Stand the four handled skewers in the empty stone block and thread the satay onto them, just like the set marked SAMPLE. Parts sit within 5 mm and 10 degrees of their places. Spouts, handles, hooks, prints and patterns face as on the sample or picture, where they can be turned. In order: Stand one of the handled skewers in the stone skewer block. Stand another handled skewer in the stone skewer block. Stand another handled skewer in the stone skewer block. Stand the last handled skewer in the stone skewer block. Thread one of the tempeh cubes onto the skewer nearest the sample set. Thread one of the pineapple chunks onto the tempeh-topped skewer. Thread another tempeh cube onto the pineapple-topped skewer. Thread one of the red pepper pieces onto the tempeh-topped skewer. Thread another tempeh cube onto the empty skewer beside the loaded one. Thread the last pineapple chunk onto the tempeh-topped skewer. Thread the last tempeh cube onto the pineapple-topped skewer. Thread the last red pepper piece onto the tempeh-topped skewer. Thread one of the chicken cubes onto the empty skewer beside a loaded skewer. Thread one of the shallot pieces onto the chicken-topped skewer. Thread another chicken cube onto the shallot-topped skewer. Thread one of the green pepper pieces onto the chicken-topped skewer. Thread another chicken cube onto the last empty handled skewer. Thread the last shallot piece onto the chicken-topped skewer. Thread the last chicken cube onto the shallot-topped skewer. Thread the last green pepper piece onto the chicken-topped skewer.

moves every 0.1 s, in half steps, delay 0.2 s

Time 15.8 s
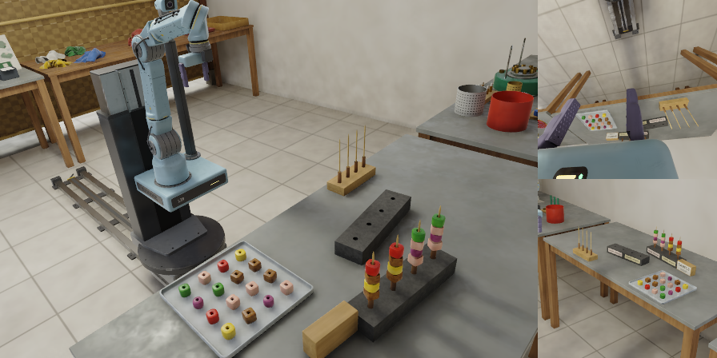C530 R439594592500600500572500569072e382571643

hold
B503500500
B512500500
B524500500
B536500500
B545500500
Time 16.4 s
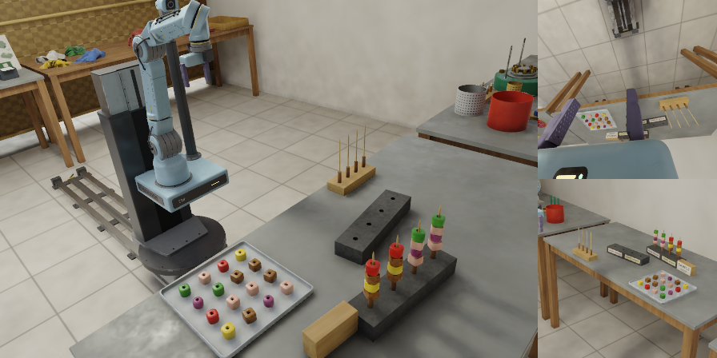C530 R440594591500600500572500569072e384571642

B552500501
B558500501
B563501500
B563501500
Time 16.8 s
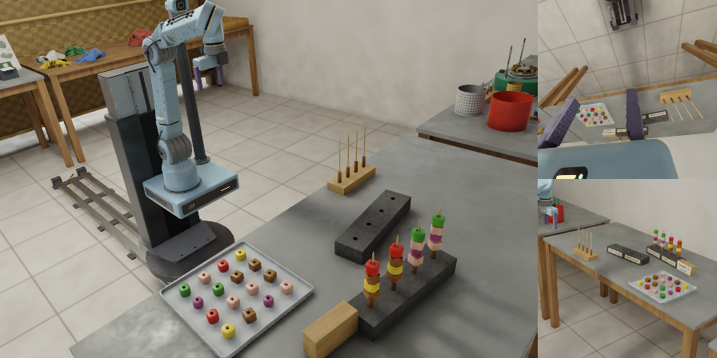C530 R453594578500600500572500569072e396571629

B561500501
B557500501
B552500500
B543500500
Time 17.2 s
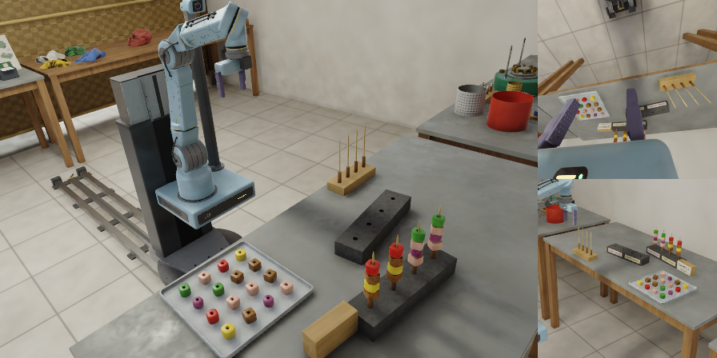C530 R475594556500600500572500570072e416571610

B533500500
B522500500
B511500500
hold
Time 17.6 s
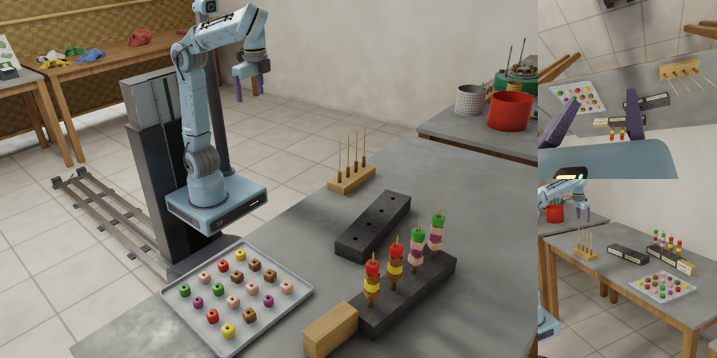C530 R487594544500600500572500570072e429571596

hold
hold
hold
R503506499502506501460
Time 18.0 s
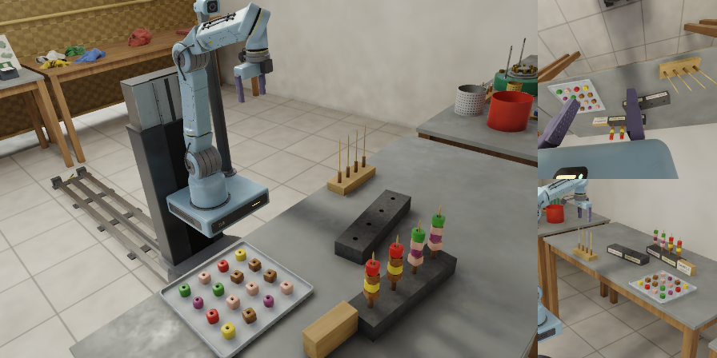C530 R488594543500600500572500570072e431571594

R507512500505512503460
R513522499507520507460
R518530498509526508460
R521534497512530508500
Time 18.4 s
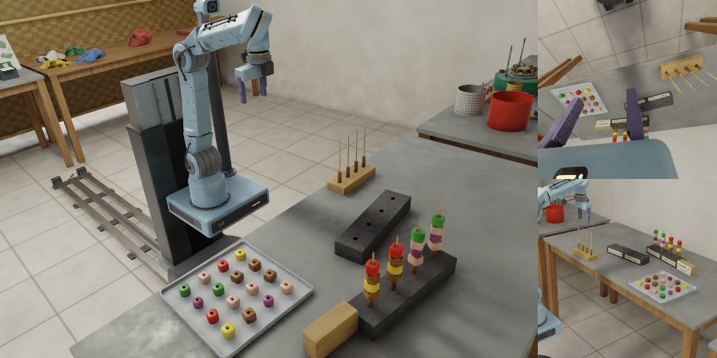C530 R489596543498600503576500565060e432572593

R523536498513534506500
R523536498513534506500
R523536498513534506500
R523536498516534506500
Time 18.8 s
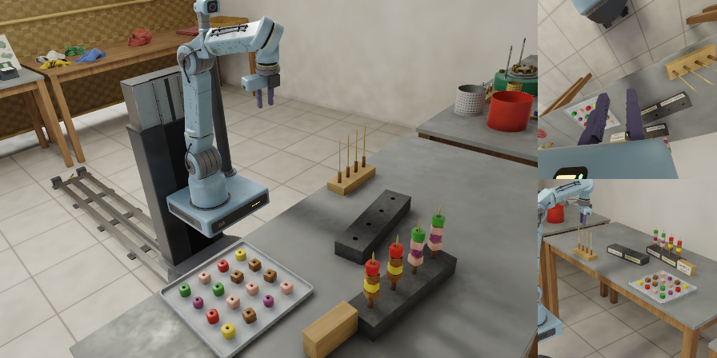C530 R494603542494599512589500545026e436572588

R523536498516534506500
R524536497515534503500
R524536499513534502500
R524536499514534500500
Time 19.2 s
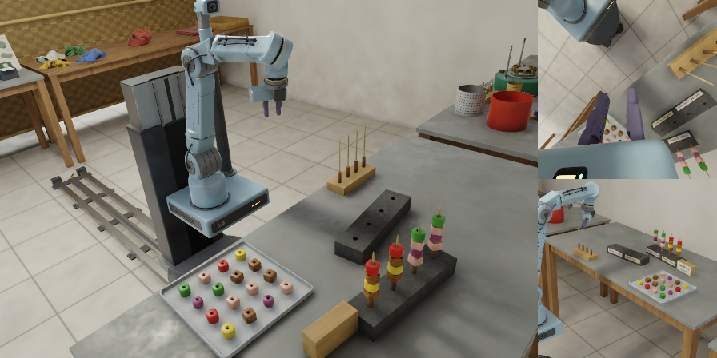C530 R498610542494597523597500524026e440574584

R527536499516534501500
R527536496516534501500
R527536496516534498500
R524534499515534496500
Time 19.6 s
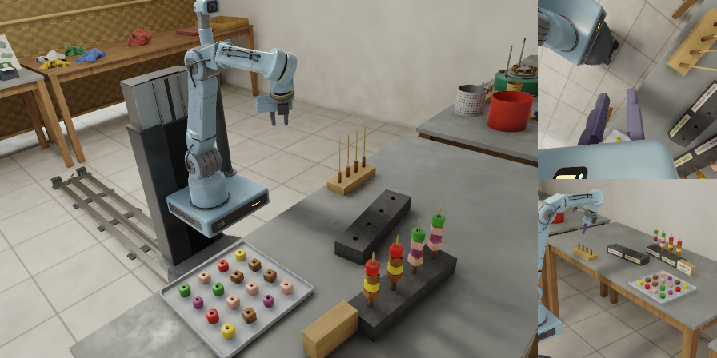C530 R503618542501594534600500498026e443575580

R526534498515534496500
R527536496515534496500
R527534496513534494500
R527534496513534494500
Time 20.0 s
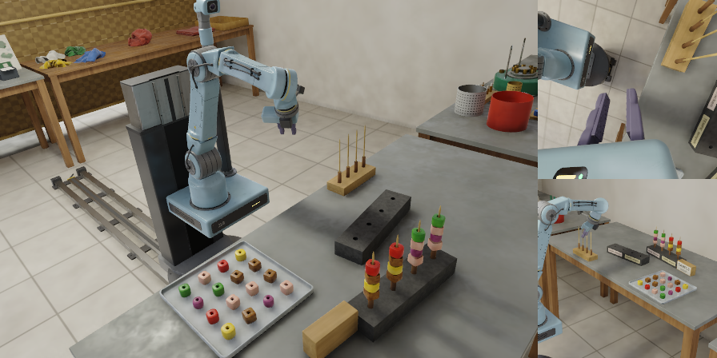C530 R509626541512589543596500473026e445576577

R527534496513534492500
R528534495513534492500
R528534497513534492500
R528536495511534491500
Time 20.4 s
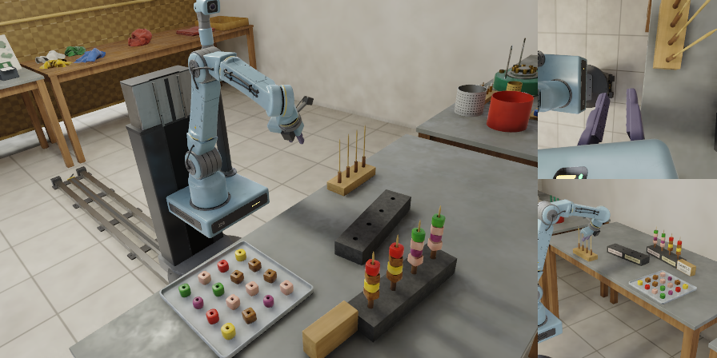C530 R515634540528584547586500449026e446576576

R528536495509534489500
R526534493511534488500
R527534492511536488500
R526534493509534487500
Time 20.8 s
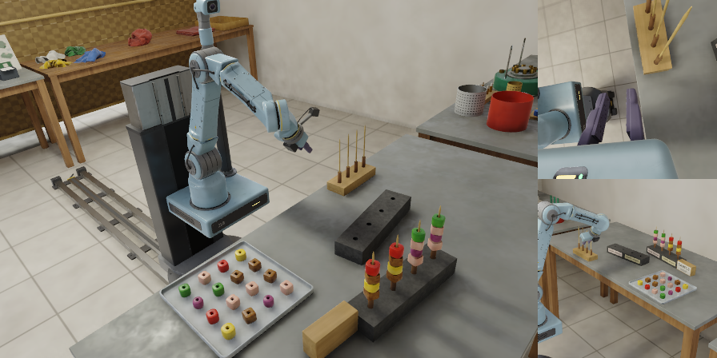C530 R522642539548576544568500427026e447577575

R528536495509534487500
R527534492506534487500
R527532492506534487500
R527532492506534484500
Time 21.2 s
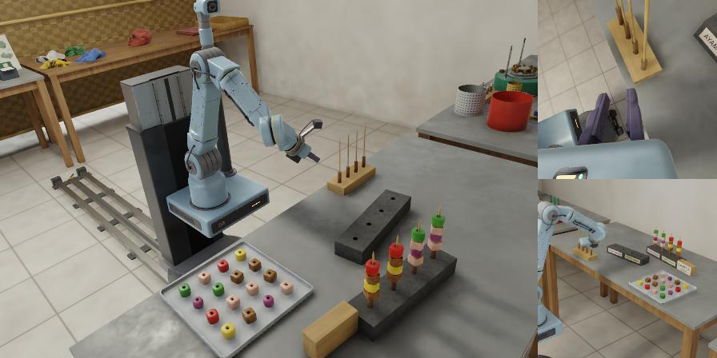C530 R527649538563569536549500413026e448577575

R526534491506534484500
R524532492503532485500
R522528493501528488500
R515520496501520491500
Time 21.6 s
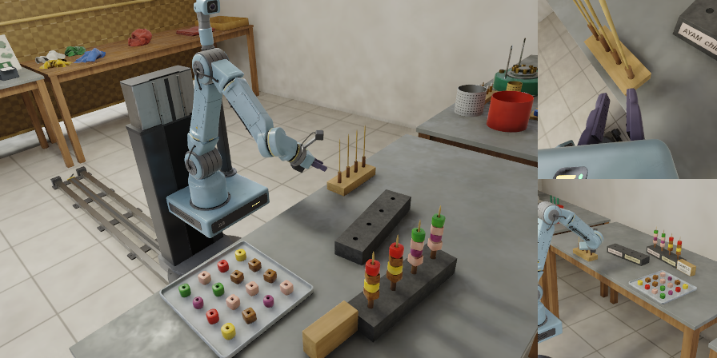C530 R534657535578559518522501402026e450577575

R509512497502512494500
R504504498499506497500
hold
R500500500
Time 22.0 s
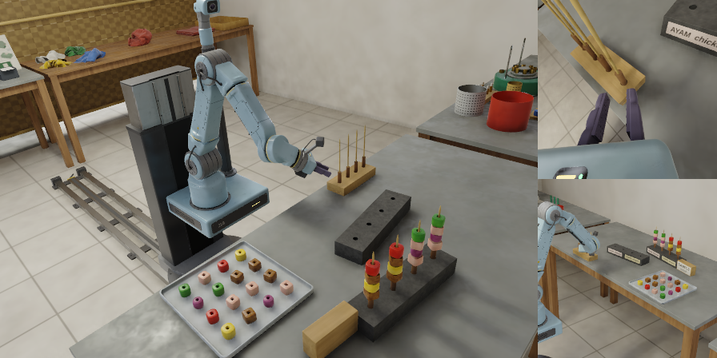C530 R537661534583555508510500400026e452578574

hold
R502502501
R511508502
R524518504
R538524504
R544524506
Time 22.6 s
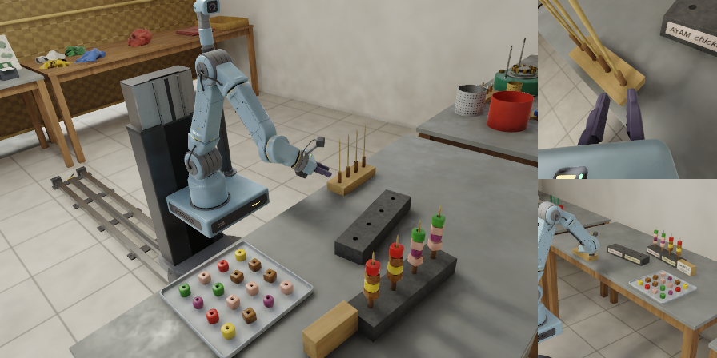C530 R538662535583555507509500400026e453579574

R540518508
R528508509501502498500
R514502507
R503500502500500500500
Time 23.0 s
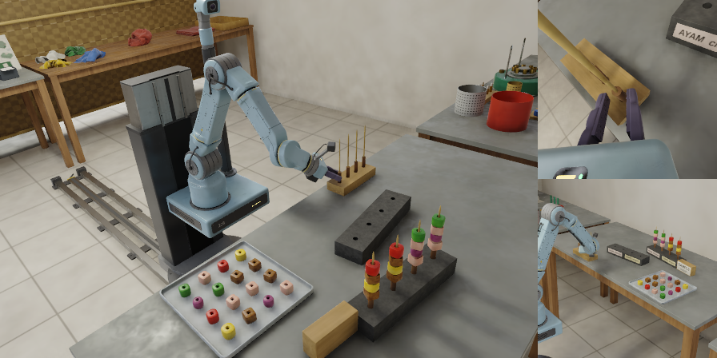C530 R546667536583555507509500400026e459582571

hold
hold
R500498500500500500484
hold
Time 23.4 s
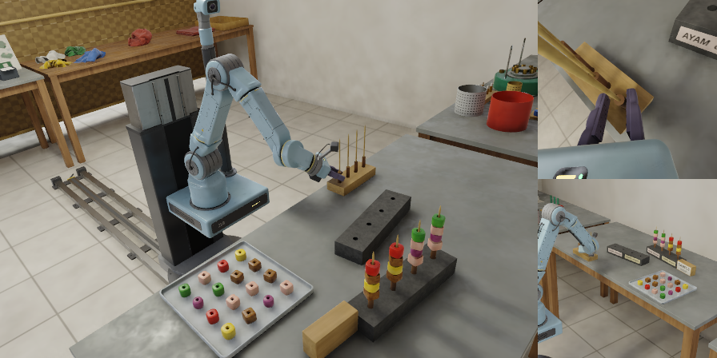C530 R548667536584554507508500400026e460582571

hold
hold
R500500500500500500496
hold
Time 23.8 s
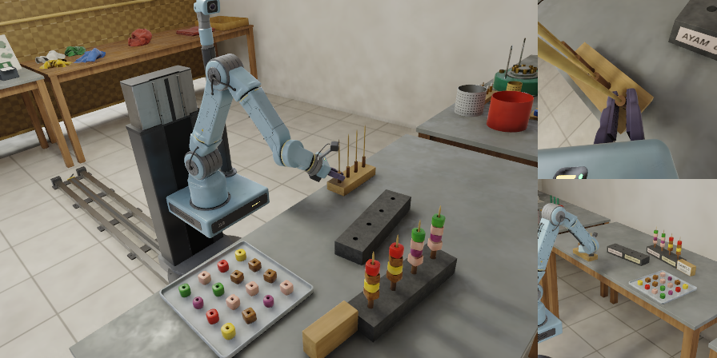C530 R548667536584554507508500400012e460582571

R500498500
R500486500
R500472500
R500456500
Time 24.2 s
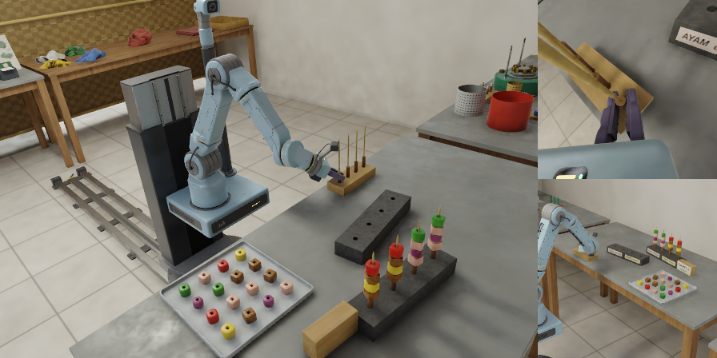C530 R548667536584554507508500400011e460582571

R501446498
R509450489
R523464477500502500500
R536482464500504500500
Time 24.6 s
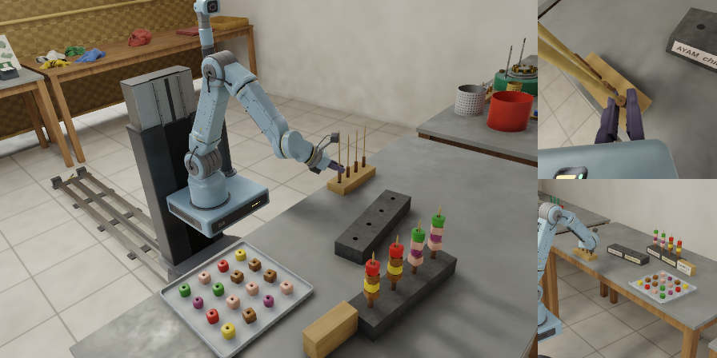C530 R548658536584554507508500400011e456580574

R547494455500506500500
R558502442500506500500
R565502435500506500500
R563502439501506498500
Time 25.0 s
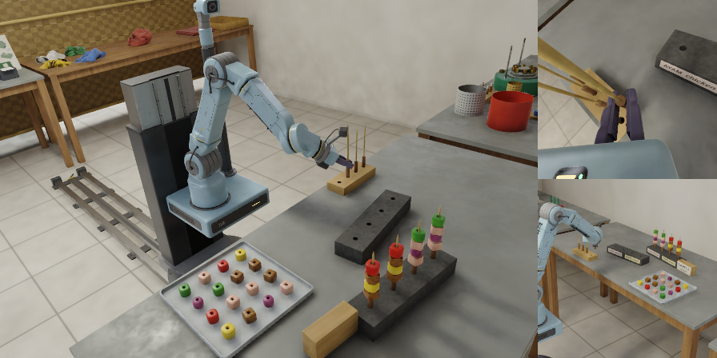C530 R555653529584555505506500400011e460582572

R556500446499506497500
R539500459498504499500
R527500475
R512500489500502500500
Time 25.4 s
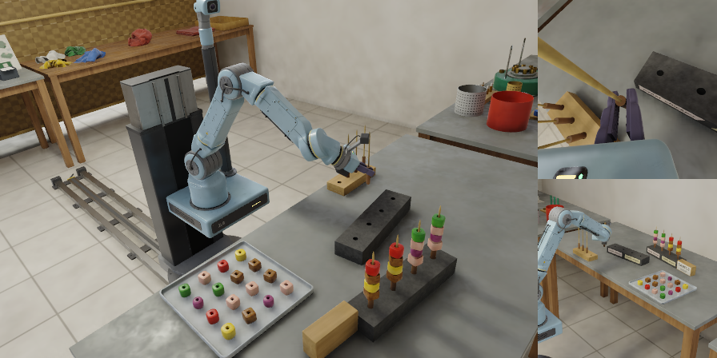C530 R568654516584554502502500400011e471589565

hold
hold
hold
hold
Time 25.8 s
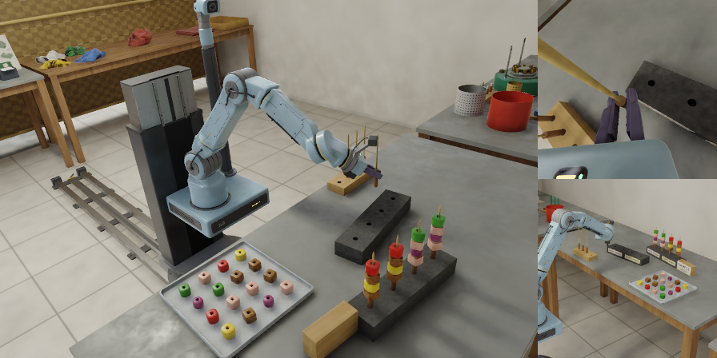C530 R572654513584554500500500400011e474592563

R508500491
R519500479
R528504468
R533504465
R532506466
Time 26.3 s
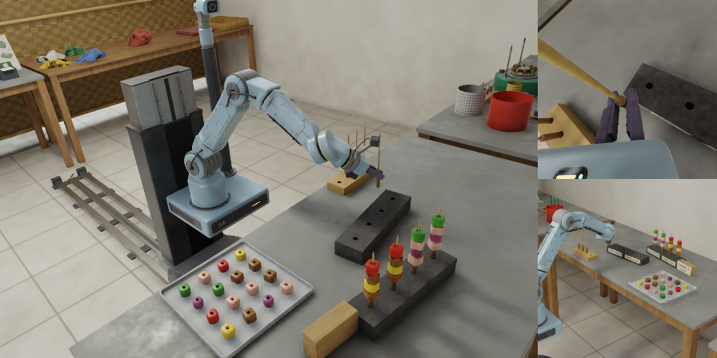C530 R573654511584555500500500400011e475593562

R528506468
R521506476
R513508484
R506514492
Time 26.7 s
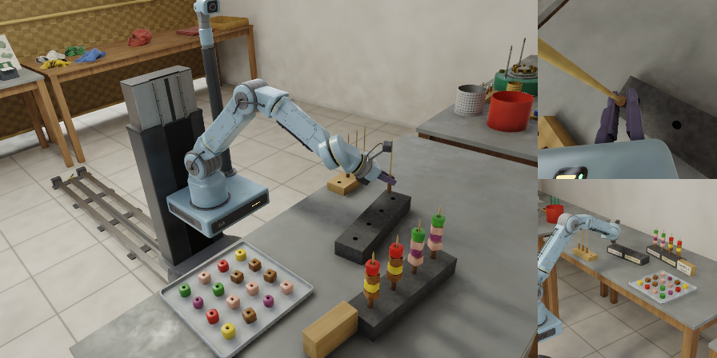C530 R579655504584555500500500400011e481600557

R502524497
R500532500
R499536502
R500532500
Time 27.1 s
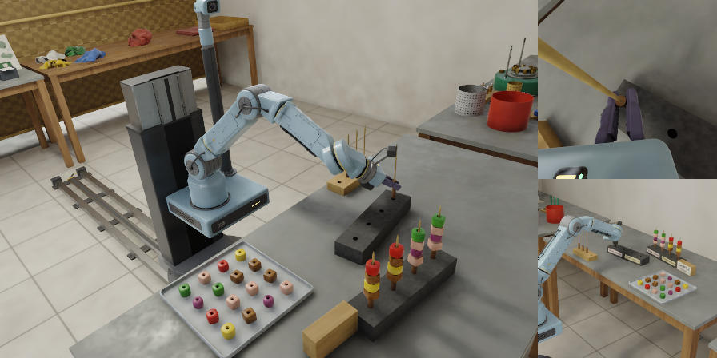C530 R582658501584554500500500400011e483603555

R500524500
R500512500
hold
hold
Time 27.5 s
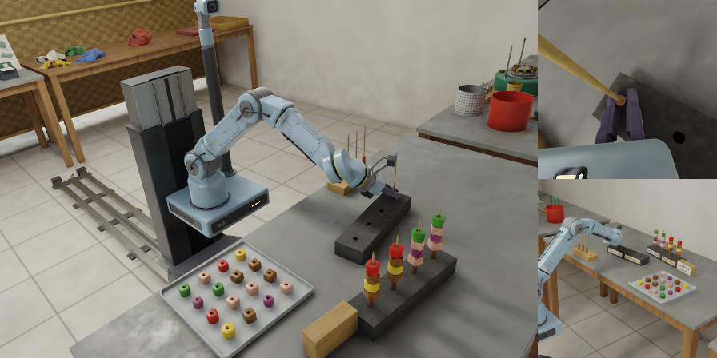C530 R582665501584554500500500400011e484605553

R500500500500500500515
hold
hold
hold
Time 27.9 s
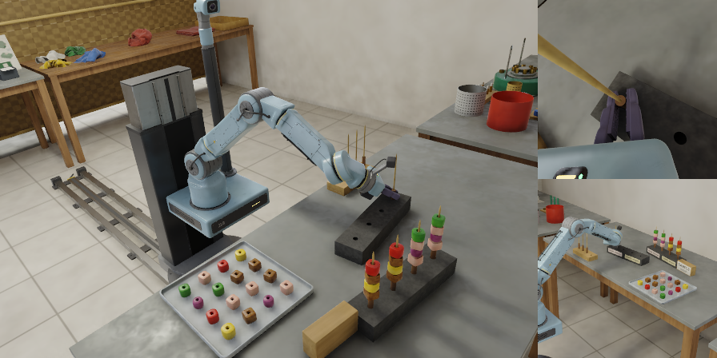C530 R582665501584554500500500400011e484605553

R497498501
R487494498
R472490496
R459488504
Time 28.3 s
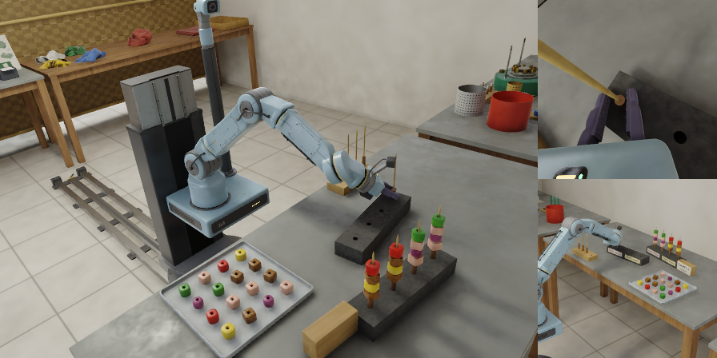C530 R581665501584554500500500400026e484605553

R449486522500498500500
R446488548500496500500
R444494566500496500500
R443498582500496500500
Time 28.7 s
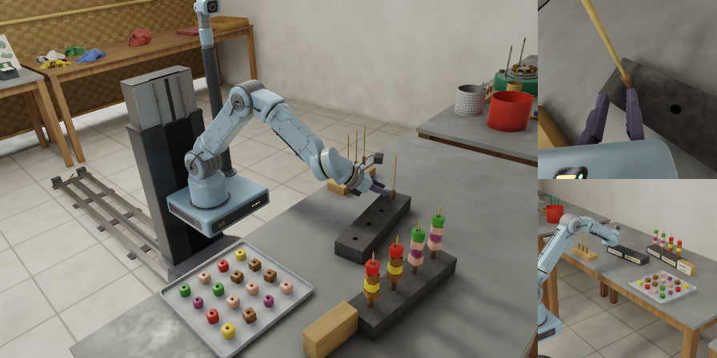C530 R572662504584554501501500400026e478599554

R438498589500494500500
R436498592
R434498591501494503500
R440496585501494503500
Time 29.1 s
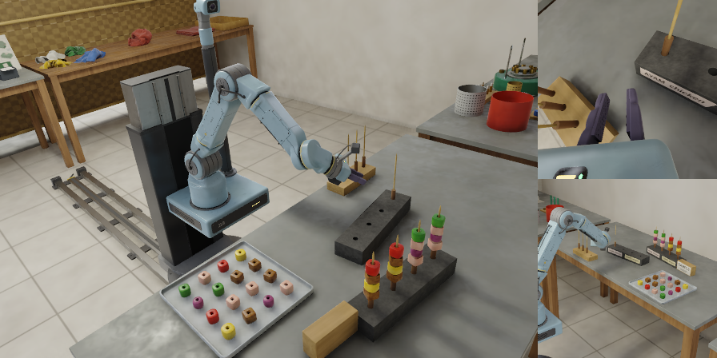C530 R559662522584554504504500400026e467588563

R446498577500494500500
R461498558
R477500535
R490500515
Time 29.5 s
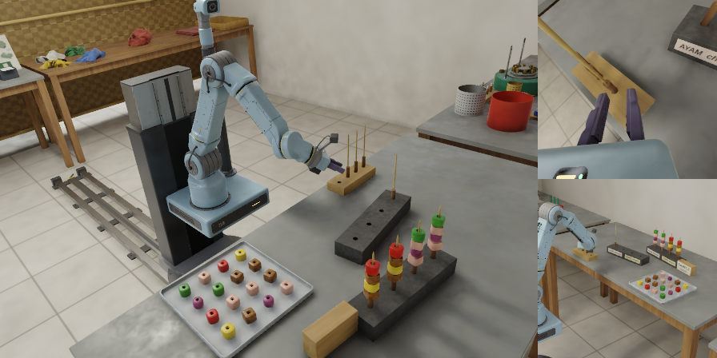C530 R547661539584554507508500400026e456580573

R497502505
hold
hold
R512508501
R525520502
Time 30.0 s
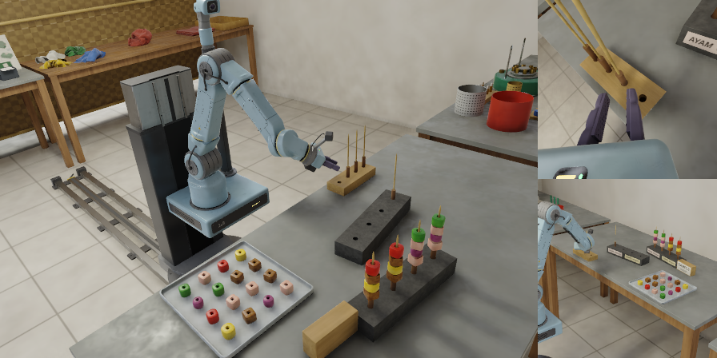C530 R545661543584554507508500400026e454578576

R540528505
R544528506
R539520507
R529508507
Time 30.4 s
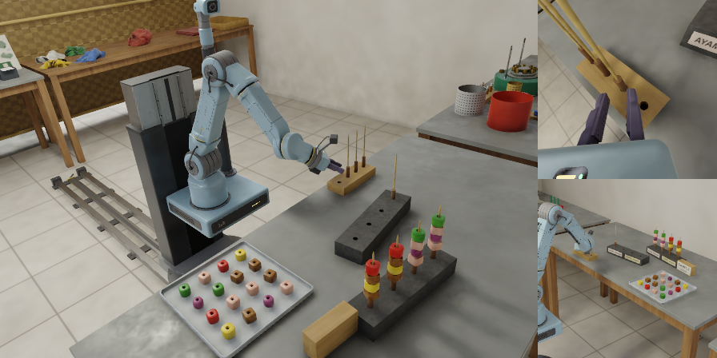C530 R550664543584554507508500400026e458580574

R514500504
hold
R500500500
hold
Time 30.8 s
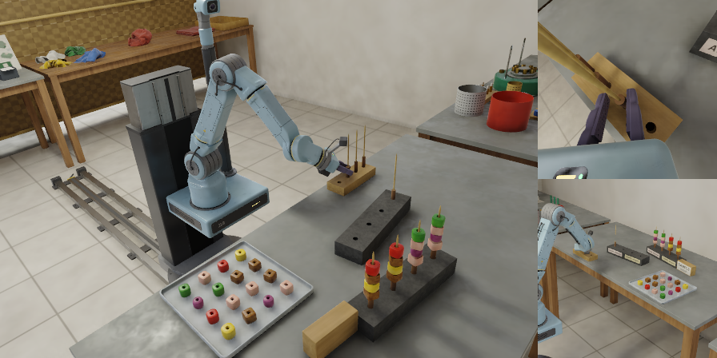C530 R556667544584554507508500400026e463583573

R500500500500498500483
hold
hold
hold
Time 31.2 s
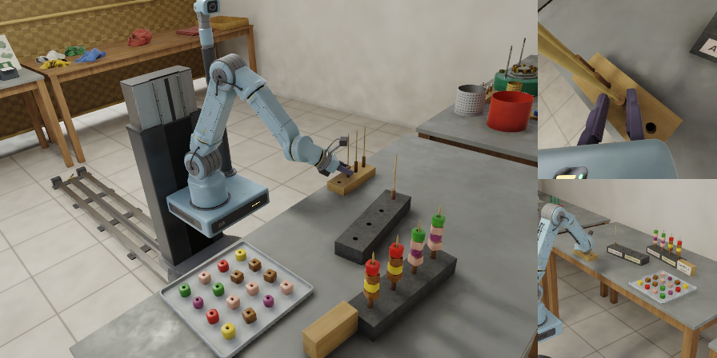C530 R556667544584554507508500400026e463583572

R500500500500502500497
hold
R500498500500500500497
R500484500
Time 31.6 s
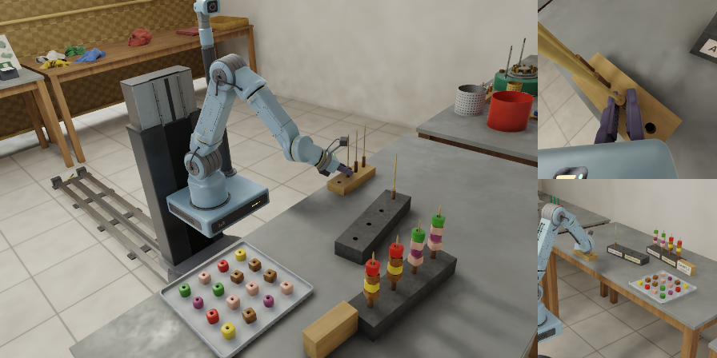C530 R556667544584554507509500400011e463583572

R500468500
R500452500
R501444496
R503450481
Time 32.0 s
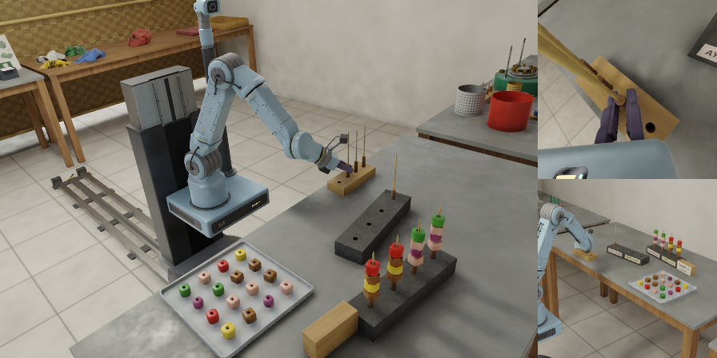C530 R556664544584554507509500400011e461582574

R508466462500502500500
R515486442
R519496428500504500500
R521500411500506500500
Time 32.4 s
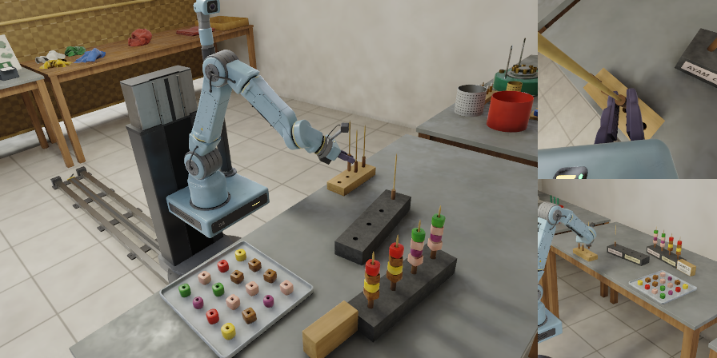C530 R557654540584554507508500400011e458580575

R523500405500504500500
R525502399500504500500
R525502399500506500500
R522500406500506500500
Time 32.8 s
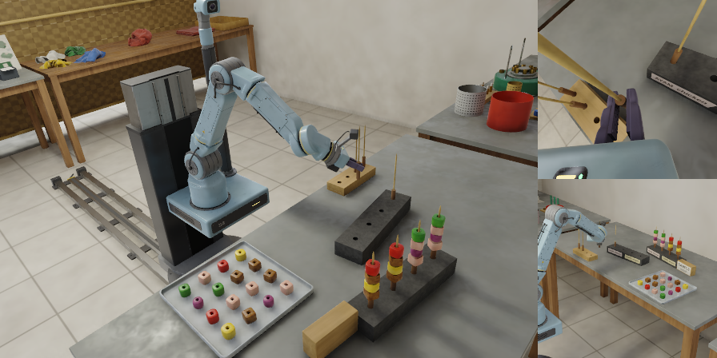C530 R561653522584554504505500400011e464585566

R520500420500504500500
R516500441
R509502465498502499500
R504500483
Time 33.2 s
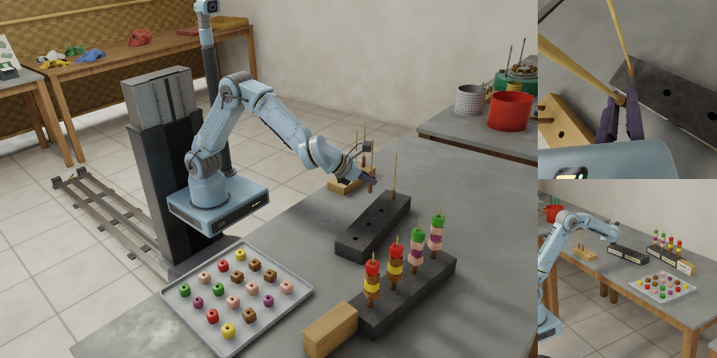C530 R566654502584555501502500400011e471594556

hold
hold
hold
hold
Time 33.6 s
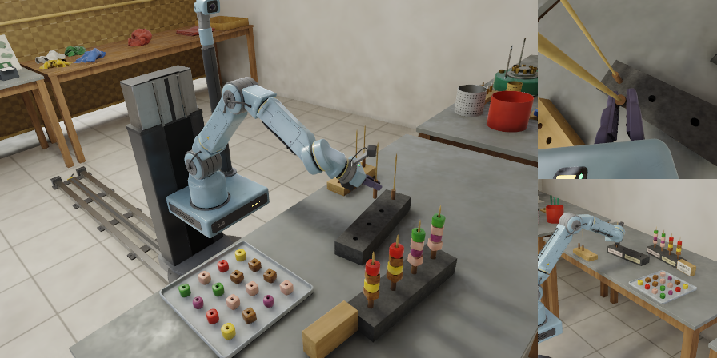C530 R567654497584555500501500400011e473596553

R503500485
R507502471
R510506461
R511506459
R508510467
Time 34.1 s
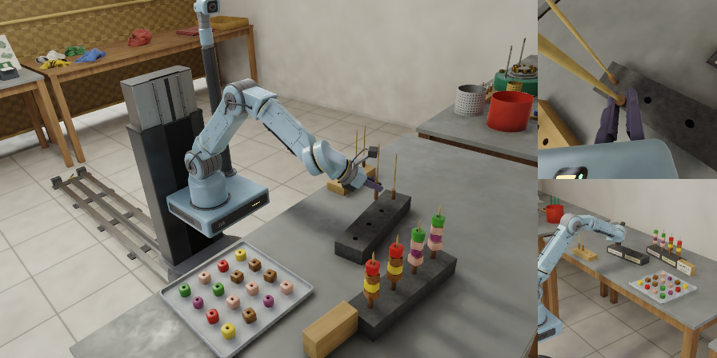C530 R568654494584555500501500400011e474598552

R507512478
R504516491
R501524496
R500534500
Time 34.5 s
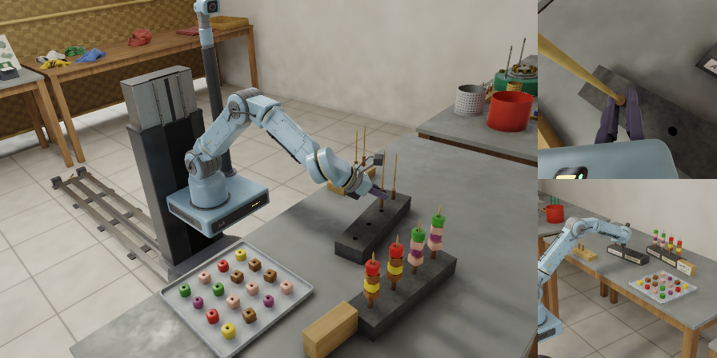C530 R570656487584555500501500400011e477604547

R500540500
R500534500
R500522500
R500512500
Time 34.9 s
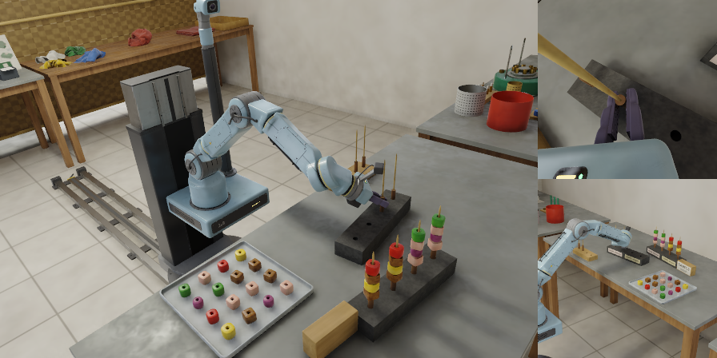C530 R570662487584555500501500400011e478606545

hold
hold
R500502500502500501515
hold
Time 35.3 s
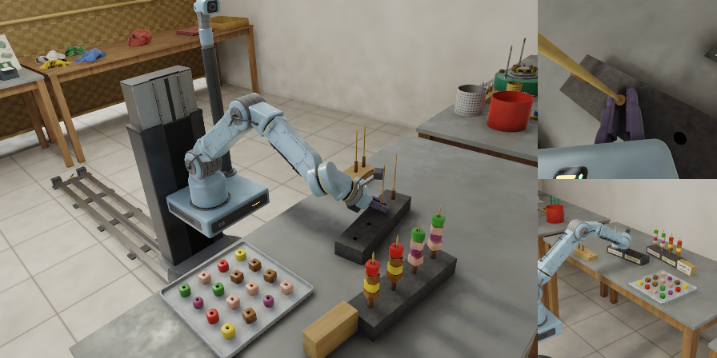C530 R570666487584554500501500400011e478607544

hold
hold
R494498498
R482494495
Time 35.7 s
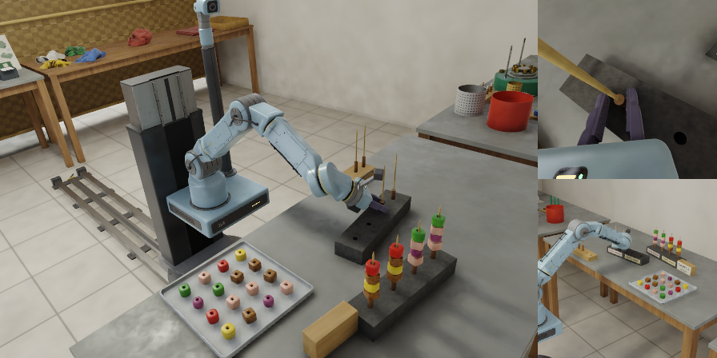C530 R570666487584555501501500400026e478607544

R469488499
R463484509
R466486525
R477494545500498500500
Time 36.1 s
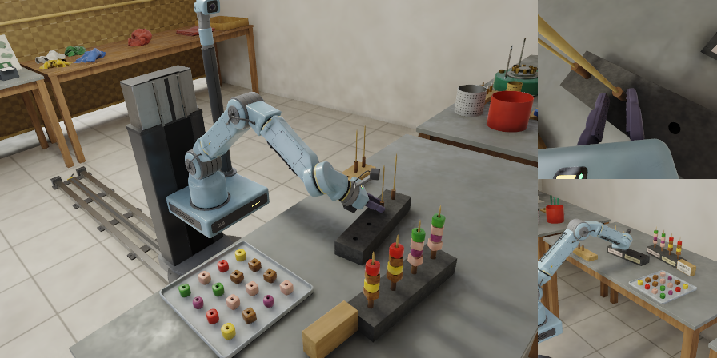C530 R567665486584555501501500400026e476605544

R487496570
R487496588500498500500
R485496598500496500500
R484498600500496500500
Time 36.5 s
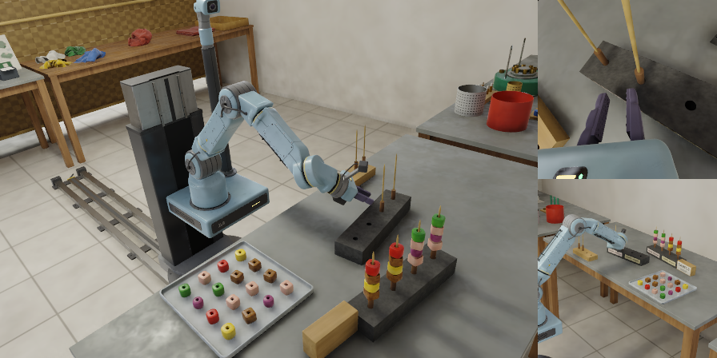C530 R561663496584555501501500400026e470597550

R486498604500496500500
R486498604500496500500
R485498601500496500500
R484496603502496501500
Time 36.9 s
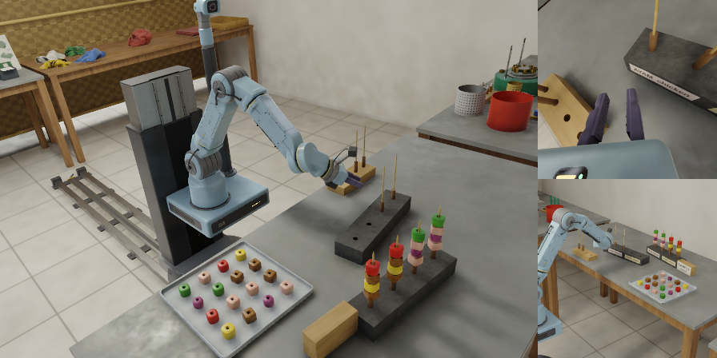C530 R558662517584554503504500400026e464588561

R484496595502496501500
R485496587500496500500
R491498571
R494500549500498500500
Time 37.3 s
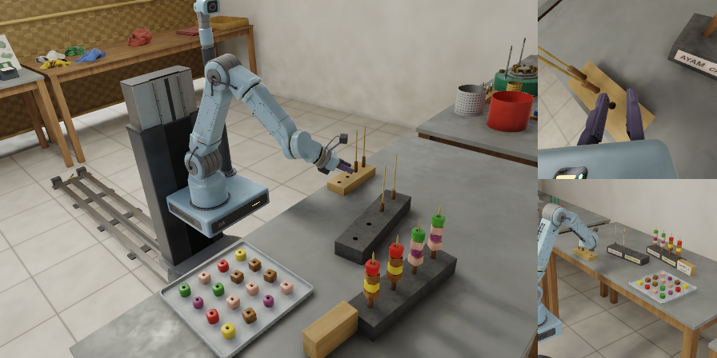C530 R555661539584554506506500400026e459582571

R495500526
R498498511
hold
hold
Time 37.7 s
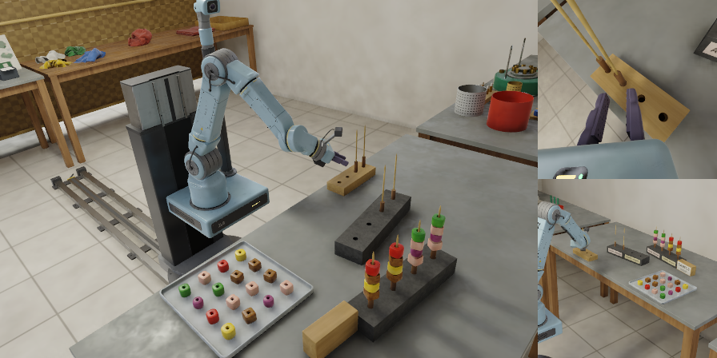C530 R553661550584554507508500400026e456579577

hold
hold
hold
hold
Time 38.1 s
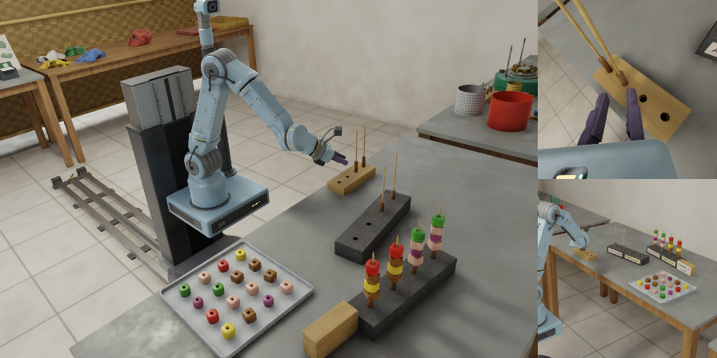C530 R553661551584554507508500400026e456579577

hold
R503502499
R512510501
R525520502
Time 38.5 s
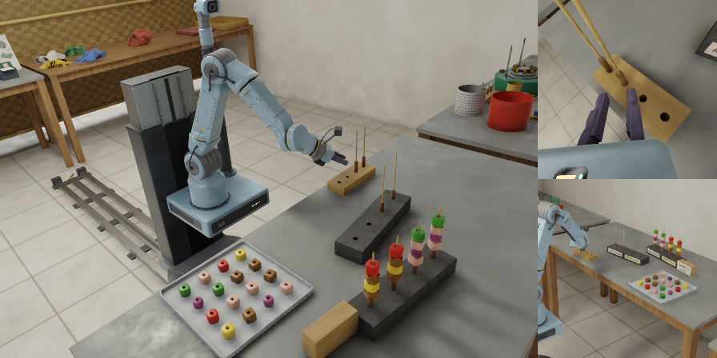C530 R553661550584554507508500400026e456579577

R538528504
R543528505
R539520507
R529508507
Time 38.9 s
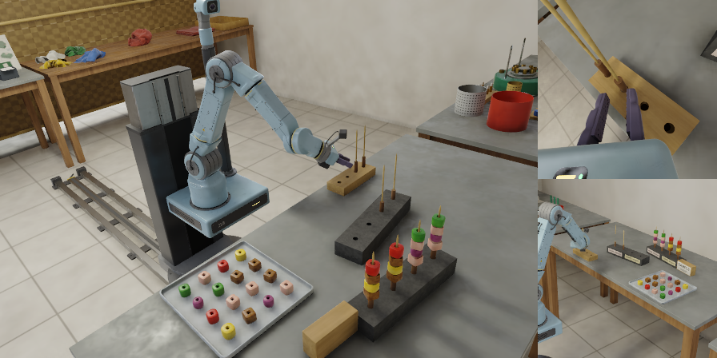C530 R558664551584554507508500400026e461581575

R516502506
hold
hold
hold
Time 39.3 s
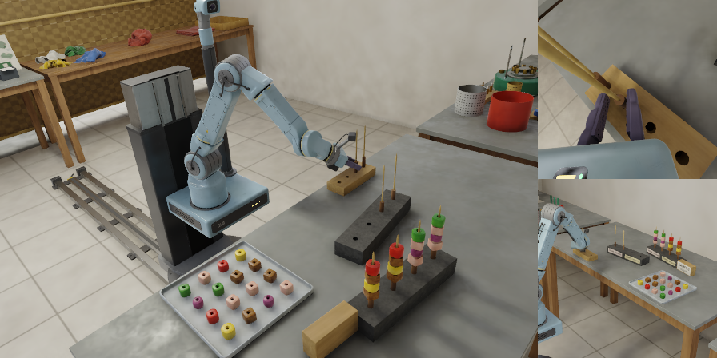C530 R564667552584554507508500400026e467584574

hold
R498500499500498500483
hold
R500500500
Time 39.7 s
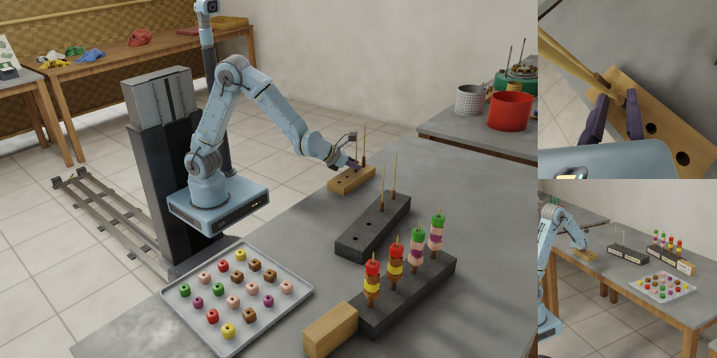C530 R564667552584554507508500400026e467584574

hold
R500500500500500500497
R500500500
R500492500500500500497
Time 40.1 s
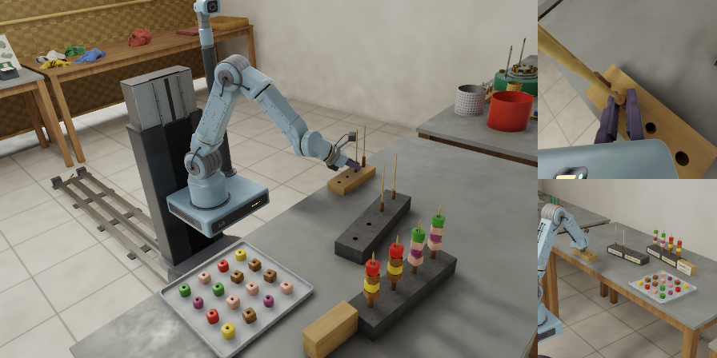C530 R564667552584554508509500400011e467584574

R500476500500500500497
R500460500
R500446500
R499446490
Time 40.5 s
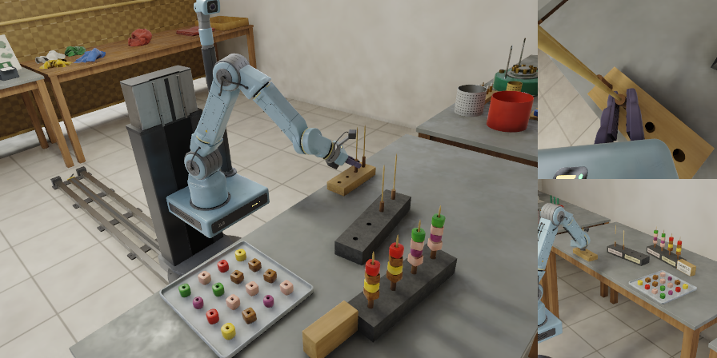C530 R564664552584554508509500400011e465583574

R496456473499502502500
R495476453
R492490437500502500500
R490500418501504498500
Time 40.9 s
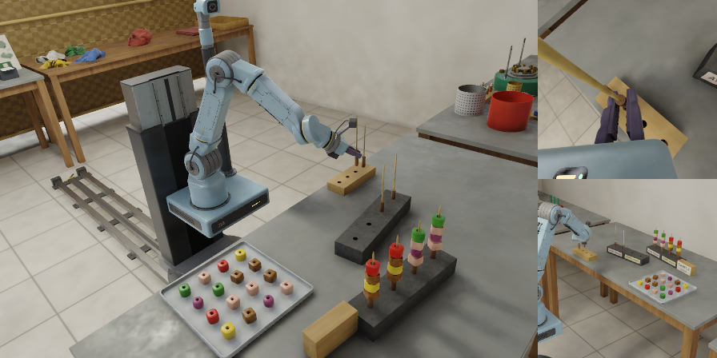C530 R564654548583555507508500400011e460581576

R490500407
R490502397500504500500
R488502396
R488500396500504500500
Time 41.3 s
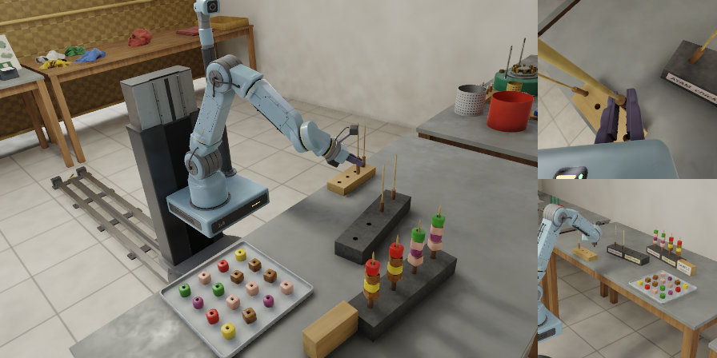C530 R561653530584554505506500400011e461583569

R488500396500504500500
R489500398500504500500
R489502398500504500500
R488502403498504499500
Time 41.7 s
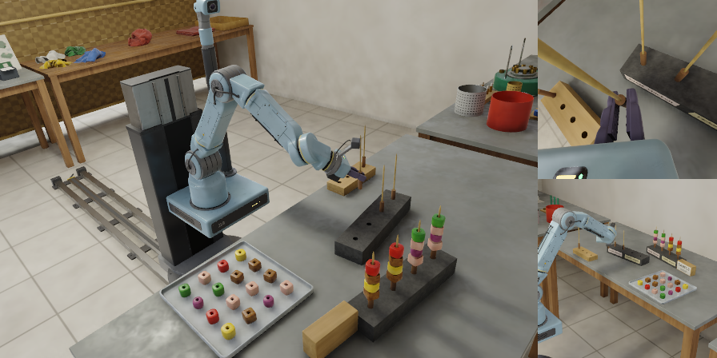C530 R559654508584555503503500400011e464588559

R488502410
R492500430500502500500
R495500451
R498500474500502500500
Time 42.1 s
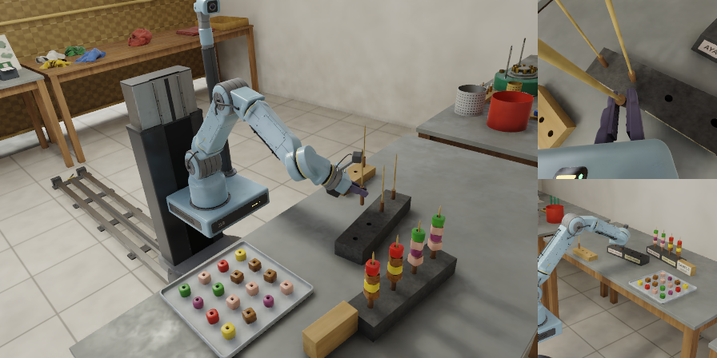C530 R556654490584555501502500400011e466595549

R499500490
hold
hold
R500500500
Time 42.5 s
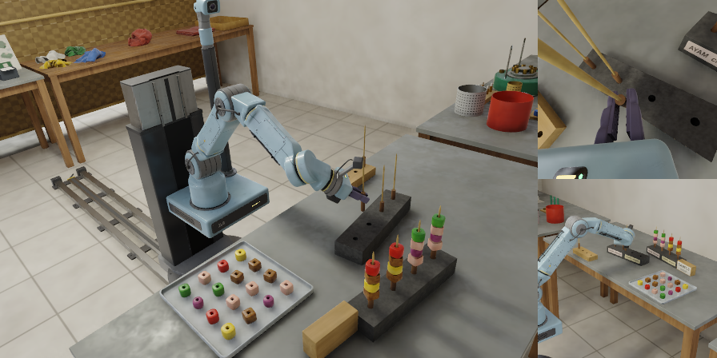C530 R555654482584555501500500400011e467599545

R501500498
R504500486
R506502473
R508506462
R510508461
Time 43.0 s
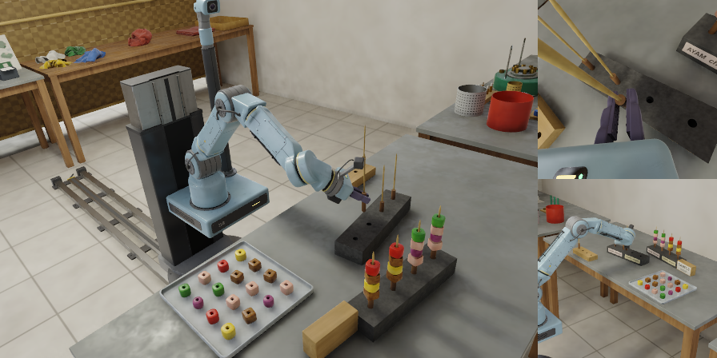C530 R556654481584555500500500400011e468599544

R508510467
R506512477
R503516488
R501522496
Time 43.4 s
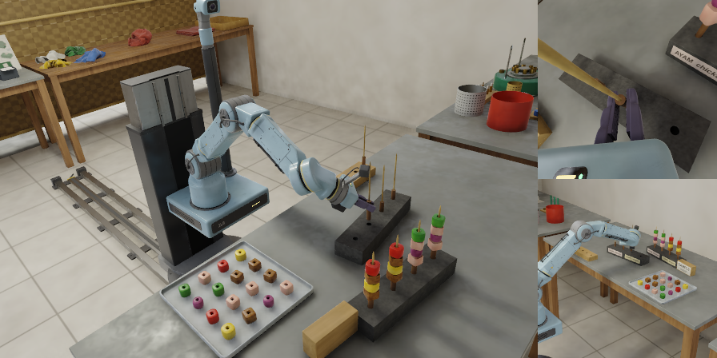C530 R558656473584555501500500400011e471606539

R500532500
R500538500
R500534500
R500526500
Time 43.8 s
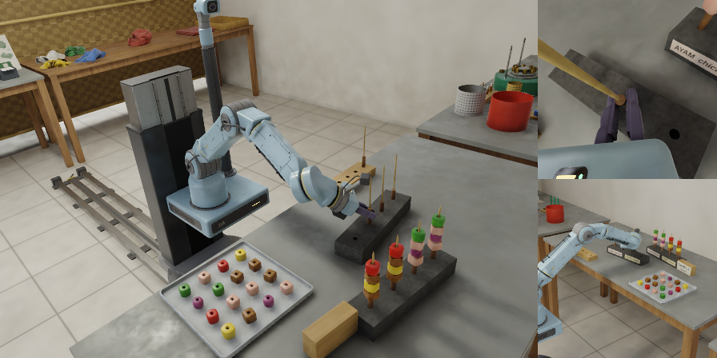C530 R558662472584555500500500400011e471608537

R502514501
hold
R500504500500500500500
hold
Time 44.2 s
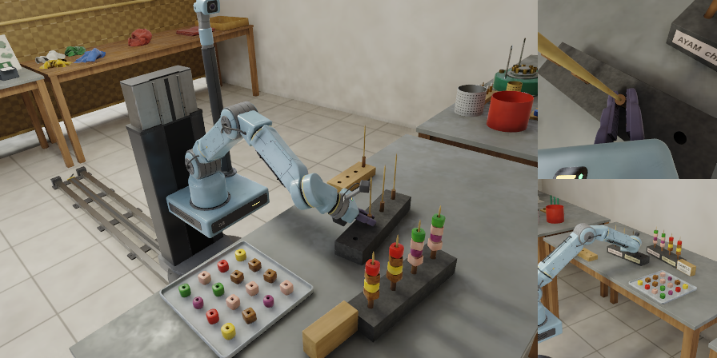C530 R558666472584555500500500400011e472610535

hold
hold
hold
hold
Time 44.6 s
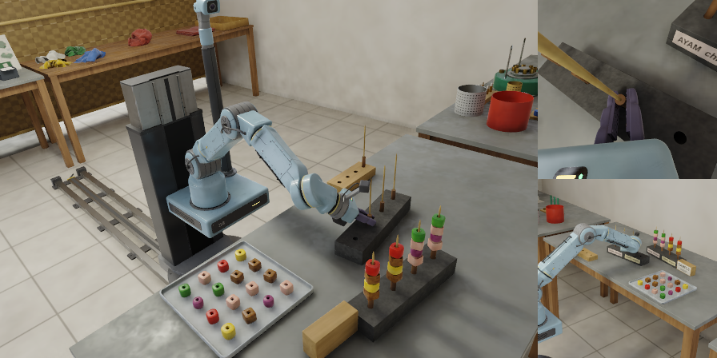C530 R558666472584554500500500400011e471610535

R500500500
hold
hold
hold
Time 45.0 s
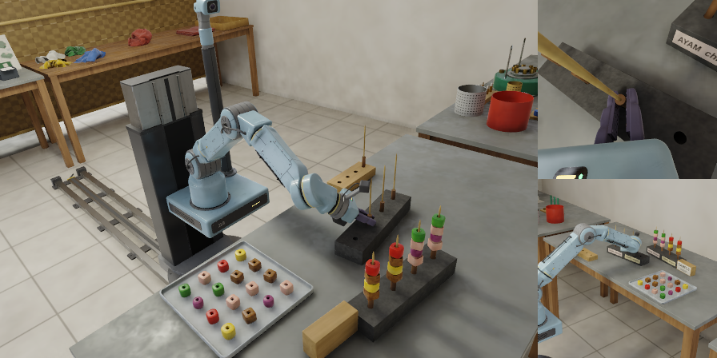C530 R558666472584554500500500400011e471610535

R500500500500500500515
hold
hold
hold
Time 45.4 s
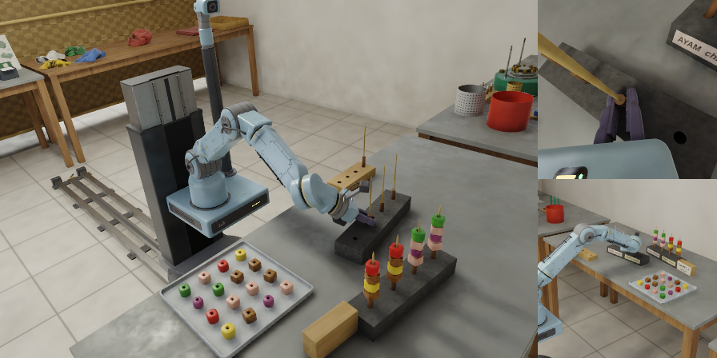C530 R558666472584555500500500400012e471610535

hold
R489498498
R476494496
R467488502
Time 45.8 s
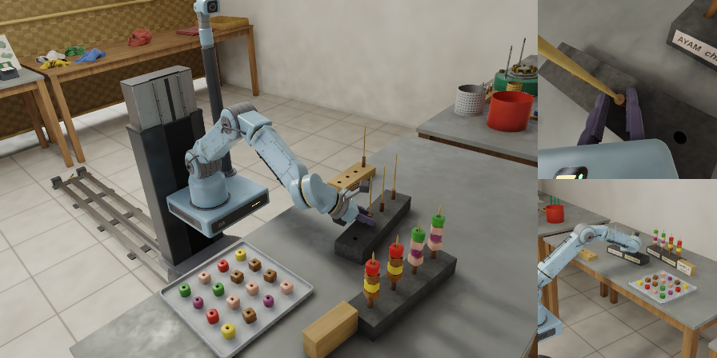C530 R558666472584555500500500400026e471610535

R467486514
R479488534
R495496554500498500500
R508498578
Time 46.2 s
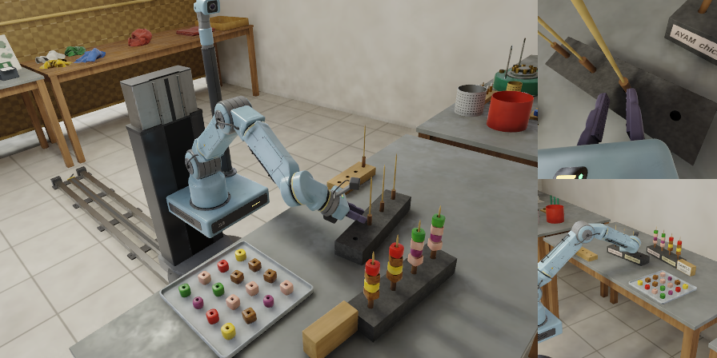C530 R551663474584554500500500400026e467605537

R511498592500496500500
R511496602
R511498602
R513498603502496501500
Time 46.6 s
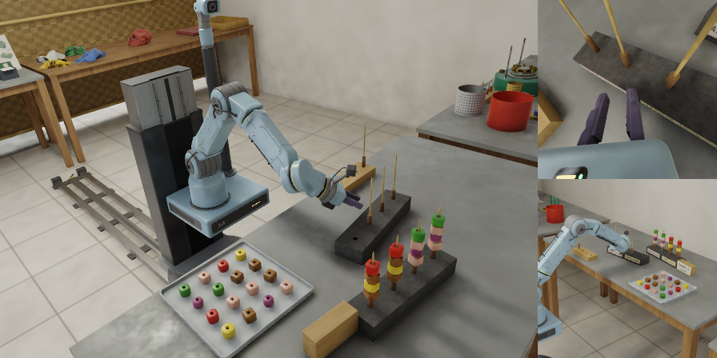C530 R553663491584554502502500400026e465597545

R512498604
R510498603500496500500
R512498604
R513498600500498500500
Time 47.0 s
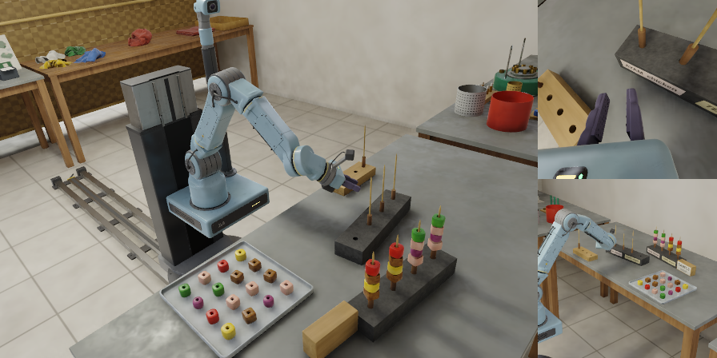C530 R556662514584554504504500400026e463589556

R512496604500496500500
R510498600
R510498600
R511498594502496501500
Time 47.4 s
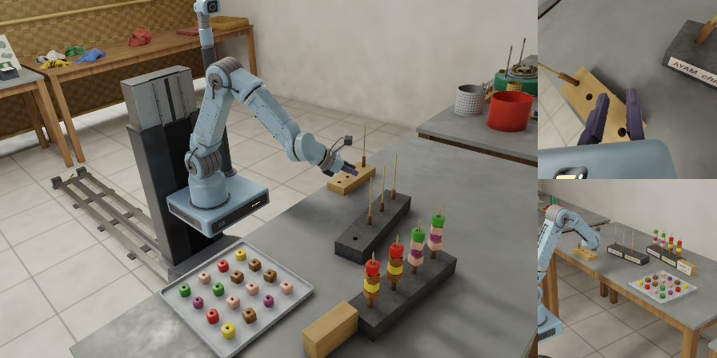C530 R558661536584554505506500400026e461584567

R509498583
R508500560500498500500
R505498539
R502500518
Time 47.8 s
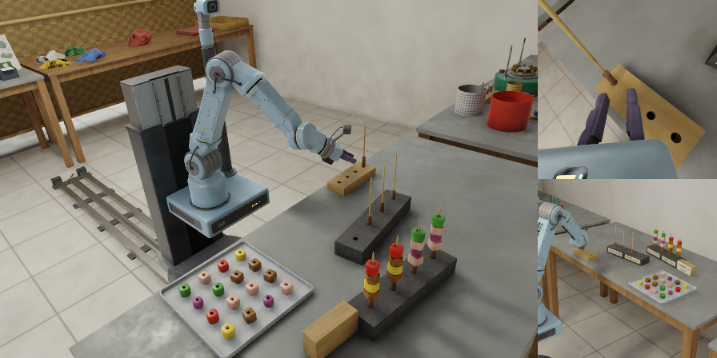C530 R560661555584554507508500400026e460581575

hold
hold
R512510501
R526520501
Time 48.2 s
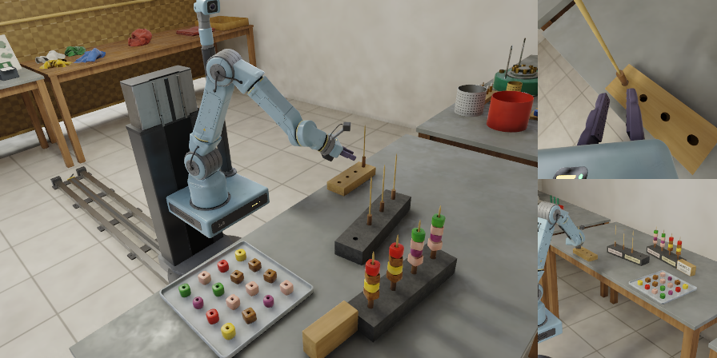C530 R561661558584554507508500400026e460580578

R539528502
R543526505
R539518507
R526508508
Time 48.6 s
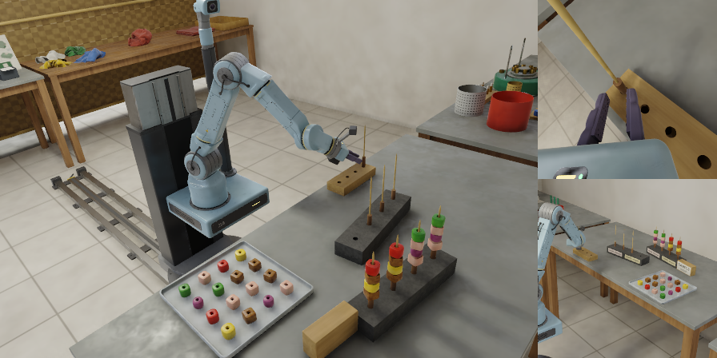C530 R567665559584554507508500400026e465583576

R514502504
hold
hold
hold
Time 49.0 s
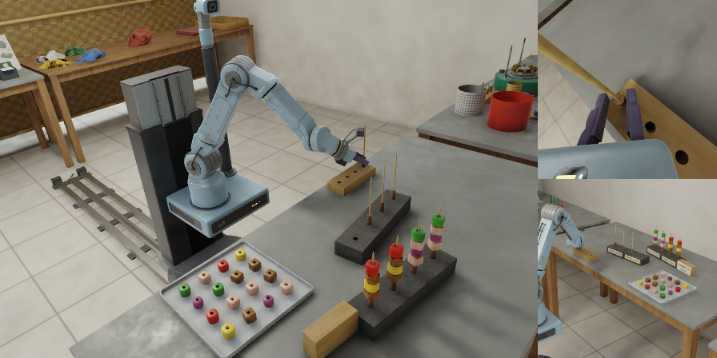C530 R572667560584554507508500400026e471586575

R500500500500500500483
hold
hold
hold
R500500500500500500496
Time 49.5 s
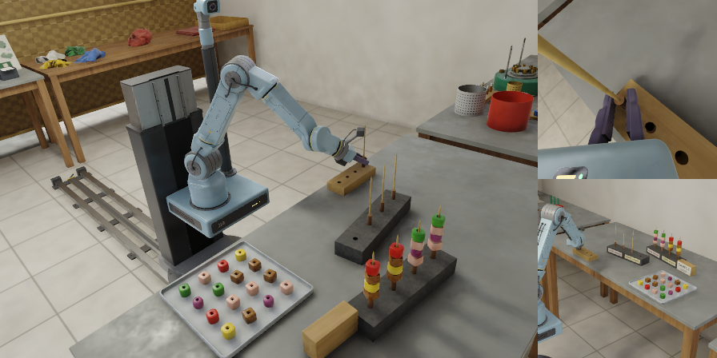C530 R572667560584554507508500400016e471586575

hold
R500492500
R500476500500500500505
R500458500
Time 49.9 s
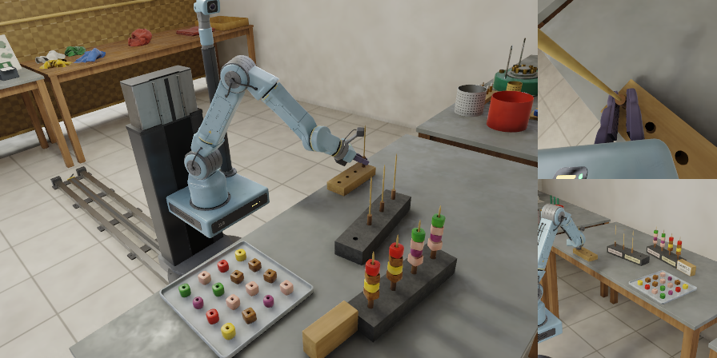C530 R572667560584554507508500400011e471586575

R498446499
R495448489
R490458472
R486476449
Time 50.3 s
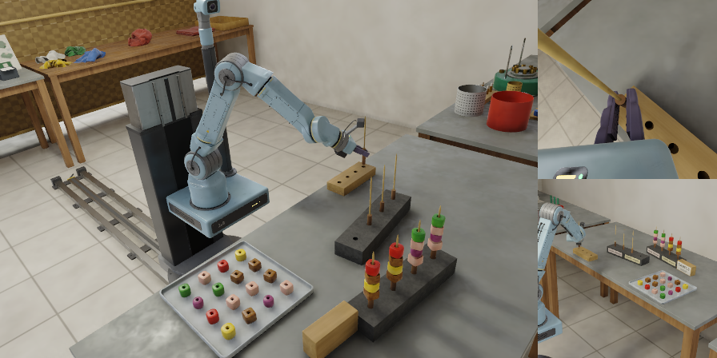C530 R572658560584554507508500400011e466583576

R481490432500502500500
R476498417
R473500407500502500500
R470502398
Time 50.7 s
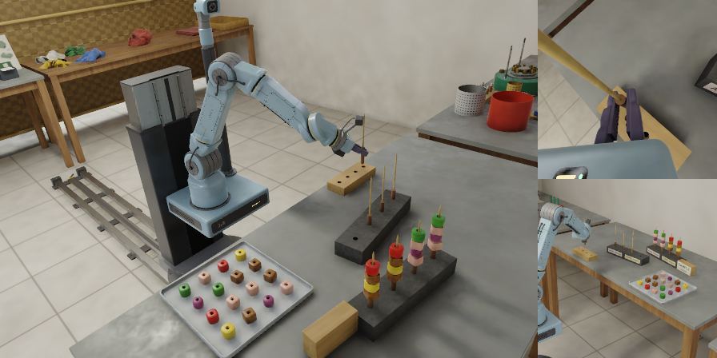C530 R569653550584554506508500400011e462582573

R470502398500502500500
R470502398500504500500
R470500398500504500500
R468500397
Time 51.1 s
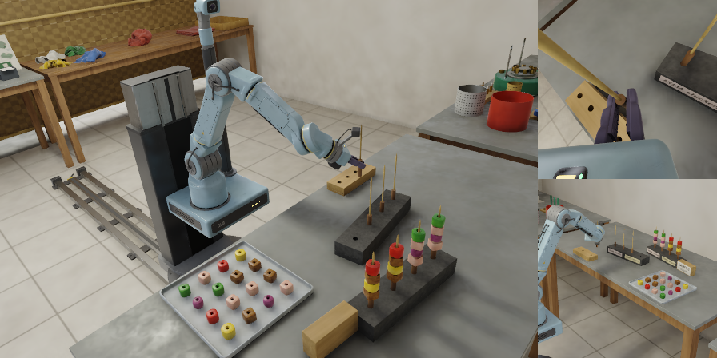C530 R562653526584554505506500400011e461584565

R469500400500502500500
R471502399500504500500
R471502396
R470500398498502499500
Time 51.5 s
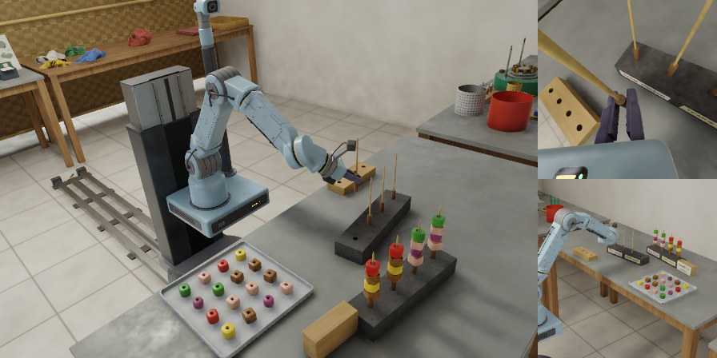C530 R555654504584555504504500400011e460588556

R469500400498504499500
R471500403500504500500
R474500410
R479502428500502500500
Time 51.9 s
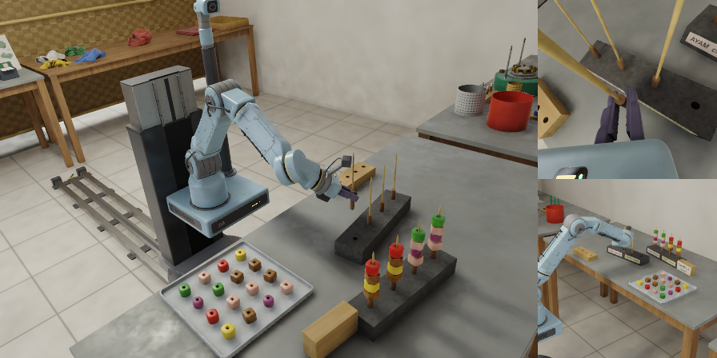C530 R548654482584555501502500400011e461595545

R486500452
R493498474
R495500489
hold
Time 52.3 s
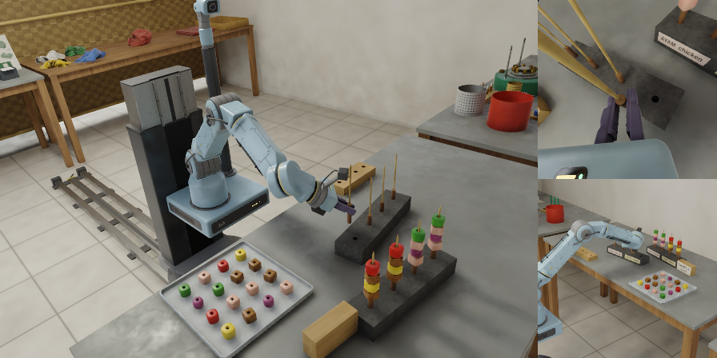C530 R544654469584555501501500400011e461602536

hold
R502500501
hold
R501500498
R504500486
R508502474
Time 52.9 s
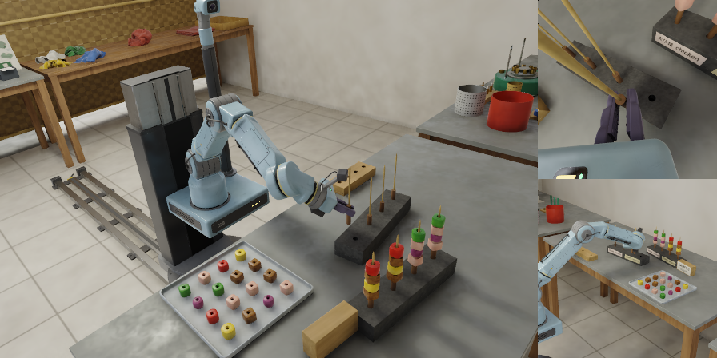C530 R543654468584555501501500400011e461603536

R510506463
R510506461
R509508465
R506510477
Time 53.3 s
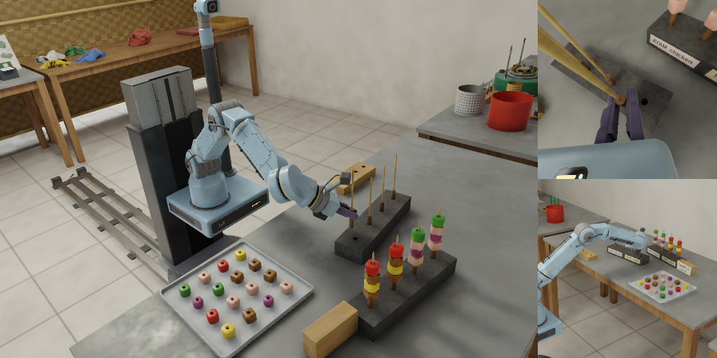C530 R545654463584555501501500400011e463607532

R503516488
R501524496
R500532500
R500538500
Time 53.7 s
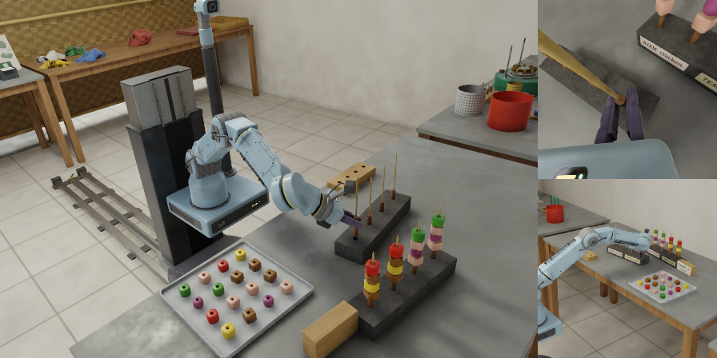C530 R546656458584555501501500400011e465613528

R500534500
R500526500
hold
R500506500
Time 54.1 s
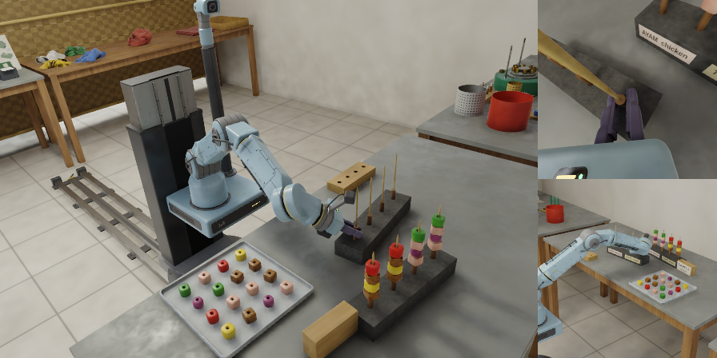C530 R546664458584555501501500400011e465615527

hold
hold
hold
R500502500500500500526
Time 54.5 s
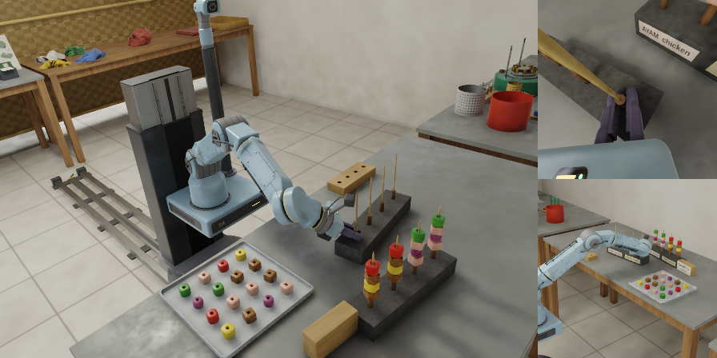C530 R546666458584554500501500400011e465615526

hold
hold
R500498500
hold
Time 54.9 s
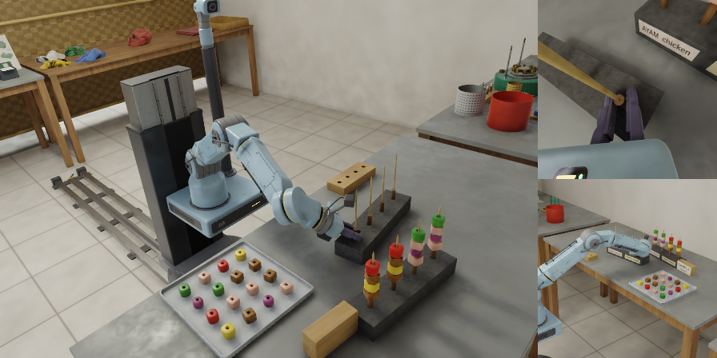C530 R546666458584554500501500400020e465615526

hold
hold
R492496497
R480492494
R459488489500504500500
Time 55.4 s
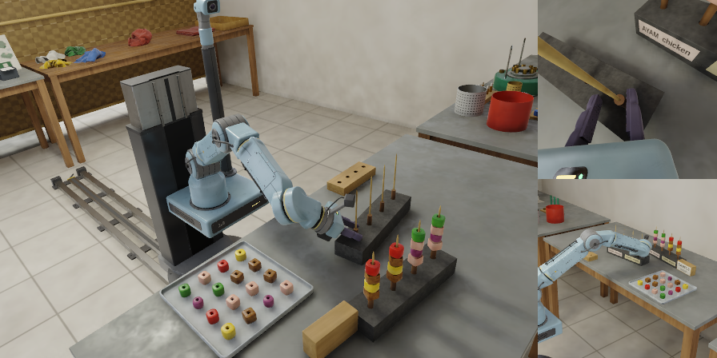C530 R546666458584554500501500400037e465615526

R443488488501506503500
R426490482501514506500
R414498471502522508500
R408504465501528510500
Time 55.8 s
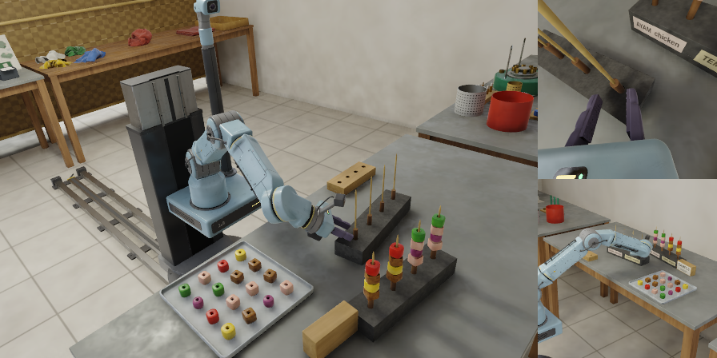C530 R538664456584555499498500400037e460612527

R406506461501530513500
R405504463502530511500
R403506462502528511500
R401506460505528511500
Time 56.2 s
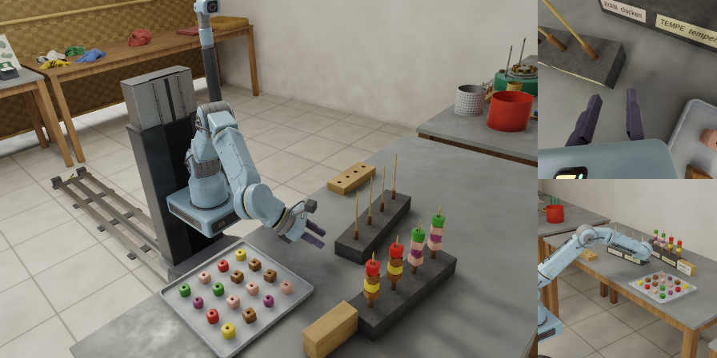C530 R519664449578561483479500402037e454605530

R403506462505530511500
R408506465503528509500
R421504471503524509500
R441502477503518507500
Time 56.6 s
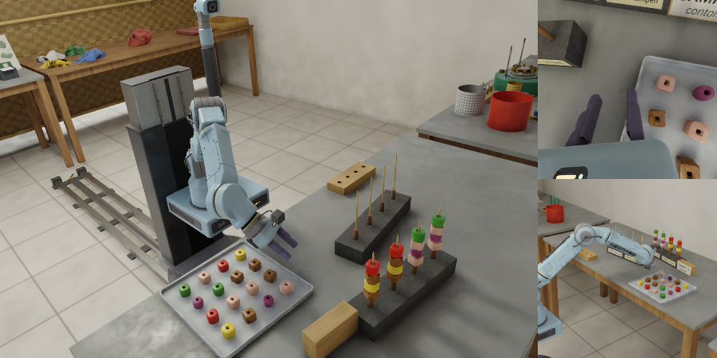C530 R497665441568567470458500409037e449601532

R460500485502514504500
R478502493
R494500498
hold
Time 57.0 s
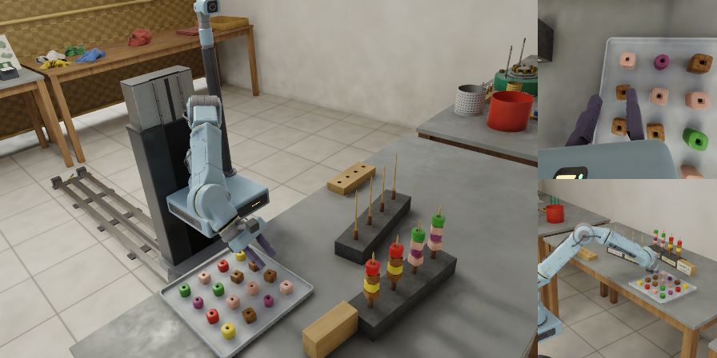C530 R484666436559571462446500416037e446600532

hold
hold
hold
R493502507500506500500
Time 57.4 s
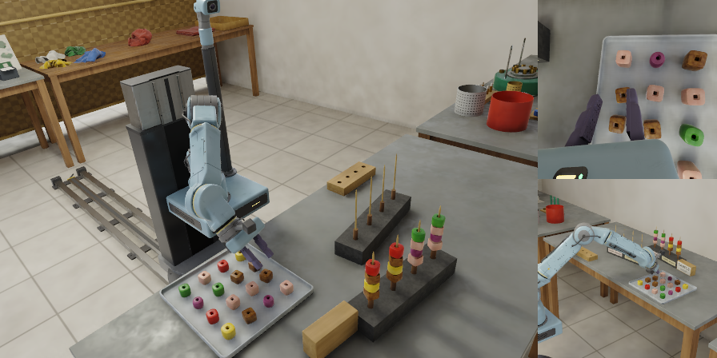C530 R483665436559571461445500416037e446600532

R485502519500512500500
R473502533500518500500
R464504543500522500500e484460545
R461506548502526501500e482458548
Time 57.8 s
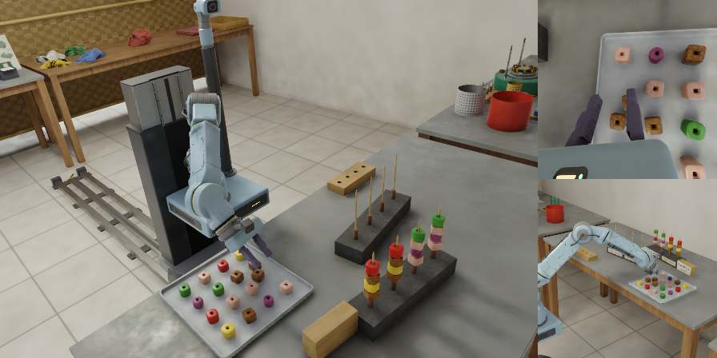C530 R481666437557571459442500419037e446598534

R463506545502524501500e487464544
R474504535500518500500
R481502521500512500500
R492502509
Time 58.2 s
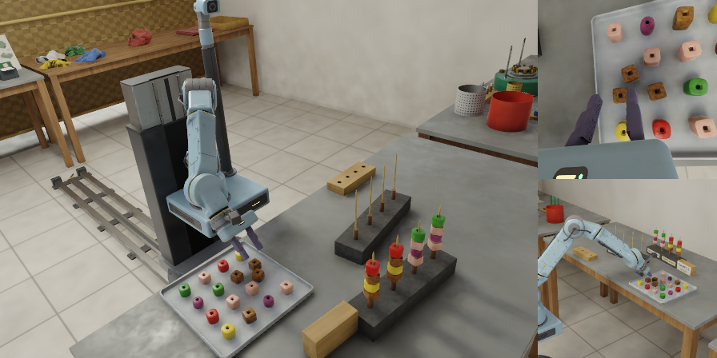C530 R474667447549571450428500430037e443590544

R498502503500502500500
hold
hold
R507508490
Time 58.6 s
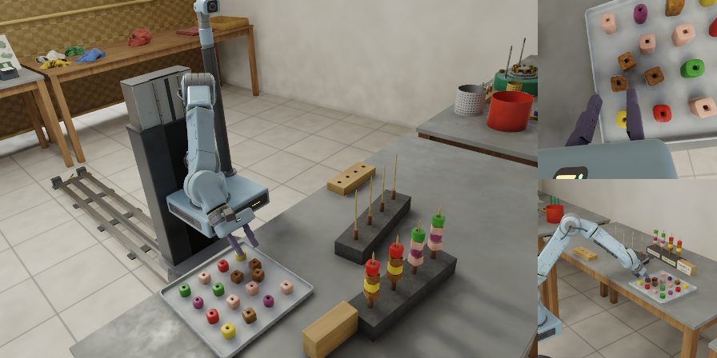C530 R471667450546571447425500434037e442588547

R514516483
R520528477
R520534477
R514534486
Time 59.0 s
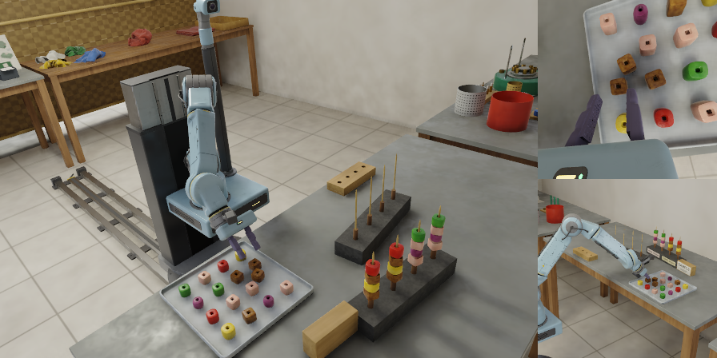C530 R472668449546571447425500434037e443589545

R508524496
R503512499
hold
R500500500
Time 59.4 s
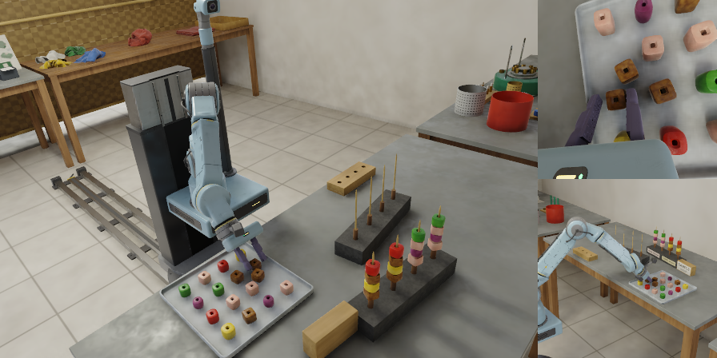C530 R476675445546571447425500434037e445593540

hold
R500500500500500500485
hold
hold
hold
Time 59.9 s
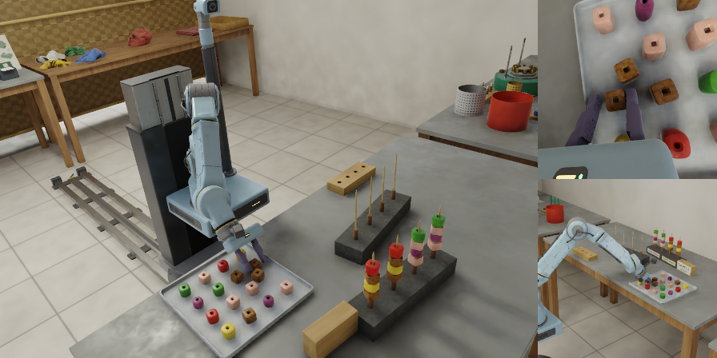C530 R476676445546571447425500434037e445593539

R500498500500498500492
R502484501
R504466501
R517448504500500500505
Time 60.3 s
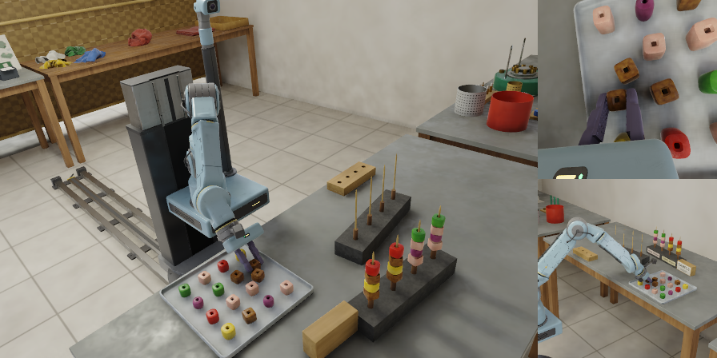C530 R476676445546571447425500434024e445593539

R532436509500498500500
R557436516500496500500
R574440518500494500500
R583444520500494500500
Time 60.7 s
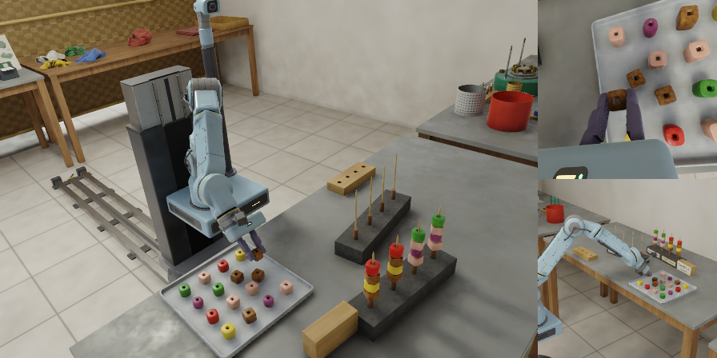C530 R479666446547571448426500433024e447590544

R586442522500494500500
R589440521500494500500
R588440520500492500500
R589440521500492500500
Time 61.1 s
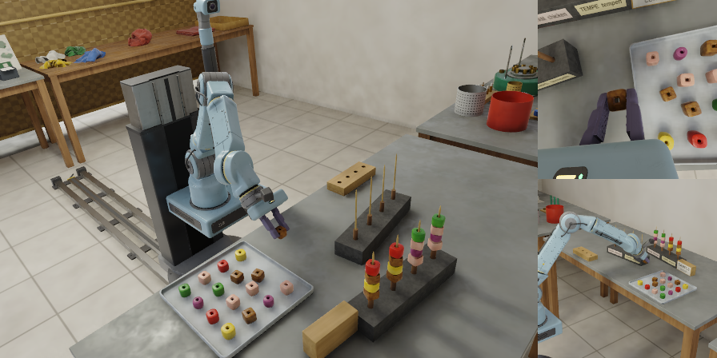C530 R494655449549571450428500430024e455589551

R586442522500494500500
R586440522500494500500
R586440522500492500500
R580446520500494500500
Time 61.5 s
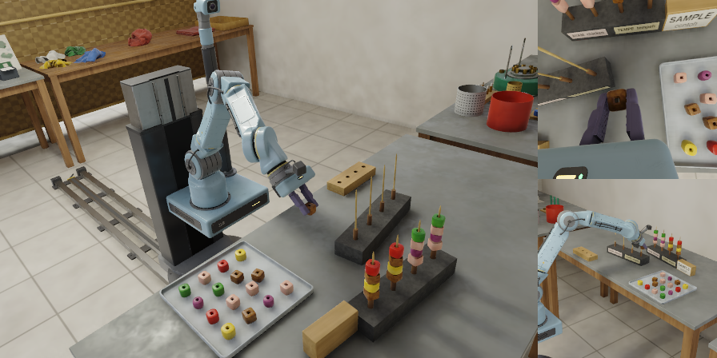C530 R516640454551572453432500426024e463590555

R570452518498494499500
R552464513
R533478508
R517490504
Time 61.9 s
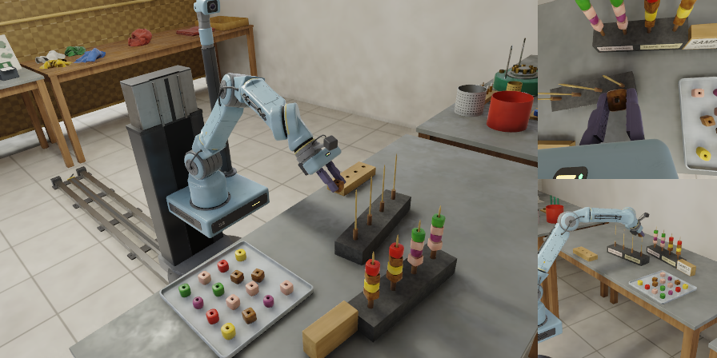C530 R531629458553572455435500424024e471594556

R504498501500498500500
hold
hold
R510502492
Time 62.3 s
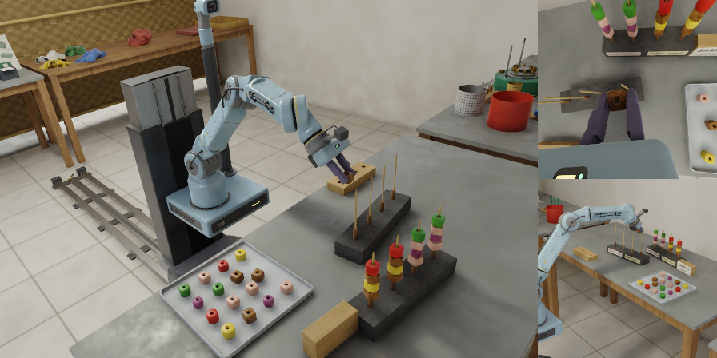C530 R538625460554571455436500423024e473595556

R519504482
R523510480
R518512483
R513516492501500498500
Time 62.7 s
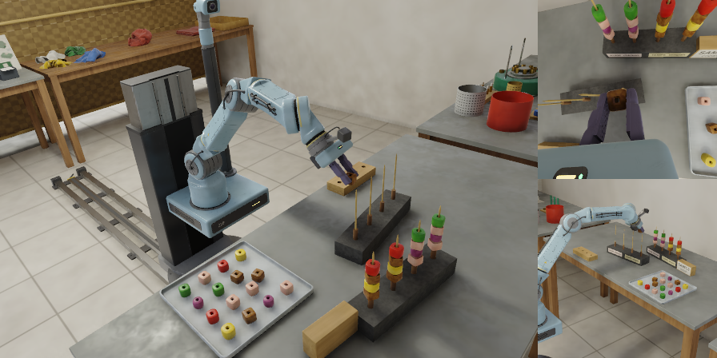C530 R539625459554571456437500422024e475598553

R505522496
R500530500
R499538502
R500556500
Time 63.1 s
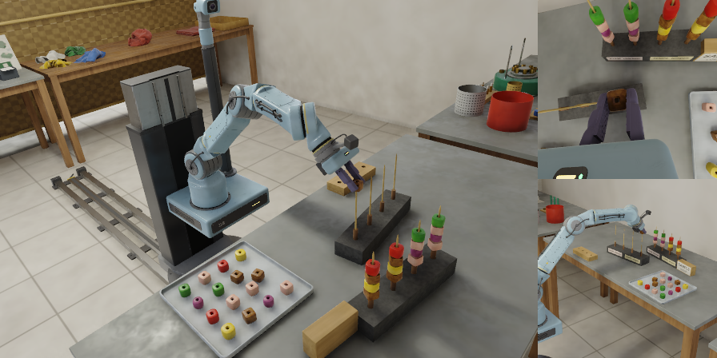C530 R543629456555571456437500422024e477601550

R503576499
R503586499
R500586500
R500582500
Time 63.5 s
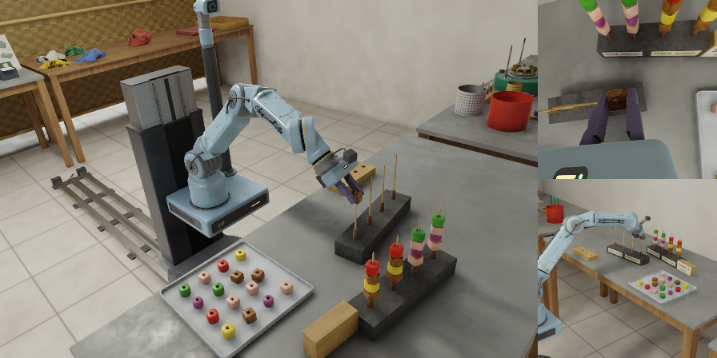C530 R542639456555571456437501422024e477600551

R500574500501500503500
R500558500
R500540500
R500522500
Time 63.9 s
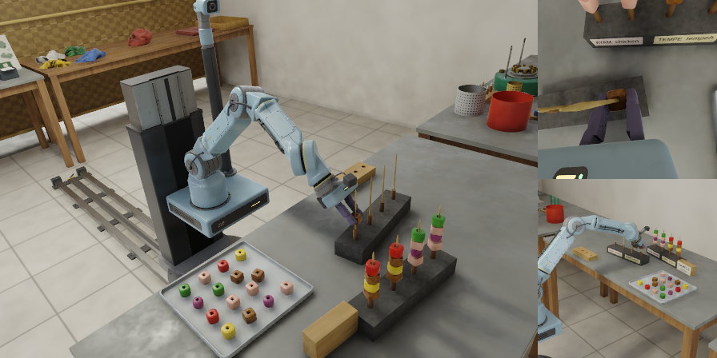C530 R542655456555571456437500422024e478602550

hold
hold
R500500500500500500500
hold
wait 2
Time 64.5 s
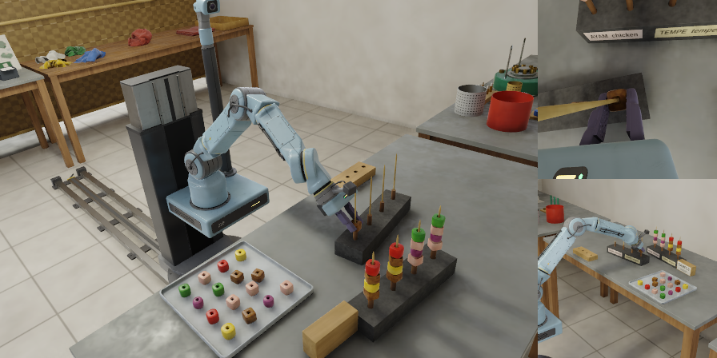C530 R542658456555571456437500423024e478602549

R500502500500500500515
hold
hold
hold
hold
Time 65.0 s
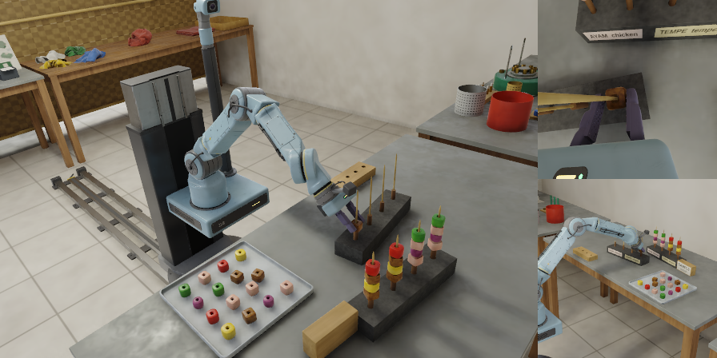C530 R542659456555571455437500423038e478602549

R494496501
R488492504501500503500
R474486514
R461486522
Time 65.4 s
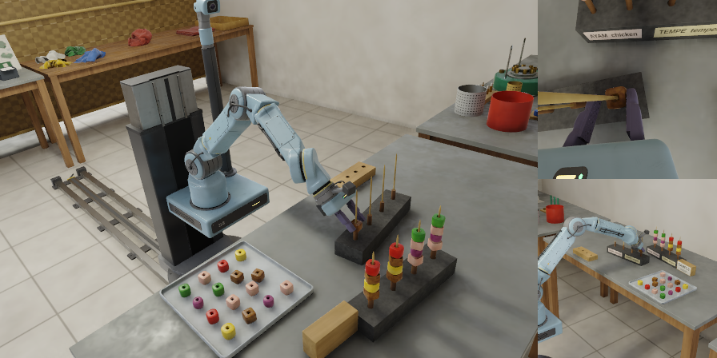C530 R541658456555571455437500423039e477602549

R443490520500504500500
R435502511500508500500
R422510505500510500500
R406514500500512500500
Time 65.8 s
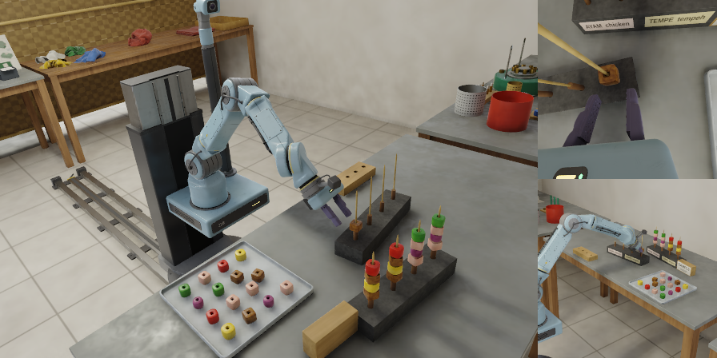C530 R532656460553571455435500424039e472596553

R401516501502512501500
R401518501502512501500
R399516500500514500500
R397516499500514500500
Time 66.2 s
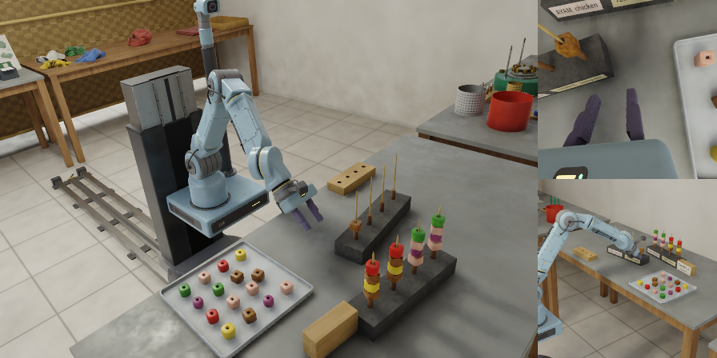C530 R512659461549572450429500430039e462589556

R398516501500514500500
R401518501500514500500
R400516503500514500500
R398518501502514501500
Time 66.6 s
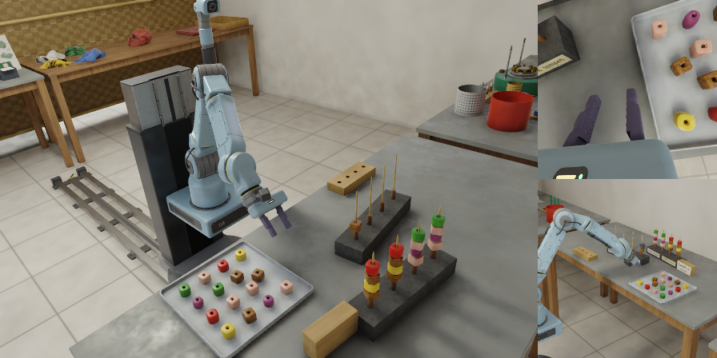C530 R490662461544571445422500437039e450584557

R408516501502512501500
R416514499500510500500
R438510499500508500500
R460508499
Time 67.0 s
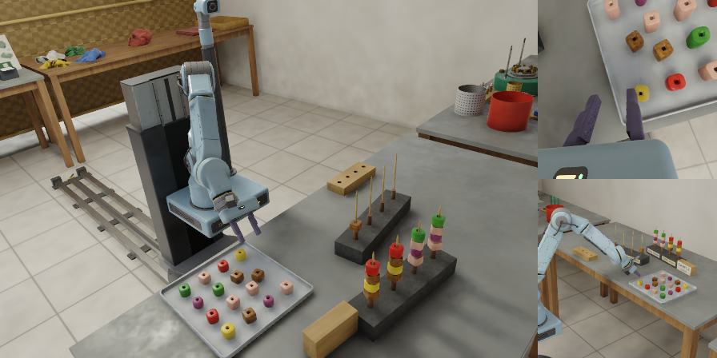C530 R471665461539572442417500444039e441582557

R481504499500502500500
R492502502500502500500
R500500500
hold
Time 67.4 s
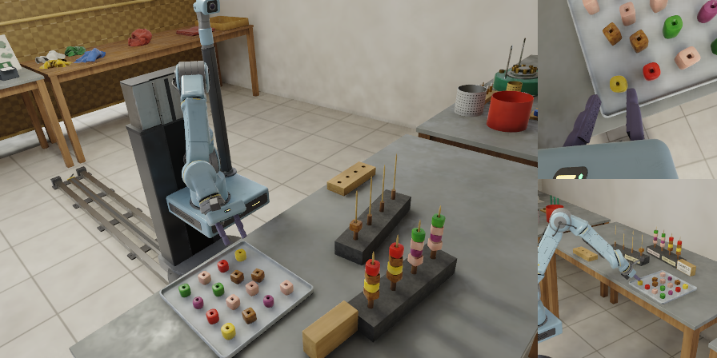C530 R461667461537571440415500448039e437581557

R500500500
hold
R504506493500504500500
R507514486500508500500
R513528480500510500500
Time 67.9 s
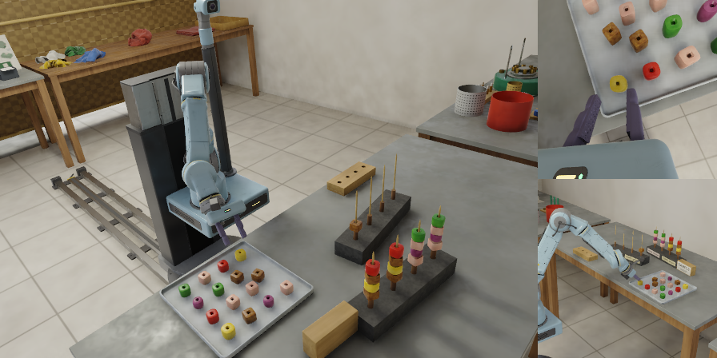C530 R461667461536571440415500448039e437581557

R517536475500512500500
R515534481500510500500
R510526492
R503514499
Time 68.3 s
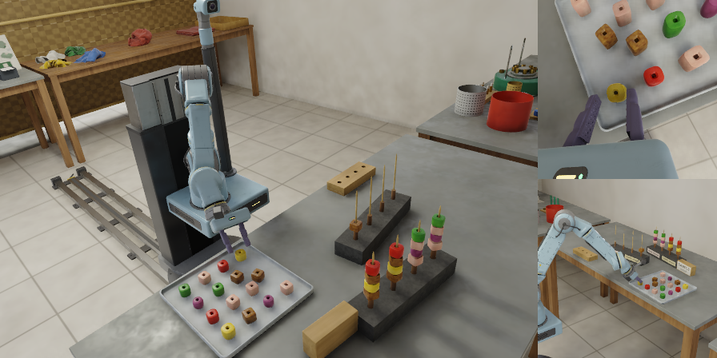C530 R464672457532572438411500454039e440584552

R500506500
hold
hold
R500500500500500500485
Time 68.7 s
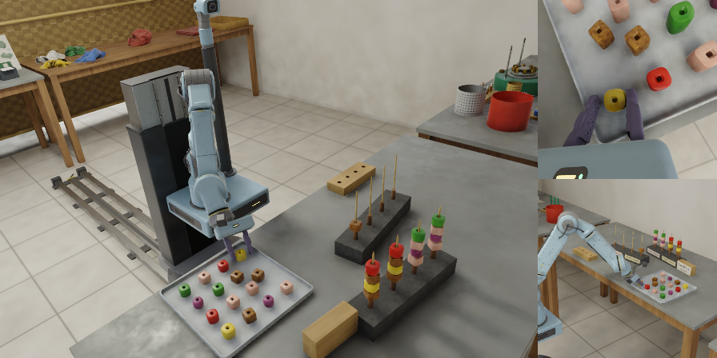C530 R465676456531571437410500456039e442586550

hold
hold
hold
R500500500500500500493
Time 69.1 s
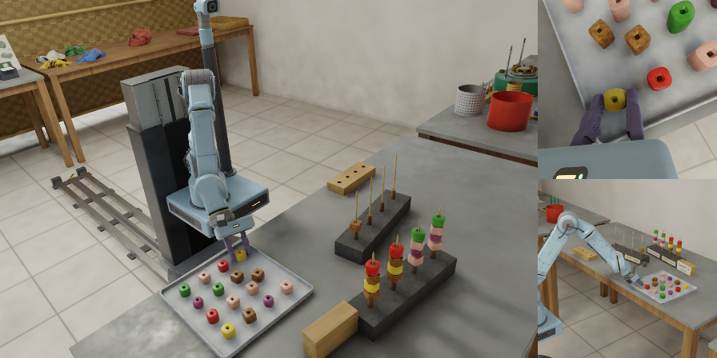C530 R465676456531571437410500456028e442586550

hold
R500498500
R500488500500500500506e488494504
R502472501
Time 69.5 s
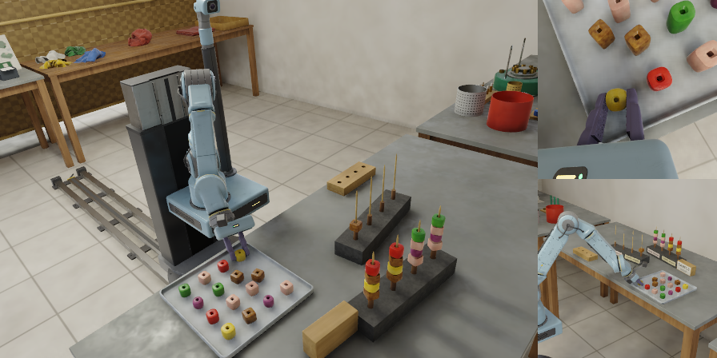C530 R465676456531571437410500456026e442586550

R512456501500498500500
R526444501500496500500
R547442502500492500500
R566448506500488500500
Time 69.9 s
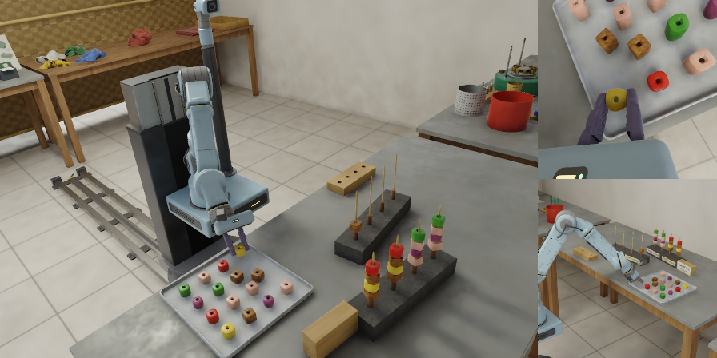C530 R465672456531571437410500456026e440584552

R579452505500486500500
R586450505500486500500
R590448505500486500500
R590450505500484500500
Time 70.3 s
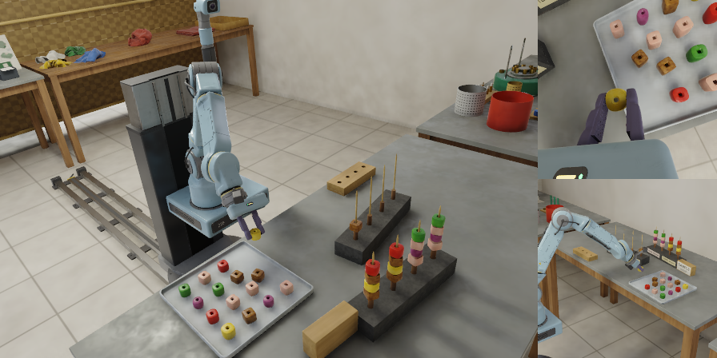C530 R477660457535571440414500450026e447583558

R592448504500484500500
R590448505500484500500
R590448505498484499500
R590448505498484499500
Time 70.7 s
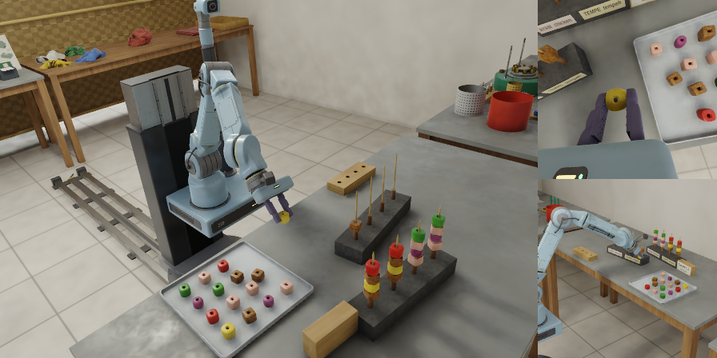C530 R499648458542572445421500439026e456584561

R589450504500484500500
R589450507500484500500
R585452506500486500500
R574456504500488500500
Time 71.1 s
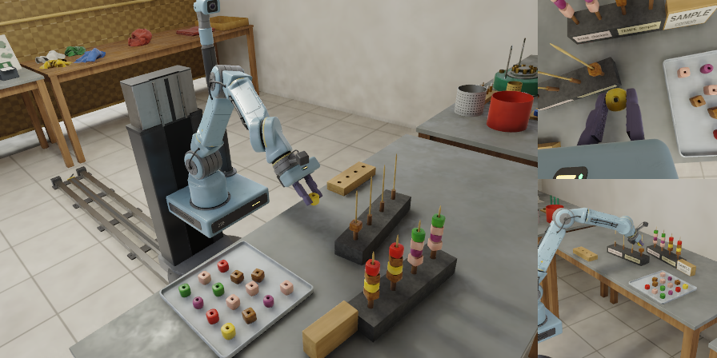C530 R518637459549572450428500430026e464588560

R558466503499490497500
R539478502499492497500
R519488501
R504496501500498500500
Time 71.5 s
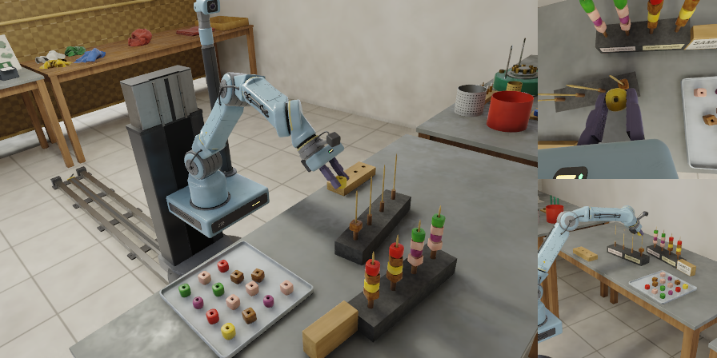C530 R533628460553572454435500424026e471593556

hold
R500500500
hold
hold
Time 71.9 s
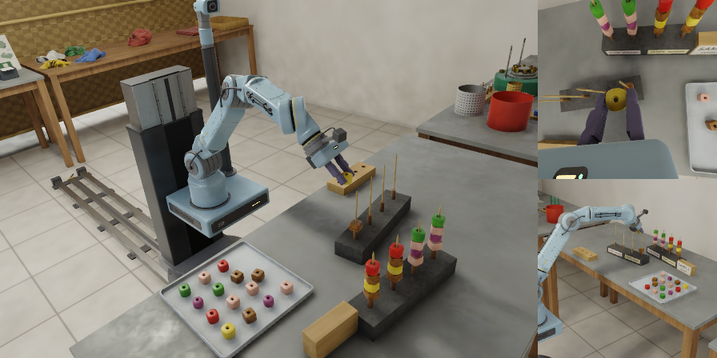C530 R537626460555571456437500422026e472594555

R510502492
R521502483
R526506479
R522506481
R516512487
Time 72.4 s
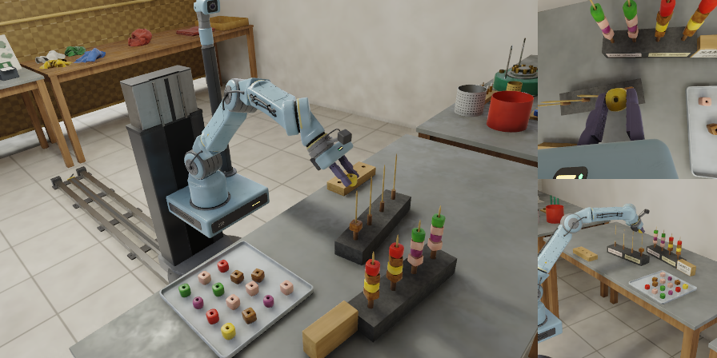C530 R540626458554572456437500422026e474597553

R506520494
R502522501
R502526501
R500538500
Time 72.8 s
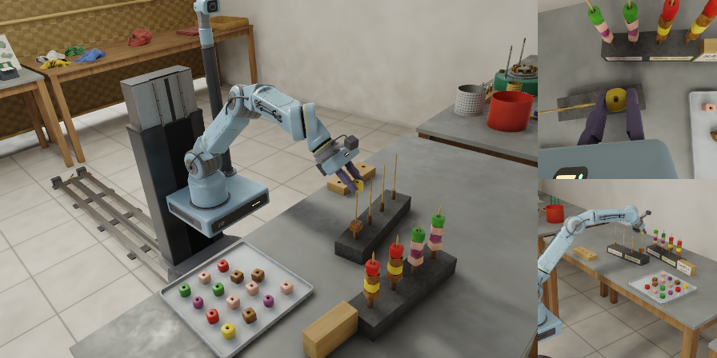C530 R542630455554571456437500422026e476601550

R498556499
R500568500
R500574500
R501570498
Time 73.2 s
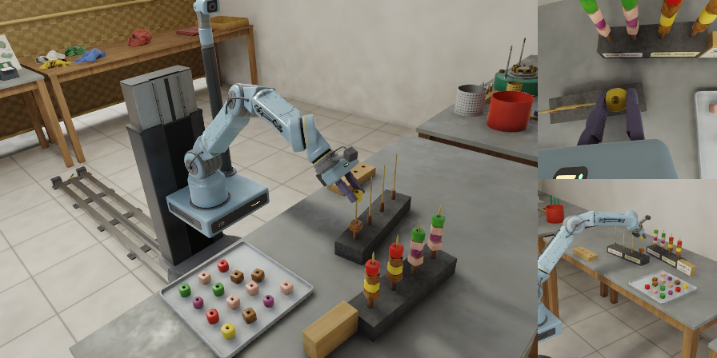C530 R542638456555571456437501422026e476600551

R501566498
R500552500
R500536500
R500520500
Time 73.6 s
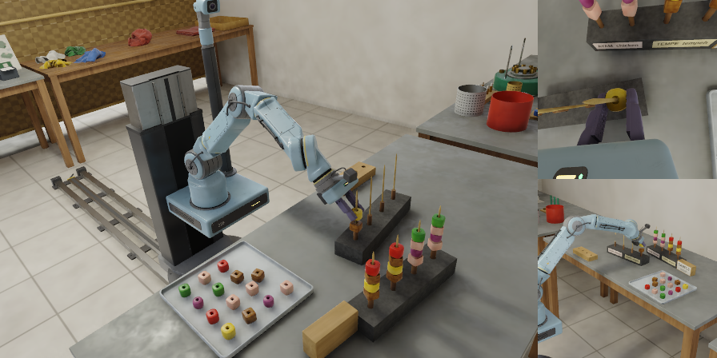C530 R542649455555571456437500422026e477601550

hold
hold
R500500500500500500500
hold
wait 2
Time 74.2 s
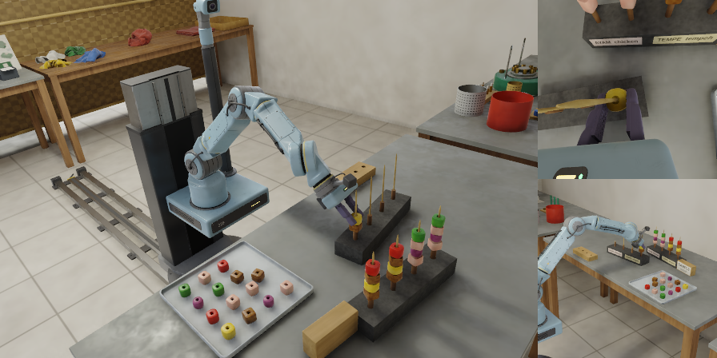C530 R542653456555571456437500423026e476601550

hold
R501502498500500500511
hold
R500500500
hold
R496496502
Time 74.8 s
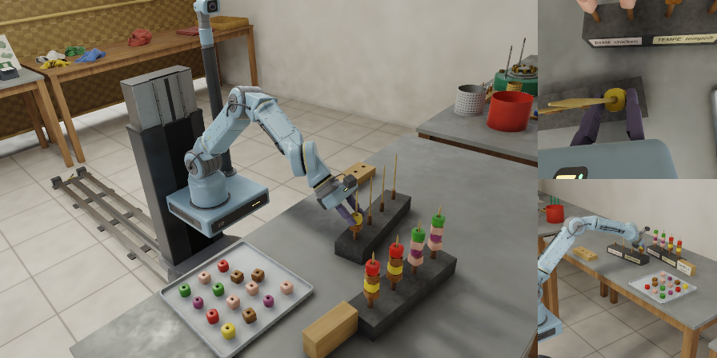C530 R542653455555571456437500423037e477601549

R491494503501500503500
R476488510
R462486520
R448488516
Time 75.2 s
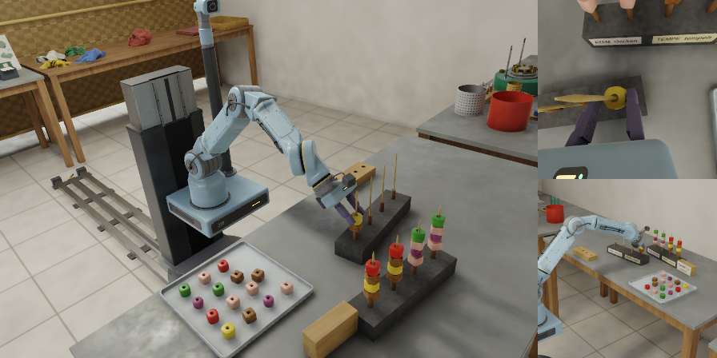C530 R541653456554571456437500423037e476601550

R440502500
R426514484
R413520475
R404522472500498500500
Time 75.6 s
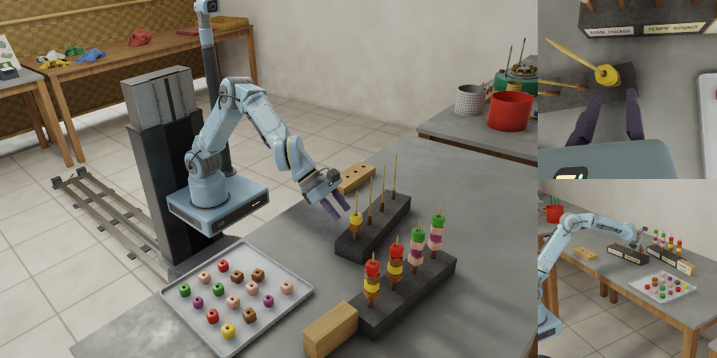C530 R531651458554571456437500423037e469594553

R397524470
R399522471
R399524471
R399524471
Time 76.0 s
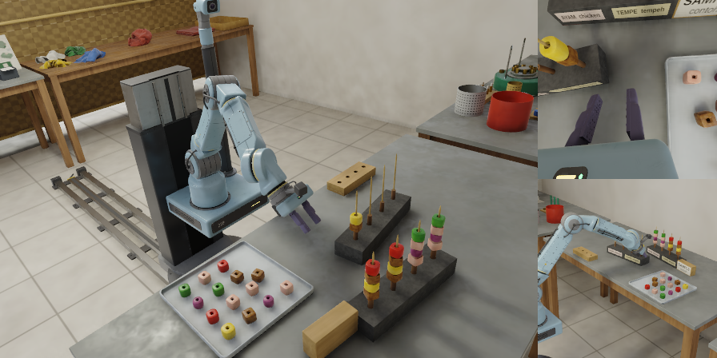C530 R511655453555571456437500422037e458591548

R399524471500498500500
R397524470
R397524470
R404522472
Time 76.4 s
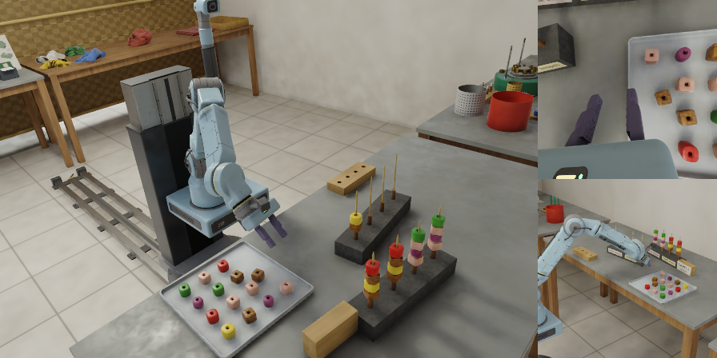C530 R491660448555571456438500422037e447591543

R412520473
R428516478500498500500
R450512485
R472506491
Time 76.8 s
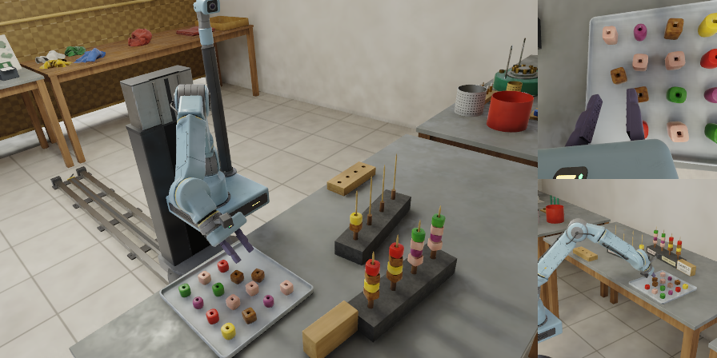C530 R468665441555571457438500421037e437593537

hold
R498502499
hold
hold
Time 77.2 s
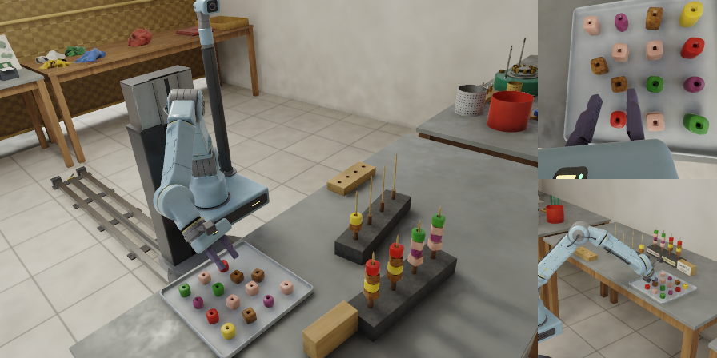C530 R460667439556571457439500421037e434595534

R508508496
R515518488
R523530484502502501500
R526536483
R519534489
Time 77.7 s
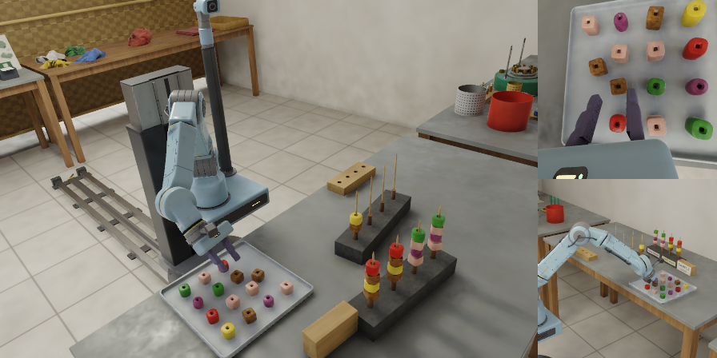C530 R462669437556571457439500421037e434596533

R508524496
R502512501
hold
hold
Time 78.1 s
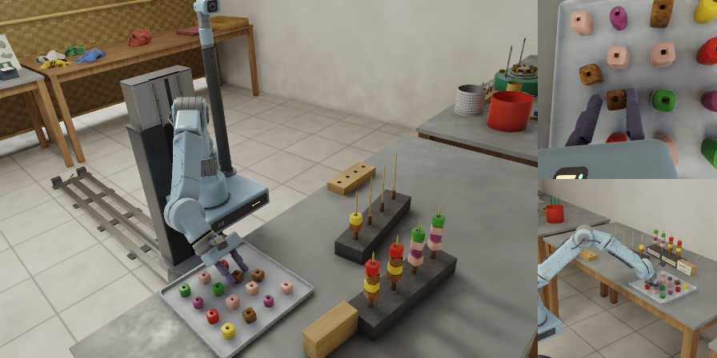C530 R466676435555572457438500421037e437600529

hold
R500500500500500500485
hold
hold
hold
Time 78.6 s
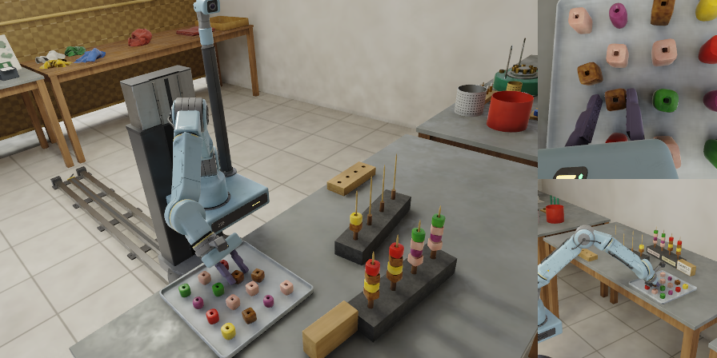C530 R466676435555572457438500421036e437600529

R502492501500500500493
R502476501
R509456504
R524444507500500500505
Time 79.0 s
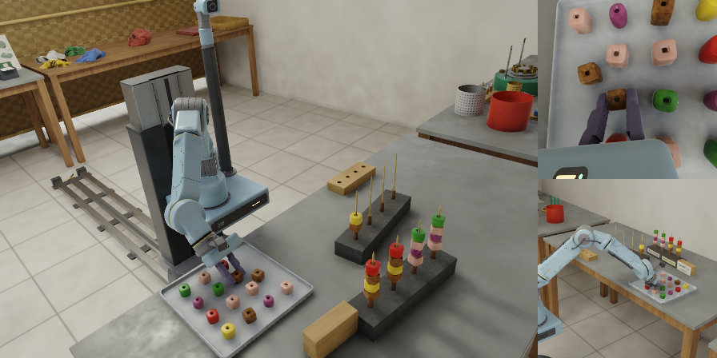C530 R466676435555572457438500421025e437600529

R545440516
R564448523
R578450528
R586450529
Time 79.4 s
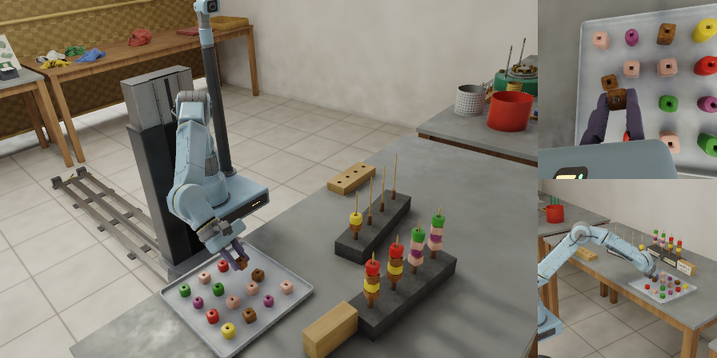C530 R471665437555572457438500421024e440596534

R588448530498502499500
R590450531
R589450533
R590448534
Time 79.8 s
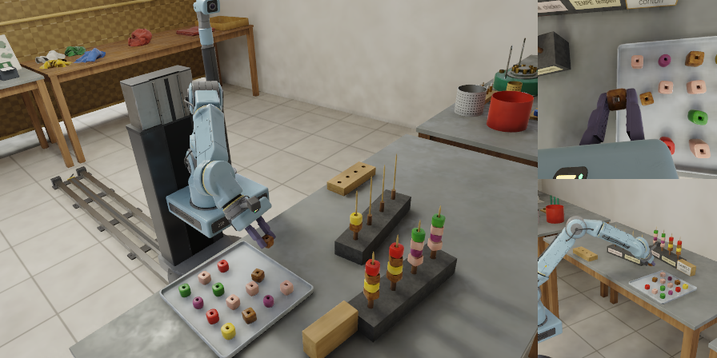C530 R489654443555571457438500422024e448592542

R589450533
R588450530
R588450530
R588450530500502500500
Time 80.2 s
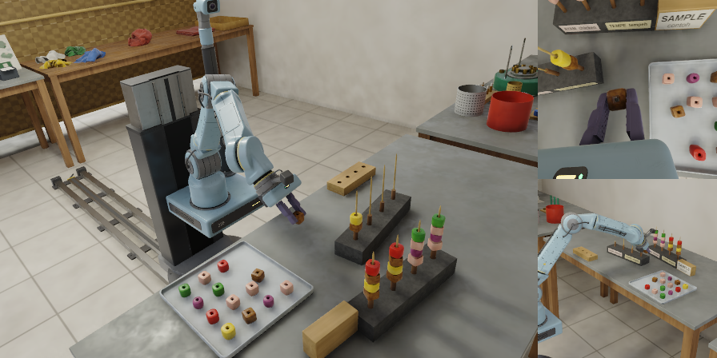C530 R506644449555571456437500422024e457590549

R585452531
R578456528
R560464521
R543476515
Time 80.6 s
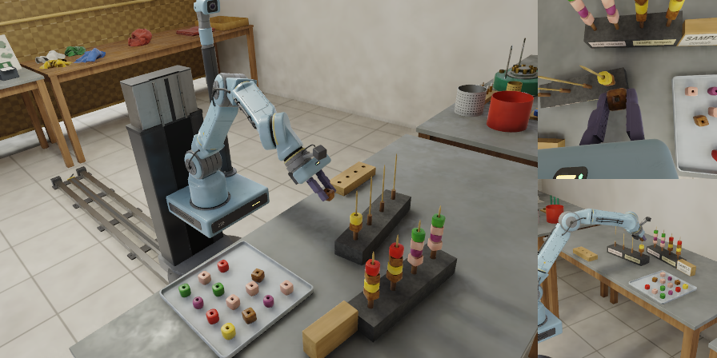C530 R527632456554572456437500423024e467592554

R523486508
hold
R502500501
hold
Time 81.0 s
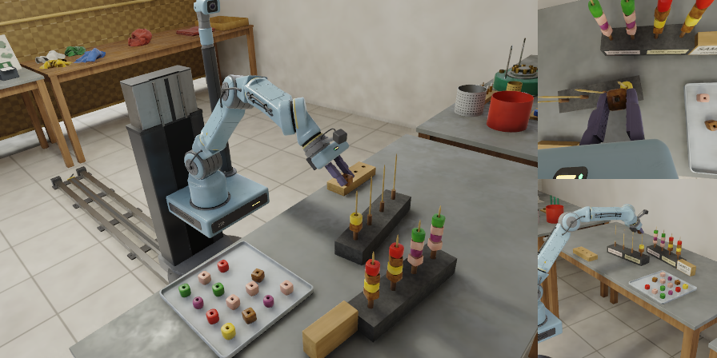C530 R537627460554571455437500423024e472594555

hold
R511502491
R522502481
R526508479
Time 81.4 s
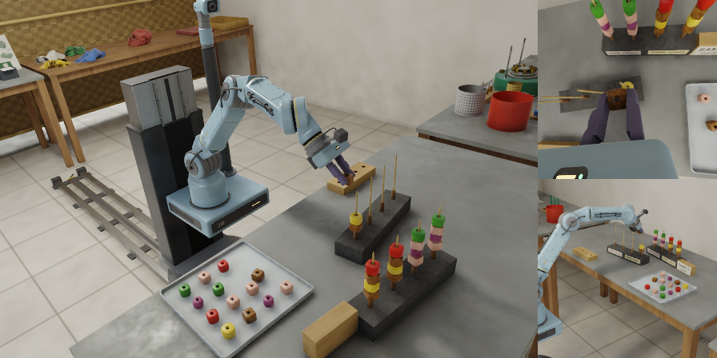C530 R538626460554571456437500423024e472594555

R520508485
R511514491
R503520495
R500524500
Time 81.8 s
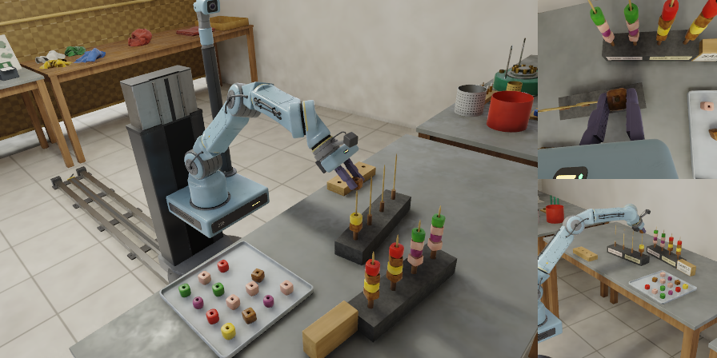C530 R542628456554571456437500423024e476600551

R500532500
R500550500
R501568498
R503570499
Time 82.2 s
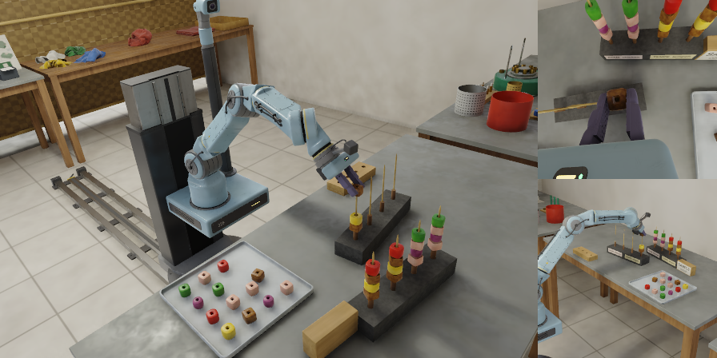C530 R542633456555571455437500423024e476600551

R502566501
R500550500
R498534499
R501520498
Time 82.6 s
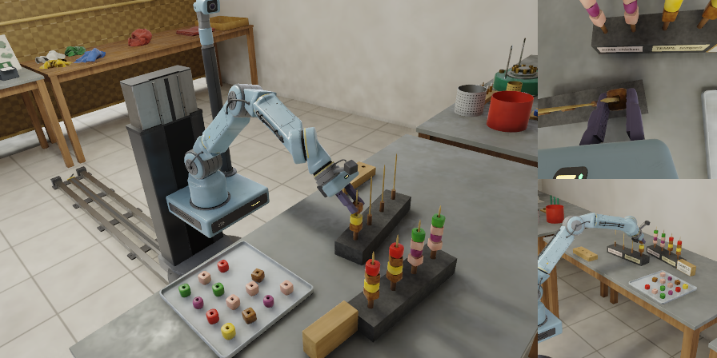C530 R543646456555571455437500423024e476600551

hold
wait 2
R500500500500500500500
hold
hold
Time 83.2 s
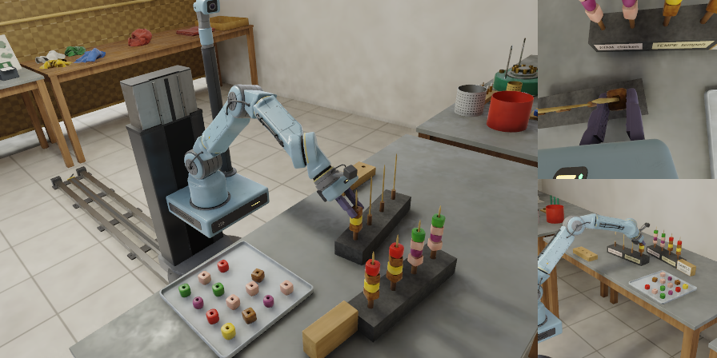C530 R542648456555571455437500423024e476600550

hold
R501502498500500500513
hold
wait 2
R496498502
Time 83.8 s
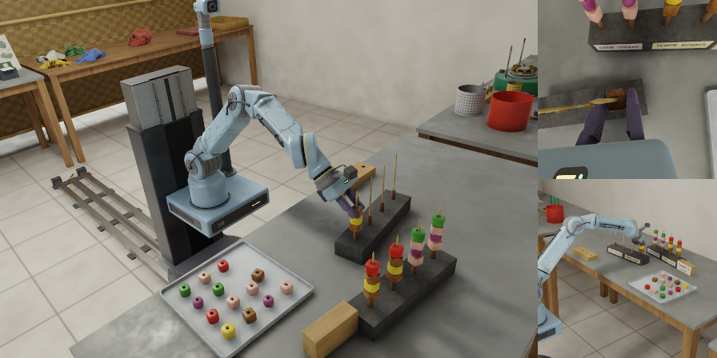C530 R542648456555571455437500423028e476601550

R491494503502500501500
R480490508
R466488518
R454490522
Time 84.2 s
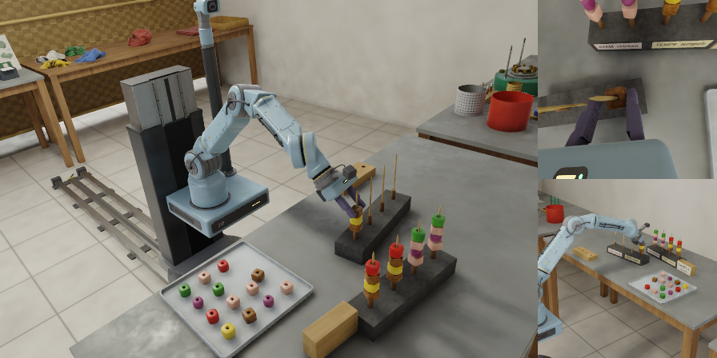C530 R542648456555571455437500423037e476600551

R442500512499504502500
R431512499500506500500
R415520494500506500500
R404524489502508501500
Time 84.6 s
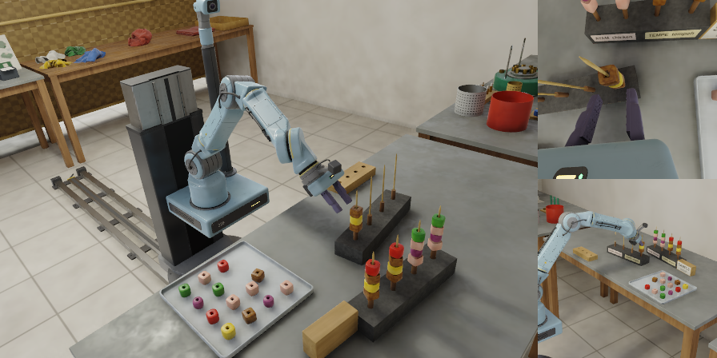C530 R534645459554571455436500423037e470593555

R400528488502508501500
R400528488500508500500
R399526490500508500500
R399526490500508500500
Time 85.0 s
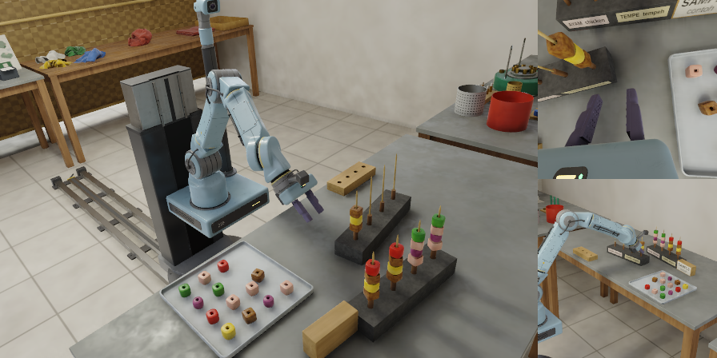C530 R512651458551572452432500427037e459588555

R400526488500508500500
R400528488502508501500
R401528489502508501500
R401526489500510500500
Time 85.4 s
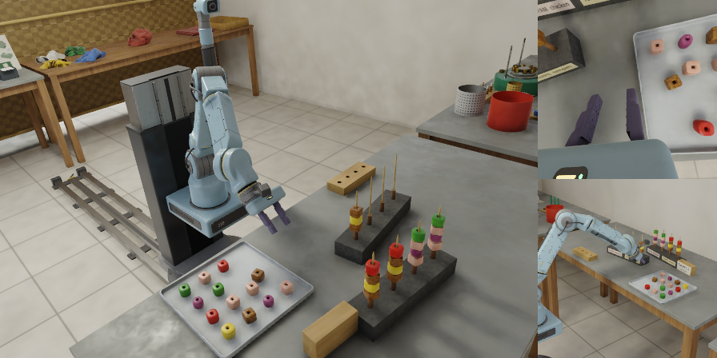C530 R490656455548571449427500431037e448585554

R400526488500510500500
R401528489500508500500
R410526490500506500500
R426520492500506500500
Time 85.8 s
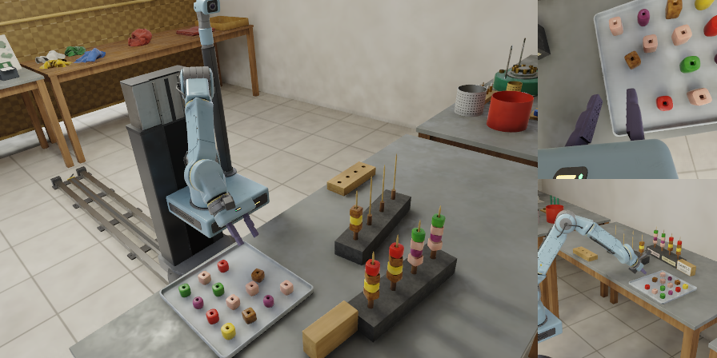C530 R468662453545571446423500436037e440584551

R447514493
R469508496500502500500
hold
hold
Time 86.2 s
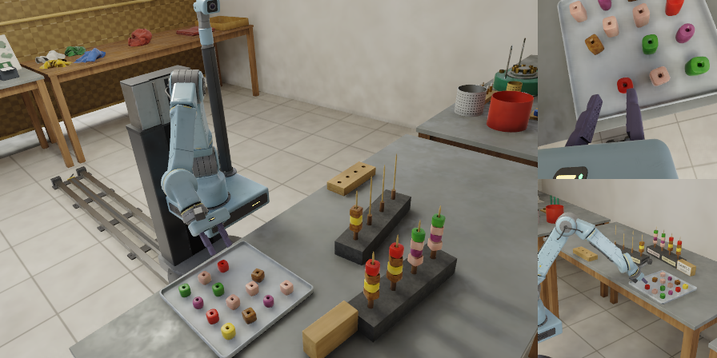C530 R452667452543571444420500439037e433585549

hold
R500500500
hold
R504508493500502500500
R510516485500504500500
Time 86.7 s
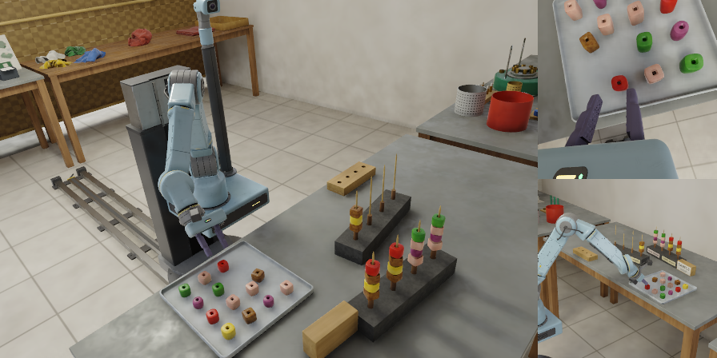C530 R451667451542571444420500440037e433585548

R517526478500506500500
R518534476500508500500
R514534483
R507526493e497510483
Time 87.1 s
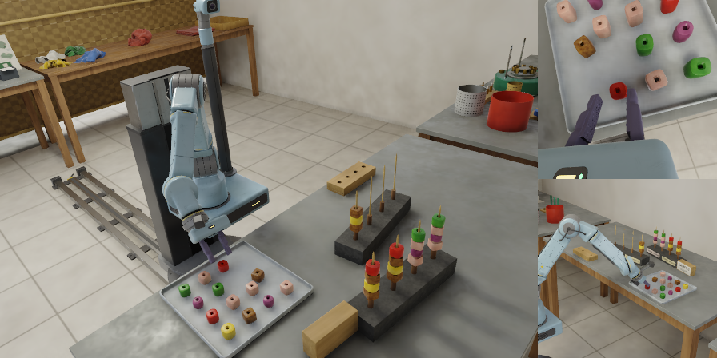C530 R453670449541571443419500442037e434587545

R504516498e494506491
Re497502498
hold
hold
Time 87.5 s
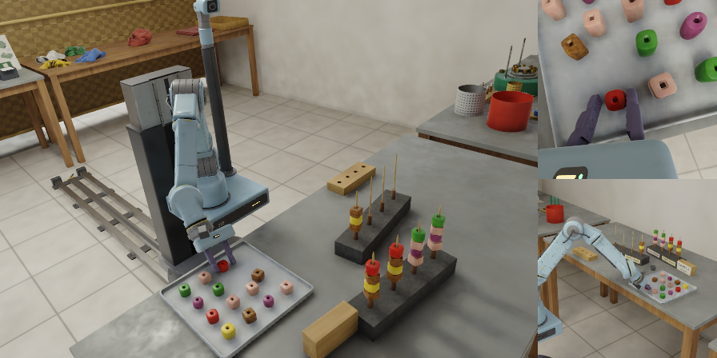C530 R455676446539571442417500444037e435590541

R500500500500500500485
hold
hold
R500500500500500500492
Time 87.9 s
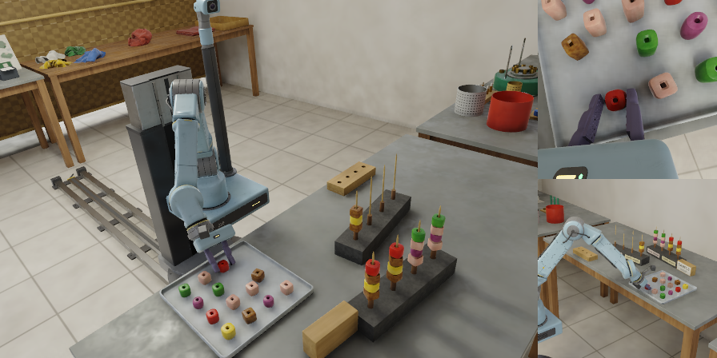C530 R455676446540571442417500444030e435590541

hold
hold
R500498500500500500505
R500488500
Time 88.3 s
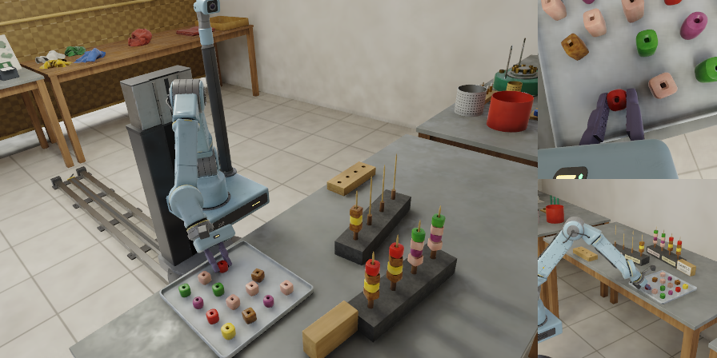C530 R455676446539571442417500444024e435590541

R502472501
R512456503
R526444505500498500500
R549446509500494500500
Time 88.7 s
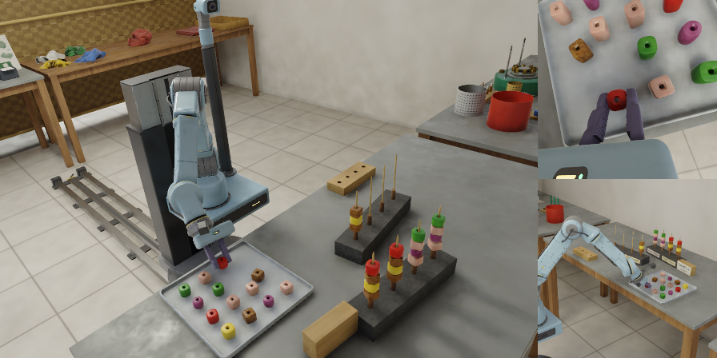C530 R455672446540571442417500444024e435589543

R567452511500492500500
R582458514500492500500
R589456514500492500500
R594456515500492500500
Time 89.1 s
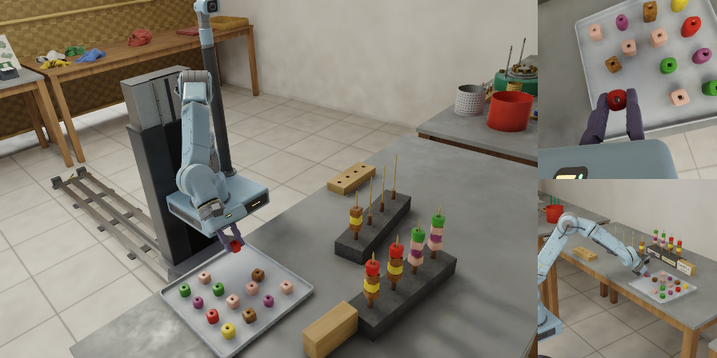C530 R467661448542571444420500440024e440586549

R591456515500490500500
R591454515500490500500
R591454515500490500500
R593456516500490500500
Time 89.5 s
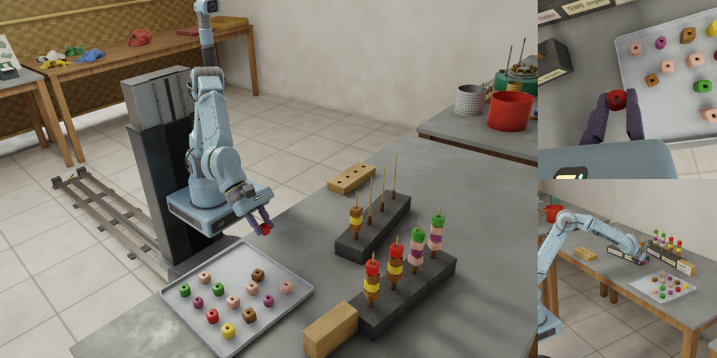C530 R487651451546571447424500435024e448585553

R593456516500492500500
R591456515500492500500
R591454515498490499500
R591454515500490500500
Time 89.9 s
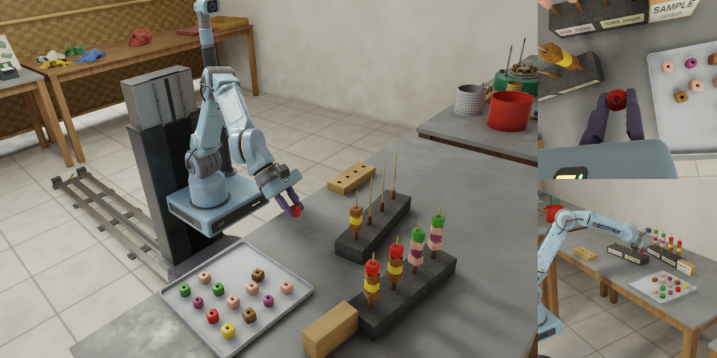C530 R507642455549572450429500430024e457586556

R590456517500490500500
R584460515500492500500
R573464513498492499500
R557472509
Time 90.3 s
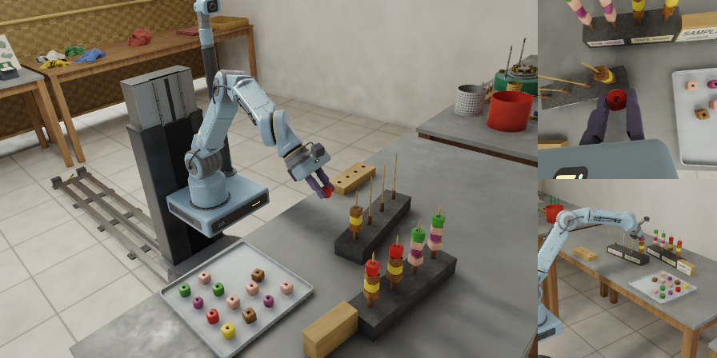C530 R526632458552572454434500425024e465590557

R535480505500496500500
R518490502
hold
R502500501
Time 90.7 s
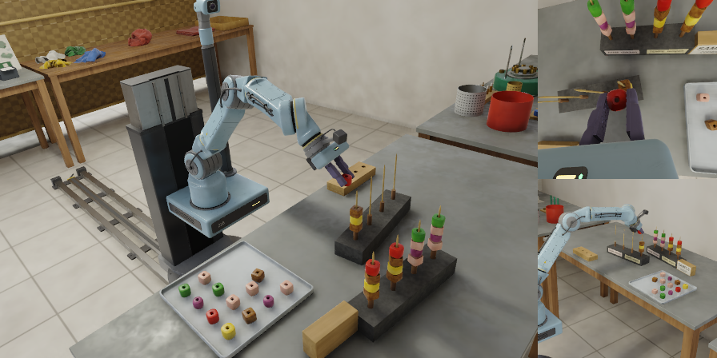C530 R537626459554572456437500423024e472594555

hold
hold
R510502492
R521502483
R525506481
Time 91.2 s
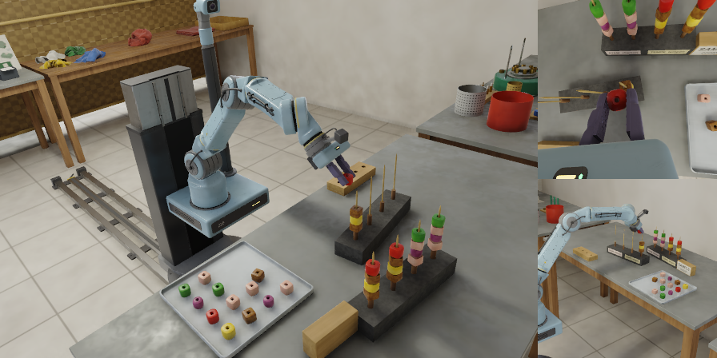C530 R538626460554572456437500423024e472595555

R521508483
R514514490
R505520496
R502526501
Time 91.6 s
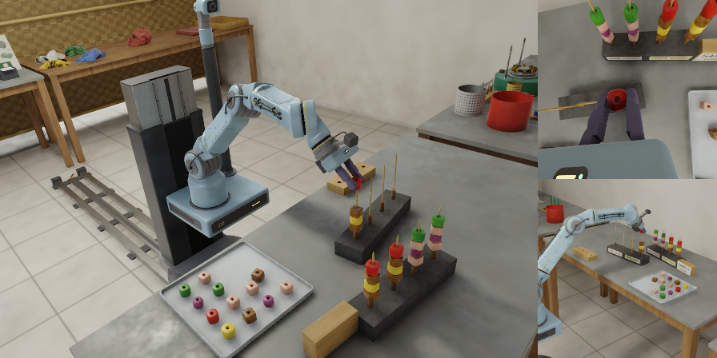C530 R542627456554572456437500423024e476600550

R500536500
R500548500
R500562500
R501558498
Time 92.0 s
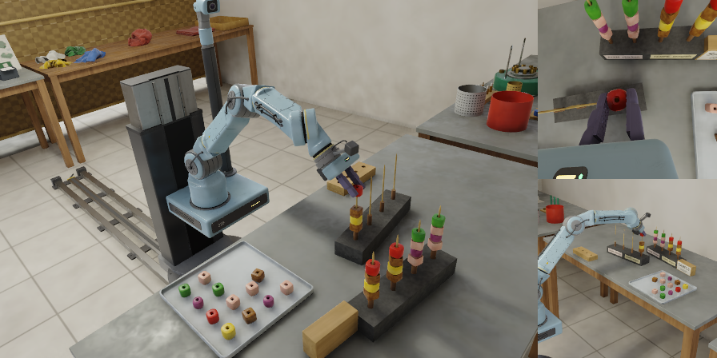C530 R543634456554571456437500423024e476600550

R501540498
R498524499
hold
hold
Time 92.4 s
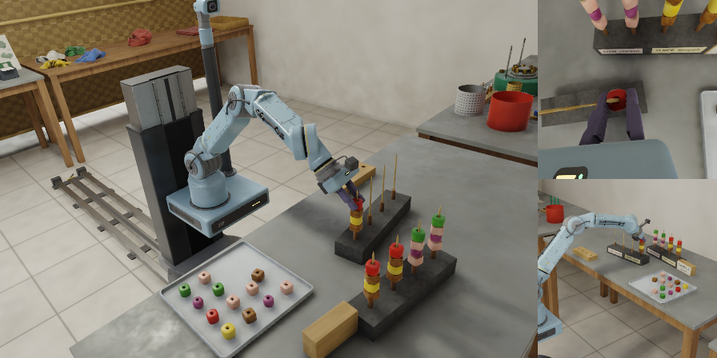C530 R543642456554571455437500423024e476600550

R501512498
R501502498500500500500
hold
hold
hold
R500500500
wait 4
R500500500500500500513
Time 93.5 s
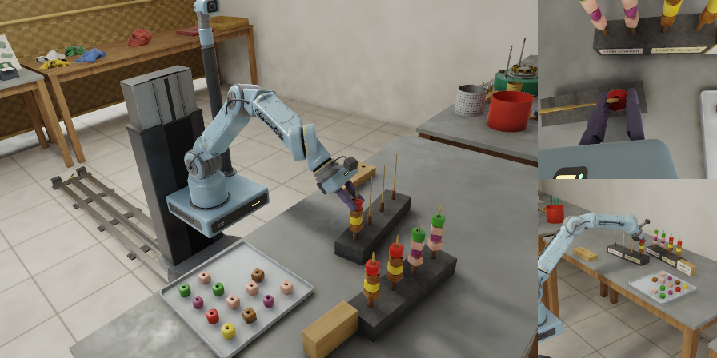C530 R543642456555571455437500423024e476600551

hold
hold
hold
R497498501
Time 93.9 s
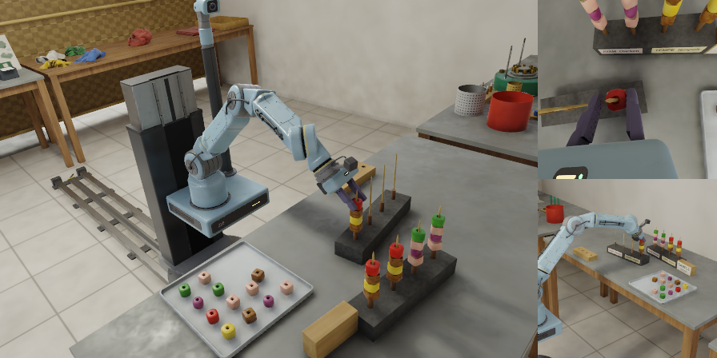C530 R543642456555571455437500423037e476600551

R491496503
R478492507502500501500
R467488517
R458492513500502500500
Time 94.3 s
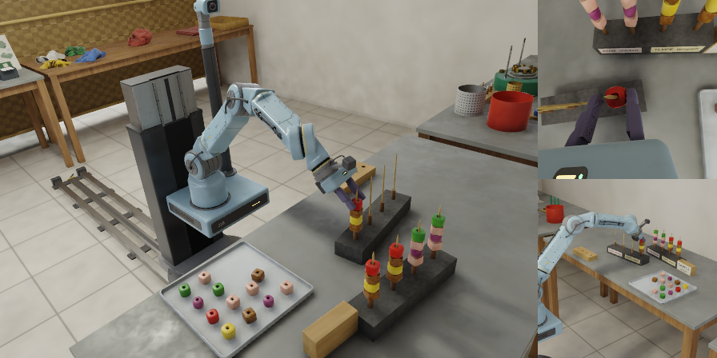C530 R541642456555571455437500423037e475599551

R455502496499504502500
R447516472499506502500
R437526453500508500500
R427530444501512498500
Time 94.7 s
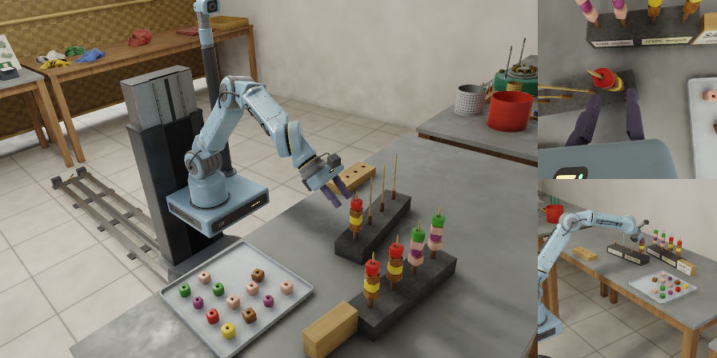C530 R532641457553571454435500424037e470594554

R423534439500512500500
R420534439500512500500
R419534438500512500500
R420532439500512500500
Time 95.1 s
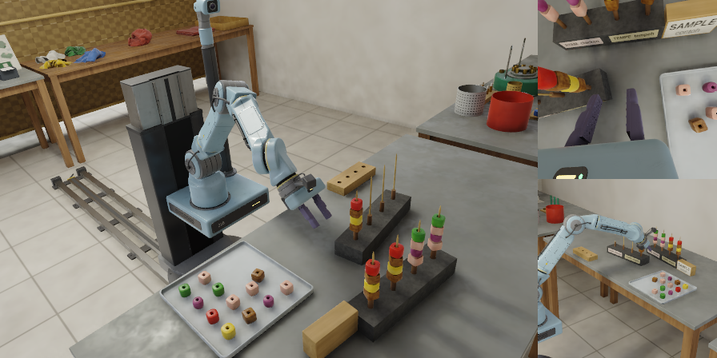C530 R516648445550571450429500429037e466596548

R421534438500512500500
R420534437500512500500
R419534438500512500500
R420534439500512500500
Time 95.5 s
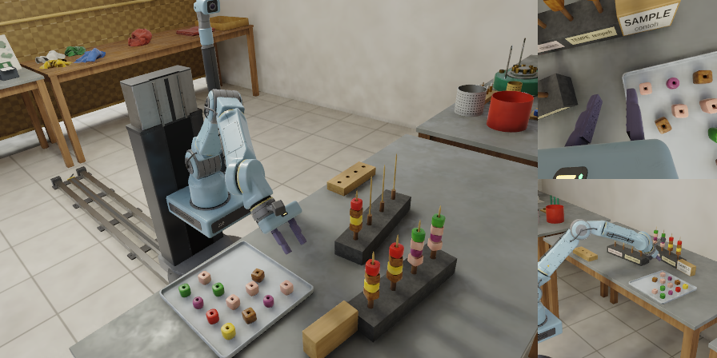C530 R501654433546571447424500435037e460599539

R420534439499512502500
R422534440499510502500
R429530445500510500500
R441524455500508500500
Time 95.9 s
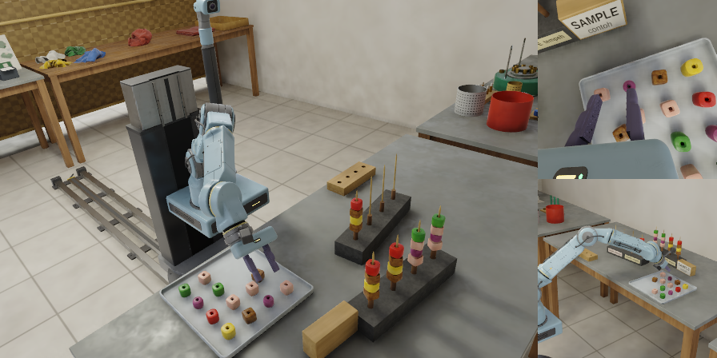C530 R483661420541571443418500442037e455606529

R461514472500506500500
R478508483
R493504493
hold
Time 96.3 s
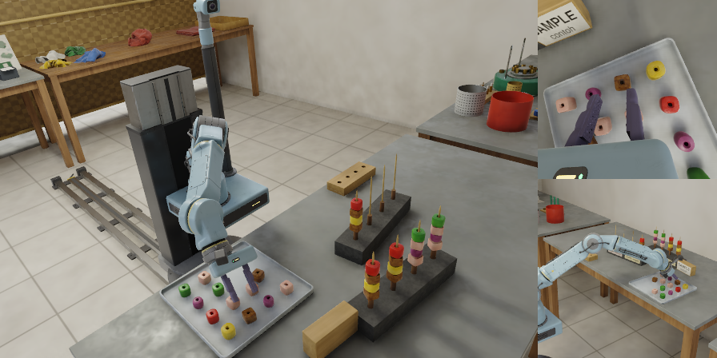C530 R470667410537572441415500447037e450613521

hold
hold
R506508492500502500500
R509518482
R516532477500502500500
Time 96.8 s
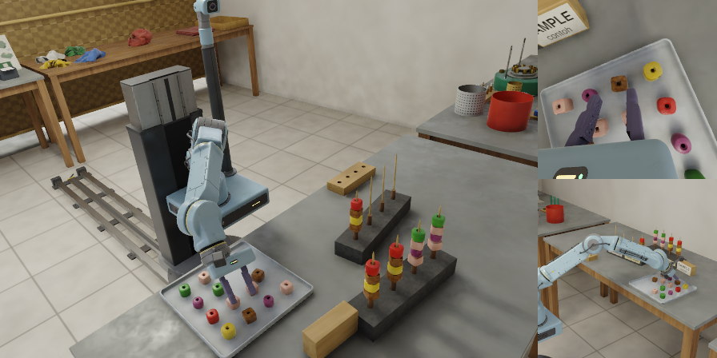C530 R469667410537572441415500447037e449614520

R516536477
R514532483500502500500
R507524493
hold
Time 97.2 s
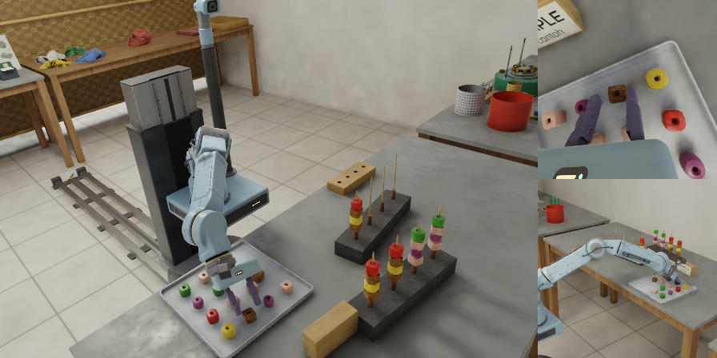C530 R472673405536572440414500449037e451621516

R500504500
hold
hold
R500500500500500500485
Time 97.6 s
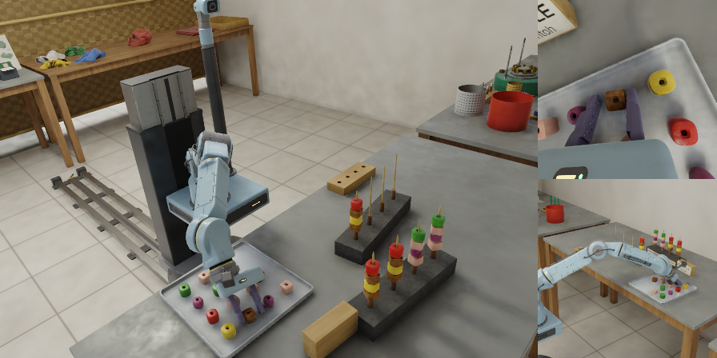C530 R473676404535572440414500449037e452623515

hold
hold
hold
R500492500500500500493
R500476500
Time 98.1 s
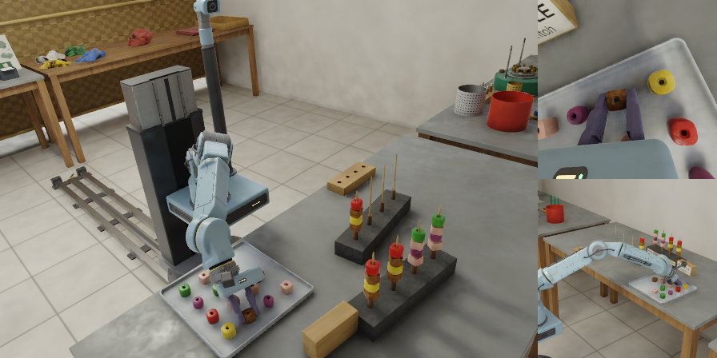C530 R473676404535572440414500449026e452623515

R507458507
R521446519500498500505
R537446534500494500500
R551454549500492500500
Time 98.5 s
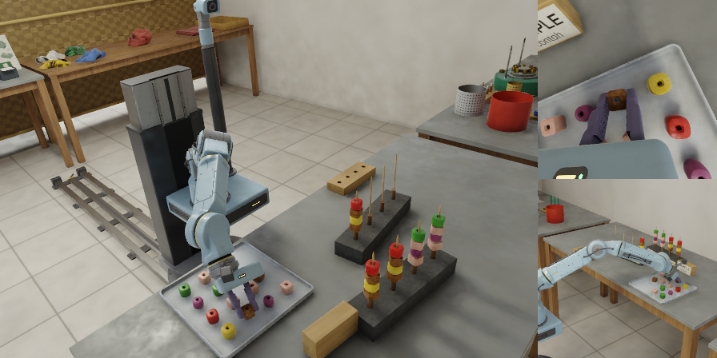C530 R473673404535572440414500449024e452621517

R565460561500492500500
R573462568500492500500
R573462568500490500500
R574460569500490500500
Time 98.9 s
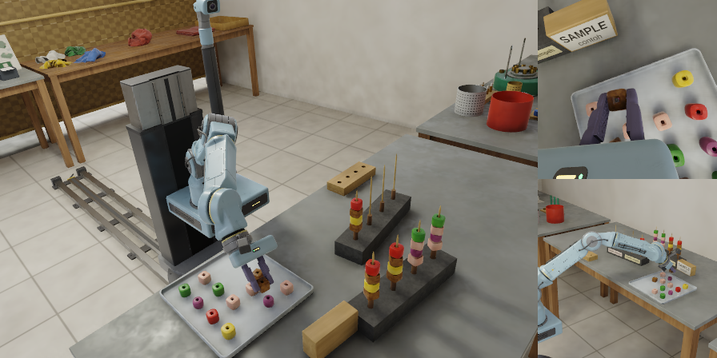C530 R482662413538571441416500446024e457611525

R573460568500490500500
R575460572500490500500
R575460572500490500500
R573462568502490501500
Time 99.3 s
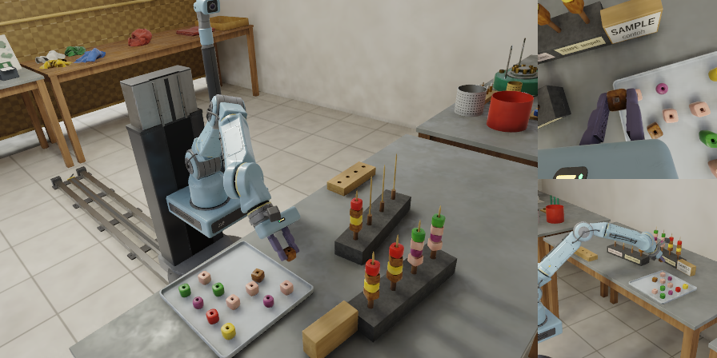C530 R500653429543571444421500439024e463602537

R574460569502490501500
R573460568500490500500
R574460569500490500500
R573460568501490498500
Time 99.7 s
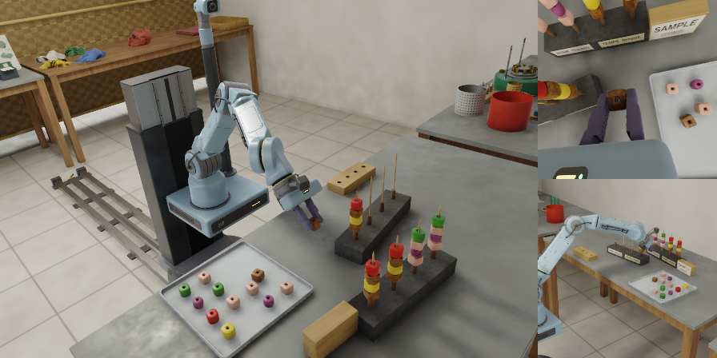C530 R514645443546572447425500434024e468596549

R574460569500490500500
R574460569500490500500
R571462567500490500500
R564466559500490500500
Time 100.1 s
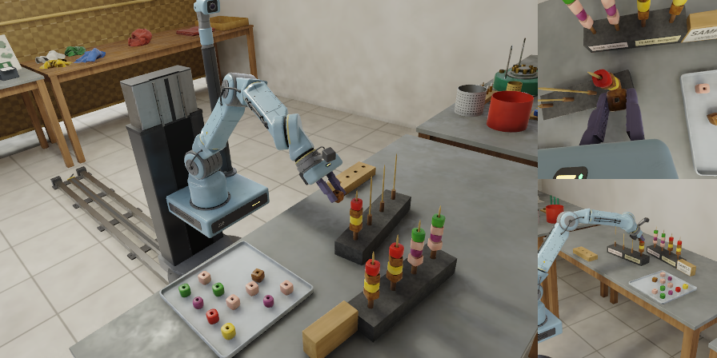C530 R533635459550571451431500428024e472593558

R551472546500492500500
R535480533
R521490519
hold
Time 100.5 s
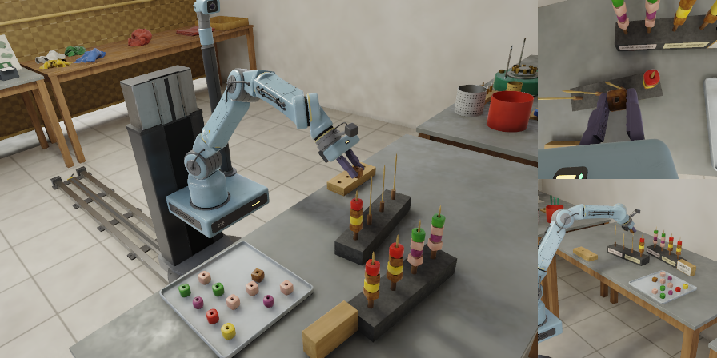C530 R545628471553571455436500424024e476592565

R502500501
hold
hold
R512502489500498500500
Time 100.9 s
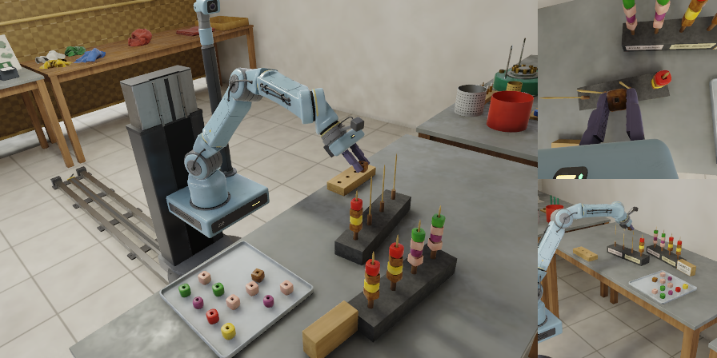C530 R549626475554571455436500423024e477592566

R523502480
R527506477
R523506484
R511514491
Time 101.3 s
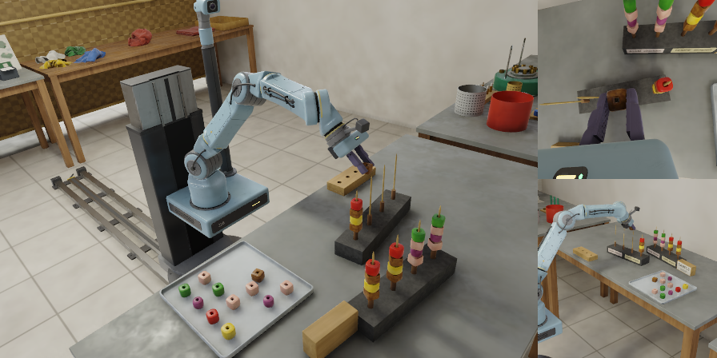C530 R552627472554572456437500422024e479595564

R504522498
R500530500
R500538500e494498498
R500556500
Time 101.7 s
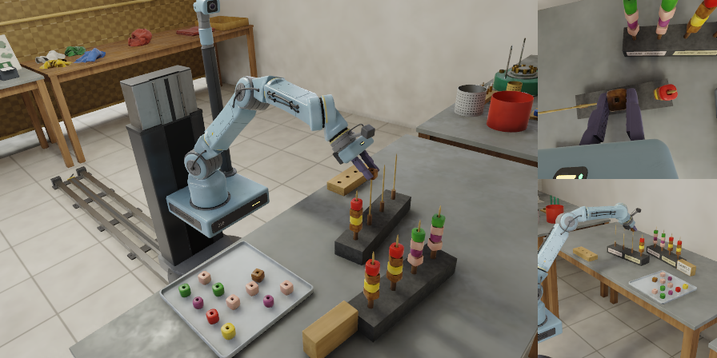C530 R555630470554571456437500422024e482598561

R501576498
R503586499
R501588498
R501584498
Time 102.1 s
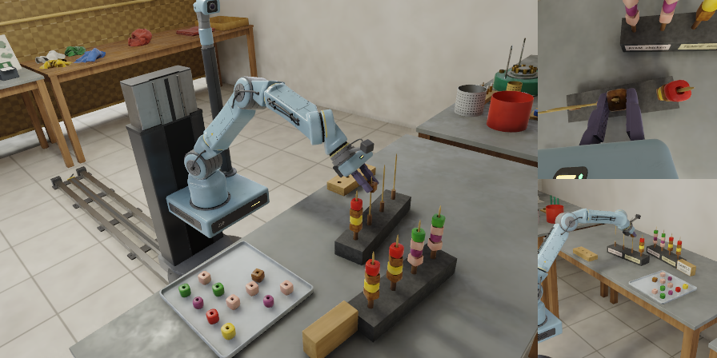C530 R555641470555571456437500422024e481598561

R501576498
R500560500
R500542500
R500522500
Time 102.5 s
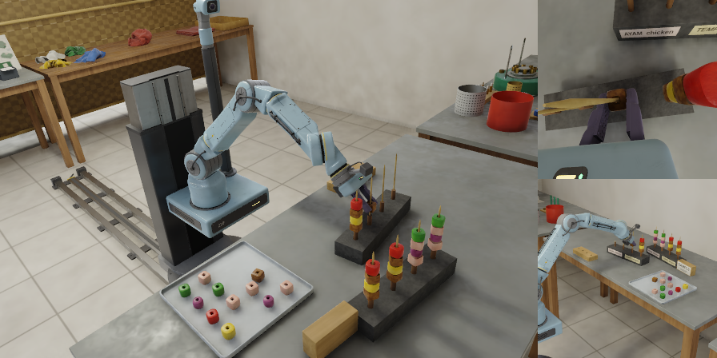C530 R555654470555571455437500422024e482600559

hold
hold
R500500500500500500500
hold
R501502498
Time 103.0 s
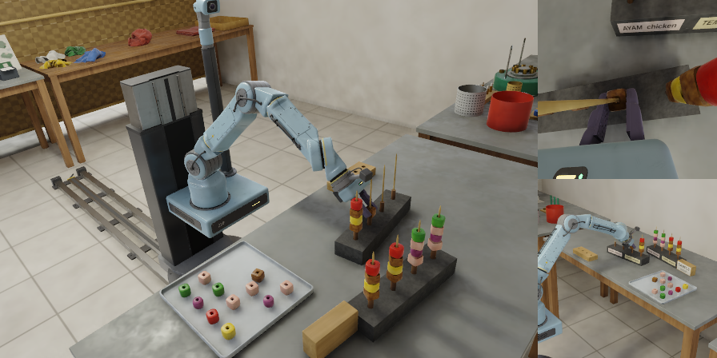C530 R555658470555571455437500422024e482600558

hold
R500500500
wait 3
R500500500500500500515
hold
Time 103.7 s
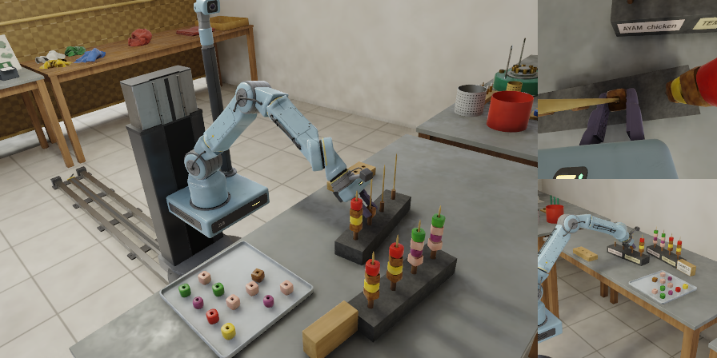C530 R555658470555571455437500422024e482600558

hold
hold
hold
R494498501
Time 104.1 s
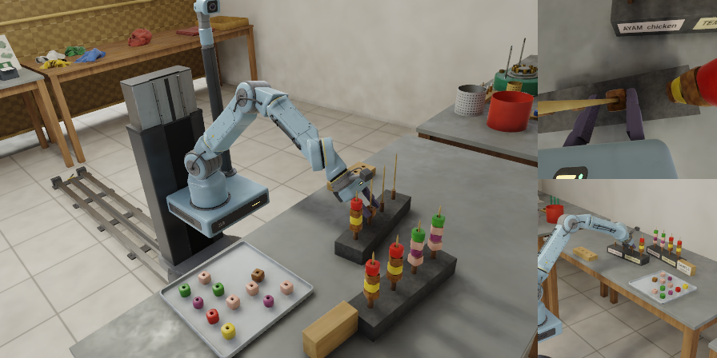C530 R555658470555571455437500422039e482600558

R486494503502500501500
R474490509
R463488516
R453488505500502500500
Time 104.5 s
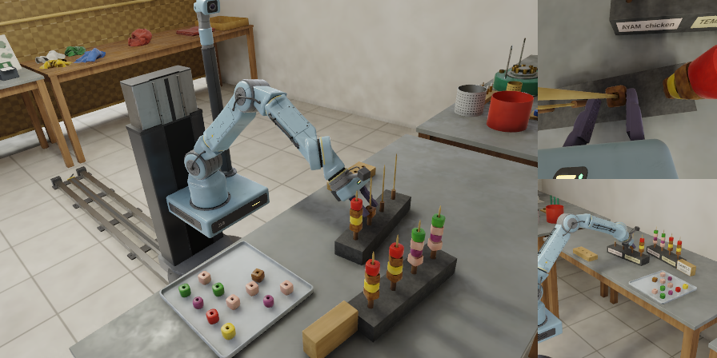C530 R553658471554571456437500422039e481599559

R449496483498504499500
R441506458498504499500
R427508439498506499500
R419510431498506499500
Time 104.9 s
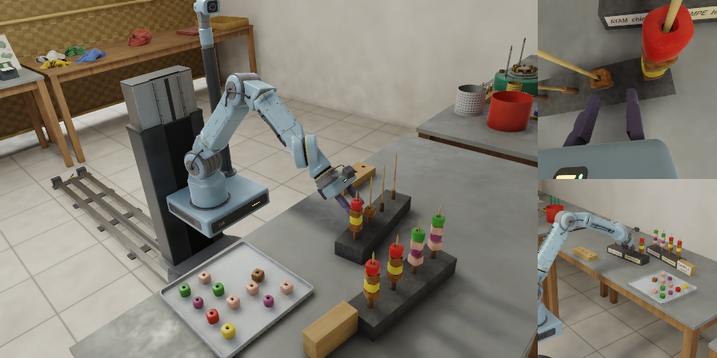C530 R543656470554571454435500424039e475594560

R417512430498506499500
R417512430499508497500
R416512427499508497500
R416510427498508499500
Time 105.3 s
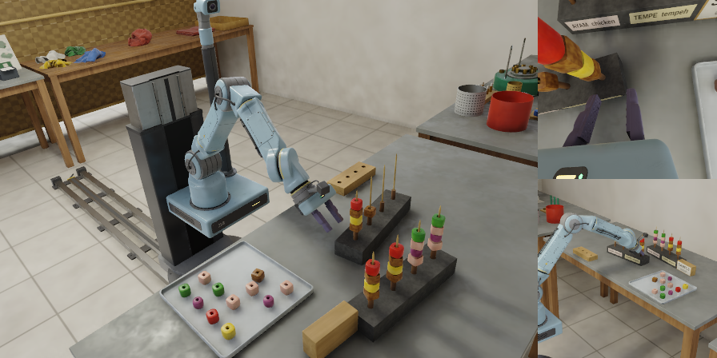C530 R527658457553570452433500426039e467594551

R416512427498506499500
R417510430497506498500
R414512428497508498500
R417512430498508499500
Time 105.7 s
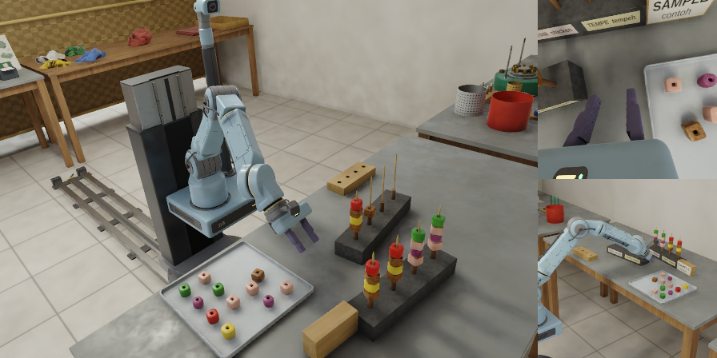C530 R507661440551568448428500430039e459597541

R415512426498508499500
R416510427497506498500
R417510430497506498500e456536451
R417512430498508499500
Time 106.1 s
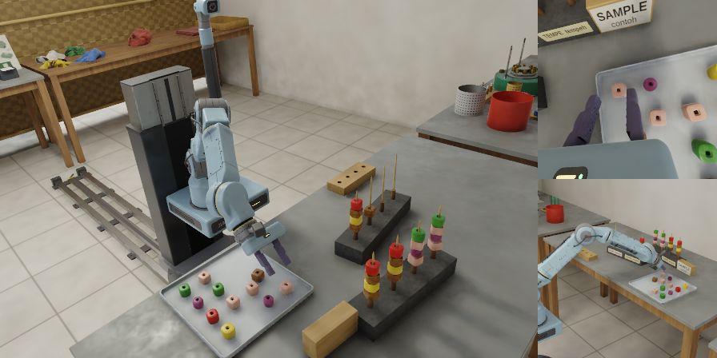C530 R488663424549567444424500435039e452603531

R415510429498508499500
R422510433497506498500
R425510435497506498500
R442508449498506499500
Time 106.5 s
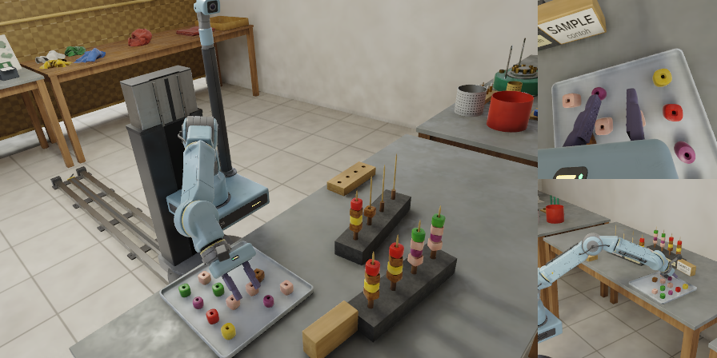C530 R470666409546565440421500439039e443612521

R460506466
R480502484
R493502493
hold
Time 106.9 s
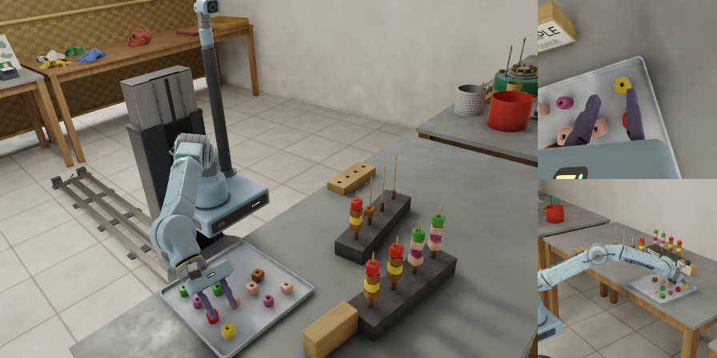C530 R459667400545565438419500441039e437622513

R500500500
hold
R503504495
R510512485500498500500
R516524480500494500500
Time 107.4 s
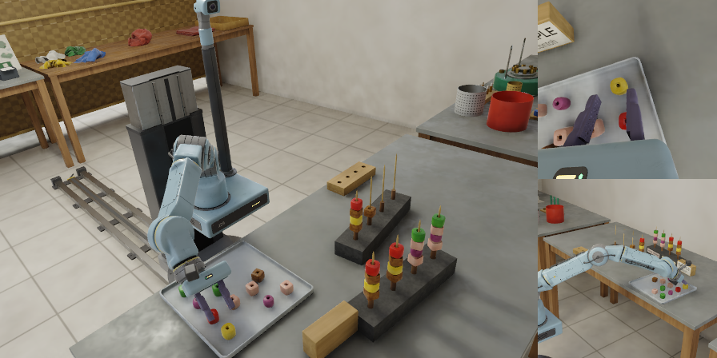C530 R458667399545564438419500441039e437623512

R518534476498494499500
R518536481498496499500
R511530491500498500500
R504516498
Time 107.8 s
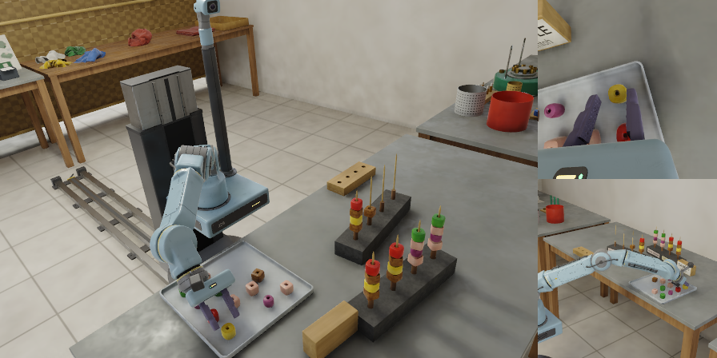C530 R461672395547564439421500439039e437631508

hold
hold
R500500500
R500500500500500500485
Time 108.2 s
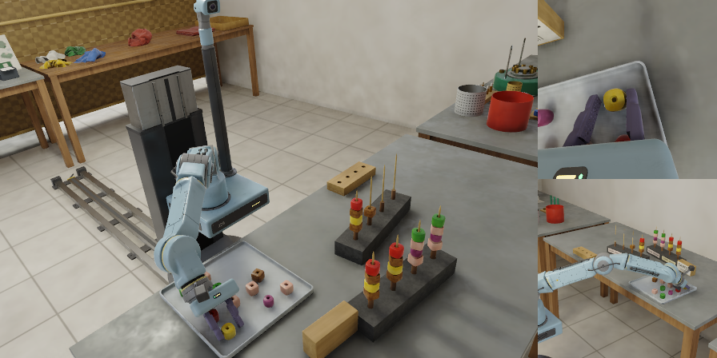C530 R463676394547564440422500438039e437634506

hold
hold
hold
R500500500500500500493
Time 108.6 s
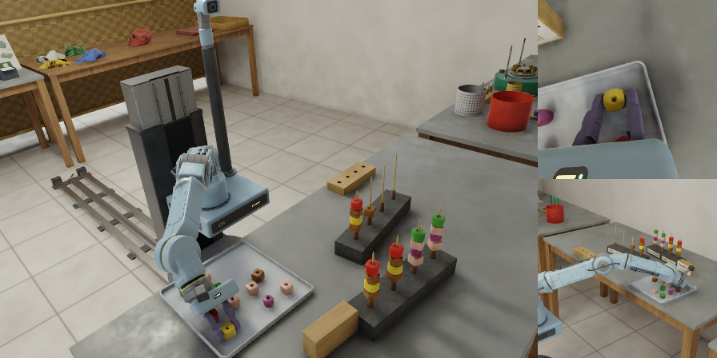C530 R463676394547564440422500438028e437634506

hold
hold
R502490501500500500506
R502474501
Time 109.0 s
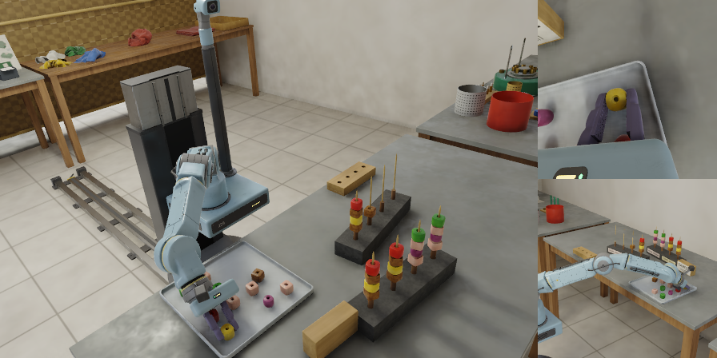C530 R463676394547564440422500438026e437634506

R509456508
R522448522500498500500
R539448538500496500500
R554458553500496500500
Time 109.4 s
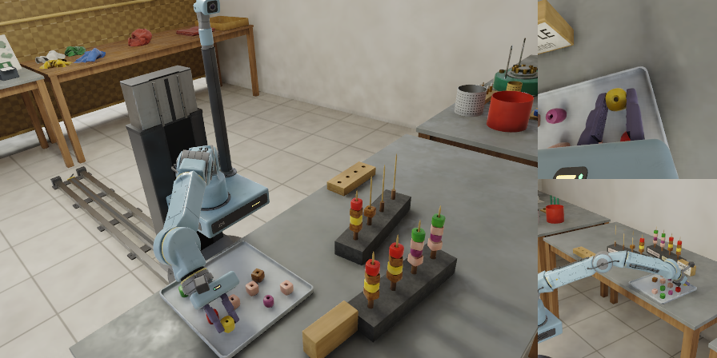C530 R464670395548564440422500438026e438632507

R568464564500496500500
R571466569500496500500
R575466572502494501500
R574464573502494501500
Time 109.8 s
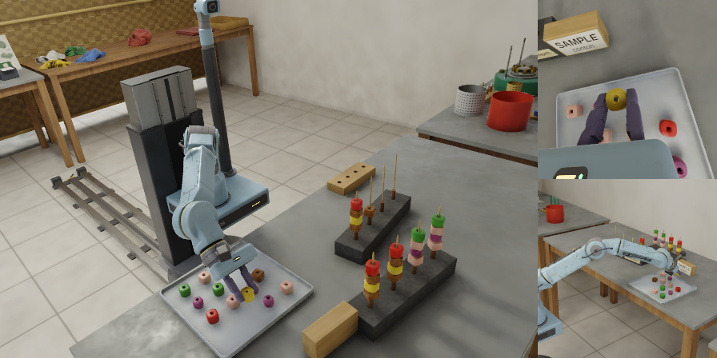C530 R474661405549564441423500436026e444617517

R574464573501494498500
R574462573500494500500
R573464571500494500500
R576464573500494500500
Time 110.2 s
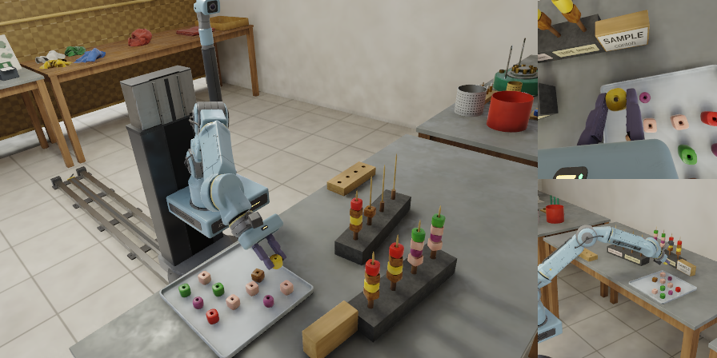C530 R493653423552564443426500432026e451604529

R573464571502494501500
R575464572502494501500
R575464572500496500500
R573464571500496500500
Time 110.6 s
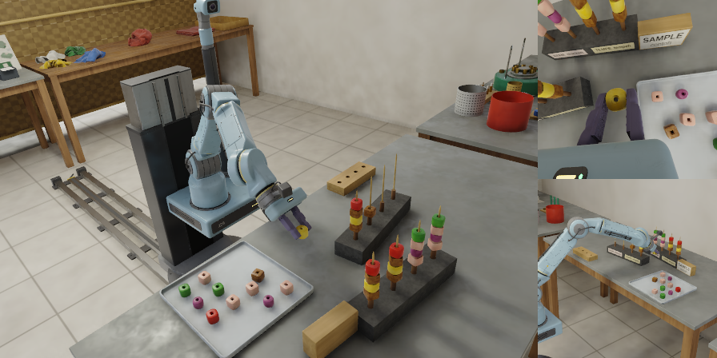C530 R509645438554564446430500429026e457596541

R575462574500494500500
R574464573500494500500
R575464572500494500500
R575464572500494500500
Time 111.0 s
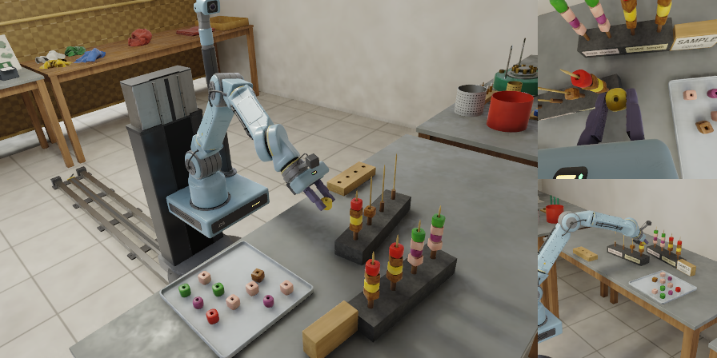C530 R525637454556564448432500426026e463591553

R570466568500494500500
R566468563
R551474549501496498500
R534484532
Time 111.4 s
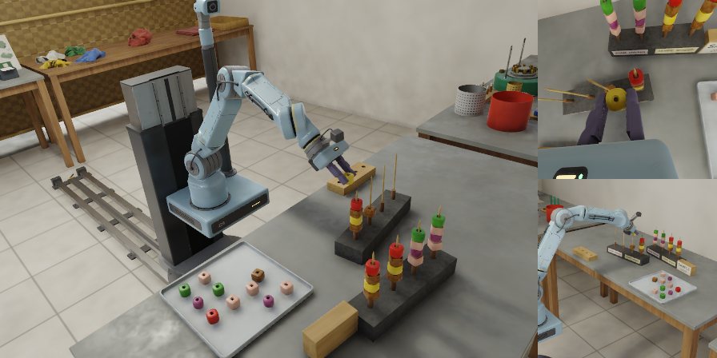C530 R541629469558564450436500424026e468589563

R518492517500498500500
R509496508
hold
hold
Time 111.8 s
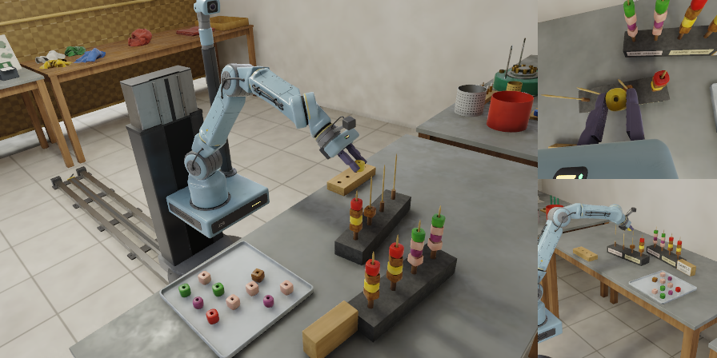C530 R548626475559564452437500422026e471589568

R515502488
R530504477
R535508473
R527508477
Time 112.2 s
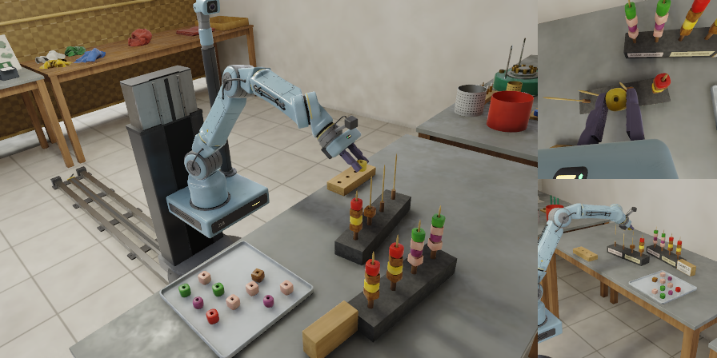C530 R550626474560564452437500422026e472589567

R514512486
R505520496
R499522502
R500530500
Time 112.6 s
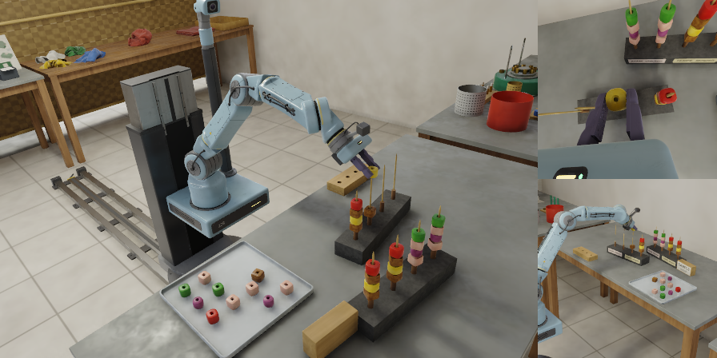C530 R555629469559564452437500422026e478595562

R501544498
R501562498
R502572501
R500574500e498506484
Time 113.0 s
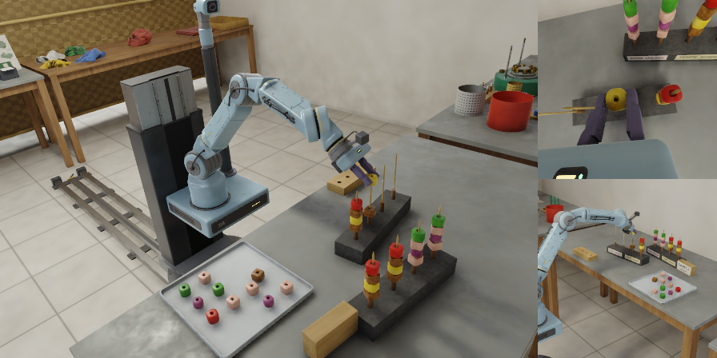C530 R555635470560564451437500422026e477595562

R500568500e498508482
R500560500e499508483
R500544500
R501530498
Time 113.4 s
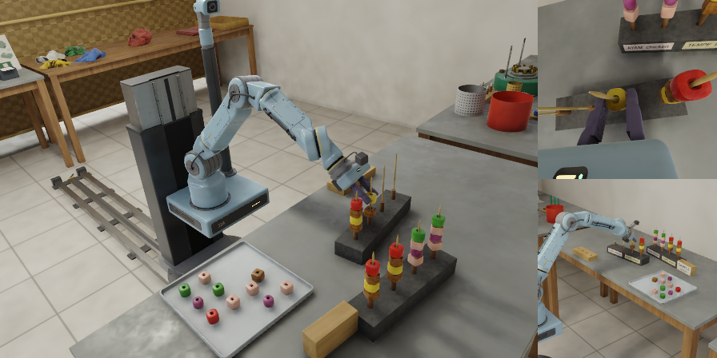C530 R554648470560564451437500422026e477596559

R500518500
hold
hold
hold
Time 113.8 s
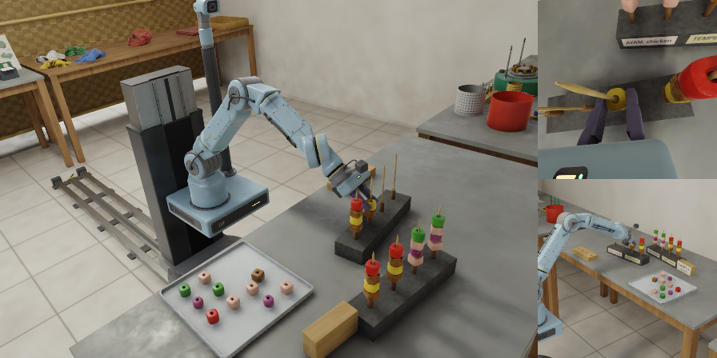C530 R555653470560563451437500422026e477597557

R501500498500500500500
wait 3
R500502500500500500513
hold
R500500500
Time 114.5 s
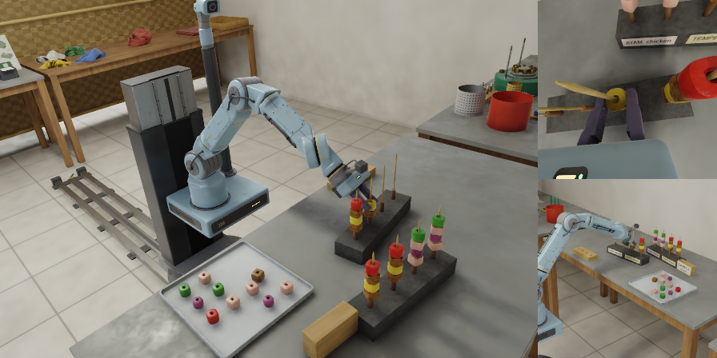C530 R554653470560563451437500422026e477597557

hold
hold
R496496502
R488492504501500503500
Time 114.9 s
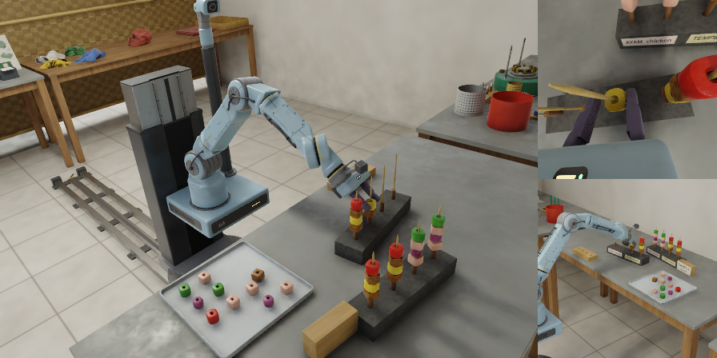C530 R554653470560563451437500422039e477597557

R475488512
R464488522
R452492514
R448500499
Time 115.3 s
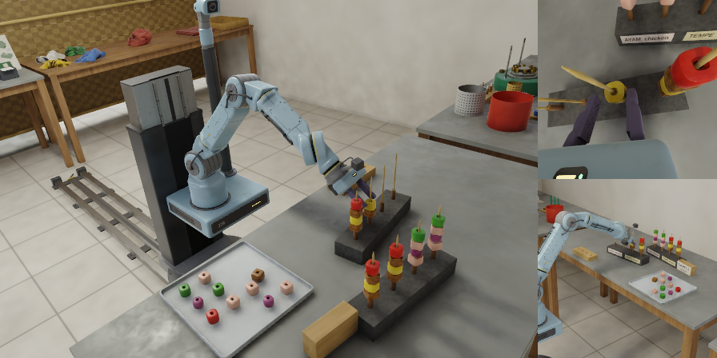C530 R551651472559564452437500422039e475595559

R437510479502500501500
R426516467503500502500
R417520459502500504500
R412522455502500504500
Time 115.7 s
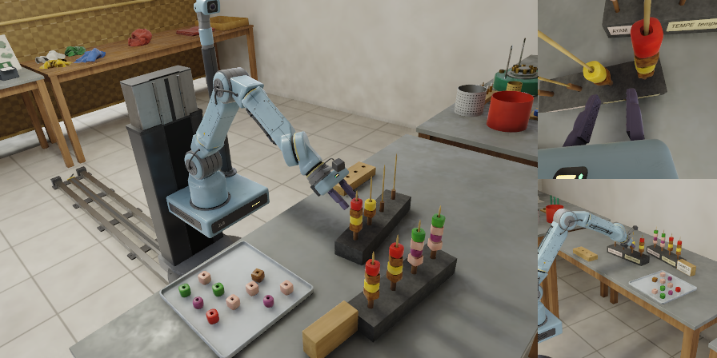C530 R538652470559565452437500422039e466590559

R409520453
R409522453503500502500
R409522456
R411522457502500504500
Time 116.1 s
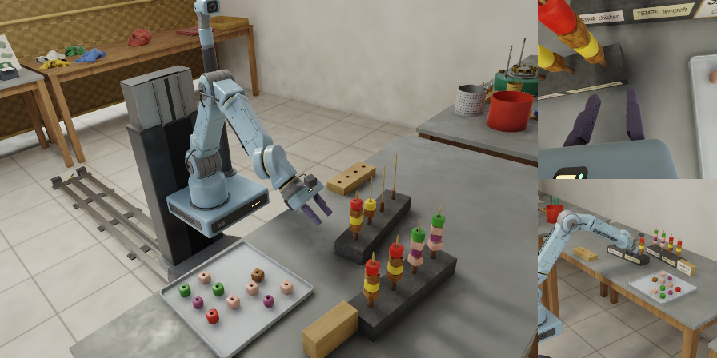C530 R522656462558566453437500423039e456589552

R407522455502500504500
R410522454502498504500e454512464
R409524453
R410522454503500502500
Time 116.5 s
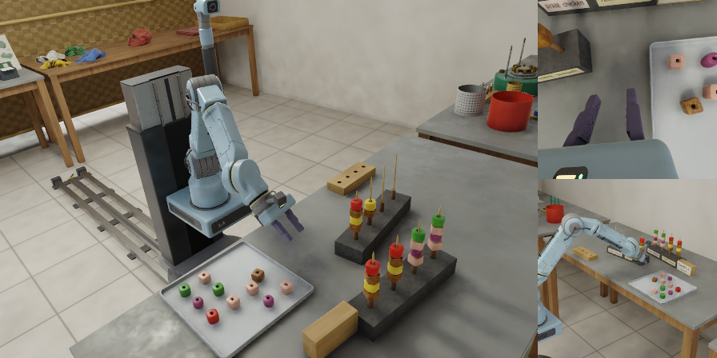C530 R499661452556569454437500422039e447590545

R417520459
R425518464501500503500
R442514471501500503500
R463510480
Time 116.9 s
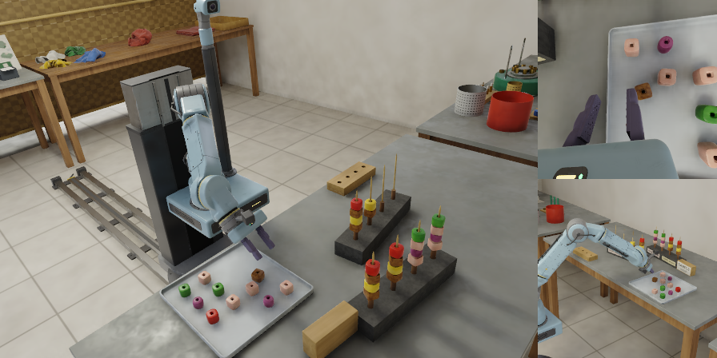C530 R480666442556570456437500422039e438593538

R481504489
R492500497
hold
hold
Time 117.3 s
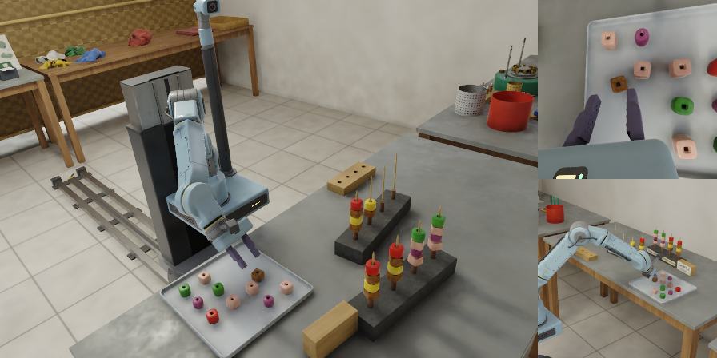C530 R473667439555571456437500422039e434595534

R507508493
R516518487
R522530481
R524534482500502500500
R517532489
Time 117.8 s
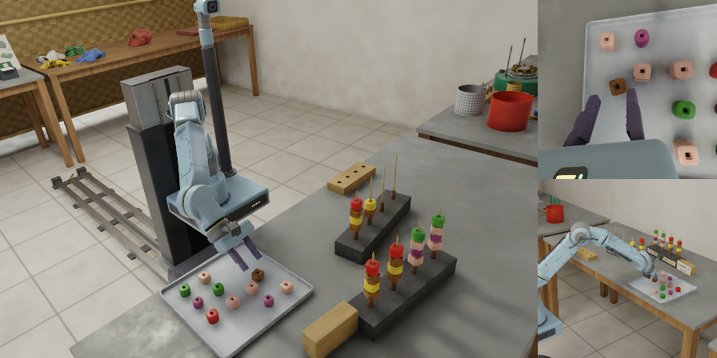C530 R475669437555571456437500422039e435597533

R509524497
R503514499
hold
hold
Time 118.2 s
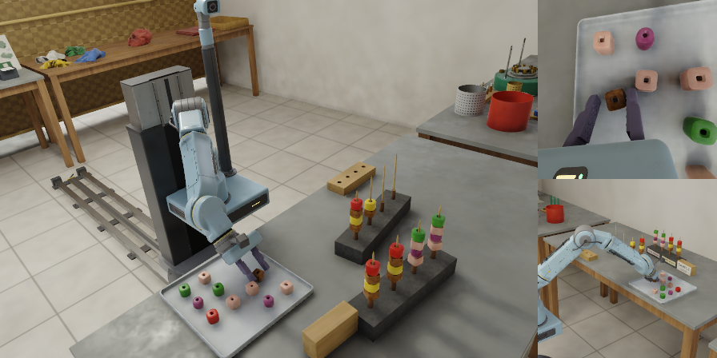C530 R478676435554571456437500423039e437601529

R499500502500500500484
hold
R500498500
hold
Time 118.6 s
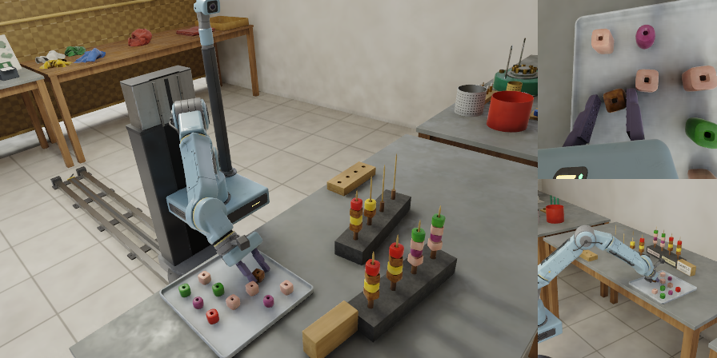C530 R478676435554571456437500423038e437601529

R500500500500500500493
hold
R500498500
R502482501500500500506
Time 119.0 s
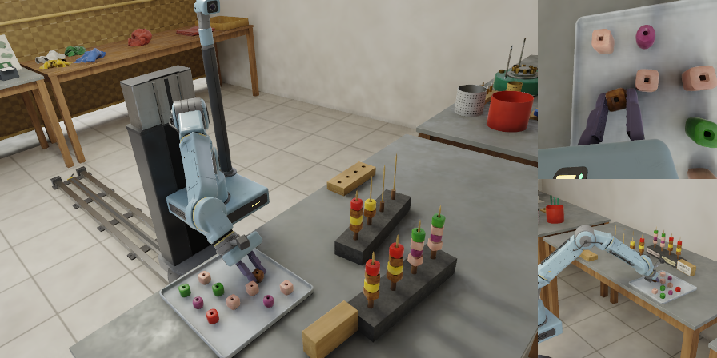C530 R478676435554571456437500423025e437601529

R503464502
R518448509
R535442519
R558442532
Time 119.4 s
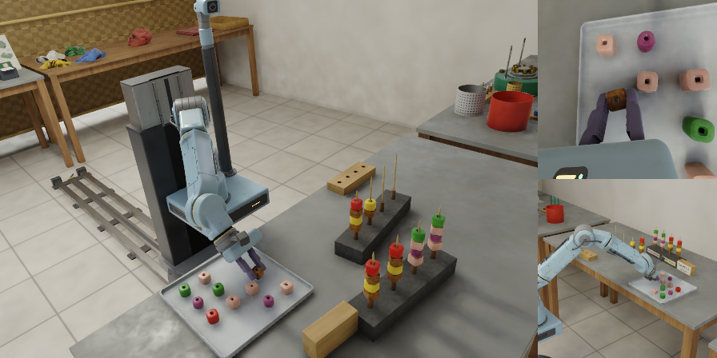C530 R479672435554571456437500423025e438600530

R571450541
R581454545
R584452547
R589448550
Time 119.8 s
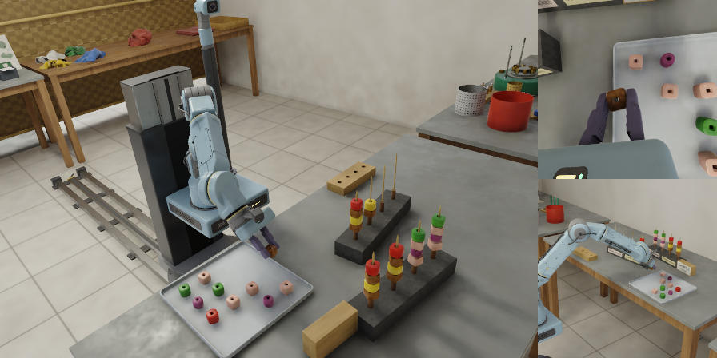C530 R490661441554571456437500423025e444594538

R586448548
R588450549
R585452550
R586450548
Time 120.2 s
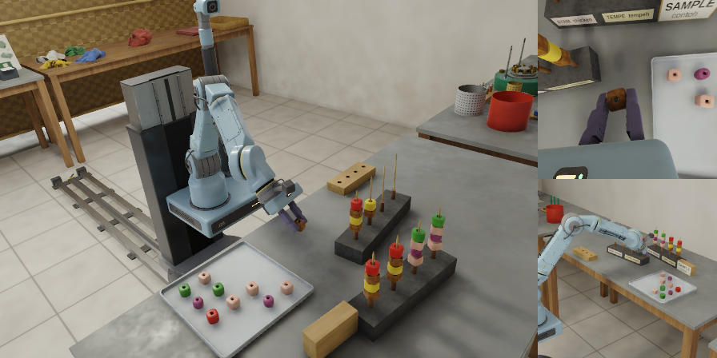C530 R509650452554571456437500423025e453590548

R588450549
R586452548
R586450548
R579454543
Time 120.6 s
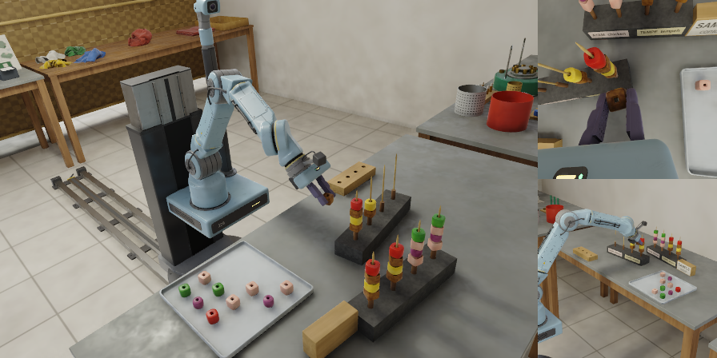C530 R528639462554571456437500423025e463589557

R571460541
R552470530
R535480519
R514490507
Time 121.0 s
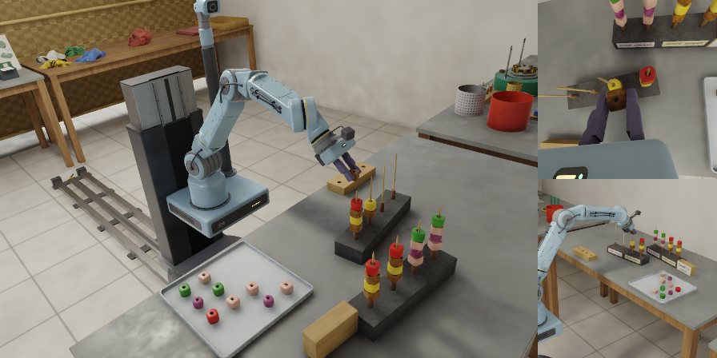C530 R545629471554571455437500423025e471591562

R505496503
hold
hold
R511502491
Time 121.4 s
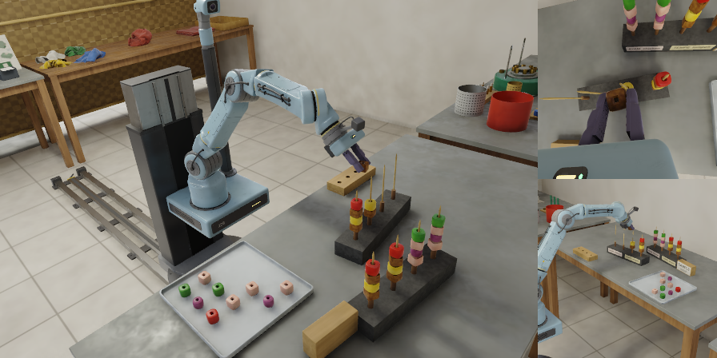C530 R550626474554571455437500423025e474592563

R522504481
R523508480
R518508483
R510514492
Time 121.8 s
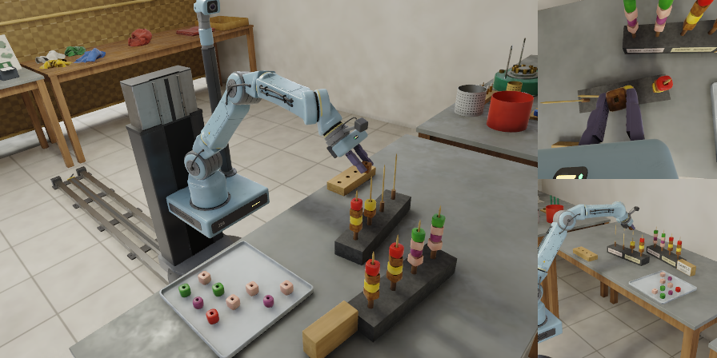C530 R551626473554571455437500423025e476594561

R504520498
R502526501
R502532501e495498497
R502550501
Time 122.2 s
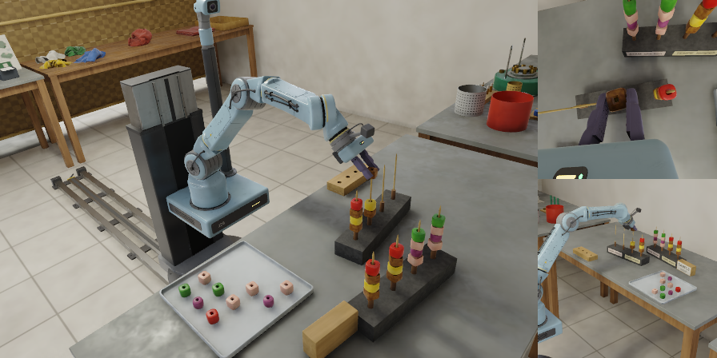C530 R554629470554571455437500423025e478597559

R501568498502500501500
R501572498
R498568499
R500552500
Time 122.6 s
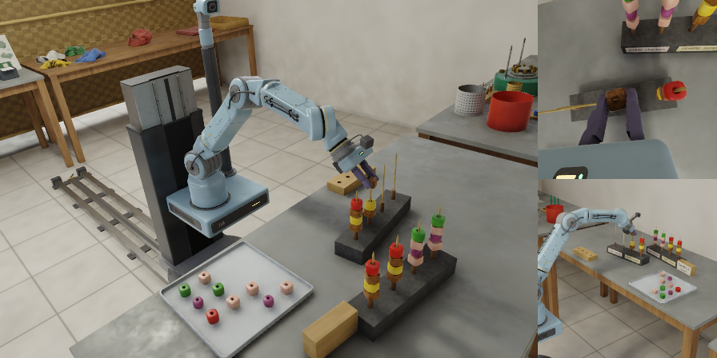C530 R555638470555571455437500423025e478597559

R501538498
hold
R500512500
hold
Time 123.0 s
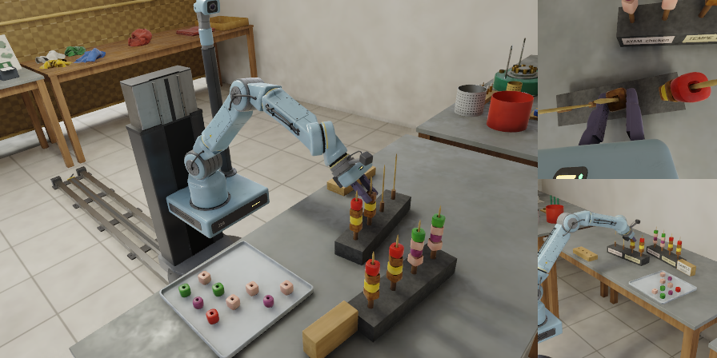C530 R554648470555571455437500423025e478598558

hold
R500500500500500500500
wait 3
R501502498500500500512
hold
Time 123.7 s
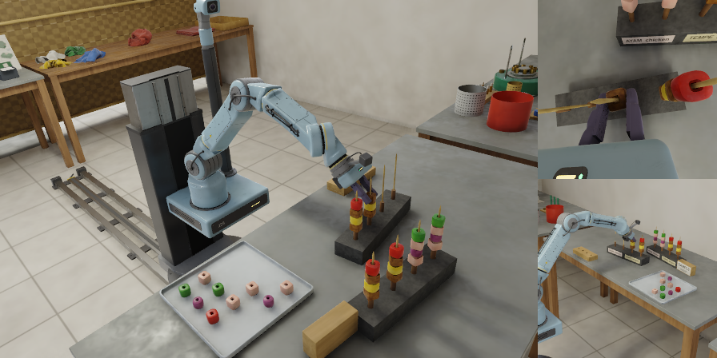C530 R554648470555571455437500423025e478597558

hold
hold
R499500502
R493496503502500501500
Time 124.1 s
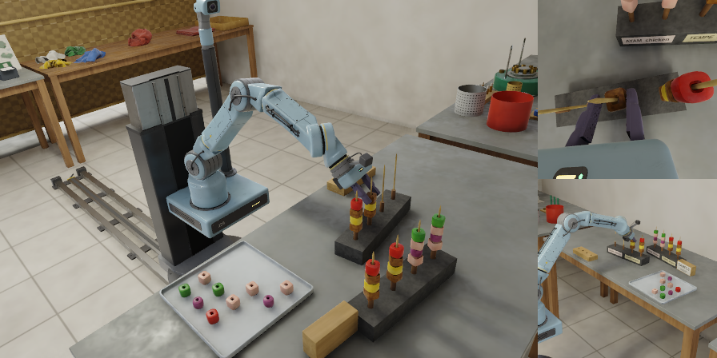C530 R554648470555571455437500423037e478598558

R487492506
R472488513
R459486518499500502500
R447492503499502502500
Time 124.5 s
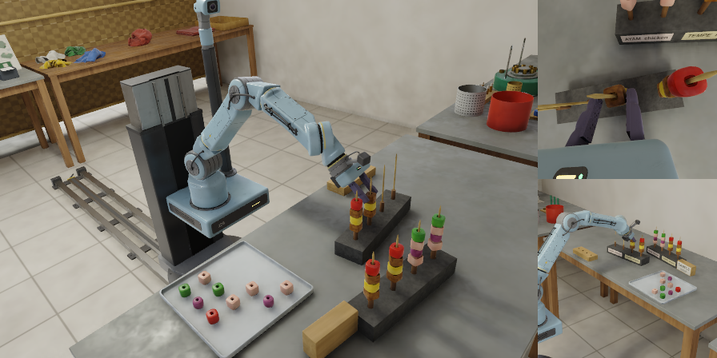C530 R552647471555571456437501423037e477597558

R443504481500506500500
R431514459500508500500
R419518448502510501500
R410520440502512501500
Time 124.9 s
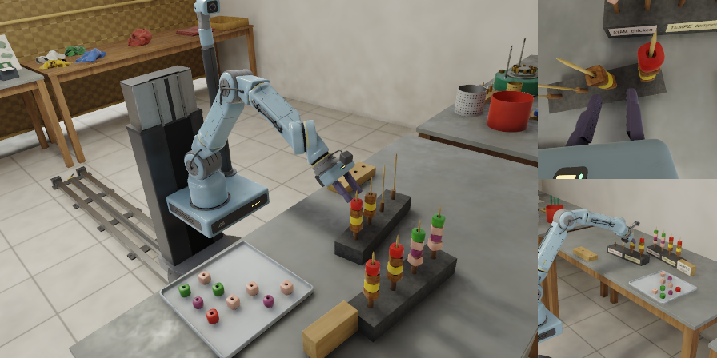C530 R541646470553571454435500424037e470591561

R407522440500512500500
R407522440500510500500
R407522440500510500500
R409520439500512500500
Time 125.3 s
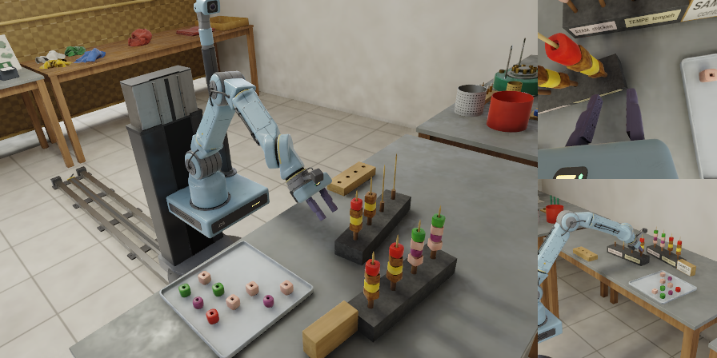C530 R521651457549571450428500430037e463590555

R409520439500512500500
R409522439500512500500e459510461
R408522440500512500500
R406522439500510500500
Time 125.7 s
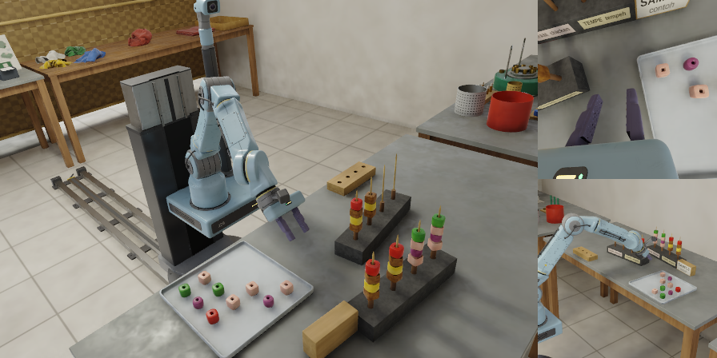C530 R504655446545571447424500436037e456592547

R407522440500510500500
R409522439500512500500
R409520442500512500500
R407522440500512500500
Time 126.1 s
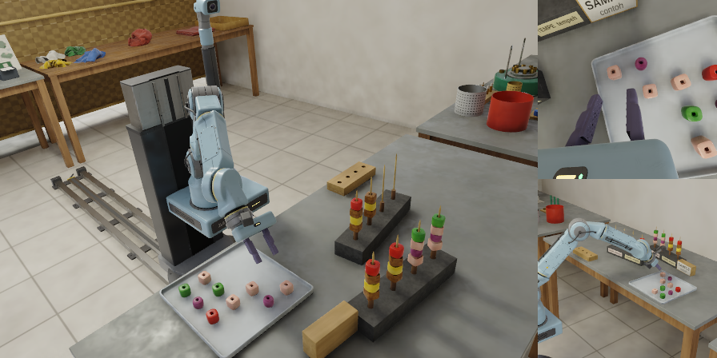C530 R483660433541572443418500442037e447595538

R409520442500510500500
R414520442500510500500
R421518449499510502500
R441514463497508501500
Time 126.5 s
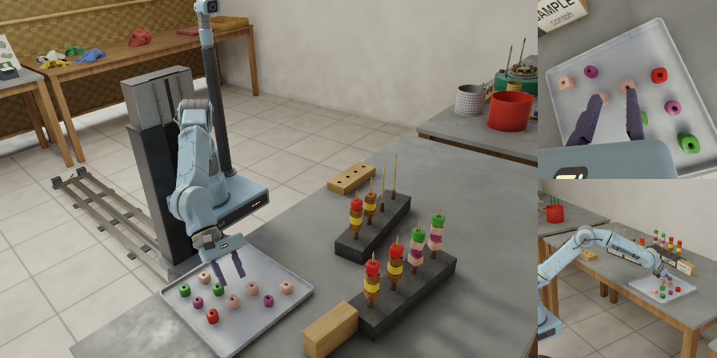C530 R461665419535572440413501450037e440602529

R460508473
R482504488500502500500
R493502496
hold
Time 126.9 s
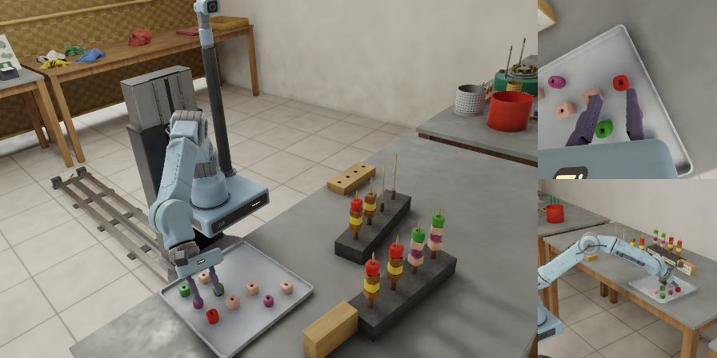C530 R449667411532571438411500454037e435608522

hold
R504506493500506500500
R510514485500510500500
R514528478500514500500
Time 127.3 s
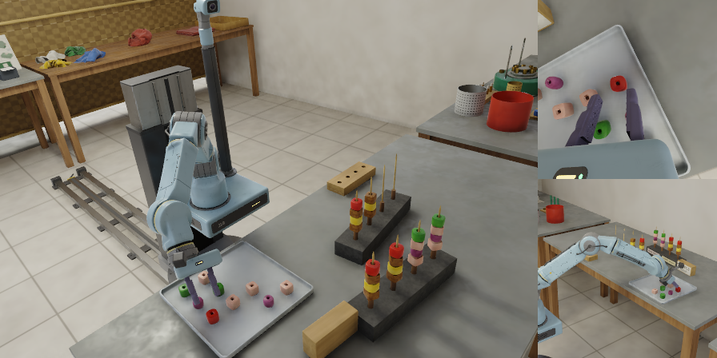C530 R449667411532571438411500455037e435608522

R512536475500516500500
R512534482500510500500
R507526493
R501514498
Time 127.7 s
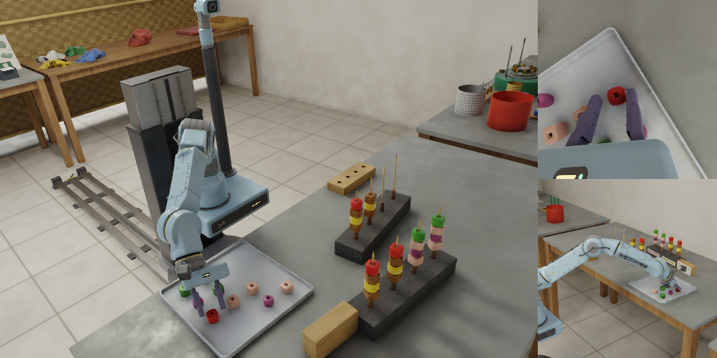C530 R452674406525572435407500464037e441613519

hold
hold
hold
R500500500500500500485
hold
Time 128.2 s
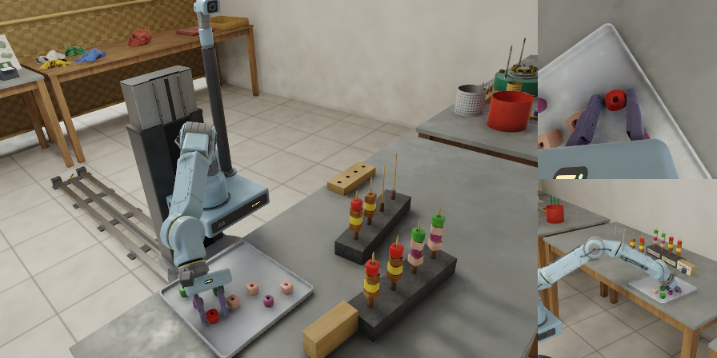C530 R452676406525572435406500465037e442615518

hold
hold
R500500500500500500492
hold
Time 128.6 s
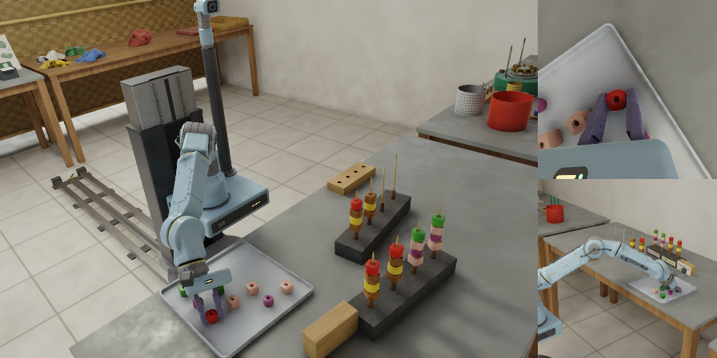C530 R452676406525572435406500465025e441615518

hold
R500500500500500500504
R502492501
R502476501
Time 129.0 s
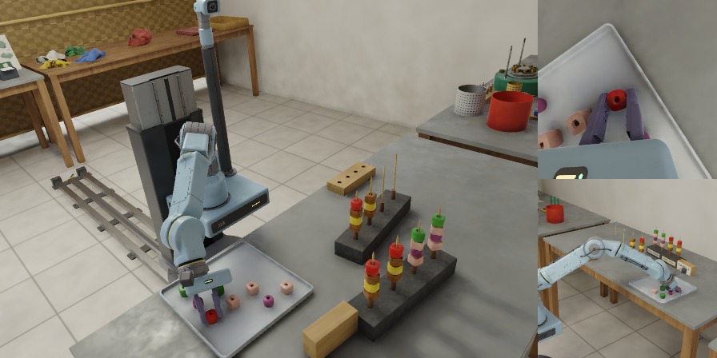C530 R452676406525571435406500465024e441615518

R510458507
R522446517500496500500
R542448531500492500500
R560456543500490500500
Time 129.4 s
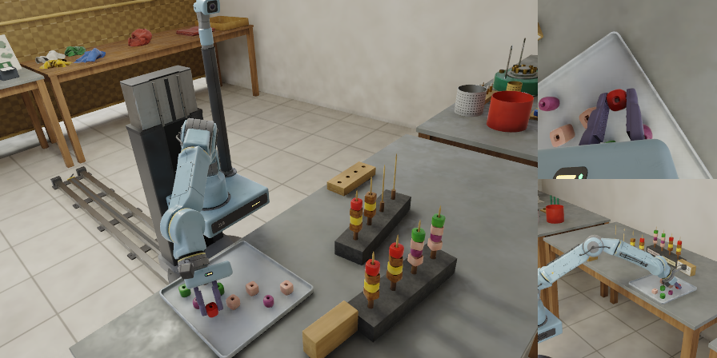C530 R454670407525571435407500464024e442613519

R575466553500490500500
R582466557500488500500e524458547
R584466561500486500500e521462548
R586464562500486500500e525466548
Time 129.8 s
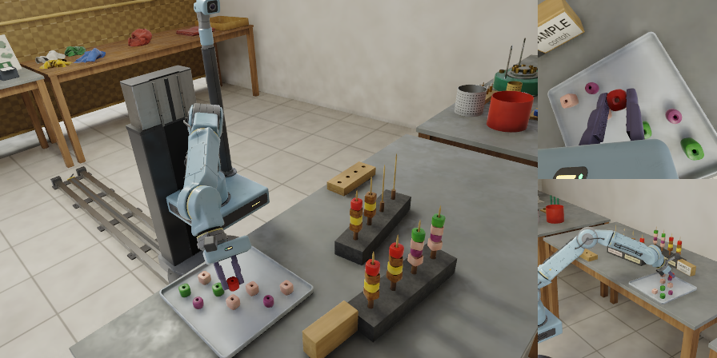C530 R467661417530571436409500458024e447605527

R589464562500486500500e528470548
R587464561502488501500e528472545
R585464560502486501500e526476544
R584464561501486498500
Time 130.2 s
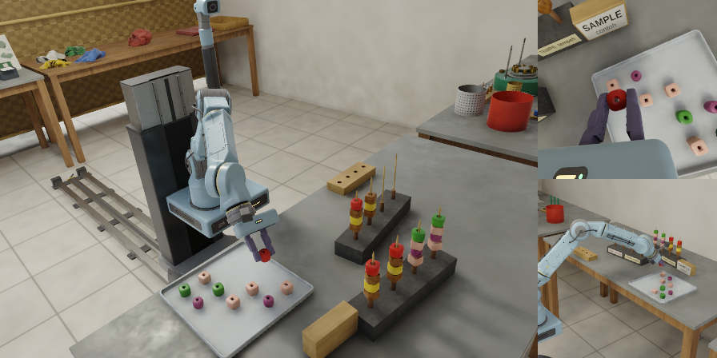C530 R486653430536571440414500448024e453597538

R584464561501486498500
R585464560500488500500
R587464561500486500500
R584464561500486500500
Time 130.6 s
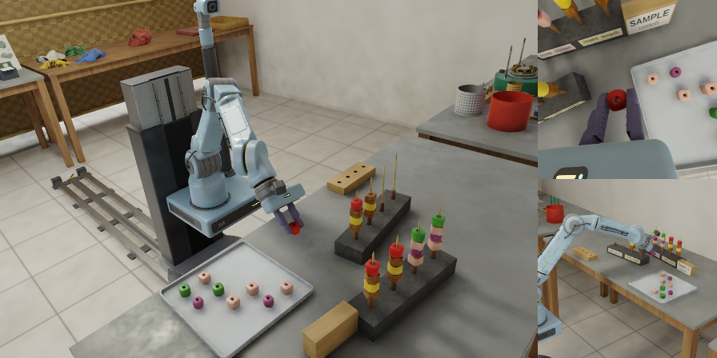C530 R502646441542571444419500441024e458593547

R583464560500488500500
R585466560500488500500
R587464561500486500500
R583464560500486500500
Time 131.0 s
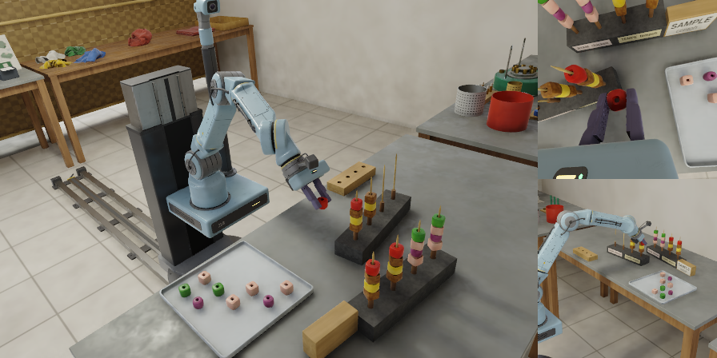C530 R523637456547571448426500432024e464590555

R583464560500486500500
R576468556500488500500
R559474542500490500500
R542482531
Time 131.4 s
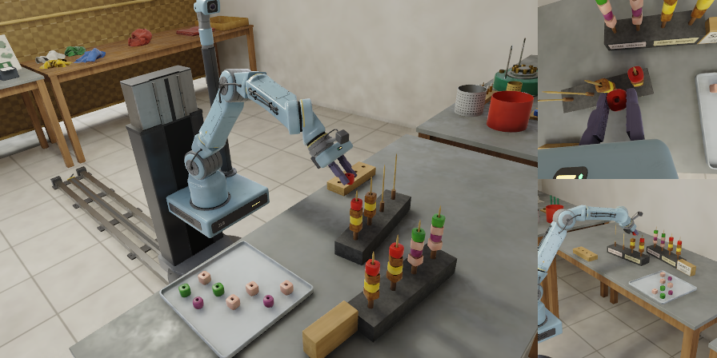C530 R542630469552571453433500425024e470591561

R523490516500496500500
R510496507
hold
hold
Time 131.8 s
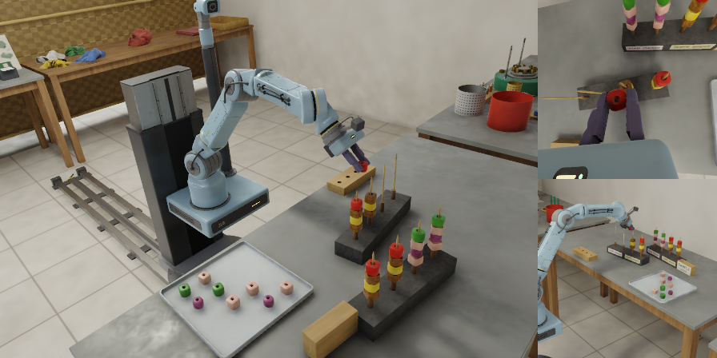C530 R550626474554572456437500422024e474592563

R511502491
R524504482
R526508479
R520508485
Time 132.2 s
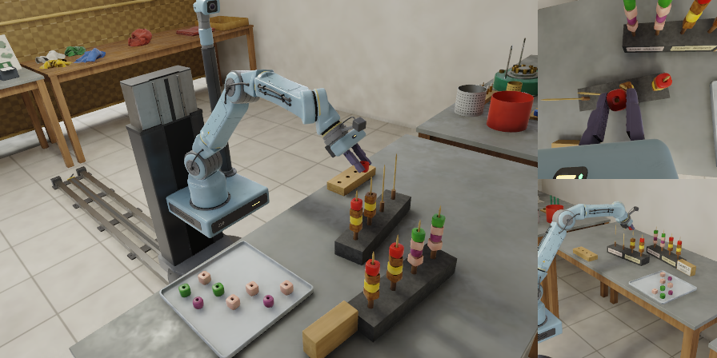C530 R550626474554571456437500422024e474593562

R511514491
R505522496
R500530500
R502538501
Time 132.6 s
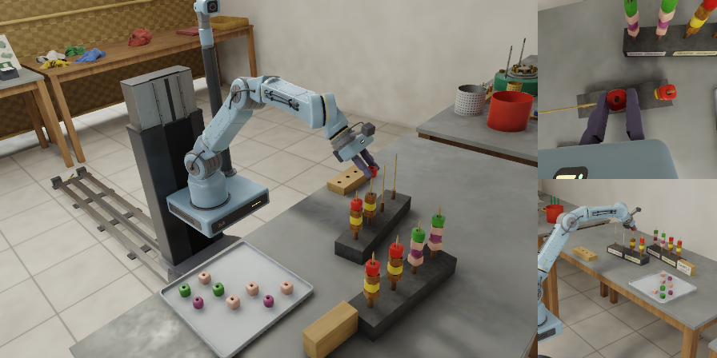C530 R555629470554572456437500422024e478597559

R500552500500500500500
R501564498
R500554500
R500540500
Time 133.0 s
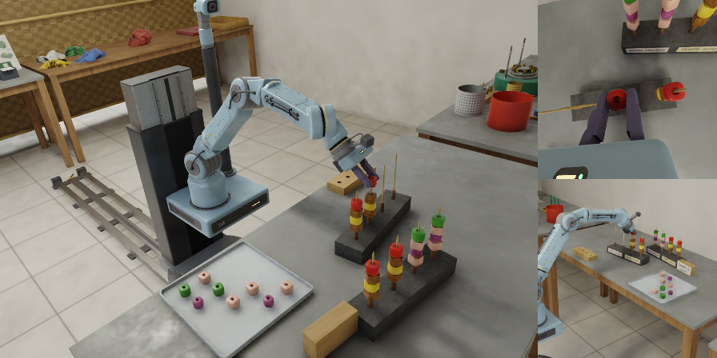C530 R555635470555571455437500422024e478597559

R500522500
R501512498
hold
R501512498
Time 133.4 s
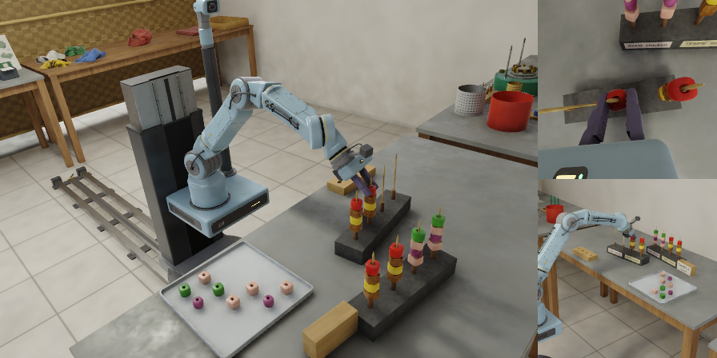C530 R554642470555570455437500422024e478597559

R501502498500500500500
hold
hold
R500502500
R500500500
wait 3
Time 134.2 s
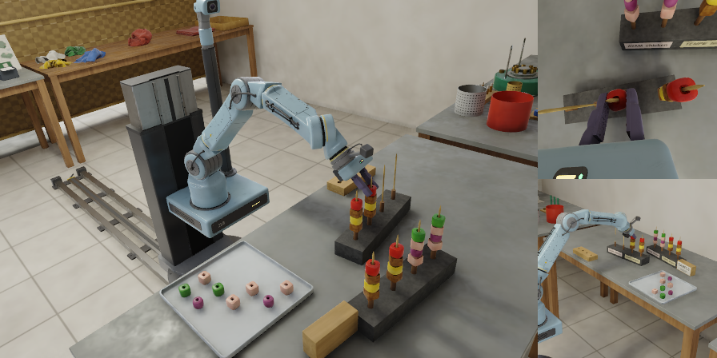C530 R555642470555571455437500422024e478597559

R500500500500500500513
hold
hold
hold
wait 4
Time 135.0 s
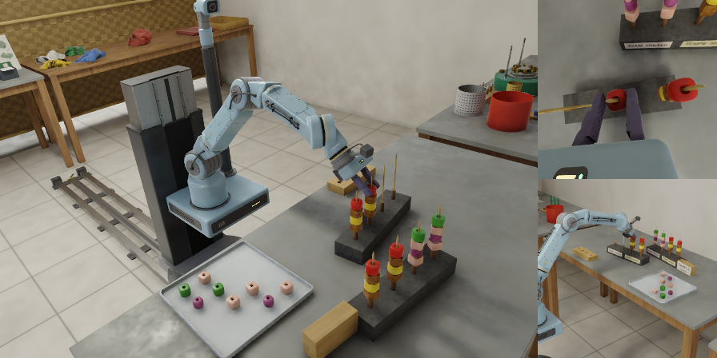C530 R555642470555571455437500422036e478597559

hold
R494498501
R488496504502500501500
R474492509
R463488516
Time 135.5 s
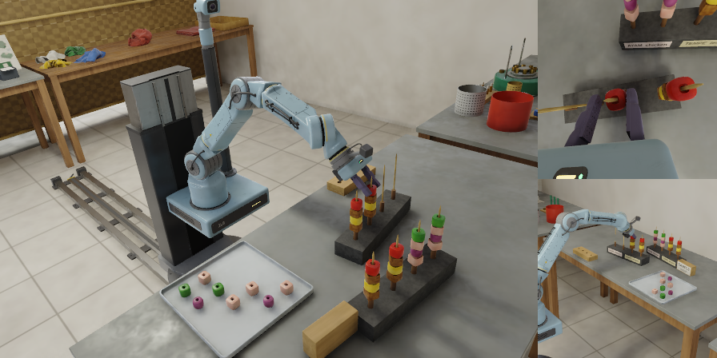C530 R554642470555571456437500422037e478597559

R456492509500502500500
R455506489500504500500
R445524463500506500500
R434532448500506500500
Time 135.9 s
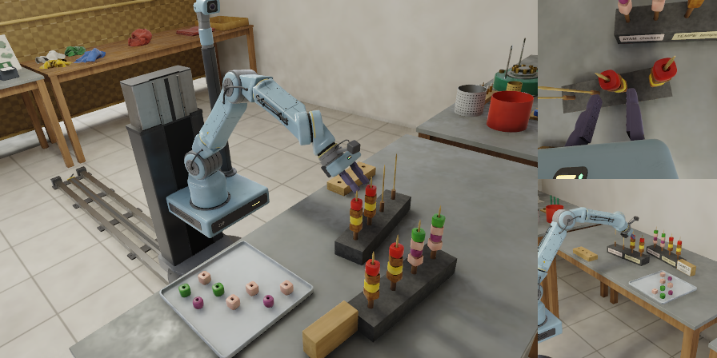C530 R546640472554571455436500423037e473592562

R425538440500508500500
R426538438500508500500
R424538437500508500500
R421538435500508500500
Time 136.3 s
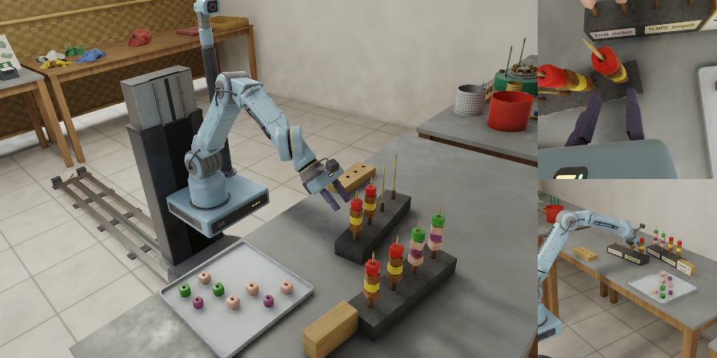C530 R531647461552571452432500427037e467591557

R421538438500508500500
R421540435500508500500
R421540435500510500500
R422538436500510500500
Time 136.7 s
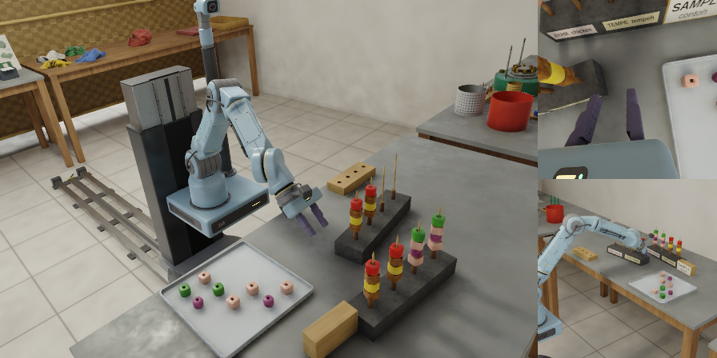C530 R514656447549571450428500431037e461594547

R427538439500508500500e466524453
R433532445500506500500e467524456
R445526456499506502500e475520466
R464518471e484514477
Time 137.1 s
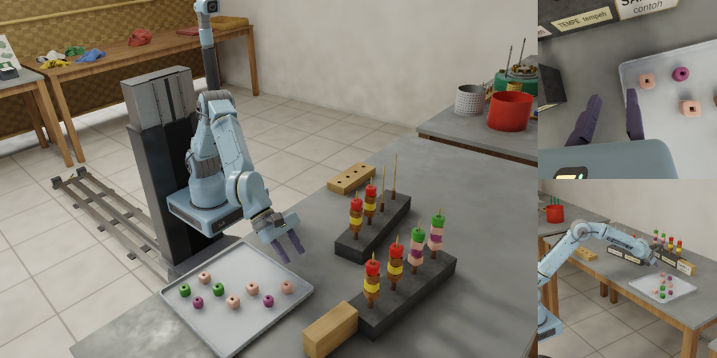C530 R498664434546571447424501436037e455599537

R481510485500502500500
hold
R500500500
hold
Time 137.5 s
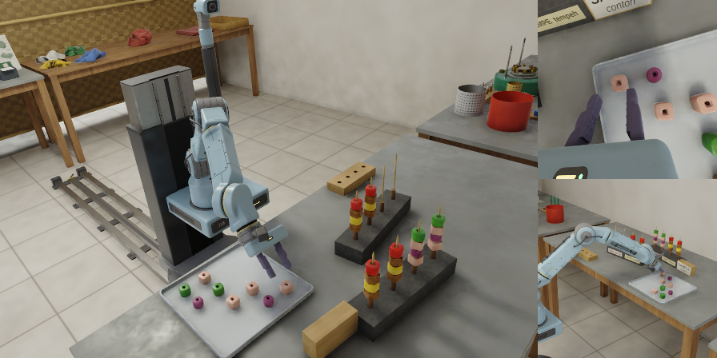C530 R491667429544571445422500437037e451602531

R500500500
R504506493
R509512487
R516524480
R520532477
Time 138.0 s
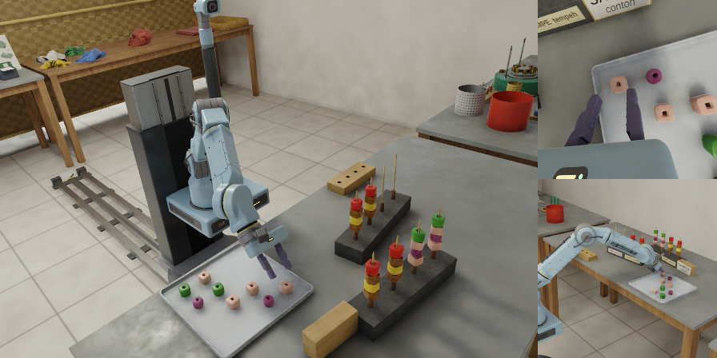C530 R491668428544571445422500438037e451603531

R518536481
R511528491
R504516498
R500508500
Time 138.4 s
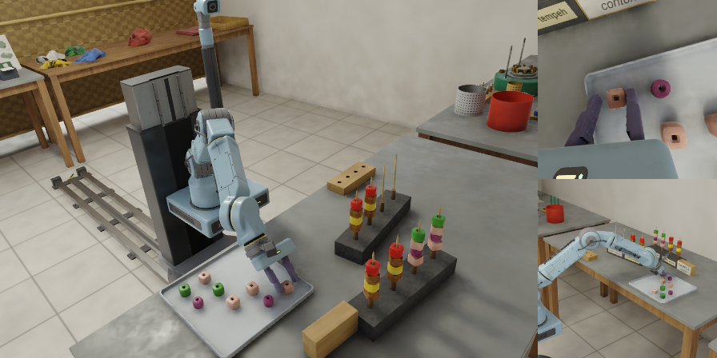C530 R495675424544571445422500437037e454609526

hold
hold
R500500500500500500485
hold
hold
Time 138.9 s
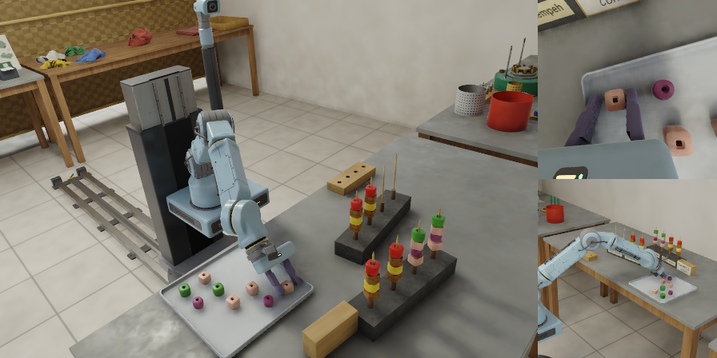C530 R495676424544571445422500437037e454610525

hold
R500500500500500500493
hold
hold
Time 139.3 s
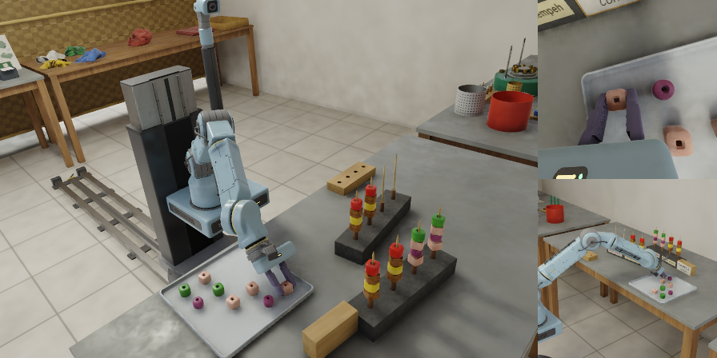C530 R495676423544571445422500437025e454610525

R500488500
R502472501500500500505
R508456510
R518446524500498500500
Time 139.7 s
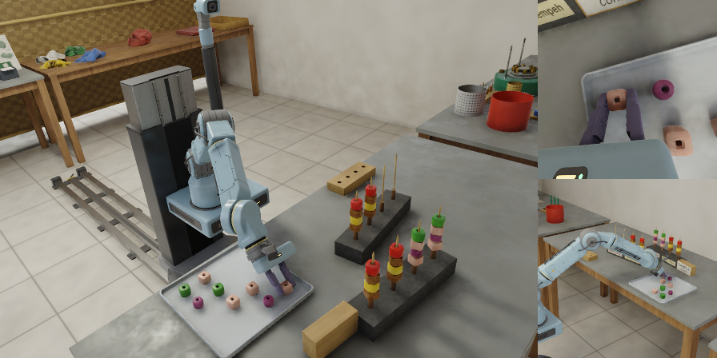C530 R495676423544571445422500438024e454609526

R533442544500496500500
R545452562500496500500
R556458574500494500500
R562458580502494501500
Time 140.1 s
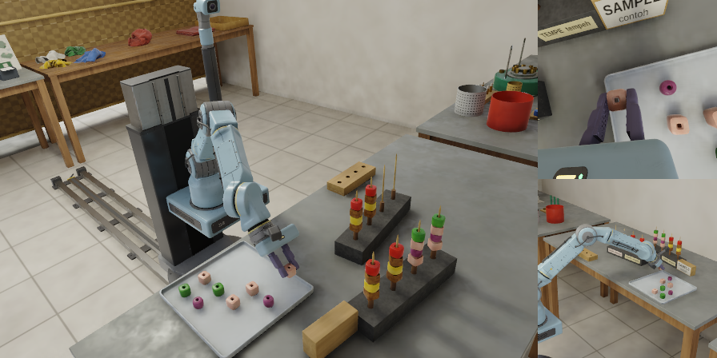C530 R499665429545571446423500436024e456604532

R560458579502494501500
R562456580500494500500
R565454579500494500500
R568456574500492500500
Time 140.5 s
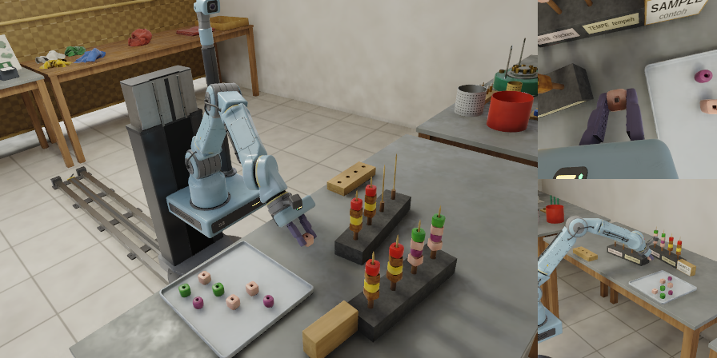C530 R512656445547571448426500433024e461595545

R572456572500492500500
R571456569500494500500
R577454568500494500500
R578456564500494500500
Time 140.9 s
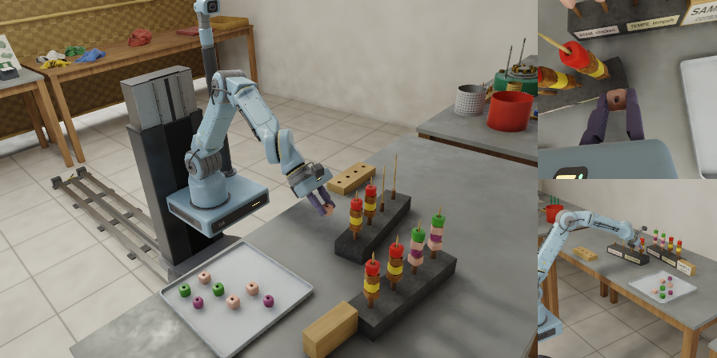C530 R526646461550571450429500429024e465590558

R580456563500492500500
R580456563500492500500
R576460558500494500500e525506524
R570462554500494500500e525510519
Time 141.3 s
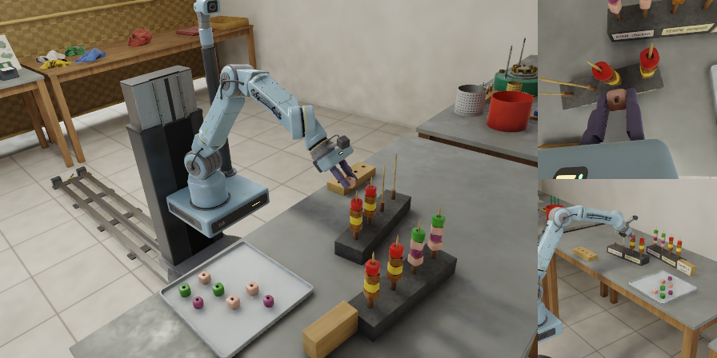C530 R544636476552571453433500426024e471589567

R556470542e523510516
R538478530500496500500
R520488516
hold
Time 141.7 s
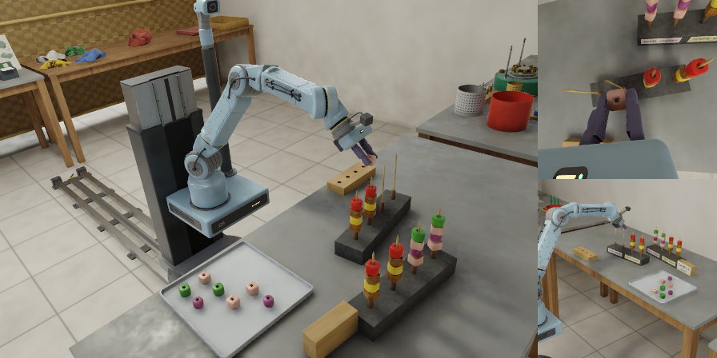C530 R558628487554571455436500423024e477591572

hold
hold
R512500489
R525502481
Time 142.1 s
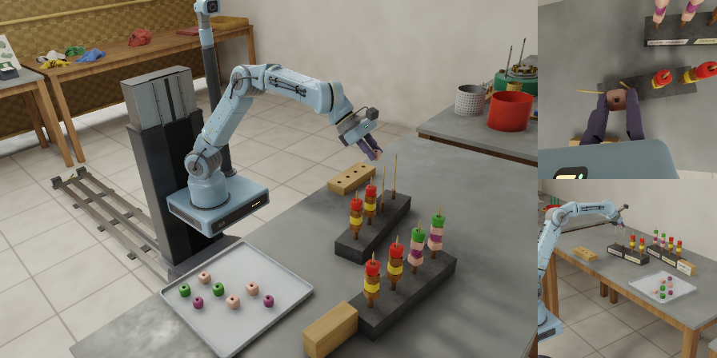C530 R561626489554571456437500422024e478591573

R527508477
R521508483
R511514491
R506522499
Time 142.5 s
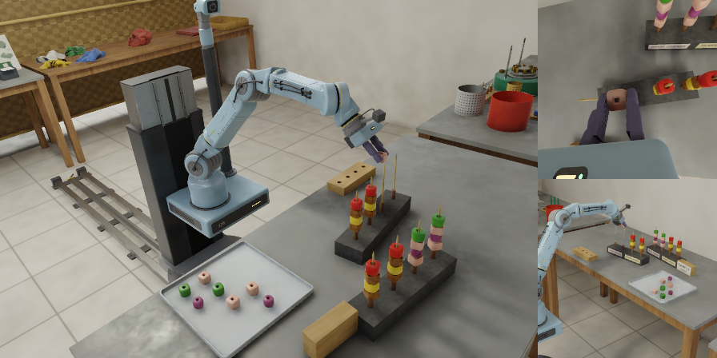C530 R564627486554572456437500422024e482595569

R500528500
R500536500
R500556500
R503576499
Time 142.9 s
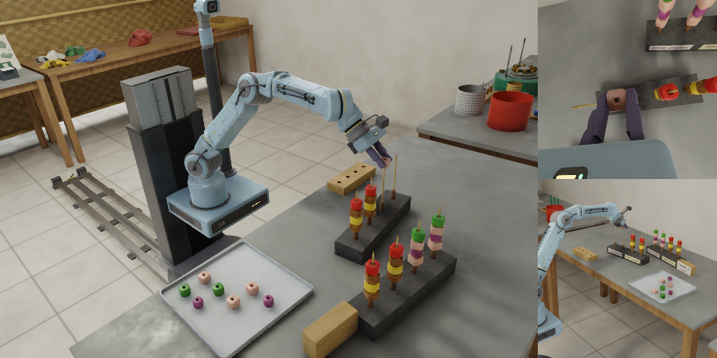C530 R566631485555571455437500422024e483596568

R503586499
R500588500
R500584500
R501576498
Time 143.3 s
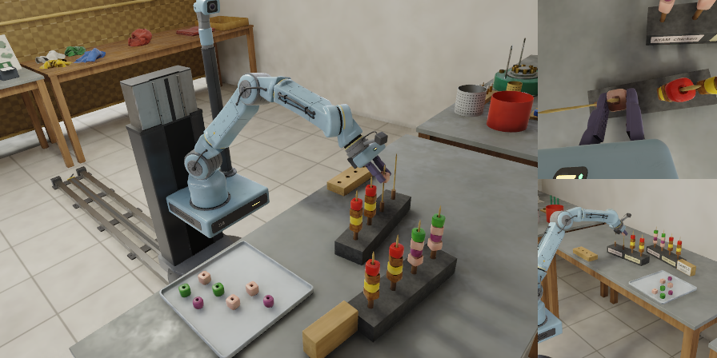C530 R567643485555571455437500422024e484597568

R501558498
R500540500
R500524500
hold
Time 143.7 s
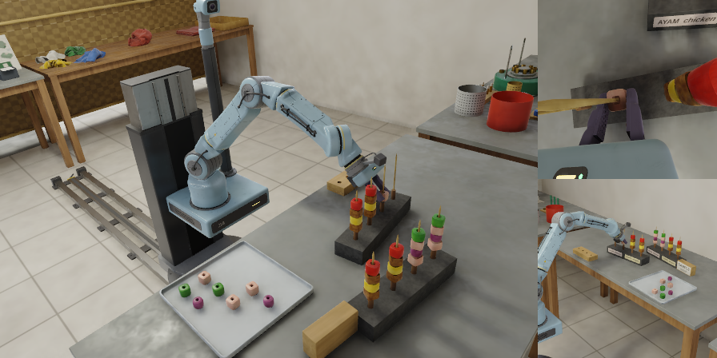C530 R567657484555571455437500422024e486599566

hold
R500502500500500500500
hold
hold
hold
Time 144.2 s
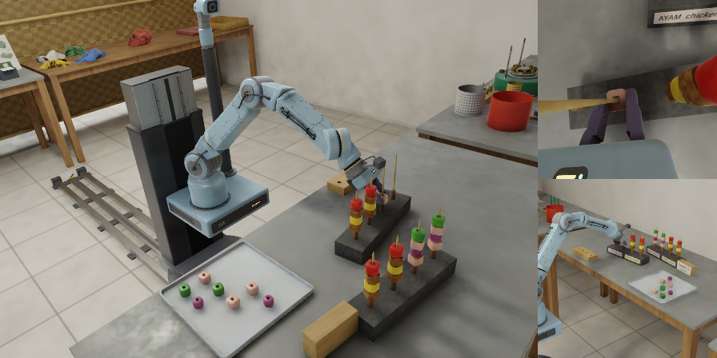C530 R566659485555571455437500422024e485599566

R500500500
hold
hold
hold
R500500500500500500512
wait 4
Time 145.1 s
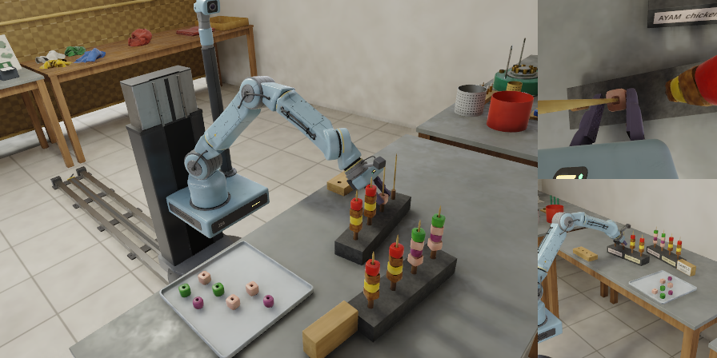C530 R566659485555571455437500422033e485599566

R492498502
R484494506502500501500
R471488514
R463486516
R455492499
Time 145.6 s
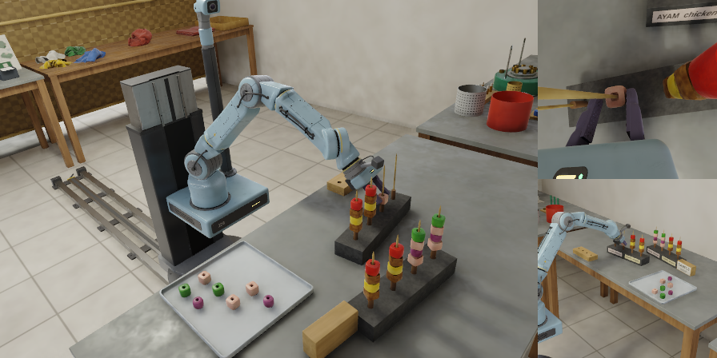C530 R565658485555571455437500422036e484598566

R451500477
R442506454
R434510441499502502500
R427512432
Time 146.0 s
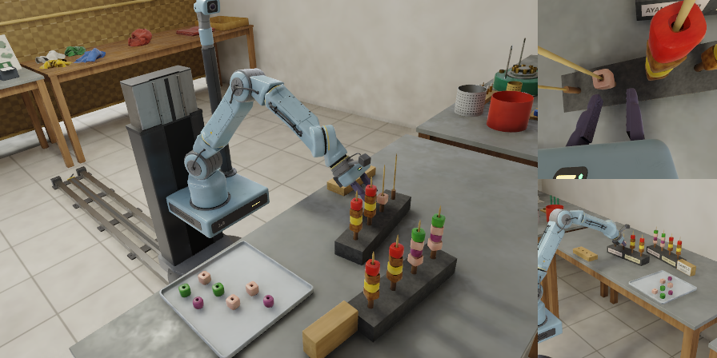C530 R555656485555571456437501423036e477593566

R425510433
R422510429
R423512429
R426512431500502500500
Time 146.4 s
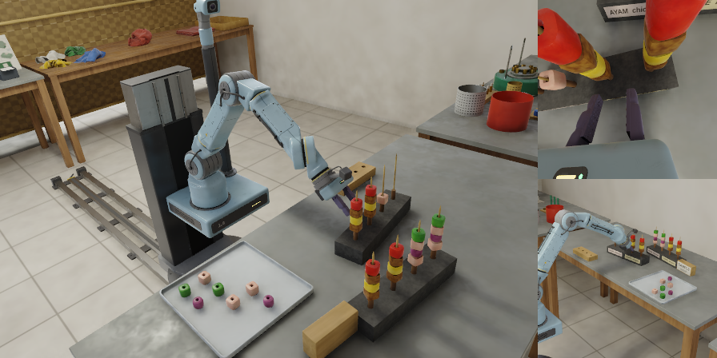C530 R542658473554571455436500423036e469592557

R423510432
R425512433e454514450
R424512430
R422512429
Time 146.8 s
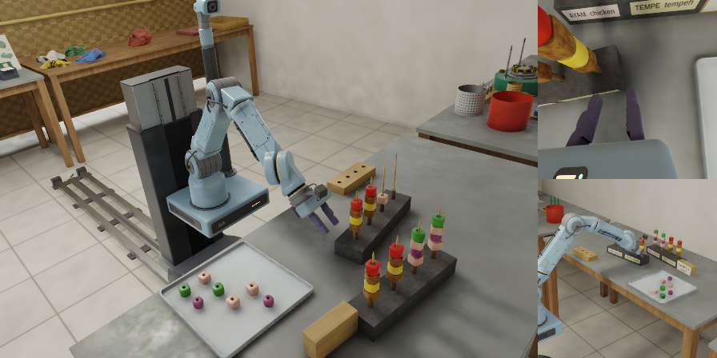C530 R523661456554571455435500424036e460594547

R421512430500502500500
R424512430
R426510431
R424512430
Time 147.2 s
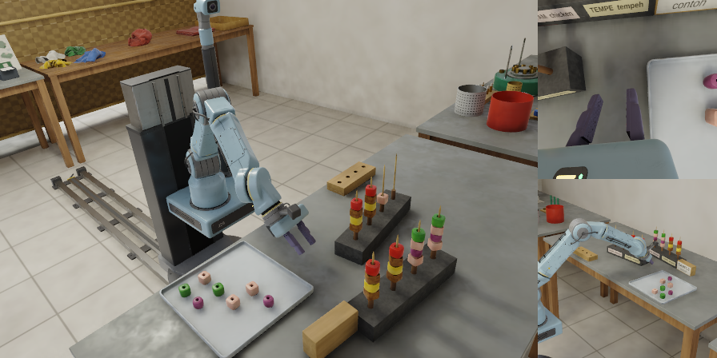C530 R506664441553571454435500424036e451598536

R423510432
R430510436500502500500
R442510447
R458508462
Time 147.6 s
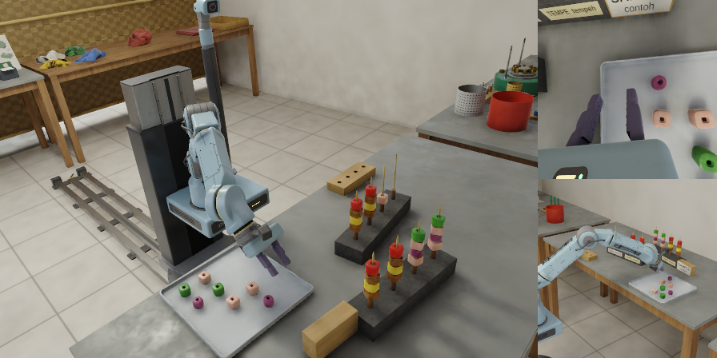C530 R490666427553571454435500424036e444605526

R474504478
R488500489
hold
hold
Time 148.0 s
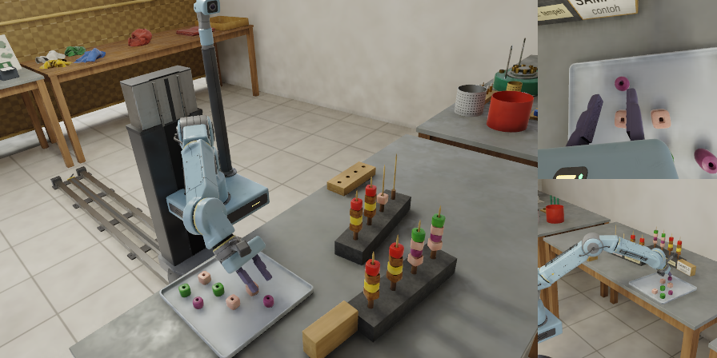C530 R480667418553571454434500425036e440611520

R503500499
R509508494
R516518487
R523530484
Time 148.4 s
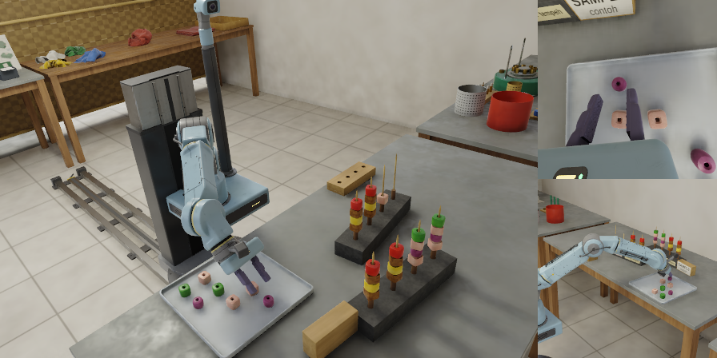C530 R480667417553571454434500425036e440612520

R524534482
R517532489
R508524496
R504512501
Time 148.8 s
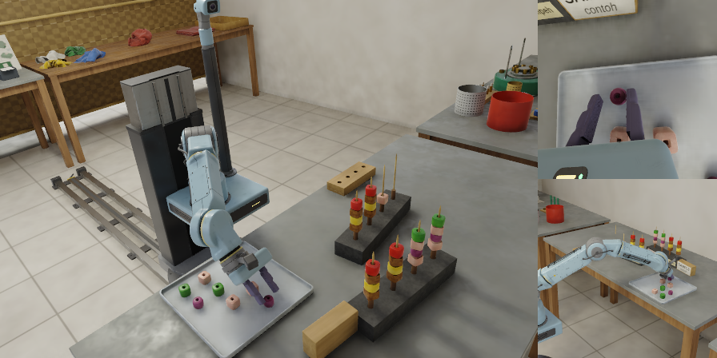C530 R484674414553571454434500425036e443618516

hold
R500500500
hold
R500500500500500500485
R500500500
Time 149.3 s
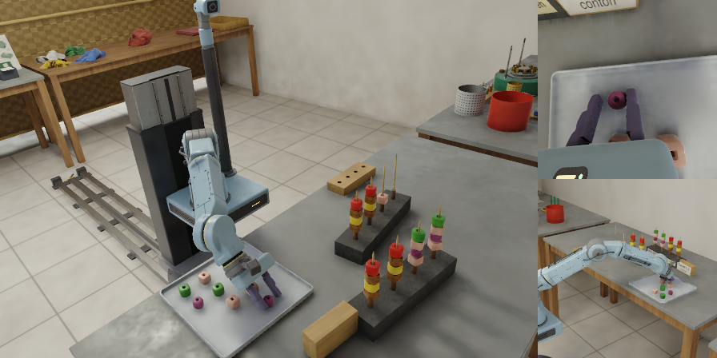C530 R485676414553571454434500425036e443619515

hold
hold
R500500500500500500493
hold
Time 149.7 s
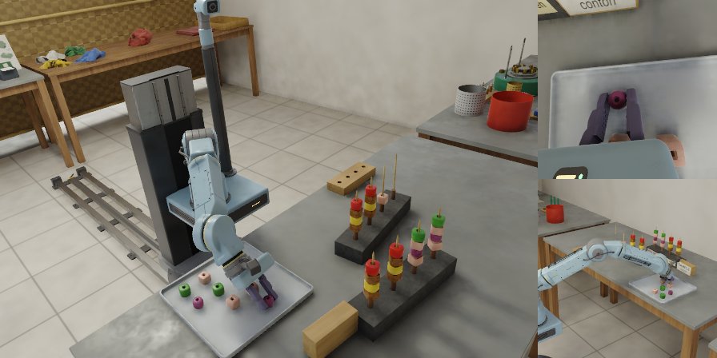C530 R485676414553571454434500425024e443619515

R500498500
R500482500500500500505
R502466504
R512450518
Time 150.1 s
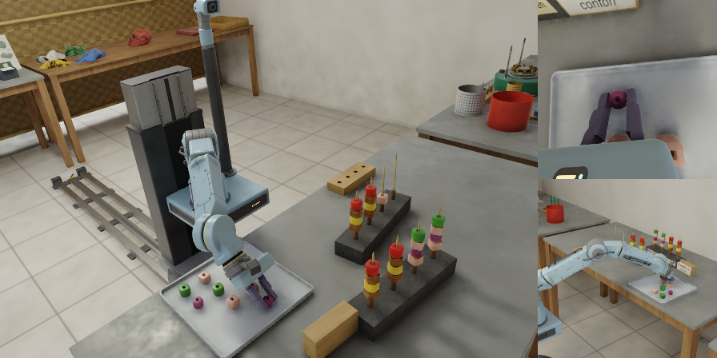C530 R485676414553571454434500425023e443619515

R527444532
R542450552e512446544
R552460566
R561460577
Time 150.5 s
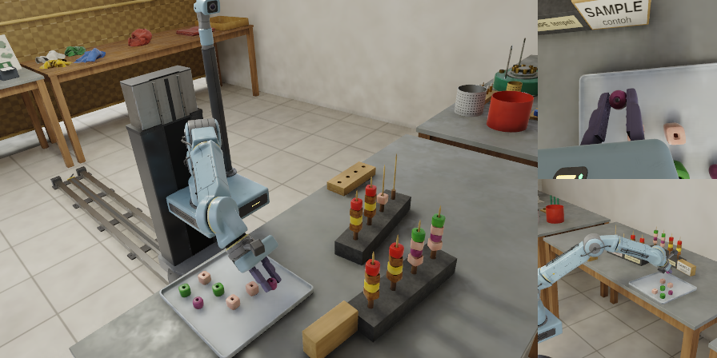C530 R488667417553571454434500425023e445614520

R564460581500498500500
R564460581
R565460582
R568462579
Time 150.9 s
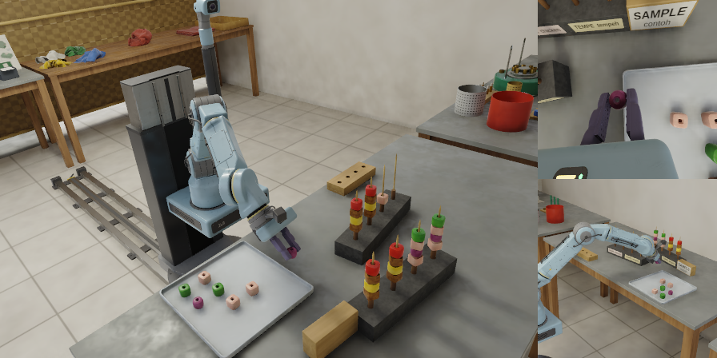C530 R502657435553571454435500424023e449601532

R570460578502498501500
R571460577
R572460572
R576460570
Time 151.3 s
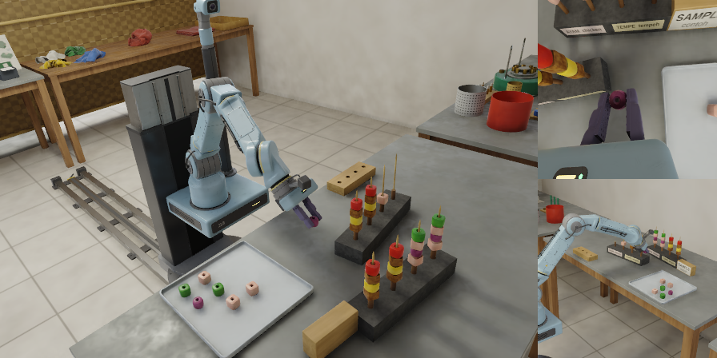C530 R517648452553571455435500424023e456592546

R579460570
R580462568500498500500
R583460567
R582460565
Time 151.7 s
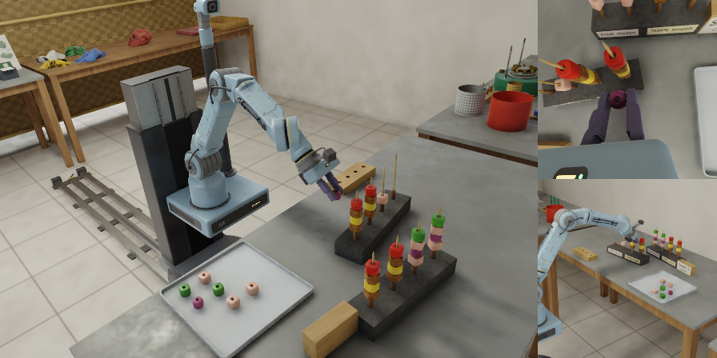C530 R532641465553572455435500424023e463589558

R582460565
R576462558
R566468552500498500500
R551478539
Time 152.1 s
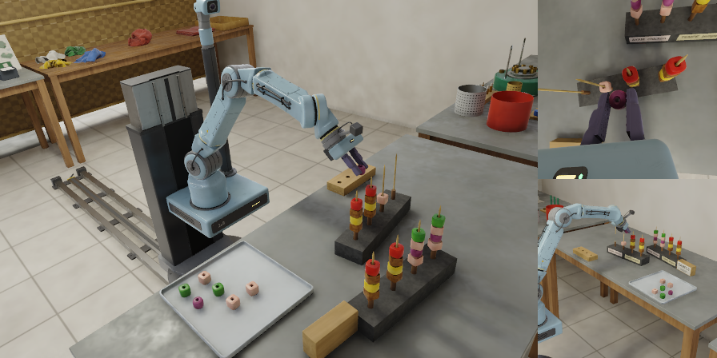C530 R552631481554572455436500423023e471589567

R530484523
R514492512e500502500
hold
hold
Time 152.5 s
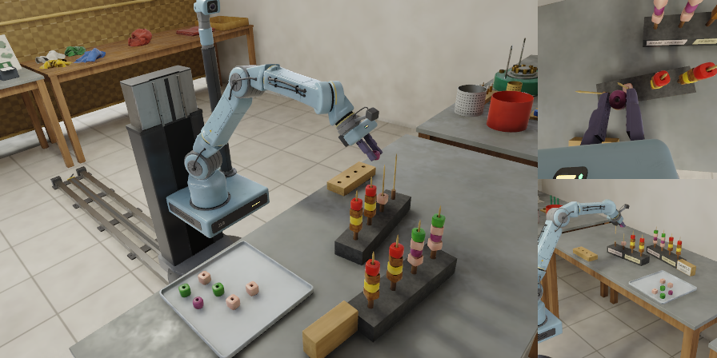C530 R561626489554572456437500423023e477591571

hold
R513502492
R524504482
R528508480
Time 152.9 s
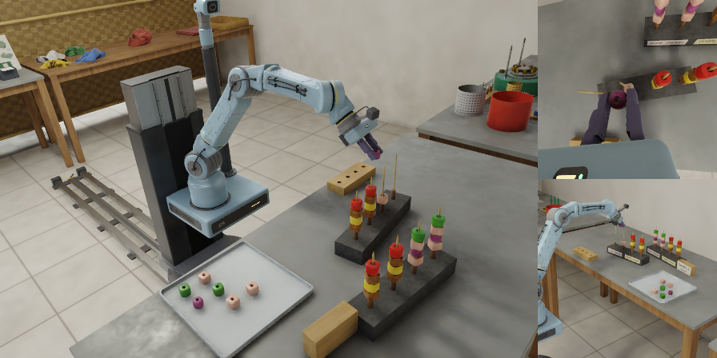C530 R561626489554572456437500423023e477591570

R520508485499500497500
R511514491
R503520495
R500522500
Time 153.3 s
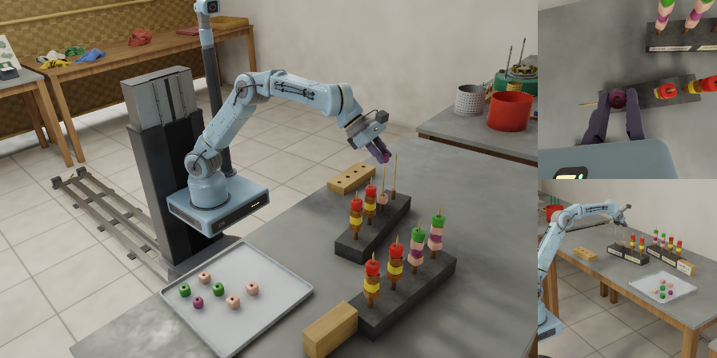C530 R567628485555571456437500423023e481596566

R500528500
R500544500
R501564498501500503500
R503576499
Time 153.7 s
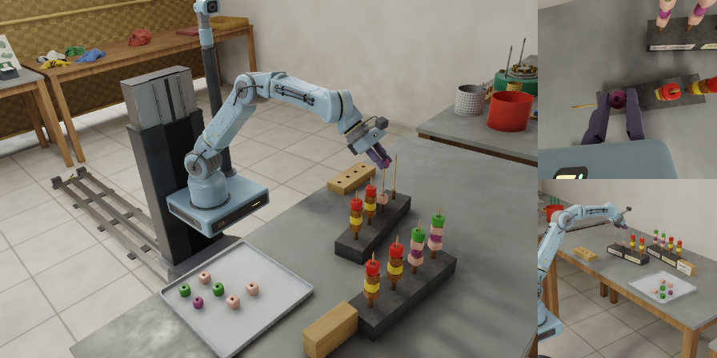C530 R567632485555570455437501423023e481596566

R503580499
R500576500
R500566500
R501550498
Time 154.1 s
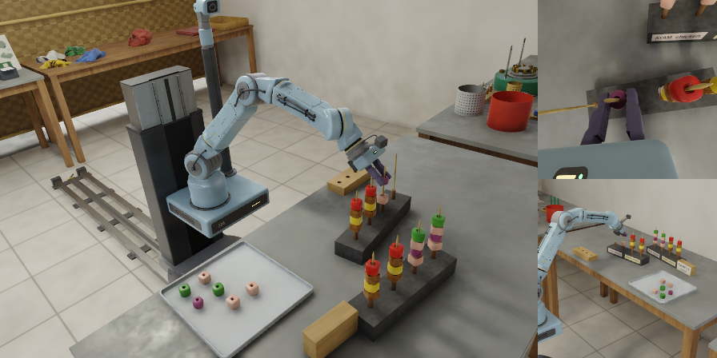C530 R567644485555571455437500423023e482597566

R503536499
hold
R500514500
R500512500
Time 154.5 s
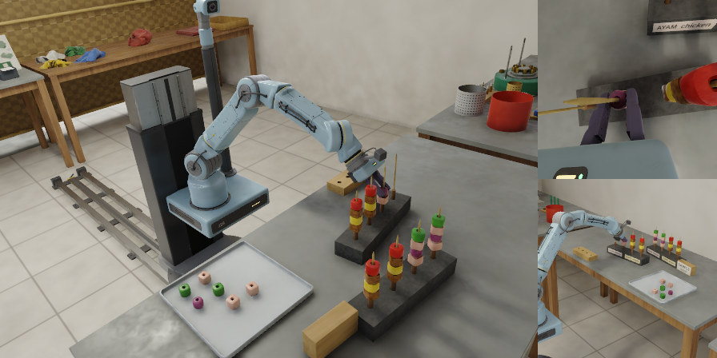C530 R567653485555571455437500423023e483598565

hold
R501500498500500500500
hold
hold
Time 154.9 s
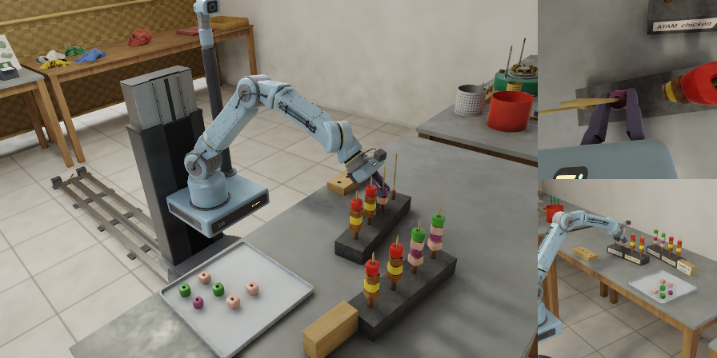C530 R567653485555571455437500423023e483598565

hold
R500502500500500500514
hold
hold
hold
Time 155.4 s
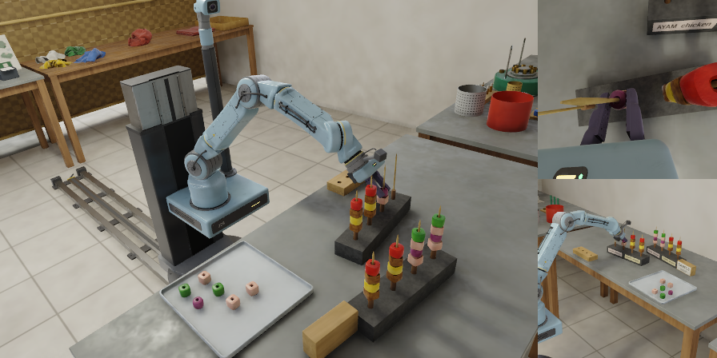C530 R567653484555571456437501423023e483598565

hold
R493496503
R486492507501500503500
R471486514
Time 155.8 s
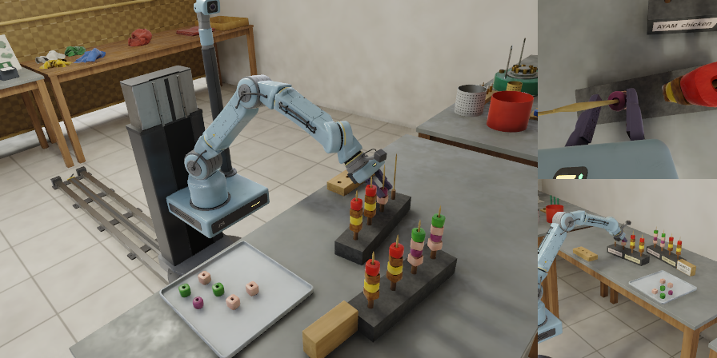C530 R567653484555571456437501423037e483598565

R459486518
R447492503500502500500
R442504478500504500500
R429512455500506500500
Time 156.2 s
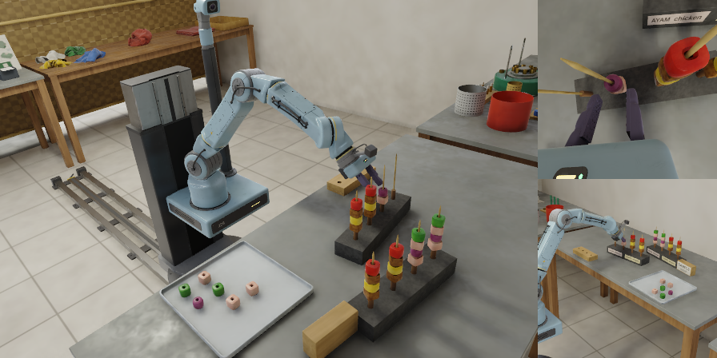C530 R559650487554571456437500423037e479593568

R417516444500508500500
R409518439500510500500
R407520438500510500500
R409518439500508500500
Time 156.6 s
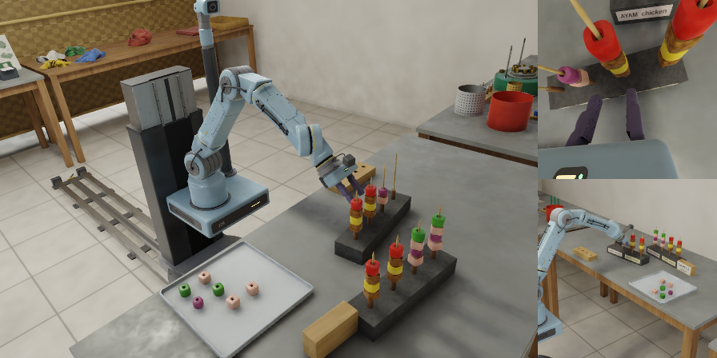C530 R543653478552571453433500426037e471590564

R407518438500508500500
R405518437500508500500e447500457
R408518436500508500500e448504456
R405518437500510500500e453506459
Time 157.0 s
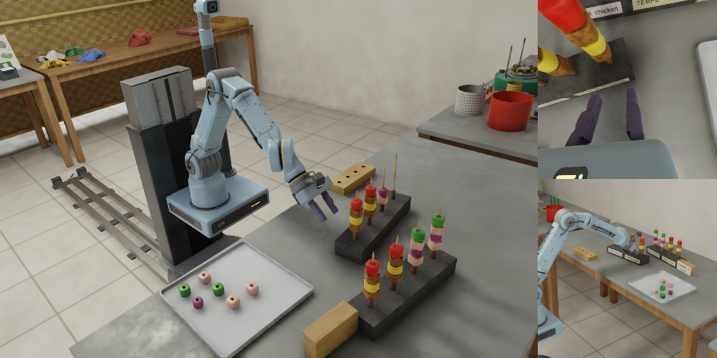C530 R523657465549571449428500430037e461588556

R409520439500510500500
R407518438500508500500
R405518437500508500500
R407518438500508500500
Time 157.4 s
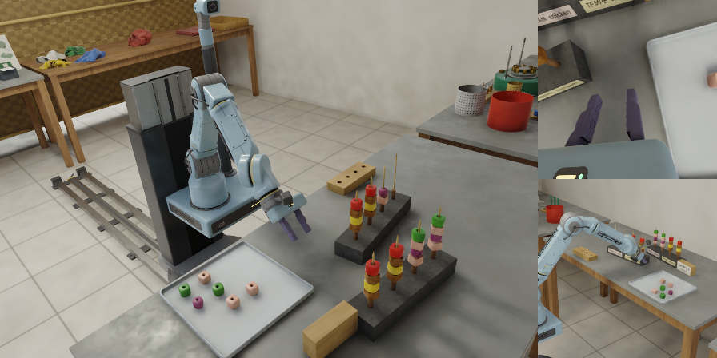C530 R503661451545571446424500436037e450590548

R407518438500508500500
R412518441500508500500
R420516447500508500500
R440512460500506500500
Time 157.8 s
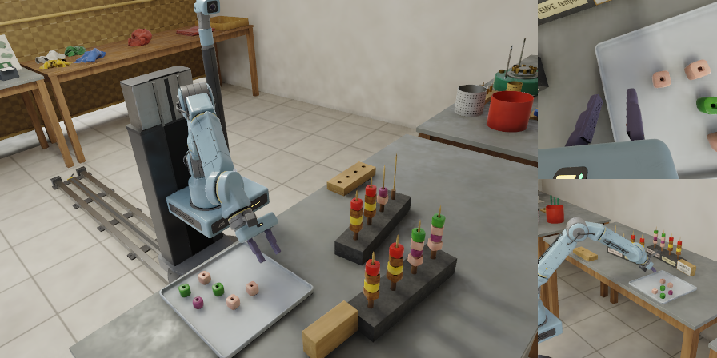C530 R482665438542571444420500440037e441593539

R460508473500504500500
R482504488
R492502494
hold
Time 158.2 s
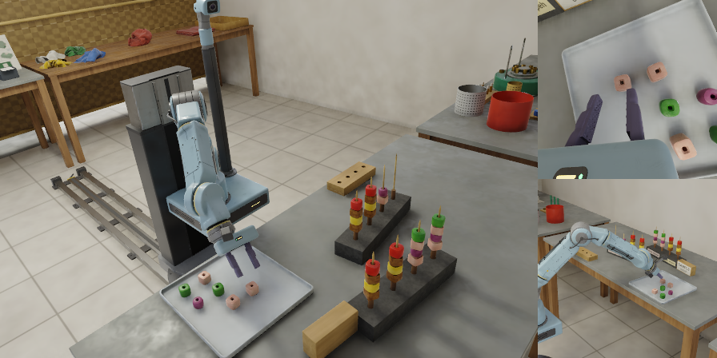C530 R471667431540571442418501443037e435597533

hold
R506508492e498508489
R512516482
R517530475500498500500
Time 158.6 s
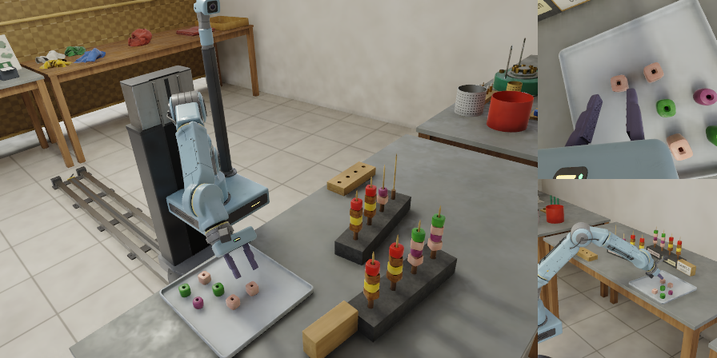C530 R470668430540571442418500443037e435597533

R520534477
R513532484500498500500
R509524494
R501512498
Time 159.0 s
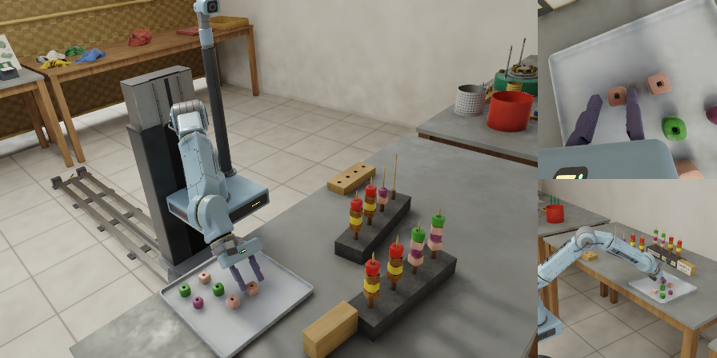C530 R474674425541571443418500442037e436602527

hold
hold
hold
R500500500500500500485
hold
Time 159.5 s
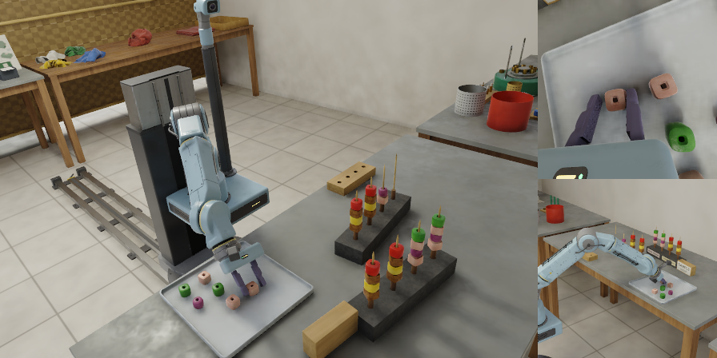C530 R474676425541571443418500442037e436604526

hold
hold
R500500500500500500493
hold
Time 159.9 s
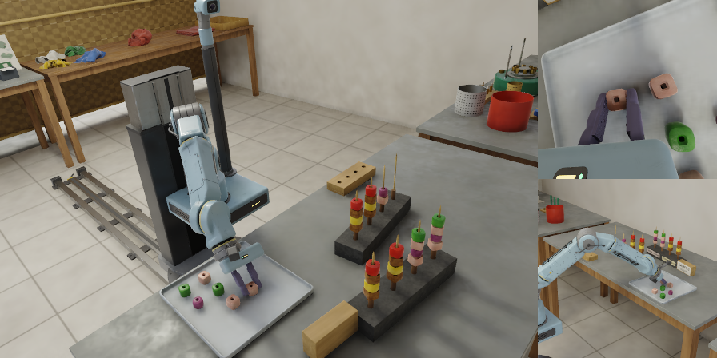C530 R474676425541571443418500442025e436604526

R500498500
R502484501500500500505
R505466503
R517450511500498500500
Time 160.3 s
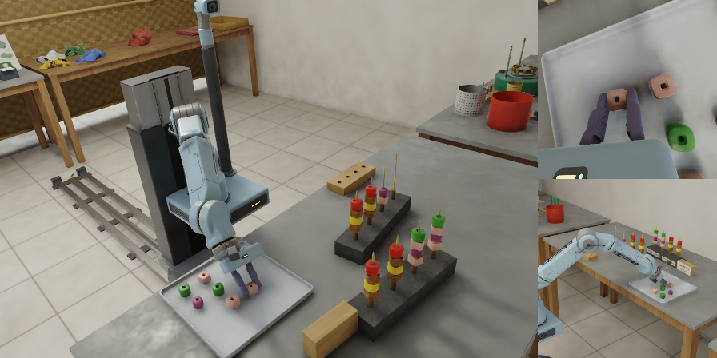C530 R474676425541571443418500442024e436604526

R532444524
R553450540500496500500
R568458553500494500500
R578464560500492500500
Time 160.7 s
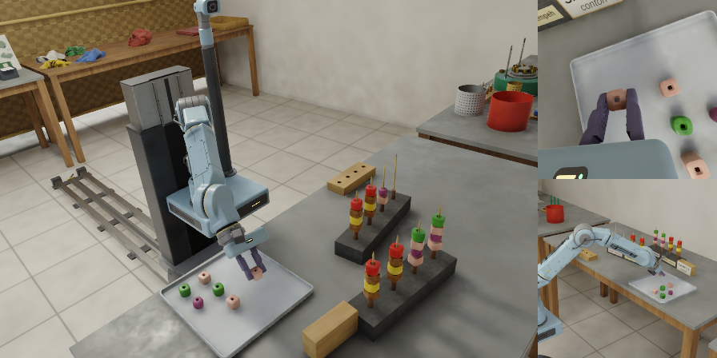C530 R480665428542571443419500441024e440600530

R585460564500492500500
R583460560502492501500
R585460564502492501500
R583460563500494500500e530482544
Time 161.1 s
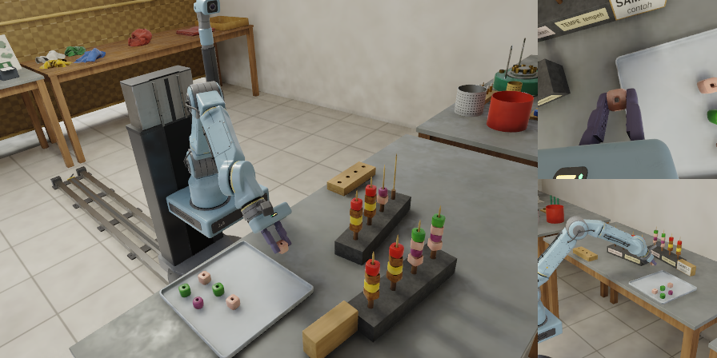C530 R497657441545571446423500437024e447593540

R585460564500492500500
R584460561500492500500
R583462563500492500500
R583460563500492500500
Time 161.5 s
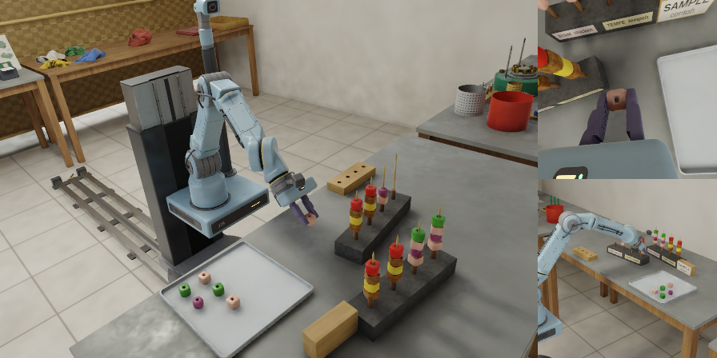C530 R515648455547572449426500432024e455589550

R583460563500494500500
R586460562500494500500
R583460563500492500500
R581460562500492500500
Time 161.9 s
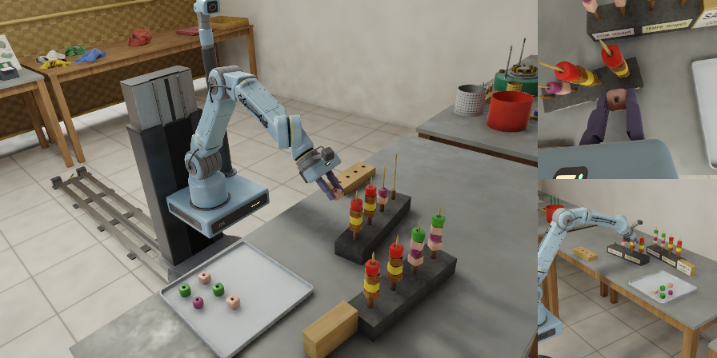C530 R531640466550572451430500429024e462588559

R583462563500492500500
R578464557500492500500
R569466551498494499500
R549476538498496499500
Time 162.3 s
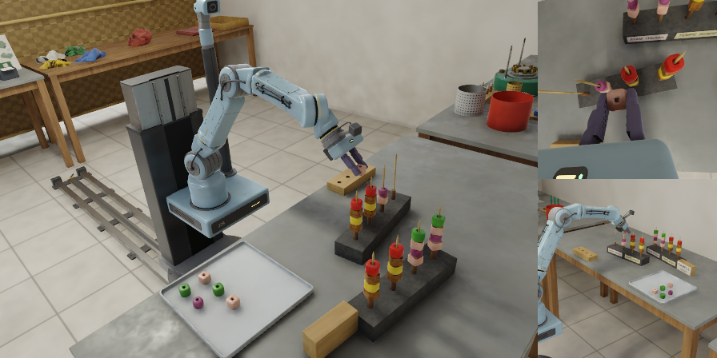C530 R551631481553572454434500424024e470589566

R533486527500496500500
R515492510
hold
hold
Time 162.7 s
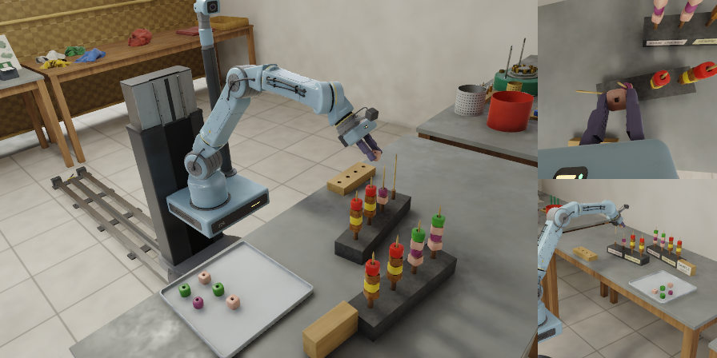C530 R561626488554571455437500423024e475590570

hold
R511502491
R524502482
R526508479
R520508485
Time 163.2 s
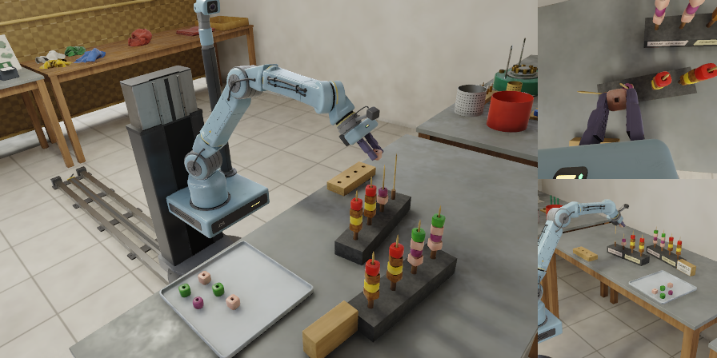C530 R562626488554571456437500422024e477591569

R512514493
R504522498
R500526500
R500532500
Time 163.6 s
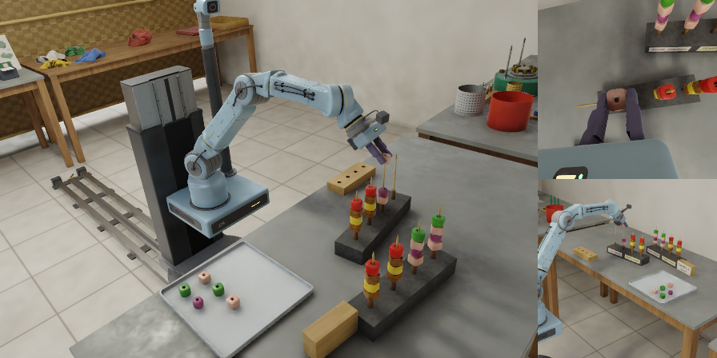C530 R567628485554571456437500422024e481596565

R502548501
R501566498e500502493
R500570500e501504491
R500566500
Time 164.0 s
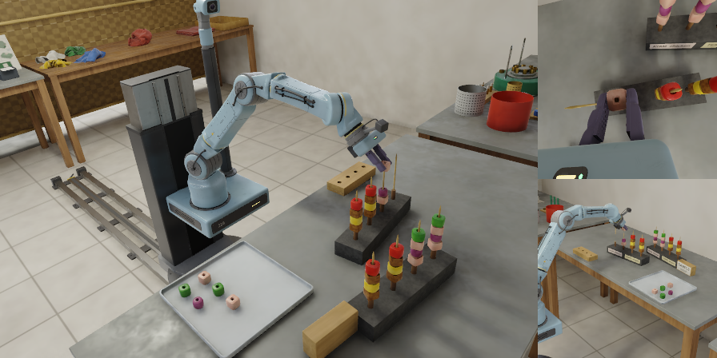C530 R566633485555571455437500422024e481596566

R502550501
R501534498
R500518500
hold
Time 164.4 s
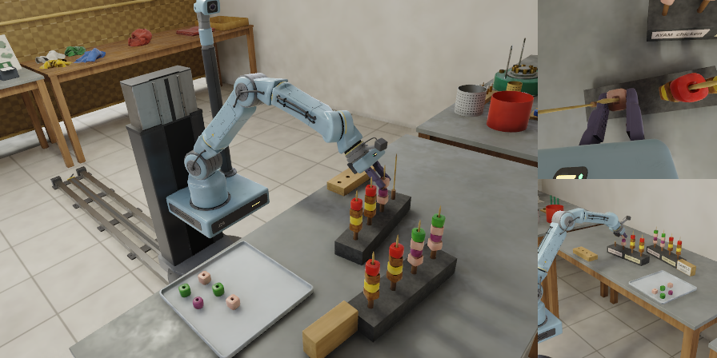C530 R567646485555571456437500422024e481596565

R500510500502500501500
hold
R500500500500500500500
hold
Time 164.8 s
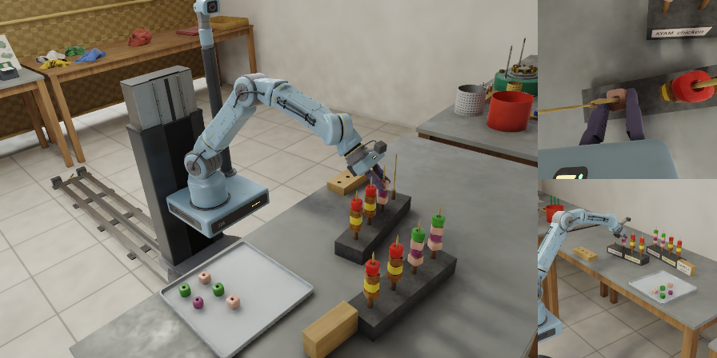C530 R566648485555571455437500422024e481596564

hold
hold
R500502500500500500513
hold
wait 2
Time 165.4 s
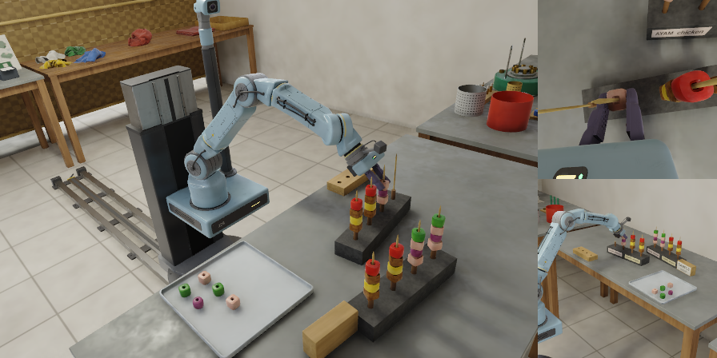C530 R566648485555570455437500422025e481596565

hold
R494496501502500501500
R487492506
R472486513
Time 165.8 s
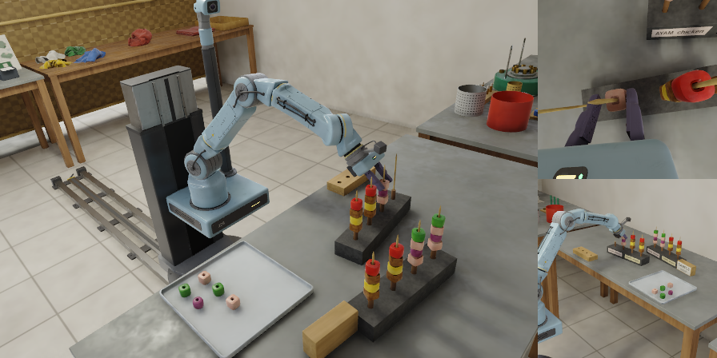C530 R566648485555571455437500422037e481596564

R461486519
R450492507500502500500
R444504487500504500500
R430512468500506500500
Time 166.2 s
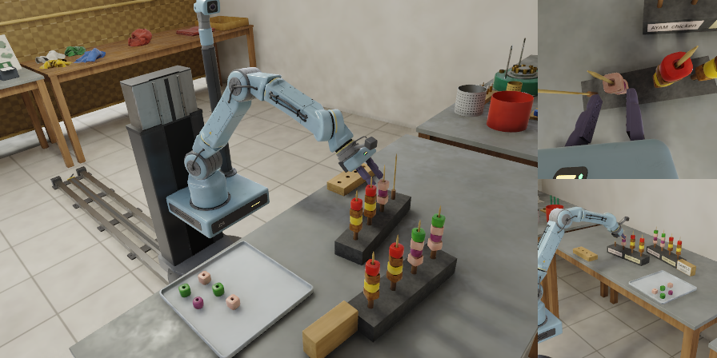C530 R561645487555571456437500422037e476592567

R416516456502508501500
R410518452502508501500
R408520450499508502500
R406520449500508500500
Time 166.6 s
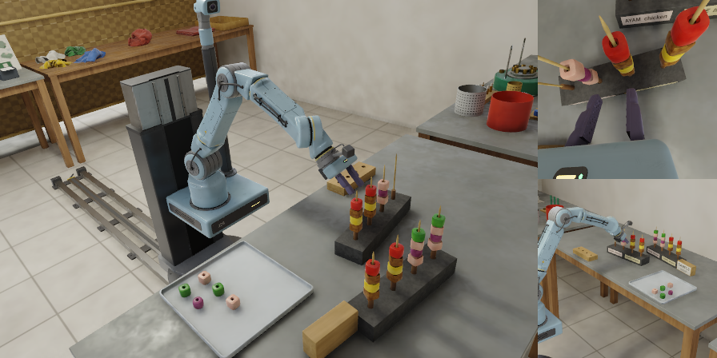C530 R543648480552571453433501426037e468588566

R406520449500506500500
R405522448500506500500
R406520449500508500500e447498467
R406520449500508500500e447500467
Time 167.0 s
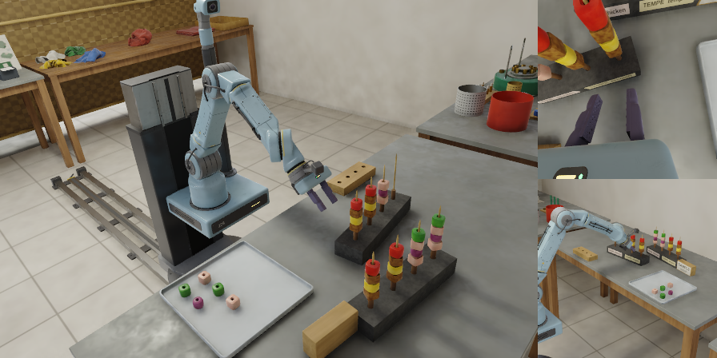C530 R523652470550571450429500429037e458585560

R406520449500508500500e451502469
R406520449500508500500e453504469
R406520449500508500500e452506468
R406520449500508500500e453508469
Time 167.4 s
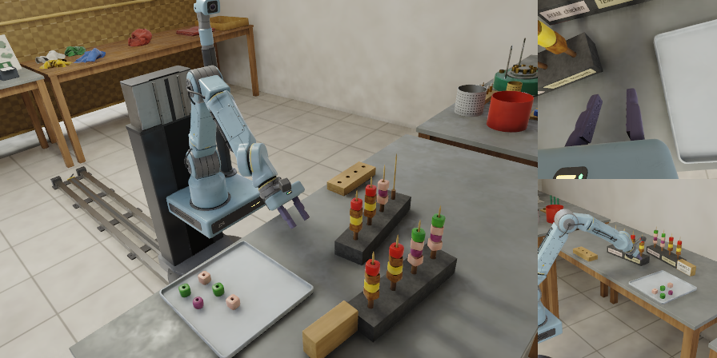C530 R505656460547571448426500433037e447585553

R405520448500508500500e453512469
R406520449500506500500e453514469
R405520451500508500500e453516469
R406520449502508501500e455518467
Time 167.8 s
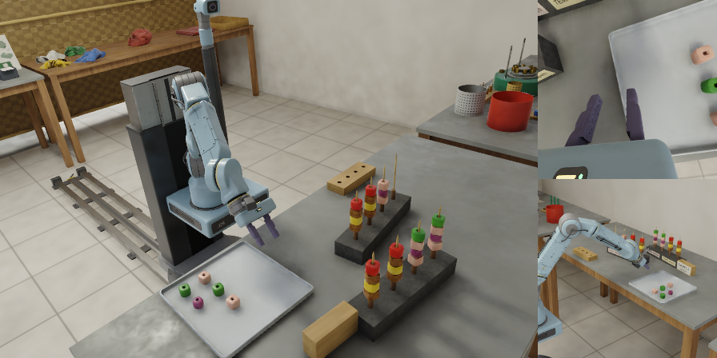C530 R482661448544571445422500438037e436587546

R406520449499508502500
R411518453500506500500
R421516459500506500500
R440512467500506500500
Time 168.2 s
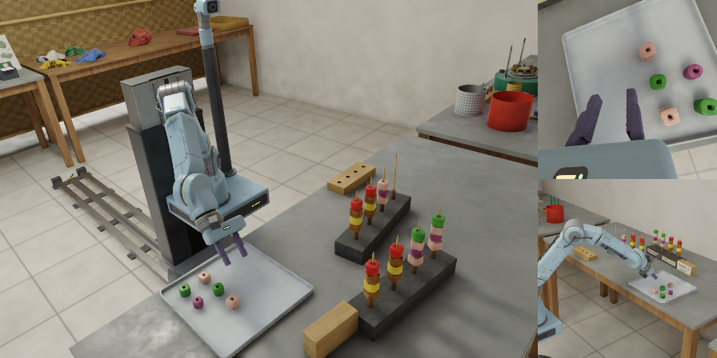C530 R461665438540571443418500443037e426591539

R461508479
R481504489
hold
hold
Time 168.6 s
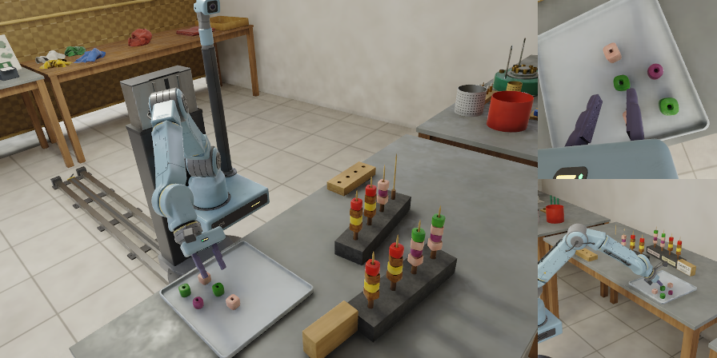C530 R450667432539571442416500445037e421595535

R506508492500506500500
R509518482500510500500
R517530478500510500500
R516534477500512500500
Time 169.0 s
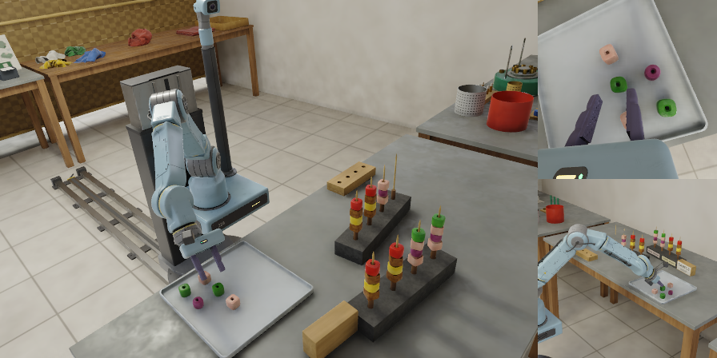C530 R450669430537571440415500447037e421595534

R514532483
R509524494
R502512501
hold
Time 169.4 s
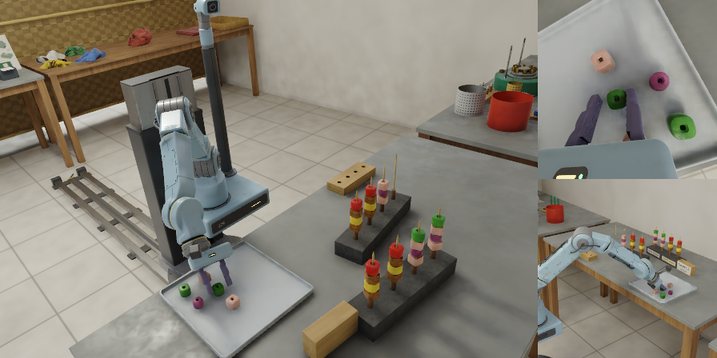C530 R453675426533571439412500453037e426600529

hold
hold
R500500500500500500485
hold
hold
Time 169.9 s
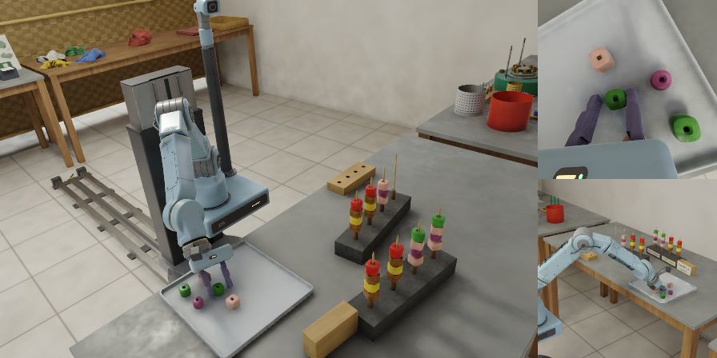C530 R454676426533571438412500453037e425600529

hold
R500500500500500500492
hold
R500498500
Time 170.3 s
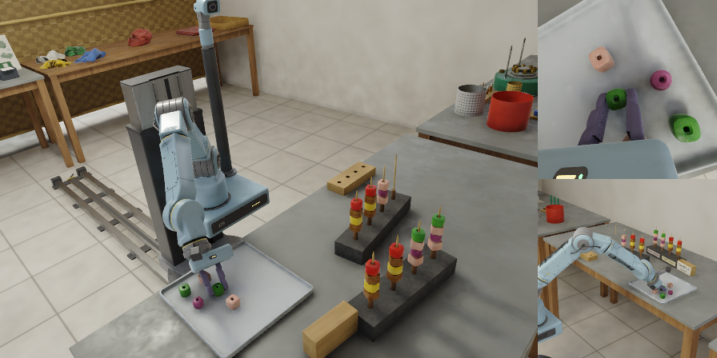C530 R454676426533571438412500453025e425600529

R500484500500500500505
R504468501
R516454508
R531448518500496500500
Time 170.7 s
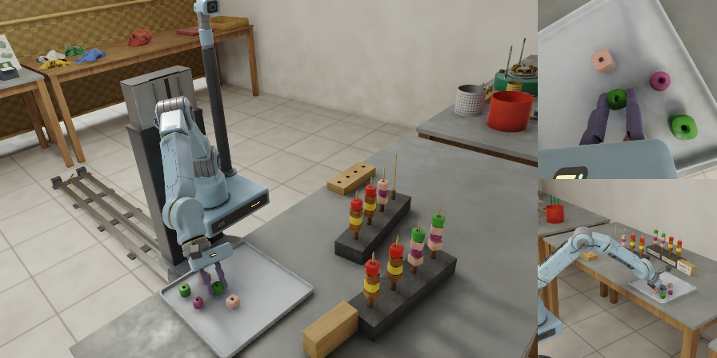C530 R454674426533571438412500453024e426600529

R549452531499494502500
R567464540500494500500
R581470547500492500500
R585468550500490500500
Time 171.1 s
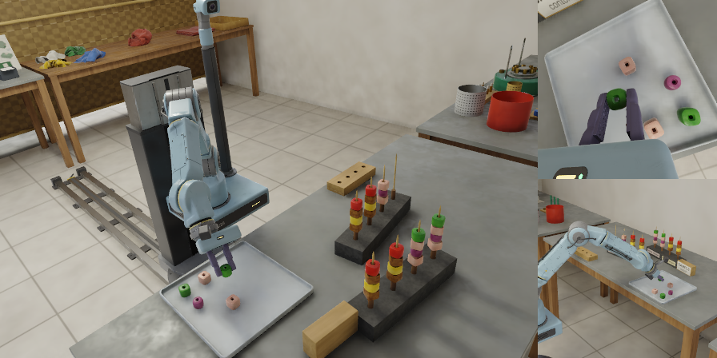C530 R462664431535571439413500450024e431595535

R588466552500490500500e534478539
R586466551500492500500e532480538
R585468552500492500500
R585468552500490500500
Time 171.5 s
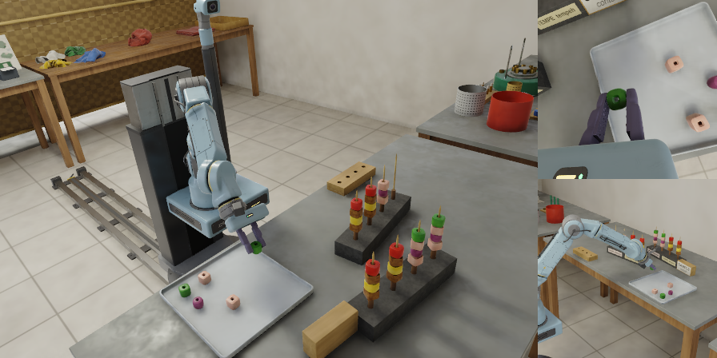C530 R481657442539571442417500444024e439589543

R586468551502490501500
R586466551500490500500
R588466552500490500500
R586466551501492498500
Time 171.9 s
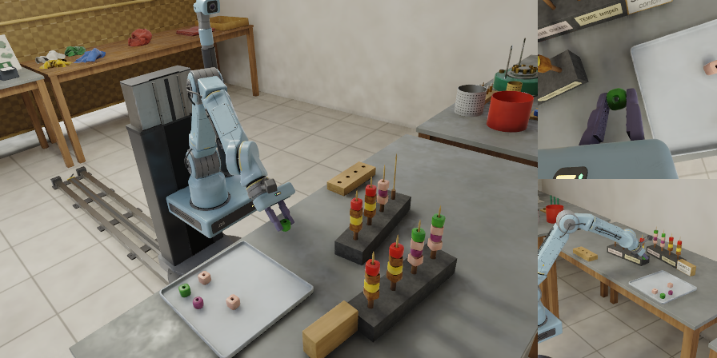C530 R499650453543571445421500439024e447586552

R586468551500492500500
R585468552500490500500
R586466551500490500500
R586466551500492500500
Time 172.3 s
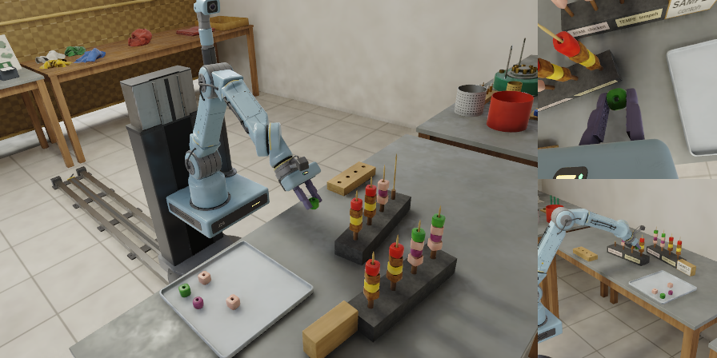C530 R518643464546571448425500434024e455585559

R588468552500492500500
R585468552500490500500
R586466551500490500500e530510513
R586466551500490500500
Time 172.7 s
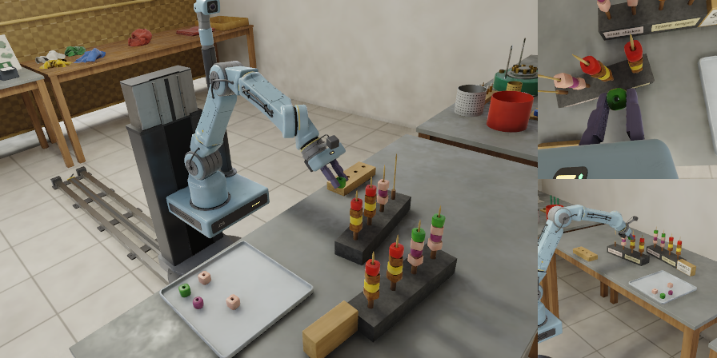C530 R537635475550571451430500429024e463586565

R577470547500492500500
R569474541499492497500
R552482530
R531488518500496500500
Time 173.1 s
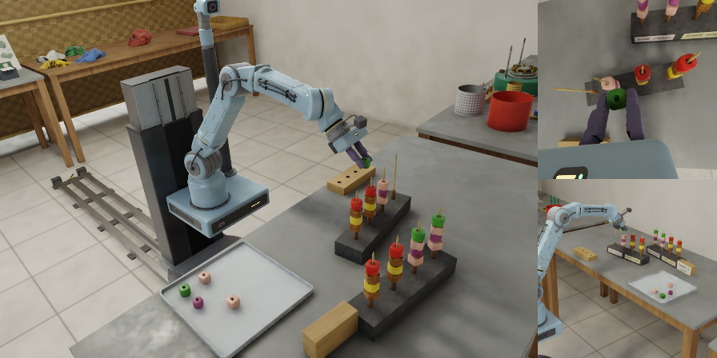C530 R555629485553572454435500424024e470588568

R515494510
hold
hold
hold
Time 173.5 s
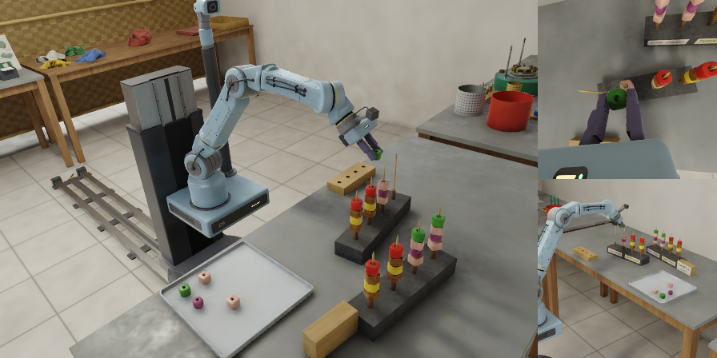C530 R561626489554571456437500422024e474590569

hold
R511500491
R522502481
R526506479
R521508483
R511516491
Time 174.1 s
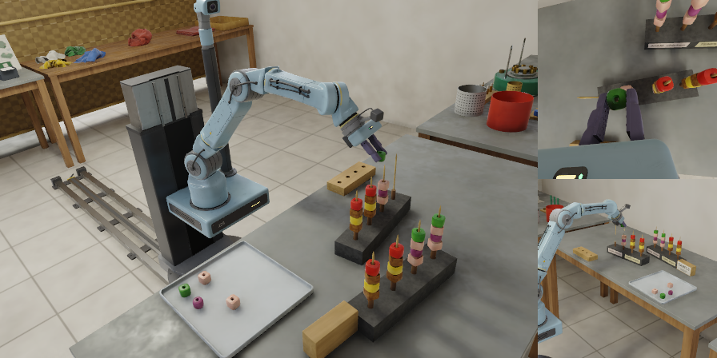C530 R564627486554572456437500423024e477592567

R504522498
R500528500
R500536500
R500554500
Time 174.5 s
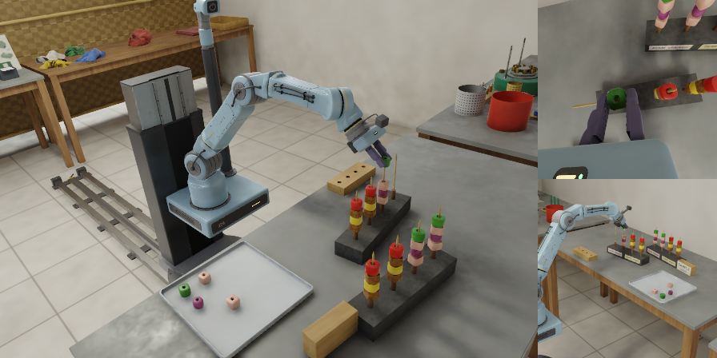C530 R566630485554571456437500422024e480595564

R502564501
R503556499
R503538499
R500522500
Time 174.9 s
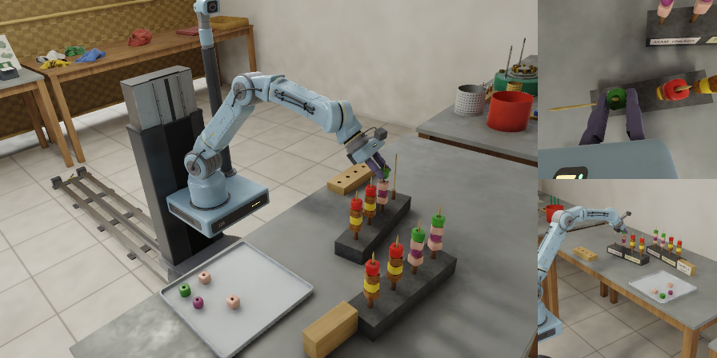C530 R566639485555571456437500423024e480595565

R500512500
hold
hold
R500500500500500500500
hold
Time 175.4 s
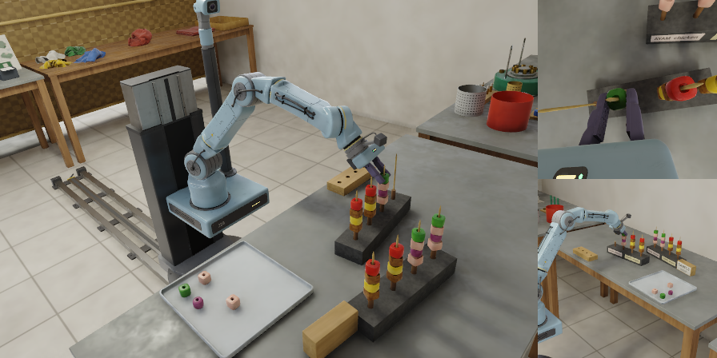C530 R566642485555571456437500422024e480596564

hold
hold
R500502500500500500513
hold
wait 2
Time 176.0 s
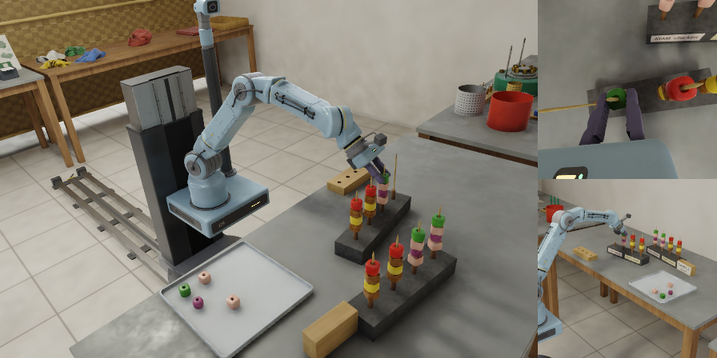C530 R566642485555571456437500422025e480596564

R497498501
R491494503501500503500
R480490508
R467486517
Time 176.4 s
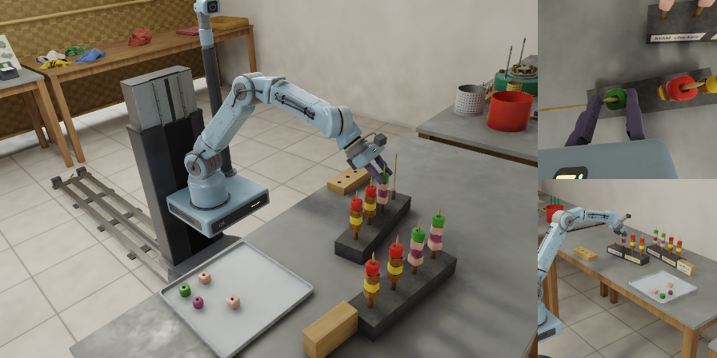C530 R566642485555571456437500422037e480595564

R455488513
R450498495
R444512472500502500500
R431518452
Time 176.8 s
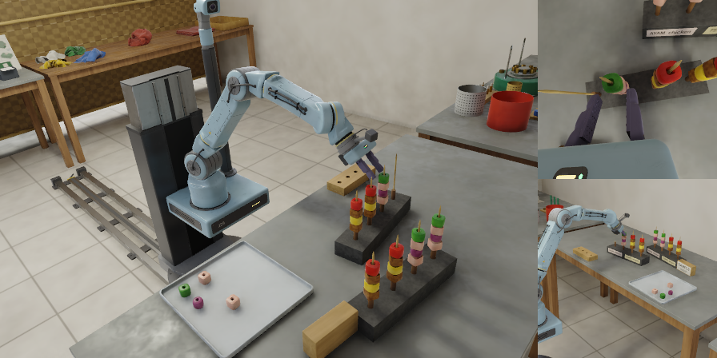C530 R559640487554571456437500422037e474591567

R421522442500502500500
R416522439
R415524440
R413524439500502500500
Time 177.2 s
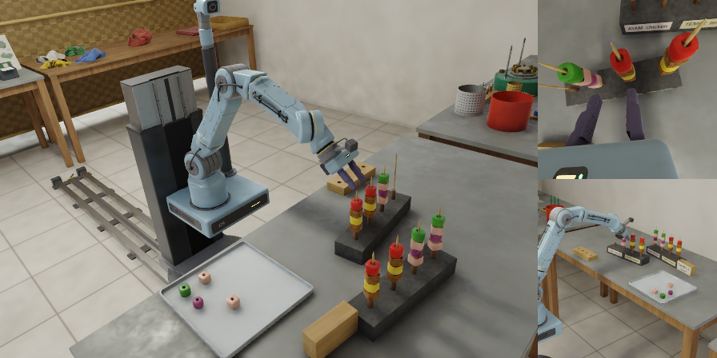C530 R547643480554571455436500423037e466588563

R416524439
R414524438500502500500e451506455
R416526439e451508455
R415526440e454510457
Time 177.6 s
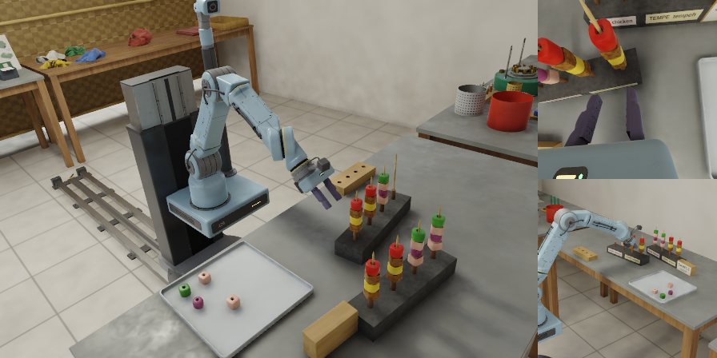C530 R526648466553571454435500424037e456588555

R413526439500502500500e454514457
R414522438e454516457
R414524438500502500500e457520457
R414524438e457522457
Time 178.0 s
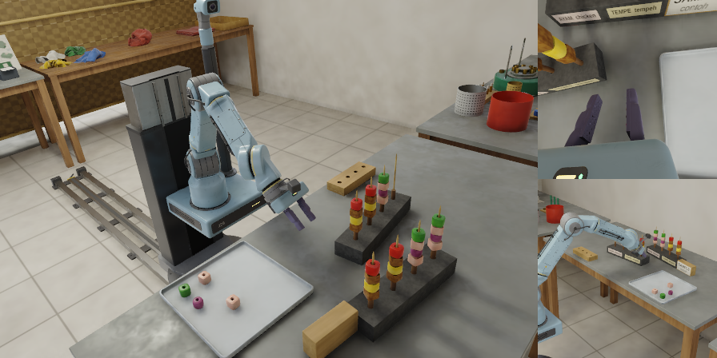C530 R507654453553571454434500425037e446590545

R415524440500502500500e457526457
R413524439e457528457
R416524439e460532456
R416524439500502500500e461536457
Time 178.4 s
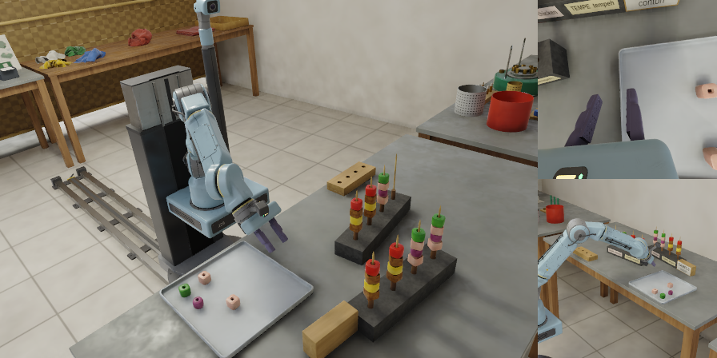C530 R491658441553571453434500425037e436594536

R417524440e461538457
R423522446e465538462
R435518454500502500500e471534468
R455514467
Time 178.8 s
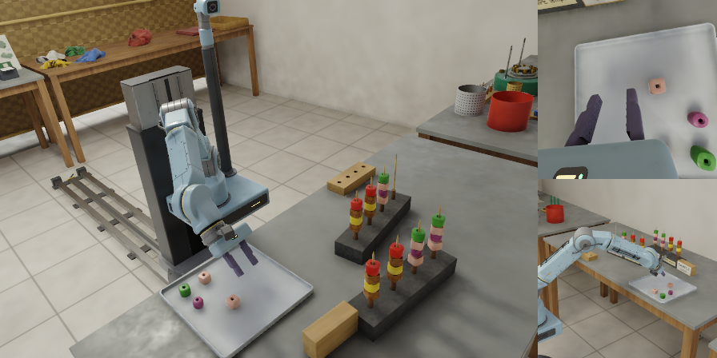C530 R470664426552571453433500426037e428602527

R475506481
hold
R497502498
hold
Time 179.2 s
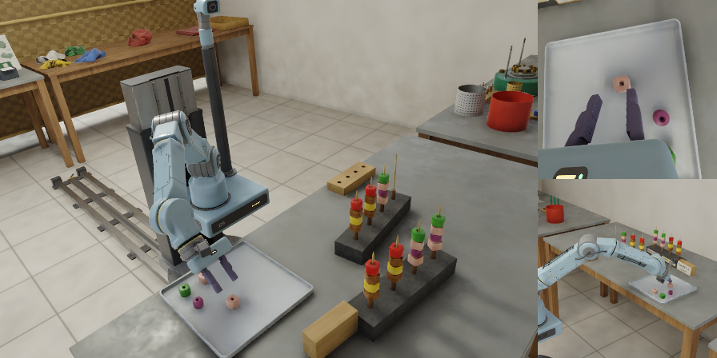C530 R460667419552571453432500427037e423608521

R500500500
R503502499
R510510492
R516520484500502500500
R521532480
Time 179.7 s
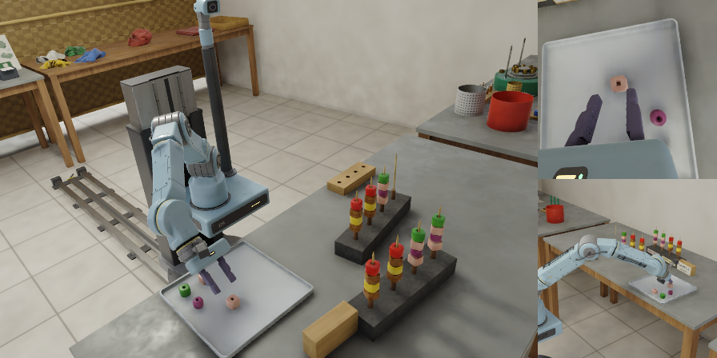C530 R459667419552571452432500427037e423608521

R521536483
R516532491
R507522497
hold
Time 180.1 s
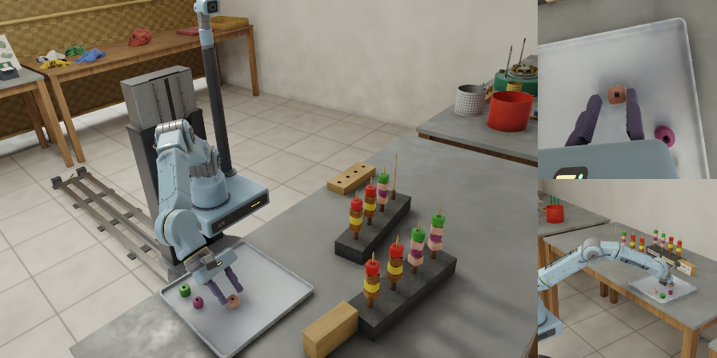C530 R463673415551571452431500427037e426613517

hold
hold
R500500500500502500485
hold
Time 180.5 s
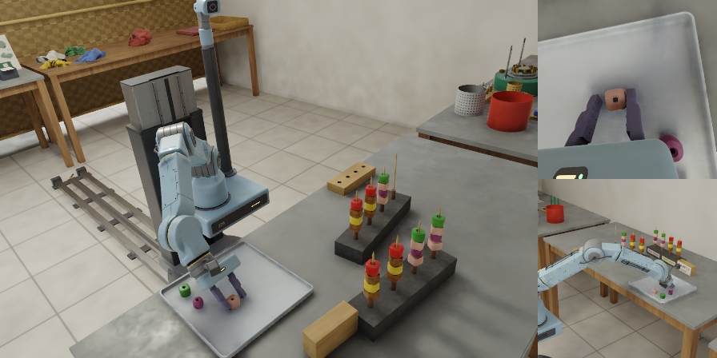C530 R464676415551571452431500427037e426615516

hold
hold
R500494500500498500493
R500478500
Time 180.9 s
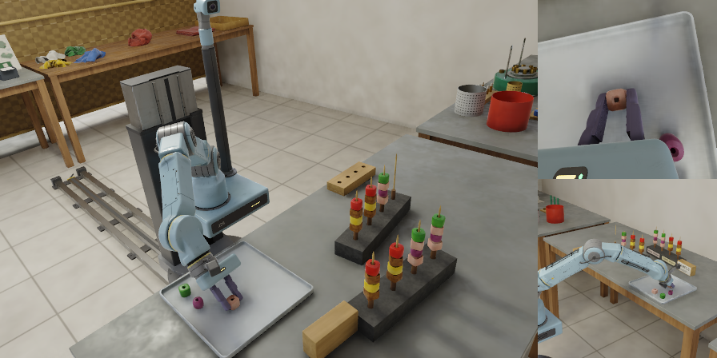C530 R464676415551571451431500428025e426614516

R506462506
R520450516
R538450530
R554460546499500502505
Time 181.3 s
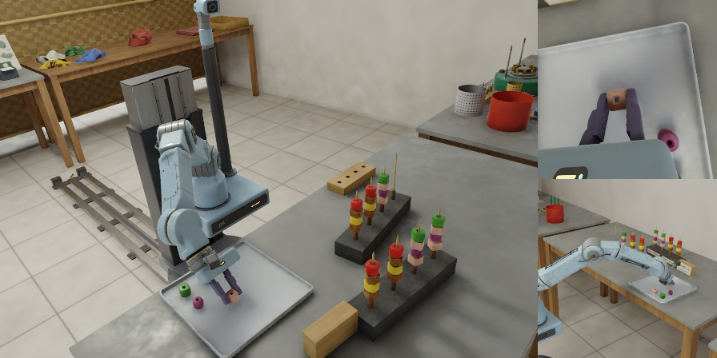C530 R465671416551571452431500427024e427613518

R566470556
R576470563502498501500
R579470565
R581470566500498500500e531462547
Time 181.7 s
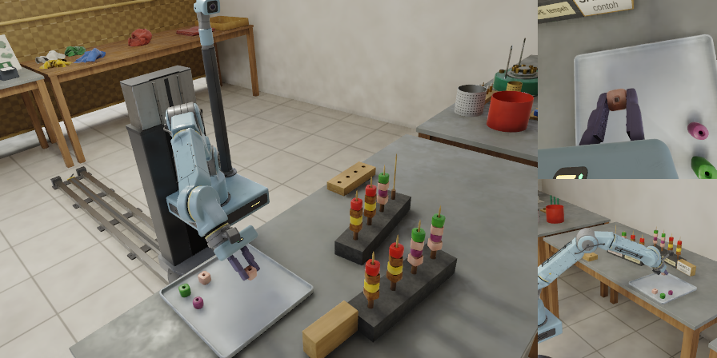C530 R478662426551571452431499427024e433604526

R581470569
R578470567500498500500
R583468567
R579470565501498498500
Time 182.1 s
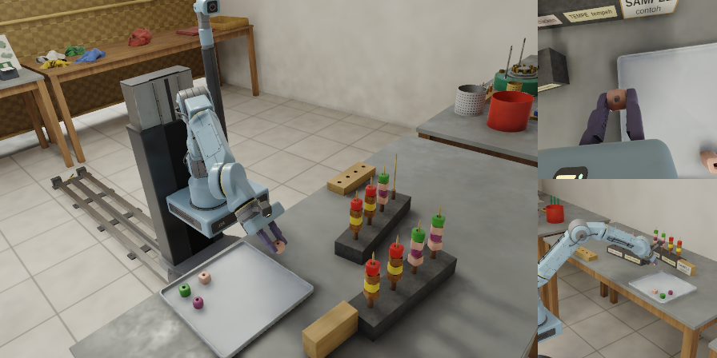C530 R495656440551571452432500426024e440595536

R580470568
R580470568500498500500
R581470566
R579470565
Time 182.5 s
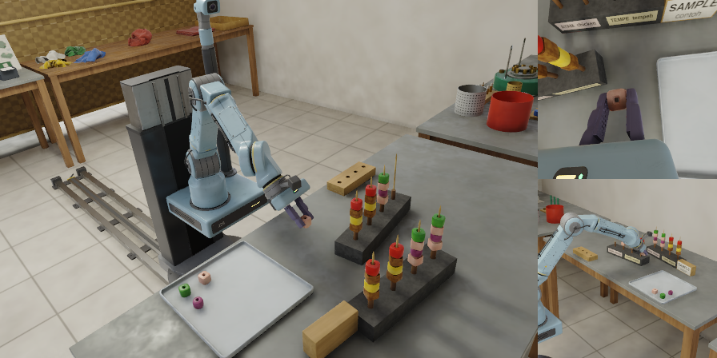C530 R512649454552571453433500425024e449590547

R579470565500498500500
R580468568
R578468567500498500500
R579470565e532498536
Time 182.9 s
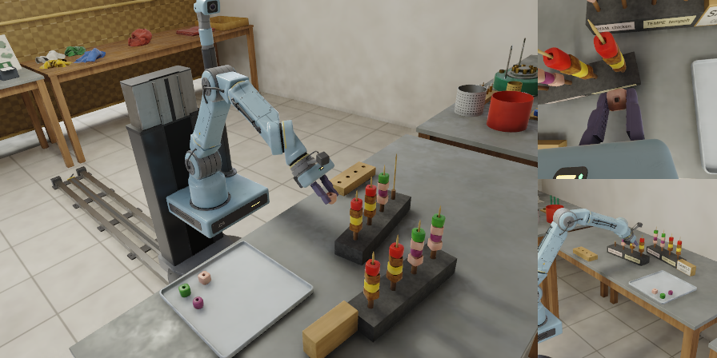C530 R530643469553571454434500425024e458587557

R579472565500498500500
R581470566
R583470567500498500500
R579472565e548512539
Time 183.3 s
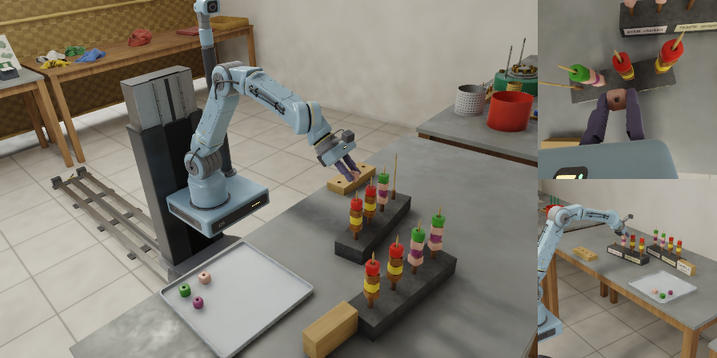C530 R547636483553571455435500424024e465586565

R576470566500498500500e554516546
R573472561e551520542
R559478549e544520532
R542486535e532516524
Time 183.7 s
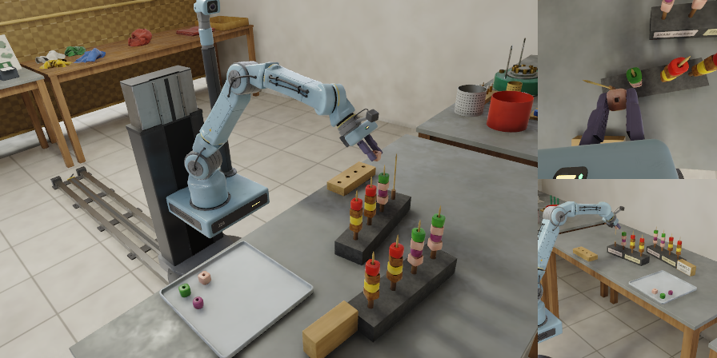C530 R565629497554571455436500423024e476589574

R526490522e520510513
R512496508e508504506
R502498501500498500500e502500501
hold
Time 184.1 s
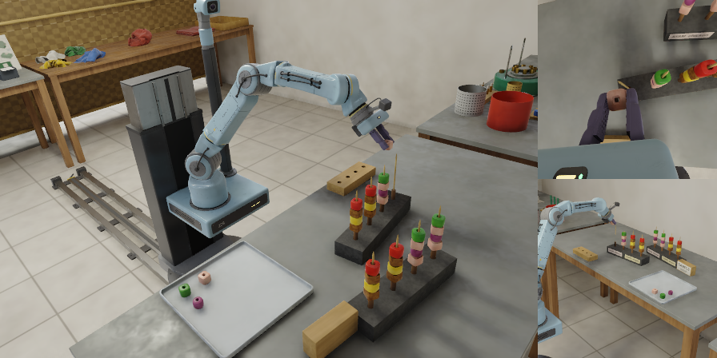C530 R573626504554571455436500423024e483592580

hold
R512502489
R523502480
R527506477
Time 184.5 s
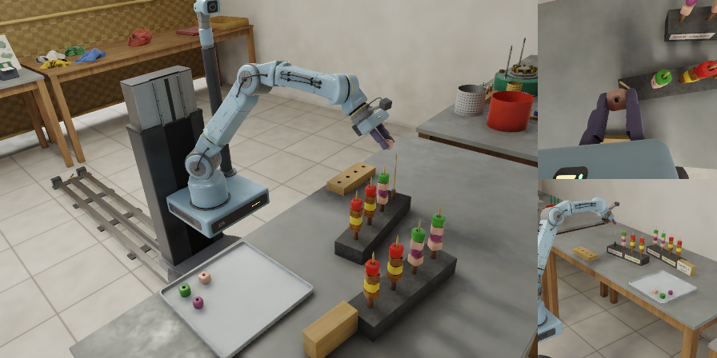C530 R573626504554571456437500422024e483592580

R520506485
R511514491
R505522496
R502530501
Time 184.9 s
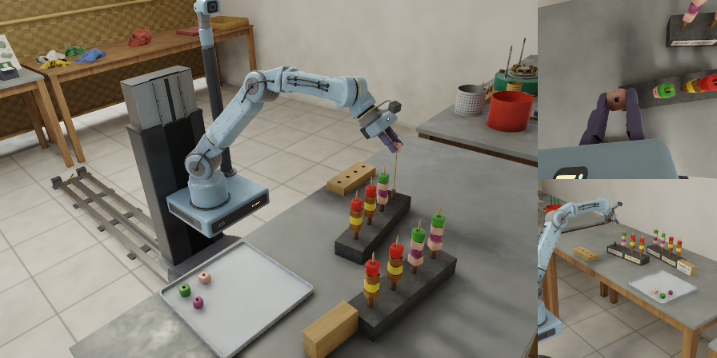C530 R578628499554572456437500422024e488597576

R501536503
R500556500
R501576498e514510512
R501586498e522514514
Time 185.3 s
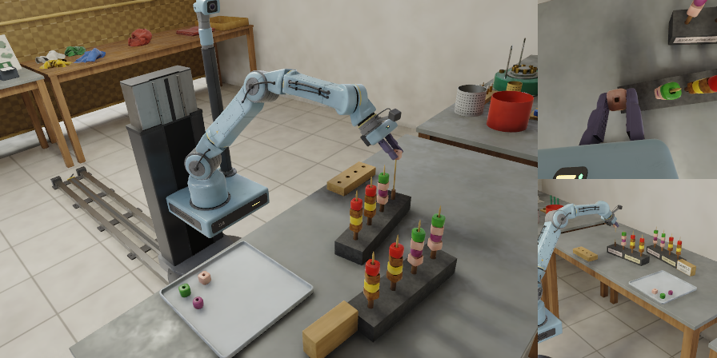C530 R578634499555571455437500422024e488598576

R502586501e521516509
R500582500e516516501
R500574500
R500556500
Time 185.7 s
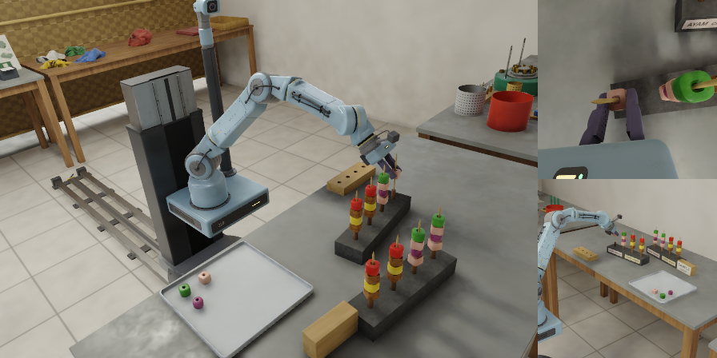C530 R578650499555571455437500422024e491600578

R500538500
R500522500
hold
R501512498502500501500
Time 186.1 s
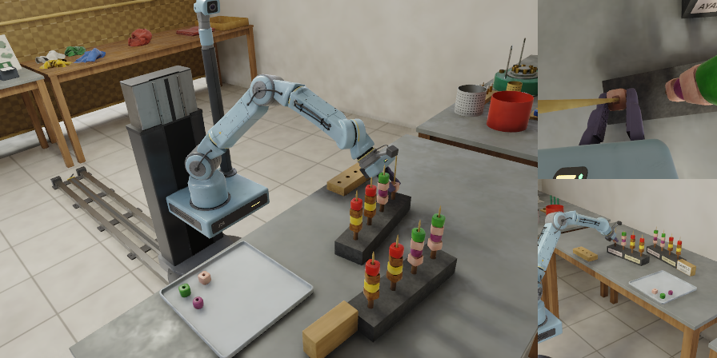C530 R578658499555571455437500422024e493602577

hold
hold
R500502500500500500500
hold
hold
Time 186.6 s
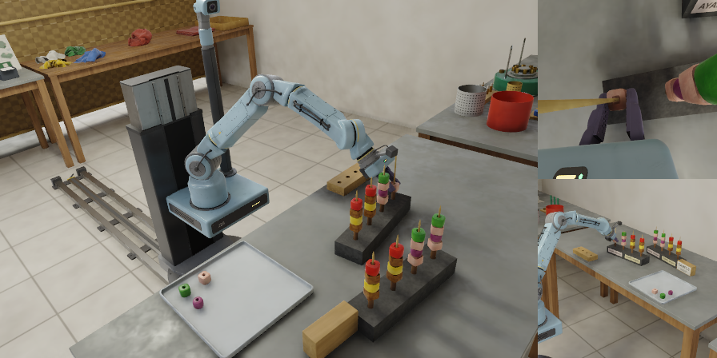C530 R578658499555571456437501422024e493601577

hold
R500500500
hold
hold
hold
R500500500500500500512
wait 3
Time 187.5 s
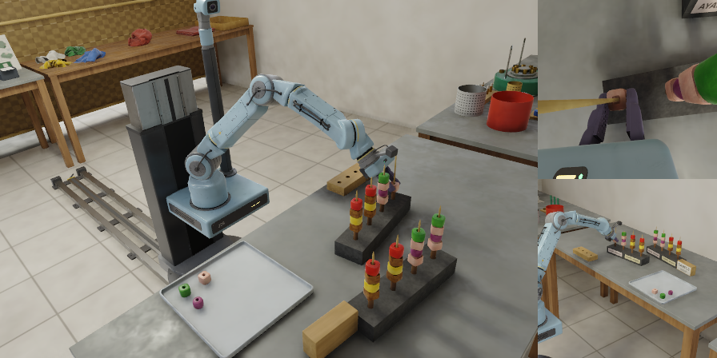C530 R578658499555571456437500422024e493601577

hold
R494498501
R488496504501500503500
R476490510
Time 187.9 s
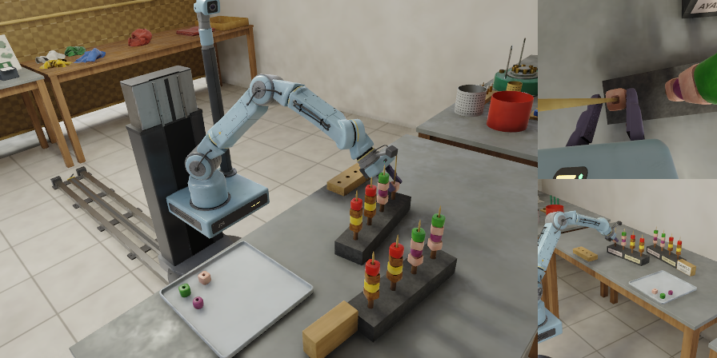C530 R578658499555571456437500422036e493601577

R466486518
R454488510e471470519
R449496490
R437502468
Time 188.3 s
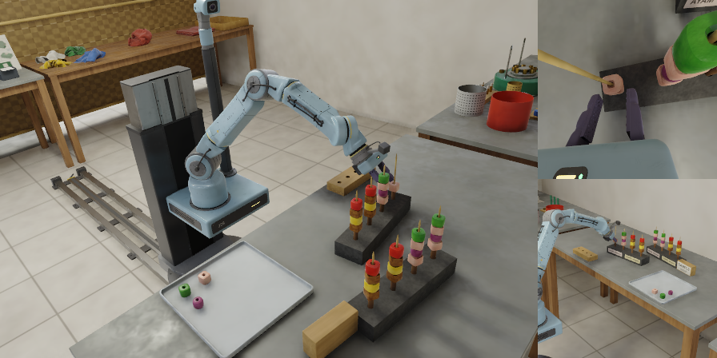C530 R572656502555571456437500422036e489597579

R424506452
R417508447
R411508443
R411508443
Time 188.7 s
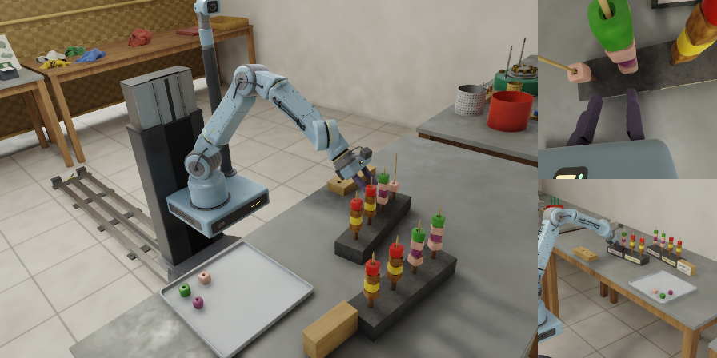C530 R557657495554571456437500422036e480592576

R411508443
R411508443
R411508443
R411508443
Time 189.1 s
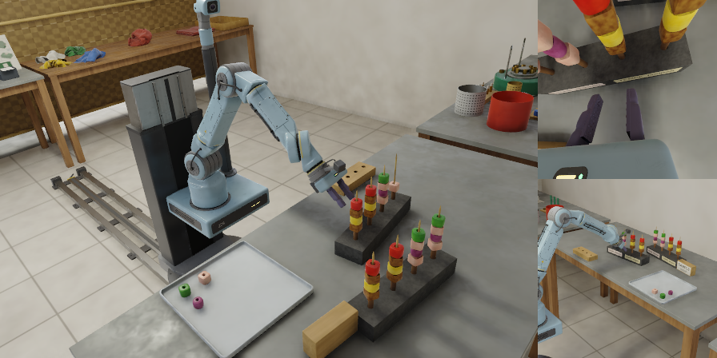C530 R538659482554571456437500422036e468587566

R412508444
R414510442
R412508441e449504458
R411508443e449506461
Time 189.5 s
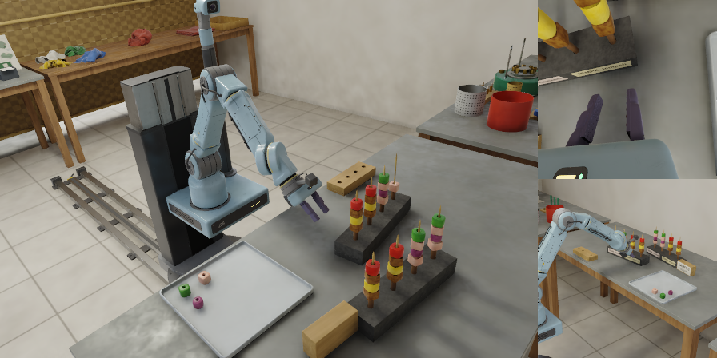C530 R519660470555571456437500422036e456586558

R409508442
R412508444500498500500
R411508443
R412508444
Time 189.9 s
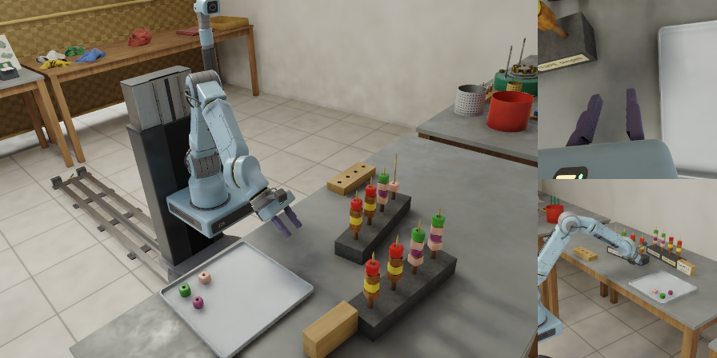C530 R499662458555571456437500422036e446588549

R414508442
R412508441
R409510442
R412508444
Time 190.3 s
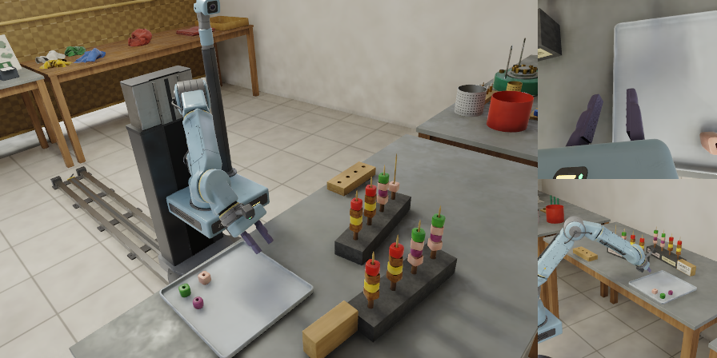C530 R482663447555571457438501422036e438591541

R411508443
R412508444
R411508443
R416508446
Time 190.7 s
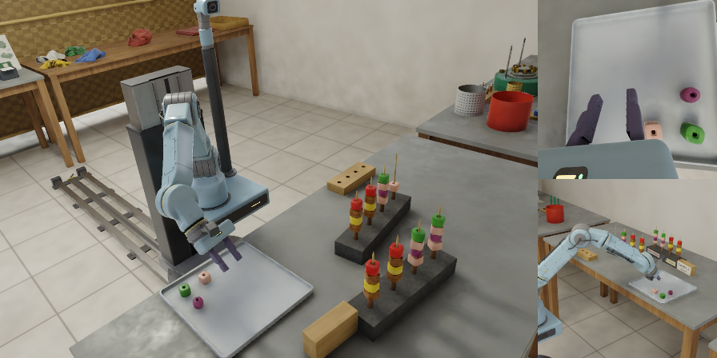C530 R460666433555571457438501422036e430597532

R424508449
R440506460
R460504473
R480502487
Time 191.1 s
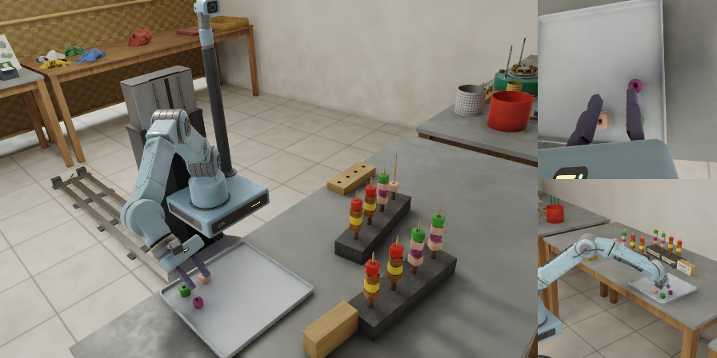C530 R443667422555571457438501422036e422606523

R492502494
R500500500
hold
hold
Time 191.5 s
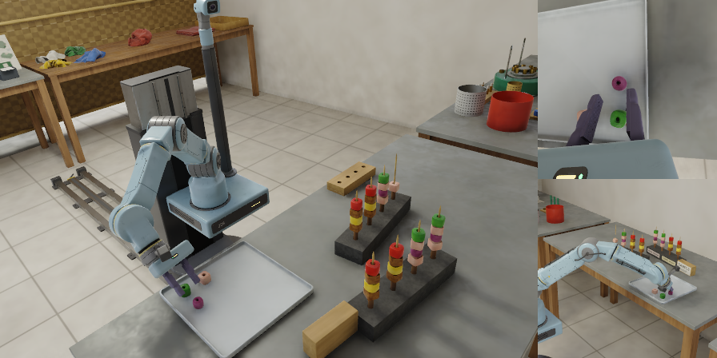C530 R438668420555571457438501422036e420609520

hold
R509508494
R516516487499498502500
R524528482
R524534482
R518534488
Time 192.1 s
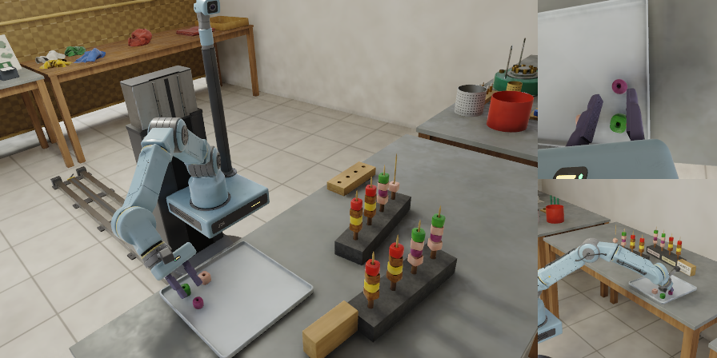C530 R440669418555571457438500421036e421611519

R509524497e494510494
R504512501e492502497
Re496500499
hold
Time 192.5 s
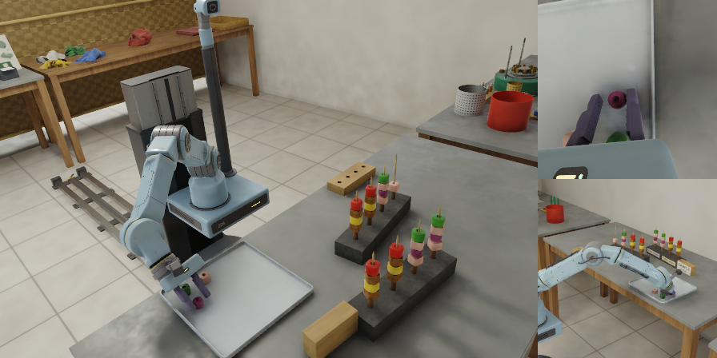C530 R444676416555572457438500421036e422615516

hold
R500500500500500500485
hold
hold
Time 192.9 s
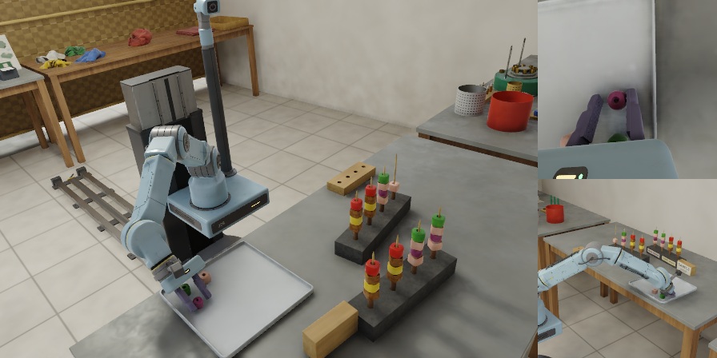C530 R444676416555571457438500421036e421615516

hold
R498500499500500500493
hold
R499496502
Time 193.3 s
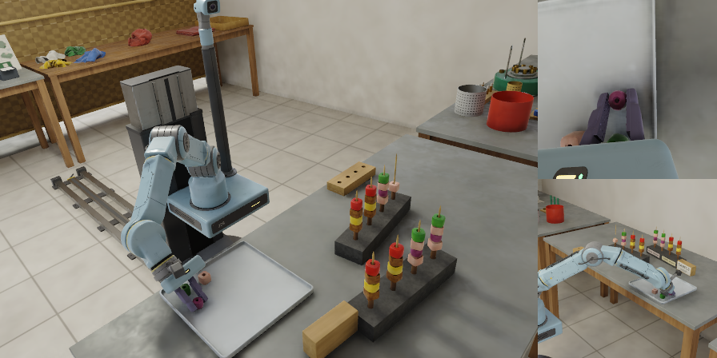C530 R444676416555571457438500421024e421615516

R501482503500500500505
R503466502
R517454511
R535450523
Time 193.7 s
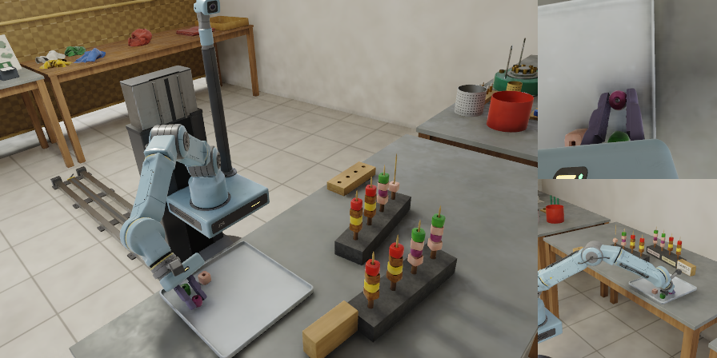C530 R444675416555571457438500421023e421614516

R558456539
R571470548
R582474557
R583474560
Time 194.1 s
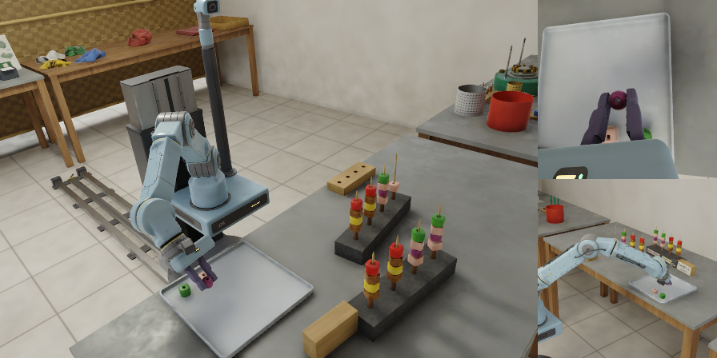C530 R454665422555571457438500421023e425607522

R585472560
R589472562
R589472562500502500500
R589472562
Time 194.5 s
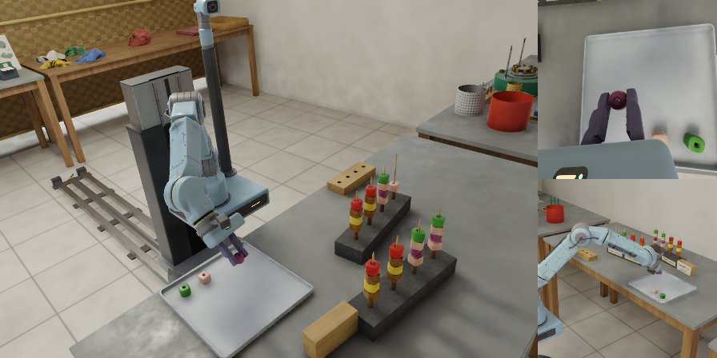C530 R469659433555571456438500421023e434597533

R589472562
R587472561
R587472561
R589472562
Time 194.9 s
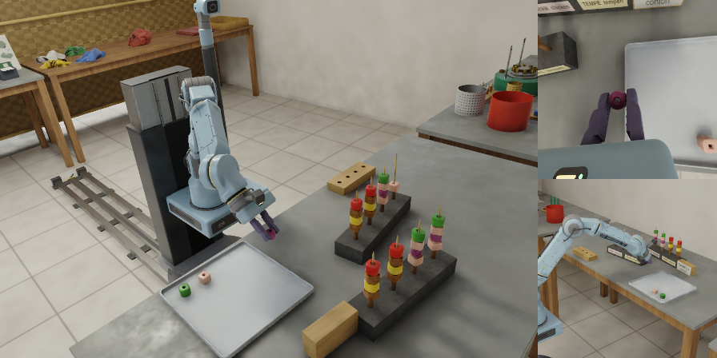C530 R491653448554571456437499422023e443590544

R585472560501500498500
R587472561
R589472562
R589472562
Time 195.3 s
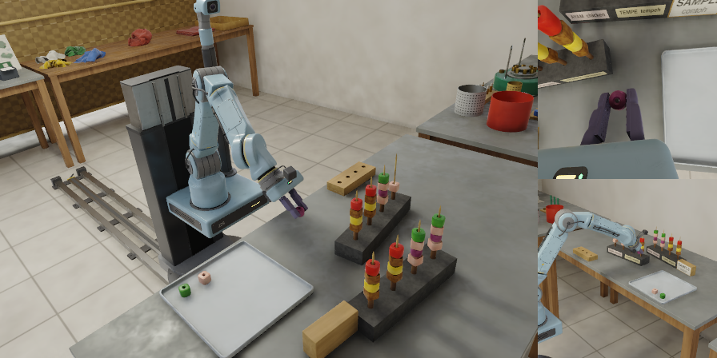C530 R510646461555571456437500422023e450586554

R585472560
R586472558
R589472562
R589472562
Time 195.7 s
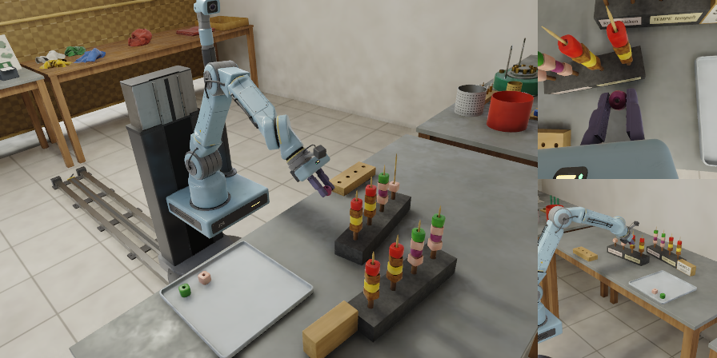C530 R529640474555571456437500422023e459584563

R587472561
R587472561e540512529
R587472561e542514528
R588472559500502500500
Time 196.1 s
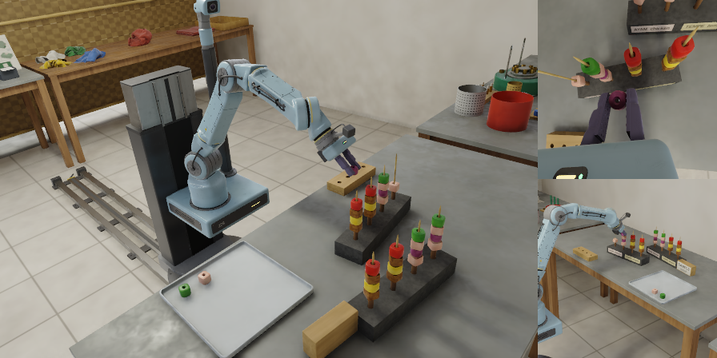C530 R546635485555571456437500422023e468586571

R580474556
R570478550
R552484537
R533490522
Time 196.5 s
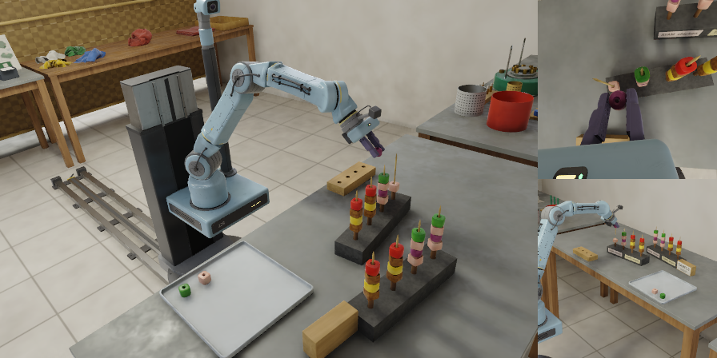C530 R567628499554571456437500423023e478590578

R515494510
hold
hold
R500502500
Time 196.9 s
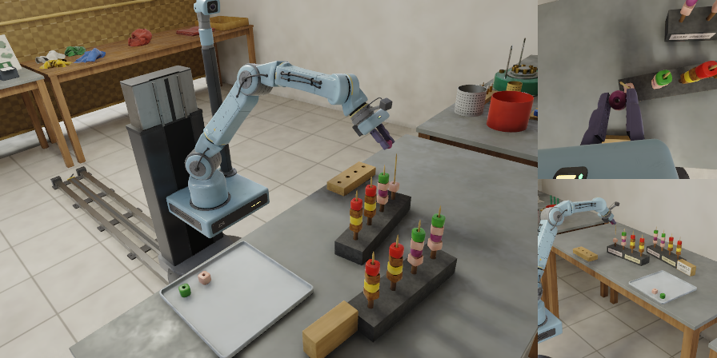C530 R573626504554571455437500423023e483593580

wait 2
R512502489
R525502481
R526506479
R520506485
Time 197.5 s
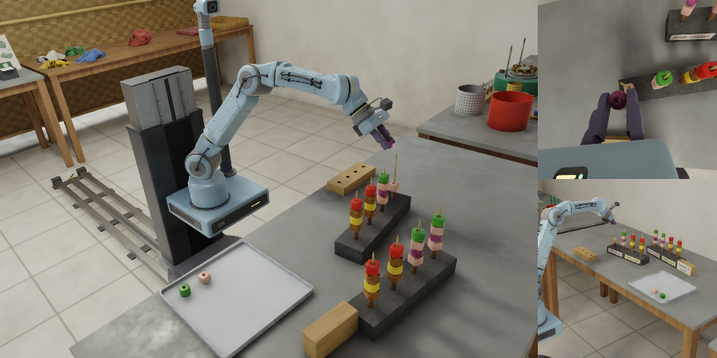C530 R574626503554571456437500423023e484593579

R511514491
R505520496
R502522501
R501528503
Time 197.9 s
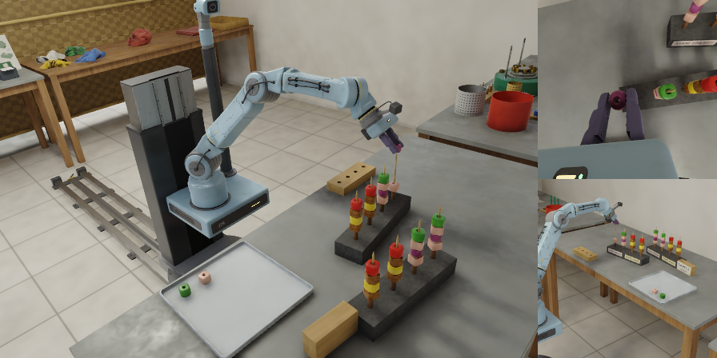C530 R578629499554571456437500423023e489598575

R499546502
R501564498e511508509
R501576498e520514513
R503578499e519516511
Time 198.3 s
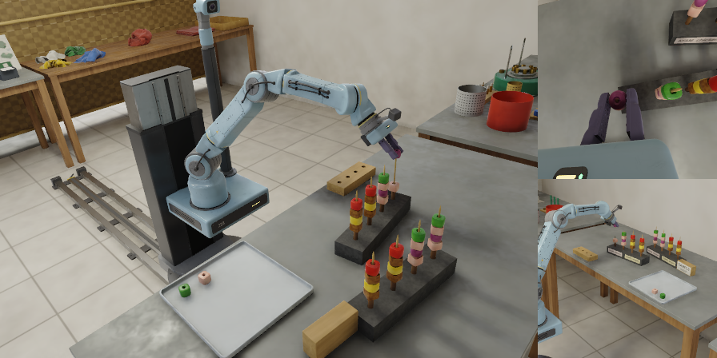C530 R578634500555571455437500422023e488598576

R501574498e515514503
R501568498
R500550500
R500534500
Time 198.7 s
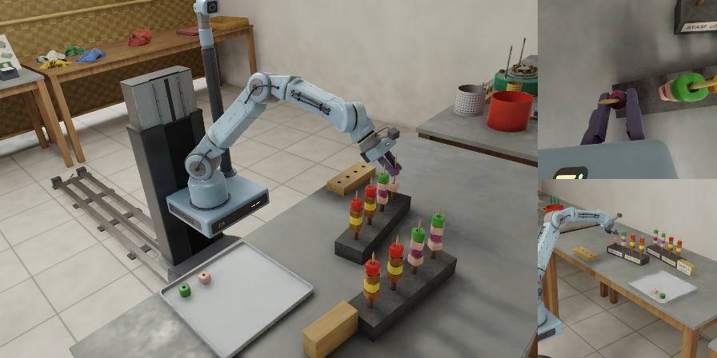C530 R578647499555571455437500423023e491600578

R500522500
hold
hold
R501502498500500500500
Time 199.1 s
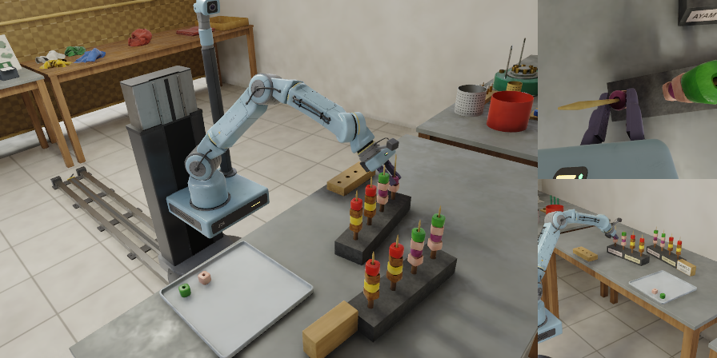C530 R578653499555571455437500423023e492601578

hold
hold
R500502500
R500500500
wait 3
R500500500500500500514
hold
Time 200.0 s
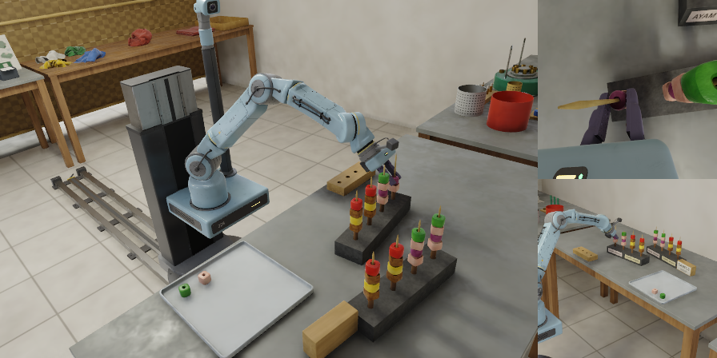C530 R578653499555570455437500423023e492601578

hold
hold
hold
R492498502502500501500
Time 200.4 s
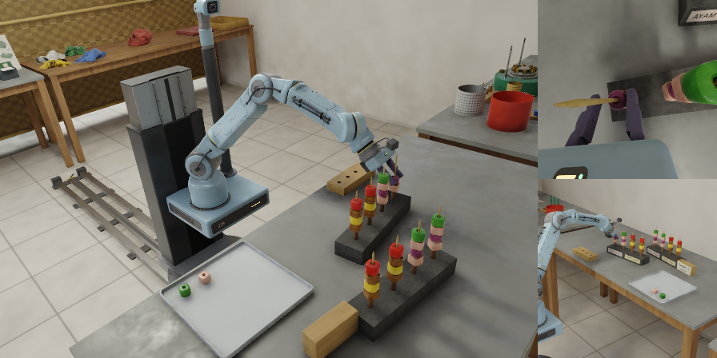C530 R578653499555570455437500423037e492601578

R481494507
R468488515
R458488520499500502500
R447492503e469470518
R439502483
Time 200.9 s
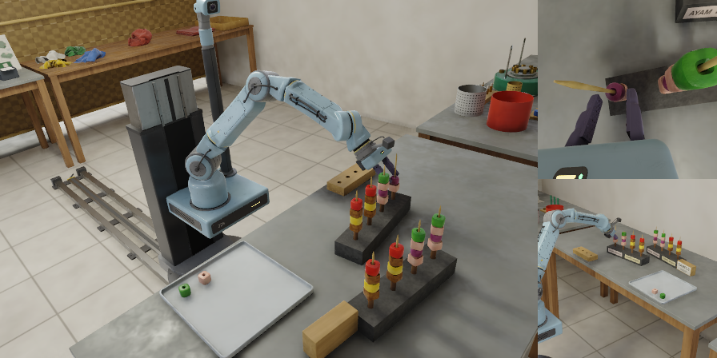C530 R575652501555571456437501423037e489597579

R424508466
R414510457
R409512453500502500500
R406514454
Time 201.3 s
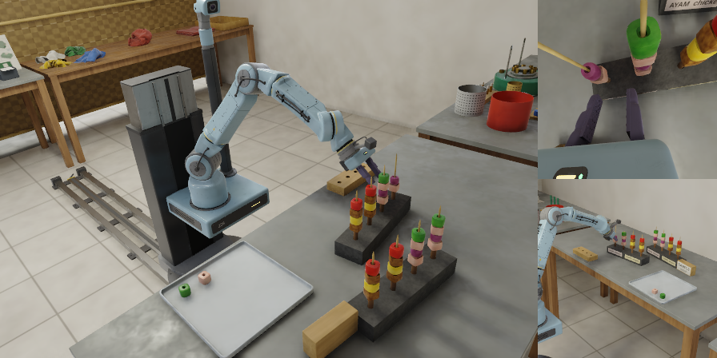C530 R561652499554571455437500423037e480591579

R404512453
R402512452
R406512454502502501500
R406514454
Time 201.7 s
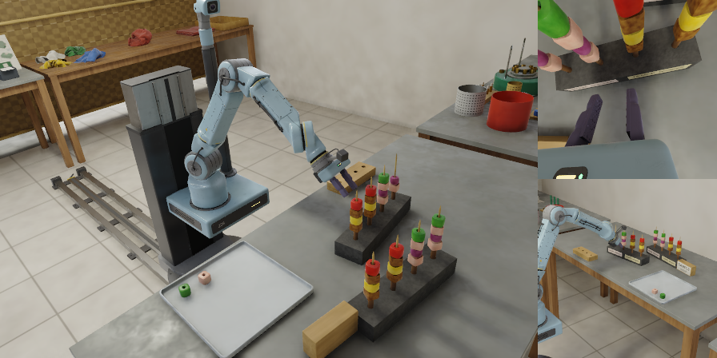C530 R540654489554571455436500423037e467585572

R406514454
R404512453
R406512454
R404514453500502500500
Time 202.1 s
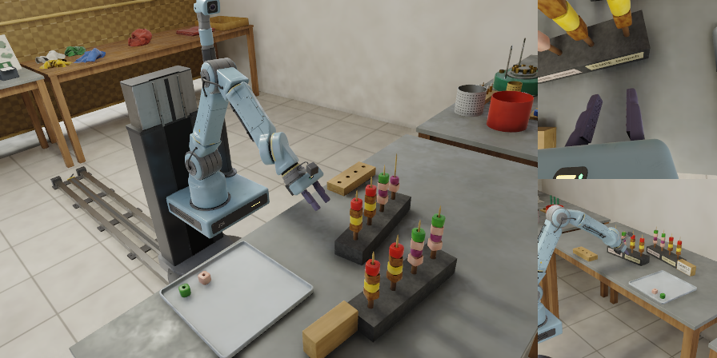C530 R520657479553571455435500424037e455583564

R404512453
R407512452e455506470
R407514452e456508468
R404514453500502500500e461508469
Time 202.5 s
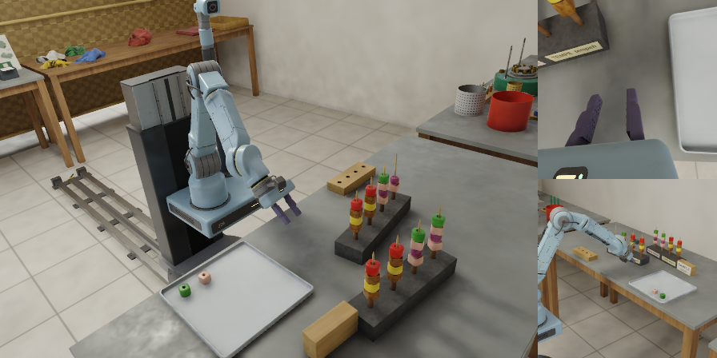C530 R499660469553571454435500424037e445583558

R407512455e465510469
R404512453e463514468
R402514452
R406514454
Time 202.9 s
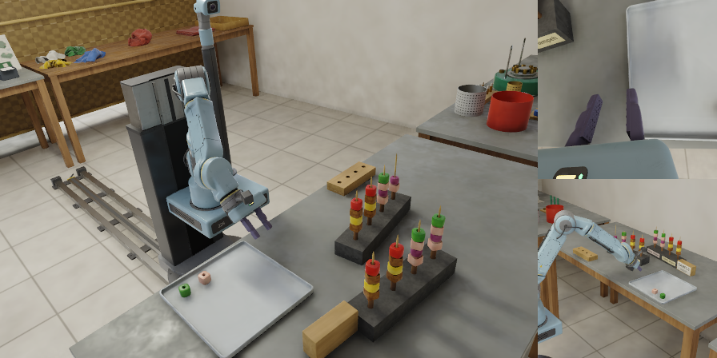C530 R479662459553571454434500425037e436584551

R404512453500502500500
R407512452
R415510458
R425510462
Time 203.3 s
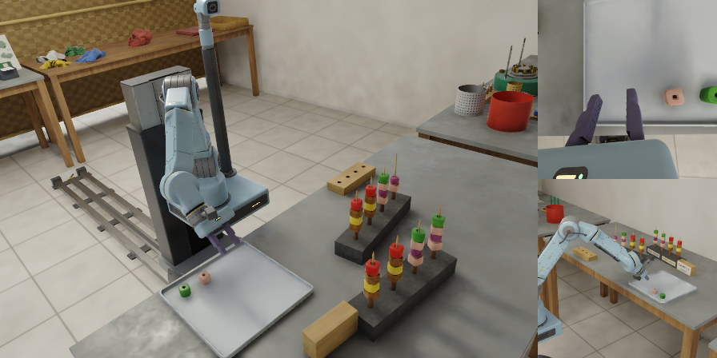C530 R458665449553571454434500425037e428588544

R446506473499502502500
R466506482
R486502493
hold
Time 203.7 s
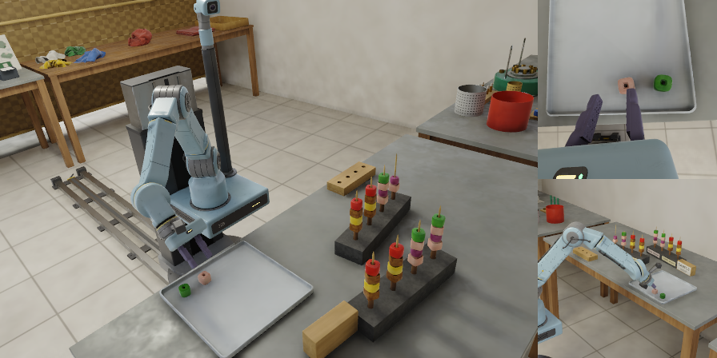C530 R442667441552571453433500425037e422593537

hold
hold
R509508494
R516516487501500498500
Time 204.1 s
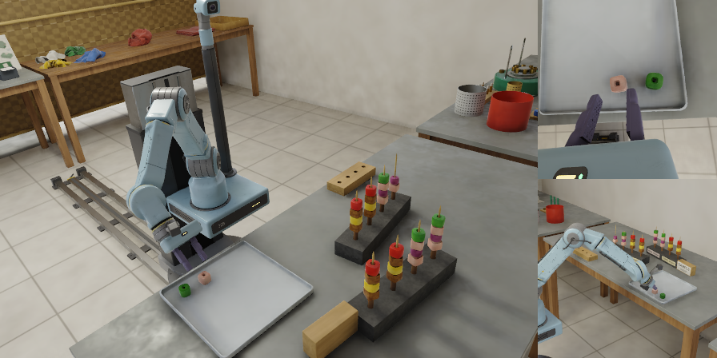C530 R440668440552571453433500426037e421594537

R522528481
R524536482
R519534489
R509524497
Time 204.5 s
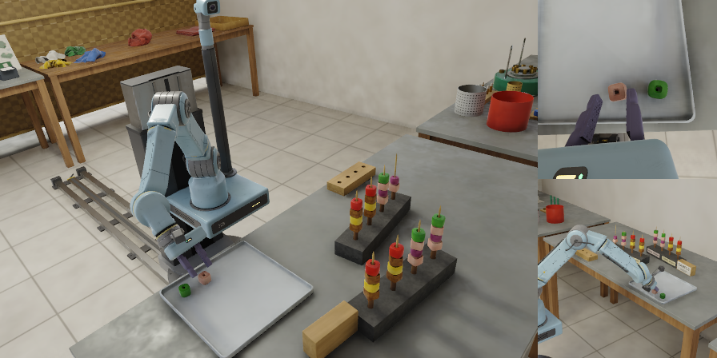C530 R443672437552571453433500426037e422596534

R502512501
hold
hold
hold
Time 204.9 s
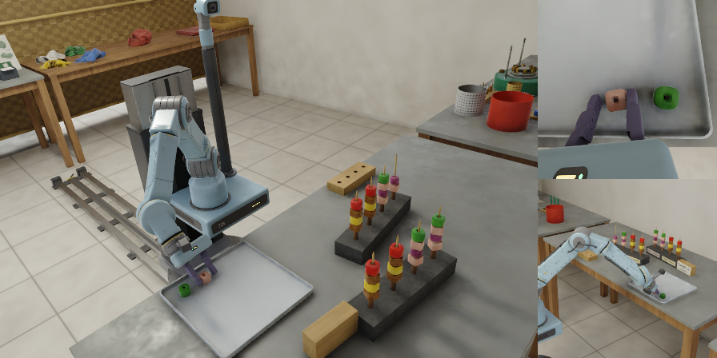C530 R445676436552571453433500426037e423598531

R500500500500500500485
hold
hold
hold
R500500500500500500492
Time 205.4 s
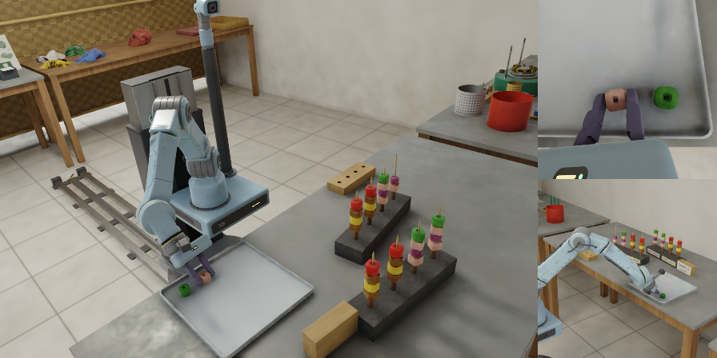C530 R445676436552571453433500426026e423598531

hold
hold
R500500500500500500505
R500490500
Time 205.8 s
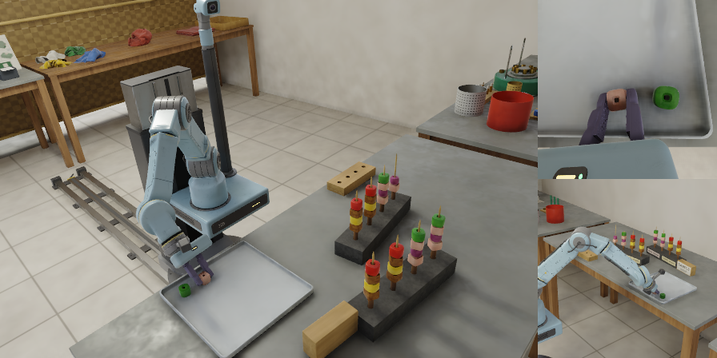C530 R445676436552571453433500426024e423598531

R500474500
R511458505
R529450514
R550452526
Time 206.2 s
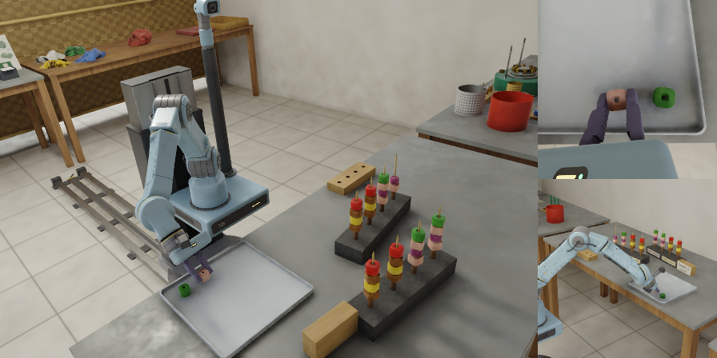C530 R445673436552571453433500426024e423598532

R566462537
R581470545
R592470550500498500500
R594470551
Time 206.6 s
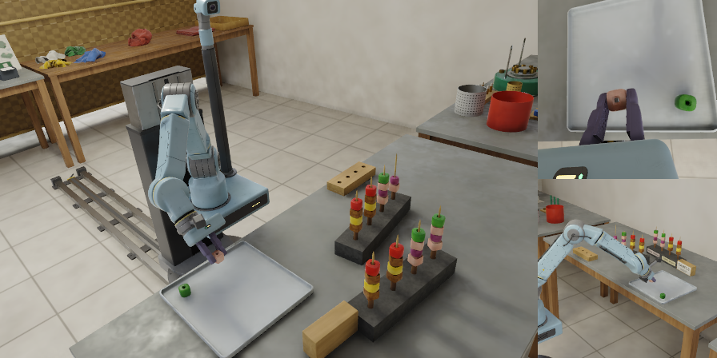C530 R457663443552571453433500426024e429592539

R595470552
R592470550e528478541
R594470551500498500500
R594470551
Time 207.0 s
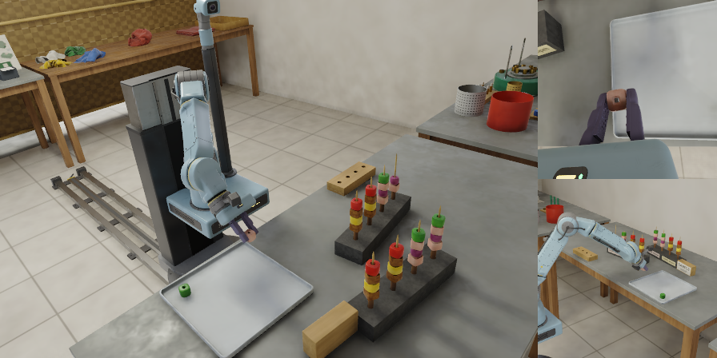C530 R475658452553571454434500425024e437586549

R594470551
R592468550500498500500
R592470550
R594470551
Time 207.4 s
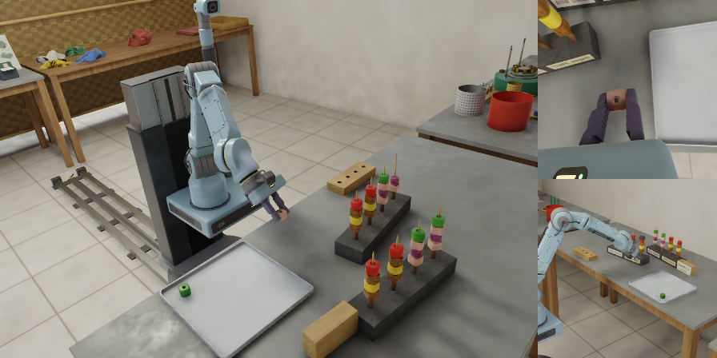C530 R498650464553571454434500425024e444583558

R595470552
R592470550
R592470550500498500500
R595470552
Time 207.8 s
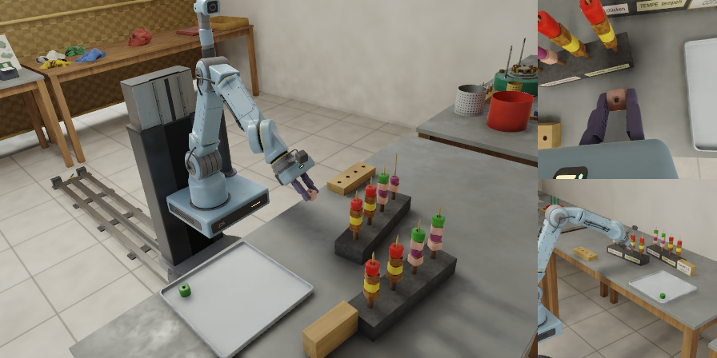C530 R518644475553571454435500424024e452581566

R596470550
R596468550
R592470550500498500500
R592470550
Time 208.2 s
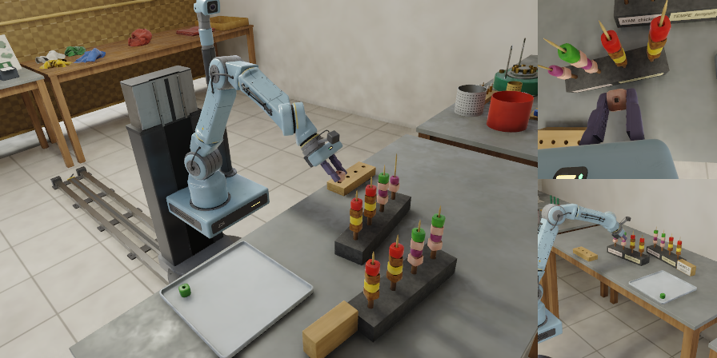C530 R537638484553571455436500424024e462583572

R594470551
R590472548
R585472545499498497500
R568478536
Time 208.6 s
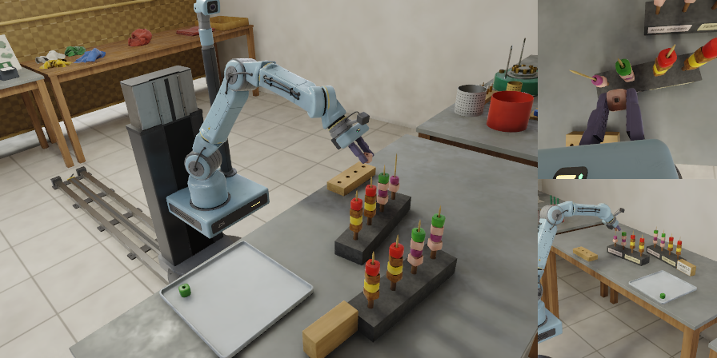C530 R557631495554572455436500423024e474587578

R544484525
R526492515
hold
hold
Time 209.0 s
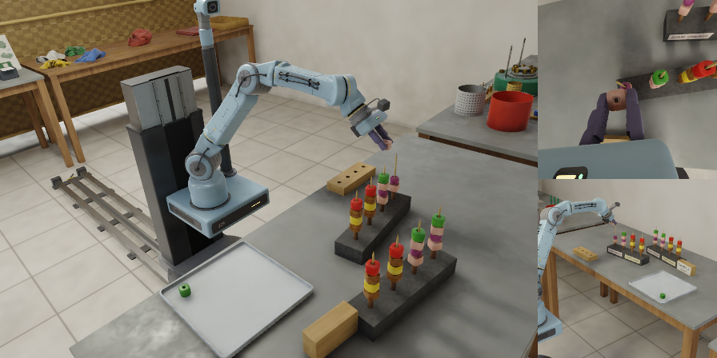C530 R572626503555571456437500423024e483592580

hold
hold
R512500489
R525502481501500503500
R528508480
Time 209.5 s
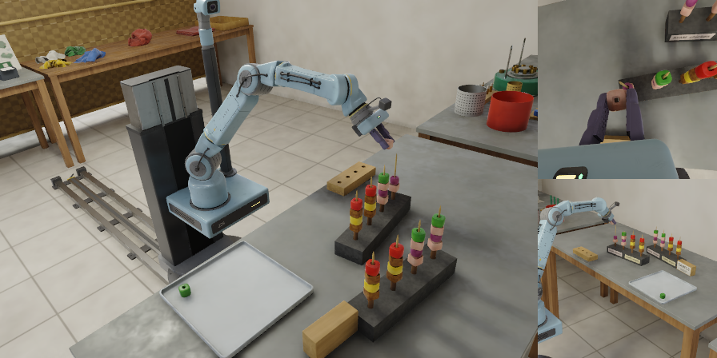C530 R573626504555571456437500422024e483593581

R520508485500500500500
R511514491
R504522498
R500526500
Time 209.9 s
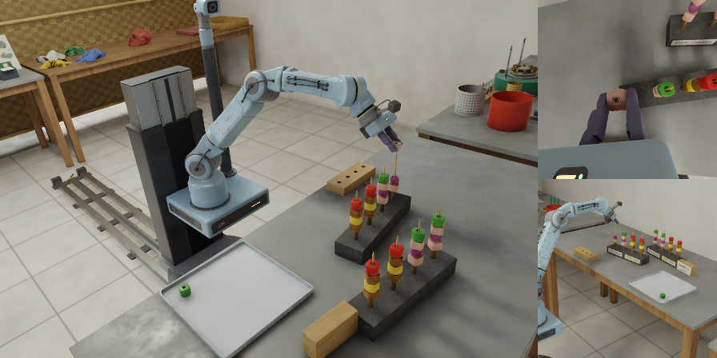C530 R578627500554572456437500423024e489598576

R500530500
R502548501
R502568501
R500574500
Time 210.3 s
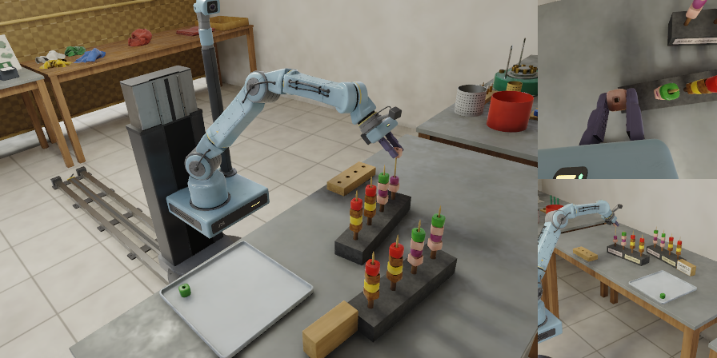C530 R578632499555571456437500422024e489598576

R500568500e514512507
R502550501e516514508
R503534499e513510506
R501520498e508506503
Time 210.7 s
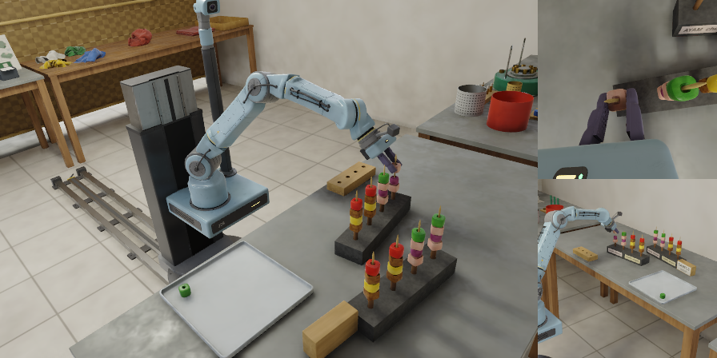C530 R578644499555571456437500422024e490599577

hold
R500510500
hold
R500500500500500500500
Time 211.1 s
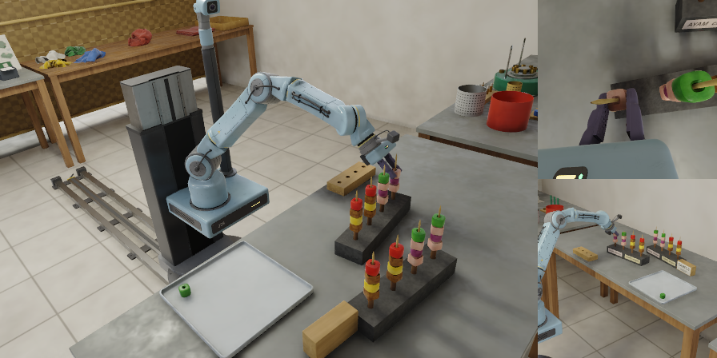C530 R578648499555571455437500422024e492600578

hold
hold
hold
R501502498500500500513
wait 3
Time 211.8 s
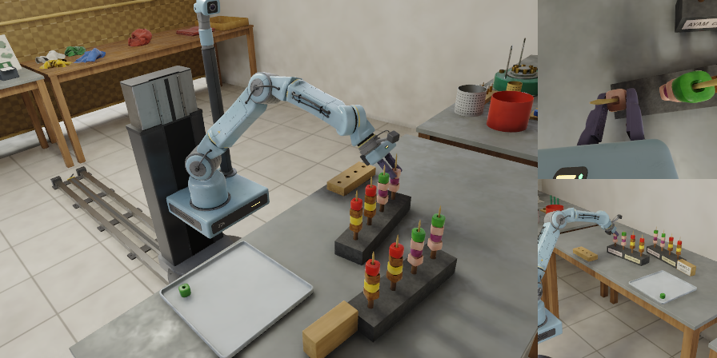C530 R578648499555571456437500422031e491600578

R499498502
R493496503502500501500
R484492506
R472488513
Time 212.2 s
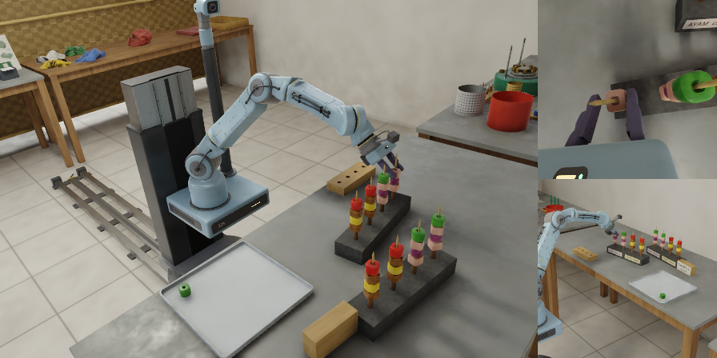C530 R578648499555571455437500422037e491600578

R461484519
R450490507499502502500
R441500487
R431510470500504500500
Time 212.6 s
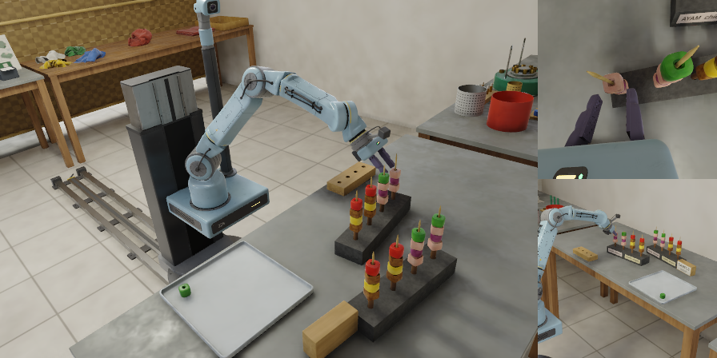C530 R571645502555571456437500423037e487595581

R415514458501506498500
R407516452500506500500
R405514451500506500500
R407514452502504501500
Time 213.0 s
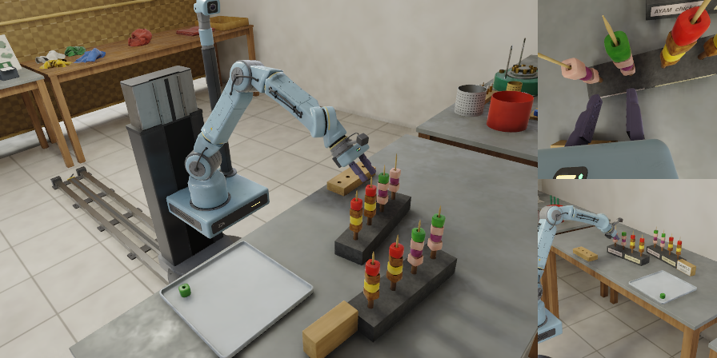C530 R555647495553571454434500425037e478589579

R406516449502504501500
R405516448500506500500
R405514451500506500500
R407514452499506502500
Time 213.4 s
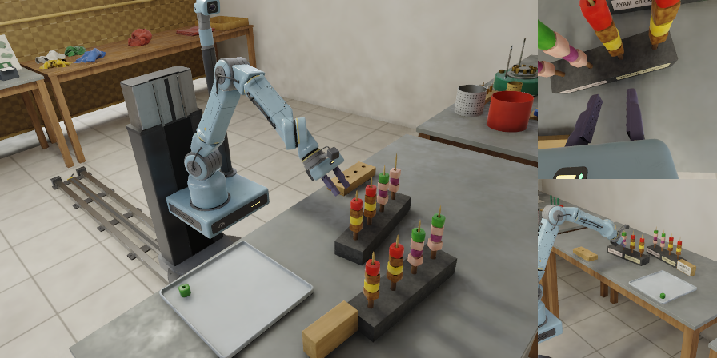C530 R534650485551571452432500427037e466584573

R405516451499506502500
R407516452500506500500e448494465
R404514450500506500500
R405514451500506500500
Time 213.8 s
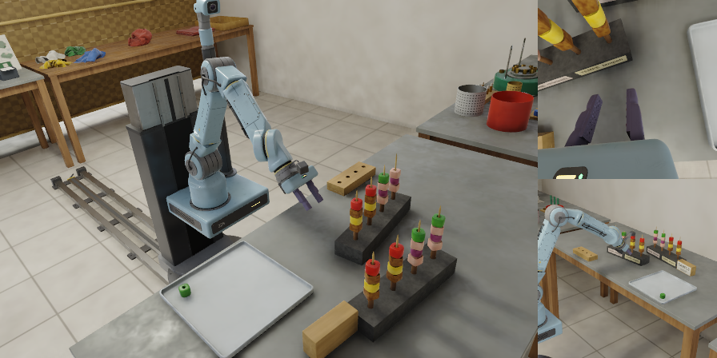C530 R514654474549571450428500430037e456582567

R407516452
R407516452500506500500
R405516451500506500500
R405516451500506500500
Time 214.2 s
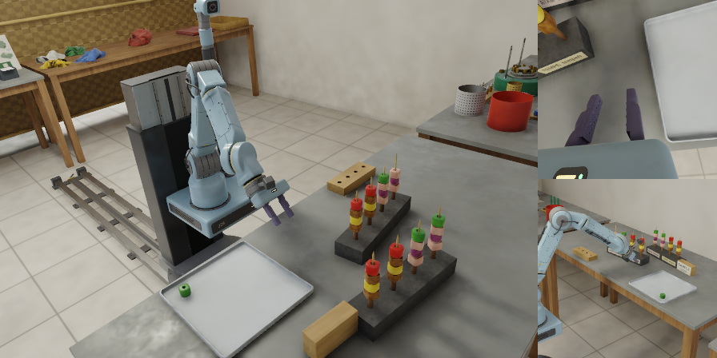C530 R493657464547571448426500433037e445582560

R404516450500506500500
R405516451500506500500
R405516451500506500500
R405514451500506500500
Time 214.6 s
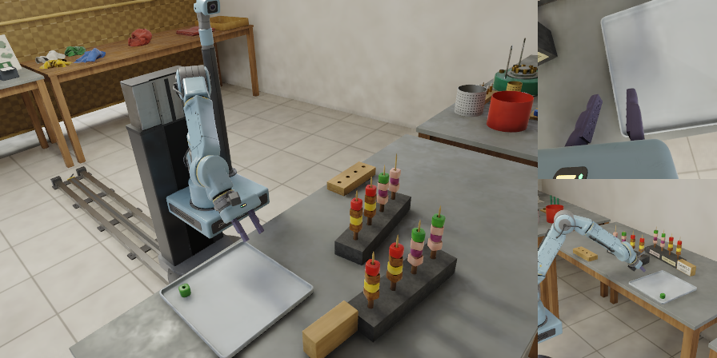C530 R472660454545571446423500437037e438584553

R405516451
R404516450500506500500
R405514451500506500500
R412512455500506500500
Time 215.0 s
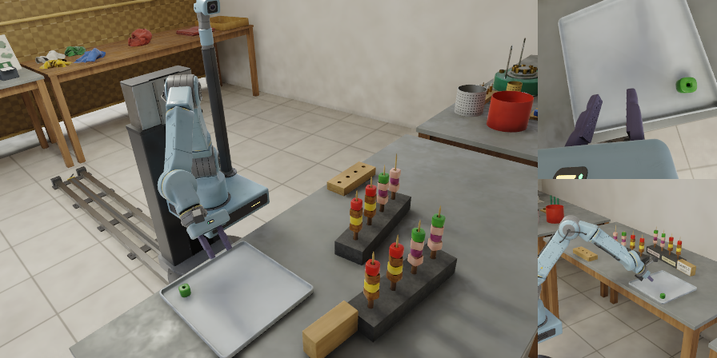C530 R451664443543571444420500439037e431588545

R420512458e463526466
R442510468500504500500e470522473
R460506478
R482502491
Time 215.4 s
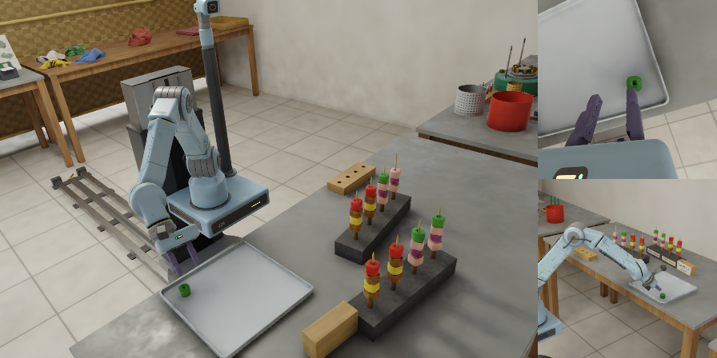C530 R433666434541571443418500442037e424593537

R492502497
hold
hold
R506508492499504502500
R511516483499510502500
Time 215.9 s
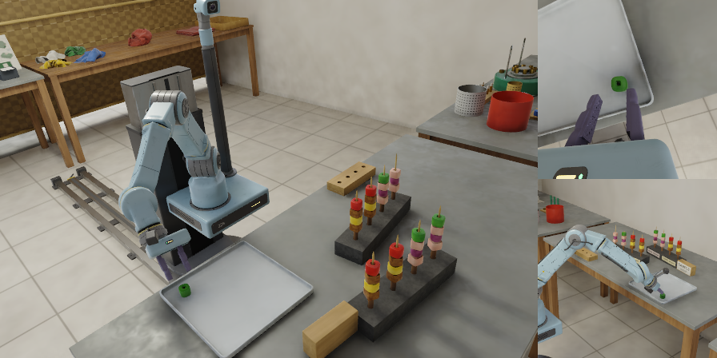C530 R429667432540571442418500443037e421595534

R516530480500512500500
R516536480500512500500
R513534484
R509524494500502500500
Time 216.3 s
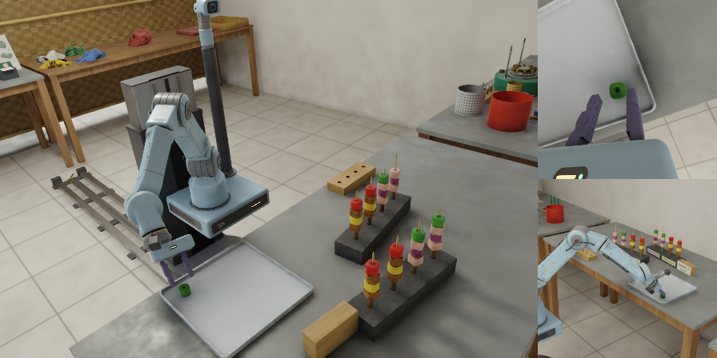C530 R431671429536571440415500448037e423597532

R503512499
hold
R500500500
hold
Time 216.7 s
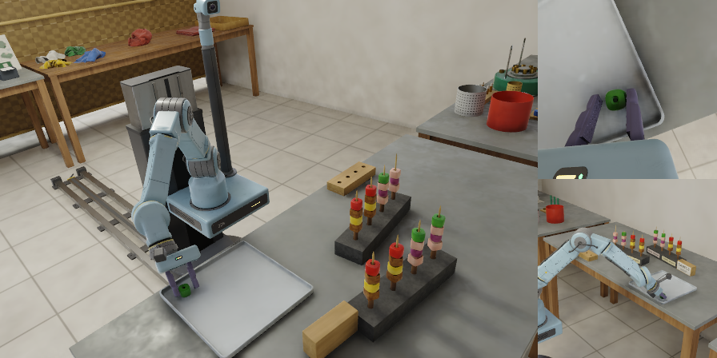C530 R433676427534571439413500451037e424599529

R500500500500500500485
hold
hold
hold
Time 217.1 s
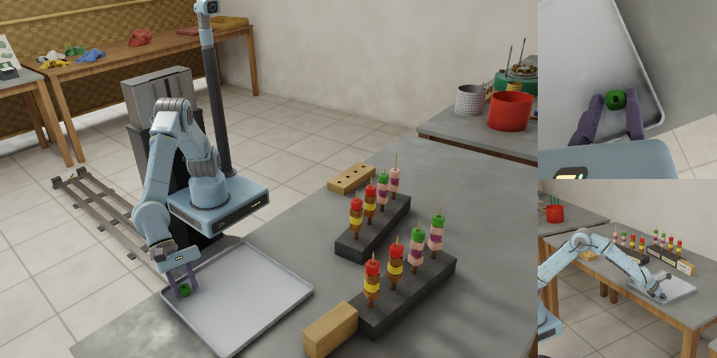C530 R433676427534571439413500451030e424600529

R500500500500500500493
hold
R500496500
R500482500500500500505
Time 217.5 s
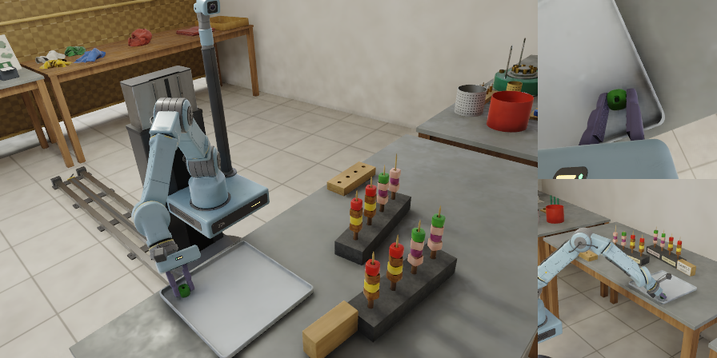C530 R433676427534571439413500451024e424600529

R503466502
R519454511
R537450520500498500500
R561458534500494500500
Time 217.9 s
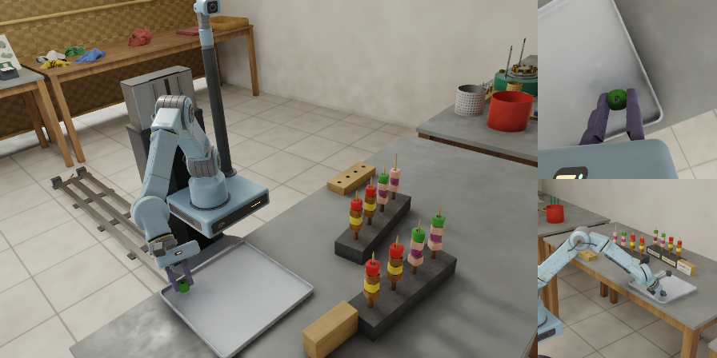C530 R434671427534571439413500451024e425598531

R576468544500494500500
R589474550500494500500
R595474552500492500500
R595472552500492500500
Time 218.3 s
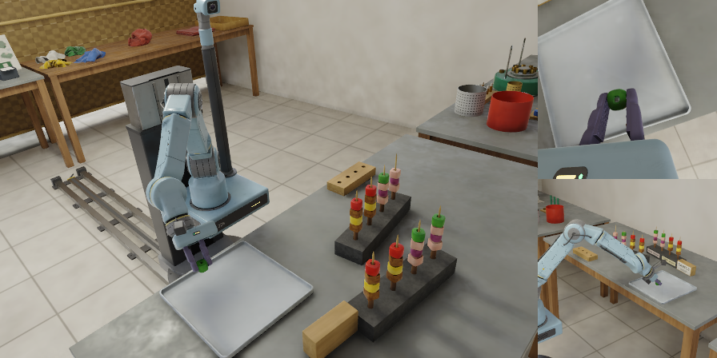C530 R448663435536571440415500448024e431592539

R594472553502492501500
R594472553503492499500
R595472552501494498500
R595472552500494500500
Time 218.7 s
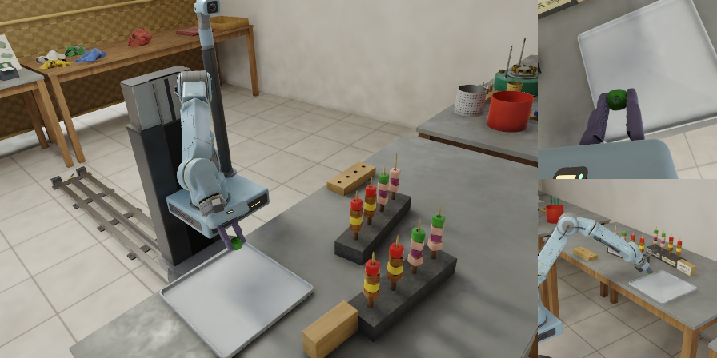C530 R469657446540572443418500443024e439586549

R594472553500492500500
R594474553500492500500
R594474553500492500500
R595472552500492500500
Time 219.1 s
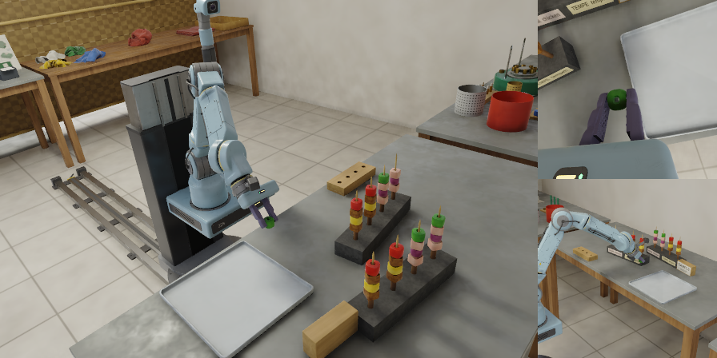C530 R487651456543572445421500439024e447583558

R594470551500492500500
R595472552500492500500
R596472555500494500500
R596472555500494500500
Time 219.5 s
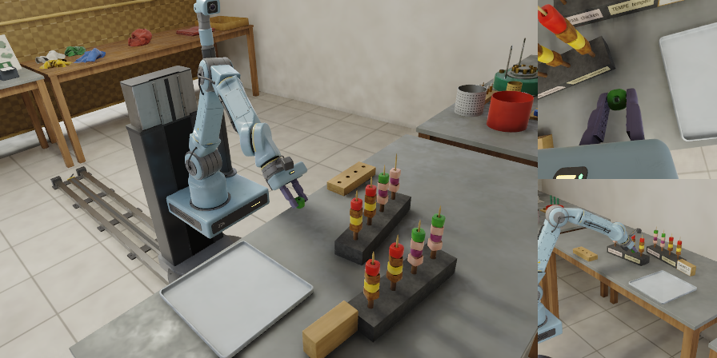C530 R510644469546572448425500434024e454582566

R596472555500492500500
R594474551500492500500e532508521
R597472553500492500500
R594472551498492499500
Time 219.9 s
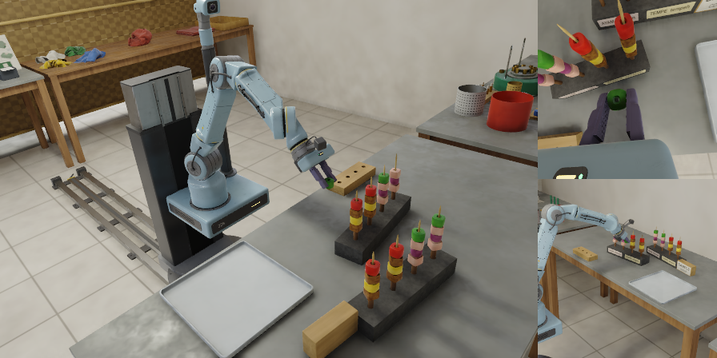C530 R531638480549572450428500430024e462583573

R594472553498492499500
R594474553500492500500
R594472553500492500500
R588474549501494498500
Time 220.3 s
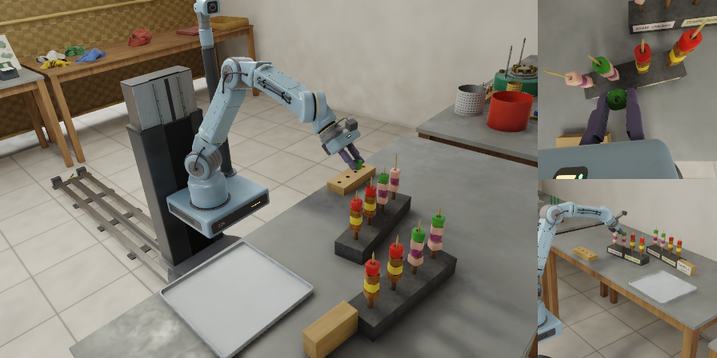C530 R549633490551571452432500427024e471586577

R581478545501494498500
R557484531
R537488520500496500500
R518494509
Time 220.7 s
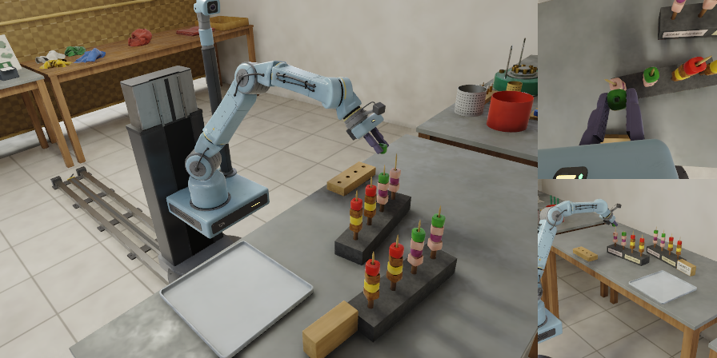C530 R568628501554572455436500423024e481591580

hold
R500500500
hold
R501500498
R511500491
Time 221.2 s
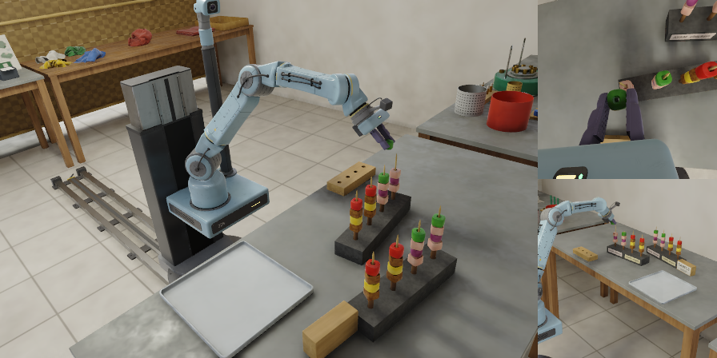C530 R573626503554572456437500422024e484593580

R521502483
R525506481
R520510485
R511516491
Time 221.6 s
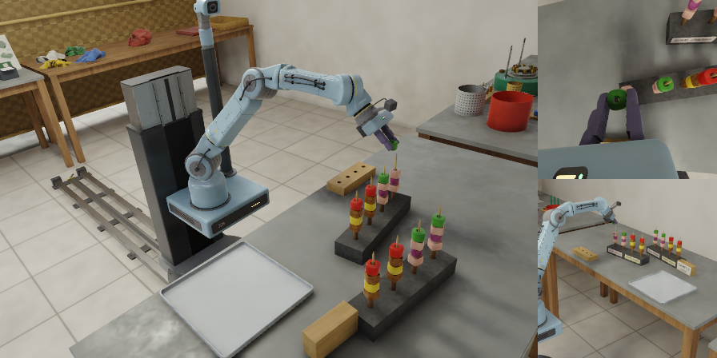C530 R576627501554572456437500422024e486596578

R504522498
R500528500
R502536501
R500552500
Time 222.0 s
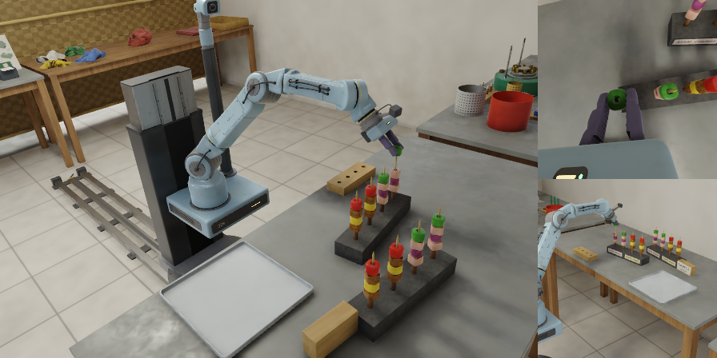C530 R578630499554571456437500422024e489599576

R502562501
R502554501
R502538501e512508508
R501522498
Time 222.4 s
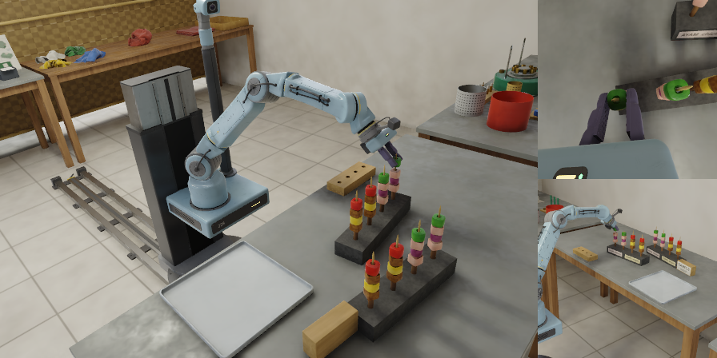C530 R578638499555571456437500422024e489599577

hold
R501512498
hold
R501500498500500500500
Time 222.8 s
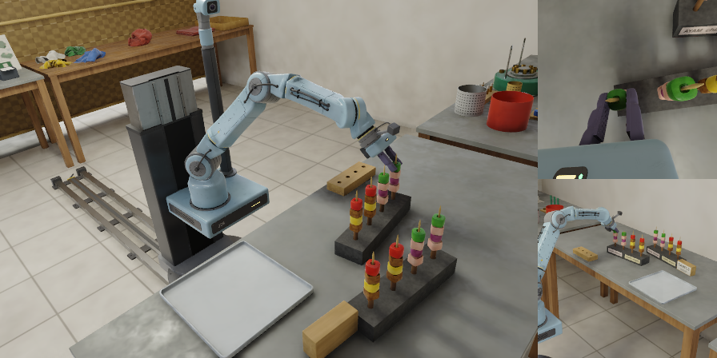C530 R578642499555571456437501422024e491599578

hold
hold
R500502500
R500502500500500500521
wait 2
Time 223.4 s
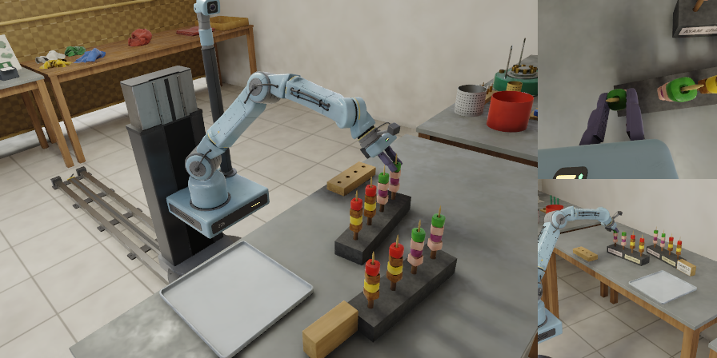C530 R578642499555571456437501422024e490599578

hold
hold
R493496503
R487492506499500502500
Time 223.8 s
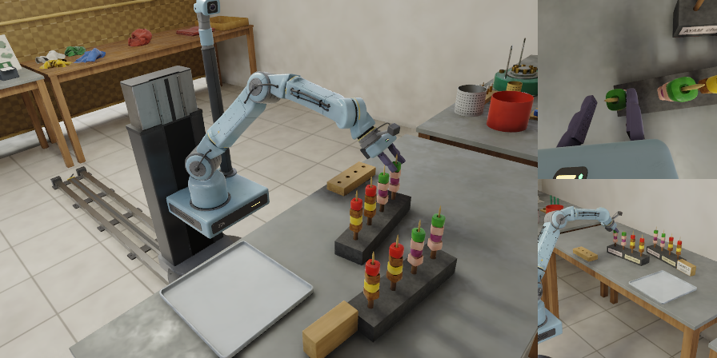C530 R578642499555571456437501422045e491599578

R473484515
R461480529
R446464541
R439454548
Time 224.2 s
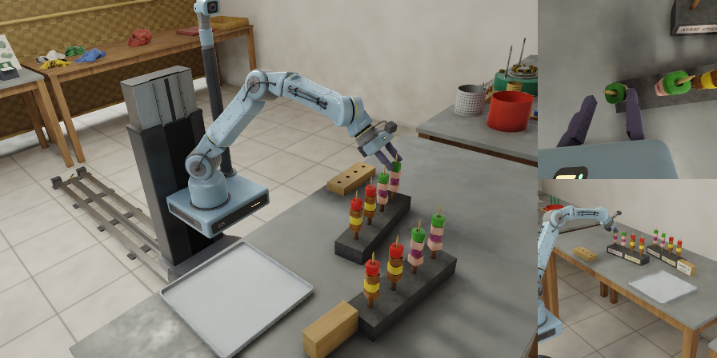C530 R576641500555571456437500422045e488597580

R439450548
R444454544e447462546
R459466533502502501500
R473476523
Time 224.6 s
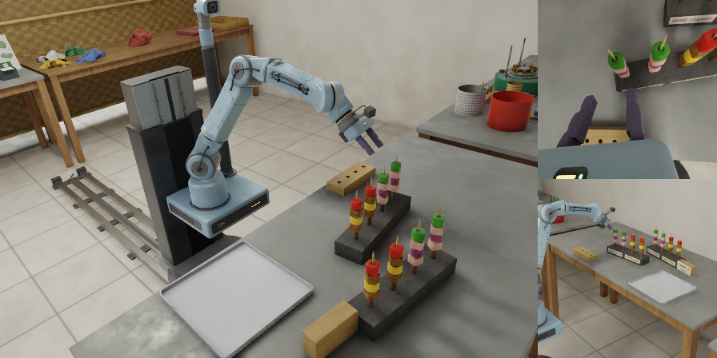C530 R565633509555571455437500422045e475586589

R486490510
hold
R500500500
hold
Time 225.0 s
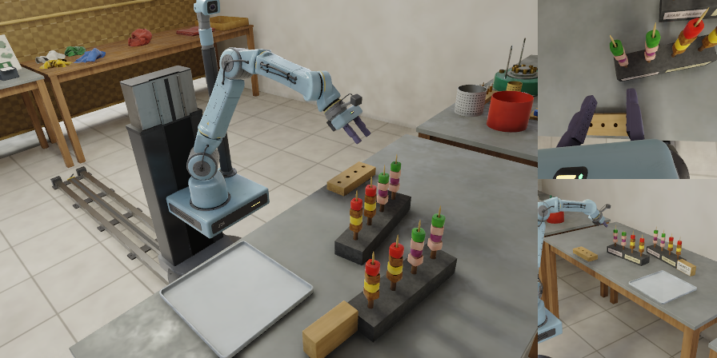C530 R556626516554571455437500423045e469582594

hold
hold
hold
hold
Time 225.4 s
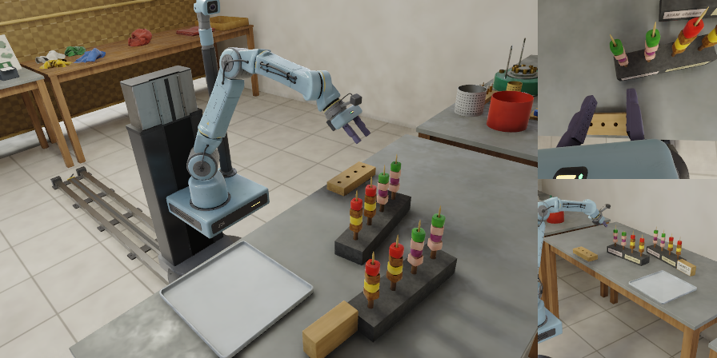C530 R556626516554571455437500423045e469582595

hold
hold
hold
hold
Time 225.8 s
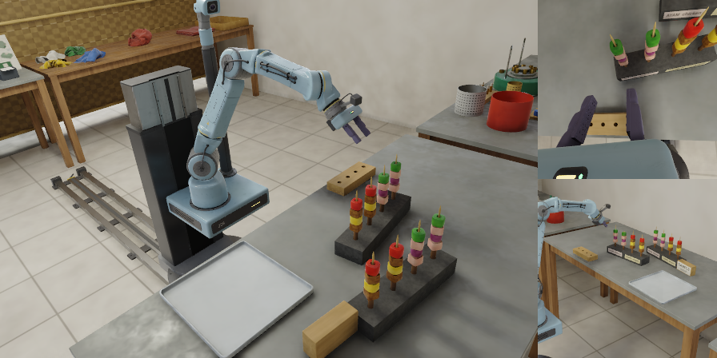C530 R556626516554571455437500423045e469582594

done
